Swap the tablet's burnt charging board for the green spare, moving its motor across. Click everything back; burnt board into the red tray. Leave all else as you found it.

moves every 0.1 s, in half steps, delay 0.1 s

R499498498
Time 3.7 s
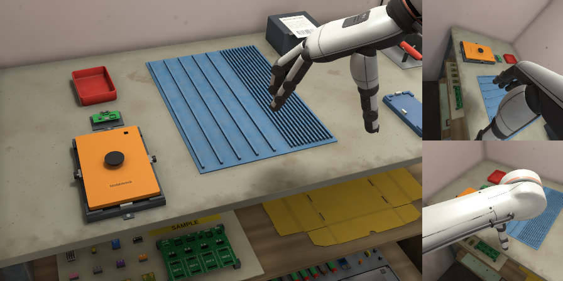C540 R550617410500600499408500539136t521485675i530648677m506649678r482650673l460647646e579547299

Ri499500500m500497500
Ri497500500m500473498r500485502l500497502
Ri494500500m501438479r501441491l502469509
R502500499i493500499m502424446r502417458l509424494
Rm503446440r503431425l510415454
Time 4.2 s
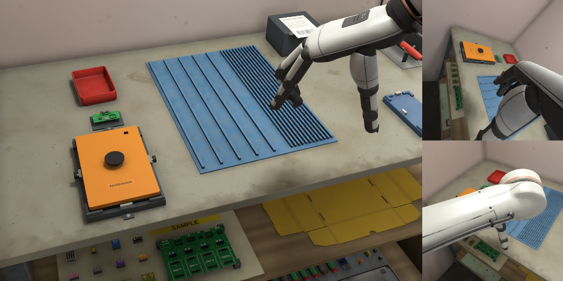C540 R550617410500600499408500539118t521485675i525648677m506599665r483606670l462625654e579547299

Rm502478458r502470435l506447436
Rr501494467l501487452
Rm500498491r501500492l500501479
Ri500501500m500500493r501500497l501501493
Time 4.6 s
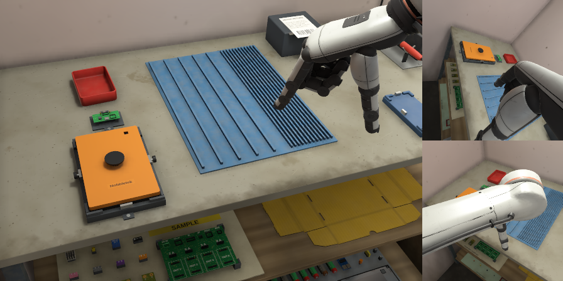C540 R550617410500600499408500539097t521484675i522643678m509562611r485557596l469555591e579547299

R489500496500504500500t500506501i500496500l501500496
R472502495500508500500t500511501i500490500
R452502493501514502500t500513501i500488500
R437504490503518500500t500513500i500489499
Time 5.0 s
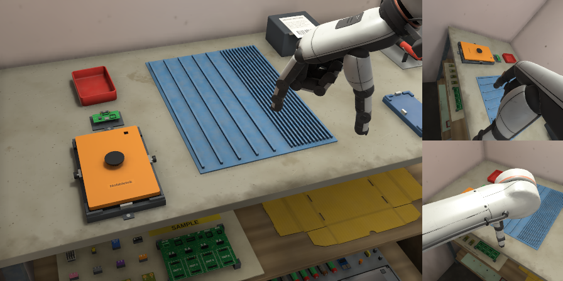C540 R546618409499600499410500543084t522493676i522635678m509562605r486557594l470555585e578547298

R425506485503522500500t500512500i500488500
R414508481501526502500t500512500i500488500
R411508478501528502500t500513500i500487499
R413506474504526502500t500512500i500488493
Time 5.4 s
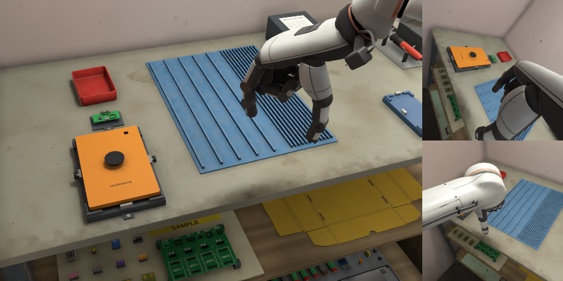C540 R529620406499600499419500558061t522509677i522619678m509562605r486557594l470555585e576546292

R413506471504526502500t500510499i500488486
R413506468504526502500t500509494i501488481
R415508467504526502500t500510486i500496491
R417508463503526503500t501508483i501497493
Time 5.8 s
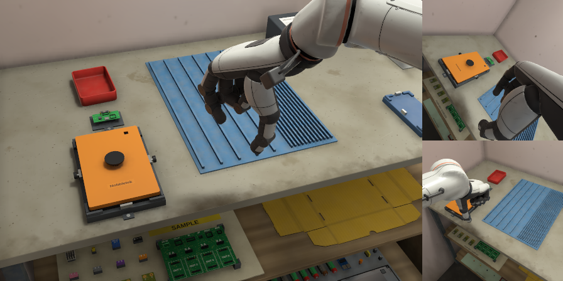C540 R511622400499600500432499574037t522523673i523602660m509562605r486557594l470555585e576545285

R417508460503524503500t500503491
R419508456503524503500t501505491
R422506453501524502500t500506499i500497500m500500499r500500499l500501498
R422506450501524502500t500501497i500500501m500500501r499500500l500500499
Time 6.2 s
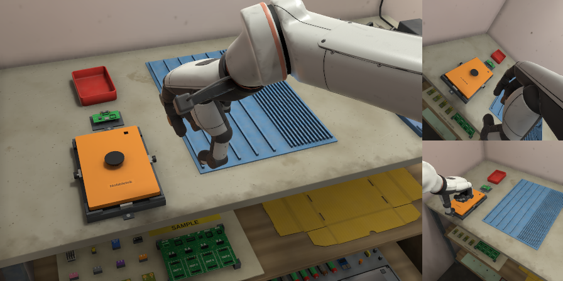C540 R493624392499600502448498585028t523531657i523600656m509562605r486557594l470555585e576545283

R426508452501524502500t500500501i501498499m500499500
R435508453501522502500t501499497i500501499m500500501r500500501
R449506461501518502500
R463504471498514501500
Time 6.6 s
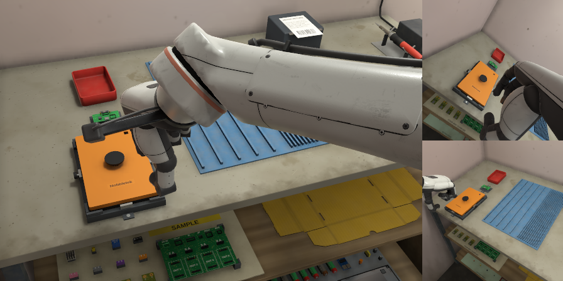C540 R478626382499600504464496593026t523533656i524599656m509562605r486557594l469555584e573545284

R479502484498508501500t500500499
R492502494
hold
hold
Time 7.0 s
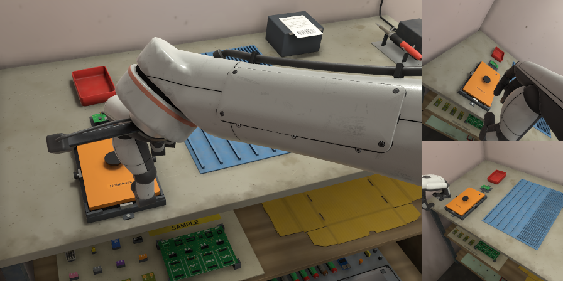C540 R473626379499600504469496595027t524533654i523600656m509562606r486557594l469555584e571546285

hold
hold
hold
R504498499
hold
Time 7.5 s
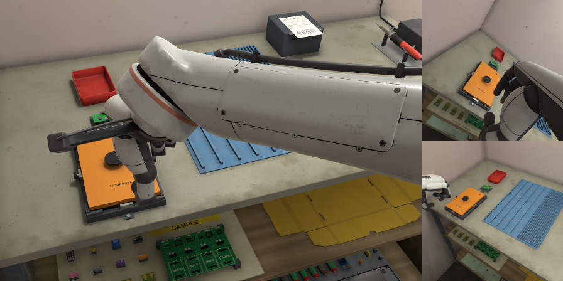C540 R474626379499600503469496595027t524533654i523600656m509562606r486557594l469555584e571546285

hold
hold
B501499500
B507493500
B517483500
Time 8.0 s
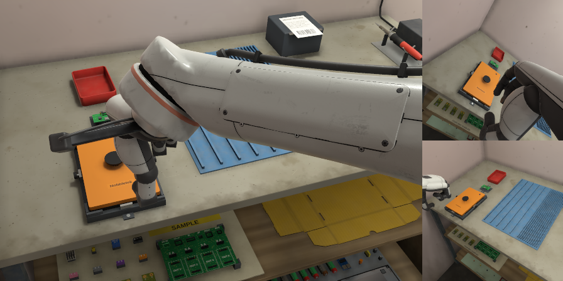C540 R474626379499600503469496595027t524533654i523600656m509562606r486557594l469555584e571546285

B528473500
B535466500
B539462500
B540462500
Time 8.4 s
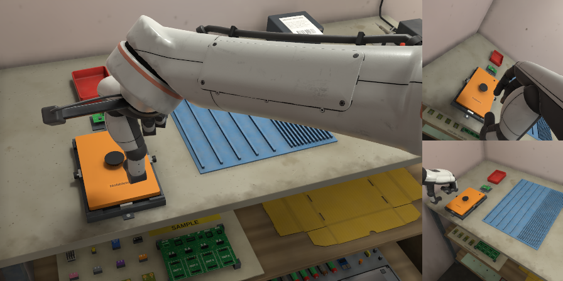C540 R468626393499600504469496595027t524533654i523600656m509562606r486557594l469555584e565546299

B537464500
B530471500
R503496497 B520480500
B509491500
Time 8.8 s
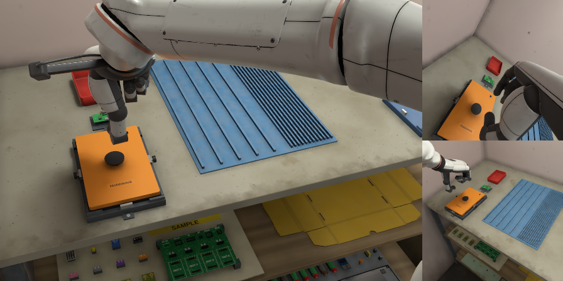C540 R459627414499600503469497595027t524533654i523600656m509562606r486557594l469555584e556546320

hold
hold
hold
hold
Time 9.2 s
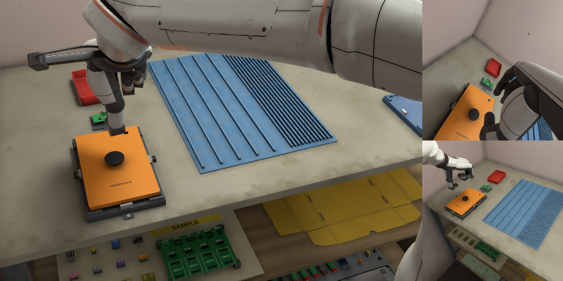C540 R458626416499600503469497595027t524533654i523600656m509562606r486557594l469555584e555546322

hold
hold
R501524502
R503554503
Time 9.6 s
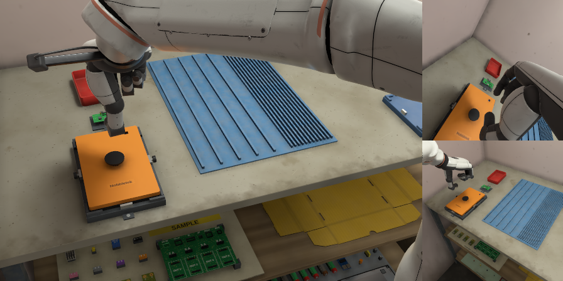C540 R458626416499600503469497595027t524533654i523600656m509562606r486557594l469555584e555546322

R504584505500502500500
R504596505
R503586500
R502560499
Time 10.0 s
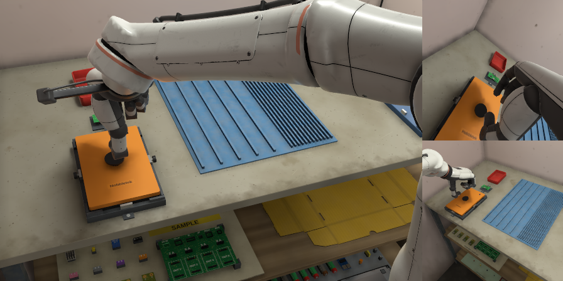C540 R458643417499600503469497595027t524533654i523600656m509562606r486557594l469555584e551546326

R502530499
hold
hold
R502498499
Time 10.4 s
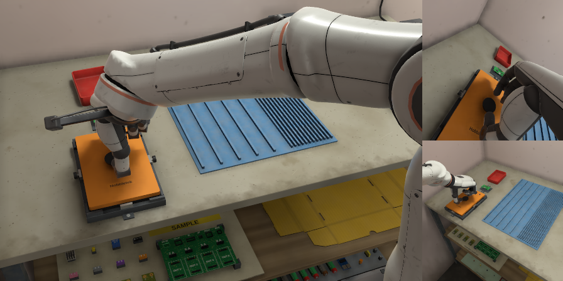C540 R458651417499600504469496595027t524533654i523600656m509562606r486557594l469555584e549547327

R502500499
R499508498
R499514498
R499518498
R502518499
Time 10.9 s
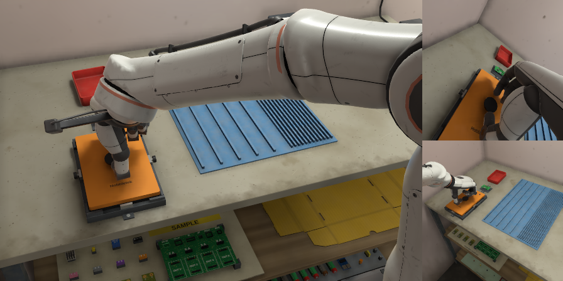C540 R458653417499600504469496595027t524533654i523600656m509562606r486557594l469555584e548547328

R502514499
R502506499
hold
hold
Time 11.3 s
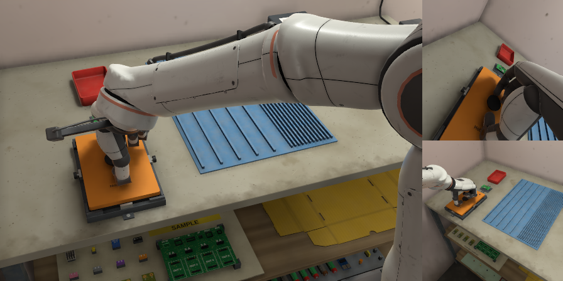C540 R458656417499600504469496595027t523533654i523600656m509562606r486557594l469555584e547547329

Rt500505501i500498501
Rt501510501i501492501
Rt501513500i501488500
R501502502t500502499i500497498m500500499r500500499
Rt501507496i502491495m500500496r500501496l501501497
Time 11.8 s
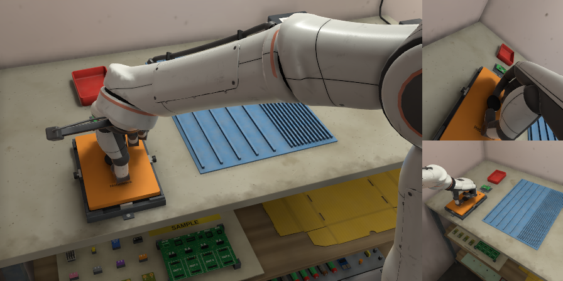C540 R458656417499600504469496595017t524540655i524595657m509562606r486557594l469555584e547547328

Rt501516493i503484492m500499495r500500496l501501496
Rt502518493i503482492m500500495r500500496
Rt502518494i503482493m500500495r500500496l501501496
Rt501513496i502486495m500500496r500500496
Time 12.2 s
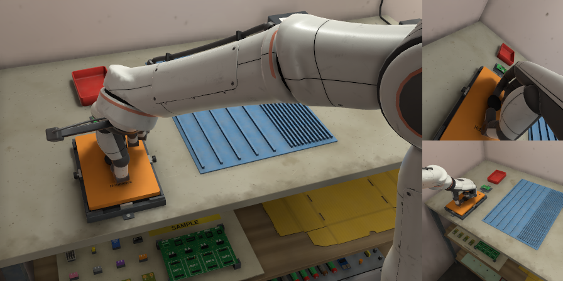C540 R458656417499600504469496595015t524541653i524594655m509562600r486557589l470556580e547547329

Rt501508498i502491497m500500496r500501496l501501497
Rt501509497i502490496m500500496r500501496l500501497
Rt501513496i502486495m500500496r499501496l500501497
R502494499t501513496i502487495m500500496r499501496l500501497
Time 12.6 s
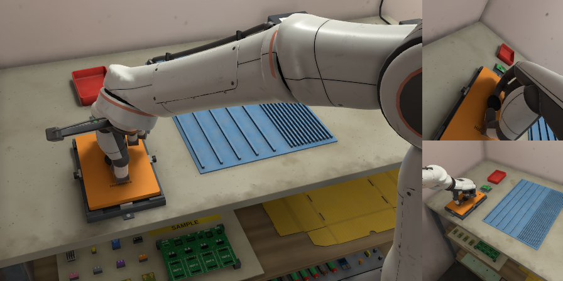C540 R458656417499600504469496595016t525541654i525594656m509562594r486558584l470558576e547547329

R502490499t500509498i501491497m501501496r499501496l500501497
R503486500t501511496i502488495
R503482500t501513495i502486494m500502498r500502498l500501498
R502478499t501516494i503484493
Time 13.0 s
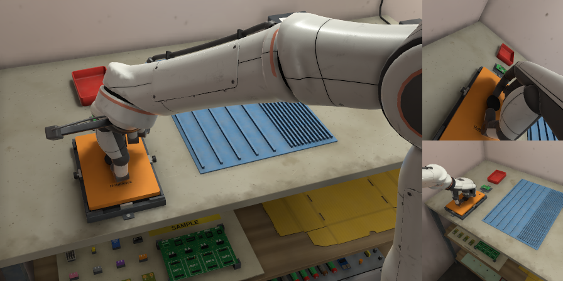C540 R458655417499600503469497595016t525541655i524594656m510563590r486559580l469559573e547547328

R500474500t501518493i503482492r500502499
R503478500t501518492i503482492
R503486500t501515493i503483492l500500501
R500486500r499501501
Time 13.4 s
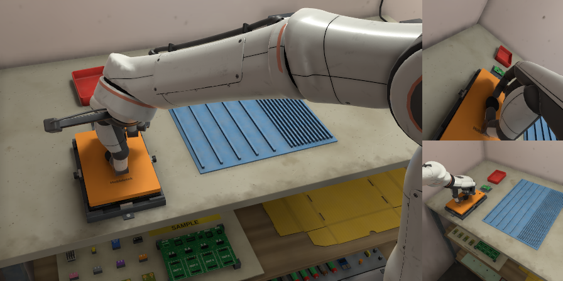C540 R458652417499600504469496595014t525543654i524593656m509564589r486560579l469560572e549547328

R500484500t501515494m500500501
hold
hold
R502498499
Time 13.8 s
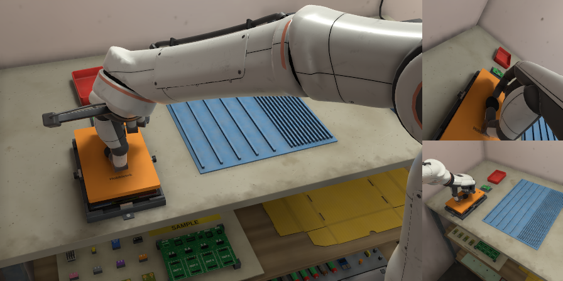C540 R458650417499600504469496595014t525543654i524593656m509564590r485561580l468560573e549547327

hold
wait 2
R513488518
R526478543i503484492
R542482572t501514494i503485493m500500499r500500499
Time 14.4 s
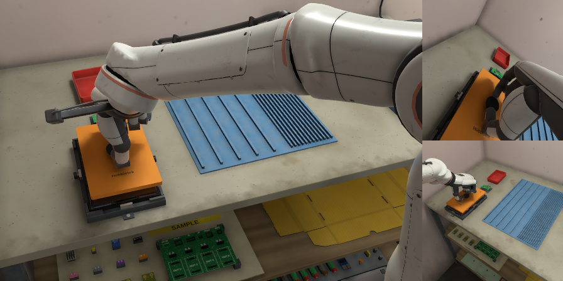C540 R460648420499600504469496595014t525543654i524593656m509564590r485561580l468560573e550547327

R556494592t501513494
R563498604t501512495i503486493
R564498608
R563498606
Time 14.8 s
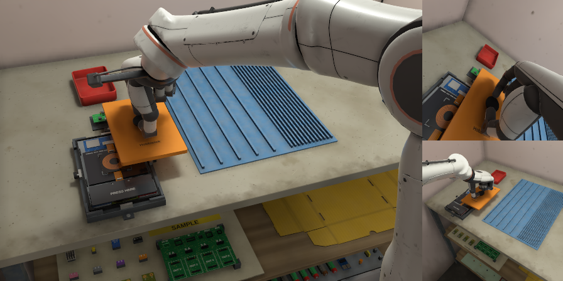C540 R470647437499600503469497595014t525543654i525593656m509564589r485561580l468560573e549547332

R564498608t500511495
R566496607
R564498605
R566498607i502487494
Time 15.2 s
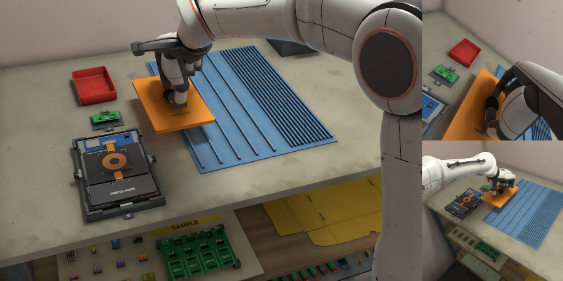C540 R485647463499600502469498595014t524542654i525593656m509564589r485561580l468560573e547551344

R563498604
R562496605
R563498606504500499500
R563504604
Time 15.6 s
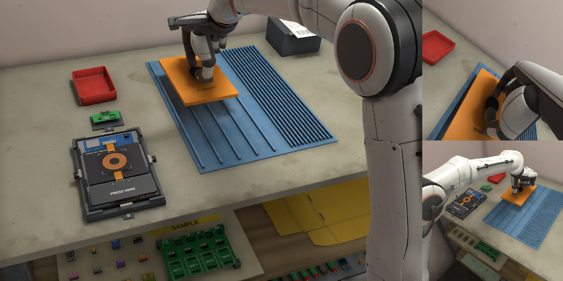C540 R498647487499600502468498595014t524543654i525593656m509564589r485561580l468560573e547557359

R558510595
R538526564
R517538530
R505526506
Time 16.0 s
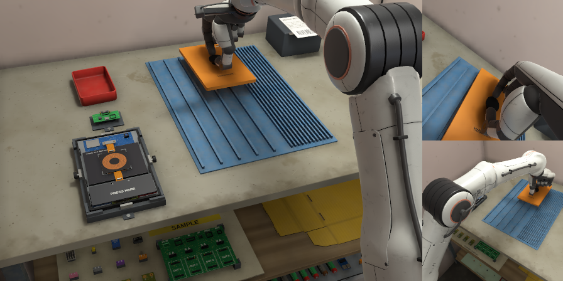C540 R509651504499600502468498595014t524543654i525593656m509564589r485561580l468560573e548567374

R502506499
hold
hold
hold
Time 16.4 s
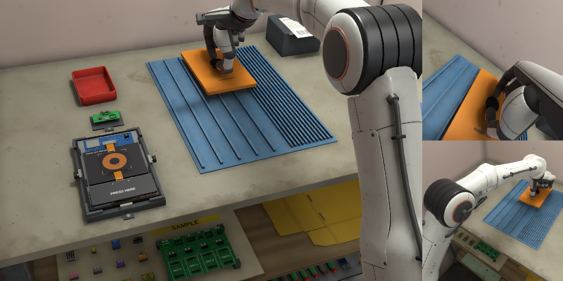C540 R509654505499600503468497595014t524543654i525593656m509564589r485561580l468560573e549568375

hold
R499496496
hold
R497496497
hold
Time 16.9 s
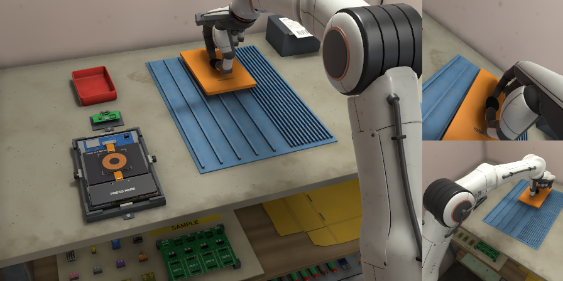C540 R509654505499600503468496595014t524543654i525593656m509564589r485561580l468560573e548568375

R500498497
hold
R499500496
R495506494504504499500
R494510492
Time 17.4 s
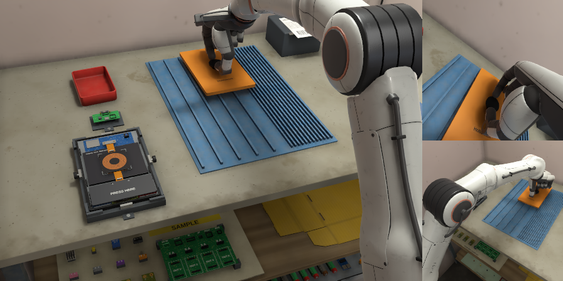C540 R508654504499600504469496595014t524543654i525593656m509564589r485561580l468560573e548568375

R496512495502502499500
R499510498
R500508497
Rt502511496
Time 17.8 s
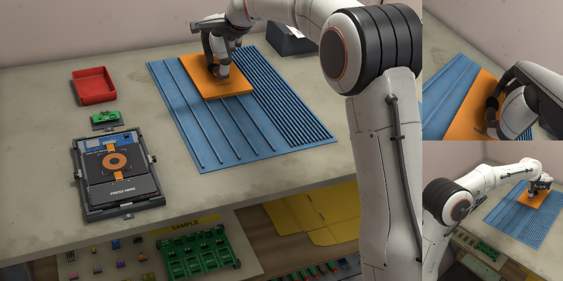C540 R507657504500600505470495595014t524543654i525593656m509564589r485561580l468560573e547567374

hold
R500500497
hold
hold
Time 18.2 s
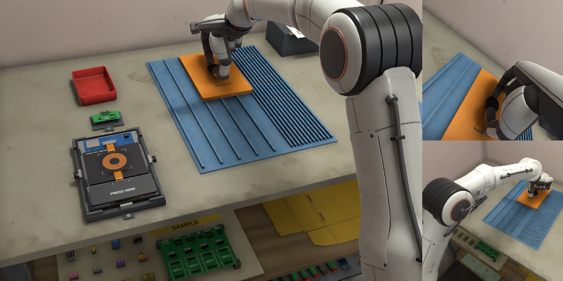C540 R508657504500600505470495595014t525542654i525593656m509564589r485561580l468560573e547567374

R500502497t501506498i501493497
R502504499t499500500i500499500
Rt500499500i500501500
Rt500498500i500502500
Rt500497500i500503500
R500500497t500497500i500504500
R500482497t499492501i499507500m500499506r500497504l501497503
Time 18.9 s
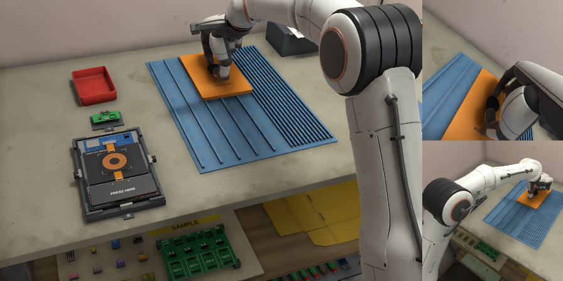C540 R508658504500600505470495595018t525540653i525595656m509564589r485561580l468560573e547568374

R499462493m500499508r501496505l501498504
R490458469i499502500m500500508r500498508l501497508
R477470441m500500508r500499505l501499505
R464482410m500499507r500500503
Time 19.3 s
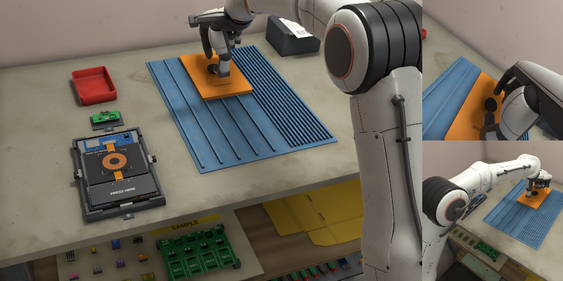C540 R506652500500600505470495595028t524533654i524601656m509563598r486557587l469556579e548565371

R457492390497500500500m500499506r500500503l501500502
R452496381r500500503l501500502
R451498379m500500502r500500503l500500502
R451498376494498499500r500500503l500500503
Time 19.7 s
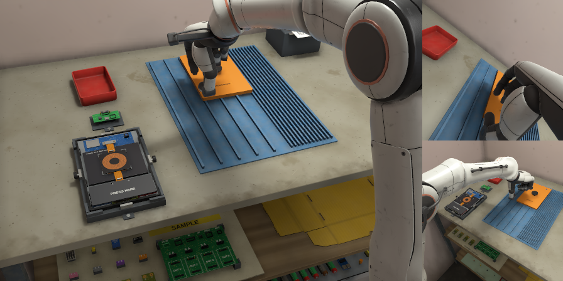C540 R497650476500600505471495595027t524532654i524600656m509562605r486557591l470556582e548555355

R451500376r500500503
R452500381
R451500379494500499500
R451498376
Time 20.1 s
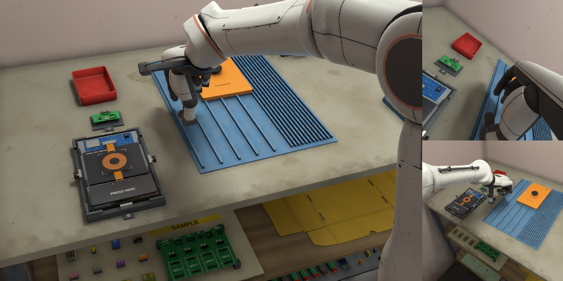C540 R486650450500600504470496595027t524532654i524600656m509562605r486557594l469556584e550548338

R451498376494498499500
R451500379494498499500
R452500381
R452500381494498499500
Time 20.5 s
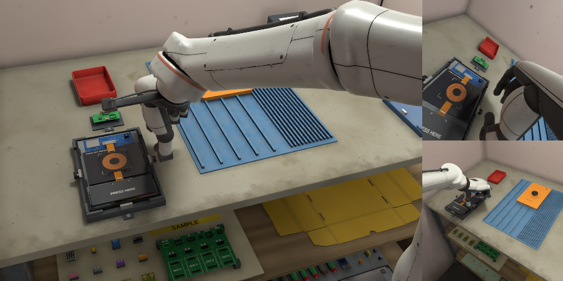C540 R476650424500600503470497595027t524532654i524600656m509562605r486557594l469556585e555546325

R455504387493498501500
R466518416
R479530450
R491524476
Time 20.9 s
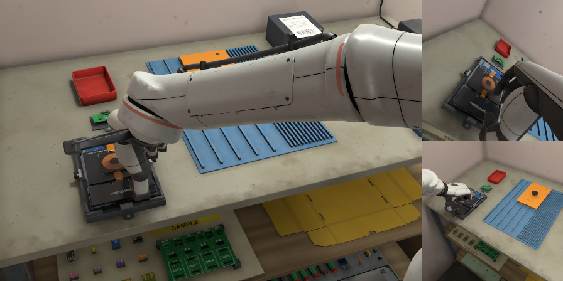C540 R468652403500600502470498595027t524532654i524600656m509562605r486557594l469556585e560545319

hold
hold
hold
R500500500
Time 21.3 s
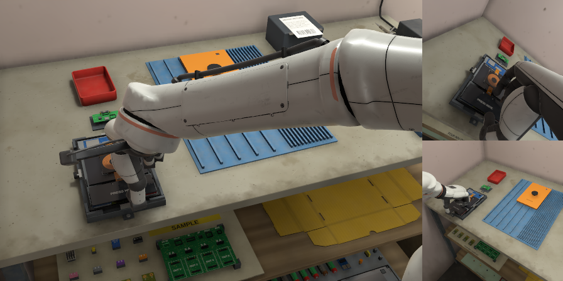C540 R467655401500600500470500595027t524532654i524600656m509562605r486557594l469556585e559545319

hold
R500504500i500501500
R500512500
R503516500
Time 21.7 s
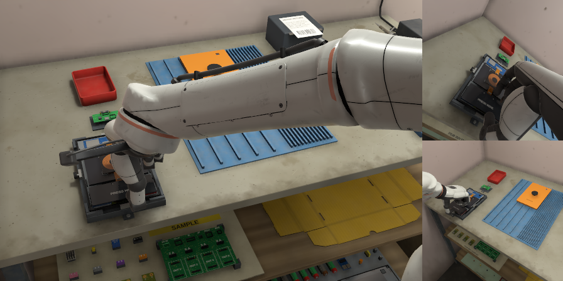C540 R467656401500600500469500595028t524532654i524601656m509562605r486557594l469556585e559545319

R503512500
R502506499
R500502500
hold
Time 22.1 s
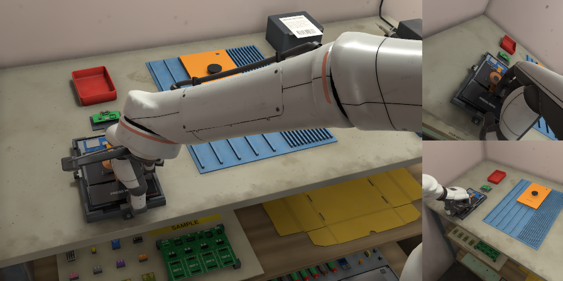C540 R467658401500600500469500595028t524532654i524601656m509562605r486557594l469556585e558545320

hold
Ri500500501
Rt500507500i500495501
Ri501490501
Ri500495500
Rt500501500i500499499
Rt500503499i500498498m500500497r500500498l501500498
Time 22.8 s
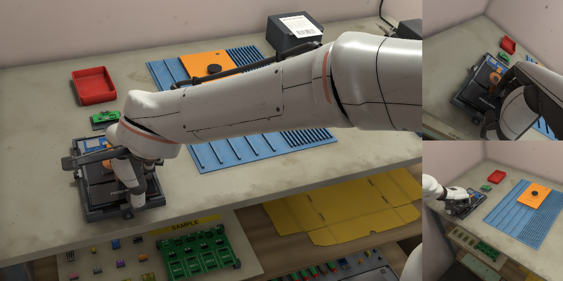C540 R467658401500600500469499595022t524536655i524597657m509562605r486557594l469556585e558545320

Rm500500496r500500496l501500497
Rt501504499i501496499m500500496l501500497
Rm500500497r500501497l500500497
hold
hold
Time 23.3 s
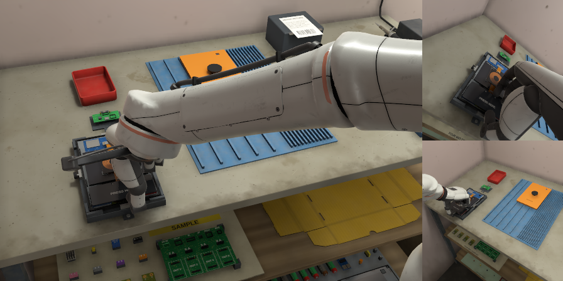C540 R467658401500600500470500595021t524537654i524597656m509562601r486557590l470556581e558545320

R500496500
R500492500
R500490500
R499486498
R500484500
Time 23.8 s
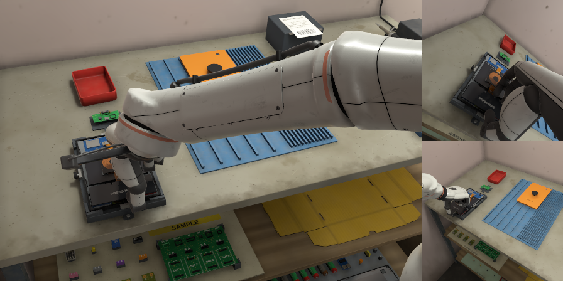C540 R467657401500600500469500595020t524537655i524596656m509562600r486558589l470556580e558545320

R502482499
R502486499t500504499i500496499m500500498r500500498
R504482502m500500497l501501498
R520480515m500500497r500501497
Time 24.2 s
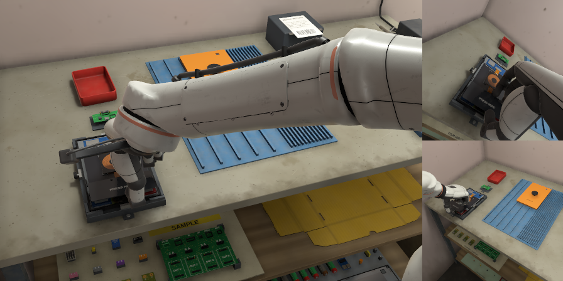C540 R467654401500600500469500595020t524538655i524596656m509562599r486558589l470556580e559545319

R543480529m500500497r500501497l500501498
R567488546l500501498
R584496557
R591500562500498500500l501500500
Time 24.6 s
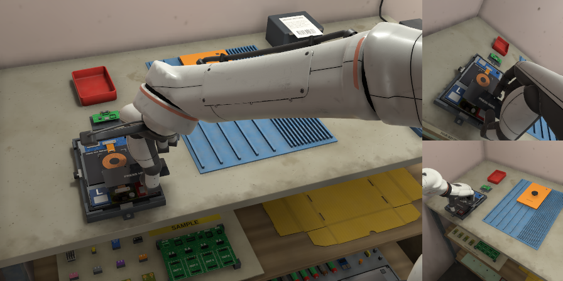C540 R475650407500600500469500595020t524538655i524596657m509562596r486559585l469557577e563545316

R592498564m500500501r499500501
R594498562m500500502l500499502
R594502562503500497500r500500502l500499502
R587514557m500500502
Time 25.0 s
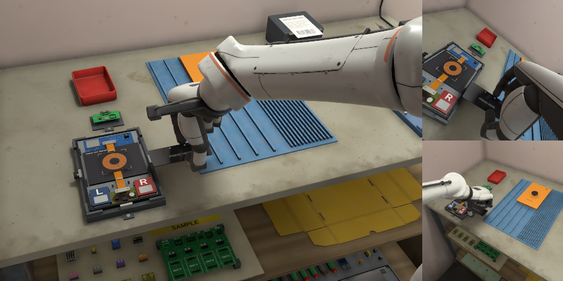C540 R492650419499600499468501595020t524538655i524596657m509562596r486559585l470557577e565545313

R574530548r500500501
R546542530502500499500
R517544511
R503528500
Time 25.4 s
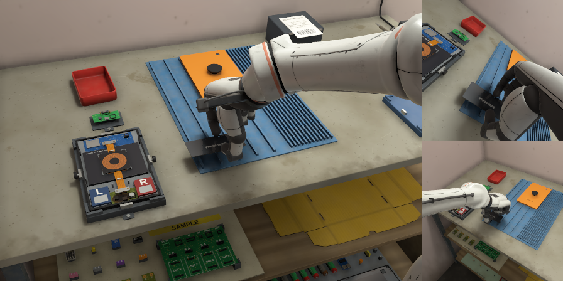C540 R510655430499600499467500595020t524538655i524596657m509562598r486559587l469557579e562545317

hold
hold
hold
Rm500500498r500500499l501500499
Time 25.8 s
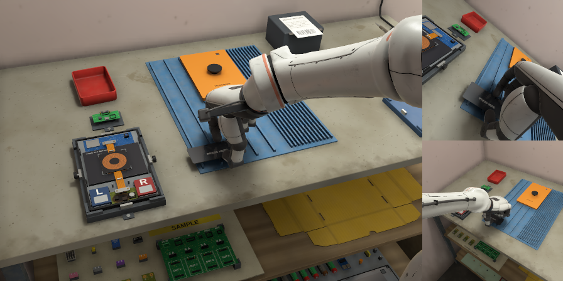C540 R510660431499600500467500594020t524538655i524596657m509562598r486558587l469557579e562545319

Rr500500498l501501498
R501500502m500500497r500501498
Rr500501498
hold
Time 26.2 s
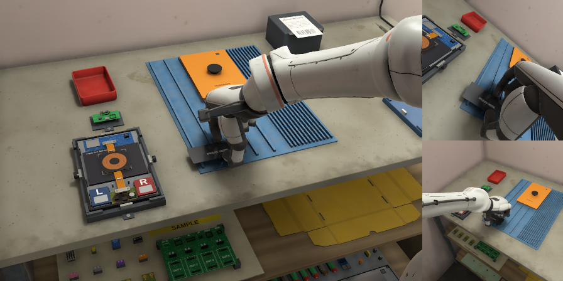C540 R511660431500600500467500594020t524538655i524596657m509562595r486559585l470557577e562545319

R500500500
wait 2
R500504500
R500508500
R502508499
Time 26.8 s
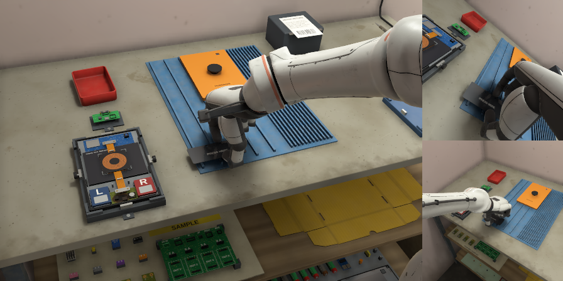C540 R510660431500600500467500594020t524538655i524596657m509562595r486559585l470558577e561545319

R502506499
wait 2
Rt500503499i500497499
Rt500501500i500499500
Rt500499500i500501500
Rt500498500i500502500
Rt500497500i500503500
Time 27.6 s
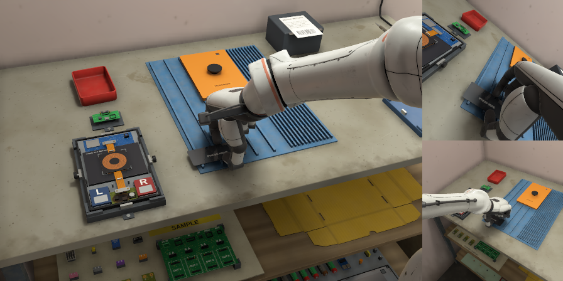C540 R511662431500600500467500594020t524538655i524596657m509562595r486559585l470558577e561545320

Rt500497500i500503500
Rt499497500i499503500m500500502r500499502l500499502
Rm500500506r500498504
Rt500498500i500501500m500500508r500499507l500500504
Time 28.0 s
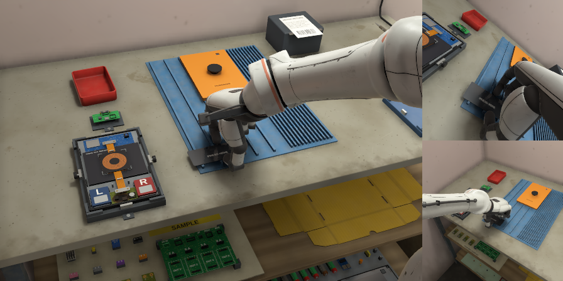C540 R511662431500600500467500594025t524534655i524600657m509562595r486559585l470557577e561545320

Rm500500507r500499506l500500504
Rr500500503l500500502
R499492498m500500502r500500502l500500502
R499480498l501500502
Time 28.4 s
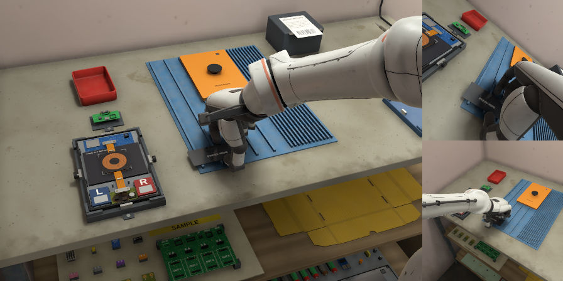C540 R511662431500600500467500594028t523532655i524601657m509562604r486557592l469557582e561545320

R495460497m500500501
R484446490l501499501
R454454470l500499501
R422472450
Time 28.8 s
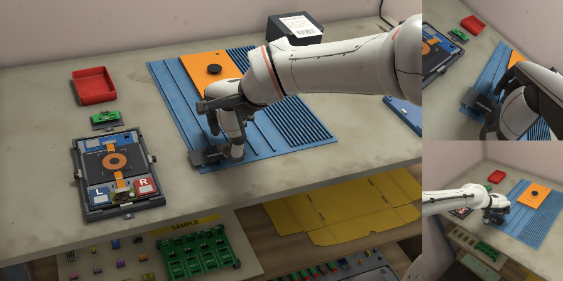C540 R509654430499600500467500595028t524532655i524601657m509562605r486557593l470556584e563545316

R404488442
R400498440
R402502439498502501500
R402502439
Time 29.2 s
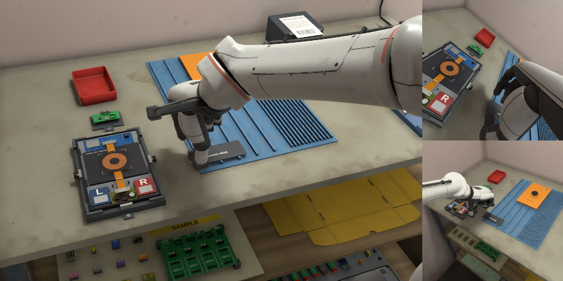C540 R490650419500600501468499595028t524532655i524601657m509562605r486557593l469556584e564545315

R401500437
R402502439
R404504442496500501500
R413508445
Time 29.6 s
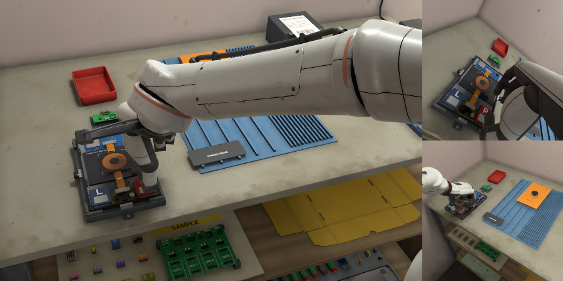C540 R469650406500600502469499595028t524532655i524601657m509562605r486557593l469556584e560545319

R438518460498500501500
R464528475
R487520490
hold
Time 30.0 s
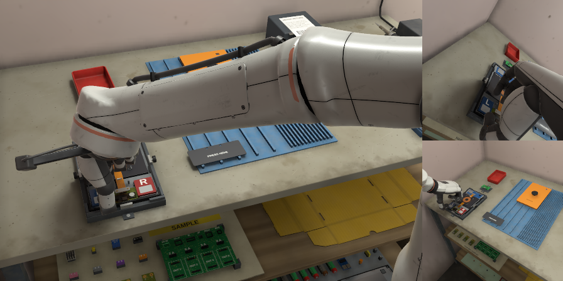C540 R454654397501600501470499595028t524532655i524601657m509562605r486557593l469556584e551546323

hold
hold
hold
hold
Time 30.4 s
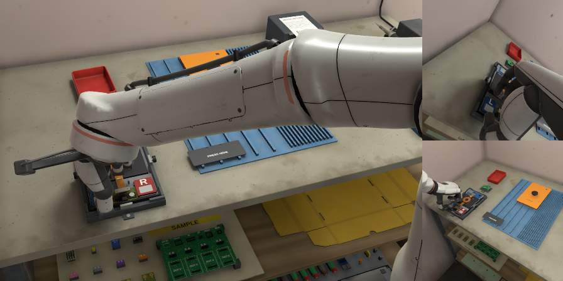C540 R454655397500600500470500595028t524532655i524601657m509562605r486557593l469556584e551546323

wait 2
R503506500500498500500t500503500
R503512500t500506499i500497499m500500499r500500499l501500499
R503512500t500502500i500498500m500500501r500500501l501500500
R502508499t500502499i500498499m499500500r499500500
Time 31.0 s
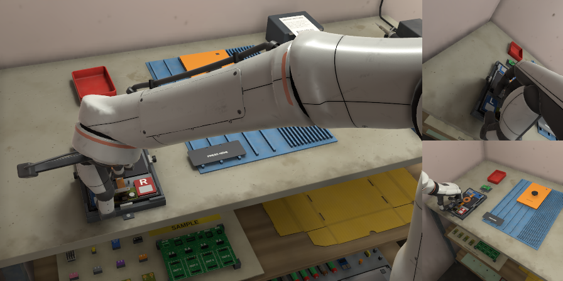C540 R454657397500600500469500595023t524536654i524599656m509562605r486557593l470556584e551546323

Rt500498500i500499500m500500501r500500501
hold
hold
Rt501505500i501495500
hold
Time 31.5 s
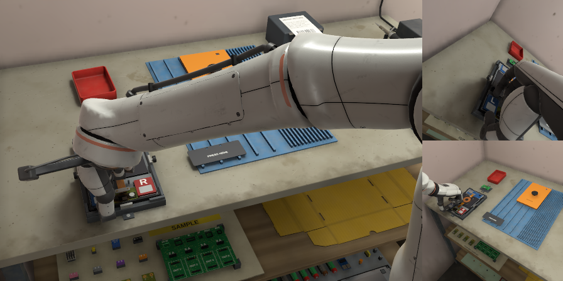C540 R454658397500600500469500595024t524535654i524598656m509562606r486557594l470556584e550546323

Ri500495500
Rt500502500i499500500
Rt499499500i500498499m500500499r500500499
Rt500502499i501496498m500500496r499500496l500500497
Rt500504498i501493497m500499495l501500496
Rt500501499i500497499m500500495r500500496
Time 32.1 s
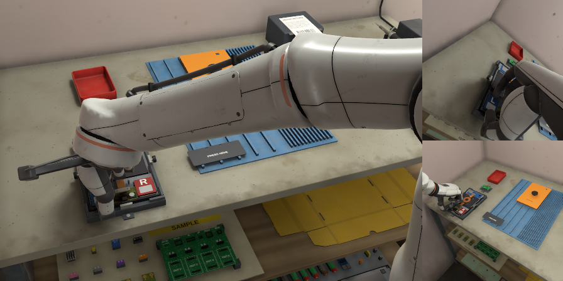C540 R454658397500600500469500595018t524539654i524594656m509562604r486557593l470556584e550546323

Rt500503499i500496499m500500495r500500496l501501496
Rt501505499m500500495r500500496
Ri501495499m500500496r500501496l500501497
Rt501506499i501494499m500501496r500501497l500501497
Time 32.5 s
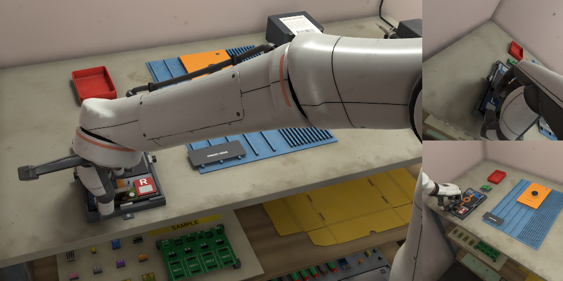C540 R454658397500600500469500595018t524538654i524593656m509562597r486557587l470557578e550546323

Rt500507498i501493498m500501497r500501497l500501497
Rt500508498m500501497r500501497l500501497
Ri501492497m500501497r499501497
R503498500m500501497r499501497l500501498
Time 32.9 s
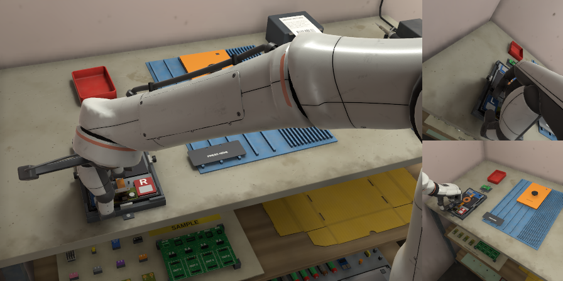C540 R454657397500600500469500595018t524538655i524593656m509563593r486558583l469558575e550546323

R501496502
R501490502m500500498r500502498l500501499
R501486502
R511476504
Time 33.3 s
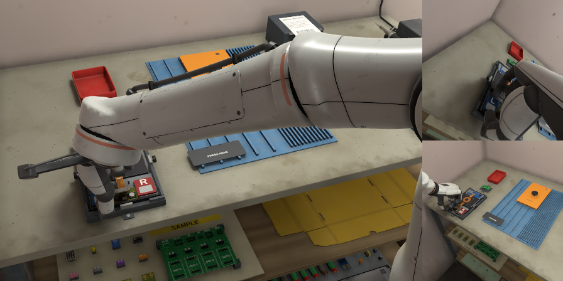C540 R454657397500600500469500595019t524538655i524593656m509564590r486559581l469559573e551546323

R526464512
R553464526
R581480541
R600494552500498500500
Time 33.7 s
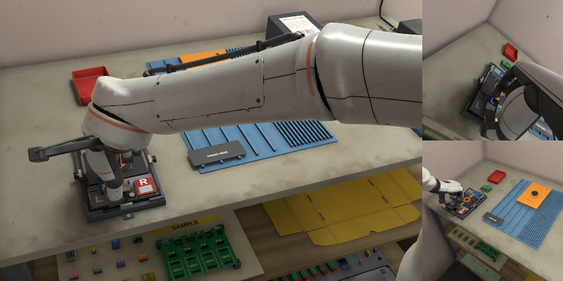C540 R460650400500600500469500595018t524538655i524593656m509563589r486560580l469560573e556545321

R607498554
R606498552
R606498552
R607498554
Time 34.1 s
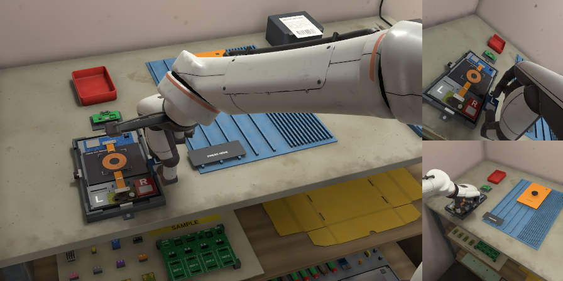C540 R483650411499600500468500595018t524538655i524593656m509563589r486560580l469560573e565545314

R607500554
R607500554
R607500554
R607498554
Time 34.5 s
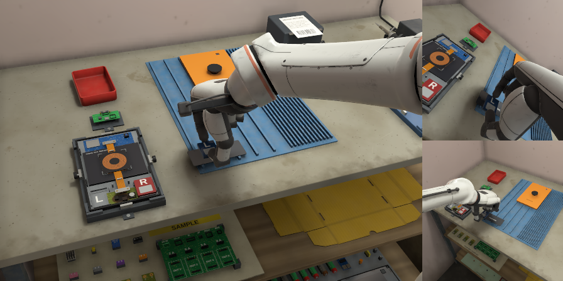C540 R503650421499600499467500595018t524538655i524593656m509563589r486560580l469560573e566546309

R609498555502500496500
R607500554
R609502552
R605508551
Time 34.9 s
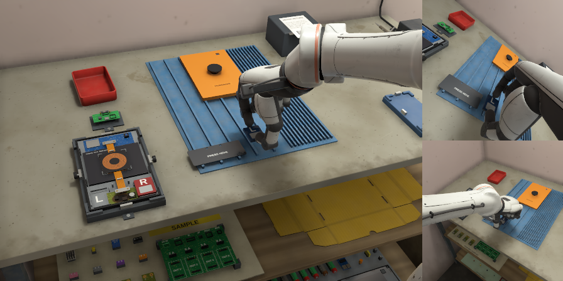C540 R529650434499600500467500594018t524538655i524593656m509563589r486560580l469560573e563545312

R598518549
R575530537
R541544518
R511540504
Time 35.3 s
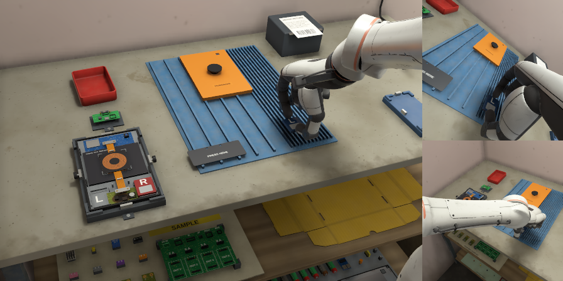C540 R549653445499600499467500594018t524538655i524593656m509563589r486560580l469560573e562545322

R500520500
hold
hold
hold
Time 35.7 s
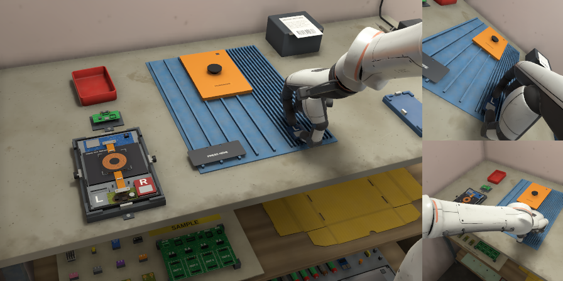C540 R551659446500600500467500594018t524538655i524593656m509563589r486560580l469560572e563546326

hold
R497498497
R496500498
hold
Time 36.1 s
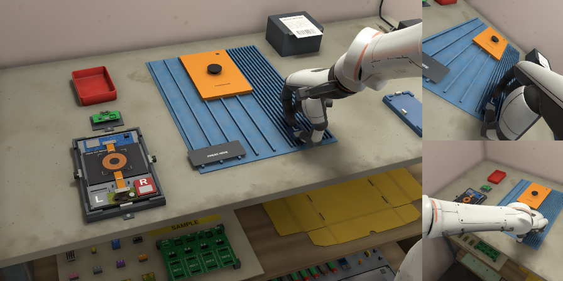C540 R551659445500600500467500594018t524538655i524593656m509563589r486560580l469560573e563545325

hold
hold
R499502498
R499506498
R502508499
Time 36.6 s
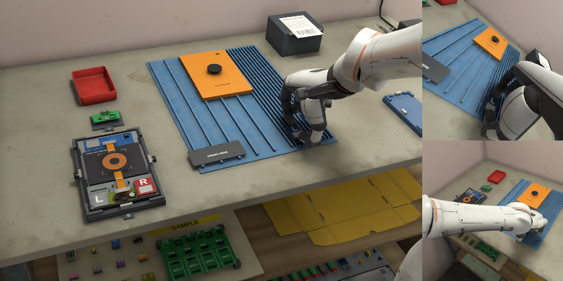C540 R551659445500600500467500594018t524538655i524593656m509563589r486560580l469560573e563545325

R502506499
hold
R499502498
hold
hold
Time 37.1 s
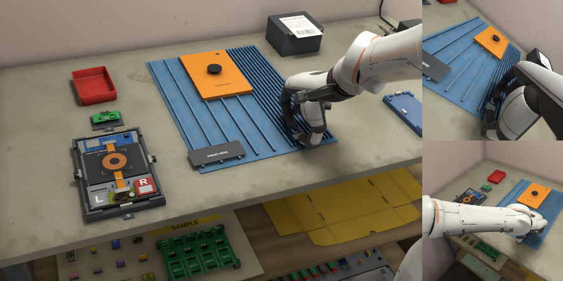C540 R551660445500600500467500594018t524538655i524593656m509563589r486560580l469560573e563546326

Rt501504499i501496499
Rt500500499i500500501
Rt500499500i500501500
Rt500498500i500502500
R499500498500498500500t499497500i499503499
Rt499496500i499504500m500499503r500499502l500499502
R500498500t500498500m500499508r500499505l501497504
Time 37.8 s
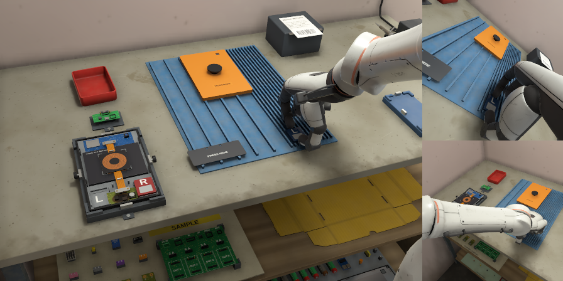C540 R551661445500600500466500594021t524537655i524595656m509563589r486560580l469560573e563546326

Ri500502500m500497510r500499505l501497508
Rm500499510r500498509l501499505
Rm500500508l500500503
R500494500r500499507l501500502
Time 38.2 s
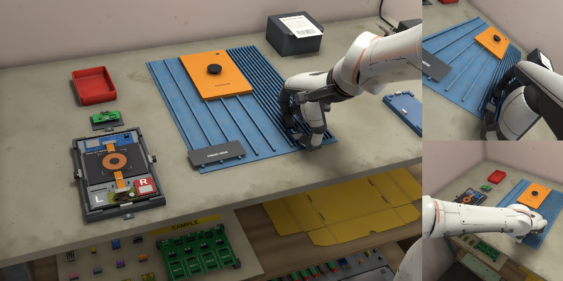C540 R551661445500600500466500594023t524534655i524598656m509561600r486558587l469556579e563546326

R500486500m500501503r500500503l500500502
R493468495r500500502l500500502
R481448490r500500501l500500502
R455450475
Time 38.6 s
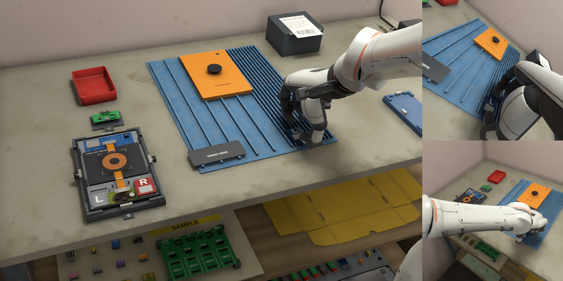C540 R550657445500600500466500594024t524534655i524598656m509562605r486557593l469557582e563545324

R422472456500502500500l501500502
R396492444l501499501
R390498440l501499501
R389498439498500501500
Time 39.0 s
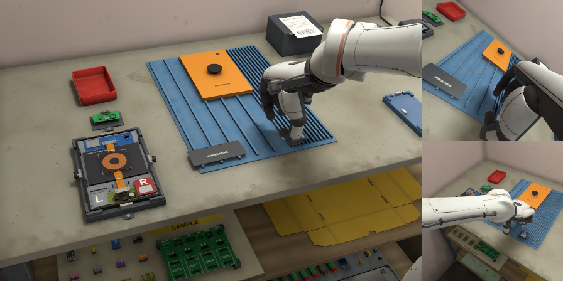C540 R535650437501600501467500594024t524534655i524598656m509562605r486557594l470556584e563545313

R389498439
R389500439
R389500439
R389502439498502504500
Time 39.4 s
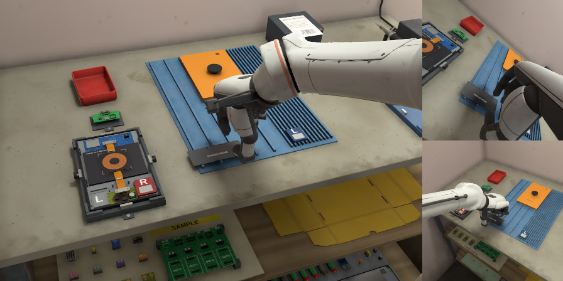C540 R511650424502600501468500595024t524534655i524598656m509562605r486557594l470556584e567546308

R388502437
R392502439
R396504441497500503500
R412514451
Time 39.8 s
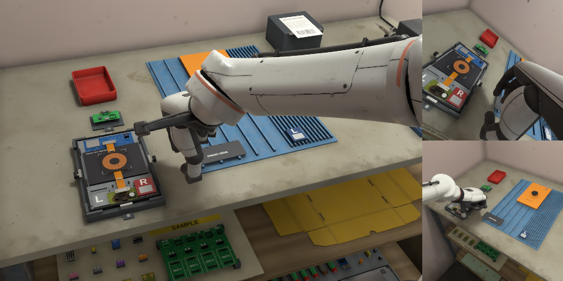C540 R490650412501600502469499595024t524534655i524598656m509562605r486557594l470556584e568545311

R441526466
R470526483497500503500
R492516494
R502504499
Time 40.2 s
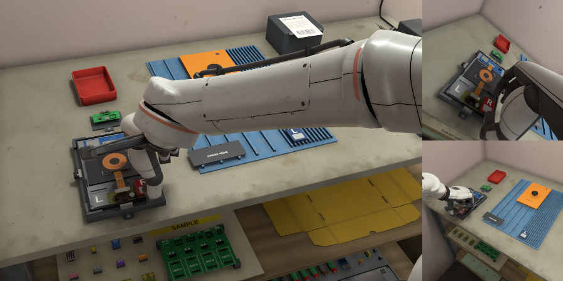C540 R473654403501600501470499595024t524534655i524598656m509562605r486557594l470556584e562545317

hold
hold
hold
hold
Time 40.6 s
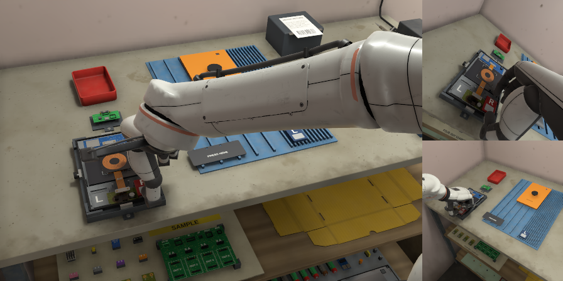C540 R473655403500600500469500595024t524534655i524598656m509562605r486557594l470556584e562545317

R504500502
hold
hold
hold
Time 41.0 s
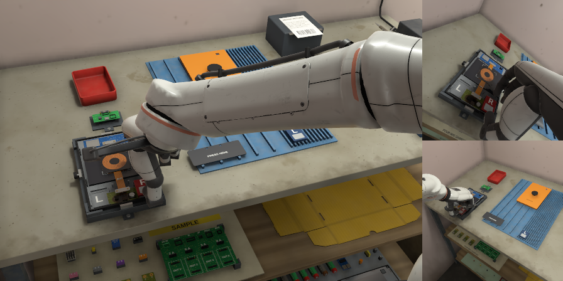C540 R474655403500600500470500595024t524534655i524598656m509562605r486557594l470556584e563545317

R500506500
R500514500
R502514499
R502508499
hold
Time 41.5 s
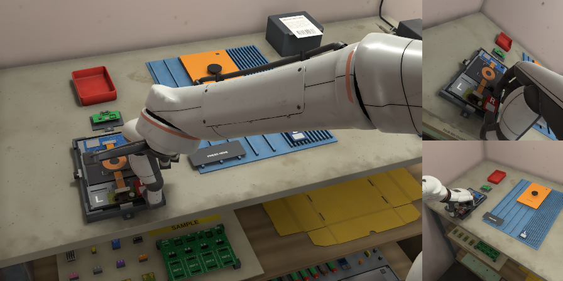C540 R474657403500600500469500595024t524534655i524598656m509562605r486557594l470556584e562545318

hold
hold
Rt500506500i500495500
hold
Ri500495500
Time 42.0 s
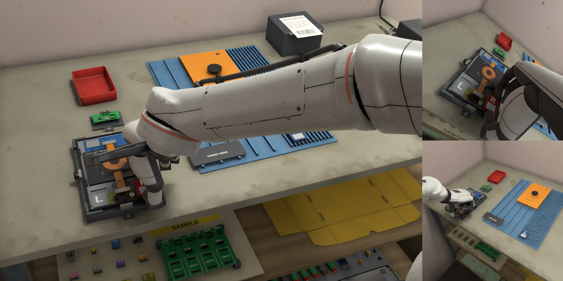C540 R474658403500600500469500595020t524537655i524596656m509562605r486557594l470556584e562545318

Ri500501500
Rt500498499i500498499
Rt500501498i501496498m500500498r500500497l500500498
Rm500499495r500500496l500500496
Ri501495499r500500496
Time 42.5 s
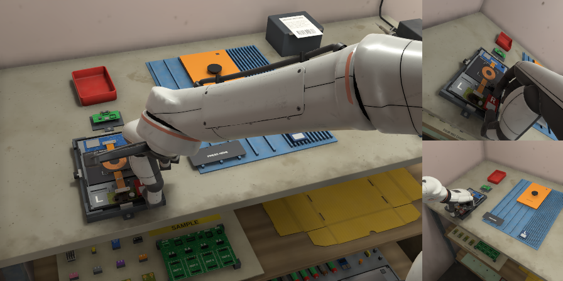C540 R474658403500600500469500595018t524539654i524595656m509562605r486557593l470556584e562545318

Rt500503499m500500495r500501496l501501497
Rt501504500i501495499m500500496r500501496l501501497
Rt501505499i501494498m500500496r500501496l501501497
Rt501506499m500500496r499501496l500501497
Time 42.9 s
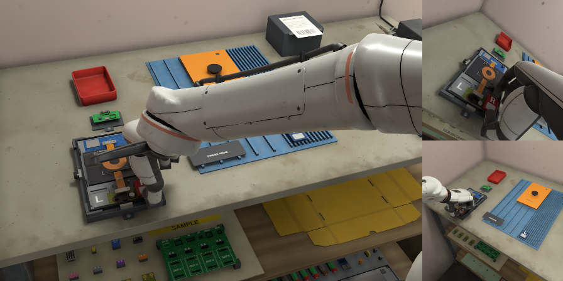C540 R474658403500600500470500595018t524539654i524594656m509562599r486557588l470556580e562545318

Ri501493497m500501496r499501496l500501497
Rt501507498i501492497m500501496l500501497
Rm500501497r500501497l500501497
R500498500m500501497
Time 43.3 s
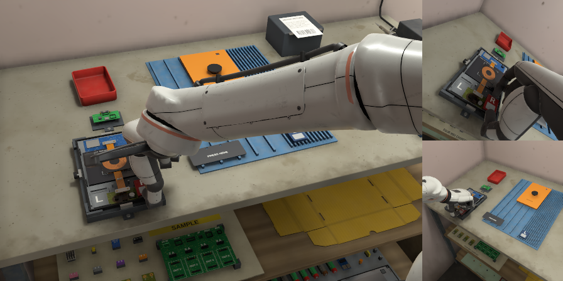C540 R474657403500600500469500595018t524539654i525594656m509562593r486558583l469558575e562545318

R500494500r500502498l500501498
R502490499
R502486499
R511478507m500501499r500501499
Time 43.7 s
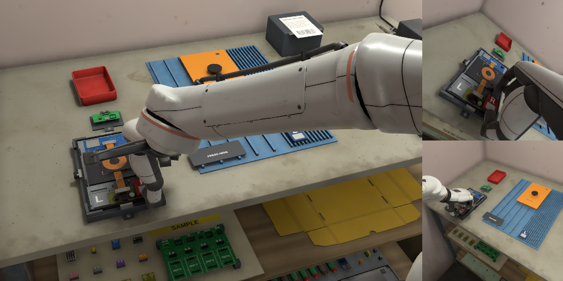C540 R474657403500600500470500595018t524539655i524593656m509563590r486560580l469559573e562545317

R527464517
R557464531
R588478546
R607494556500498500500
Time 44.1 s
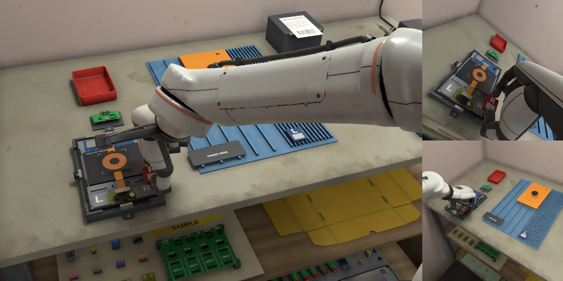C540 R478651405500600500469500595019t525539655i524593656m509564589r486561580l469559572e566545313

R612498560
R611500558
R614500558
R616500557
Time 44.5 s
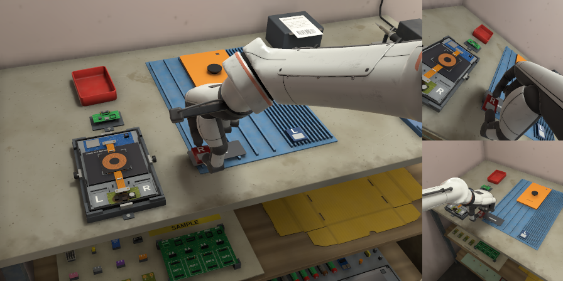C540 R503650419499600499468500595019t525539655i524593656m509564589r486561580l469559572e568546307

R614500558502500496500
R613500557
R614502558
R613500557
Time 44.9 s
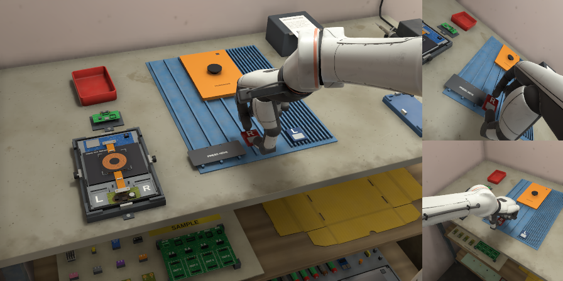C540 R528650431499600499467500594019t525539655i524593656m509564589r486561580l469559572e564545309

R613502557
R609506555
R605516553
R581530541
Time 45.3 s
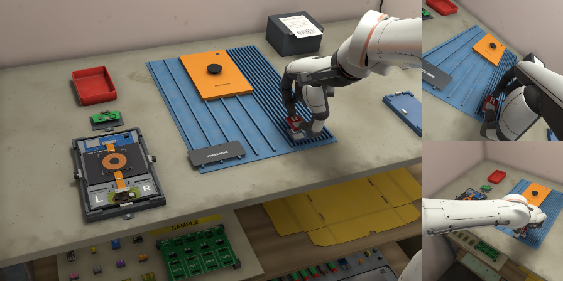C540 R552650444499600500467500594019t525539655i524593656m509564589r486561580l469559572e562545320

R544546521
R512542505
R500520500502500496500
hold
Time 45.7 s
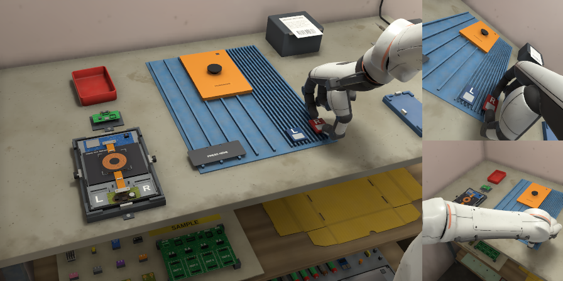C540 R564658450499600500467500594019t525539655i524593656m509564589r486561580l469559572e565546331

Rt499508497
hold
hold
hold
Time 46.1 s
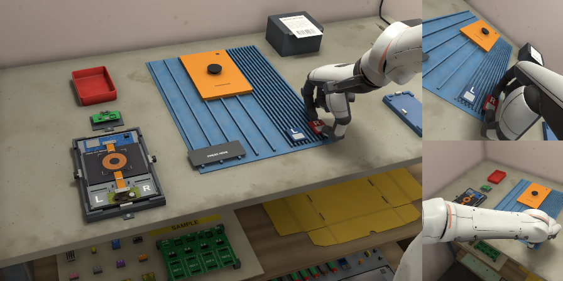C540 R564658450500600500467500594019t524539655i524593656m509564589r486561580l469559572e565546330

R497500497
hold
hold
R499498498
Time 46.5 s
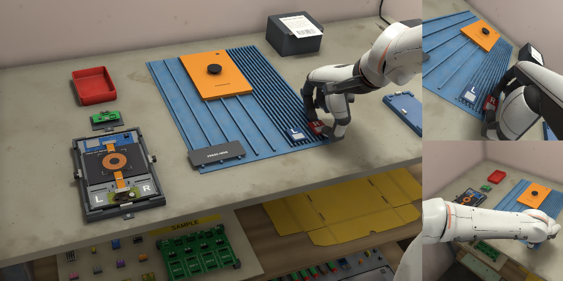C540 R563659450500600500467500594019t523539654i524594656m509564589r486561580l469559572e564546330

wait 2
R499504498
R499508498500502500500
R500508500
R500506500
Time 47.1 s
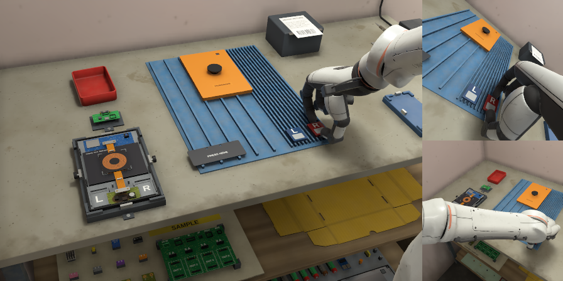C540 R563660450500600500467500595019t523539654i524594656m509564589r486561580l469559572e564546331

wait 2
Rt501506498i501494498
Rt500502499i500498499
Rt500499500i500501500
Rt500498500
Rt500497500i500502500
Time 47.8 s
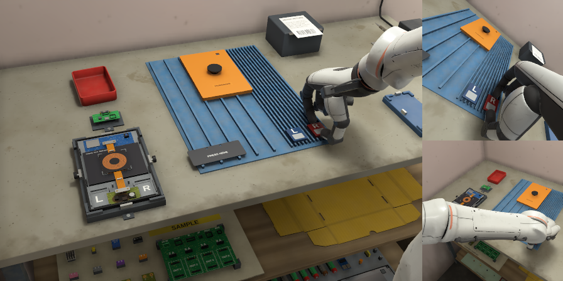C540 R563660450500600500468500595019t523539654i524594656m509564589r486561580l469559572e565546331

Rt500497500i500504500m500498505r500498503l500499502
Ri499504500m500499508r500499505l501497507
Rm500499508r500496507l501498505
Rm500500509r500498508l502497505
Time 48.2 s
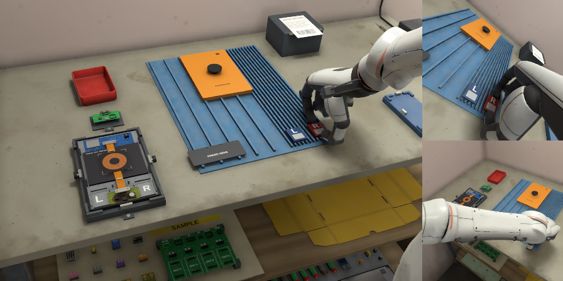C540 R563660450500600500468500595024t523535654i524598656m509563596r486559584l469557577e565546331

Rm500499507r500499507l501498504
Rm500499506l501498504
R499490498r500500503
R497478500r500500502l500500502
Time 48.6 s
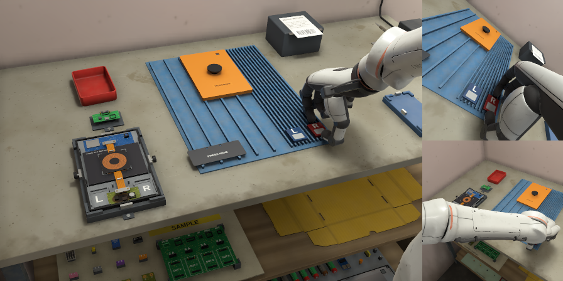C540 R563660450500600500468500595024t523535654i524599656m509562604r486557592l470555582e565546331

R487456497500496500500l500501502
R472444492500490500500
R442458483500476500500
R413484474500464500500
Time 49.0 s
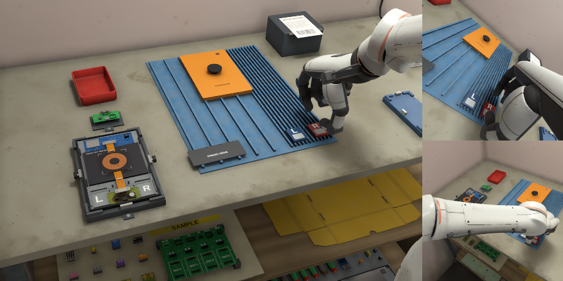C540 R559651449500600501462500593024t523535654i524599656m509562605r486557593l470555584e564546327

R398498471500458500500
R398500471498456501500
R398502471498456501500
R395502471498456501500
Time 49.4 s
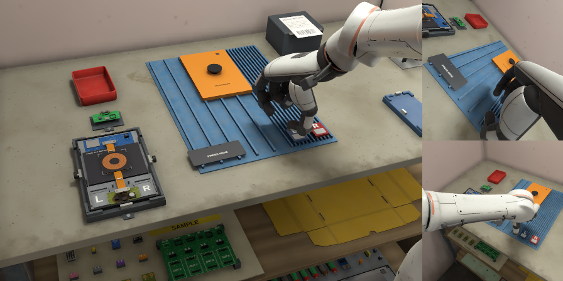C540 R538650443501600501435500576024t523535654i524599656m509562605r486557593l470555584e562545325

R395500471497458503500
R396500469498458504500
R396500469500456503500
R396502469500456503500
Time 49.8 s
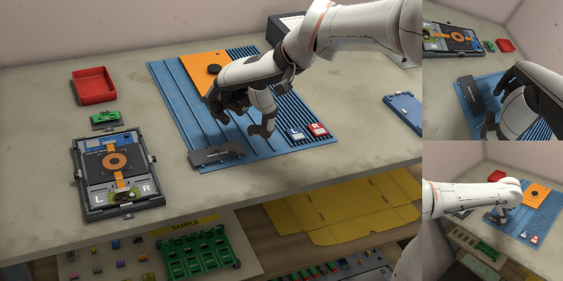C540 R515650436502600501414501551024t523535654i524599656m509562605r486557593l470555584e561546329

R396500472498458504500
R395502471498458504500
R398502471498458504500
R396502469498456504500
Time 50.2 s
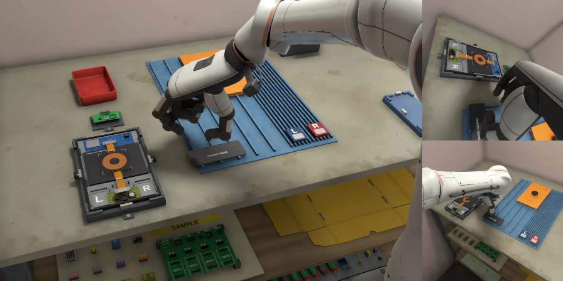C540 R495650431501600501403501526024t523535654i524599656m509562605r486557593l470555584e556547336

R396500469498456501500
R396500469498458501500
R396500469498458504500
R407504473498462504500
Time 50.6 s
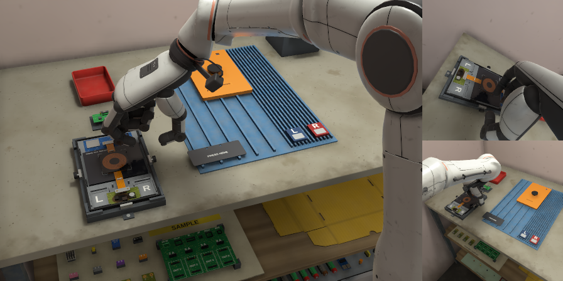C540 R473650424502600500400502493024t523535654i524599656m509562605r486557593l470555584e548551345

R429518481500470503500
R457530486500482503500
R481522493
R496506498500498503500
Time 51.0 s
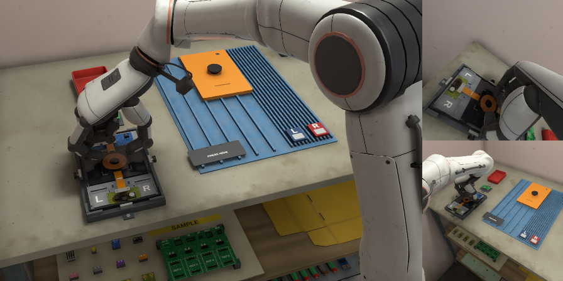C540 R456654419501600500405501470024t523535654i524599656m509562605r486557593l470555584e539556352

hold
hold
hold
hold
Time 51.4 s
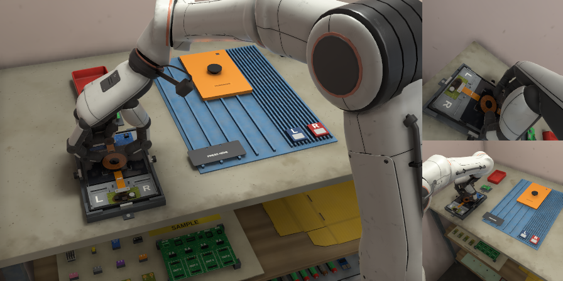C540 R456655420500600500405500469024t523535654i524599656m509562605r486557593l470555584e539556353

R503498497
hold
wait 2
R500502497t499495503i499504502
R499506496
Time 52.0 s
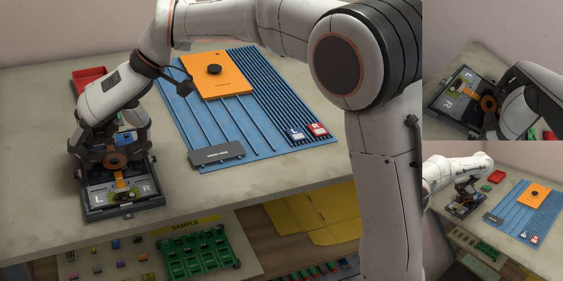C540 R456655419500600500405500469024t523535654i524599656m509562605r486557593l470555584e539556353

R500508497i499503502
R502508499t500499501
R503506497
R503506497
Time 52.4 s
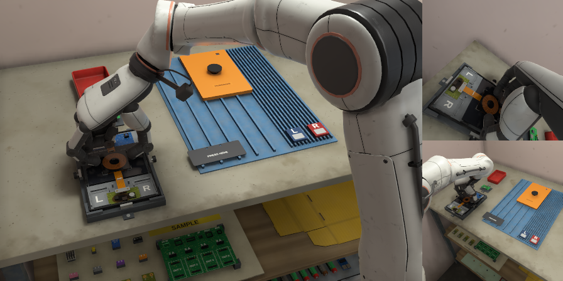C540 R456656419500600500405500470030t523530657i523602658m509562605r486557593l470555584e539556353

hold
hold
Rt501503497i501498498
Rt501505497i501495498
hold
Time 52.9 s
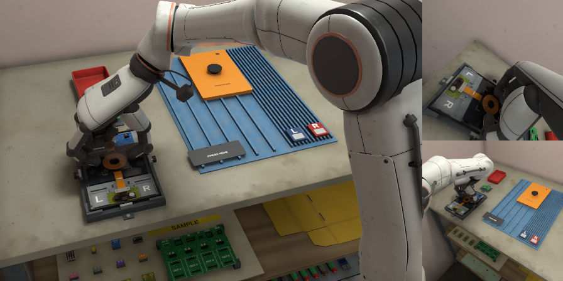C540 R456657419500600500405500470028t523532656i523601657m509562605r486557593l470555584e539556353

Ri500495500
Rt499499501i500499500
Rt499501501i500497499m500500498r500500498l500501499
Rt500502500m500500496r500500496l501501497
Rt501505498i501495499m500500495r500500496l501501496
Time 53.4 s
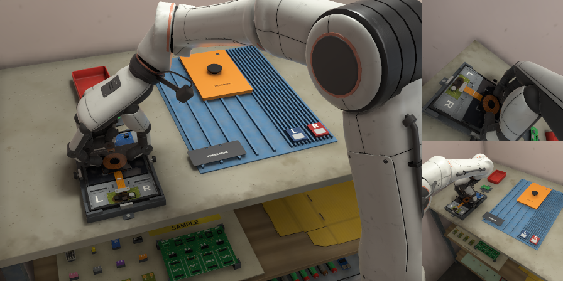C540 R456657419500600500405500470025t523533655i524599656m509562604r486557592l469556583e539556353

Rm500500495r500500496
Rm500500496r499501496l500501497
Rt500504499m500501496l500501497
hold
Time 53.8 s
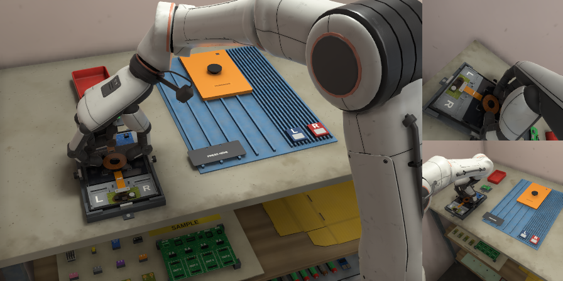C540 R456657419500600500405500470025t524534655i524599656m509562598r486558587l470557579e539556353

R502496499r500501498
R502492499
R502486499
R504482502
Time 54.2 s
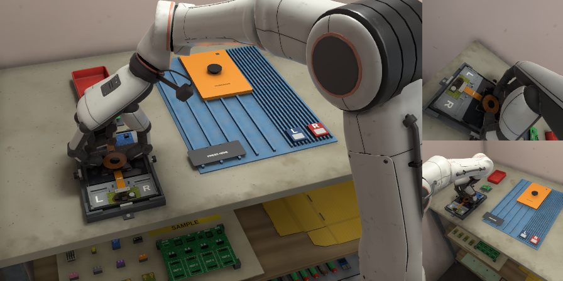C540 R456657419500600500405500469025t524534655i524599657m509563596r486558585l469557577e539556353

R522472513
R542466528
R571474548500498500500
R594492562
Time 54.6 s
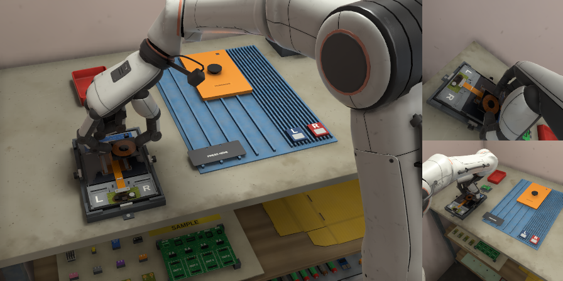C540 R461651422500600501405500469025t524534655i524599657m509563596r486559585l469557577e541555353

R605500569
R605502569499498498500
R603510567499496498500
R593520561
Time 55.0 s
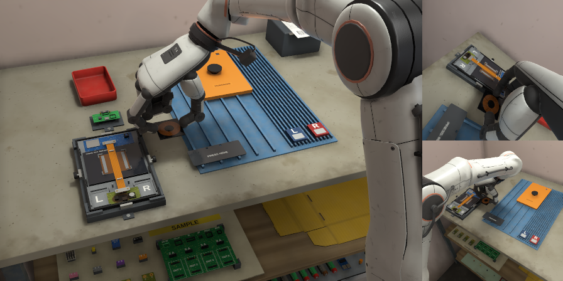C540 R485650439499600500405499468025t524534655i524598657m509563596r486559585l469557577e547557359

R560538538
R527548514
R507534502
hold
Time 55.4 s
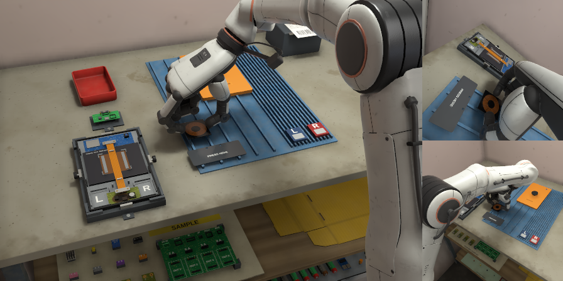C540 R495658446499600499406499467025t524534655i524598657m509563596r486559585l469557577e550562367

hold
hold
R500504497
R500510497
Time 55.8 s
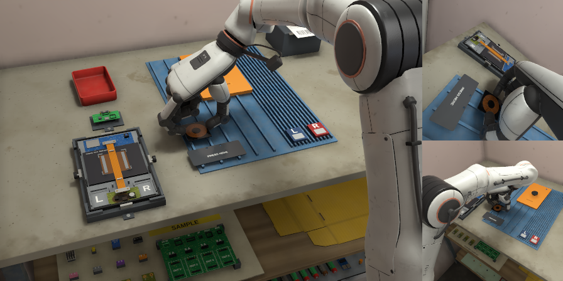C540 R496659446500600500406500467025t524534655i524598657m509563596r486559585l469557577e549562367

R500510497
R502506499
hold
hold
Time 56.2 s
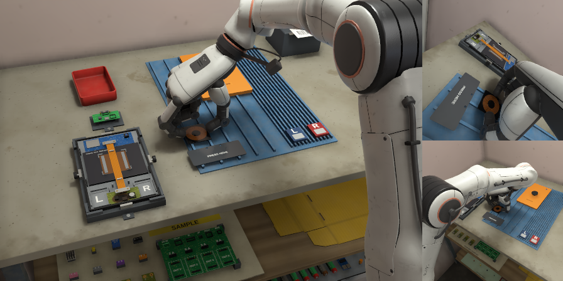C540 R496661446500600500406500467025t524534655i524598657m509563596r486559585l469557577e549562368

Rt500503499
Rt500501500i500499500
Rt500499500i500501500
Rt500498500i500502500
Rt500497500i500503500
Rt499497501i499503501
Rt499497503i499503503m500500501r500500501
Rt499499502m500499505r500500503l500499502
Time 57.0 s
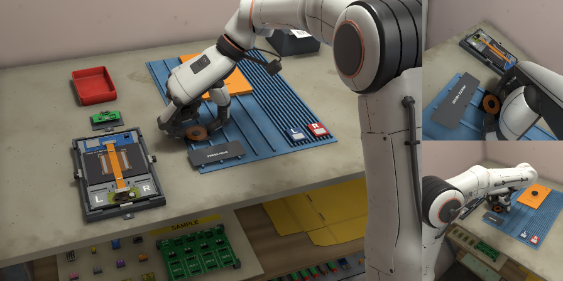C540 R496661446500600500406500467030t523530656i523602657m509563596r486559585l469557577e549562368

R499496498m500499507r500498504l500500504
R499490498t500501500m500500507r500498505
R500482497r500498504l500500502
R502474499m500500502r500500503l500500502
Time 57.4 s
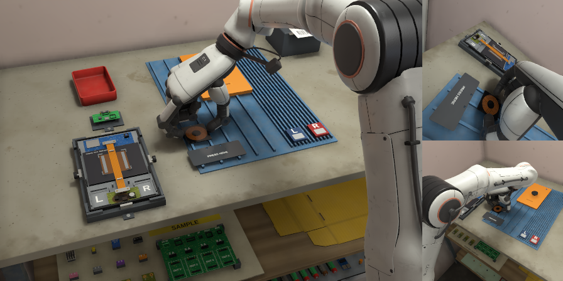C540 R495660446500600500406500467031t523530657i523603659m509562603r486556590l469557581e549562368

R502470499m500500501r500501502
R500480497r500501502l501500502
R500492497l501499501
hold
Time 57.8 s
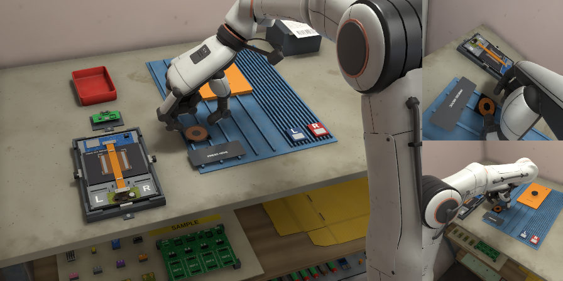C540 R496656446500600500406500467031t523530657i523603659m509562605r486557593l470557583e550561366

Rl500499501
R499496498t501503497i501497497
R488480495t501505497i501491497
R468464490i501495498
R434470480i500496499
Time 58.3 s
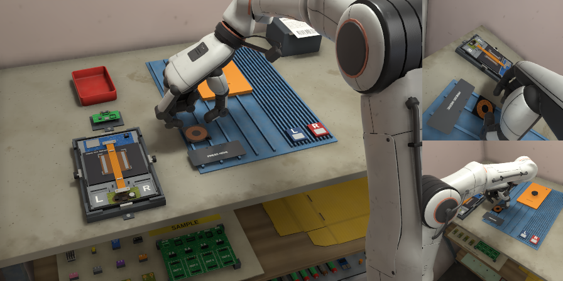C540 R494653445500600500406500467025t524534655i524597657m509562605r486557594l469556584e549561366

R403488469500502497500i500496500
R387498464t500504500
R384496464502502499500t500502500i500499500l501500500
R387498464503502500500t500505499i500497498m500500498r500500498l501500498
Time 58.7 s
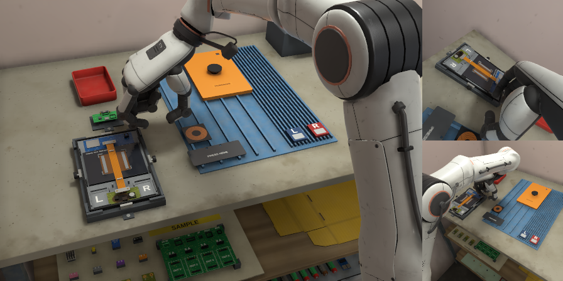C540 R472650439502600499405502468019t524537654i524593657m509562605r486557594l469556584e543561364

R395502468t500503500i500499500m499500501r499500500l501500500
R423516476501502502500t500501500i500498500m499500500
R454528486t500500501i500501501m500500502r500500501
R484520493m500500501
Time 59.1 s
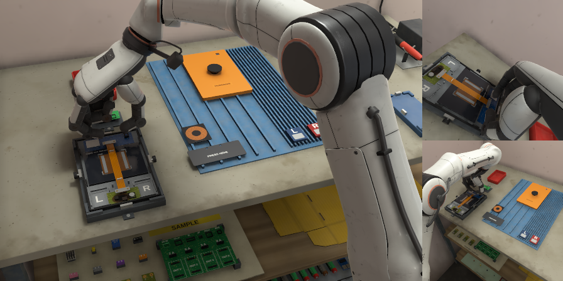C540 R453653433504600500405504469016t524540654i524592656m509562605r485557593l470556584e534564363

hold
R502498499
hold
R502500499
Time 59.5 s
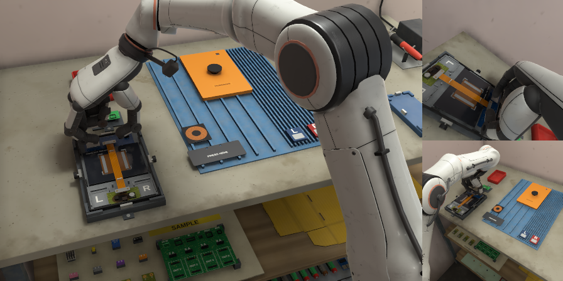C540 R451655433503600500405503469016t524540655i525593657m509562605r486557594l470556584e533564363

R502508499
R500514500
R500512500
R502506499
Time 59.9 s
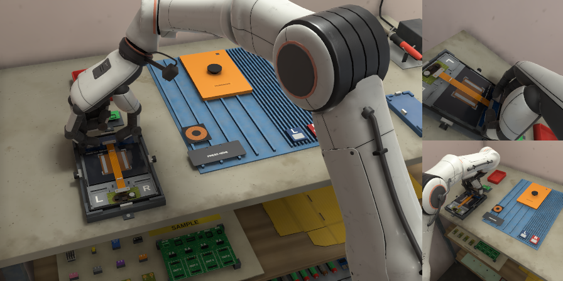C540 R451657433503600500405503469016t524540655i525593657m509562605r486557594l470556584e533565364

Rt500501500
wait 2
Rt500505500i500495501
Rt501511500i501489501
Rt501501499i500499499m500500499
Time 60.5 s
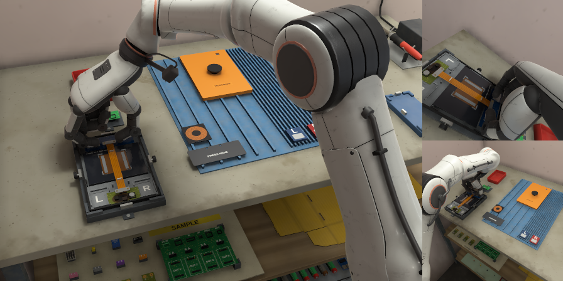C540 R451657433502600500405502469014t524542655i525592656m509562605r486557594l470556584e533565364

Rt501502498i500499498m500500497r500501497l500500498
Rm500500496r500500496l500500496
R500500497t500503499i500498500m500500495r500500496
Rm500500496r500501496l500501497
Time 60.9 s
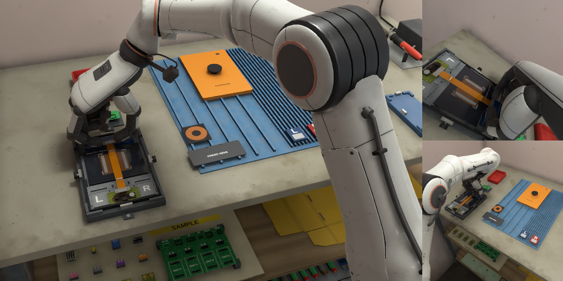C540 R451658433503600500405502469008t525545654i525587655m509562603r486557591l470556582e533565364

Rm500500497
Rt500503500m500500498l501501498
Ri500499500
hold
hold
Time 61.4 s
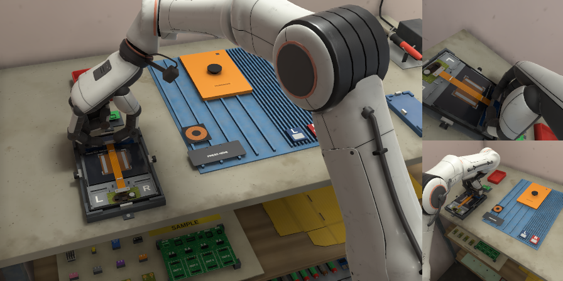C540 R451658433503600500405503469007t524546654i525586655m509562598r486558587l470557578e533565364

R502498499t500503499r499500499
R502494499
R500492500t500504499i500498500
R499490498
R500486497
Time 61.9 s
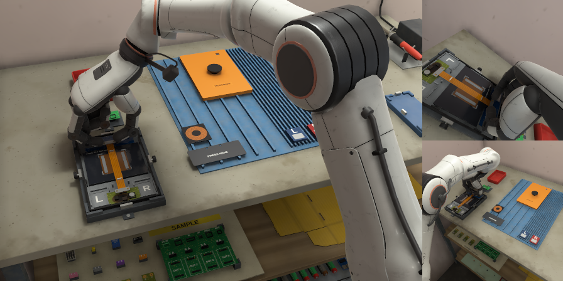C540 R451657433503600500405503469006t525546654i525586656m509562598r486558586l470557578e533565364

R500482497t500505498i500497499
R502482499
R504482502
R520476512
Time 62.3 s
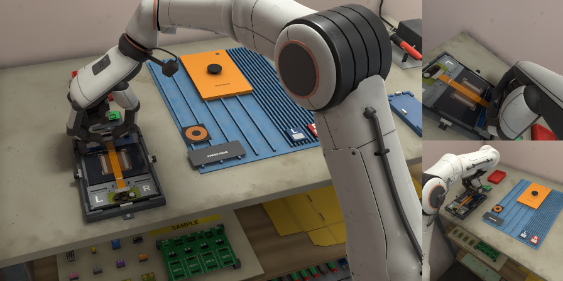C540 R451654433503600501405503469006t524547654i525586656m509562598r486558586l470557578e533564363

R540474524
R565484540500498500500
R583494553
R593500558
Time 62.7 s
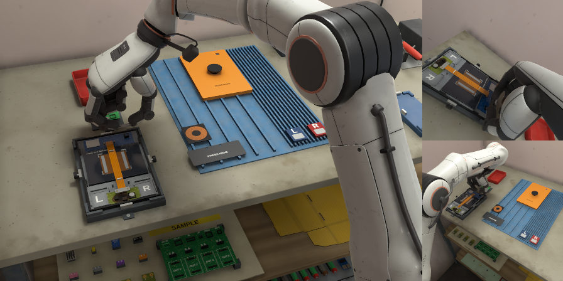C540 R462650440502600501405502469006t524547654i525586656m509562598r486558586l470557578e536564365

R596500558
R594498557
R594500557500498497500
R586514553
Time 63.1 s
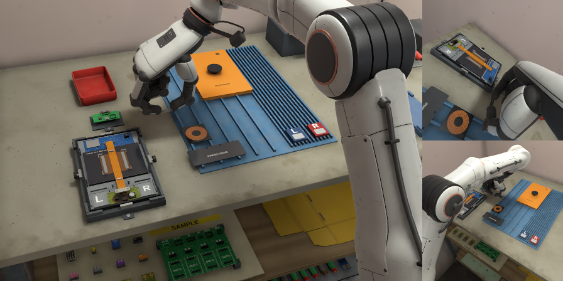C540 R482650453502600501405502468006t524547654i525586656m509562598r486558586l470557578e543566371

R573528546
R544540528
R519542510
R503526497
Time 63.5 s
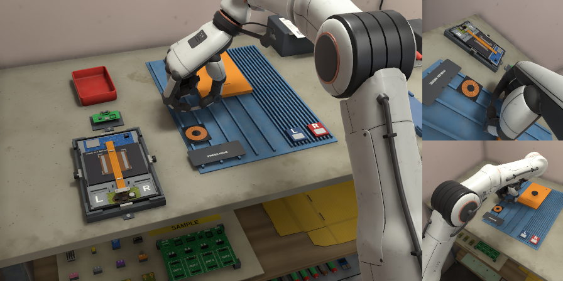C540 R495657462502600500405502468006t524547654i525586656m509562598r486558586l470557578e547572379

R500506497
Rt501503499i501496498
R500498497500500500500
hold
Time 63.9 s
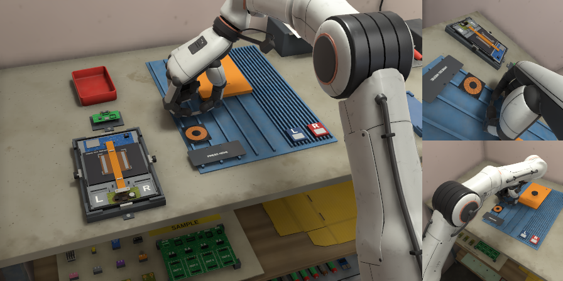C540 R495660462503600501405503468006t524547654i525586656m509562598r486558586l470557578e547572379

R502502499500504500500
R502506499500506500500
R502506499
R502504499
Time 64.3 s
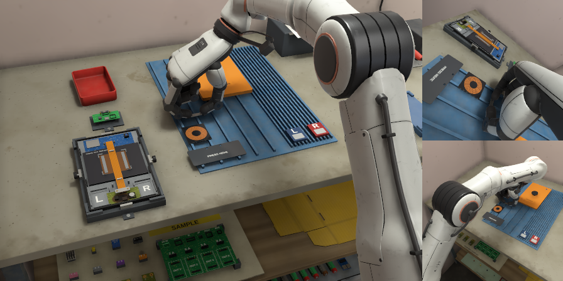C540 R496661462503600500405503470006t525547654i525586656m509562598r486558586l470557578e547572379

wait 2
Rt500502499i500498499
Rt500501500i500499500l500500501
Rt500499500i500501500l500500501
Rt500498500i500502500l501500500
Rt500497500i500503500l501500499
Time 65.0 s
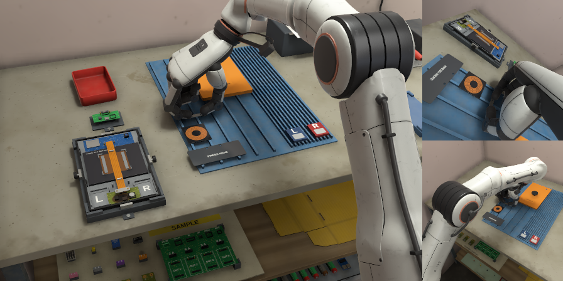C540 R496661462503600500405503470006t525546654i525586656m509562598r485558586l469557579e547572379

Rt500496500i499503500
Rt500495500i499504500m500500503r500500503l500499502
Ri499504500m500500505r500499504l501498504
Rm500500503r500498504
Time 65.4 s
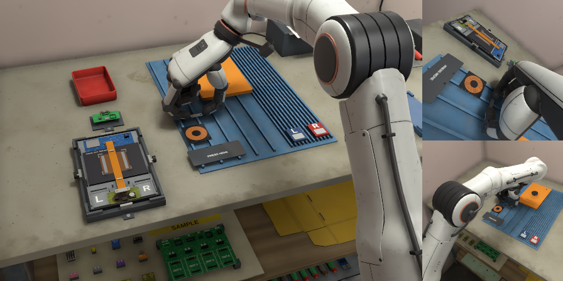C540 R496662462503600500405503470013t525541654i525591656m509562599r486558588l469556579e547572379

Rm500500503r500500503l501500502
Rm500500503r500500503l500500502
Rl500500502
R500494497m500500502r500500502
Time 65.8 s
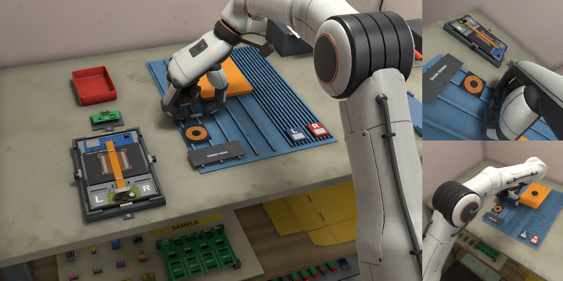C540 R496661462503600500405503470016t524540654i524593656m509561603r486557592l470555583e547572379

R500486497l501500501
R498468494
R494446487
R481446461
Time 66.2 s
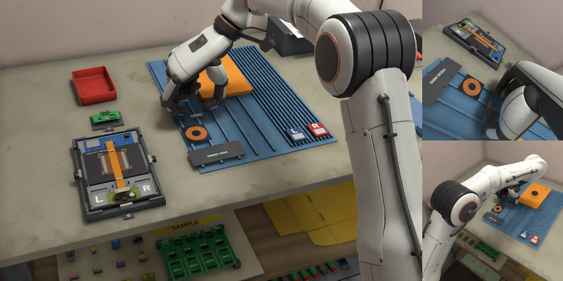C540 R495657461503600500405503470016t525540654i524593656m509561605r486557594l470555585e547571378

R461466426
R446484401
R443492394
R446496394
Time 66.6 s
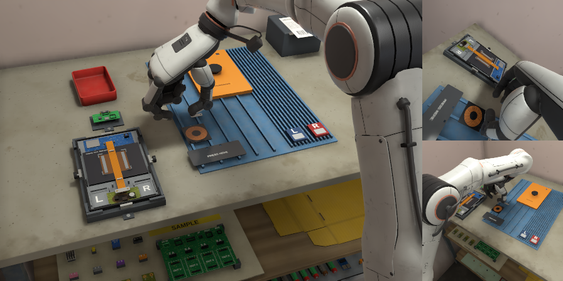C540 R486651445503600501405503470016t525540654i524593656m509561605r486557594l470555585e546562367

R446498394
R441498393
R441498393
R444498396
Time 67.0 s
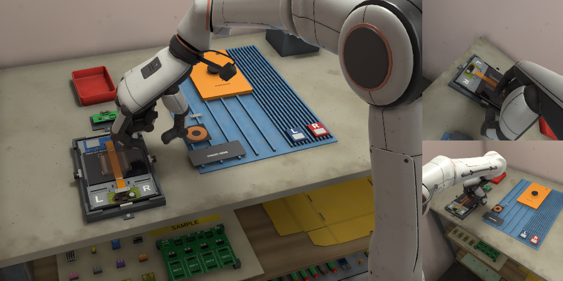C540 R475651425503600501405503470016t525540654i524593656m509561605r486557594l470555585e546553351

R447500399
R455508415500498503500
R472522445
R487524472
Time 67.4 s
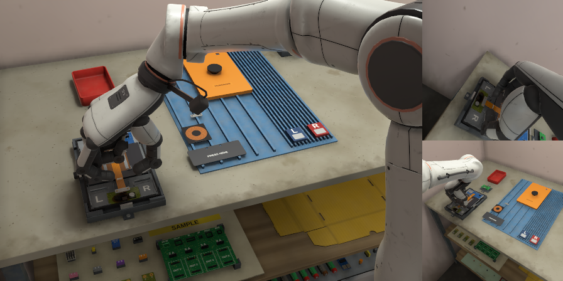C540 R463652402503600501405504469016t525540654i524593656m509561605r486557594l470555585e547549339

R497512490
hold
hold
hold
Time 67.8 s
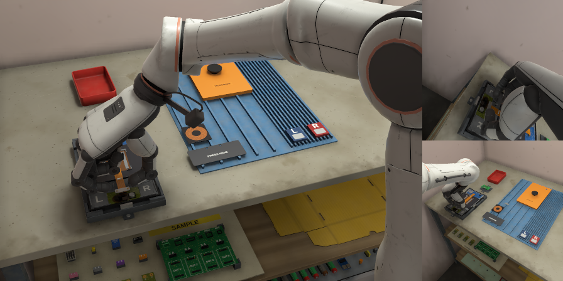C540 R462655400503600501405503469016t525540654i524593656m509561605r486557594l470555585e547549338

R500500500
hold
R500500500
R500500500
hold
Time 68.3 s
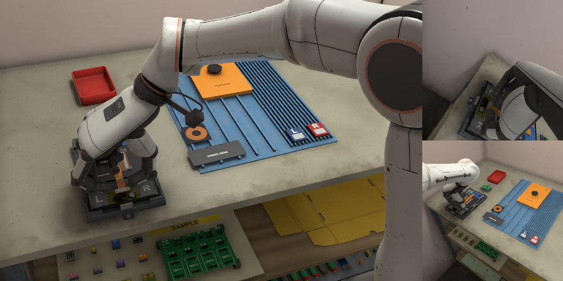C540 R462655400502600501405502469016t525540654i524593656m509561605r486557594l470555585e546549339

hold
R503502500
R504506502500498500500
R504510502
R503510500
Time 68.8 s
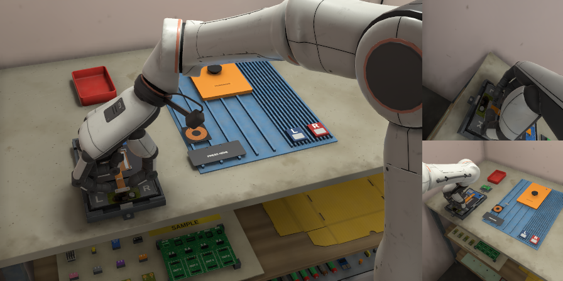C540 R462656400502600501405502469016t525540654i524593656m509561605r486557594l470555585e546549339

R502508499
R502506499
hold
Ri500500501
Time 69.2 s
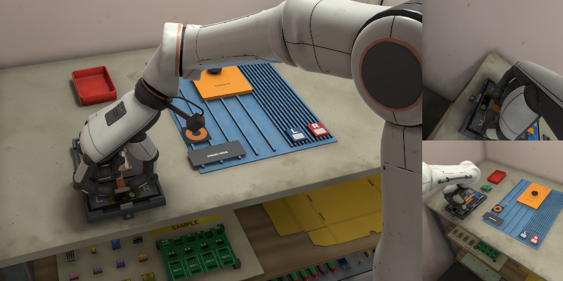C540 R462658400502600501405502469016t525540654i524593656m509561605r486557594l470555585e546550340

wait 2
Rt500505500i500496501
Rt500511500i501490501
Rt500501500i500499500
R502500499t500502499i500499499m500500498r500500498l500501498
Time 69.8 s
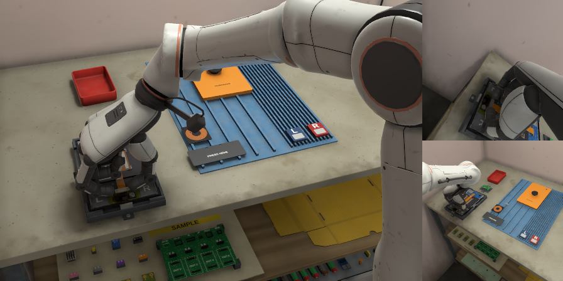C540 R462658400502600501405502468008t524544655i525587657m509561605r486557594l470555585e546550340

Rm500500496r500500496l500501497
Rt500503499i500498499m500500496r500500496l501500496
Rt500503499i500498499m500500496r500501496l501501496
Rt500504499i500498499m500501497r500501497
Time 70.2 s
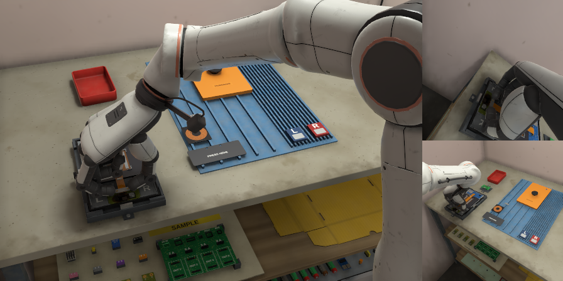C540 R462658400502600501405503468009t524544654i525588655m509561601r486557590l470556581e546550340

Rm500501497
Rr500501499
Ri500499500
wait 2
R499498498
R500496500
R500494500
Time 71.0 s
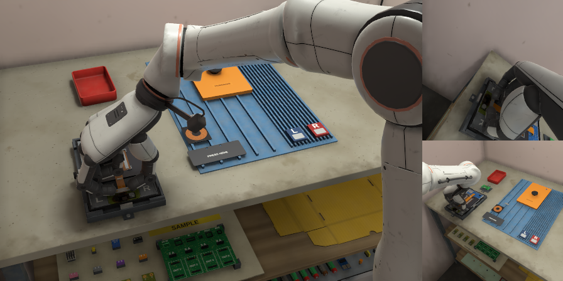C540 R462658400502600501405502468008t524545654i525587655m509562597r486558587l470557579e546550340

R500492500t500503499i500498500
R500488500
R500482500t500504499
R502484499r500500499l500500499
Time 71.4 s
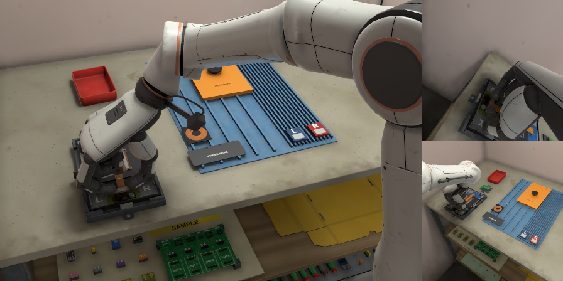C540 R462657400502600501405502468006t524546654i525586656m509562597r486558587l470557579e546550339

R504484502i501497499m500500499r500501498
R521478516m500500497r499501497l500501497
R545472535m500500496r499501497
R572482558r500501497l500501498
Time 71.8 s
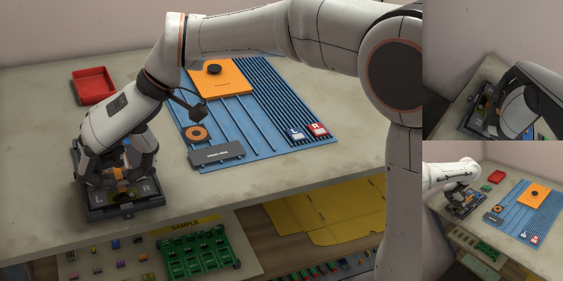C540 R464653402502600501405503468006t524547654i526586656m509562596r486559585l469557577e547549339

R590494573i500497499
R596500581499498498500r500501500
R598500583t501503499m500500501r500500501l501499501
R600502583m500500502r500499502
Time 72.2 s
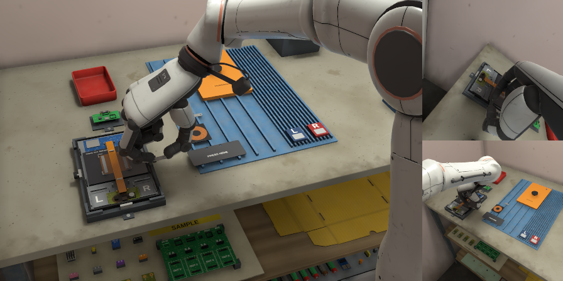C540 R481650417501600501405502468006t524547654i525586656m509562593r486560583l469558575e550550344

R600502583m500500503l501499502
R600502583500498497500r500499502
R598502580
R595510577m500500501
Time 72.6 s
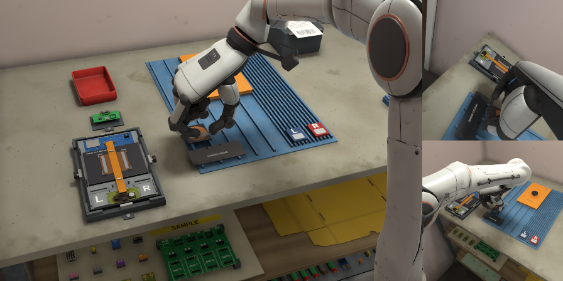C540 R503650435501600501406501467006t525547654i525586656m509562596r486559585l470557577e554554355

R586522572
R556542545
R523550518
R504534502
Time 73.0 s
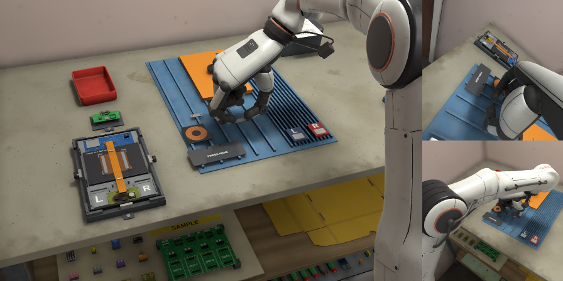C540 R520655449501600500406501467006t525547654i525586656m509562597r486558586l470557578e558560367

R502510499
hold
Rt500503499
Rm500500498r499501499l500500499
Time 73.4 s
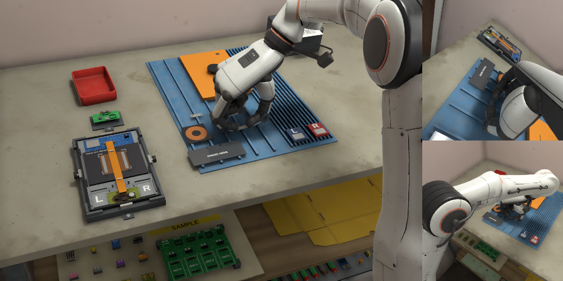C540 R521660450502600501406502467006t525547654i525586656m509562597r486558586l470557578e558561368

Rm500501497r499501497l500501498
Rm500501496
R500498497r500501497l501501498
hold
hold
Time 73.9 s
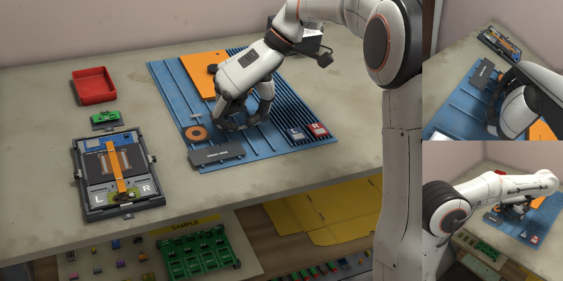C540 R521660450502600501406502467006t525547655i525586656m509563593r485559583l469558576e558561368

R502502499500506500500
R502506499500512500500
R503506497500510500500
R502506499
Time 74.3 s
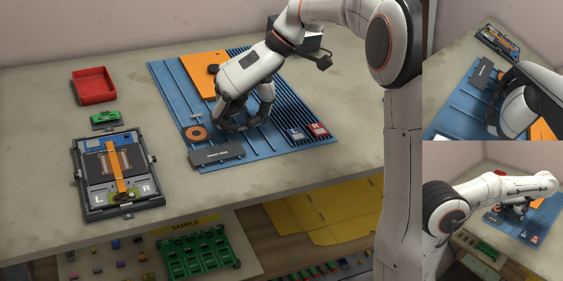C540 R521661450502600500404502472006t525547655i525586656m509563592r486560582l470558575e558561368

hold
R500500497
Rm500500499
hold
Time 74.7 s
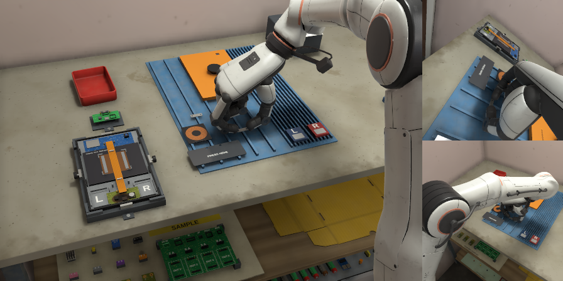C540 R521661450502600500404502473006t524547655i525586656m509563592r486560582l470558575e558561367

Rt500502499
Rt500501500i500499500
Rt500499500i500501500m500500501
Rt500498500i500502500
Rt500497500i500503500
Rt500497500i499503500
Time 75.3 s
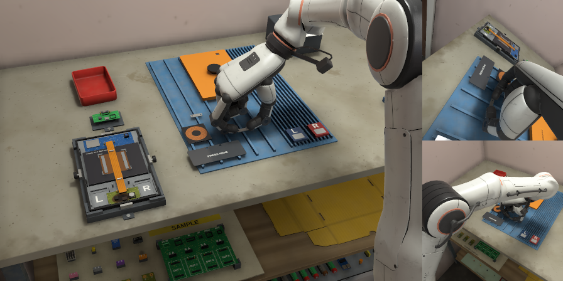C540 R521661450502600500404502473007t524546654i525587656m509563592r486560582l470558575e558561367

Rt500495500i499505500m500499504r500499503l500499502
Rm500499508r500497505l500498506
Rm500500508r500496505l500499505
Rm500500507r500497505l500500504
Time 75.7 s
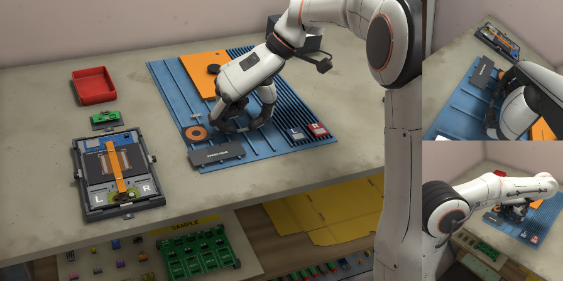C540 R521661450502600500404502473015t524541654i524593656m509562598r486557586l469557579e558561367

Rm500500505r500500503l501500502
Rr500500503l501500502
Rr500500503l500500502
R499490498m499500501r500500503
R499478498r500501502l500499502
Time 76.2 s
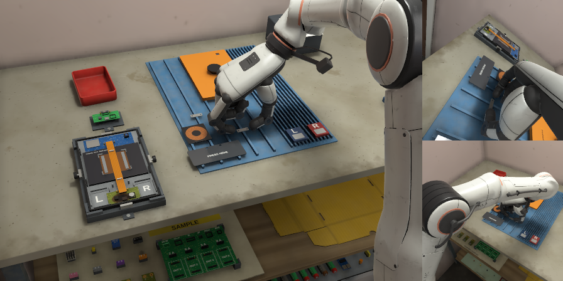C540 R521661450502600500404502473016t524540655i524593656m509562604r486556591l469557582e558561367

R500454497m500500501r500501502l501499501
R502434499r500501501l501499501
R500430500
R499442498
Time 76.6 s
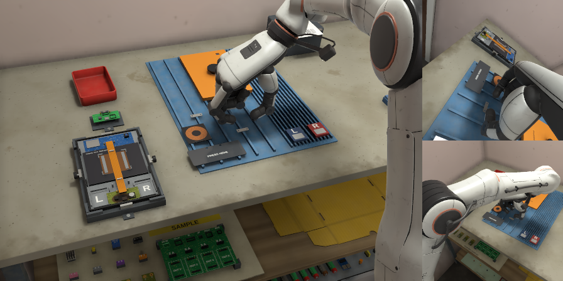C540 R521652450502600501404502473016t524540655i524593656m509562605r486557594l470556584e558559365

R500466497
hold
hold
hold
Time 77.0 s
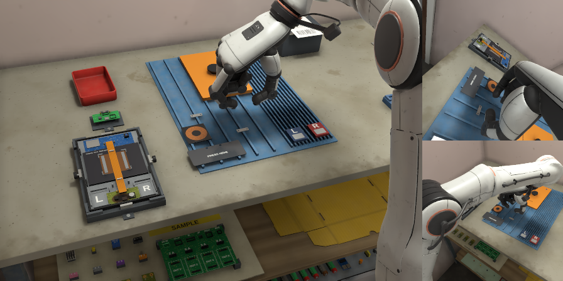C540 R521644450502600501404502473016t524540655i524593656m509562605r486557594l470556584e558558363

Ri500500501
Rt500496506i498506508
Rt500482517i497522519
Rt501466522i496542519
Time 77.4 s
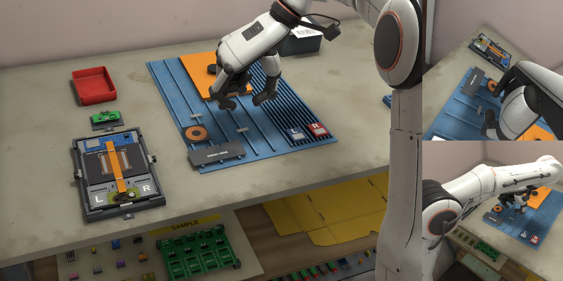C540 R521645450502600500404502473021t524537659i523598662m509562605r486557594l470556584e558558363

Rt499457514i500541510
Rt497463503i501529500
hold
hold
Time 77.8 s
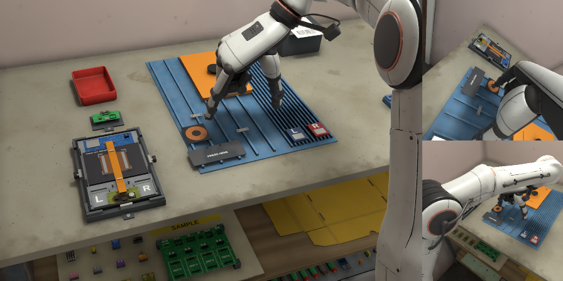C540 R521645450502600500404502473094t522489677i521646677m509562605r486557594l470556584e558558363

Ri500501500
hold
hold
R488494492500510500500t500502501i500498501
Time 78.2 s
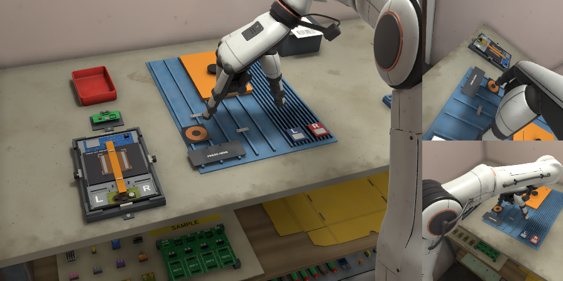C540 R521645450502600500404502473099t521485675i521648676m509562605r486557594l470556584e558558363

R472490485500520500500t500508501i500493501
R458492475501528502500t500511501i500488501
R449496470503536500500t500513501i500489501
R442498468503540500500i500488500
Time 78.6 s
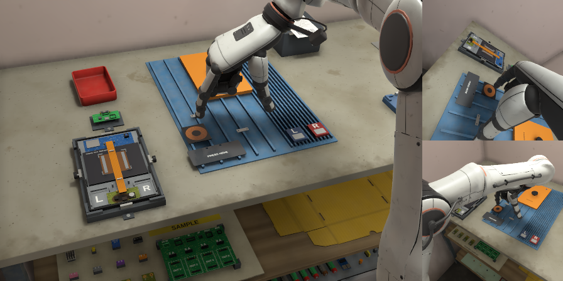C540 R514644446502600499401502490085t521493676i521637678m509562605r486557594l470556584e558555358

R441496466503540503500i500488500
R441496466503542503500i500489500
R441496466503542503500t500502498i500488500
R441498466503540503500t500508499i500488500
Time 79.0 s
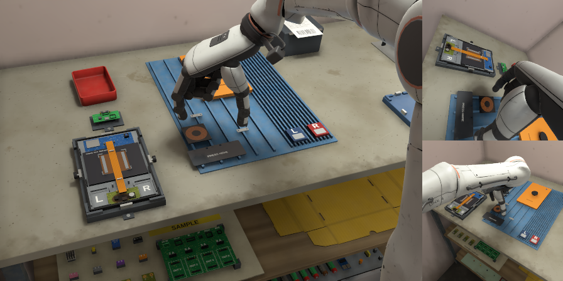C540 R501644440502600499402502521071t522500677i521622678m509562605r486557594l470556584e556549344

R441498466503540500500t500510500i500495500
R441496466503540500500t500511500i500495500
R441498466504540502500t500512500
R445498468503538503500t500511500
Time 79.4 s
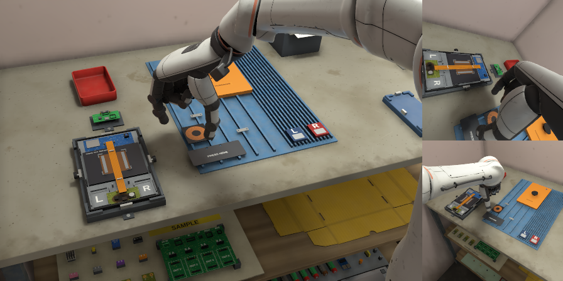C540 R488644433502600499413502550053t522512677i521613678m509562605r486557594l470556584e556547332

R449498470503536503500t500501500i500497500
R451498473501534502500t500504500i500493500m500500497r500501497l500500498
R453496474501530502500t500502500i500501500m499500500r500501500l500500501
R453498474501528502500i500503500m500500501r500500501l500500501
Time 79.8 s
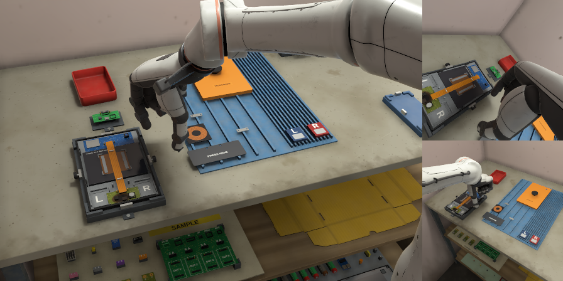C540 R479644427501600499428502570045t522518677i521608678m509562605r486557593l470556584e557546326

R454498473501530502500i500504500
R455498475501530502500
R454498476501530502500
R451500473500534500500
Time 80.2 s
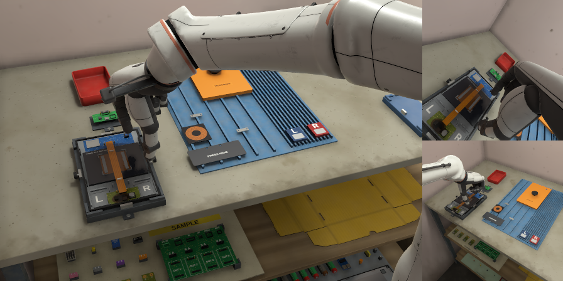C540 R467644421500600500448500586044t522521677i521611678m509562606r486557594l469556585e556546325

R451506473500534500500
R463522481500524500500
R478532490500514500500
R492522494
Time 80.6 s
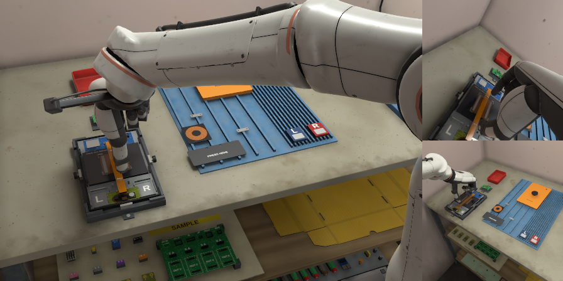C540 R458647417501600500468500595044t522521677i521611678m509562606r486557594l469556585e550546327

R500506497501502502500
hold
hold
hold
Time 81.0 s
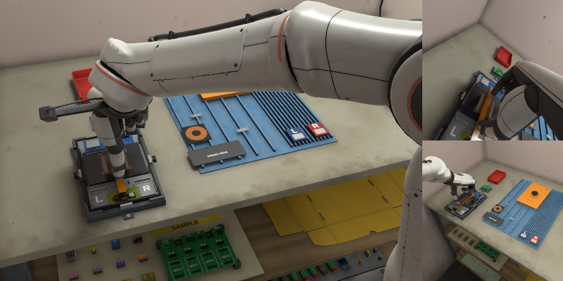C540 R458649416500600500470500595044t522521677i521611678m509562606r486557594l469556585e549547328

hold
hold
R503500500
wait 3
R502506499
R502514499
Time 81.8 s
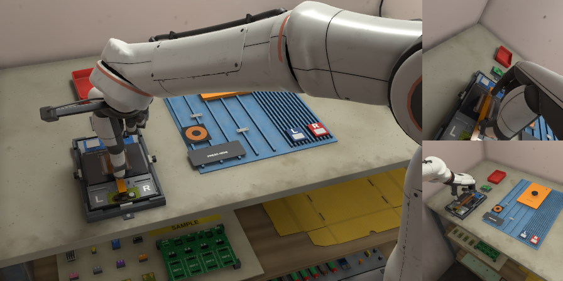C540 R458649417500600500470500595044t522521677i521611678m509562606r486557594l469556585e549547328

R502516499
R500508500
hold
R502502499t500501500
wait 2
Rt500507500i500494500
Rt500512500i500489500
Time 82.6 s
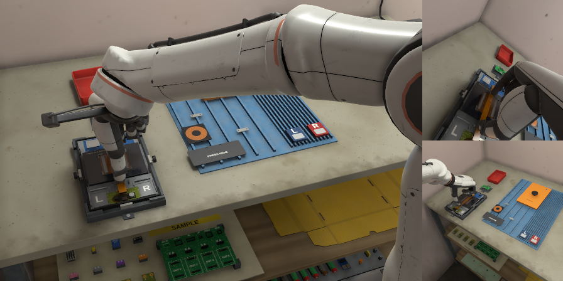C540 R458651417500600500470500595044t521521677i521611678m509562606r486557594l469556585e548547328

Rt500513500i500488500
Rt500501500i500498500
Rt501512497i502486497m500500497r500500498l501500498
Rt502526493i503473493m500499495r500500496l501501496
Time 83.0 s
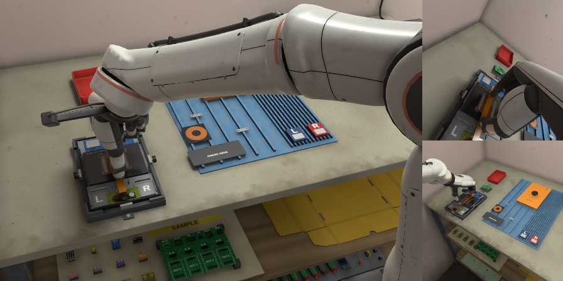C540 R458651417500600500469500595035t521528677i521606679m509562606r486557594l469556585e548547328

Rt503537490i505463489r500500496
Rm500500495r500500496l501501496
Rm500500495r500500496l501501497
Rr500500496l501501497
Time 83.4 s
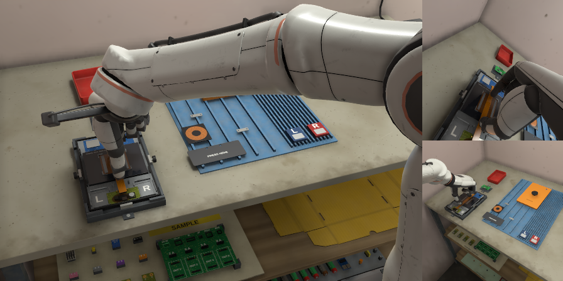C540 R458651417500600501470499595034t521528677i522606678m509562599r486557589l470557580e548547328

Rm500500496r500501496l500501497
Rm500500496r500501496l500500497
Rm500500496r499501496l500501497
R502500499m500501496r499501496l500501497
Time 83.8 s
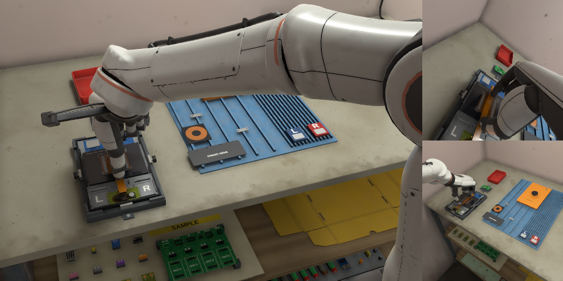C540 R458651417500600501470499595034t521528677i522606678m509562594r486558584l470558576e548547328

R502496499
R502492499m500502498r500502498l500501498
R502488499
R500486500
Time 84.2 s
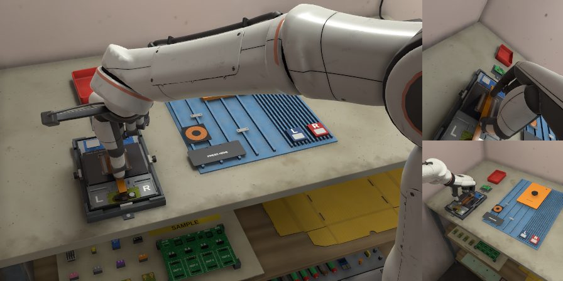C540 R458651417500600500470500595035t521528677i522606678m509563590r486559580l469560573e548547328

R500490500m500501499r499502499
R503492500
R503492500
R502490499
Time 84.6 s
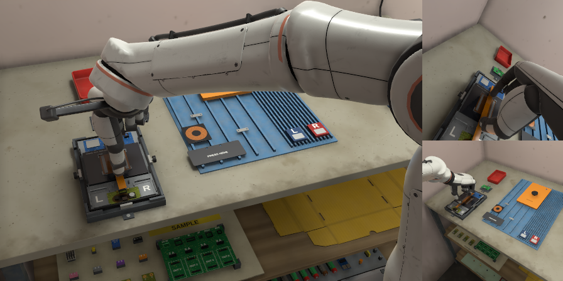C540 R458648417500600500470500595036t521528677i522606678m509564589r485561579l469560572e549547328

R500486500
R506482513
R515478540
R528482571
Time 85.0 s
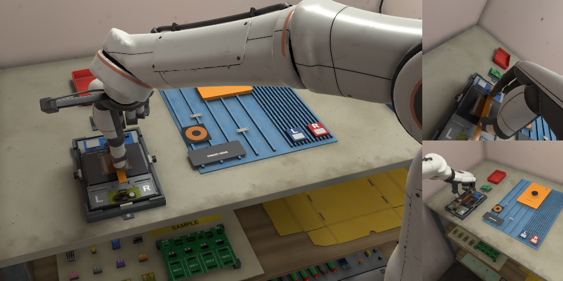C540 R459645419500600501469500595036t521528677i522606678m509565589r485561579l469560572e549547327

R538490599
R542498613500498500500
R543500617
R545498616
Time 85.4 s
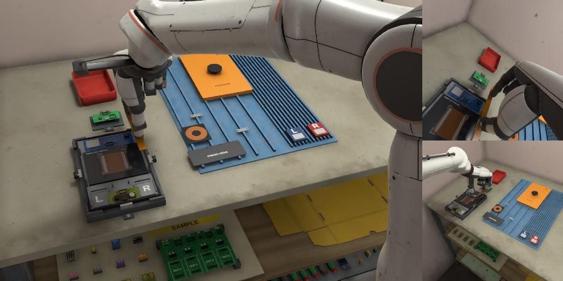C540 R466644441501600499468501595036t521528677i522606678m509565589r485561579l469560572e546548335

R544496615
R545498616504500502500
R543500617
R542508613
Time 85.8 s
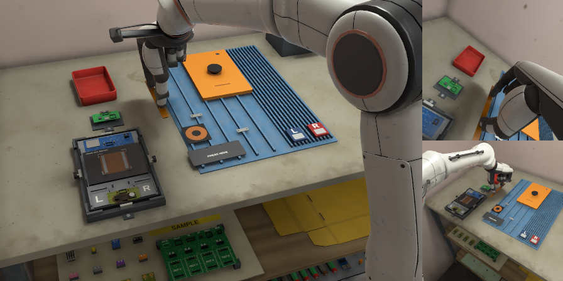C540 R476644466500600499468501595036t521528677i522606678m509565589r485561579l469560572e543553349

R539522603
R530538574
R514548535
R502540506
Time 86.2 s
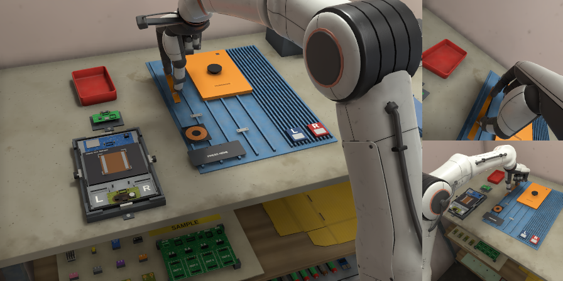C540 R483650485500600498468501595035t521529677i522605678m509565589r485561579l469560572e540562364

R500518497504500499500
hold
hold
hold
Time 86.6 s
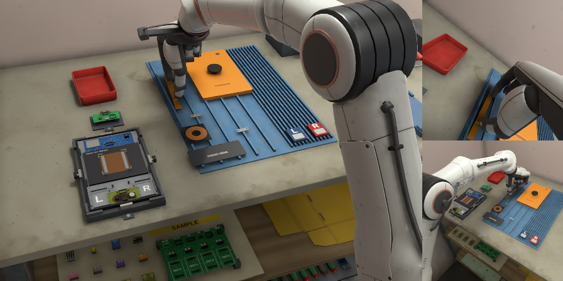C540 R483654486500600500468500595035t521529677i522605678m509565589r485561579l469560572e540563366

hold
hold
R499496496
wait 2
R502498499
R502498499500498500500
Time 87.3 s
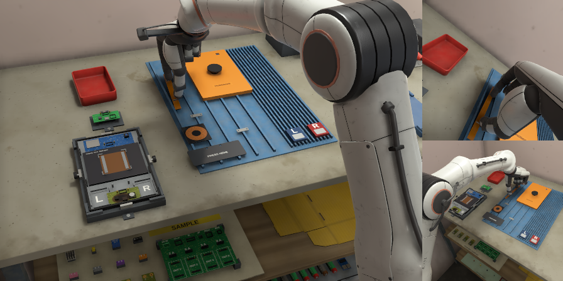C540 R482654486500600500468500595035t521529677i522605678m509565589r485561579l469560572e540563365

R505500503500490500500
R508500506500484500500
R507502505500488500500
R502504499
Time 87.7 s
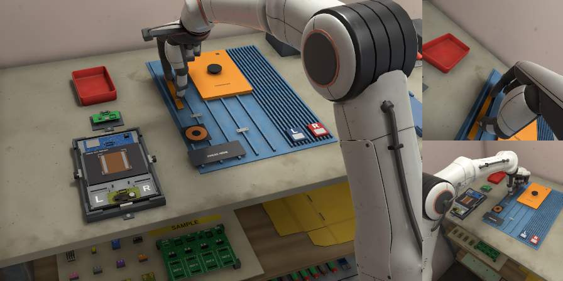C540 R483654487501600500461500592035t521529677i522605678m509565589r485561579l469560572e541563366

R502508496
R502506496
hold
hold
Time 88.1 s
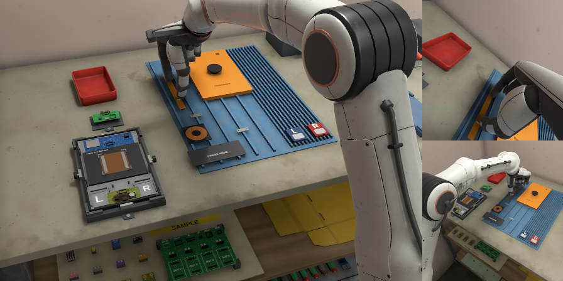C540 R483655487500600500459500591035t521529677i522605678m509565589r485561579l469560572e541564367

R500500497t503532491i504467491m500499501r500500501l501499501
R500496497t502517496i502482496m500498507r500497504l501498505
Rt501500499i500500499m500496512r500499507l501497509
Rt500493500i499506500m500499510r500498508l501497509
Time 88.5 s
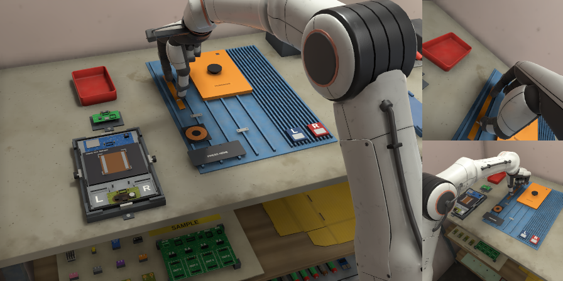C540 R483655487501600500459501591034t521529677i522605678m509563591r486560581l469559574e541564367

Rt500493500i499507500m500501509r500499505l501498506
R502496499t499493501m500501506r500500503l501499504
R502492499t500498500r500500503
R502486499i500499500r500500503
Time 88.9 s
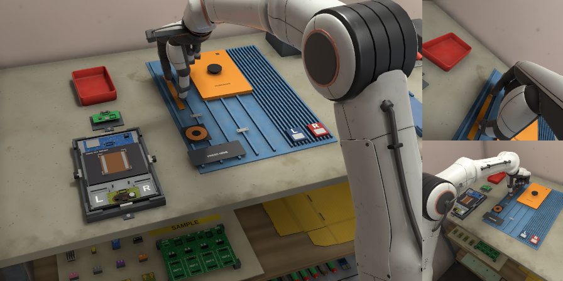C540 R483655487500600500459500591044t521522676i521611678m509562604r486558589l470555583e541564367

R500470497i500499500
R500456497r500499502
R500452497
R502462499
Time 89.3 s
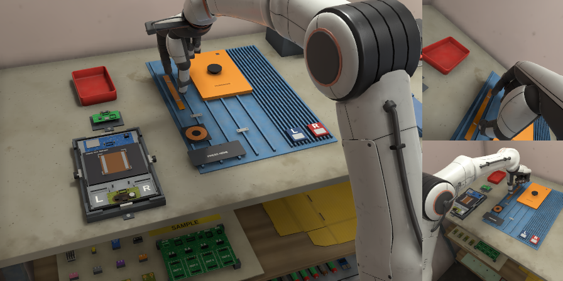C540 R483650487500600500459500591043t521522676i521611678m509562606r486558592l470555585e541563366

R502478499
hold
hold
hold
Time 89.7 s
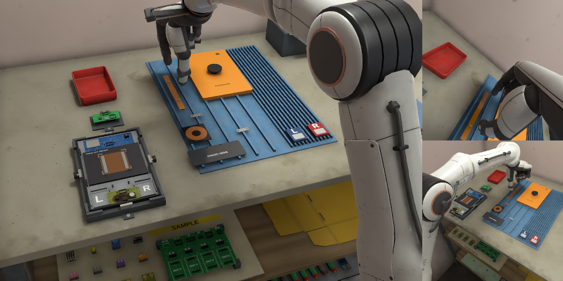C540 R483645487500600500459500591043t521522676i521611678m509562606r486557593l470555585e542562365

Rt500499501i500502501
Rt500491502i500511502
Rt500478502i500523501
Rt500470499i500529498
Rt500473497i500524497
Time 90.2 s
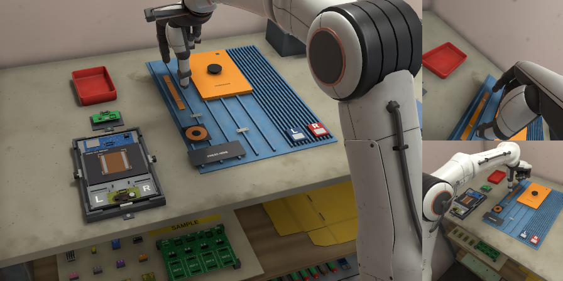C540 R483645487500600500459500591069t521505679i521629680m509562606r486557593l470555585e542562365

Ri500514497
hold
hold
hold
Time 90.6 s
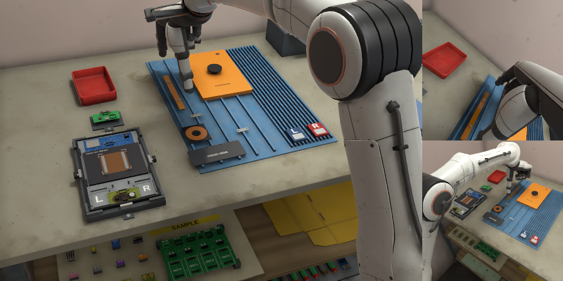C540 R483645487500600500459500591099t521485675i521649676m509562606r486557593l470555585e542562365

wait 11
R499494490500498500500t500507501i500491502
R498492478500496500500t500513501i500486502
R494492468501494502500t500516501i500484501
R494494461501492502500t500513500i500488500
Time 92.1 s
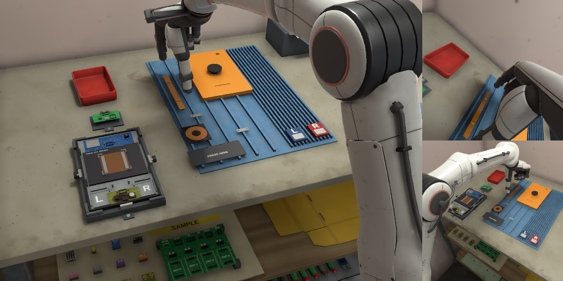C540 R483644484500600500458500591083t521495676i521636678m509562606r486557593l470555585e542561364

R493496451500488500500t500513500i500489500
R492496444500486500500t500514500i500488500
R491496440500486500500t500514500i500488500
R490498438498486501500t500511499i500488497
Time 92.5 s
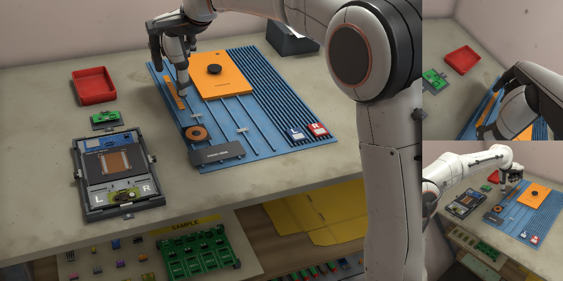C540 R481644473500600501449499586058t521512677i521620678m509562606r486557593l470555585e544556356

R490498438497486500500t500509494i500488488
R490498438497486500500t500509487i502488480
R490498438500486500500t500508486i502490483
R490498438500486500500t500503492i502490491
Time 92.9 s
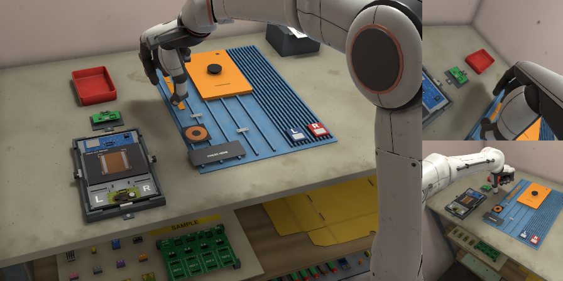C540 R478644460500600501440499580034t522526667i523603661m509562606r486557593l470555585e547552348

R488498439497486500500t502506490i502489498
R488498439497486500500t502510493i501489500
R491498440498486501500t502511494i501489500
R490498438498486501500t501508499i501495500
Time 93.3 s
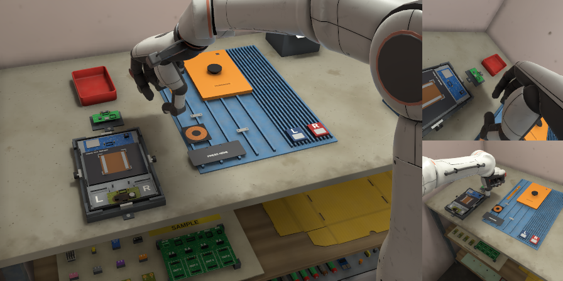C540 R476644447500600502432499573019t524536656i525590657m509562606r486557593l470555585e550549340

R490498438498486501500t501505500i501495500
R490498441497486500500t500507500
R490498441497486500500t500499499i500499499
R488498439498486501500t500504498i501494497m500500498r500500499l500500498
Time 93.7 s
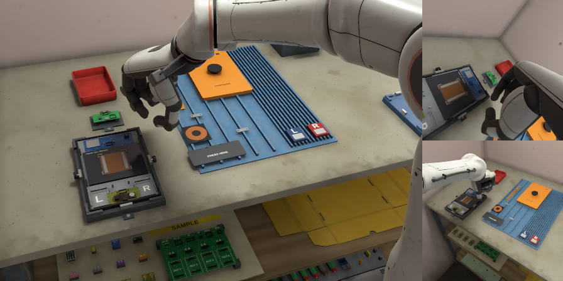C540 R473644433499600501425499566007t524544655i526584657m509562606r486557593l470555585e553547332

R490500438498486501500t500501500i499500500m499500500r500500501l501500500
R490498438497486500500t500505501i499501501r500500501l500500501
R488498439497486500500t500502501i499502501m500500501l500500501
R490498441498486501500t501507497i501494497m500500498r500500498l500501498
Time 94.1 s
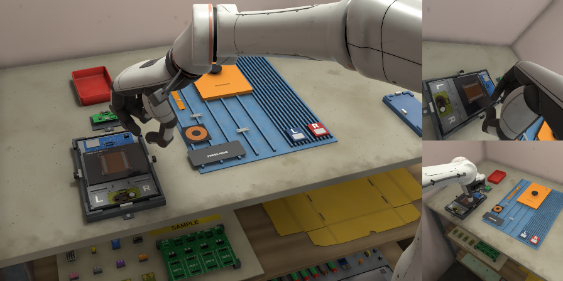C540 R471643420499600501418499557004t524547655i525583657m509562605r486557594l470555585e557546325

R491500440498486501500t500502500i500501500m501500500r500499500l501500500
R491500440498486501500i500502501m500500501r500500501
R488502439499486498500t499499501r500500501
R489506444499486498500
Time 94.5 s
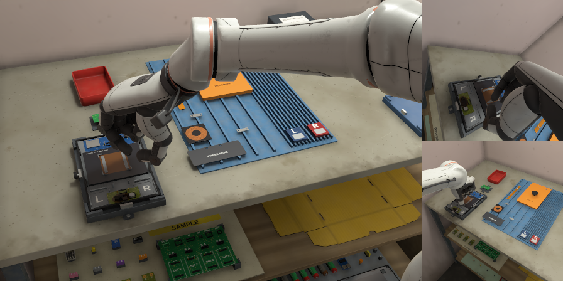C540 R469644407498600502412498548002t525549655i526583656m509562606r486557594l470555585e561545319

R491520455498488501500
R496532470498492501500
R498538486
R501536494
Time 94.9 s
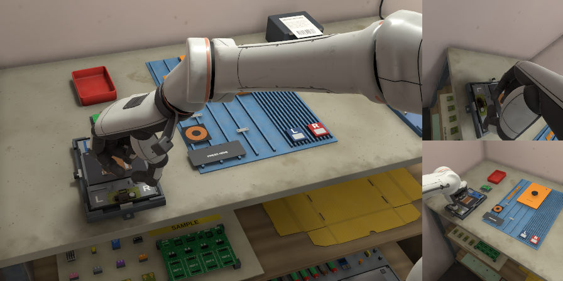C540 R467649398499600502409498541002t524550654i526583657m509562606r486557594l470555585e563545316

R502528499
R502520499
R501510502
hold
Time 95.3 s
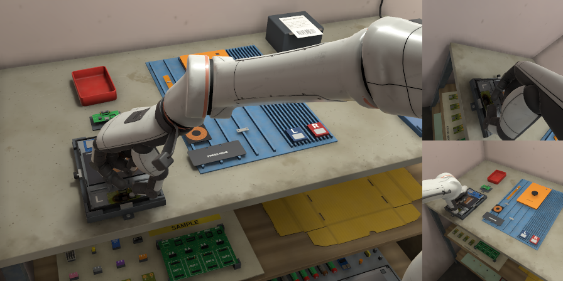C540 R467655398499600501409498541002t524550654i526583657m509562606r486557594l470555585e561545319

R502498499
hold
R502500499
R503508500500498500500
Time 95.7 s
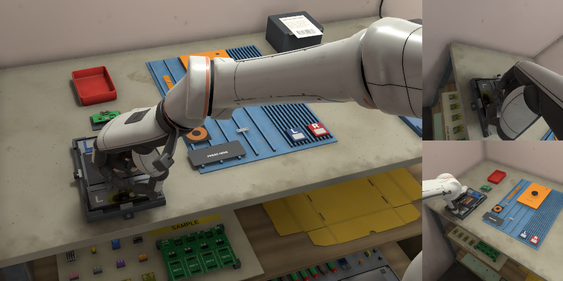C540 R467655398498600501409498541002t524550654i526583657m509562606r486557594l470555585e561545319

R503516500
R503516500500498500500
R503510500
hold
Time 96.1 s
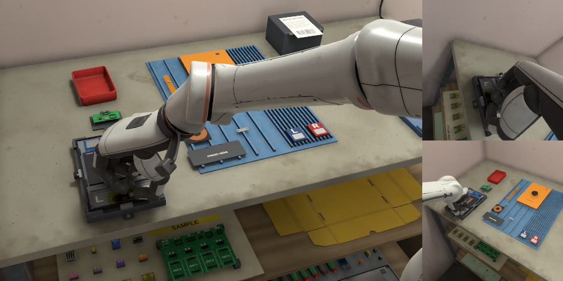C540 R467658398498600501408498540002t524550654i526583657m509562606r486557594l470555585e560545320

hold
Rt500500501
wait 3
R499498498
hold
R498498501
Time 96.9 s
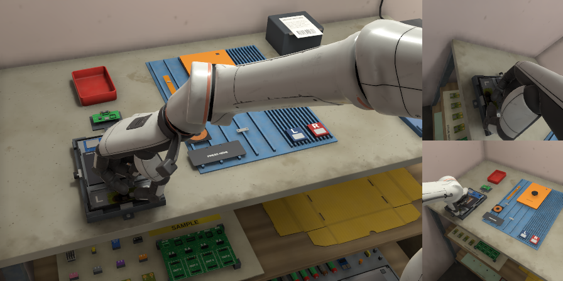C540 R467658398498600501408498540001t524550655i526583657m509562606r486557594l470555585e560545320

hold
hold
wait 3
R503500500
hold
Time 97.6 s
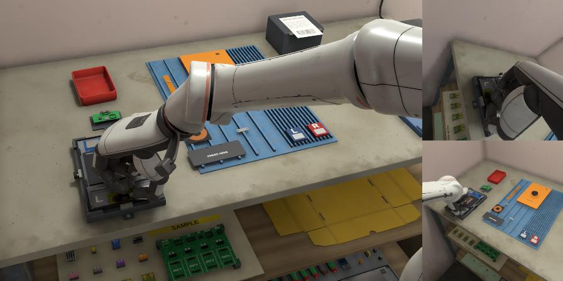C540 R467657398498600501408498540002t524550655i526583657m509562606r486557594l470555585e560545320

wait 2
Rt500505500i500495500
hold
Rt500505500i500495500
Rt500504500i501495500
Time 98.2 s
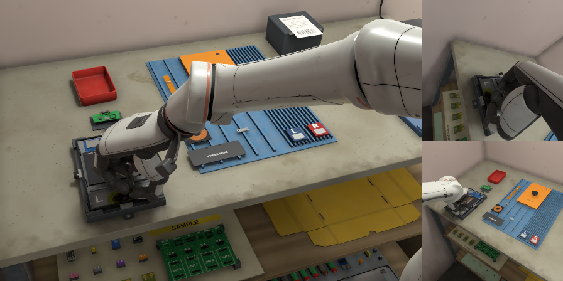C540 R467658398498600501408498540000t524553655i526580657m509562606r486557594l470555585e560545320

Rt500504500i501495500
Rt500500499i500498499m500500499
Rt501503497i500497497m500500496r500501496l500501497
Rm500499495r500500496l501500496
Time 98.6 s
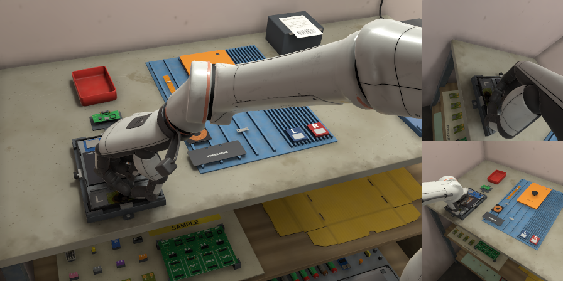C540 R467657398498600501408498540000t524555656i526578658m509562605r486557594l470555585e560545320

Rt501505498i501495498m500500495r500500496l501500496
Rm500500495r500500496l501501496
Rm500500495r500500496l501501496
Rm500500496r500501496
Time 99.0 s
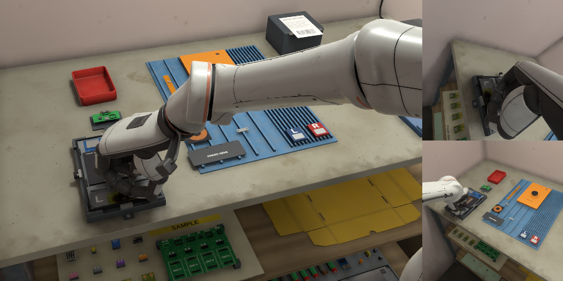C540 R467658398498600501408498540000t524555655i526578658m509562599r486557589l470556580e560545320

Rm500500496r500501496l500501497
Rt500502499i500498499m500500499r500500499l500500499
R500498500t500500499i500499500m500500502r500500502l500500502
Rt500499500i500501500
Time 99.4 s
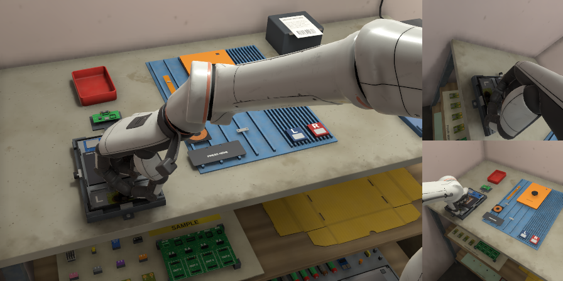C540 R467658398498600501408498540000t524555655i526578658m509562594r486558584l470557576e560545320

Rt500498500i500502500r500500502
Rt500497501i500503500
R500500500t500496500i499505499m500500503r500500503l500499502
R502502499m500500506l500498504
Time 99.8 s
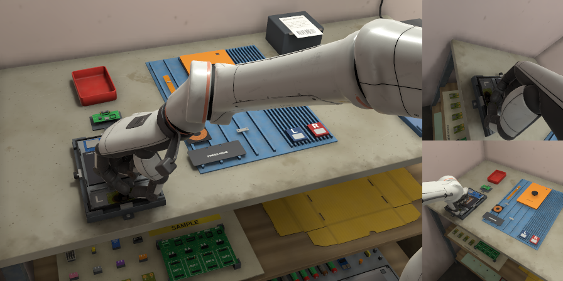C540 R467657398498600501408498540000t524553655i526580658m509562597r487557587l470557579e560545320

Rt501498499m499500507r499500503
Rt501498500m499500503r499500503l500500503
Rm500501503r500500503
Rl501500502
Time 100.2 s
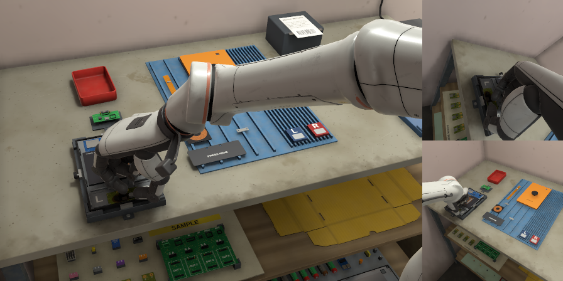C540 R467658398498600501408498540001t524550654i525584657m509561603r486557591l469555583e560545320

Rt500505501i501495500r500500502
hold
Rt500504500i501495499
Rt500503500i500495500
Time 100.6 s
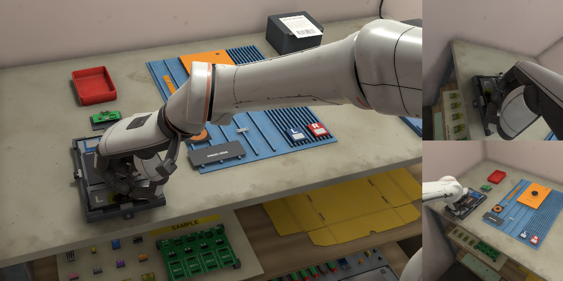C540 R467658398498600501408498540000t524554655i526581657m509562605r486557594l470555585e560545320

Rt500503500i500495500
Rt500500499i500499499
Rt501502497i501497497m500500497r500500497l500501497
Rm500499495r500500496l501500496
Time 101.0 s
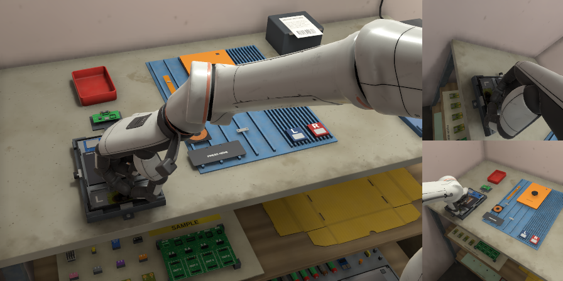C540 R467658398498600501408498540000t524555656i526578658m509562605r486557594l470555585e560545320

Rt500504498i500496498r500500496l501501496
Rt500504499m500500495r500500496l501501496
Rm500500495r500500496l501501496
Ri501496498r500501496l500501497
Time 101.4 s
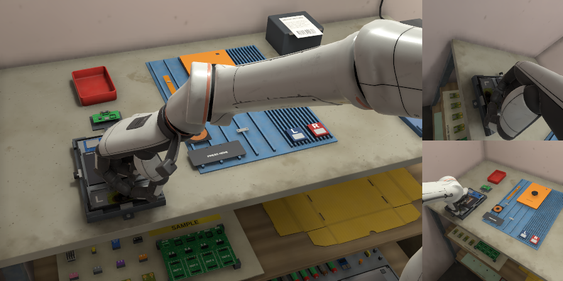C540 R467658398498600501408498540000t525554654i526578657m509561600r486557590l470556581e560545320

Rm500500496r500501496l500501497
R501498502
Rm500501497r499501497l500501497
R501494502
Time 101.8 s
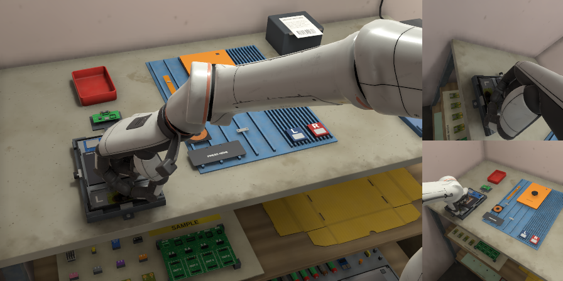C540 R467658398498600501408498540000t525554654i526578657m510562595r486558584l470557576e560545320

R501488502
R500482500m500501499r500502499
R500480500
R497476513
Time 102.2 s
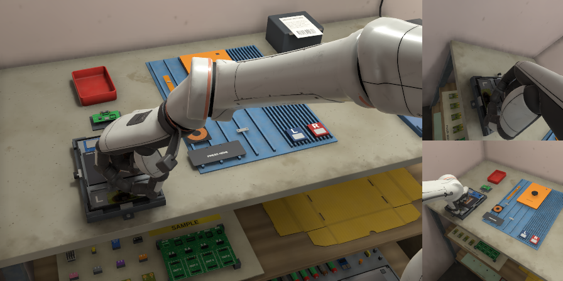C540 R467656398498600501408498540000t525554654i526578657m510563592r486559582l469558574e560545319

R491474536
R483480561
R479490580
R476498593
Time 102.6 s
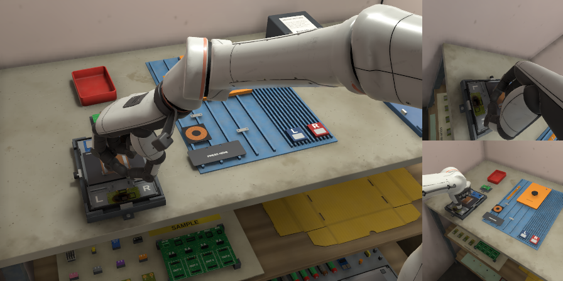C540 R465651406499600501408498540000t525554654i526578657m510563592r486560582l469558574e558545323

R474500597
R476500599
R476498596501502502500
R476498596
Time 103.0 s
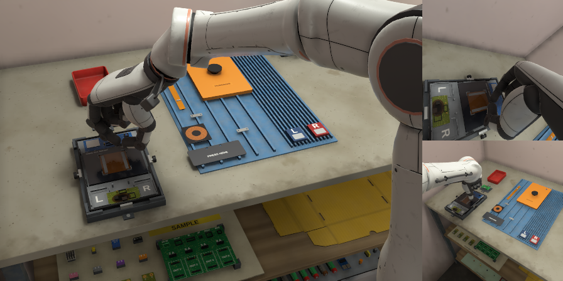C540 R460651426499600500408499540000t525554654i526578657m510563592r486560582l469558574e547549339

R476498596
R475502594
R475506591
R480516576
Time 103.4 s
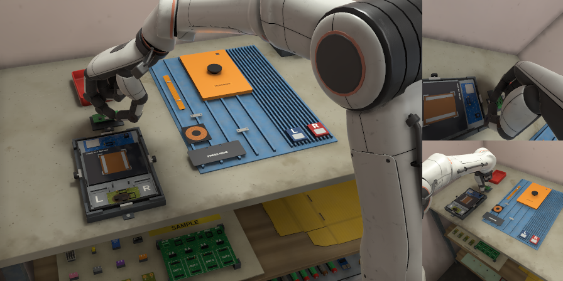C540 R454651448499600499408500540000t525554654i526578657m510563592r486560582l469558574e539557355

R489532546
R495532519
hold
hold
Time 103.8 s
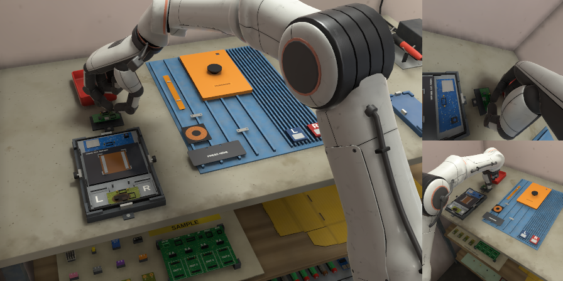C540 R451657459499600499408499540000t525554654i526578657m510563592r486560582l469558574e534565365

hold
R500500497
R499500496
R496502493500498500500
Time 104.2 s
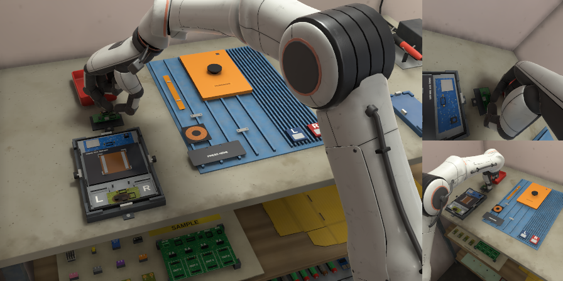C540 R451657459498600500409498540000t525554654i526578657m510563592r486560582l469558574e534564365

R495502491
R498504494500498500500
R500504497
R502506499
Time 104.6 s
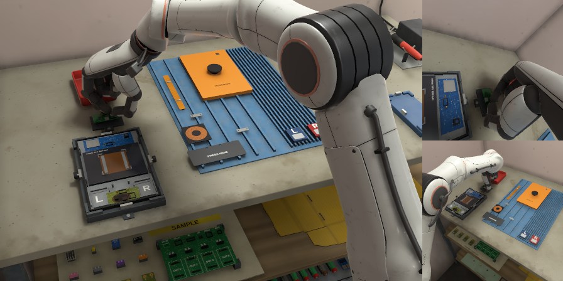C540 R450658458499600500408499539000t525554654i526578657m510563592r486560582l469558574e534565365

R502506499
hold
hold
hold
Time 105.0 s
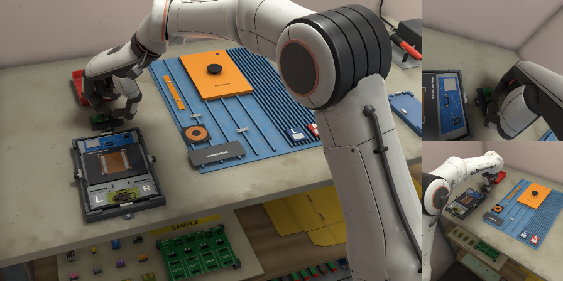C540 R450659458498600500408498539000t525554654i526578657m510563592r486560582l469558574e534565365

hold
R500500497
R500502497
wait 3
R502500499t500502499i500498499
R502498499t500500501i500499500
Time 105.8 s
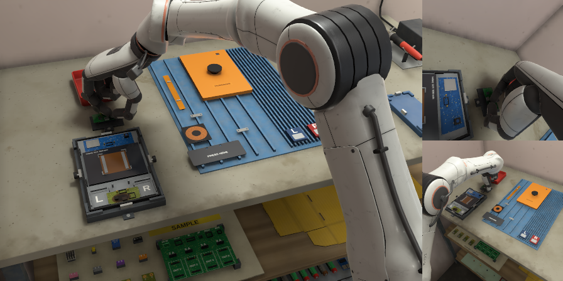C540 R450660458498600500408498539000t524554655i526578656m510563592r486560582l469558574e534565365

Rt500499500i500501500
Rt500498500i500502500
hold
Ri500502500
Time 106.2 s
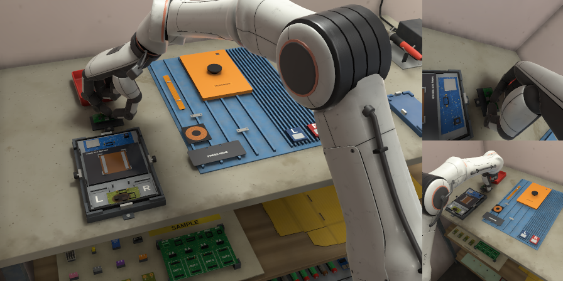C540 R450660458499600500408499539000t524554655i526578656m510563592r486560582l469558574e534565365

Rt500499500
Rt500499500
hold
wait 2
R502496496
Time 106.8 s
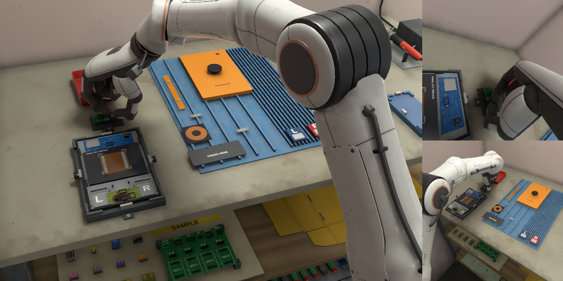C540 R450660458499600500408499539000t524552654i526581656m510563592r486560582l469558574e534565365

hold
Rm500499503r500499502l500499502
Ri499501500m500499507r501497504l500498505
Rm499499510r501496505
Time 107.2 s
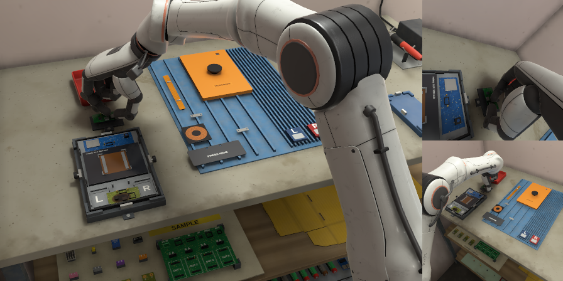C540 R450659458499600500408499539000t524552654i526581656m510563593r486559583l469558575e534565365

R502494499t500495500i499506500m499500504r500497505
R502486499t500489500i499511500m500500503r499499503l501500502
R502470490500498500500t499486501i498514500m500500503r499500503l501500502
R506450476500492500500t500490500m500499505r500500503l500500502
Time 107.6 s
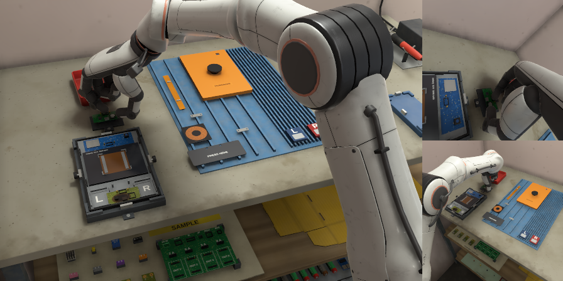C540 R450658458499600500408499539010t524544655i525590656m509562601r486556588l469556579e534565365

R512452446500482500500m500500503r500500503l500500502
R521474407498470501500m500500502l500500502
R526494382498462501500t500499500r500501502l500500502
R528498375498460501500r500501502l501500502
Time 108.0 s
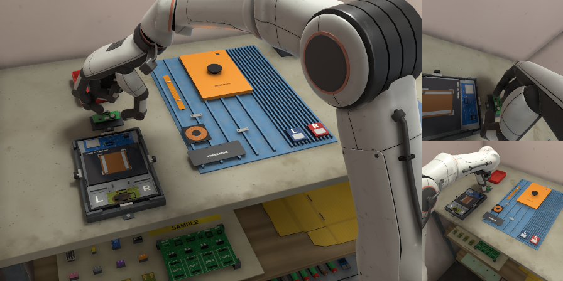C540 R453650443498600501403497523021t524536655i524597656m509562605r486556592l469556582e538558357

R527500373498458501500
R528500375498458501500l501499501
R528500375496458501500l500499501
R528500378496458501500
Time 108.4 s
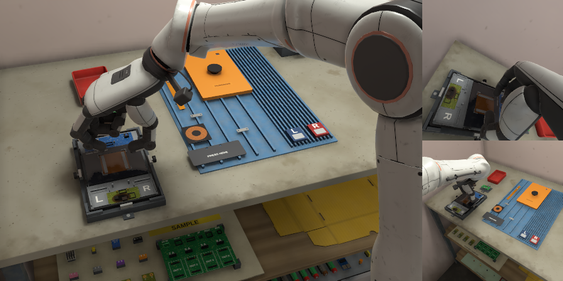C540 R459650416495600502400495492022t524536655i524597656m509562605r486557593l470556584e545551344

R523510397494466499500
R516526432496478498500
R509530467496488498500
R504518486
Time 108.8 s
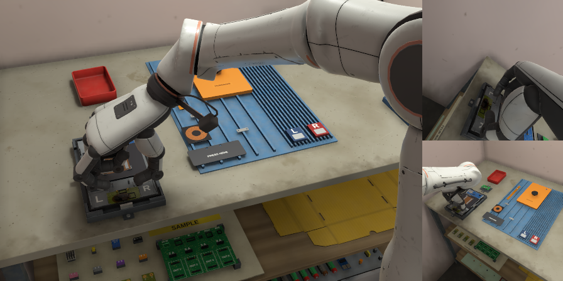C540 R463654398495600500405495471022t524536655i524597656m509562605r486557594l470555584e550548335

hold
hold
hold
hold
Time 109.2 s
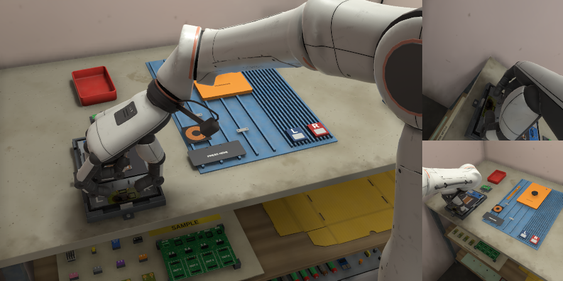C540 R463655397495600499405495470022t524536655i524597656m509562605r486557594l470555584e549548336

hold
R500500500
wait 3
R503508500500498500500
R504518502
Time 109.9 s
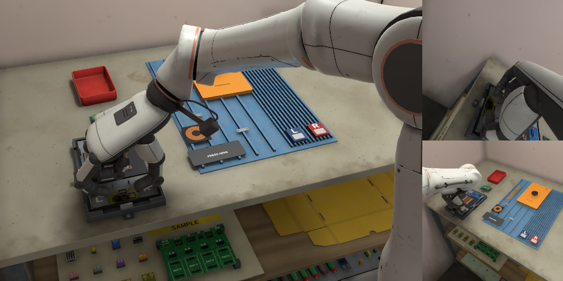C540 R463655397495600498405495470022t524536655i524597656m509562605r486557594l470555584e549548336

R504516502
R503508500
R502502499
hold
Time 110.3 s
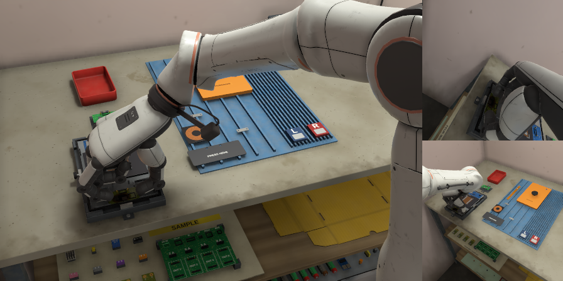C540 R464658397495600498405495469022t524536654i524597656m509562605r486557594l470555584e548549338

hold
Rt500505500i500495500
hold
Ri500495500
Ri501495500
Rt500499500i500498499
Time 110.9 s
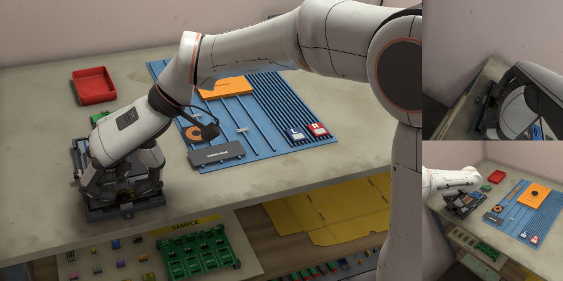C540 R464658397495600498405495469016t524540654i524592657m509562605r486557594l470555584e548549338

Rt500501499i500497498m500500496r500501497l501501497
Rr500500496l501501496
Rt501504499i501496499m500500495r500500496
Ri501495499m500500495r500500496l501501496
Rr500500496
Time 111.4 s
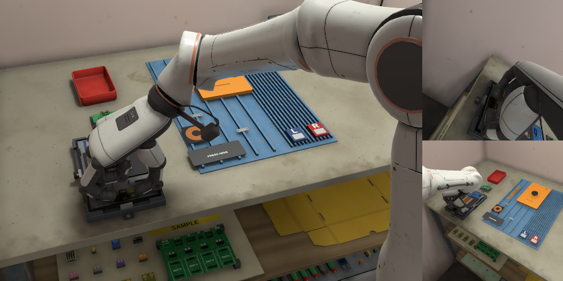C540 R464658397495600498405495469016t524539654i524592656m509562600r486557589l470556581e548549338

Rm500500496r500501496l500501497
R502500499m500500496r500501496l500501497
R500496500
R500490503m500500496r499501496l500501497
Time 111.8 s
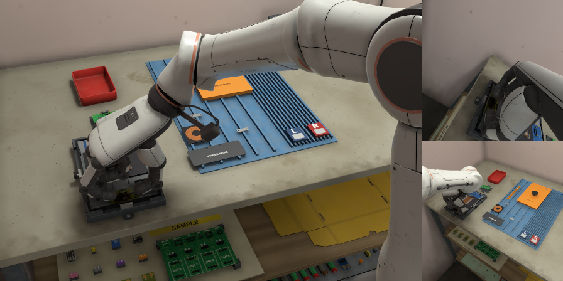C540 R464658397495600498405495469016t524539654i525592656m509562594r487558584l470558576e548549338

R500486503
R501484502m500501497r499501497l500501497
R501482502
R497476513501504502500m500502498r500502499
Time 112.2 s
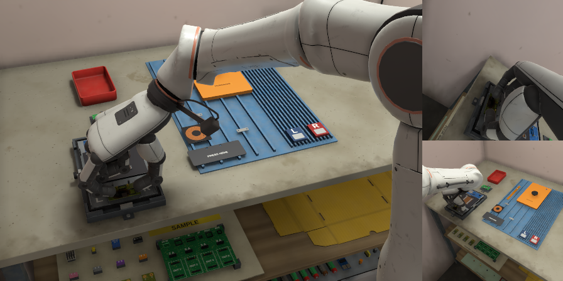C540 R464656398495600498405495469016t524539654i525592657m509562591r486558581l469559574e549549337

R490468532500512503500
R484470555501520504500
R477486579502528506500r499502499
R475498591504534507500
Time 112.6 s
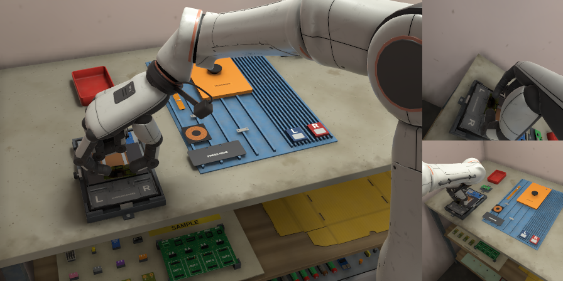C540 R461650407493600499402493480017t524539654i525592657m509564589r486560580l469559572e549549338

R473500596504536507500
R473498596505536509500
R472500594505536509500
R473500593505536509500
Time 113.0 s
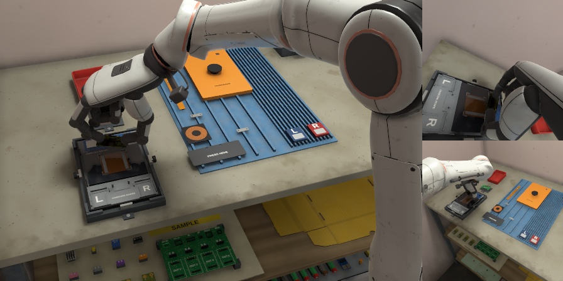C540 R455650425489599502401489503017t524539654i525592657m509564589r485561579l469559572e545552346

R473498593508536509500
R472498594508536509500
R472498594506536508500
R470498592506536508500
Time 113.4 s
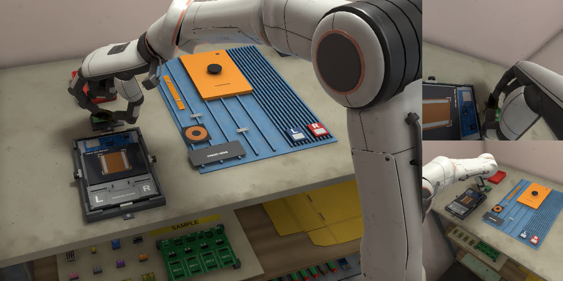C540 R448650449485599507407483532017t524539654i525592657m509564589r485561579l469559572e540556354

R469496591508536509500
R469498594508538509500
R470498592508536509500
R471496590508534509500
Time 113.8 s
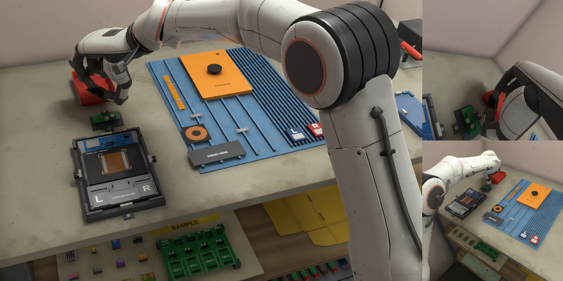C540 R441650470483598514420478555017t524539654i525592657m509564589r485561579l469559572e534563362

R471494584506534508500
R472498576506530508500
R476504562508524506500
R482506544507518505500
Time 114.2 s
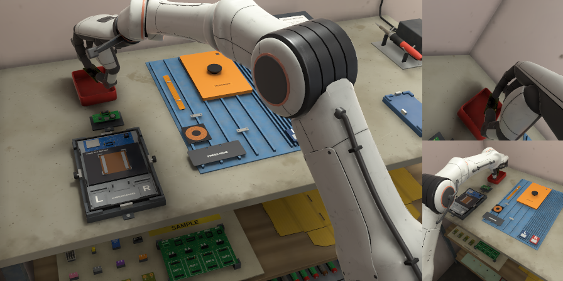C540 R435651489482596519436474572017t524539654i525592657m509564589r485561579l469559572e528572371

R490502522505510503500
hold
hold
hold
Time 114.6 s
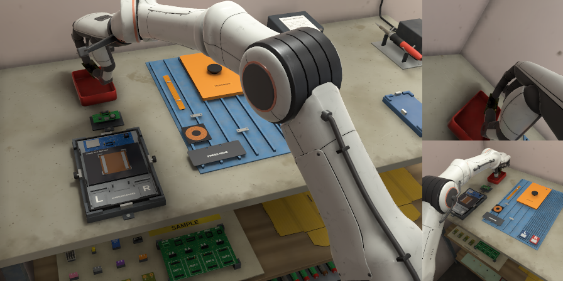C540 R433652493482596522441471575017t524539654i525592657m509564589r485561579l469559572e525576373

hold
hold
R502496496
hold
hold
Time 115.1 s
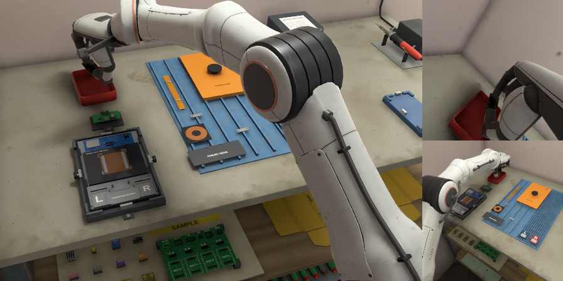C540 R433651493482596523441471575017t524539654i525592657m509564589r485561579l469559572e525576373

hold
R495510497500498500500
R490520498500494500500
R492526499
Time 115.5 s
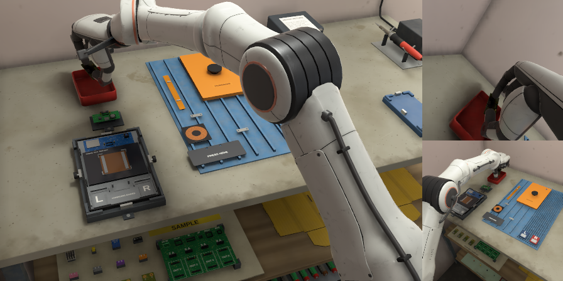C540 R433653493482596523440471574017t524539654i525592657m509564589r485561579l469559572e525576373

R499526498
R500522497
R502514499
hold
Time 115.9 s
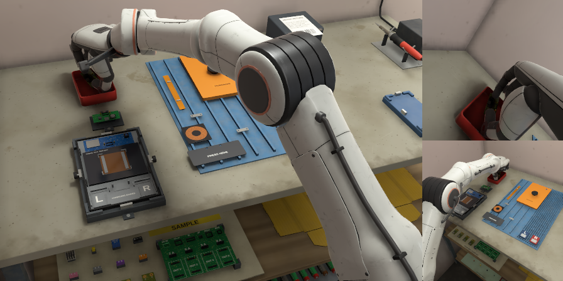C540 R432658493481596522439471573017t524539654i525592657m509564589r485561579l469559572e524579375

hold
hold
R500498497t500502499i500498499
Rt500501500i500499500l500500501
Rt500499500i500501500l500500501
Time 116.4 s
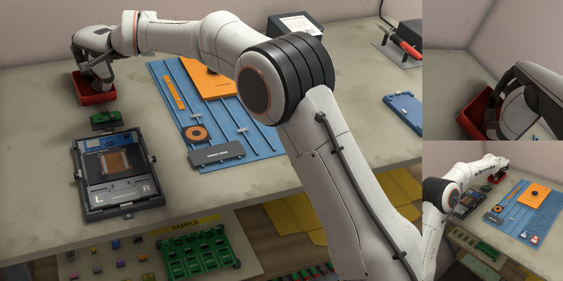C540 R432659493481596522439471574017t524539654i525592657m509564589r485561579l469559572e523579375

Rt500498500i500502500l501500500
Rt500497500i500503500l501500500
Rt500499500i500503500m500498507r500500504l500499502
Rm500497510r501497508l501496505
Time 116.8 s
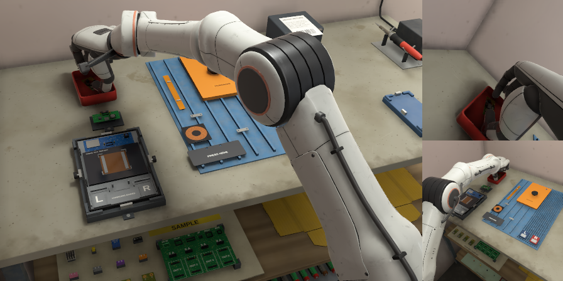C540 R432659493481596522439471573019t524538654i525593657m509564589r485561580l469559572e523579375

Rm500498511r500498505l501498506
R502492499m500500508r500498507l501499503
R502486499m500501506r500498507l501498504
R502474499l501498504
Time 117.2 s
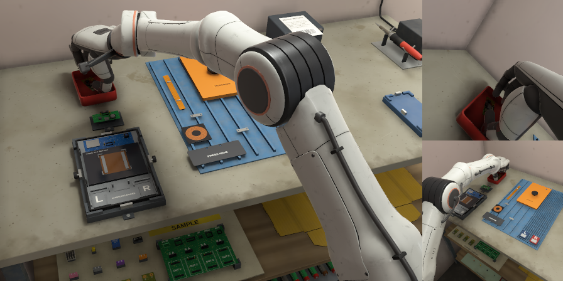C540 R432659493481596522439471573020t524537654i525595657m509561601r486559587l469557578e523579375

R500462497r500500503
R504460492499496498500r500500502l501500502
R507472484499486496500r500500501l501501502
R514486476498476494500m500500501
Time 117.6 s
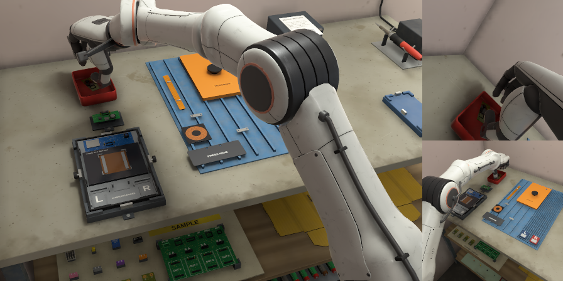C540 R432653493481596522439471573020t524537654i525595657m509562605r486557593l470554582e524577374

R517492465496466493500l500501502
R518494459496460493500
R518496459496458493500
R518498459496460493500
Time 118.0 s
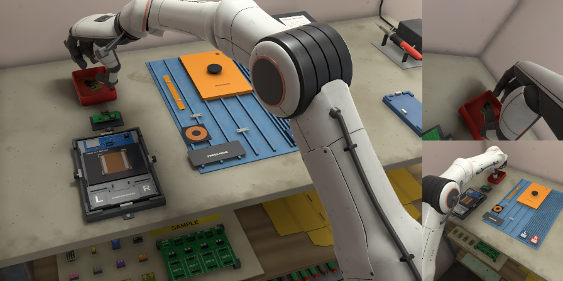C540 R435651485482597517421476556020t524537654i525595657m509562606r486557594l470555585e528575374

R517498457496460493500
R518498459495460491500
R518498459495458491500
R517500457494458492500
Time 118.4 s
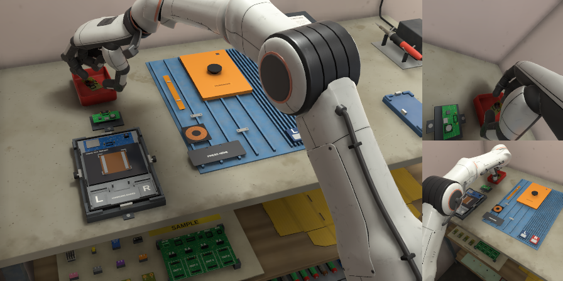C540 R439650476484598511406482530020t524537654i525595657m509562606r486557594l470556585e530575375

R517500457494460492500
R517498457495460491500
R515498456494458490500
R515502456494460490500
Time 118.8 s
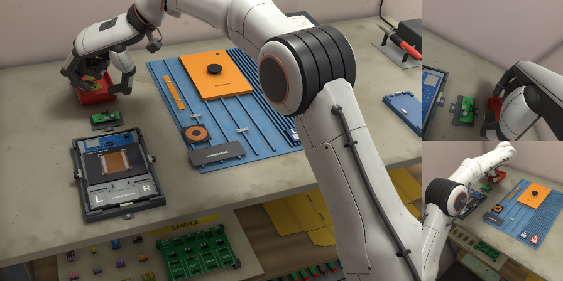C540 R442650467488599505401488500020t524537654i525595657m509562606r486557594l470556585e530578378

R517506457495460491500
R513516463496468493500
R509534477495480494500
R503536487496490495500
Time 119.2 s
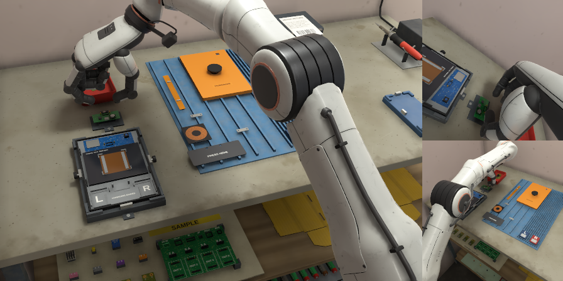C540 R446652459493600500404494473020t524537654i525595657m509562606r486557594l470556585e529583381

R502520496
hold
hold
R502498496
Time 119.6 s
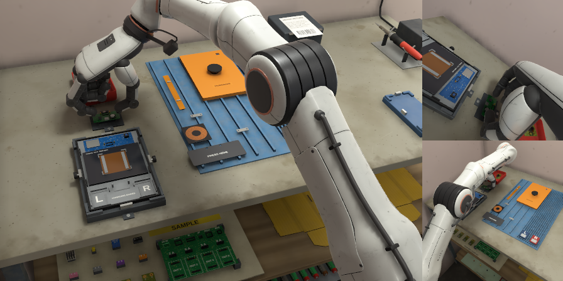C540 R446657458495600499405495469020t524537654i525595657m509562606r486557594l470556585e527585383

hold
hold
R502506499500498500500t499499500i499501500
R503514497
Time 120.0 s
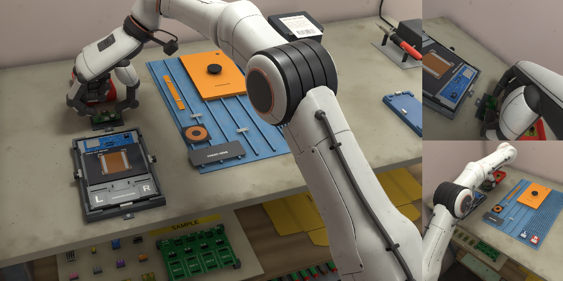C540 R446657457495600498405495469020t524537654i525595657m509562606r486557594l470556585e528585383

R503514497t500499500
R500508497i500501500
hold
hold
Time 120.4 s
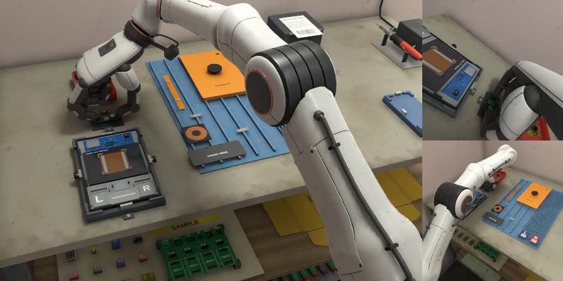C540 R446660457495600498405495468021t524537654i524596656m509562606r486557594l470556585e527586383

R502500499
Rt500499501
Rt500503501i500497500
Rt500505501i500495500
hold
Ri500500499
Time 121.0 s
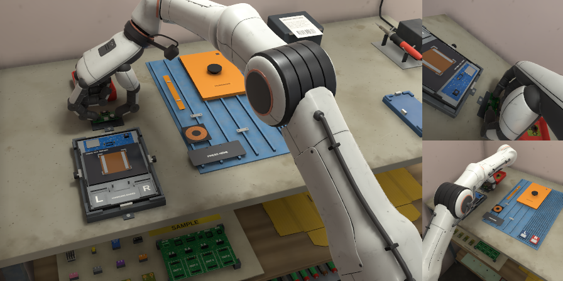C540 R446660457495600498405495468018t524539654i524594656m509562606r486557594l470556585e527586383

Rt500497500i500499500
Rt500499499i500497499m500500498r500500499l500500499
Rt500500499i500495499m500499495r500500496l501500496
hold
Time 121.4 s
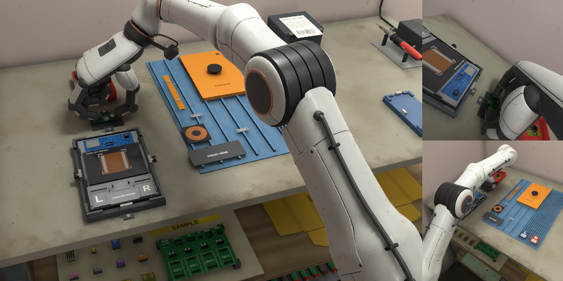C540 R446660457495600498405495468016t524540654i524593656m509562605r486557594l470556585e527586383

Rt501503500i501496499m500500495r500500496l501501496
Rt501504499i501495499m500500495r500500496l501501496
Rr500500496
Rm500500496r500501496l501501497
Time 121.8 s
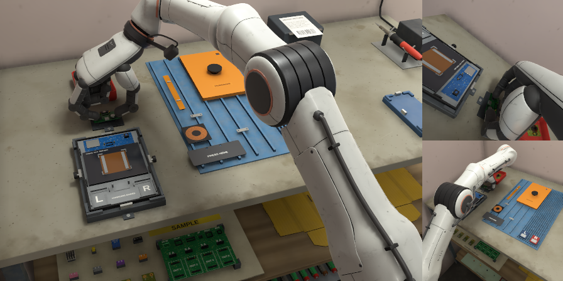C540 R446660457495600498405495468016t524539654i525592656m509562598r486557588l470556579e527586383

R502496499m500500496r500501496l500501497
R502492499
R500488497m500501496r499501496l500501497
R501480494
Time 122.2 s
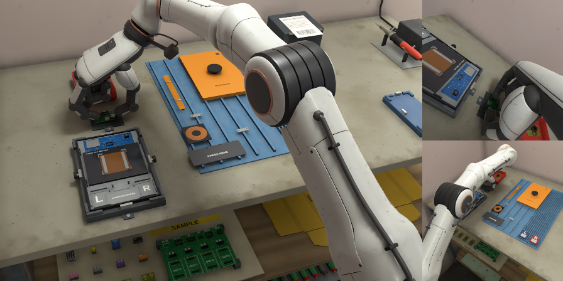C540 R446659457495600498405495468016t524539654i525592657m509561593r486558584l470558575e527586383

R504464483
R510450468m500502498r500502498l500501499
R517458442
R523480418
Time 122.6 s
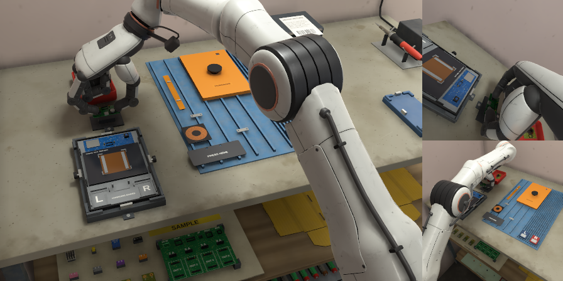C540 R447654455495600498405495468017t524539654i525592657m509563591r486558581l469559573e529581380

R528494406r499502499
R529496403
R528498399
R529498398499502498500
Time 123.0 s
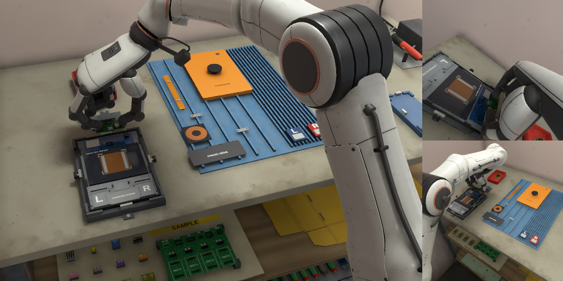C540 R453650435495600499405495469017t524539654i525592657m509564589r485561579l469560573e536563364

R530498399
R530496399
R529500400
R527504404
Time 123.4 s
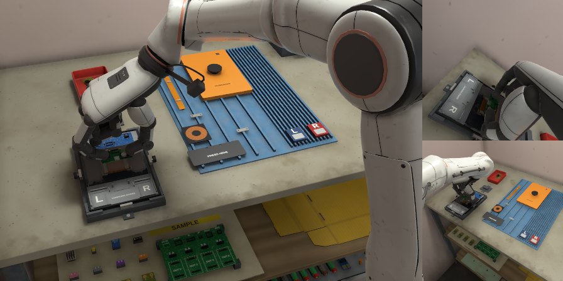C540 R459650413495600500405495470017t524539654i525592657m509564589r485561579l469560573e544552347

R521518425
R512532456
R506528482
R503512495497500500500
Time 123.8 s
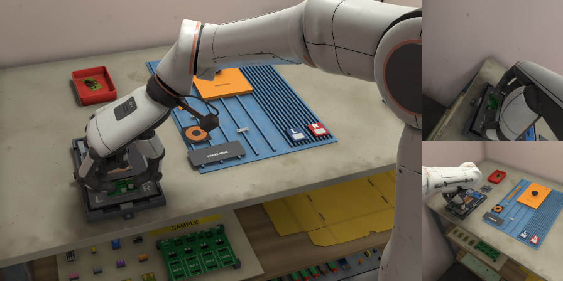C540 R463655397495600500405495470017t524539654i525592657m509564589r485561579l469560573e549548336

hold
hold
hold
R500498500
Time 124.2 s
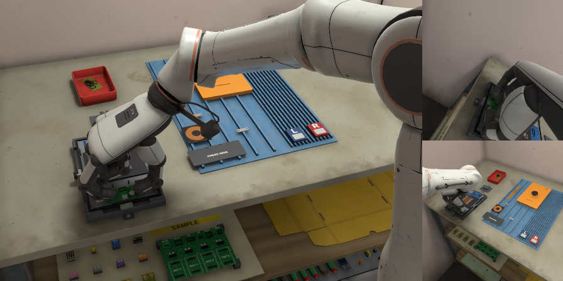C540 R464656397495600498405495470017t524539654i525592657m509564589r485561579l469560573e549548337

hold
R498498501
hold
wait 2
R502504499500504500500
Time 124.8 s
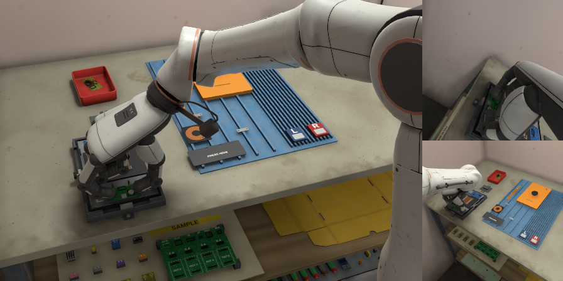C540 R463656397495600498405495470017t524539654i525592657m509564589r485561579l469560573e549548337

R500508500500506500500
R500510500
R500508500
R502504499
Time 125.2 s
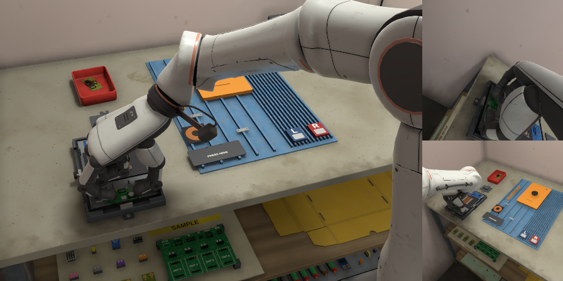C540 R463658397495600498404495472017t524539654i525592657m509564589r485561579l469560573e549548337

hold
hold
R502496499
R502492499
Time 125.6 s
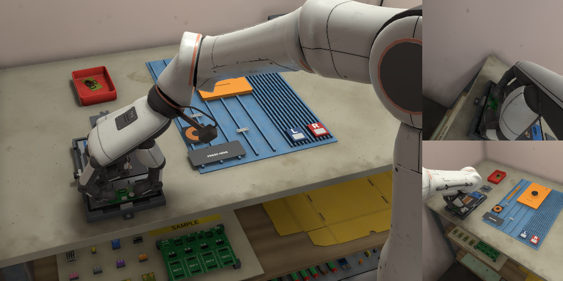C540 R463658397495600498404495472018t524539654i525591656m509564589r485561579l469560573e549548337

R500490500
R500492500
hold
hold
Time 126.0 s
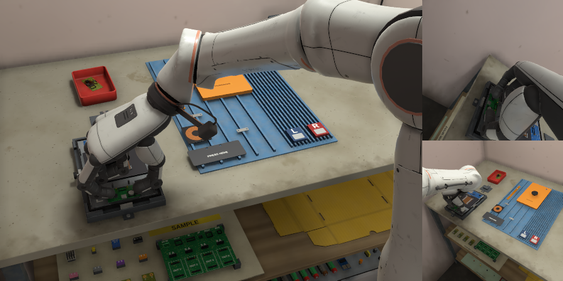C540 R463657397495600498404495472018t524539654i525591657m509564589r485561579l469560573e549548337

hold
R502502499
R502506499
R502508499
R500508500
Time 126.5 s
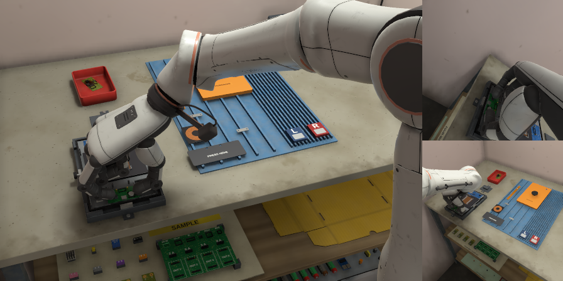C540 R463657397495600498404495472018t524539654i525591657m509564589r485561579l469560573e549548337

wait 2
R502502499t500504499i500497499
Rt500501500i500499500
Rt500499500i500501500
Rt500498500
Rt500497500i500503500
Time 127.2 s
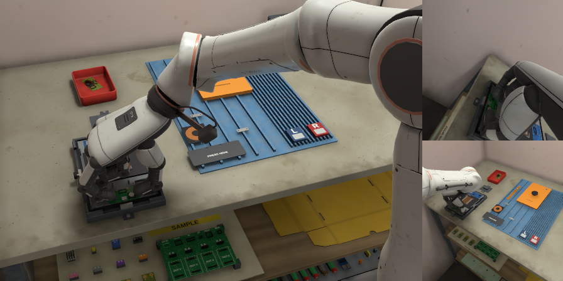C540 R463658397495600498404495472018t524538654i525591656m509564589r485561579l469560573e549548337

Rt500496500i500503500
hold
hold
Rt500497501
hold
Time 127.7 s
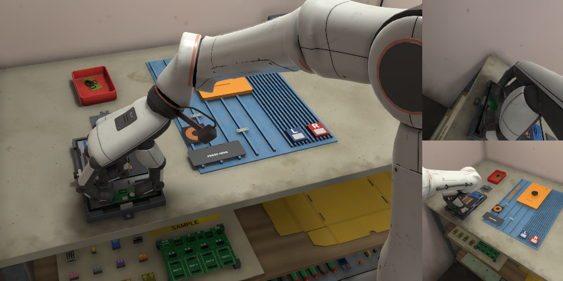C540 R463658397495600498404495472023t524535654i525594656m509564589r485561579l469560573e548548337

Rt499497501r501500500l499500500
hold
Rt499498501
hold
R501492502r499500500l501500500
R501482502t500499502
R500462500t500501501i499502500m500499503r499499502l501500502
R500446500t500503500m500498509r500499505l502496504
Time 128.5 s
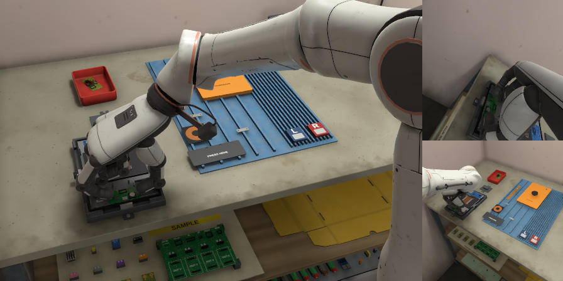C540 R463657397496600498404495472025t523533655i525594656m509564589r486561579l468560573e549548337

R502442499t500503499m500497511r500498505l501498504
R502452499m500499510r500498509l501498507
R500474500m500500507l501499506
Rt500501500r500499507l501499506
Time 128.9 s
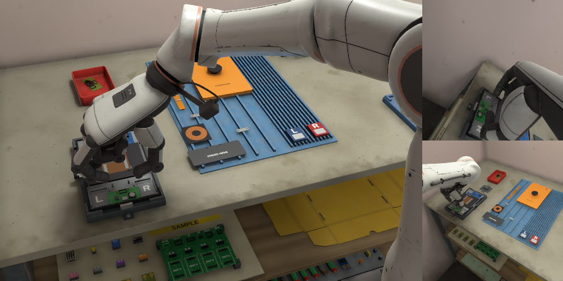C540 R463645397495600499404495472022t524536655i524596656m509561601r486558586l469557578e552547333

Rm500500502r500500503
Rm500500501r500500502l501500502
R502498499r500500501
hold
hold
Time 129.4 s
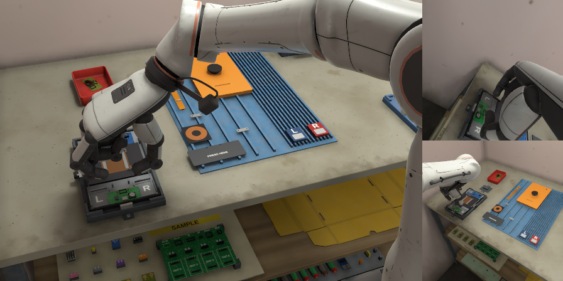C540 R463645397495600498404495472021t524536655i524596656m509562605r486558593l470555584e551547333

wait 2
Rt500499502i499502503
Rt501492511i498512514
Rt500473521i497531521
Rt501460518i498542515
Rt498461508i500534504
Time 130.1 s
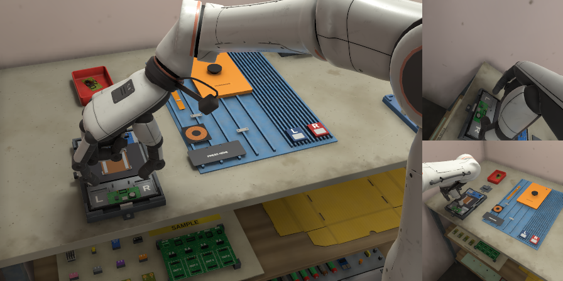C540 R463645397495600498404495472052t524518672i521621676m509562605r486558593l470555584e552547333

R502498499t497476500i501515499
Ri501507499
Rt499495499
hold
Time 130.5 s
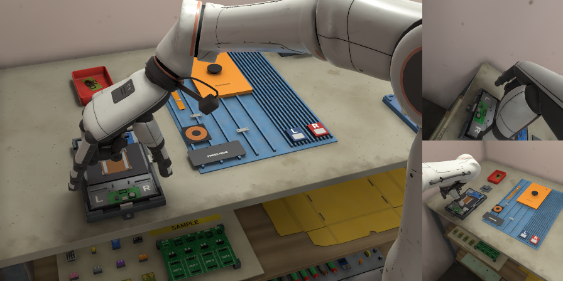C540 R463645397495600498404495472097t521486676i521648676m509562605r486558593l470555584e552547333

hold
hold
R506496516500510500500t500511502i500495502
R511492538500520500500t500516502i500489502
R516492560500530500500t500515501i500489502
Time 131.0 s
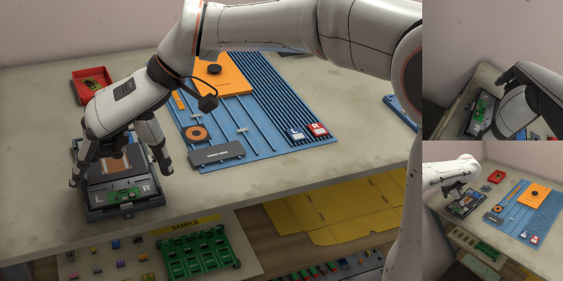C540 R464644400495600499403495477092t522491677i522645677m509562605r486558593l470556584e552547333

R518496574499536498500t500510500i500491500
R518498581499540498500t500509500i500497498
R518500584502542499500t500511500
R519498586503542500500t500510500i500496499
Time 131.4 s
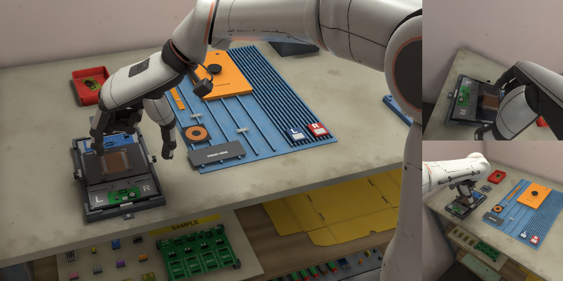C540 R467644416496600498400496505069t522506677i522631679m509562605r486558593l470556584e552548336

R521498584502542499500t500509500i500490500
R519498586503544497500t500509500i500489500
R518498584503544497500t500508500i500490500
R518498584504542499500t500501500i500490500
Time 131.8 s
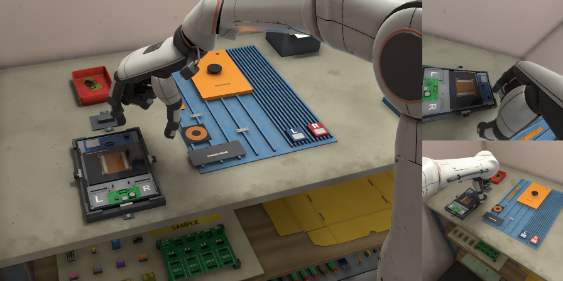C540 R472644435497600498407498536051t522518677i522620678m509562605r486558593l470556584e550549340

R519496586504542499500t500501500i500496500
R520498583503542500500t500502500i500495500
R518498584502542499500t500502499
R518498584503542497500t500506499i500493499m500500496r500500497l500501497
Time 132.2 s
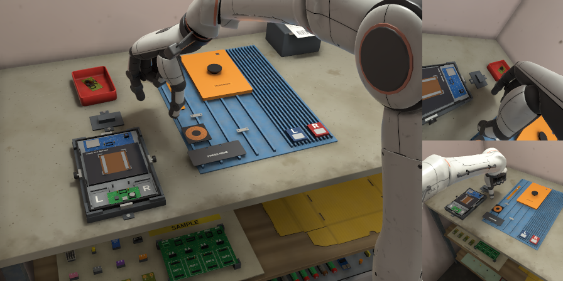C540 R476644454498600499423499564045t522521677i522613678m509562605r486558593l470556584e548551347

R518498584503542497500t500501500i500499500m500500501r500499500l500500501
R518496584503542497500t500499500l500500501
R517500582503540497500r500500502
R517508580503540497500
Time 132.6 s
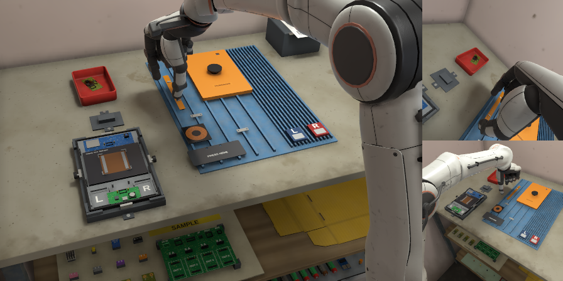C540 R480644473499600498447501585042t522522677i522610678m509562605r486557593l470556585e545556355

R516522572503538497500
R509538545504522499500
R504546517504508499500
R501530502
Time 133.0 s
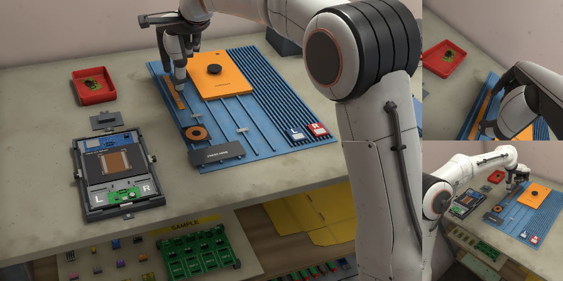C540 R482650486499600499467501594043t522522676i522611678m509562606r486557594l470556585e541562365

R500508497
hold
hold
R502508496
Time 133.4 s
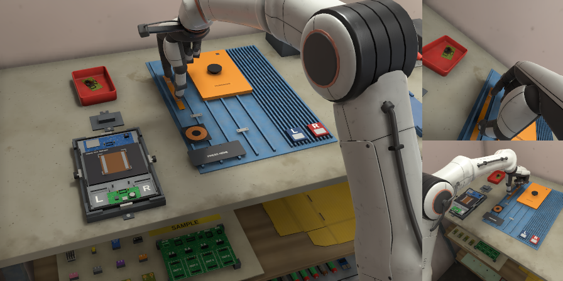C540 R482653486500600500467500594043t522522676i522611678m509562606r486557594l470556585e540563366

R502516496500502500500
R502514496
R500506497
hold
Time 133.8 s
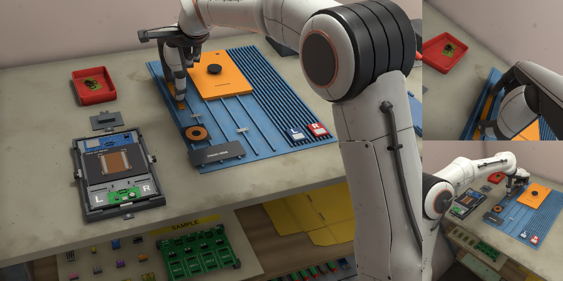C540 R483656486500600500468500595043t522522676i522611678m509562606r486557594l470556585e540563366

hold
Ri499501499
hold
Rt500504500i500497500
Rt499510500i500491500
Rt499513500i500488500
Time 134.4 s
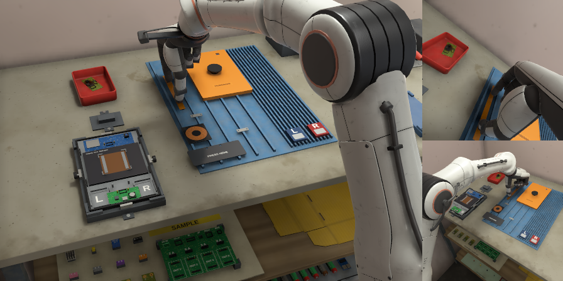C540 R482656486500600500468500595041t522523676i521610678m509562606r486557594l470556585e540563366

Rt500511500i501488500
Rt501510498i502489498m500500498r500500498l501500498
Rt502524494i503475494m500499495r500500496l501500496
Rt503536489i505464489r500500496
Rt503536490m500500495r500500496l501501496
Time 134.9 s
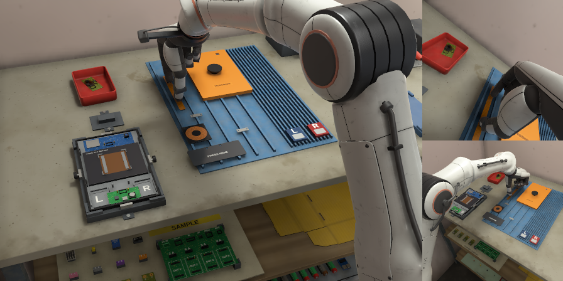C540 R483656486500600500468500595034t521528677i521606678m509562603r486557592l470556583e540563366

Ri505464490m500500495r500500496l501501496
Rr500501496
Rm500500496r500501496l500501497
Rm500500496r500501496l500501497
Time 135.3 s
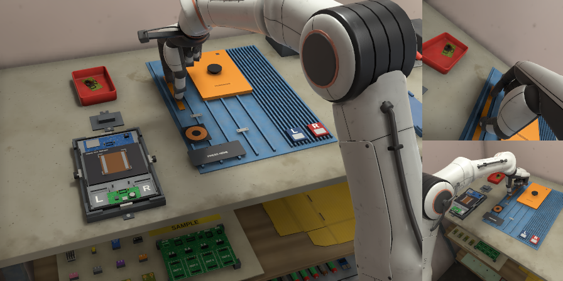C540 R483656486500600500468500595034t522528677i522606678m509561597r486557586l470557578e540563366

R500498497
R502492499m500500496r499501497l500501497
R502488499
R500478497m500501497r499502498l500501498
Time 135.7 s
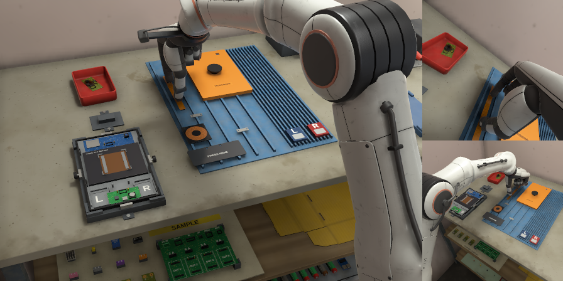C540 R483655486500600500468500595034t522528677i522606678m509561593r486558582l470558574e540563366

R498456491
R494438477m500502499r500502498
R480448439
R465472402
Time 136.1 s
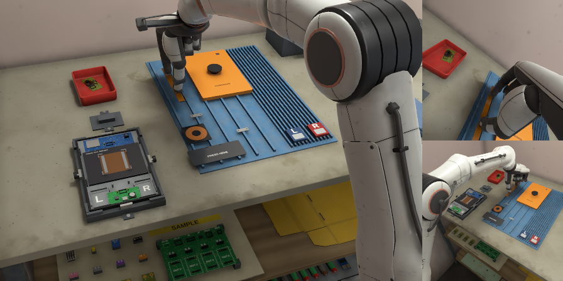C540 R482649485500600500468500595034t522528677i522606678m509562590r485560580l469559573e541561363

R457488383
R457496380
R457500377
R458500378497502500500
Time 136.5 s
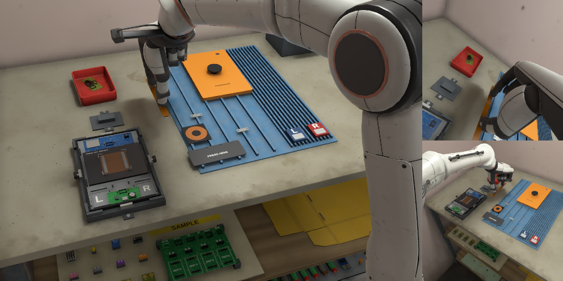C540 R474644461500600501468499595035t522528677i522606678m509563589r486560579l469559572e543552346

R458500378
R458500378
R457502380
R462508389
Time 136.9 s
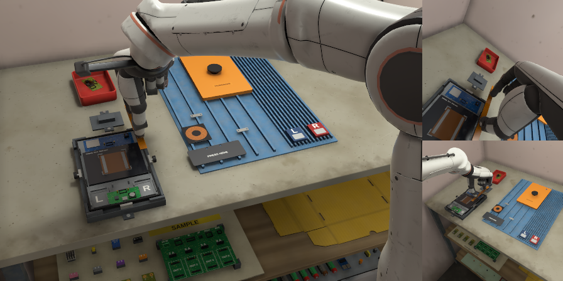C540 R464643435499600501469499595035t522528677i522606678m509564589r486560579l469559572e547548333

R472524419
R484536453
R493528480
R499510493
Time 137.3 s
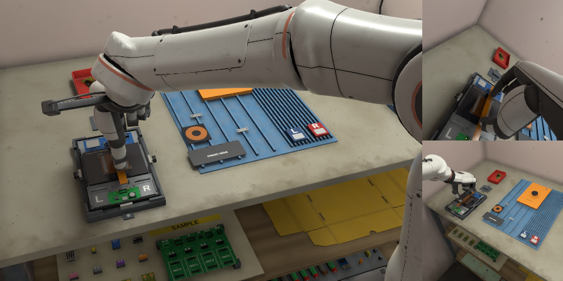C540 R458648417500600501470499595035t522528677i522606678m509564589r486560579l469559572e549547327

hold
hold
R501504502500502500500
R503508503
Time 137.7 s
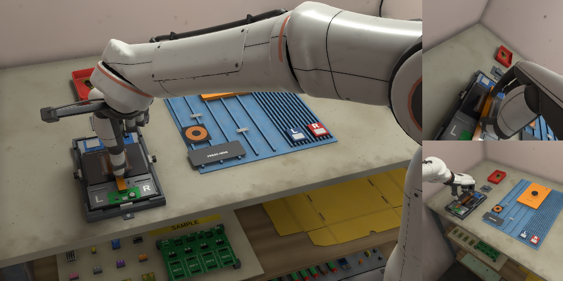C540 R458649416500600500469500595035t522528677i522606678m509564589r486560579l469559572e549547327

R501506502500502500500
R502502499
R502502499
R502502499
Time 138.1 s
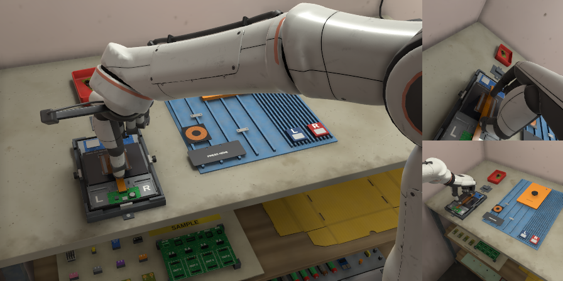C540 R458651417500600500471500596035t522528677i522606678m509564589r486560579l469559572e548547328

hold
hold
R501502502
R501504502
hold
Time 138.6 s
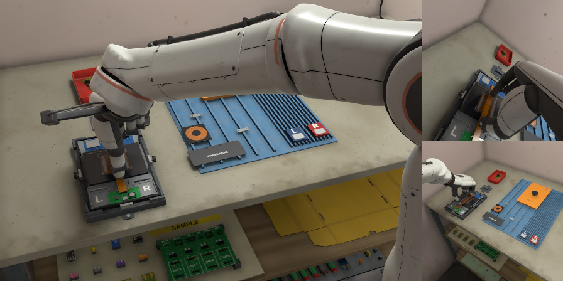C540 R458651417500600500471500596035t522528677i522606678m509564589r486560579l469559572e548547328

R502506499
R502512499
R502514499
R502520499
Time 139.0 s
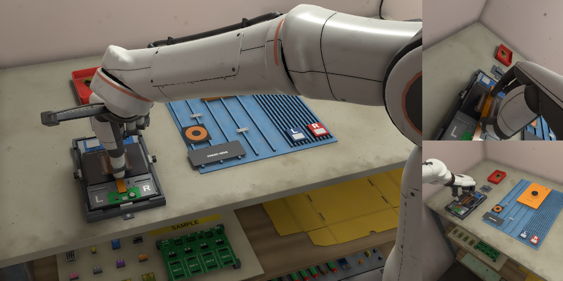C540 R458651417500600501471499596035t521528677i522606678m509564589r486560579l469559572e548547328

R502524499
R503526497
R504524499
R504516499
R503508500
R502502499
R502498499
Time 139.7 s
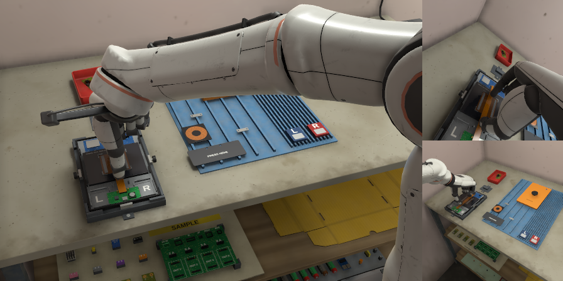C540 R458651417500600501471499596035t521528677i522606678m509564589r486560579l469559572e548547328

R502496499
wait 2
Rt503532491i503467491m500500501r500500501l500500501
Rt501517496i501482496m500499506r500500504l501497503
Rt500500499i499499499m500499508r500497512l501499506
Rt500494500i499505500m500498512r500499508l501498507
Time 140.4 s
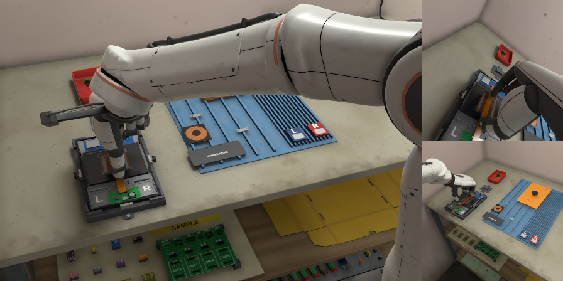C540 R458651417500600501471499596035t521528676i522606678m509563591r486560581l469558574e548547328

Rt500493500i499506500m499499510r500499504
Rr500500503
Rt500498500i500502500m500501503l500500502
Rr500500503l500500502
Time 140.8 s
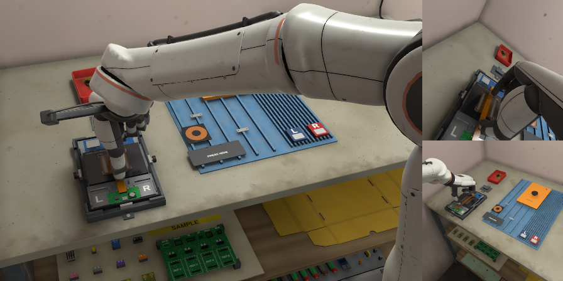C540 R458651417500600500471500596043t521522676i521611678m508561604r486558590l469556580e548547328

R503496500i500499500r500499502l500500502
R503488500r500499502l501500502
R502476499
R502468499l501499502
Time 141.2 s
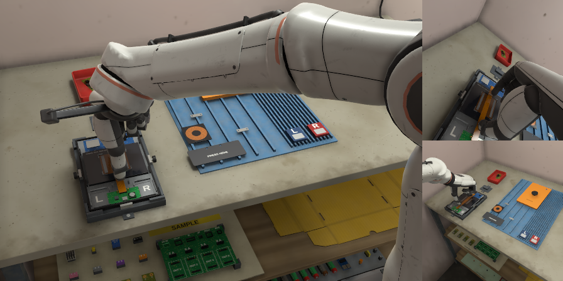C540 R458650417500600500471500596044t521522676i521611678m509562606r486557593l469556583e548547328

R500472500
R500486500
hold
hold
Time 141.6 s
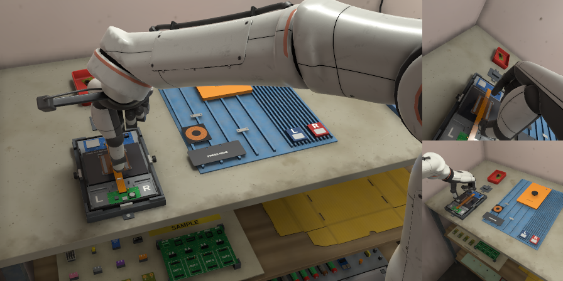C540 R458645417500600500471500596044t521522676i521611678m509562606r486557594l470555585e550547327

hold
Rt500499501i500502501
Rt500491502i500511502
Rt500478502i500524501
Rt500471499i500529498
R503498500t500473497i501524496
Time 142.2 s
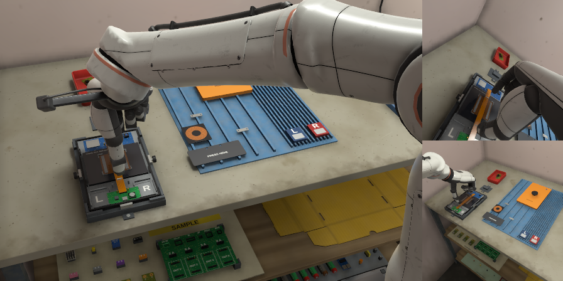C540 R458645417500600500471500596061t521511678i521624680m509562606r486557594l470555585e550547327

Ri501513497
hold
hold
hold
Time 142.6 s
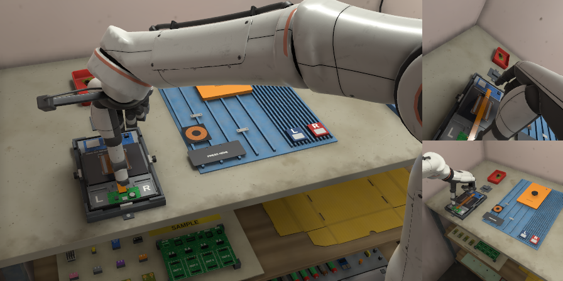C540 R458645417500600500471500596100t521484675i522648676m509562606r486557594l470555585e550547327

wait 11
R511496504500492500500t500507502i500492502
R522492510500484500500t500513502i500487502
R535492517500476500500t500516501i500484501
R545496522501470502500t500511500i500488500
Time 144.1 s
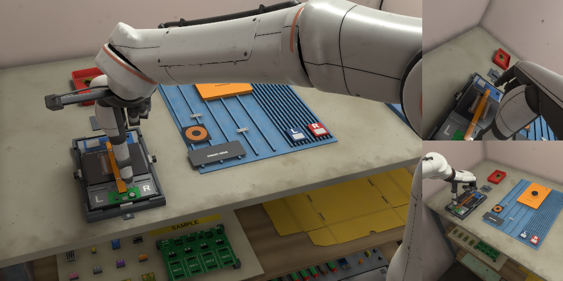C540 R460644418500600500465500594089t521491677i522640678m509562606r486557594l470555585e551546326

R548498523501470502500t500509500i500489500
R546498524501470502500t500511500i500488500
R545498522500470500500t500512500i500488500
R545498522500470500500t500510500i500489498
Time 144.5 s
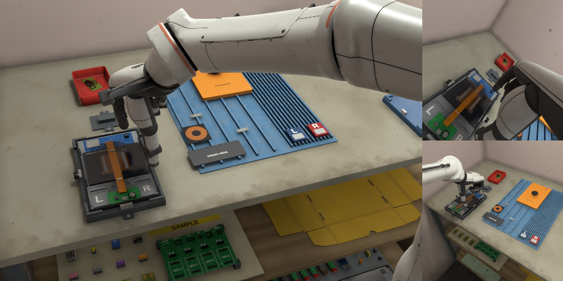C540 R469644423500600501444499583065t521506677i522623678m509562606r486557594l470555585e556546324

R544500521500470500500t500509500i499488489
R544500521500470500500t500509496i501488482
R545500522500470500500t500509490i502489482
R546500524500468500500t501510483i502490490
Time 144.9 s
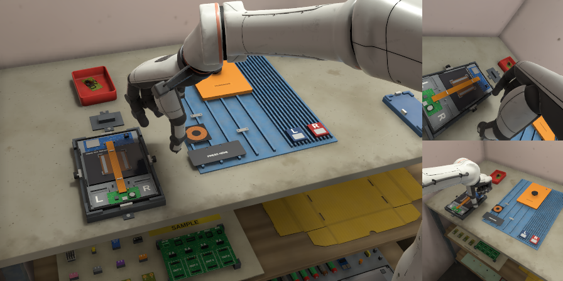C540 R479644427499600500426499568043t521519676i522605667m509562606r486557594l470555585e557546325

R547500526500464500500i502491496
R550500526500462500500t501505490i501497499
R553500526500464500500t501508494i500497500
R552500525499464498500t500505499i500499500
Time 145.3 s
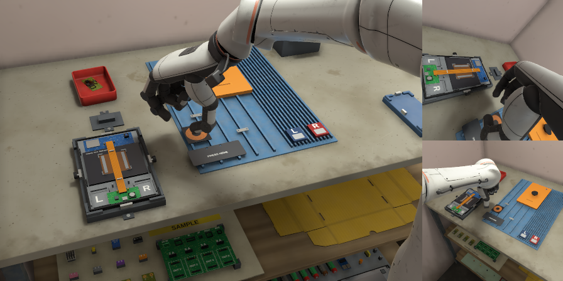C540 R489644433498600501411498546027t523530659i524595656m509562606r486557594l470555585e557546331

R550500526499464498500t500505501i501492497m500500497r500500498l500501498
R550502526499464498500t500499498i500499500m499500500r499500500l500501500
R553502526499462498500t501500497m500500501r499500500l500500501
R552500525499462498500r500500501l500499501
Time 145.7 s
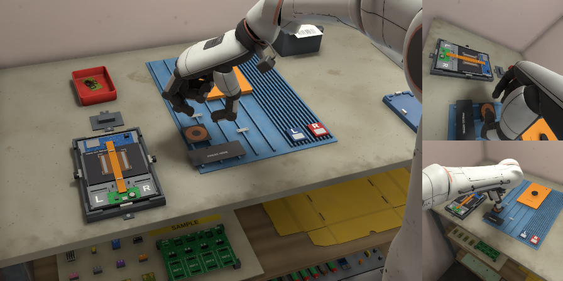C540 R500643439498600501402498520019t523536657i525590655m509562604r486557593l470556584e557549341

R549500524499464498500t501503499i500501500
R550502526499462498500t501510498i501492497m500500497r500500497l501500498
R552504525497462497500t501504500i500500499m499500500r500501500l501500500
R550510523497464497500i500502501m500500501r500500501
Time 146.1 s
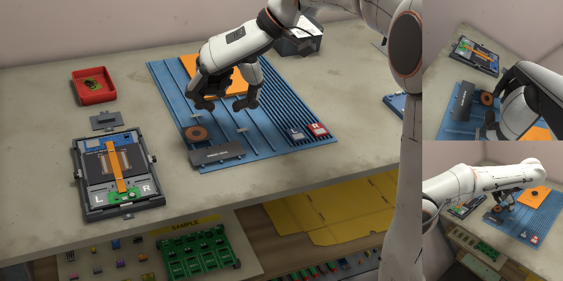C540 R511643445497600501400497492016t524539654i525591656m509562605r486557593l470555584e558553354

R548520523499466496500t500498501m500500502l500500501
R534540516499476496500
R515558506499488498500
R504560499
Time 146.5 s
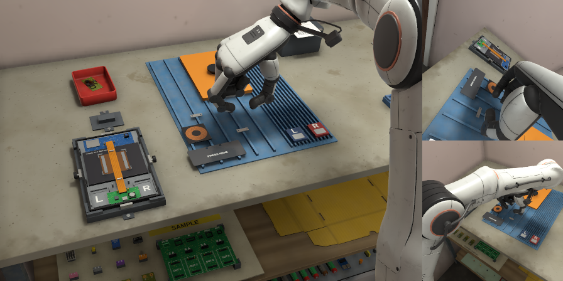C540 R520648450498600500405498469016t524540655i525593657m509562606r486557594l470555585e559559365

R500550497500498497500
R500528497
hold
R500498497
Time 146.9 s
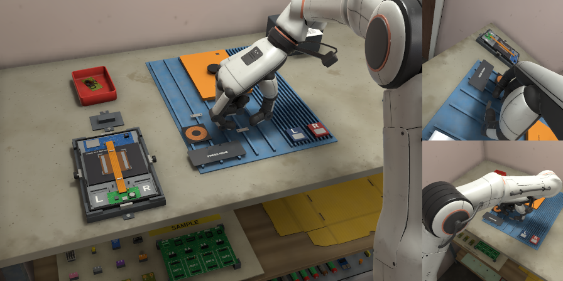C540 R521659450498600499406498466016t524540655i525593657m509562606r486557594l470555585e558562369

hold
hold
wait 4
R500506497
R500514497
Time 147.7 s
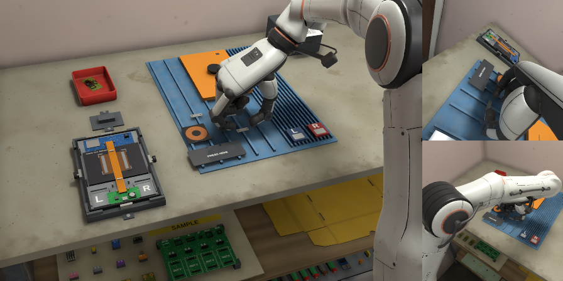C540 R521659450498600499406498466016t524540655i525593657m509562606r486557594l470555585e558562369

R500512497500502500500
R499506498
hold
hold
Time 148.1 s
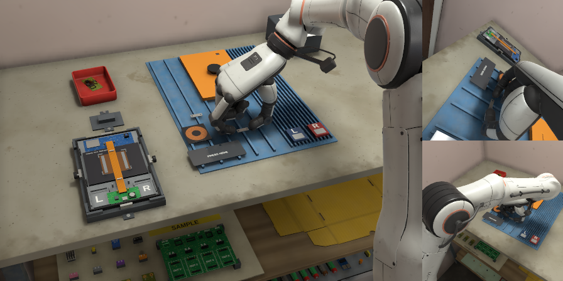C540 R521662450499600499406498467016t524540655i525593657m509562606r486557594l470555585e558562370

R500498497
hold
Rt500505500i500497500
Rt500507500i501491500
Ri501489500
Rt500502500i500494500
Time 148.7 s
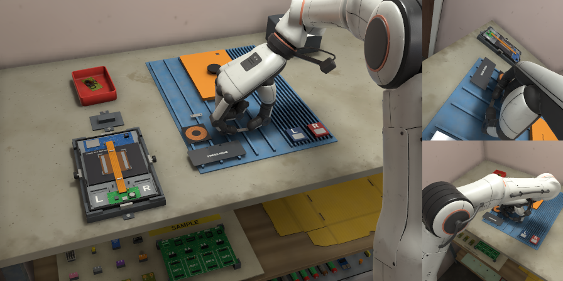C540 R521662450499600499406498467008t524545655i525587657m509562606r486557594l470555585e558562369

Rt500498499i500499499r500500499
Rt500502498i500498498m500500497r500501497l501500498
Rm500500496r500500496l501501496
Rt501504499i501496499m500500495r500500496
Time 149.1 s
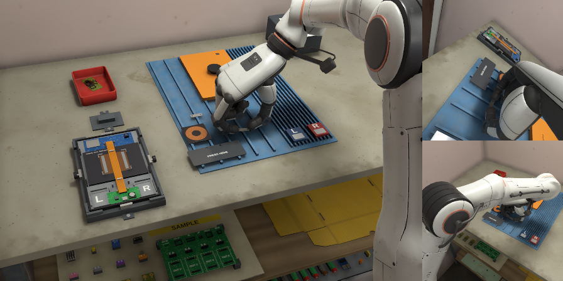C540 R521662450499600499406498467008t524544654i525585656m509562604r486557592l470555583e558562369

Rt501504499m500500496r500501496l500501497
Rm500500496l500501498
Ri500497499r500501498l500500498
hold
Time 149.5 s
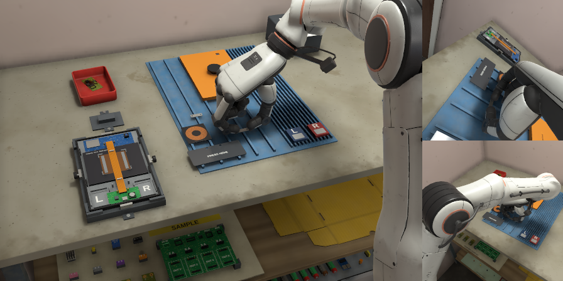C540 R521661450498600499406498467006t525545654i526583656m509562598r486558588l470557579e558562369

R500498497r500500499
R499494498
R499488498
R499480498
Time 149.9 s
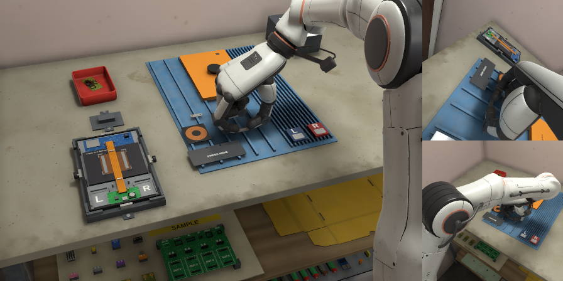C540 R521661450499600499406498467006t525545654i525584656m509562598r486558587l470557579e558562369

R492460491
R478444480
R445452452
R417478429
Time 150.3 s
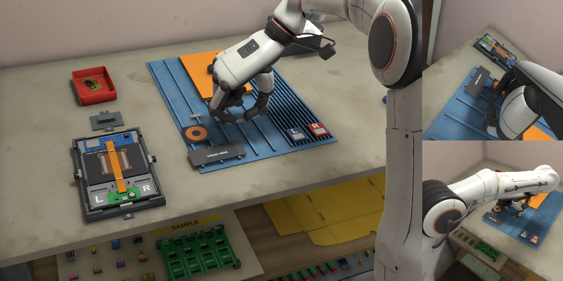C540 R518653448498600500406498467006t525545654i525584656m509562598r486558587l470557579e558560366

R402494417
R405498418
R403498415500502503500
R401496416
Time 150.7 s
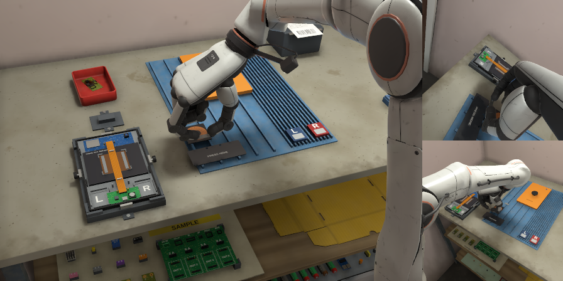C540 R496651429499600500406499467006t525545654i525584656m509562598r486558587l470557579e553553353

R402498417
R404500416500502503500
R405500418
R410502424
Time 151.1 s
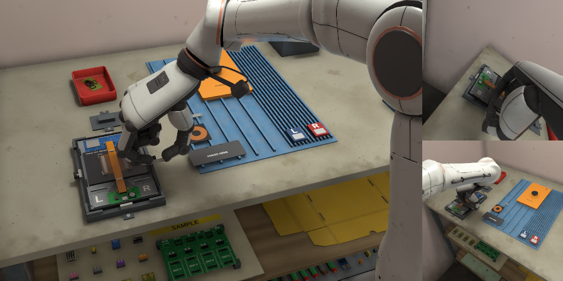C540 R475651411499600499405499469006t525545654i525584656m509562598r486558587l470557579e550550343

R434518443
R462530467
R484524487500502503500
R496508495
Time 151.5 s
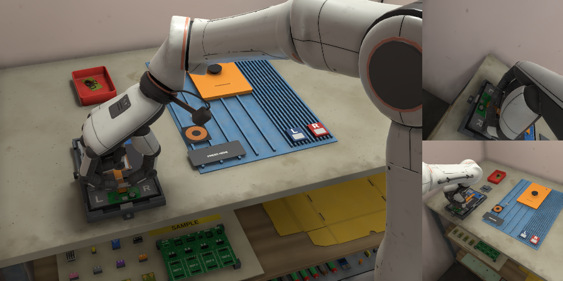C540 R462655400499600500405499469006t525545654i525584657m509562598r486558587l470557579e547549339

hold
hold
R501498502
hold
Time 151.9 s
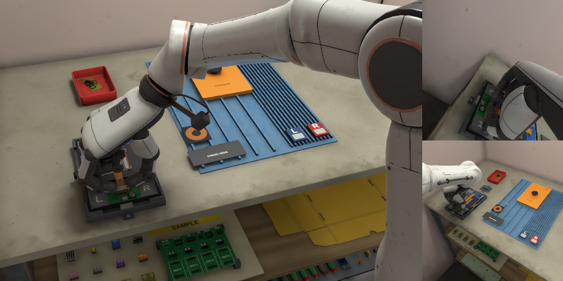C540 R462656400499600500405498469006t525545654i525584657m509562598r486558587l470557579e547549339

R501498502
hold
R501498502
hold
hold
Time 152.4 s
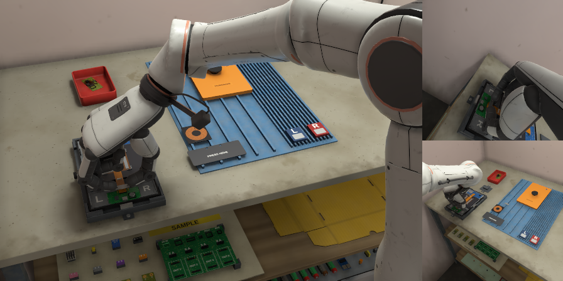C540 R462655401498600500405498469006t525545654i525584657m509562598r486558587l470557579e547549339

R502500499
R502502499500498500500
R502506499
R502508499500498500500
R502506499
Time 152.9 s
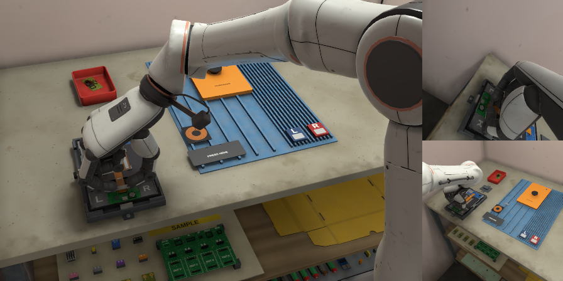C540 R462656401498600500405498468006t525545654i525584657m509562598r486558587l470557579e546549340

hold
R502500499
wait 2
R500502500
R499504498
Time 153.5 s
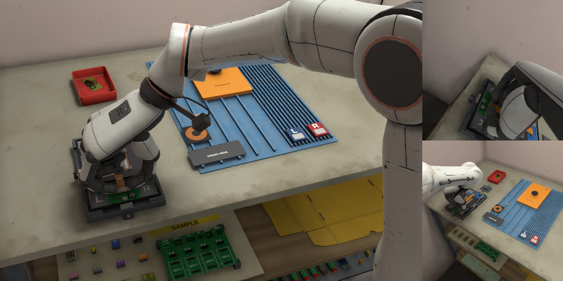C540 R462657400498600499405498468006t525546654i525584657m509562598r486558587l470557579e546550340

hold
R502506499
R503510500
R503512500
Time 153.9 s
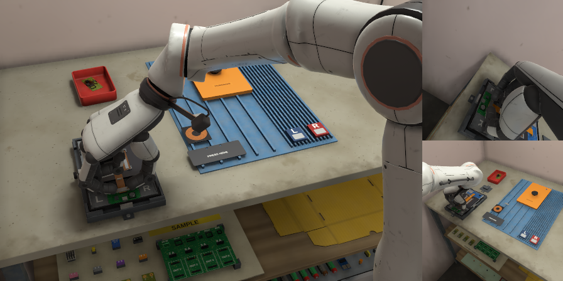C540 R462657400498600499405498468006t525545654i525584656m509562598r486558587l470557579e546550340

R502514499
R502518499
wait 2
R503510500
R503504500
R502498499
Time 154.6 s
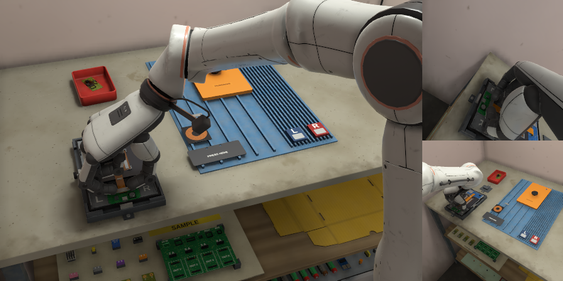C540 R462658400498600500405498468006t525545653i526584655m509562598r486558587l470557579e546550340

R502494499
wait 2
Rt500502499
Rt500501500i500499500
Rt500499500i500501500
Rt500498500i500502500
Rt500497500i500503500
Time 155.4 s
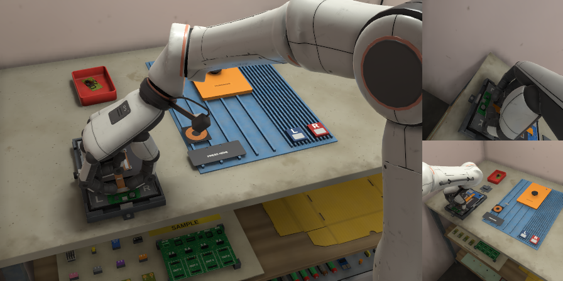C540 R462657400498600499405498468006t525546655i525584657m509562598r486558587l470557579e546550340

Rt500496500i499503500
Rt500493501i499507500m500500501r500500501l500500501
Rt499493501m500500503r500500503l500500502
Rt500498500m500499505r500499504l501499504
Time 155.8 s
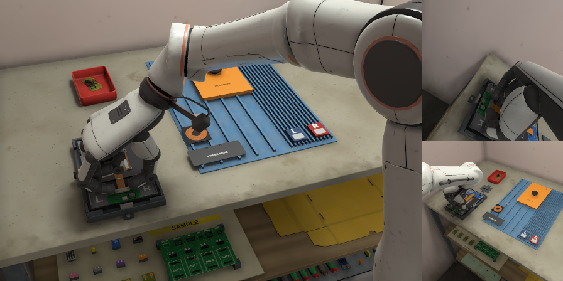C540 R462657400498600500405498468012t525542655i525588657m509562598r486558587l469557579e546550340

Rt500501499m500500506r500500503
Rr500500503
Rr500500503l500500502
R502498499m500500501l500500502
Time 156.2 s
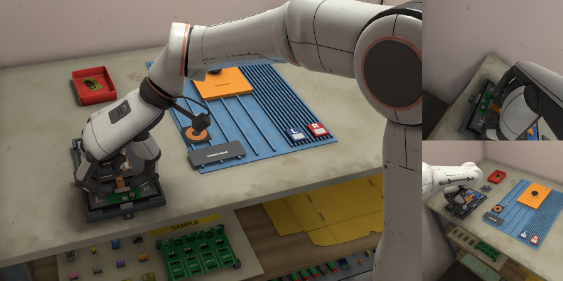C540 R462657400498600499405498468016t524540654i524593657m509561604r486558591l470555583e546550340

R500492500
R501484502
R499480506
R496480511
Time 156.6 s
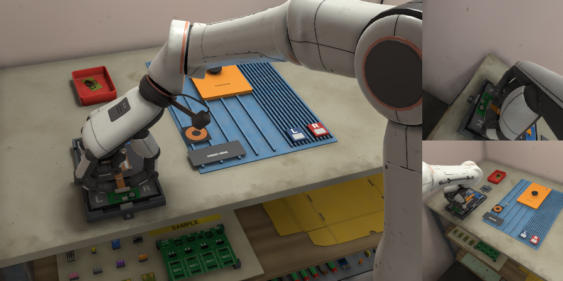C540 R462655401498600500405498468016t524540654i524593657m509561605r486557594l470555584e547549340

R498486510
hold
hold
hold
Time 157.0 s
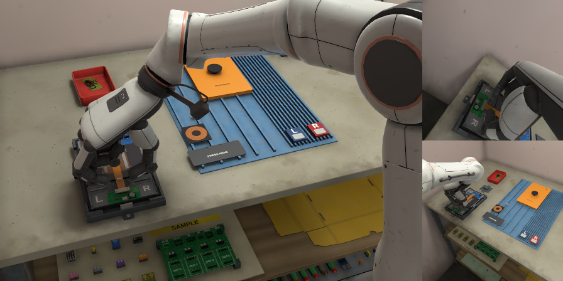C540 R461653402499600499405498468016t524540654i524593657m509561605r486557594l470555584e546550340

hold
hold
R500500497
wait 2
R502498499
hold
R504496502
R511490517
R524484538
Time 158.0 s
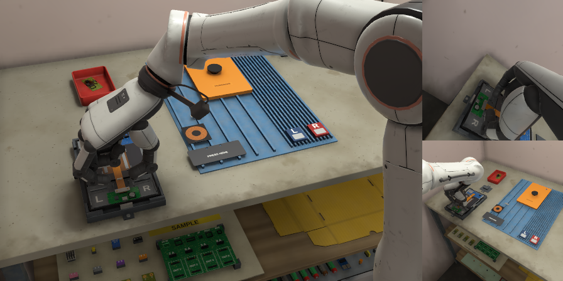C540 R462652403499600499405498468016t524540654i524593657m509561605r486557594l470555584e546550340

R540488566
R552494587
R558500597
R558500600
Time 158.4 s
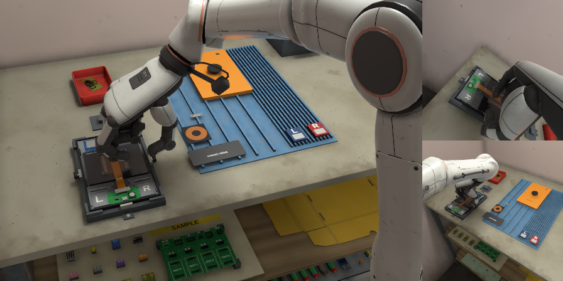C540 R469650416498600499405498468016t524540654i524593657m509561605r486557594l470555584e546552346

R558500600
R561500601
R559500599
R556502599
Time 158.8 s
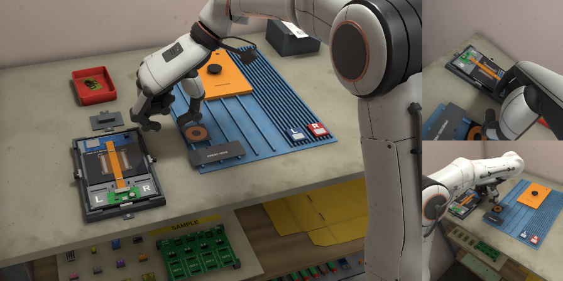C540 R483650441498600499405498468016t524540654i524593657m509561605r486557594l470555584e546558361

R555510594
R549520584
R531534552
R512542521
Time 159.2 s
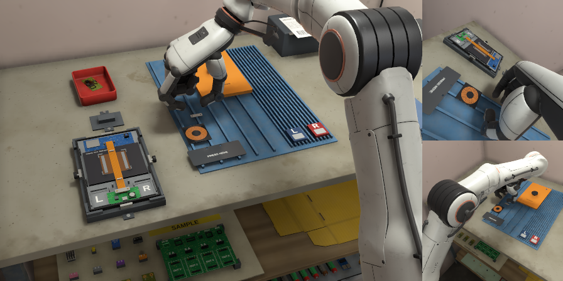C540 R494653459498600499405497468016t524540654i524593657m509561605r486557594l470555584e548570377

R503528503
hold
hold
hold
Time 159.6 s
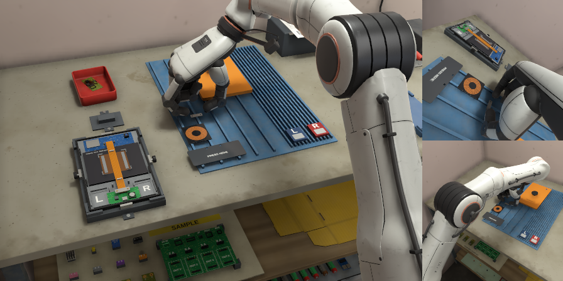C540 R496659462498600499405498468016t524540654i524593657m509561605r486557594l470555584e548573380

hold
hold
R499498496
hold
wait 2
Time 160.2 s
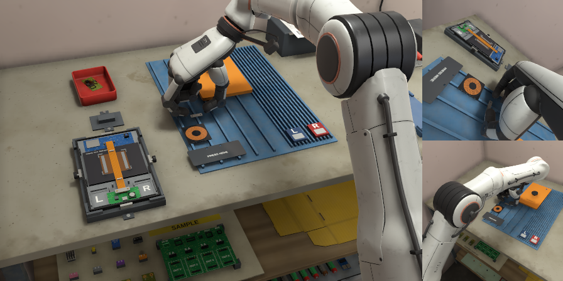C540 R495659462498600499405498468016t524540654i524593657m509561605r486557594l470555584e548572380

R500504497500502500500
R502510499500504500500
R502510499
R500506497
hold
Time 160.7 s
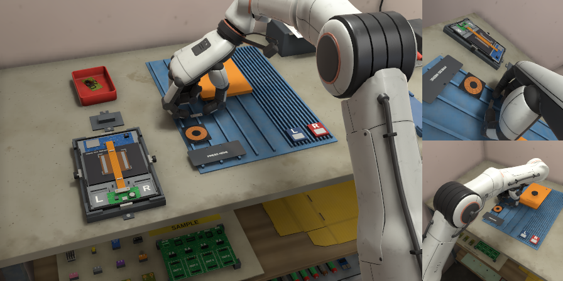C540 R495661462499600499405498470016t524540654i524593657m509561605r486557594l470555584e548572380

hold
hold
Rt500505500i501494499
Rt500511501i501489500
Rt500501500i500498499
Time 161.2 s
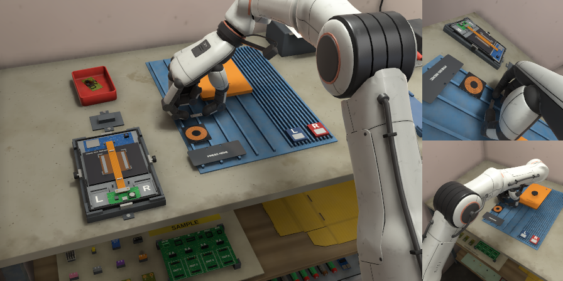C540 R495661462498600499405498470014t524541654i525592657m509561605r486557594l470555584e548572380

Rt500503498i500497498m500500497r499500497l500500498
Ri500499498m500500496r499500496l501500496
Ri500497499m500500495r500500496
Rt500502500m500500496r500501496l501501497
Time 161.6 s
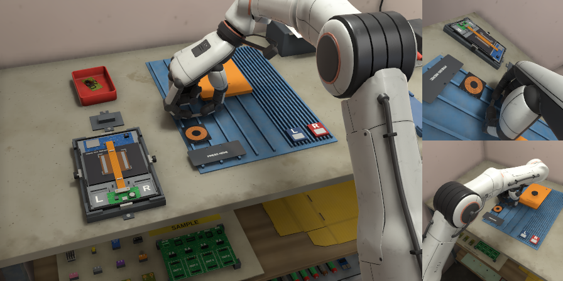C540 R495661462498600499405498470007t525546653i525586655m509561602r486557591l470556582e548572380

Rm500501497l500501498
Ri500497499r500501498l500501498
Rt500503499
Rm500500499
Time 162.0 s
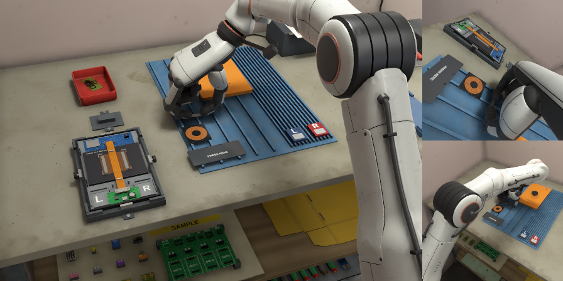C540 R495661462498600499405498470007t525546654i525586656m509562598r486558588l470557579e548572380

hold
hold
R500496497
R500492497
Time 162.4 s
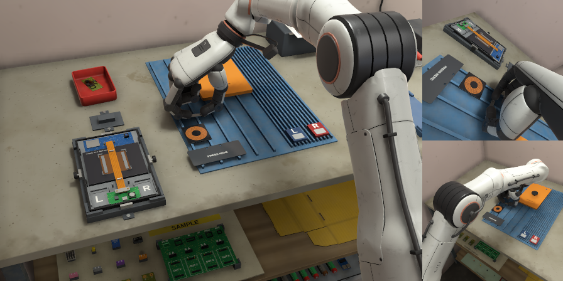C540 R495661462498600499405498470007t525546654i525586656m509562597r486558587l470557579e548572380

R500486497
R499480498
R493464495
R483448486
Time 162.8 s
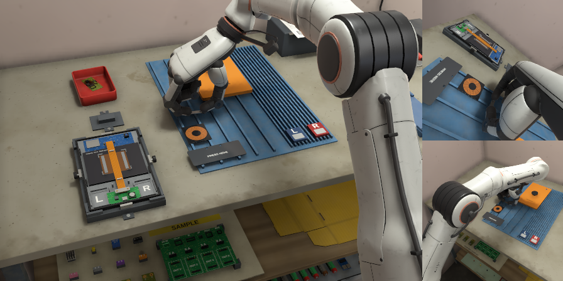C540 R495658462499600499405498470007t525546654i525586656m509562597r486558587l470557579e548572379

R453454466
R424474449
R409490441
R406494438
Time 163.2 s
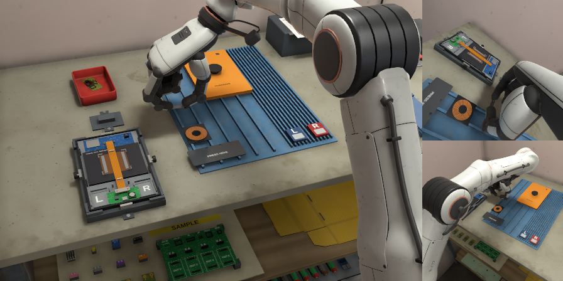C540 R483651454499600499405499470007t525546654i525586656m509562597r486558587l470557578e545568374

R408498436
R406498435
R410500439
R418504443
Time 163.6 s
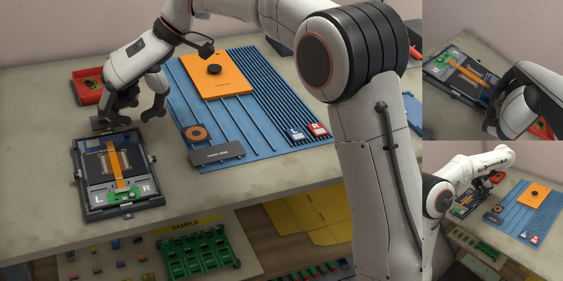C540 R462651440500600499405499470007t525546654i525586656m509562597r486558587l470557578e539564367

R443518459
R469528476
R489522491
hold
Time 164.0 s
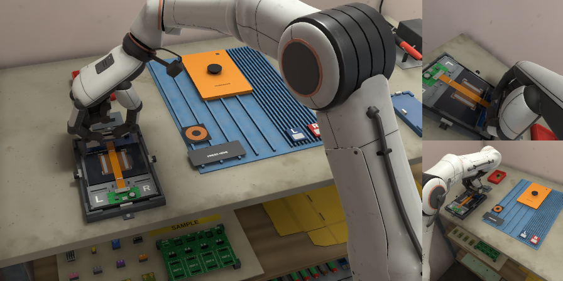C540 R451655433499600499405499470007t525546654i525586656m509562597r486558587l470557578e534564363

hold
hold
hold
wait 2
R503498500
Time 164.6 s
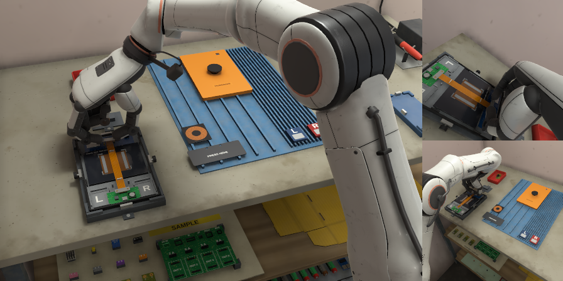C540 R451655433499600499405499470007t525546654i525586656m509562597r486558587l470557578e534564364

hold
hold
hold
R502500499500492500500
R503504497500484500500
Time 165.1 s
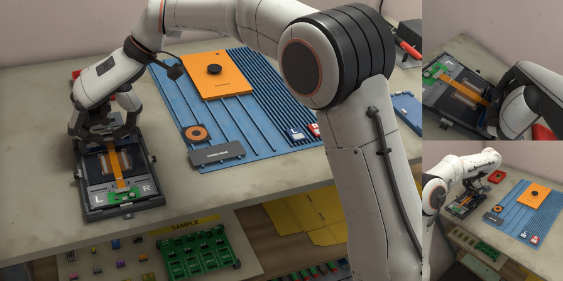C540 R451655433499600499405498470007t525546654i525586656m509562597r486558587l470557578e534564364

R503504497500488500500
R500502497
R500502497
hold
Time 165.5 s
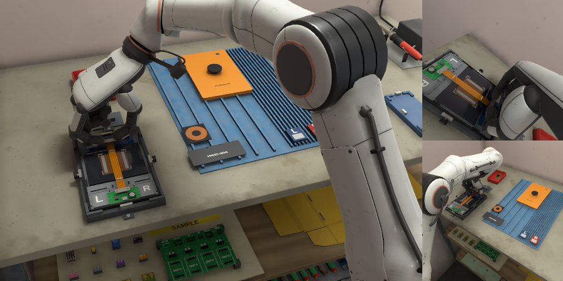C540 R451656433498600500407498462007t525546654i525586656m509562597r486558587l470557578e533566366

R502500499
hold
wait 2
R502500496
R502502496
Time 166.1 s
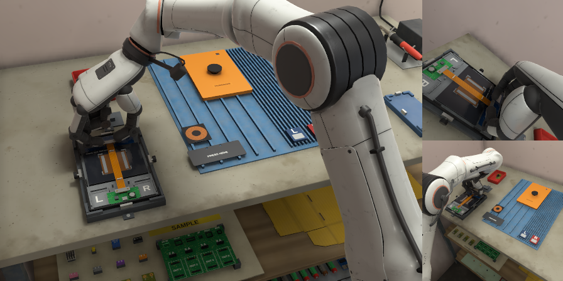C540 R451657433499600499407498462007t525546654i525586656m509562597r486558587l470557578e533566366

R500502497
R502504499t500503500i501496499r500500499
R502506499
R502510499
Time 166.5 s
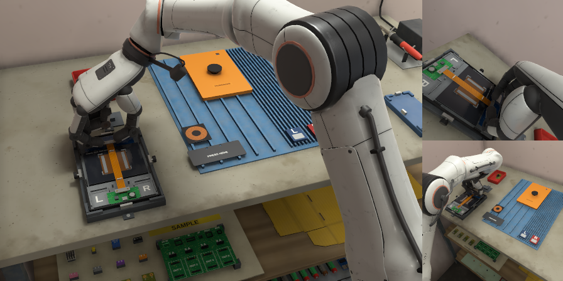C540 R451657433499600499407498462006t524546654i525586656m509562597r486558587l470557578e533566366

R502514499
R503518497
hold
hold
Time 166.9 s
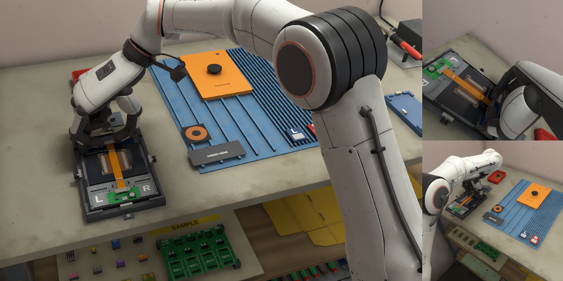C540 R451658433498600500407498463007t524546654i526586656m509562597r486558586l470557578e533566366

R502510499
R502502499
R503498497
R502494499
R502494499
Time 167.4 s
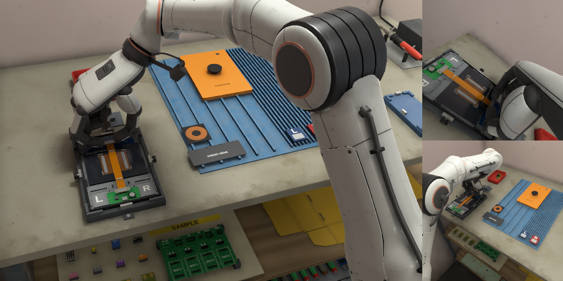C540 R451657433499600499407499463006t524546654i526586656m509562597r486558586l470557578e533566366

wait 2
Rt500501499i500498499
Rt500499500i500500499
Ri500501500
Rt500498500i500502500
Rt500497500i500503500
Rt500496500i500504500
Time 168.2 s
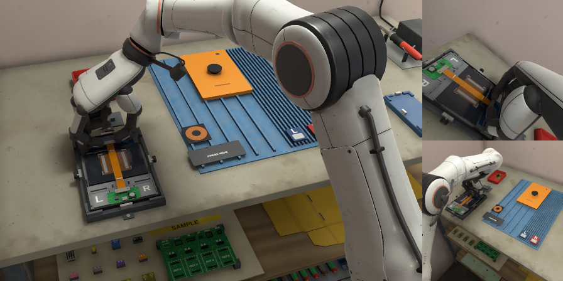C540 R451657433499600499407499462007t524546655i525587657m509562597r486558586l470557578e533566366

Rt500493500i499505500m500500503r500500503l500500502
Rm500500506l500499503
Rt500498500m500500506r500498504l501498504
Rm499500505r500500503l501499504
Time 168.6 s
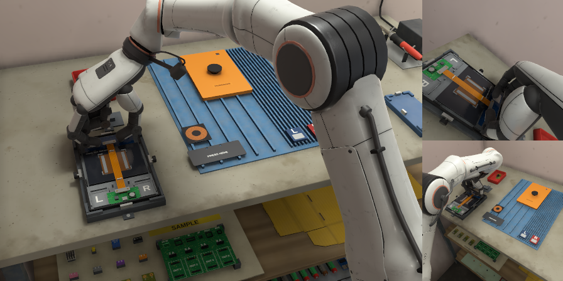C540 R451657433499600499407498462016t524539655i525592657m509562600r486558589l469556580e533566366

Rr500500503
Rt500501500r499500503
R502494499m500500501l500500501
R502488499
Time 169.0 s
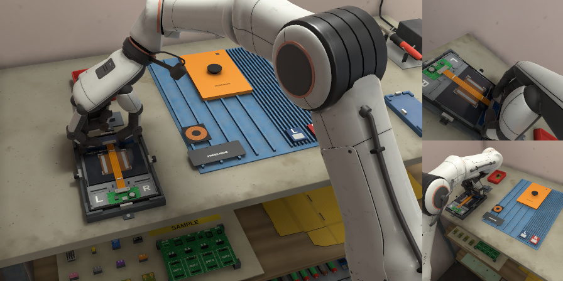C540 R451657433499600499407498462016t524540655i524593657m509562605r486557592l470555584e533566366

R500482503
R496478508
R496480508
hold
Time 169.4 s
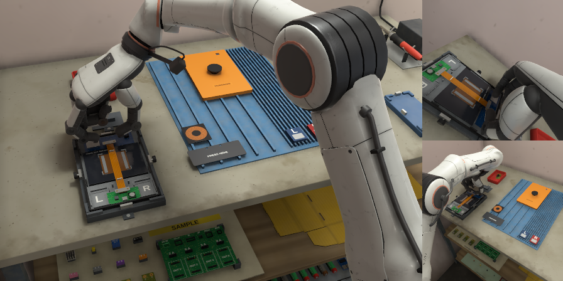C540 R451654434499600499407498463016t524540655i524593657m509562605r486557594l470555585e533566366

R500496500
hold
R502498499
R514494501t499494500i499505500
R535486507t498490503i498510502
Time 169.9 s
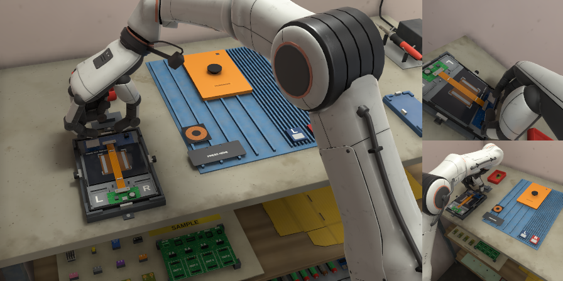C540 R451653435499600499407499462016t524540655i524593657m509562605r486557594l470555585e532566366

R564482514500502500500t499491503
R596490521500504500500
R616496526500504497500
R620500528500504497500
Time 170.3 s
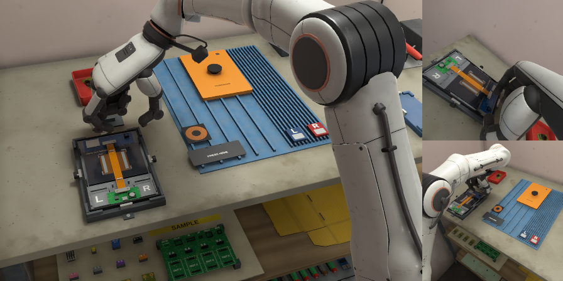C540 R464650438498600500407498464030t523531657i523603659m509562605r486557594l470555585e539563365

R617504527500504497500
R613510526
R590524521499502496500
R552542509
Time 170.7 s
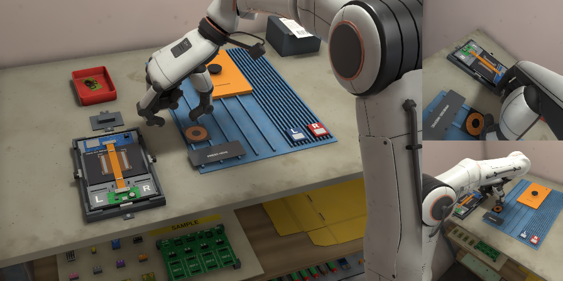C540 R489651444498600501406499466031t523530658i523603659m509562605r486557594l470555585e548560365

R520540502
R504522499
hold
hold
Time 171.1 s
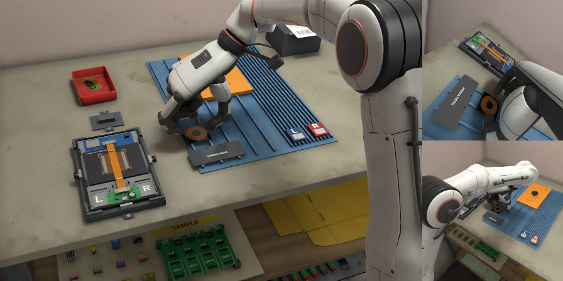C540 R496659446500600500406500467031t523530658i523603659m509562605r486557594l470555585e550562367

R502504499500502500500
R500512500500504500500
R502512499
R500506497
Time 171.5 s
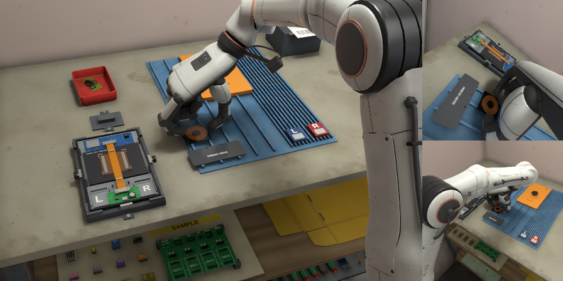C540 R496660446500600500405500468031t523530658i523603659m509562605r486557594l470555585e550562367

hold
hold
hold
Rt501506497i501495498
hold
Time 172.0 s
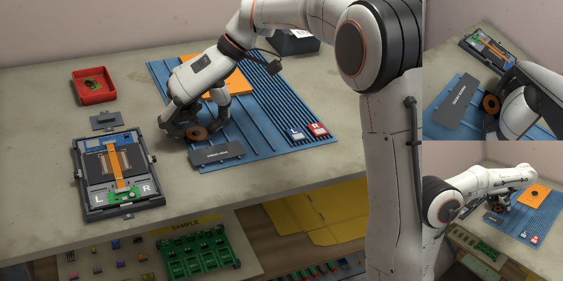C540 R496661446500600500405500469031t523530658i523603659m509562605r486557594l470555585e550562367

hold
R502500499t499498501i500501500
Rt499500501i500499500m500500498r500501498l501500498
Rm500499495r500500496l501500496
Rt501504498i501497498r500500496
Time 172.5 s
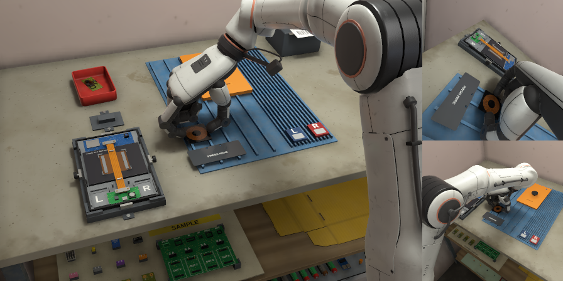C540 R496661446500600500405500469026t523533656i523600657m509562605r486557593l470555584e550562368

Rm500500495r500500496l501501496
Rt501505498i501495499m500500496r500501496
Rm500501496l500501497
Ri500495499r500501497l500501498
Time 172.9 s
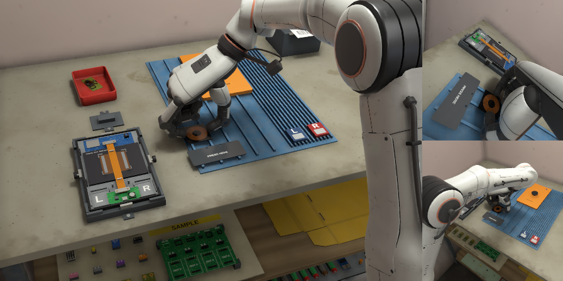C540 R496661446500600500405500469025t523534655i524599656m509562598r486557588l470556579e550562368

R500498497r500502498
R502494499m500500499
R500490500
R500486500
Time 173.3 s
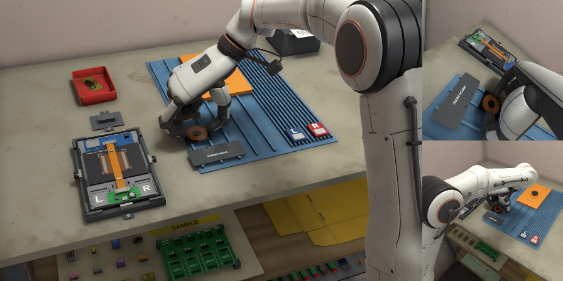C540 R496661446500600500405500469025t523534655i523599657m509562596r486559585l469557577e550562367

R495472494
R487448487
R461446472
R425468448
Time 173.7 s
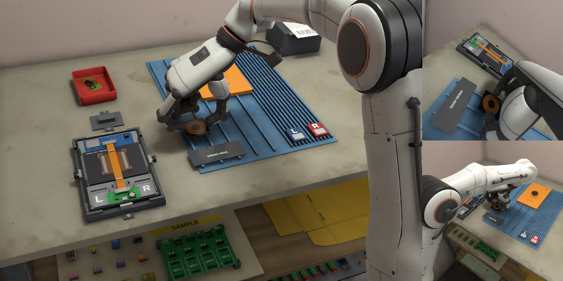C540 R495655445500600500405500469025t523534655i523599657m509562596r486559585l469557577e550560365

R401488432
R397494427
R397498427
R398500428500502503500
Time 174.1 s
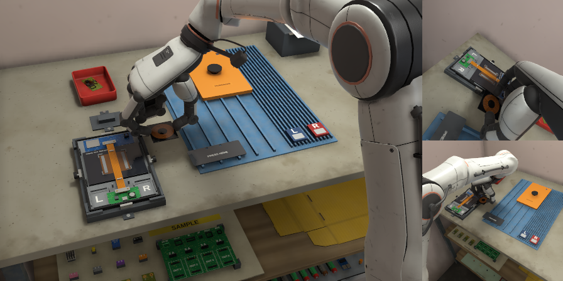C540 R476650432501600500405501469025t523534655i523599657m509562595r486559585l469557577e545557357

R416508440
R444522458
R471524478
R491514492
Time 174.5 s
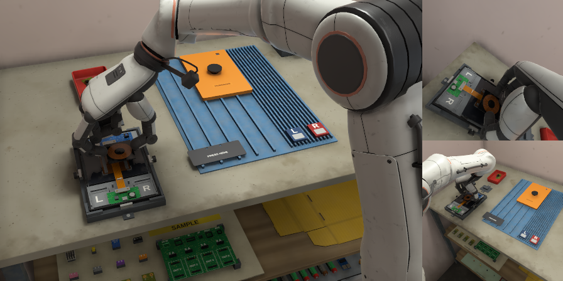C540 R458653420501600500405501469025t523534655i523599657m509562595r486559585l470557577e540556353

hold
hold
hold
R499502498500500500500
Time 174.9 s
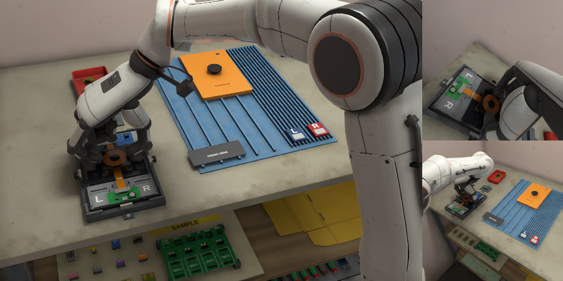C540 R456655419500600500405500469025t523534655i523599657m509562595r486559585l470557577e539556353

R499508498
R502510499
R502508499
hold
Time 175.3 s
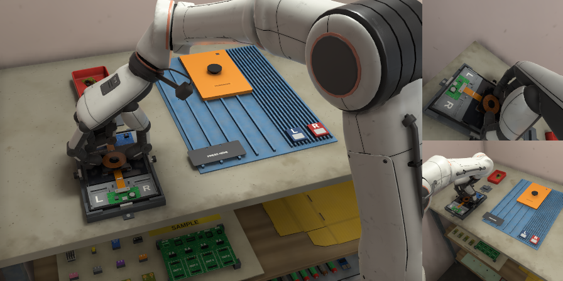C540 R456656419500600499405500469025t523534655i523599657m509562595r486559585l470557577e539556353

R502500499
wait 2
Rt500502499i500498499
Rt500501500i500499500
Rt500499500i500501500
Rt500498500i500502500
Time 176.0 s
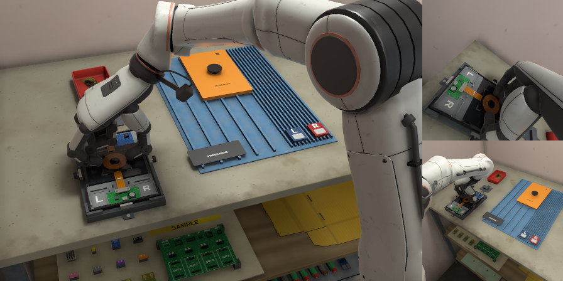C540 R456657419500600499405500469025t523534655i524599656m509562595r486559585l470557577e539556354

Rt500497500i500503501
Rt499496502i499504503
Ri499504504
hold
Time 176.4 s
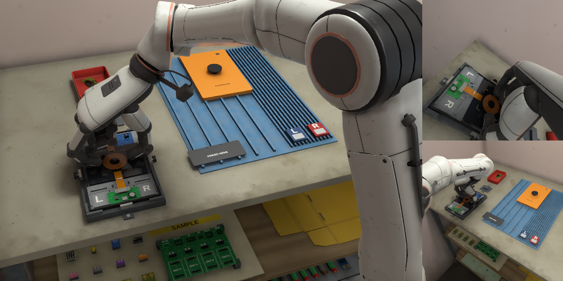C540 R456657419500600499405500469029t523531656i524601657m509562595r486559585l470557577e539556354

Ri499504503
Ri498505503
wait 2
Ri499505502
R500500500t500500501i498506503
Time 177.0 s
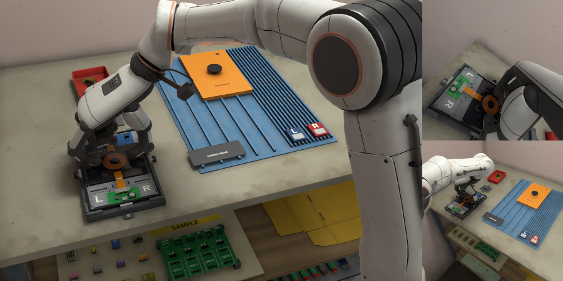C540 R456656419500600499405499469031t522529657i523601659m509562595r486559585l470557577e539556353

R499488498i498507503
R511476501502504499500
R532466507502512499500t500500501i500501500m500500502r500500501l500500501
R560470515500524500500i501496498m500500505r500498504l500499502
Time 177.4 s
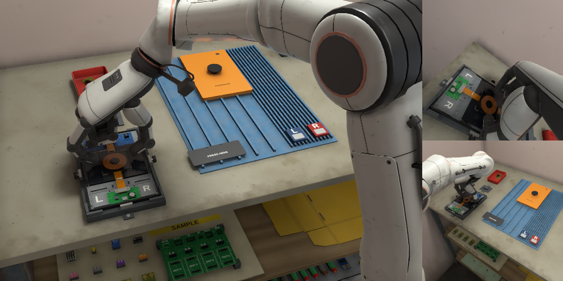C540 R458653420500600500404500471034t522529658i521608663m509562596r486559585l469557577e540556352

R585486523500534500500m500500507r500497505l500500504
R597496526500540500500i501497498m500500506r500498504l500500502
R603498526500542500500m500500504r500500503l500500502
R604498528502542499500m500500503r500500503l500500502
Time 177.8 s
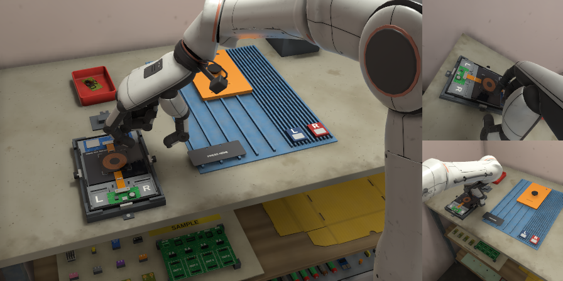C540 R476650425499600500400499498032t522529659i523604660m509562603r486556590l469557581e549551345

R604498528500542497500
R604498528500542497500r500501502l501500502
R602498529500542497500l501499501
R604500528500542497500l501499501
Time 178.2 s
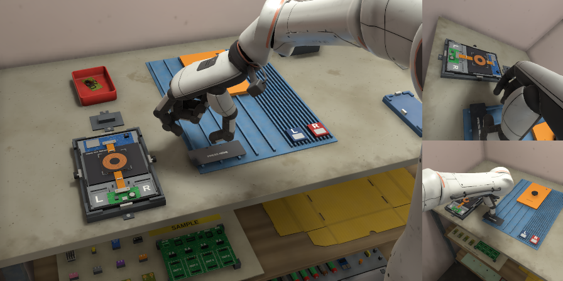C540 R499650431499600499405499530032t522529659i523604660m509562605r486557593l469557583e557547336

R601500528500540497500l500499501
R602498529502540496500l500499501
R602498529502542496500
R601498528500542497500
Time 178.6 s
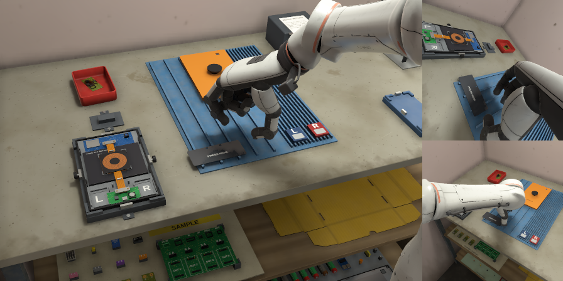C540 R521650438499600499419500558032t522529659i523604660m509562605r486557594l469555584e561546329

R601500528500542497500
R602500529502542496500
R601498528502540496500
R602500529500542497500
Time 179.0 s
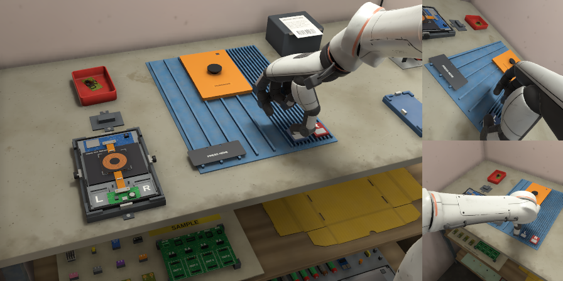C540 R543650444499600499441500581032t522529659i523604660m509562605r486557594l469555584e563546326

R600504529500542497500
R579518523502532496500
R544538512502518496500
R517540504
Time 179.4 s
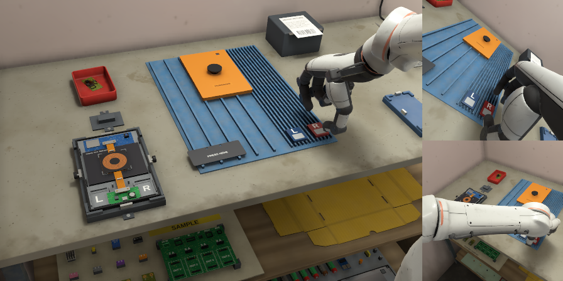C540 R562653449499600500465500594032t522529659i523604660m509562605r486557594l469555584e564546328

R504520502
hold
hold
hold
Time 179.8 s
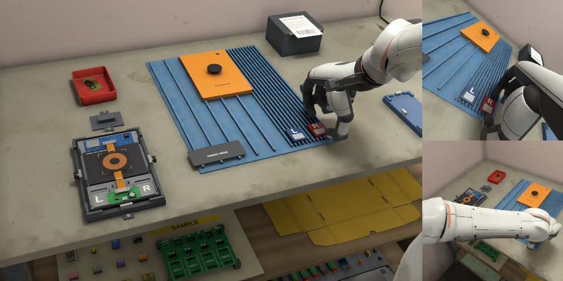C540 R564657450500600500466500594032t522529659i523604660m509562605r486557594l469555584e565546330

hold
R499500498
hold
R497500500
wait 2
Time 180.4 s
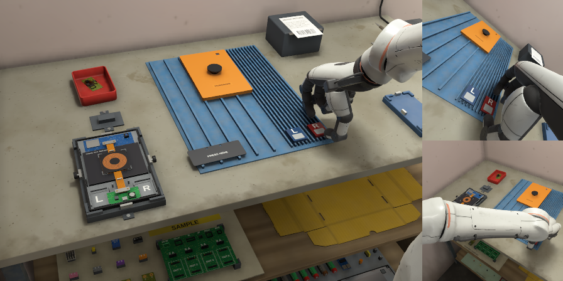C540 R563657450500600500466500594032t522529659i523604660m509562605r486557594l469555584e564546330

hold
R500502497t501505496i501495497
R500506497t500503499i500497499m500500499r500500499l501500499
R500508497500502500500t501502497i500498498m500500501r499500500l501500500
R499508498t500498501i500501500m500500501
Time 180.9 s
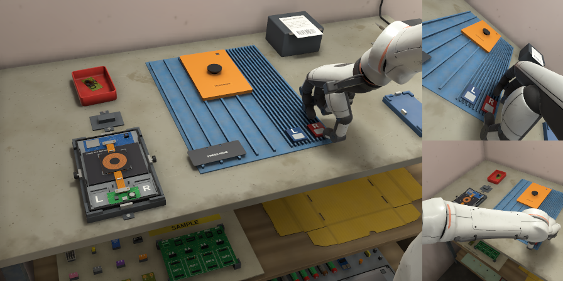C540 R563658450500600500466500594027t523533656i523600658m509562605r486557594l470555584e564546330

R499508498t500501501i500498499m500500499r500500499l500500499
R499506498t500503499i500498499m500500499r500500501l500500501
Rt500502499i500499499r500500499l500501500
Rt500500497i500499499m500500501r500500501l500500501
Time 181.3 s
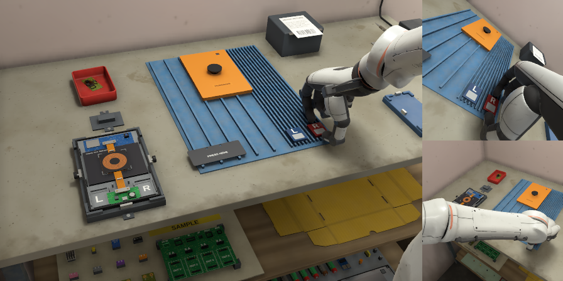C540 R563660450500600500467500594026t523533657i523599657m509562605r486557593l470555584e565546331

Rt500498500i500498499
Rt500501500i500496499m500500498r500500498l501500498
Rt501504500i500498500m500500501r500501500l501500500
Rt501507499i500496500m500500501r500500501
Ri500496500m500500501r500500501
Ri501495501
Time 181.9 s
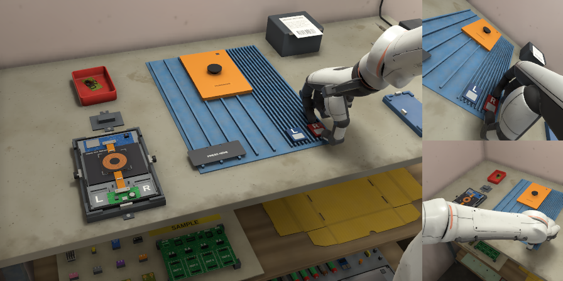C540 R563660450500600500467500594020t523537655i524596656m509562606r486557594l470555584e565546331

Rt500499500i500499500
Rt500500499i500498499m500500499r500500499l500500499
Rt501503498i501496497m500500496r500500496l500500497
Rt501506498i501494497m500500495l501500496
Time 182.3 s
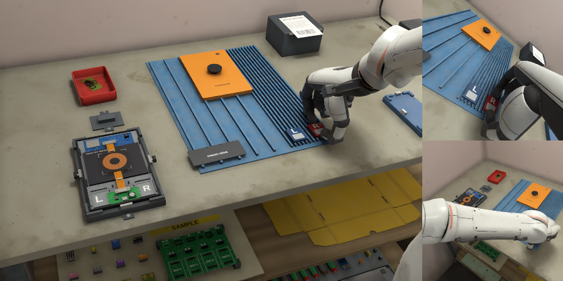C540 R563660450500600500467500594018t524538655i524593657m509562605r486557594l470555585e565546331

Rm500500495r500500496l501501496
Rt500508498i501493498m500500495r500500496l501501496
Rm500500496r500500496l501501496
Rm500500496r500501496l501501497
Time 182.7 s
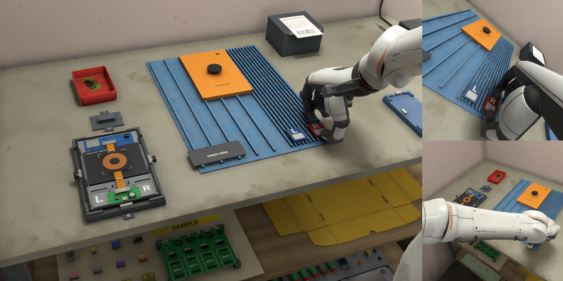C540 R563660450500600500467500594018t524538654i524593656m509562599r486557588l470556579e565546331

Ri501492497m500500496r500501496l500501497
Rm500500496r500501496l500501497
R500496500m500500496r499501496l500501497
R500492500
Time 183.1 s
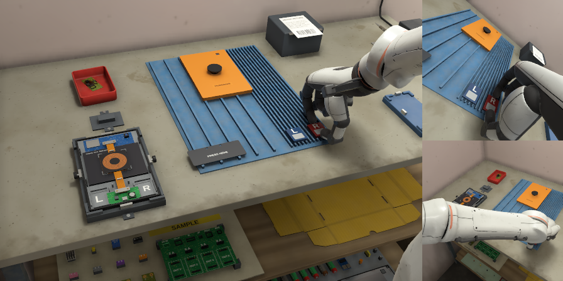C540 R563660450500600500467500594018t524538655i524593656m509562593r486558583l470558575e565546331

R500488497m500501497r499502498l500501498
R497482497
R486464493m500502499r500502499l500501499
R470448486
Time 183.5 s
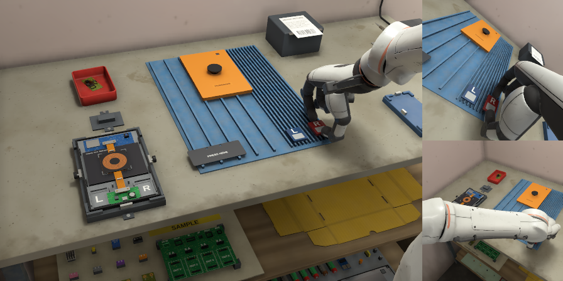C540 R563658449500600500467500594018t524538655i524593656m509563589r486559580l469559573e564546330

R438458466
R406480450500500500500
R390494443
R387498443
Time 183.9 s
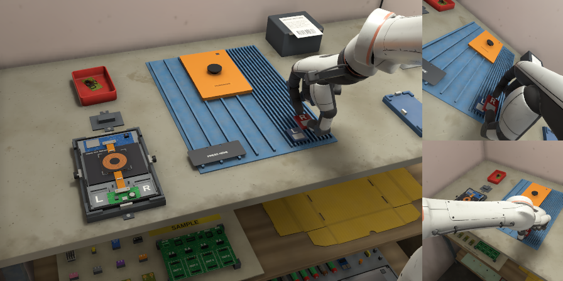C540 R551650443500600500467500594019t524538655i524593656m509564589r486560580l469560572e562545318

R390500443
R389500442
R386498442498502504500
R386498442
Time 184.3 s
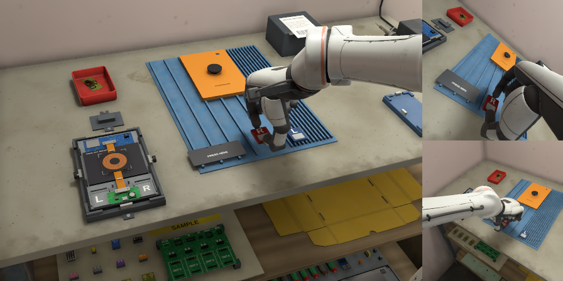C540 R527650430501600500467500595019t524538655i524593656m509564589r486560580l469560572e564546308

R388500440
R389502442
R389500442
R389502442
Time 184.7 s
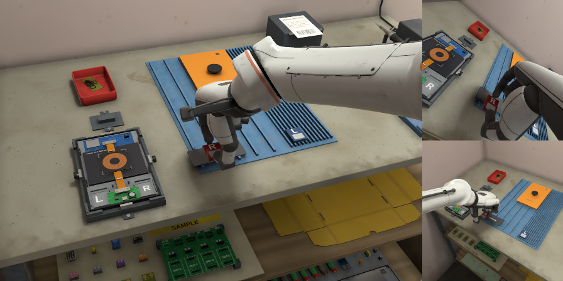C540 R502650418501600501469500595019t524538655i524593656m509564589r486560580l469560572e569546307

R392504442
R398508447497502503500
R428524461
R458536478
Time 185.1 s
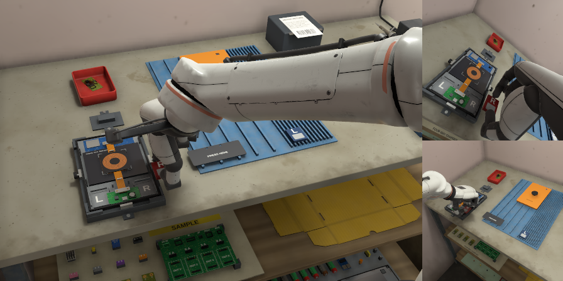C540 R479650406501600501470499595019t524538655i524593656m509564589r486560580l469560572e566545314

R484526490
hold
R503500500
hold
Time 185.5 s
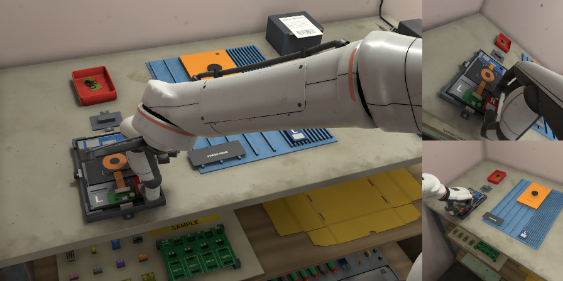C540 R473655403501600500470500595019t524538655i524593656m509564589r486560580l469560572e562545317

hold
hold
hold
R503500500
hold
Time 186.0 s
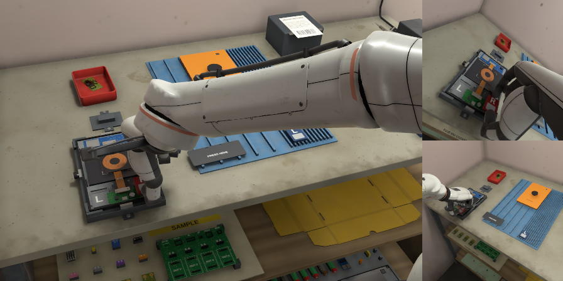C540 R473655403500600500470500595019t524538655i524593656m509564589r486560580l469560572e562545317

hold
R501498502
hold
R500502500500498500500
R500508500
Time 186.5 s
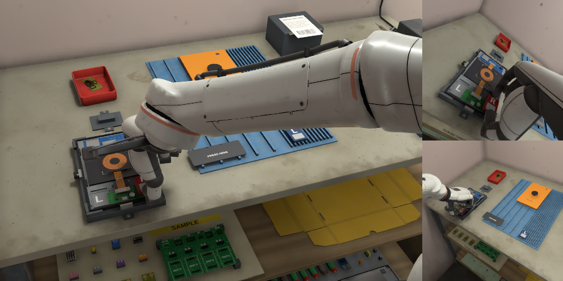C540 R474655403500600500470500595019t524538655i524593656m509564589r486560580l469560572e562545317

R501510502500498500500
R500508503
R500506500
hold
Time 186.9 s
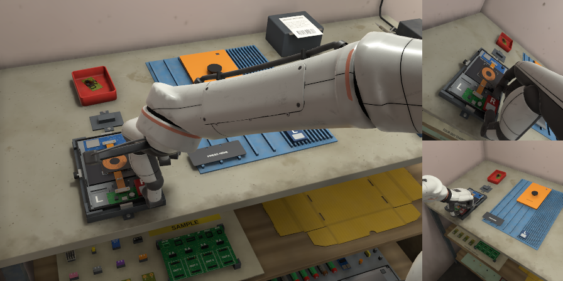C540 R473657403500600500468500595019t524538655i524593656m509564589r486560580l469560572e561545318

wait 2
Rt500506498i501494498
Rt500502499i500498499
Rt500499500i500501500
Rt500498500
Rt500497500i500503500
Rt500497500
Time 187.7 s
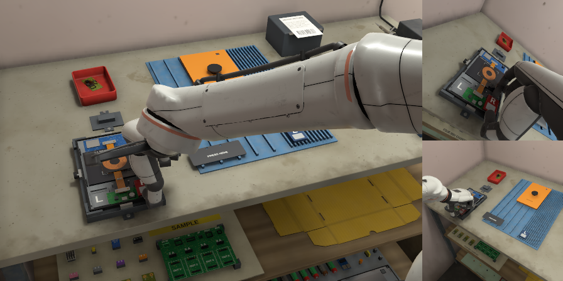C540 R474657403500600500469500595020t524537655i524593656m509564589r486560580l469560572e561545318

Ri499504500
Ri499503500m500499506r500499502l501498504
Rm500499508r500497509l500498504
Ri500501500m500500508l501497508
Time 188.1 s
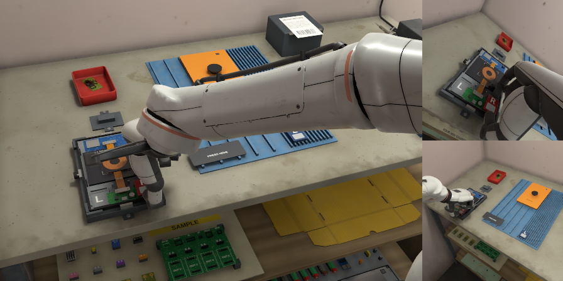C540 R474657403500600500469500595025t524534655i524598656m509563593r486559582l469558574e561545318

Rm500500508r500499504l500499505
Rm500499507r500500503l500500504
Rm500499506r500500503l500500502
Rl501500502
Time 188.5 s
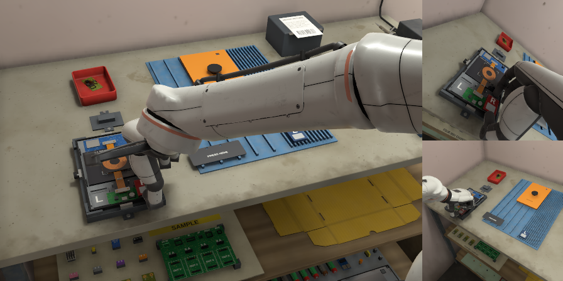C540 R474657403500600500469500595025t524534655i524598656m509562603r486557589l469557581e561545318

Rr500500503l501500502
R500498500r500500503l501500502
R500490500
R504482502l500499501
R519468510l500499501
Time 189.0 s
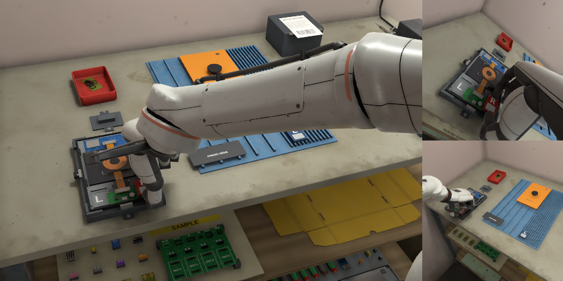C540 R474657403500600500469500595024t524534655i524598656m509562605r486557593l470556584e562545318

R540462524
R572472539
R598490551
R610498560
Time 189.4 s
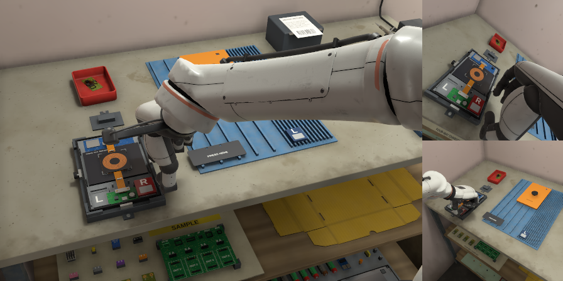C540 R482650408500600500468500595024t524534655i524598656m509562605r486557594l469555584e566545313

R610500560502500499500
R610500560
R610498560
R610500560
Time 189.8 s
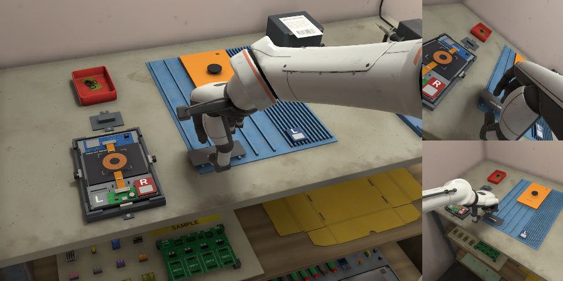C540 R506650421499600499468501595024t524534655i524598656m509562605r486557594l469555584e567546308

R611500558
R611500558
R612502560
R608508558
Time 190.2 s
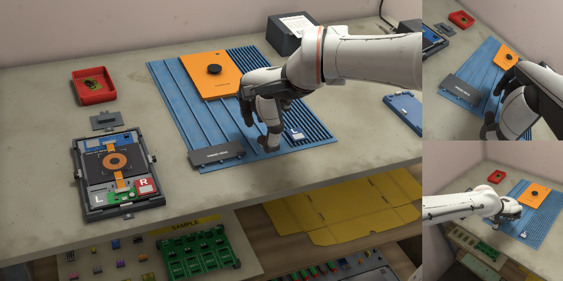C540 R526650432499600499467500594024t524534655i524598656m509562605r486557594l469555584e563545311

R599514553
R568530534502500496500
R534542516
R511530504
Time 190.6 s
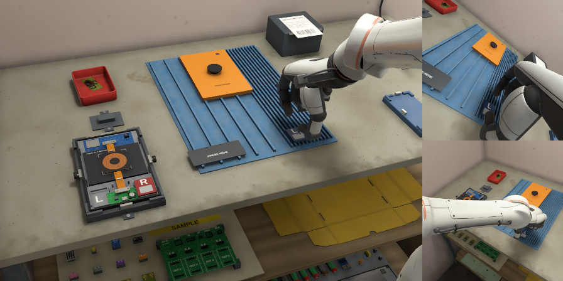C540 R550653445499600499467500594024t524534655i524598656m509562605r486557594l469555584e562545322

R502510499
hold
hold
hold
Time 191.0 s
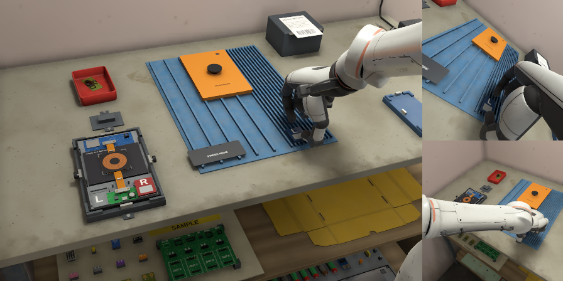C540 R551657445500600500467500594024t524534655i524598656m509562605r486557594l469555584e563545324

hold
R497500500
R496500498
hold
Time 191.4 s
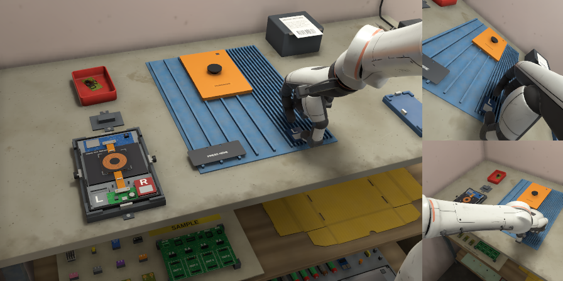C540 R551657445500600500467500594024t524534655i524598656m509562605r486557594l469555584e563545324

hold
hold
R500506497
R500514497
R500512497
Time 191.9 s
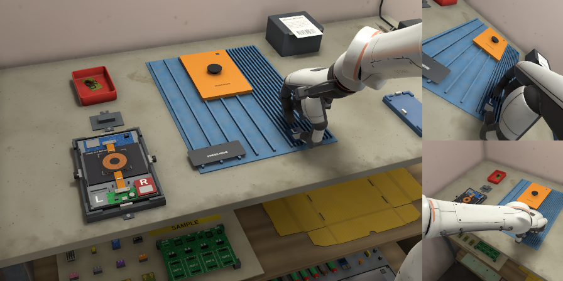C540 R551658445500600500467500594024t524534655i524598656m509562605r486557594l469555584e563545324

R500508500
hold
hold
hold
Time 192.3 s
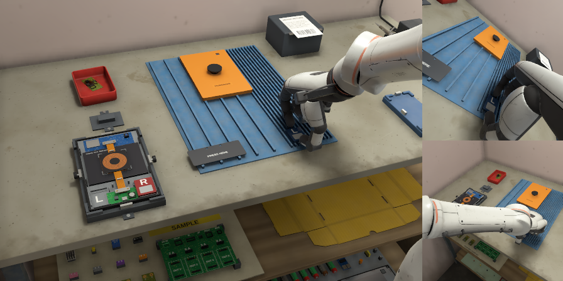C540 R551660445500600500467500594024t524534655i524598656m509562605r486557594l469555584e563546326

Rt500506500i500495500
hold
Ri500495500
Ri501495500
Rt500498499i500498499
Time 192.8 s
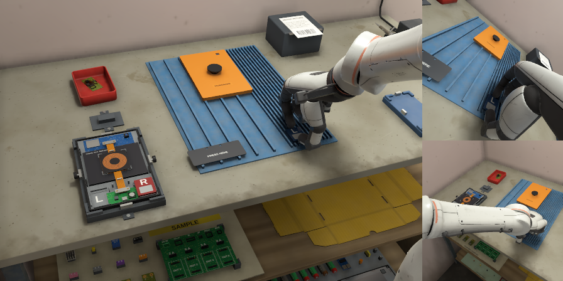C540 R551660445500600500467500594017t524539655i524594657m509562605r486557594l469555584e563546326

Rt500501498i501496498m500500498r500500497l501500498
Rt501505498i501494497m500500495r500500496l501501496
Rt501507498r500500496
Rt501509498i501493498m500500495r500500496l501501496
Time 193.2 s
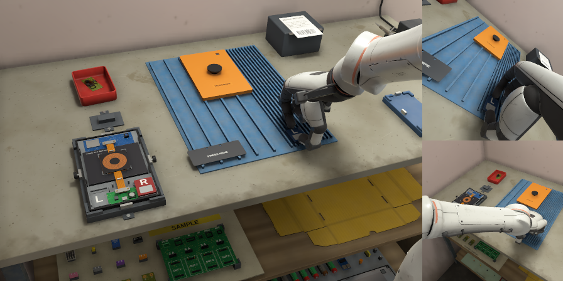C540 R551660445500600500467500594018t524538654i525593656m509562601r486557591l470556582e563546326

Rm500500496r500500496l501501497
Rm500500496r500500496l501501497
Ri501492497m500500496r500501496l500501497
Rm500500496r500501496l500501497
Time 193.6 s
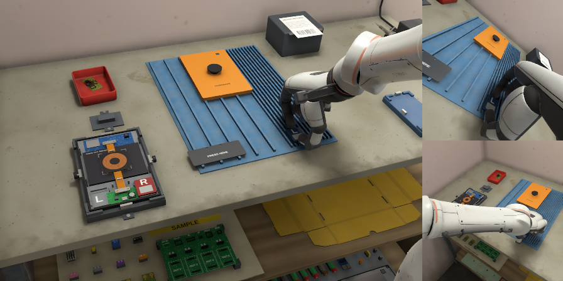C540 R551660445500600500467500594018t524539655i524593657m509562597r486557586l470557578e563545325

R499498498m500500496r499501496l500501497
R499494498m500500496r499501497l500501497
R500490500
R500486500m500502498r500502498l500501498
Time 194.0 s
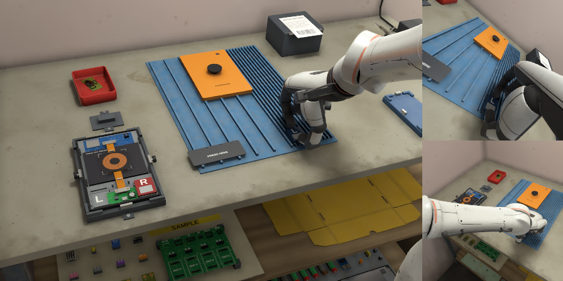C540 R551660445500600500467500594018t524539655i524593657m509562592r486558582l470559574e563545325

R495474497
R485454492
R459450479m500500499r499502499
R425468463
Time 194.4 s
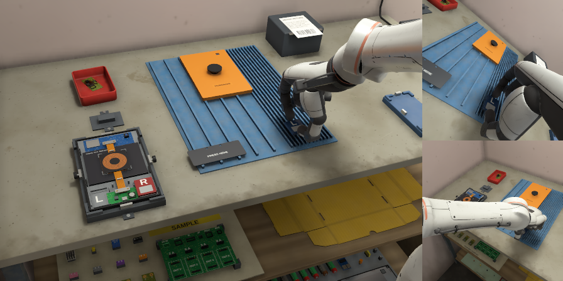C540 R549654444500600500467500594019t524539655i524593657m509564590r486560580l469560572e562545321

R401488450
R393496446
R393498446
R393500446
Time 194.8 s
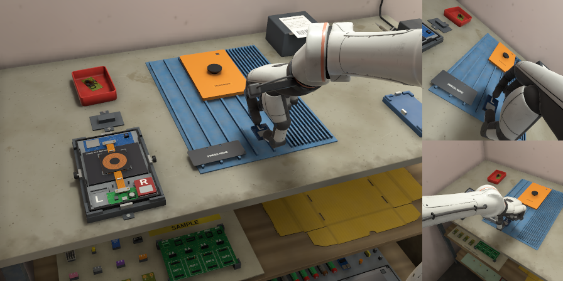C540 R528650433501600501467500595018t524539655i524593657m509564589r485561579l469560572e563545311

R391500445498500504500
R393500446
R394500448
R393500446
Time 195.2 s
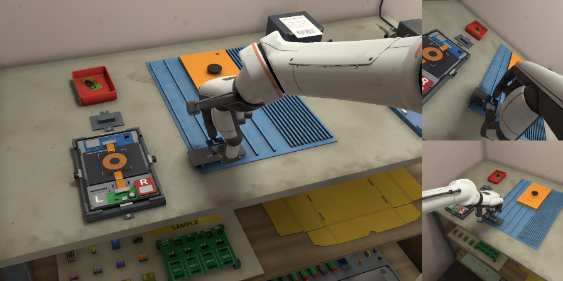C540 R504649422501600501468500595018t524539655i524593657m509564589r485561579l469560572e567546309

R394502445
R394502445497502503500
R395502447
R395502447
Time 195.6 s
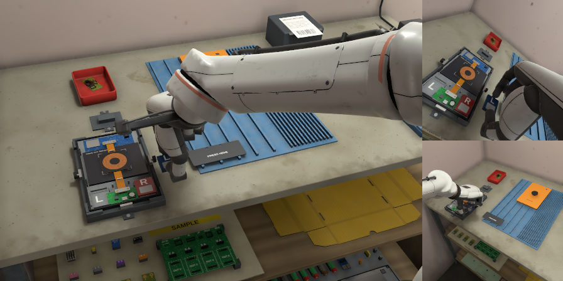C540 R484650411501600501469499595018t524539655i524593657m509564589r485561579l469560572e566545314

R397502448
R400504448
R419514459498500501500
R450530474
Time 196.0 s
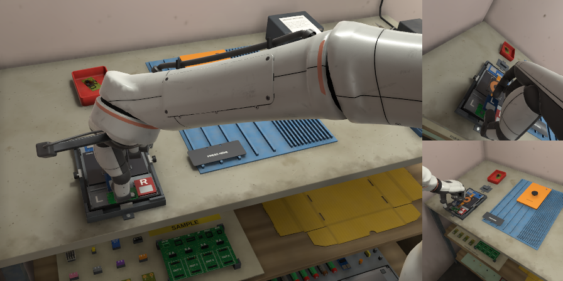C540 R459650399501600501469499595018t524539655i524593657m509564589r485561579l469560572e557545320

R478530490
R495516497
hold
hold
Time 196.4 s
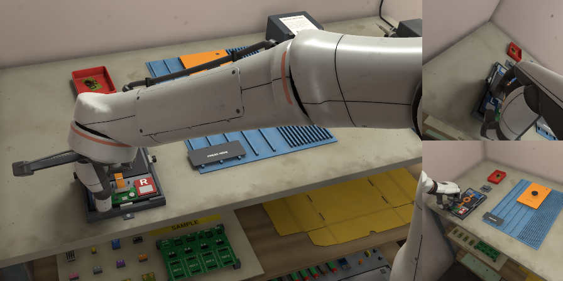C540 R454655396501600501470500595018t524539655i524593657m509564589r485561579l469560572e551546323

hold
hold
R504498502
hold
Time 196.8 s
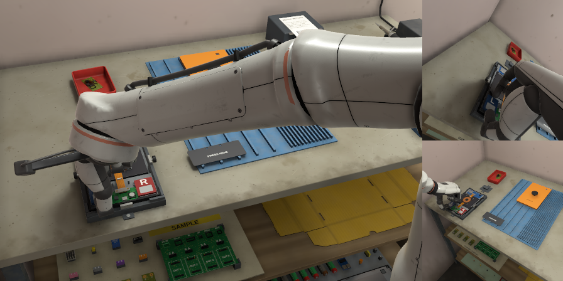C540 R454655396500600500470500595018t524539655i524593657m509564589r485561579l469560572e551546323

hold
hold
R503506500
R501510502
R500512500
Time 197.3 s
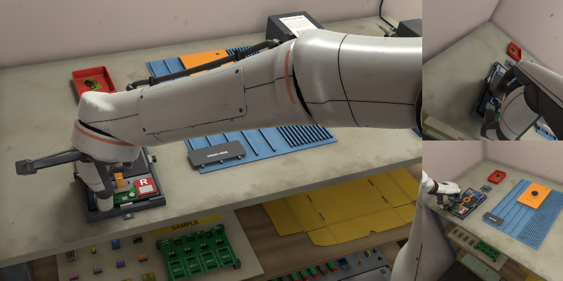C540 R454655397500600500470500595018t524539655i524593657m509564589r485561579l469560572e551546323

R500508500
hold
R503502500
hold
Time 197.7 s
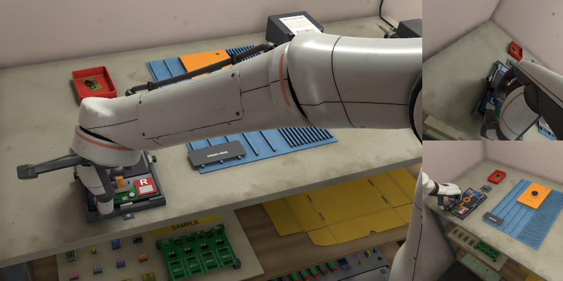C540 R454657397500600500470500595019t524538655i524593657m509564589r485561579l469560572e550546323

hold
Rt500504499i501496499
Rt499500500i500499500
Rt500499500i500501500
Rt500498500i500502500
Rt500497500i499503500
Rt500496500i499504500
Rt500498500i499505501
Ri500503500m500498507r501497504l501498505
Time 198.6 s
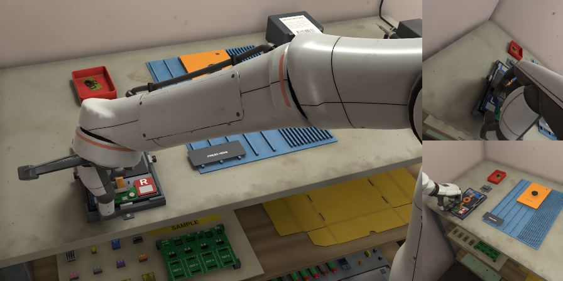C540 R454658397500600500470500595024t524535655i524596656m509564589r485561579l469560572e550546323

Rm500499508r501496506l500498504
Rm500500508r501496505
Rm500500507r500498504l500499502
Rm500499507l500500502
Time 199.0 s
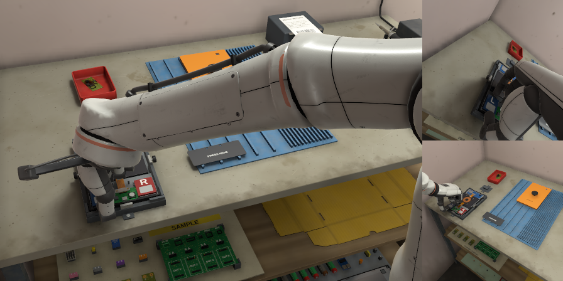C540 R454658397500600500470500595025t524534655i524599656m509563597r487557585l469558576e550546323

Rm500499506r500500503l502497505
Rr500500503
Rm500500502r500500503l501498504
R500494500t499498500i499502500r500500503
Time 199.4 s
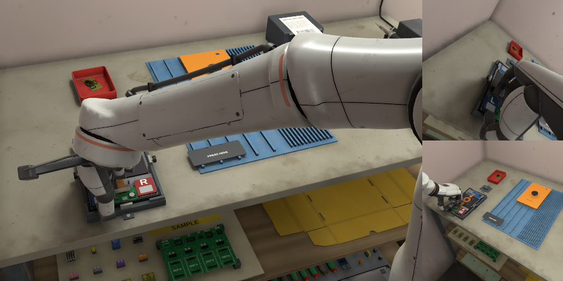C540 R454658397500600500470500595024t524534655i524599656m509562604r486556589l470555581e550546323

R500488500r500500503l500500502
R509476505l500501502
R524462514r499501502
R547464528
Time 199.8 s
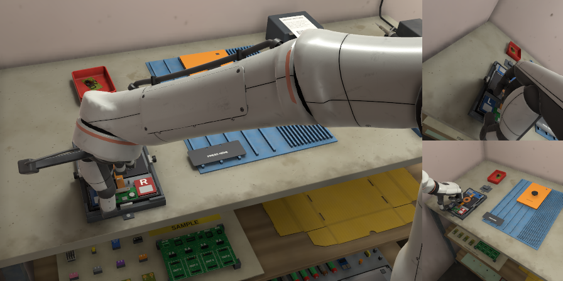C540 R456654398500600500470500595027t523533655i523601657m509562605r486556593l470555584e552546323

R577480545
R594494557500498500500
R600498560
R600498560
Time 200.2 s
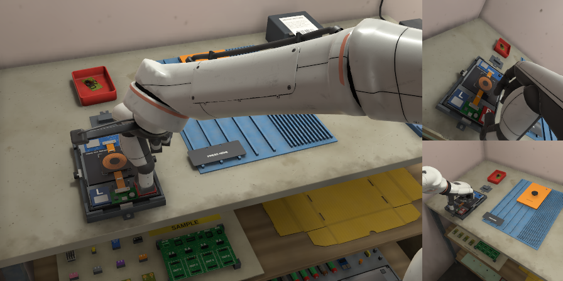C540 R472650408500600500468500595027t523532655i523601657m509562605r486557593l470555584e560545319

R598498559
R600498560502500499500
R598498561
R597506560
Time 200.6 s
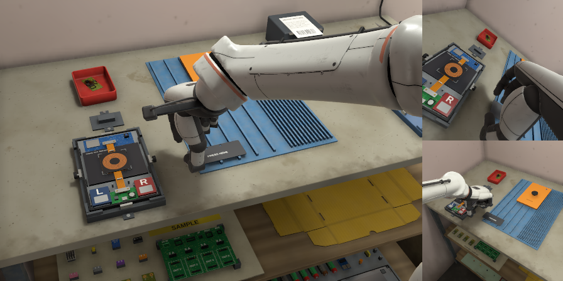C540 R494650421499600499468500595027t523532655i523601657m509562605r486557594l470555584e564545314

R592518554
R569530539
R536542522
R512538505
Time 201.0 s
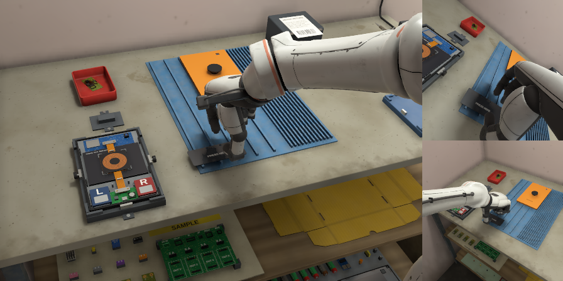C540 R510654430499600499468500595027t523532655i523601657m509562605r486557594l470555584e563545316

R502520499
R499502498502498499500
hold
hold
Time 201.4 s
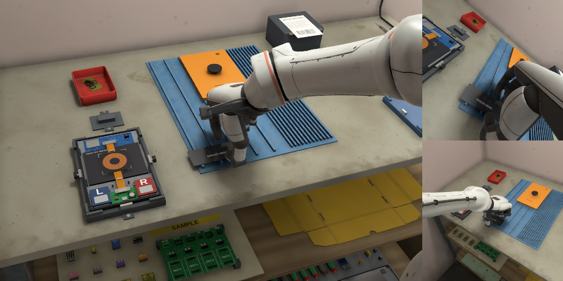C540 R511659431500600500467500594027t523532655i523601657m509562605r486557594l470555584e562545318

hold
hold
hold
R499500498
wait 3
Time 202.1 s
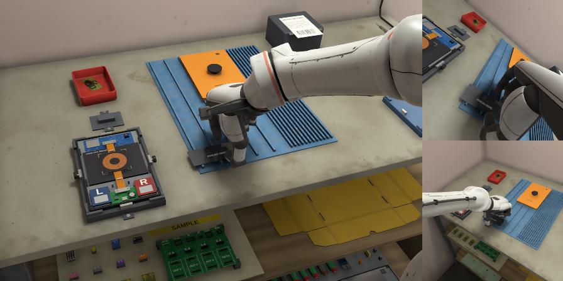C540 R511659431500600500467500594027t523532655i523601657m509562605r486557594l470555584e562545318

R502508499
R502514499
R500514497
R499508498
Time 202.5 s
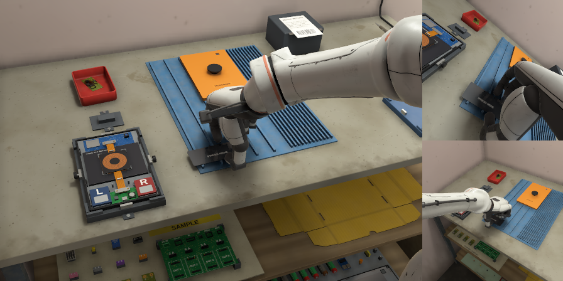C540 R511661431500600500467500594027t523532655i523601657m509562605r486557594l470555584e561545319

hold
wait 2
Rt501507500i501495500
hold
Rt501506500i501495500
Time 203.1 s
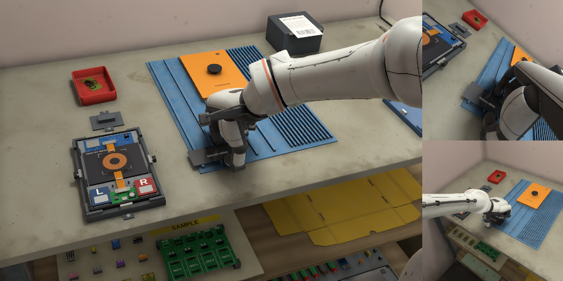C540 R511662431500600500467500594027t523533655i523601657m509562605r486557594l470555584e561545320

Rt500499500i500499500
Rt500501499i500496499m500500498r500500499l501500499
Ri500496498m500500496r500501497l501501497
Rt500504499m500500496r500501496
Ri501496499m500500497l500501497
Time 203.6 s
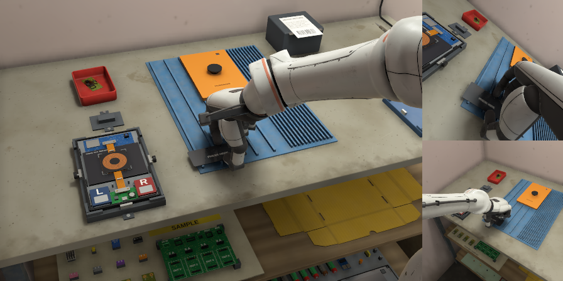C540 R511662431500600500467500594021t524537655i524596657m509562604r486557593l470556584e561545320

Rm500500498r500500498l500500498
Rr500500498
hold
R500498500
R500496500
R500492500
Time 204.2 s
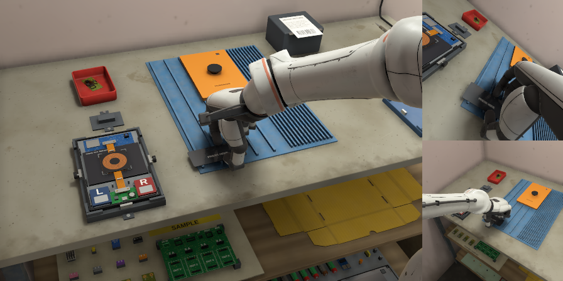C540 R511662431500600500467500594020t524537655i524596657m509562600r486557588l470556580e561545320

R502486499
R497472497
R492454494
R469450479
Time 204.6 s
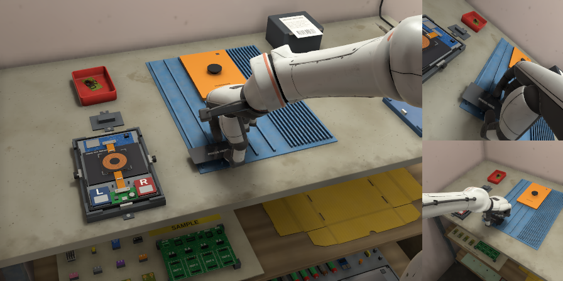C540 R511660431500600500467500594020t523537655i524596657m509562600r486557588l470556580e562545318

R437464456
R414482441
R408494436500502500500
R404500435498502501500
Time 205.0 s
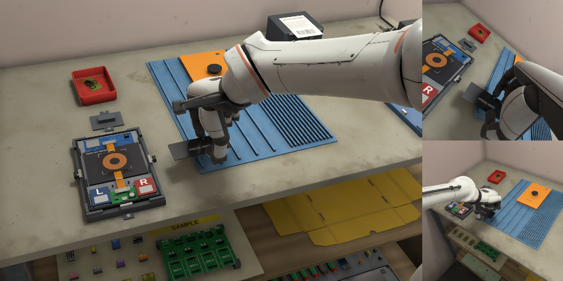C540 R499651423500600501467500595020t523537655i524596657m509562600r486557588l470556580e565545313

R402502433
R406502435
R409504435496502501500
R426514449
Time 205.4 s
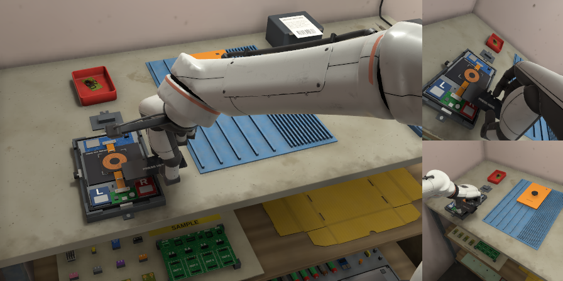C540 R478650409501600501469499595020t523537655i524596657m509562600r486557588l470556580e564545315

R455528468
R479528484
R494516492
hold
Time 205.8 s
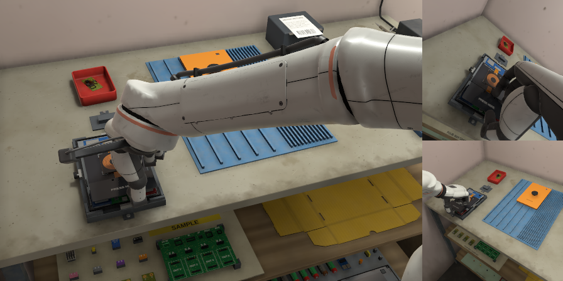C540 R467655401501600500470500595020t523537655i524596657m509562600r486557588l470556580e559545320

hold
R501498502
hold
hold
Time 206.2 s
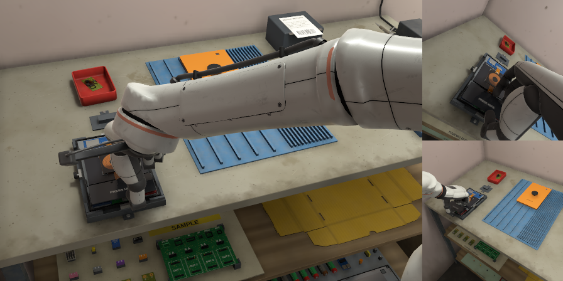C540 R467655401500600499470501595020t523537655i524596657m509562600r486557588l470556580e559545320

R501498502
hold
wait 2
R501502502500502500500
R501506504t502504499m500500499
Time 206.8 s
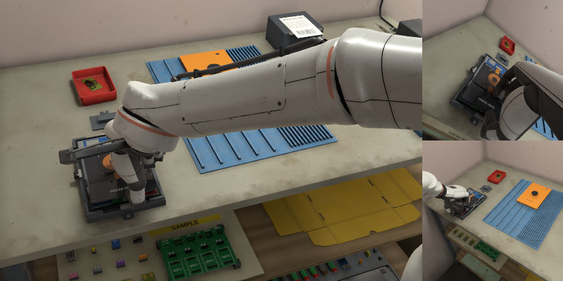C540 R467655401500600499470501595020t523537655i524596657m509562600r486557588l470556580e558545320

R500506503
R500504500
R502502499
R502502499
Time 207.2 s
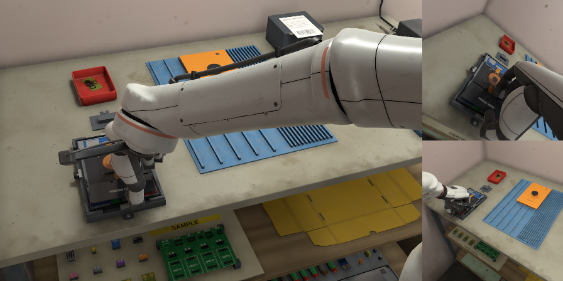C540 R467656401500600499471501596020t524537655i524595657m509562599r486557588l470556580e558545320

hold
hold
hold
hold
hold
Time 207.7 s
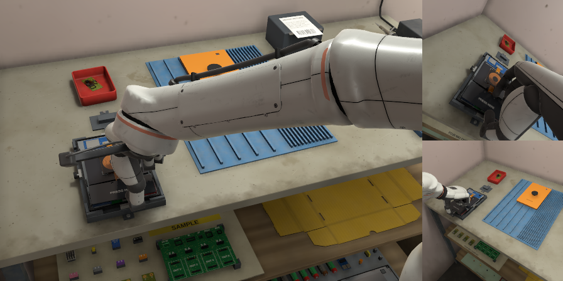C540 R467657401500600499471501596020t525537655i524595657m509562599r486557588l470556580e557545320

R500502500
R500504500
R500506500
R503512500
R503520500
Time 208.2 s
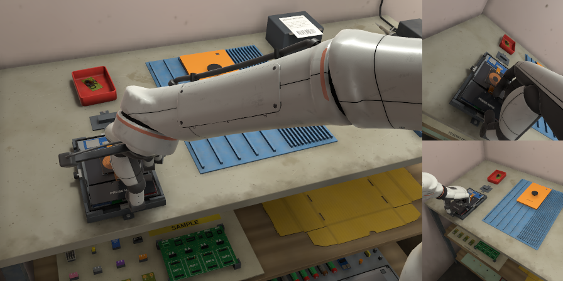C540 R467657401500600499471501596020t525537655i524595656m509562599r486557588l470556580e557545320

R502528499
R502532499t500504500
R502530499
hold
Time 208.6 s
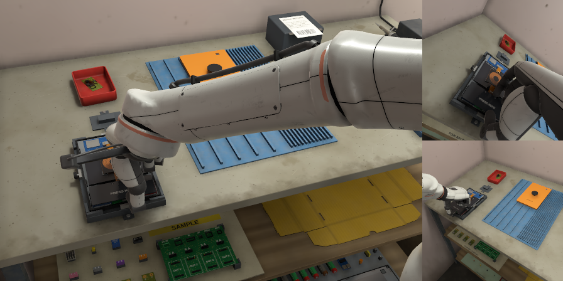C540 R467658401499600500470500596021t524536653i524595655m509562599r486557588l470556580e557545321

R503514500
R503502500
R502496499
R502494499
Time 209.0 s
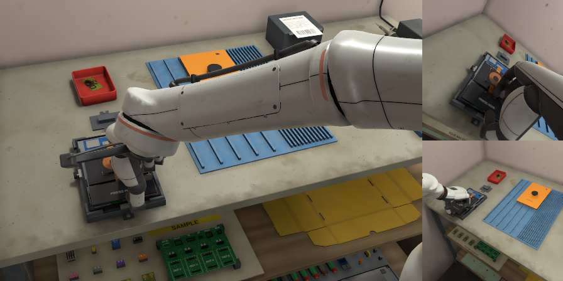C540 R467657401500600499471501596021t524536654i524595656m509562599r486557588l470556580e557545321

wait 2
R501496502t500503499i500497499
Rt500501500i500499500
Rt500499500i500501500
Ri500502500
Rt500498500i500503500
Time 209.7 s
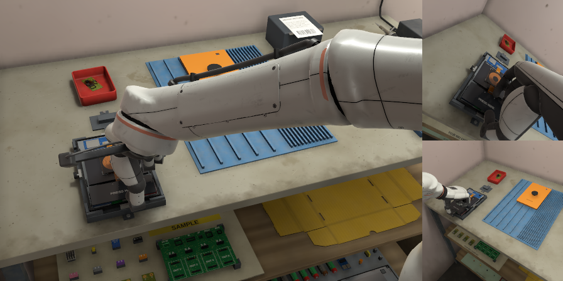C540 R467657401501600499471501596020t524537655i524595657m509562599r486557588l470556580e557545320

Rt499497500i499503500
Rt499495500i500504500
Rt499494500
Rt499496499m500500501r500500501
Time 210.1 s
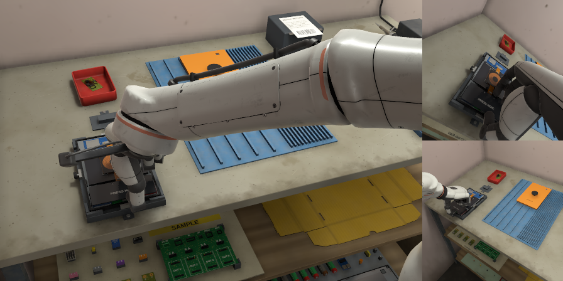C540 R467657402501600500471500596025t524534656i524599657m509562599r486557588l470556580e557545320

Rt500500499i500500499m500500503r500500503l500500502
R502498499m500500505
R502492499t500502500i499500500r500500503l500500502
R503484503m500500503r500500503l500500502
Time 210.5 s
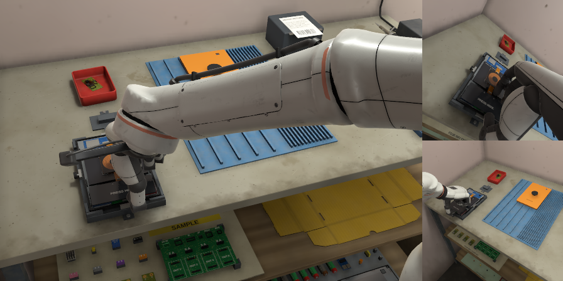C540 R467656401500600499471501596028t524531655i524600656m509562603r486557591l469556582e558545320

R507472520
R517466543l501499502
R530476574m500500501
R540492597503500500500
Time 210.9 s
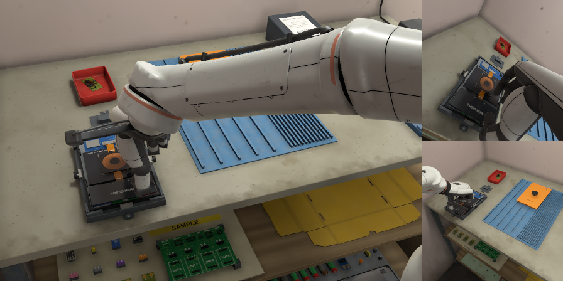C540 R469651408500600499470501596027t524532655i523601657m509561605r486557593l470556584e559545320

R546500608
R547500609
R547498609504498502500
R545498611
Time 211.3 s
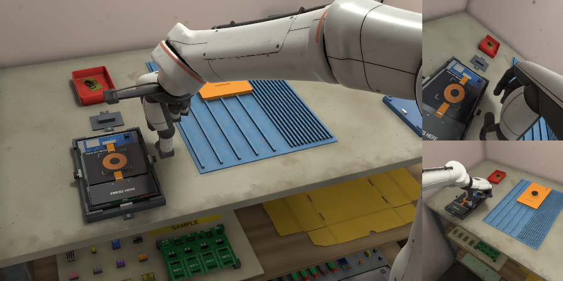C540 R479650431500600499470501595027t523532655i523601657m509561605r486557594l470555585e554546327

R547498609
R547500609
R547500609506500501500
R546500608
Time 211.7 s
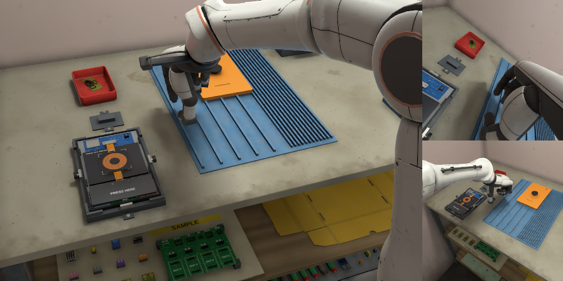C540 R488650455499600499469500595027t523532655i523601657m509561605r486557594l470555585e550549339

R547500609
R545500611506500501500
R545500611
R544500606
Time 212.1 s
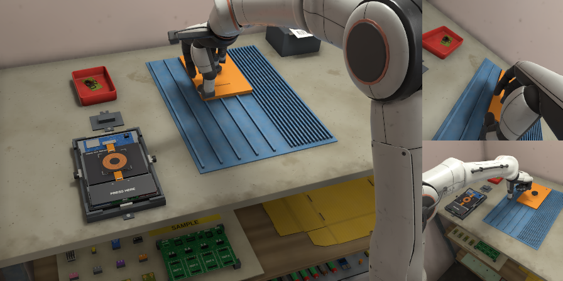C540 R498650480499600501468499595027t523532655i523601657m509561605r486557594l470555585e548555355

R543502605
R541506596506500501500
R530520567
R515532537
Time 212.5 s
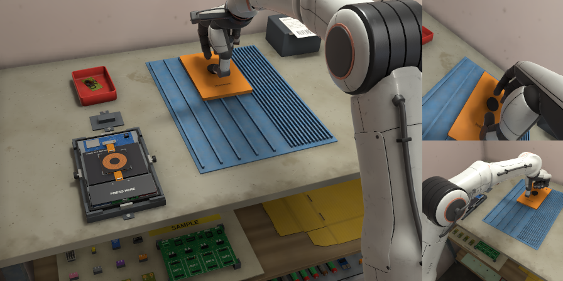C540 R507652502499600502467498594027t523532655i523601657m509561605r486557594l470555585e548565371

R503524513503500500500
R501508502
hold
R500498497
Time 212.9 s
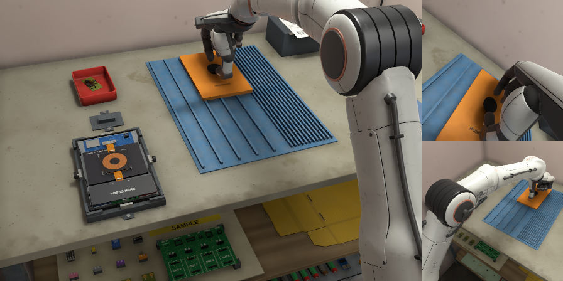C540 R508656505499600503467497594027t523532655i523601657m509561605r486557594l470555585e548569376

hold
hold
R499496496
hold
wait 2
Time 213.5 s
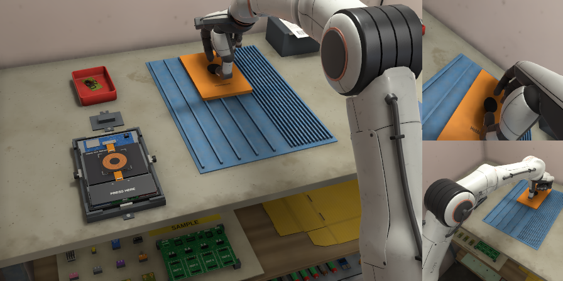C540 R508656504499600503467497594027t523532655i523601657m509561605r486557594l470555585e548568375

R502508496500502500500
R502518496500504500500
R502516496
R500508497
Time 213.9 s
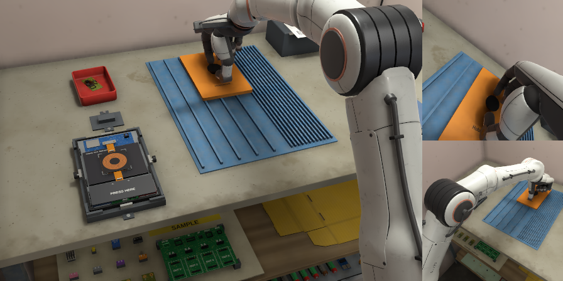C540 R508658504499600503469497595027t523532655i523601657m509561605r486557594l470555585e548568375

hold
hold
Rt500505500i500497500
Rt501507500i501491500
Ri502489500
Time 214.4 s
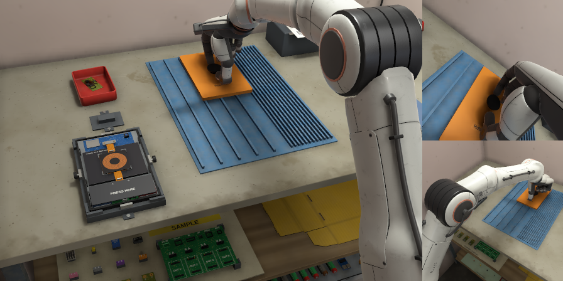C540 R508659504499600503469497595026t523533654i523600657m509561605r486557594l470555585e548569376

R500500497i500501500
Rt500500499i500498499
Rt500506498i501493497m500500497r500500497l500500497
Rt500510497i502486495m500499495r500500496l501500496
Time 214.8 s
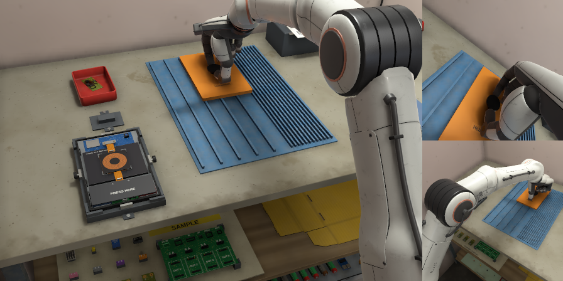C540 R508659504499600503469497595018t524539654i524596656m509561605r486557594l470555585e548569376

Rt501513496i502486494r500500496l501501496
Rt501514496i502485495m500500495r500500496l501501496
Rt501512496i502487495m500500495r500500496l501501496
Rt501508498i501492497r500501496
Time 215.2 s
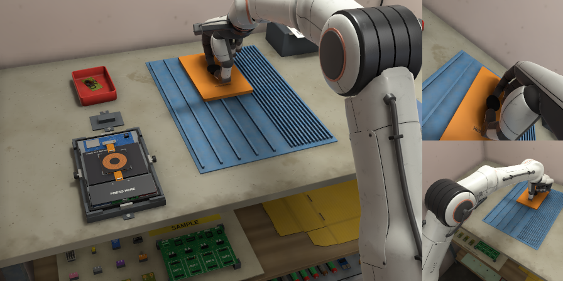C540 R508659504499600503469497595016t524539654i524592656m509561599r486557588l470556579e548569376

Rt501509498i501491497m500500496r500501496l500501497
Rt501507498i501492497m500500496r500501496l500501497
Rt502510497i502490496m500500496r499501496l500501497
R500496497t502511496i502489495m500501496r499501497l500501497
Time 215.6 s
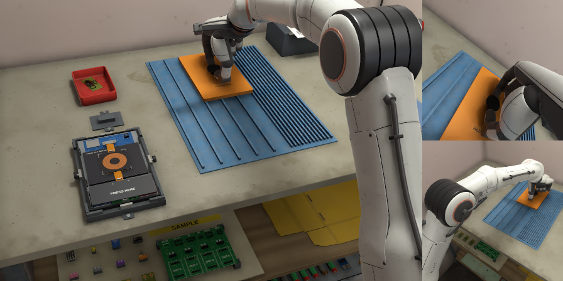C540 R508659504499600503469497595016t524539654i524592656m509561593r486558583l470558575e548569376

R500492497t501513496i502487495r499502498
R502486499t501512496i502488495m500502498r500502498l500501499
R500478497t500507498i501493498m500502498l500501499
R495460488t501506498i501494498r500502498
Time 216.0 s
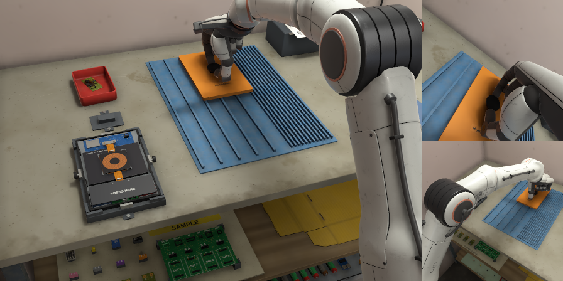C540 R508658504499600503469497595017t524539654i524592656m509563590r486560580l469559572e548568375

R485444473
R466454440t501508498i501492497
R447476409t501510497i502491496r499500500
R439492392t501511496i502489495
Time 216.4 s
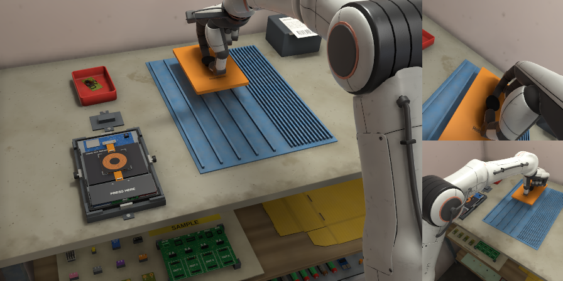C540 R503649495499600503469496595018t524539654i524592657m509564589r486561579l469560572e548563369

R440496391t501512496i502488495
R440500391t501514495i502487494
R437500391i502486494
R437498391t502515495i503485494
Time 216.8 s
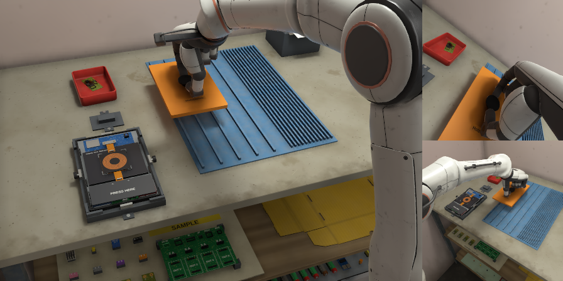C540 R490649472499600504469495595017t524539654i524592656m509564589r485561579l469560572e547554352

R439500392
R437500391
R437500391
R439500389496500501500
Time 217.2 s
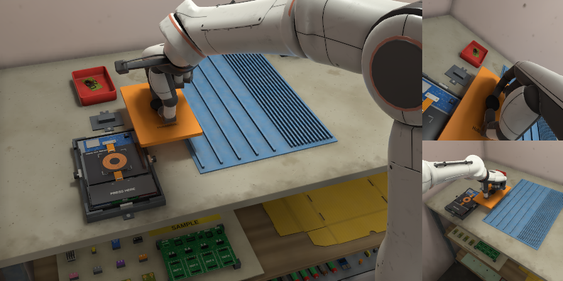C540 R476648449499600505470495595017t525539654i525592656m509564589r485561579l469560572e548549339

R439500389
R440500394
R444504401
R458518425
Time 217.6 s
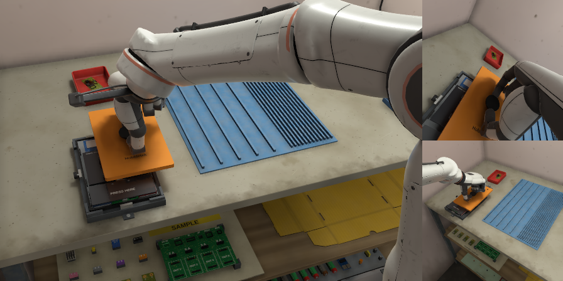C540 R465648428499600505470495595017t525539654i525592656m509564589r485561579l469560572e549547329

R474528454
R488522479
hold
hold
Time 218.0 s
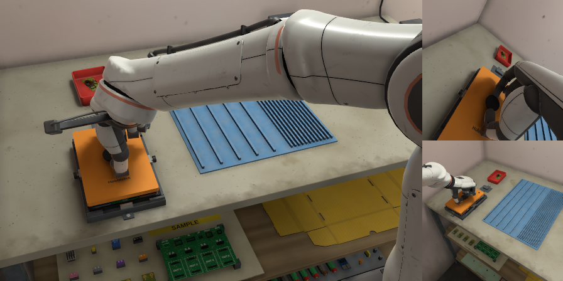C540 R458653417499600504470496595017t525539654i525592656m509564589r485561579l469560572e548547328

hold
R502498499
hold
R504500499
hold
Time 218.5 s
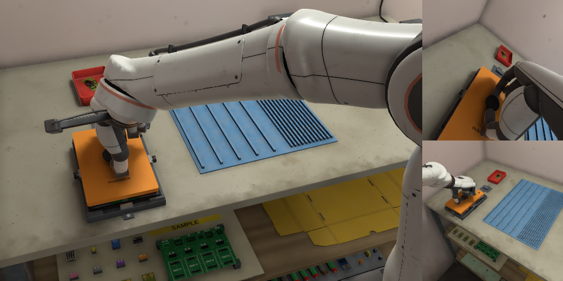C540 R458653417499600503470497595017t525539654i525592656m509564589r485561579l469560572e548547328

hold
hold
R501502502
R503508503499502498500
R504508502
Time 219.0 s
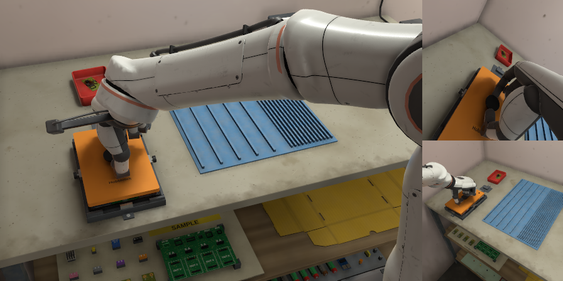C540 R458653417499600503470497595017t525539654i525592656m509564589r485561579l469560572e548547328

R503504500
R502502499
R500504500
R500504500
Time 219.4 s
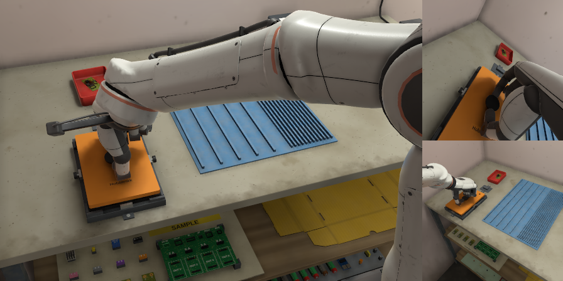C540 R459655418500600503471497596017t525539654i525592656m509564589r485561579l469560572e547547329

R502504499
R502508499
R502514499
R502522499
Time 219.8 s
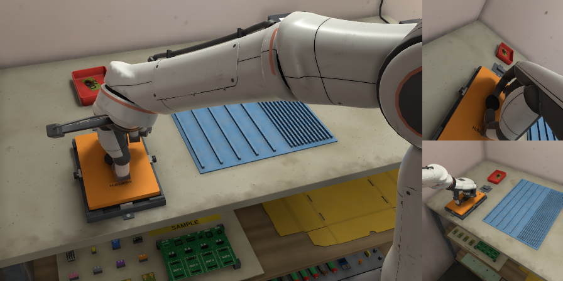C540 R459656418499600503471497596017t525539654i525592656m509564589r485561579l469560572e547547329

R503530497
R503536497
R503540497
R503540497
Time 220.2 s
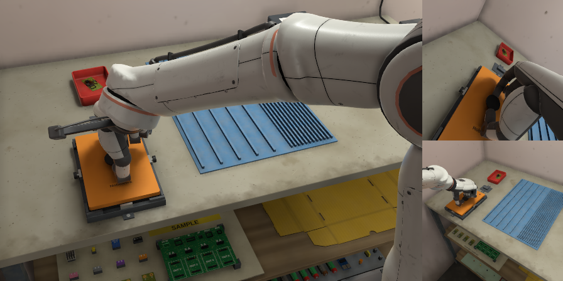C540 R459656418498600503471496596017t524539652i525591655m509564589r485561579l469560572e547547329

R503536497
R503522497
R503506497
R503498497
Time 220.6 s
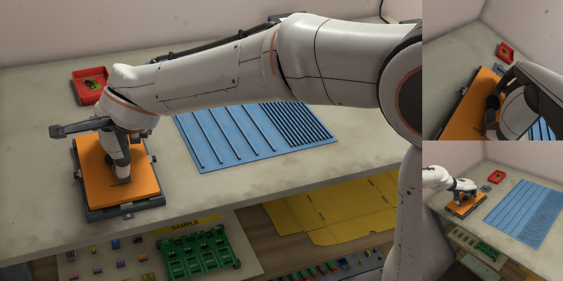C540 R459656418498600502471497596017t524539652i525591654m509564589r485561579l469560572e547547329

R502492499
R502492499502500499500
hold
hold
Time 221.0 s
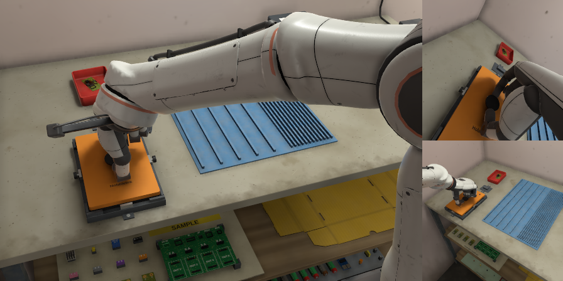C540 R459656418500600503471497596017t525539654i525592656m509564589r485561579l469560572e547547329

Rt500507498i501492497
Rt500500499i500499500
Rt500499500i500501500
Rt500499500i500501500
Rt500499499i500502499
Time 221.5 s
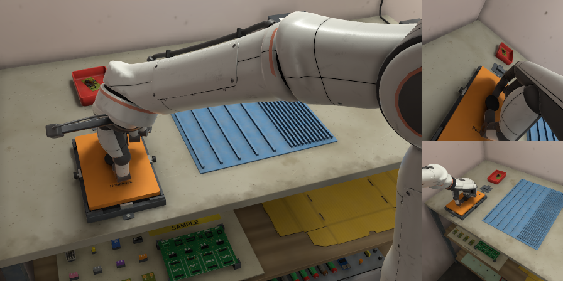C540 R459655418500600503471497596020t524537654i525593657m509564589r485561579l469560572e547547329

Rt500498499i500502499
Rt499494500i499507499m500499506r500498505l501498505
Rt499495501i499506500m500497510l500498504
Rt499498501i499503500m500498512r501496506l501497508
Rm500500509r500498507l500499505
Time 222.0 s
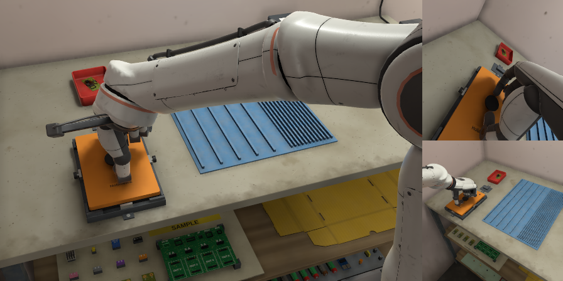C540 R459655418500600503471497596026t524533654i524599656m509563592r485559582l469558575e547547329

R502494499m500501506r500499506l500500504
R502488499r500501505l501500502
R502470499m500500502r500500503l501500502
R500446497r500500503l501500502
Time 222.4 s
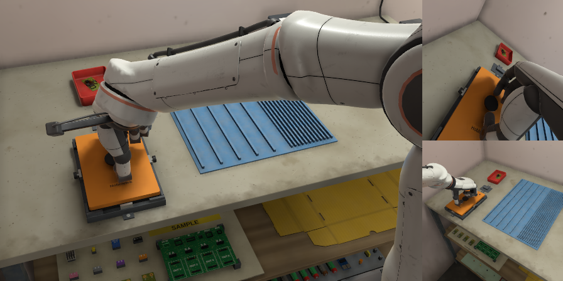C540 R459654418500600503471497596027t523533655i524600656m509562604r486557590l468557581e548547328

R504426486l501500502
R511418467
R516418450l501499501
R519424442l500499501
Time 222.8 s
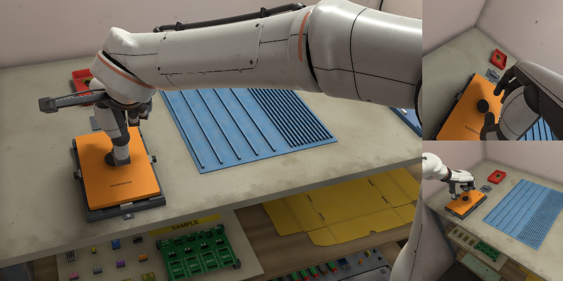C540 R460640414499600503471497596027t523533655i524600656m509562605r486557593l470556584e554546323

R518436443
R514450454
R510470471
R505488488
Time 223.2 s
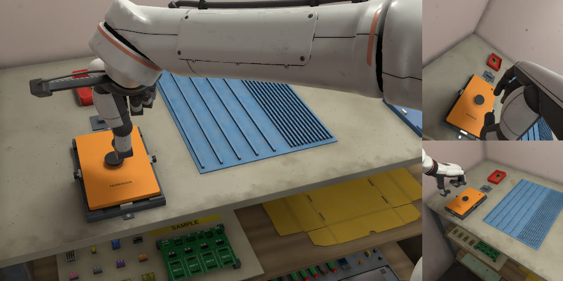C540 R463626402499600504471496596027t523533655i524600656m509562605r486557594l469555584e565545316

hold
hold
hold
hold
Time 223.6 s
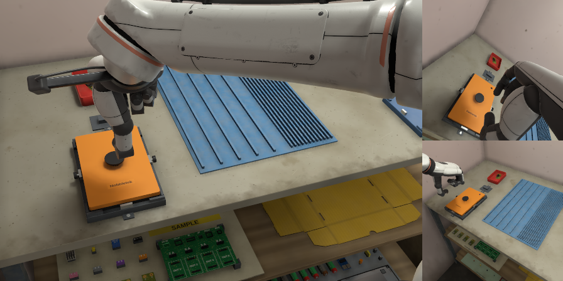C540 R464624401499600503471497596027t523533655i524600656m509562605r486557594l469555584e566545315

hold
R501500502
hold
hold
R500498500
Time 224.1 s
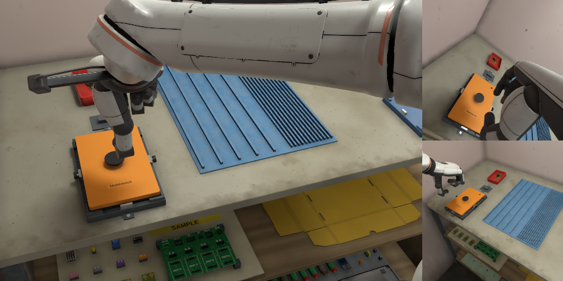C540 R464624401500600503471497596027t523533655i524600656m509562605r486557594l469555584e565545315

hold
hold
hold
hold
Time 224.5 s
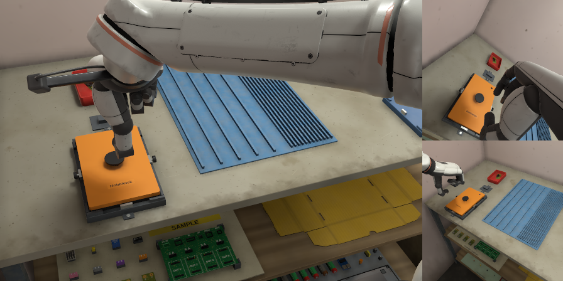C540 R464624401500600503471497596027t523533655i524600656m509562605r486557594l469555584e565545315

hold
hold
hold
hold
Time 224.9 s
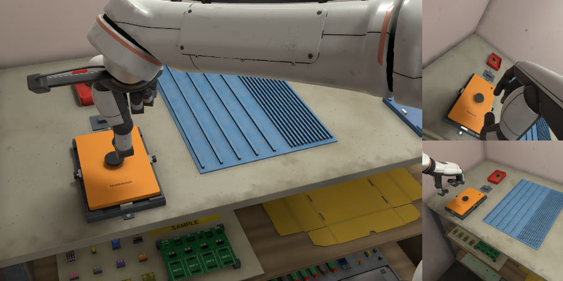C540 R464624401500600503471497596027t523533655i524600656m509562605r486557594l469555584e565545315

done
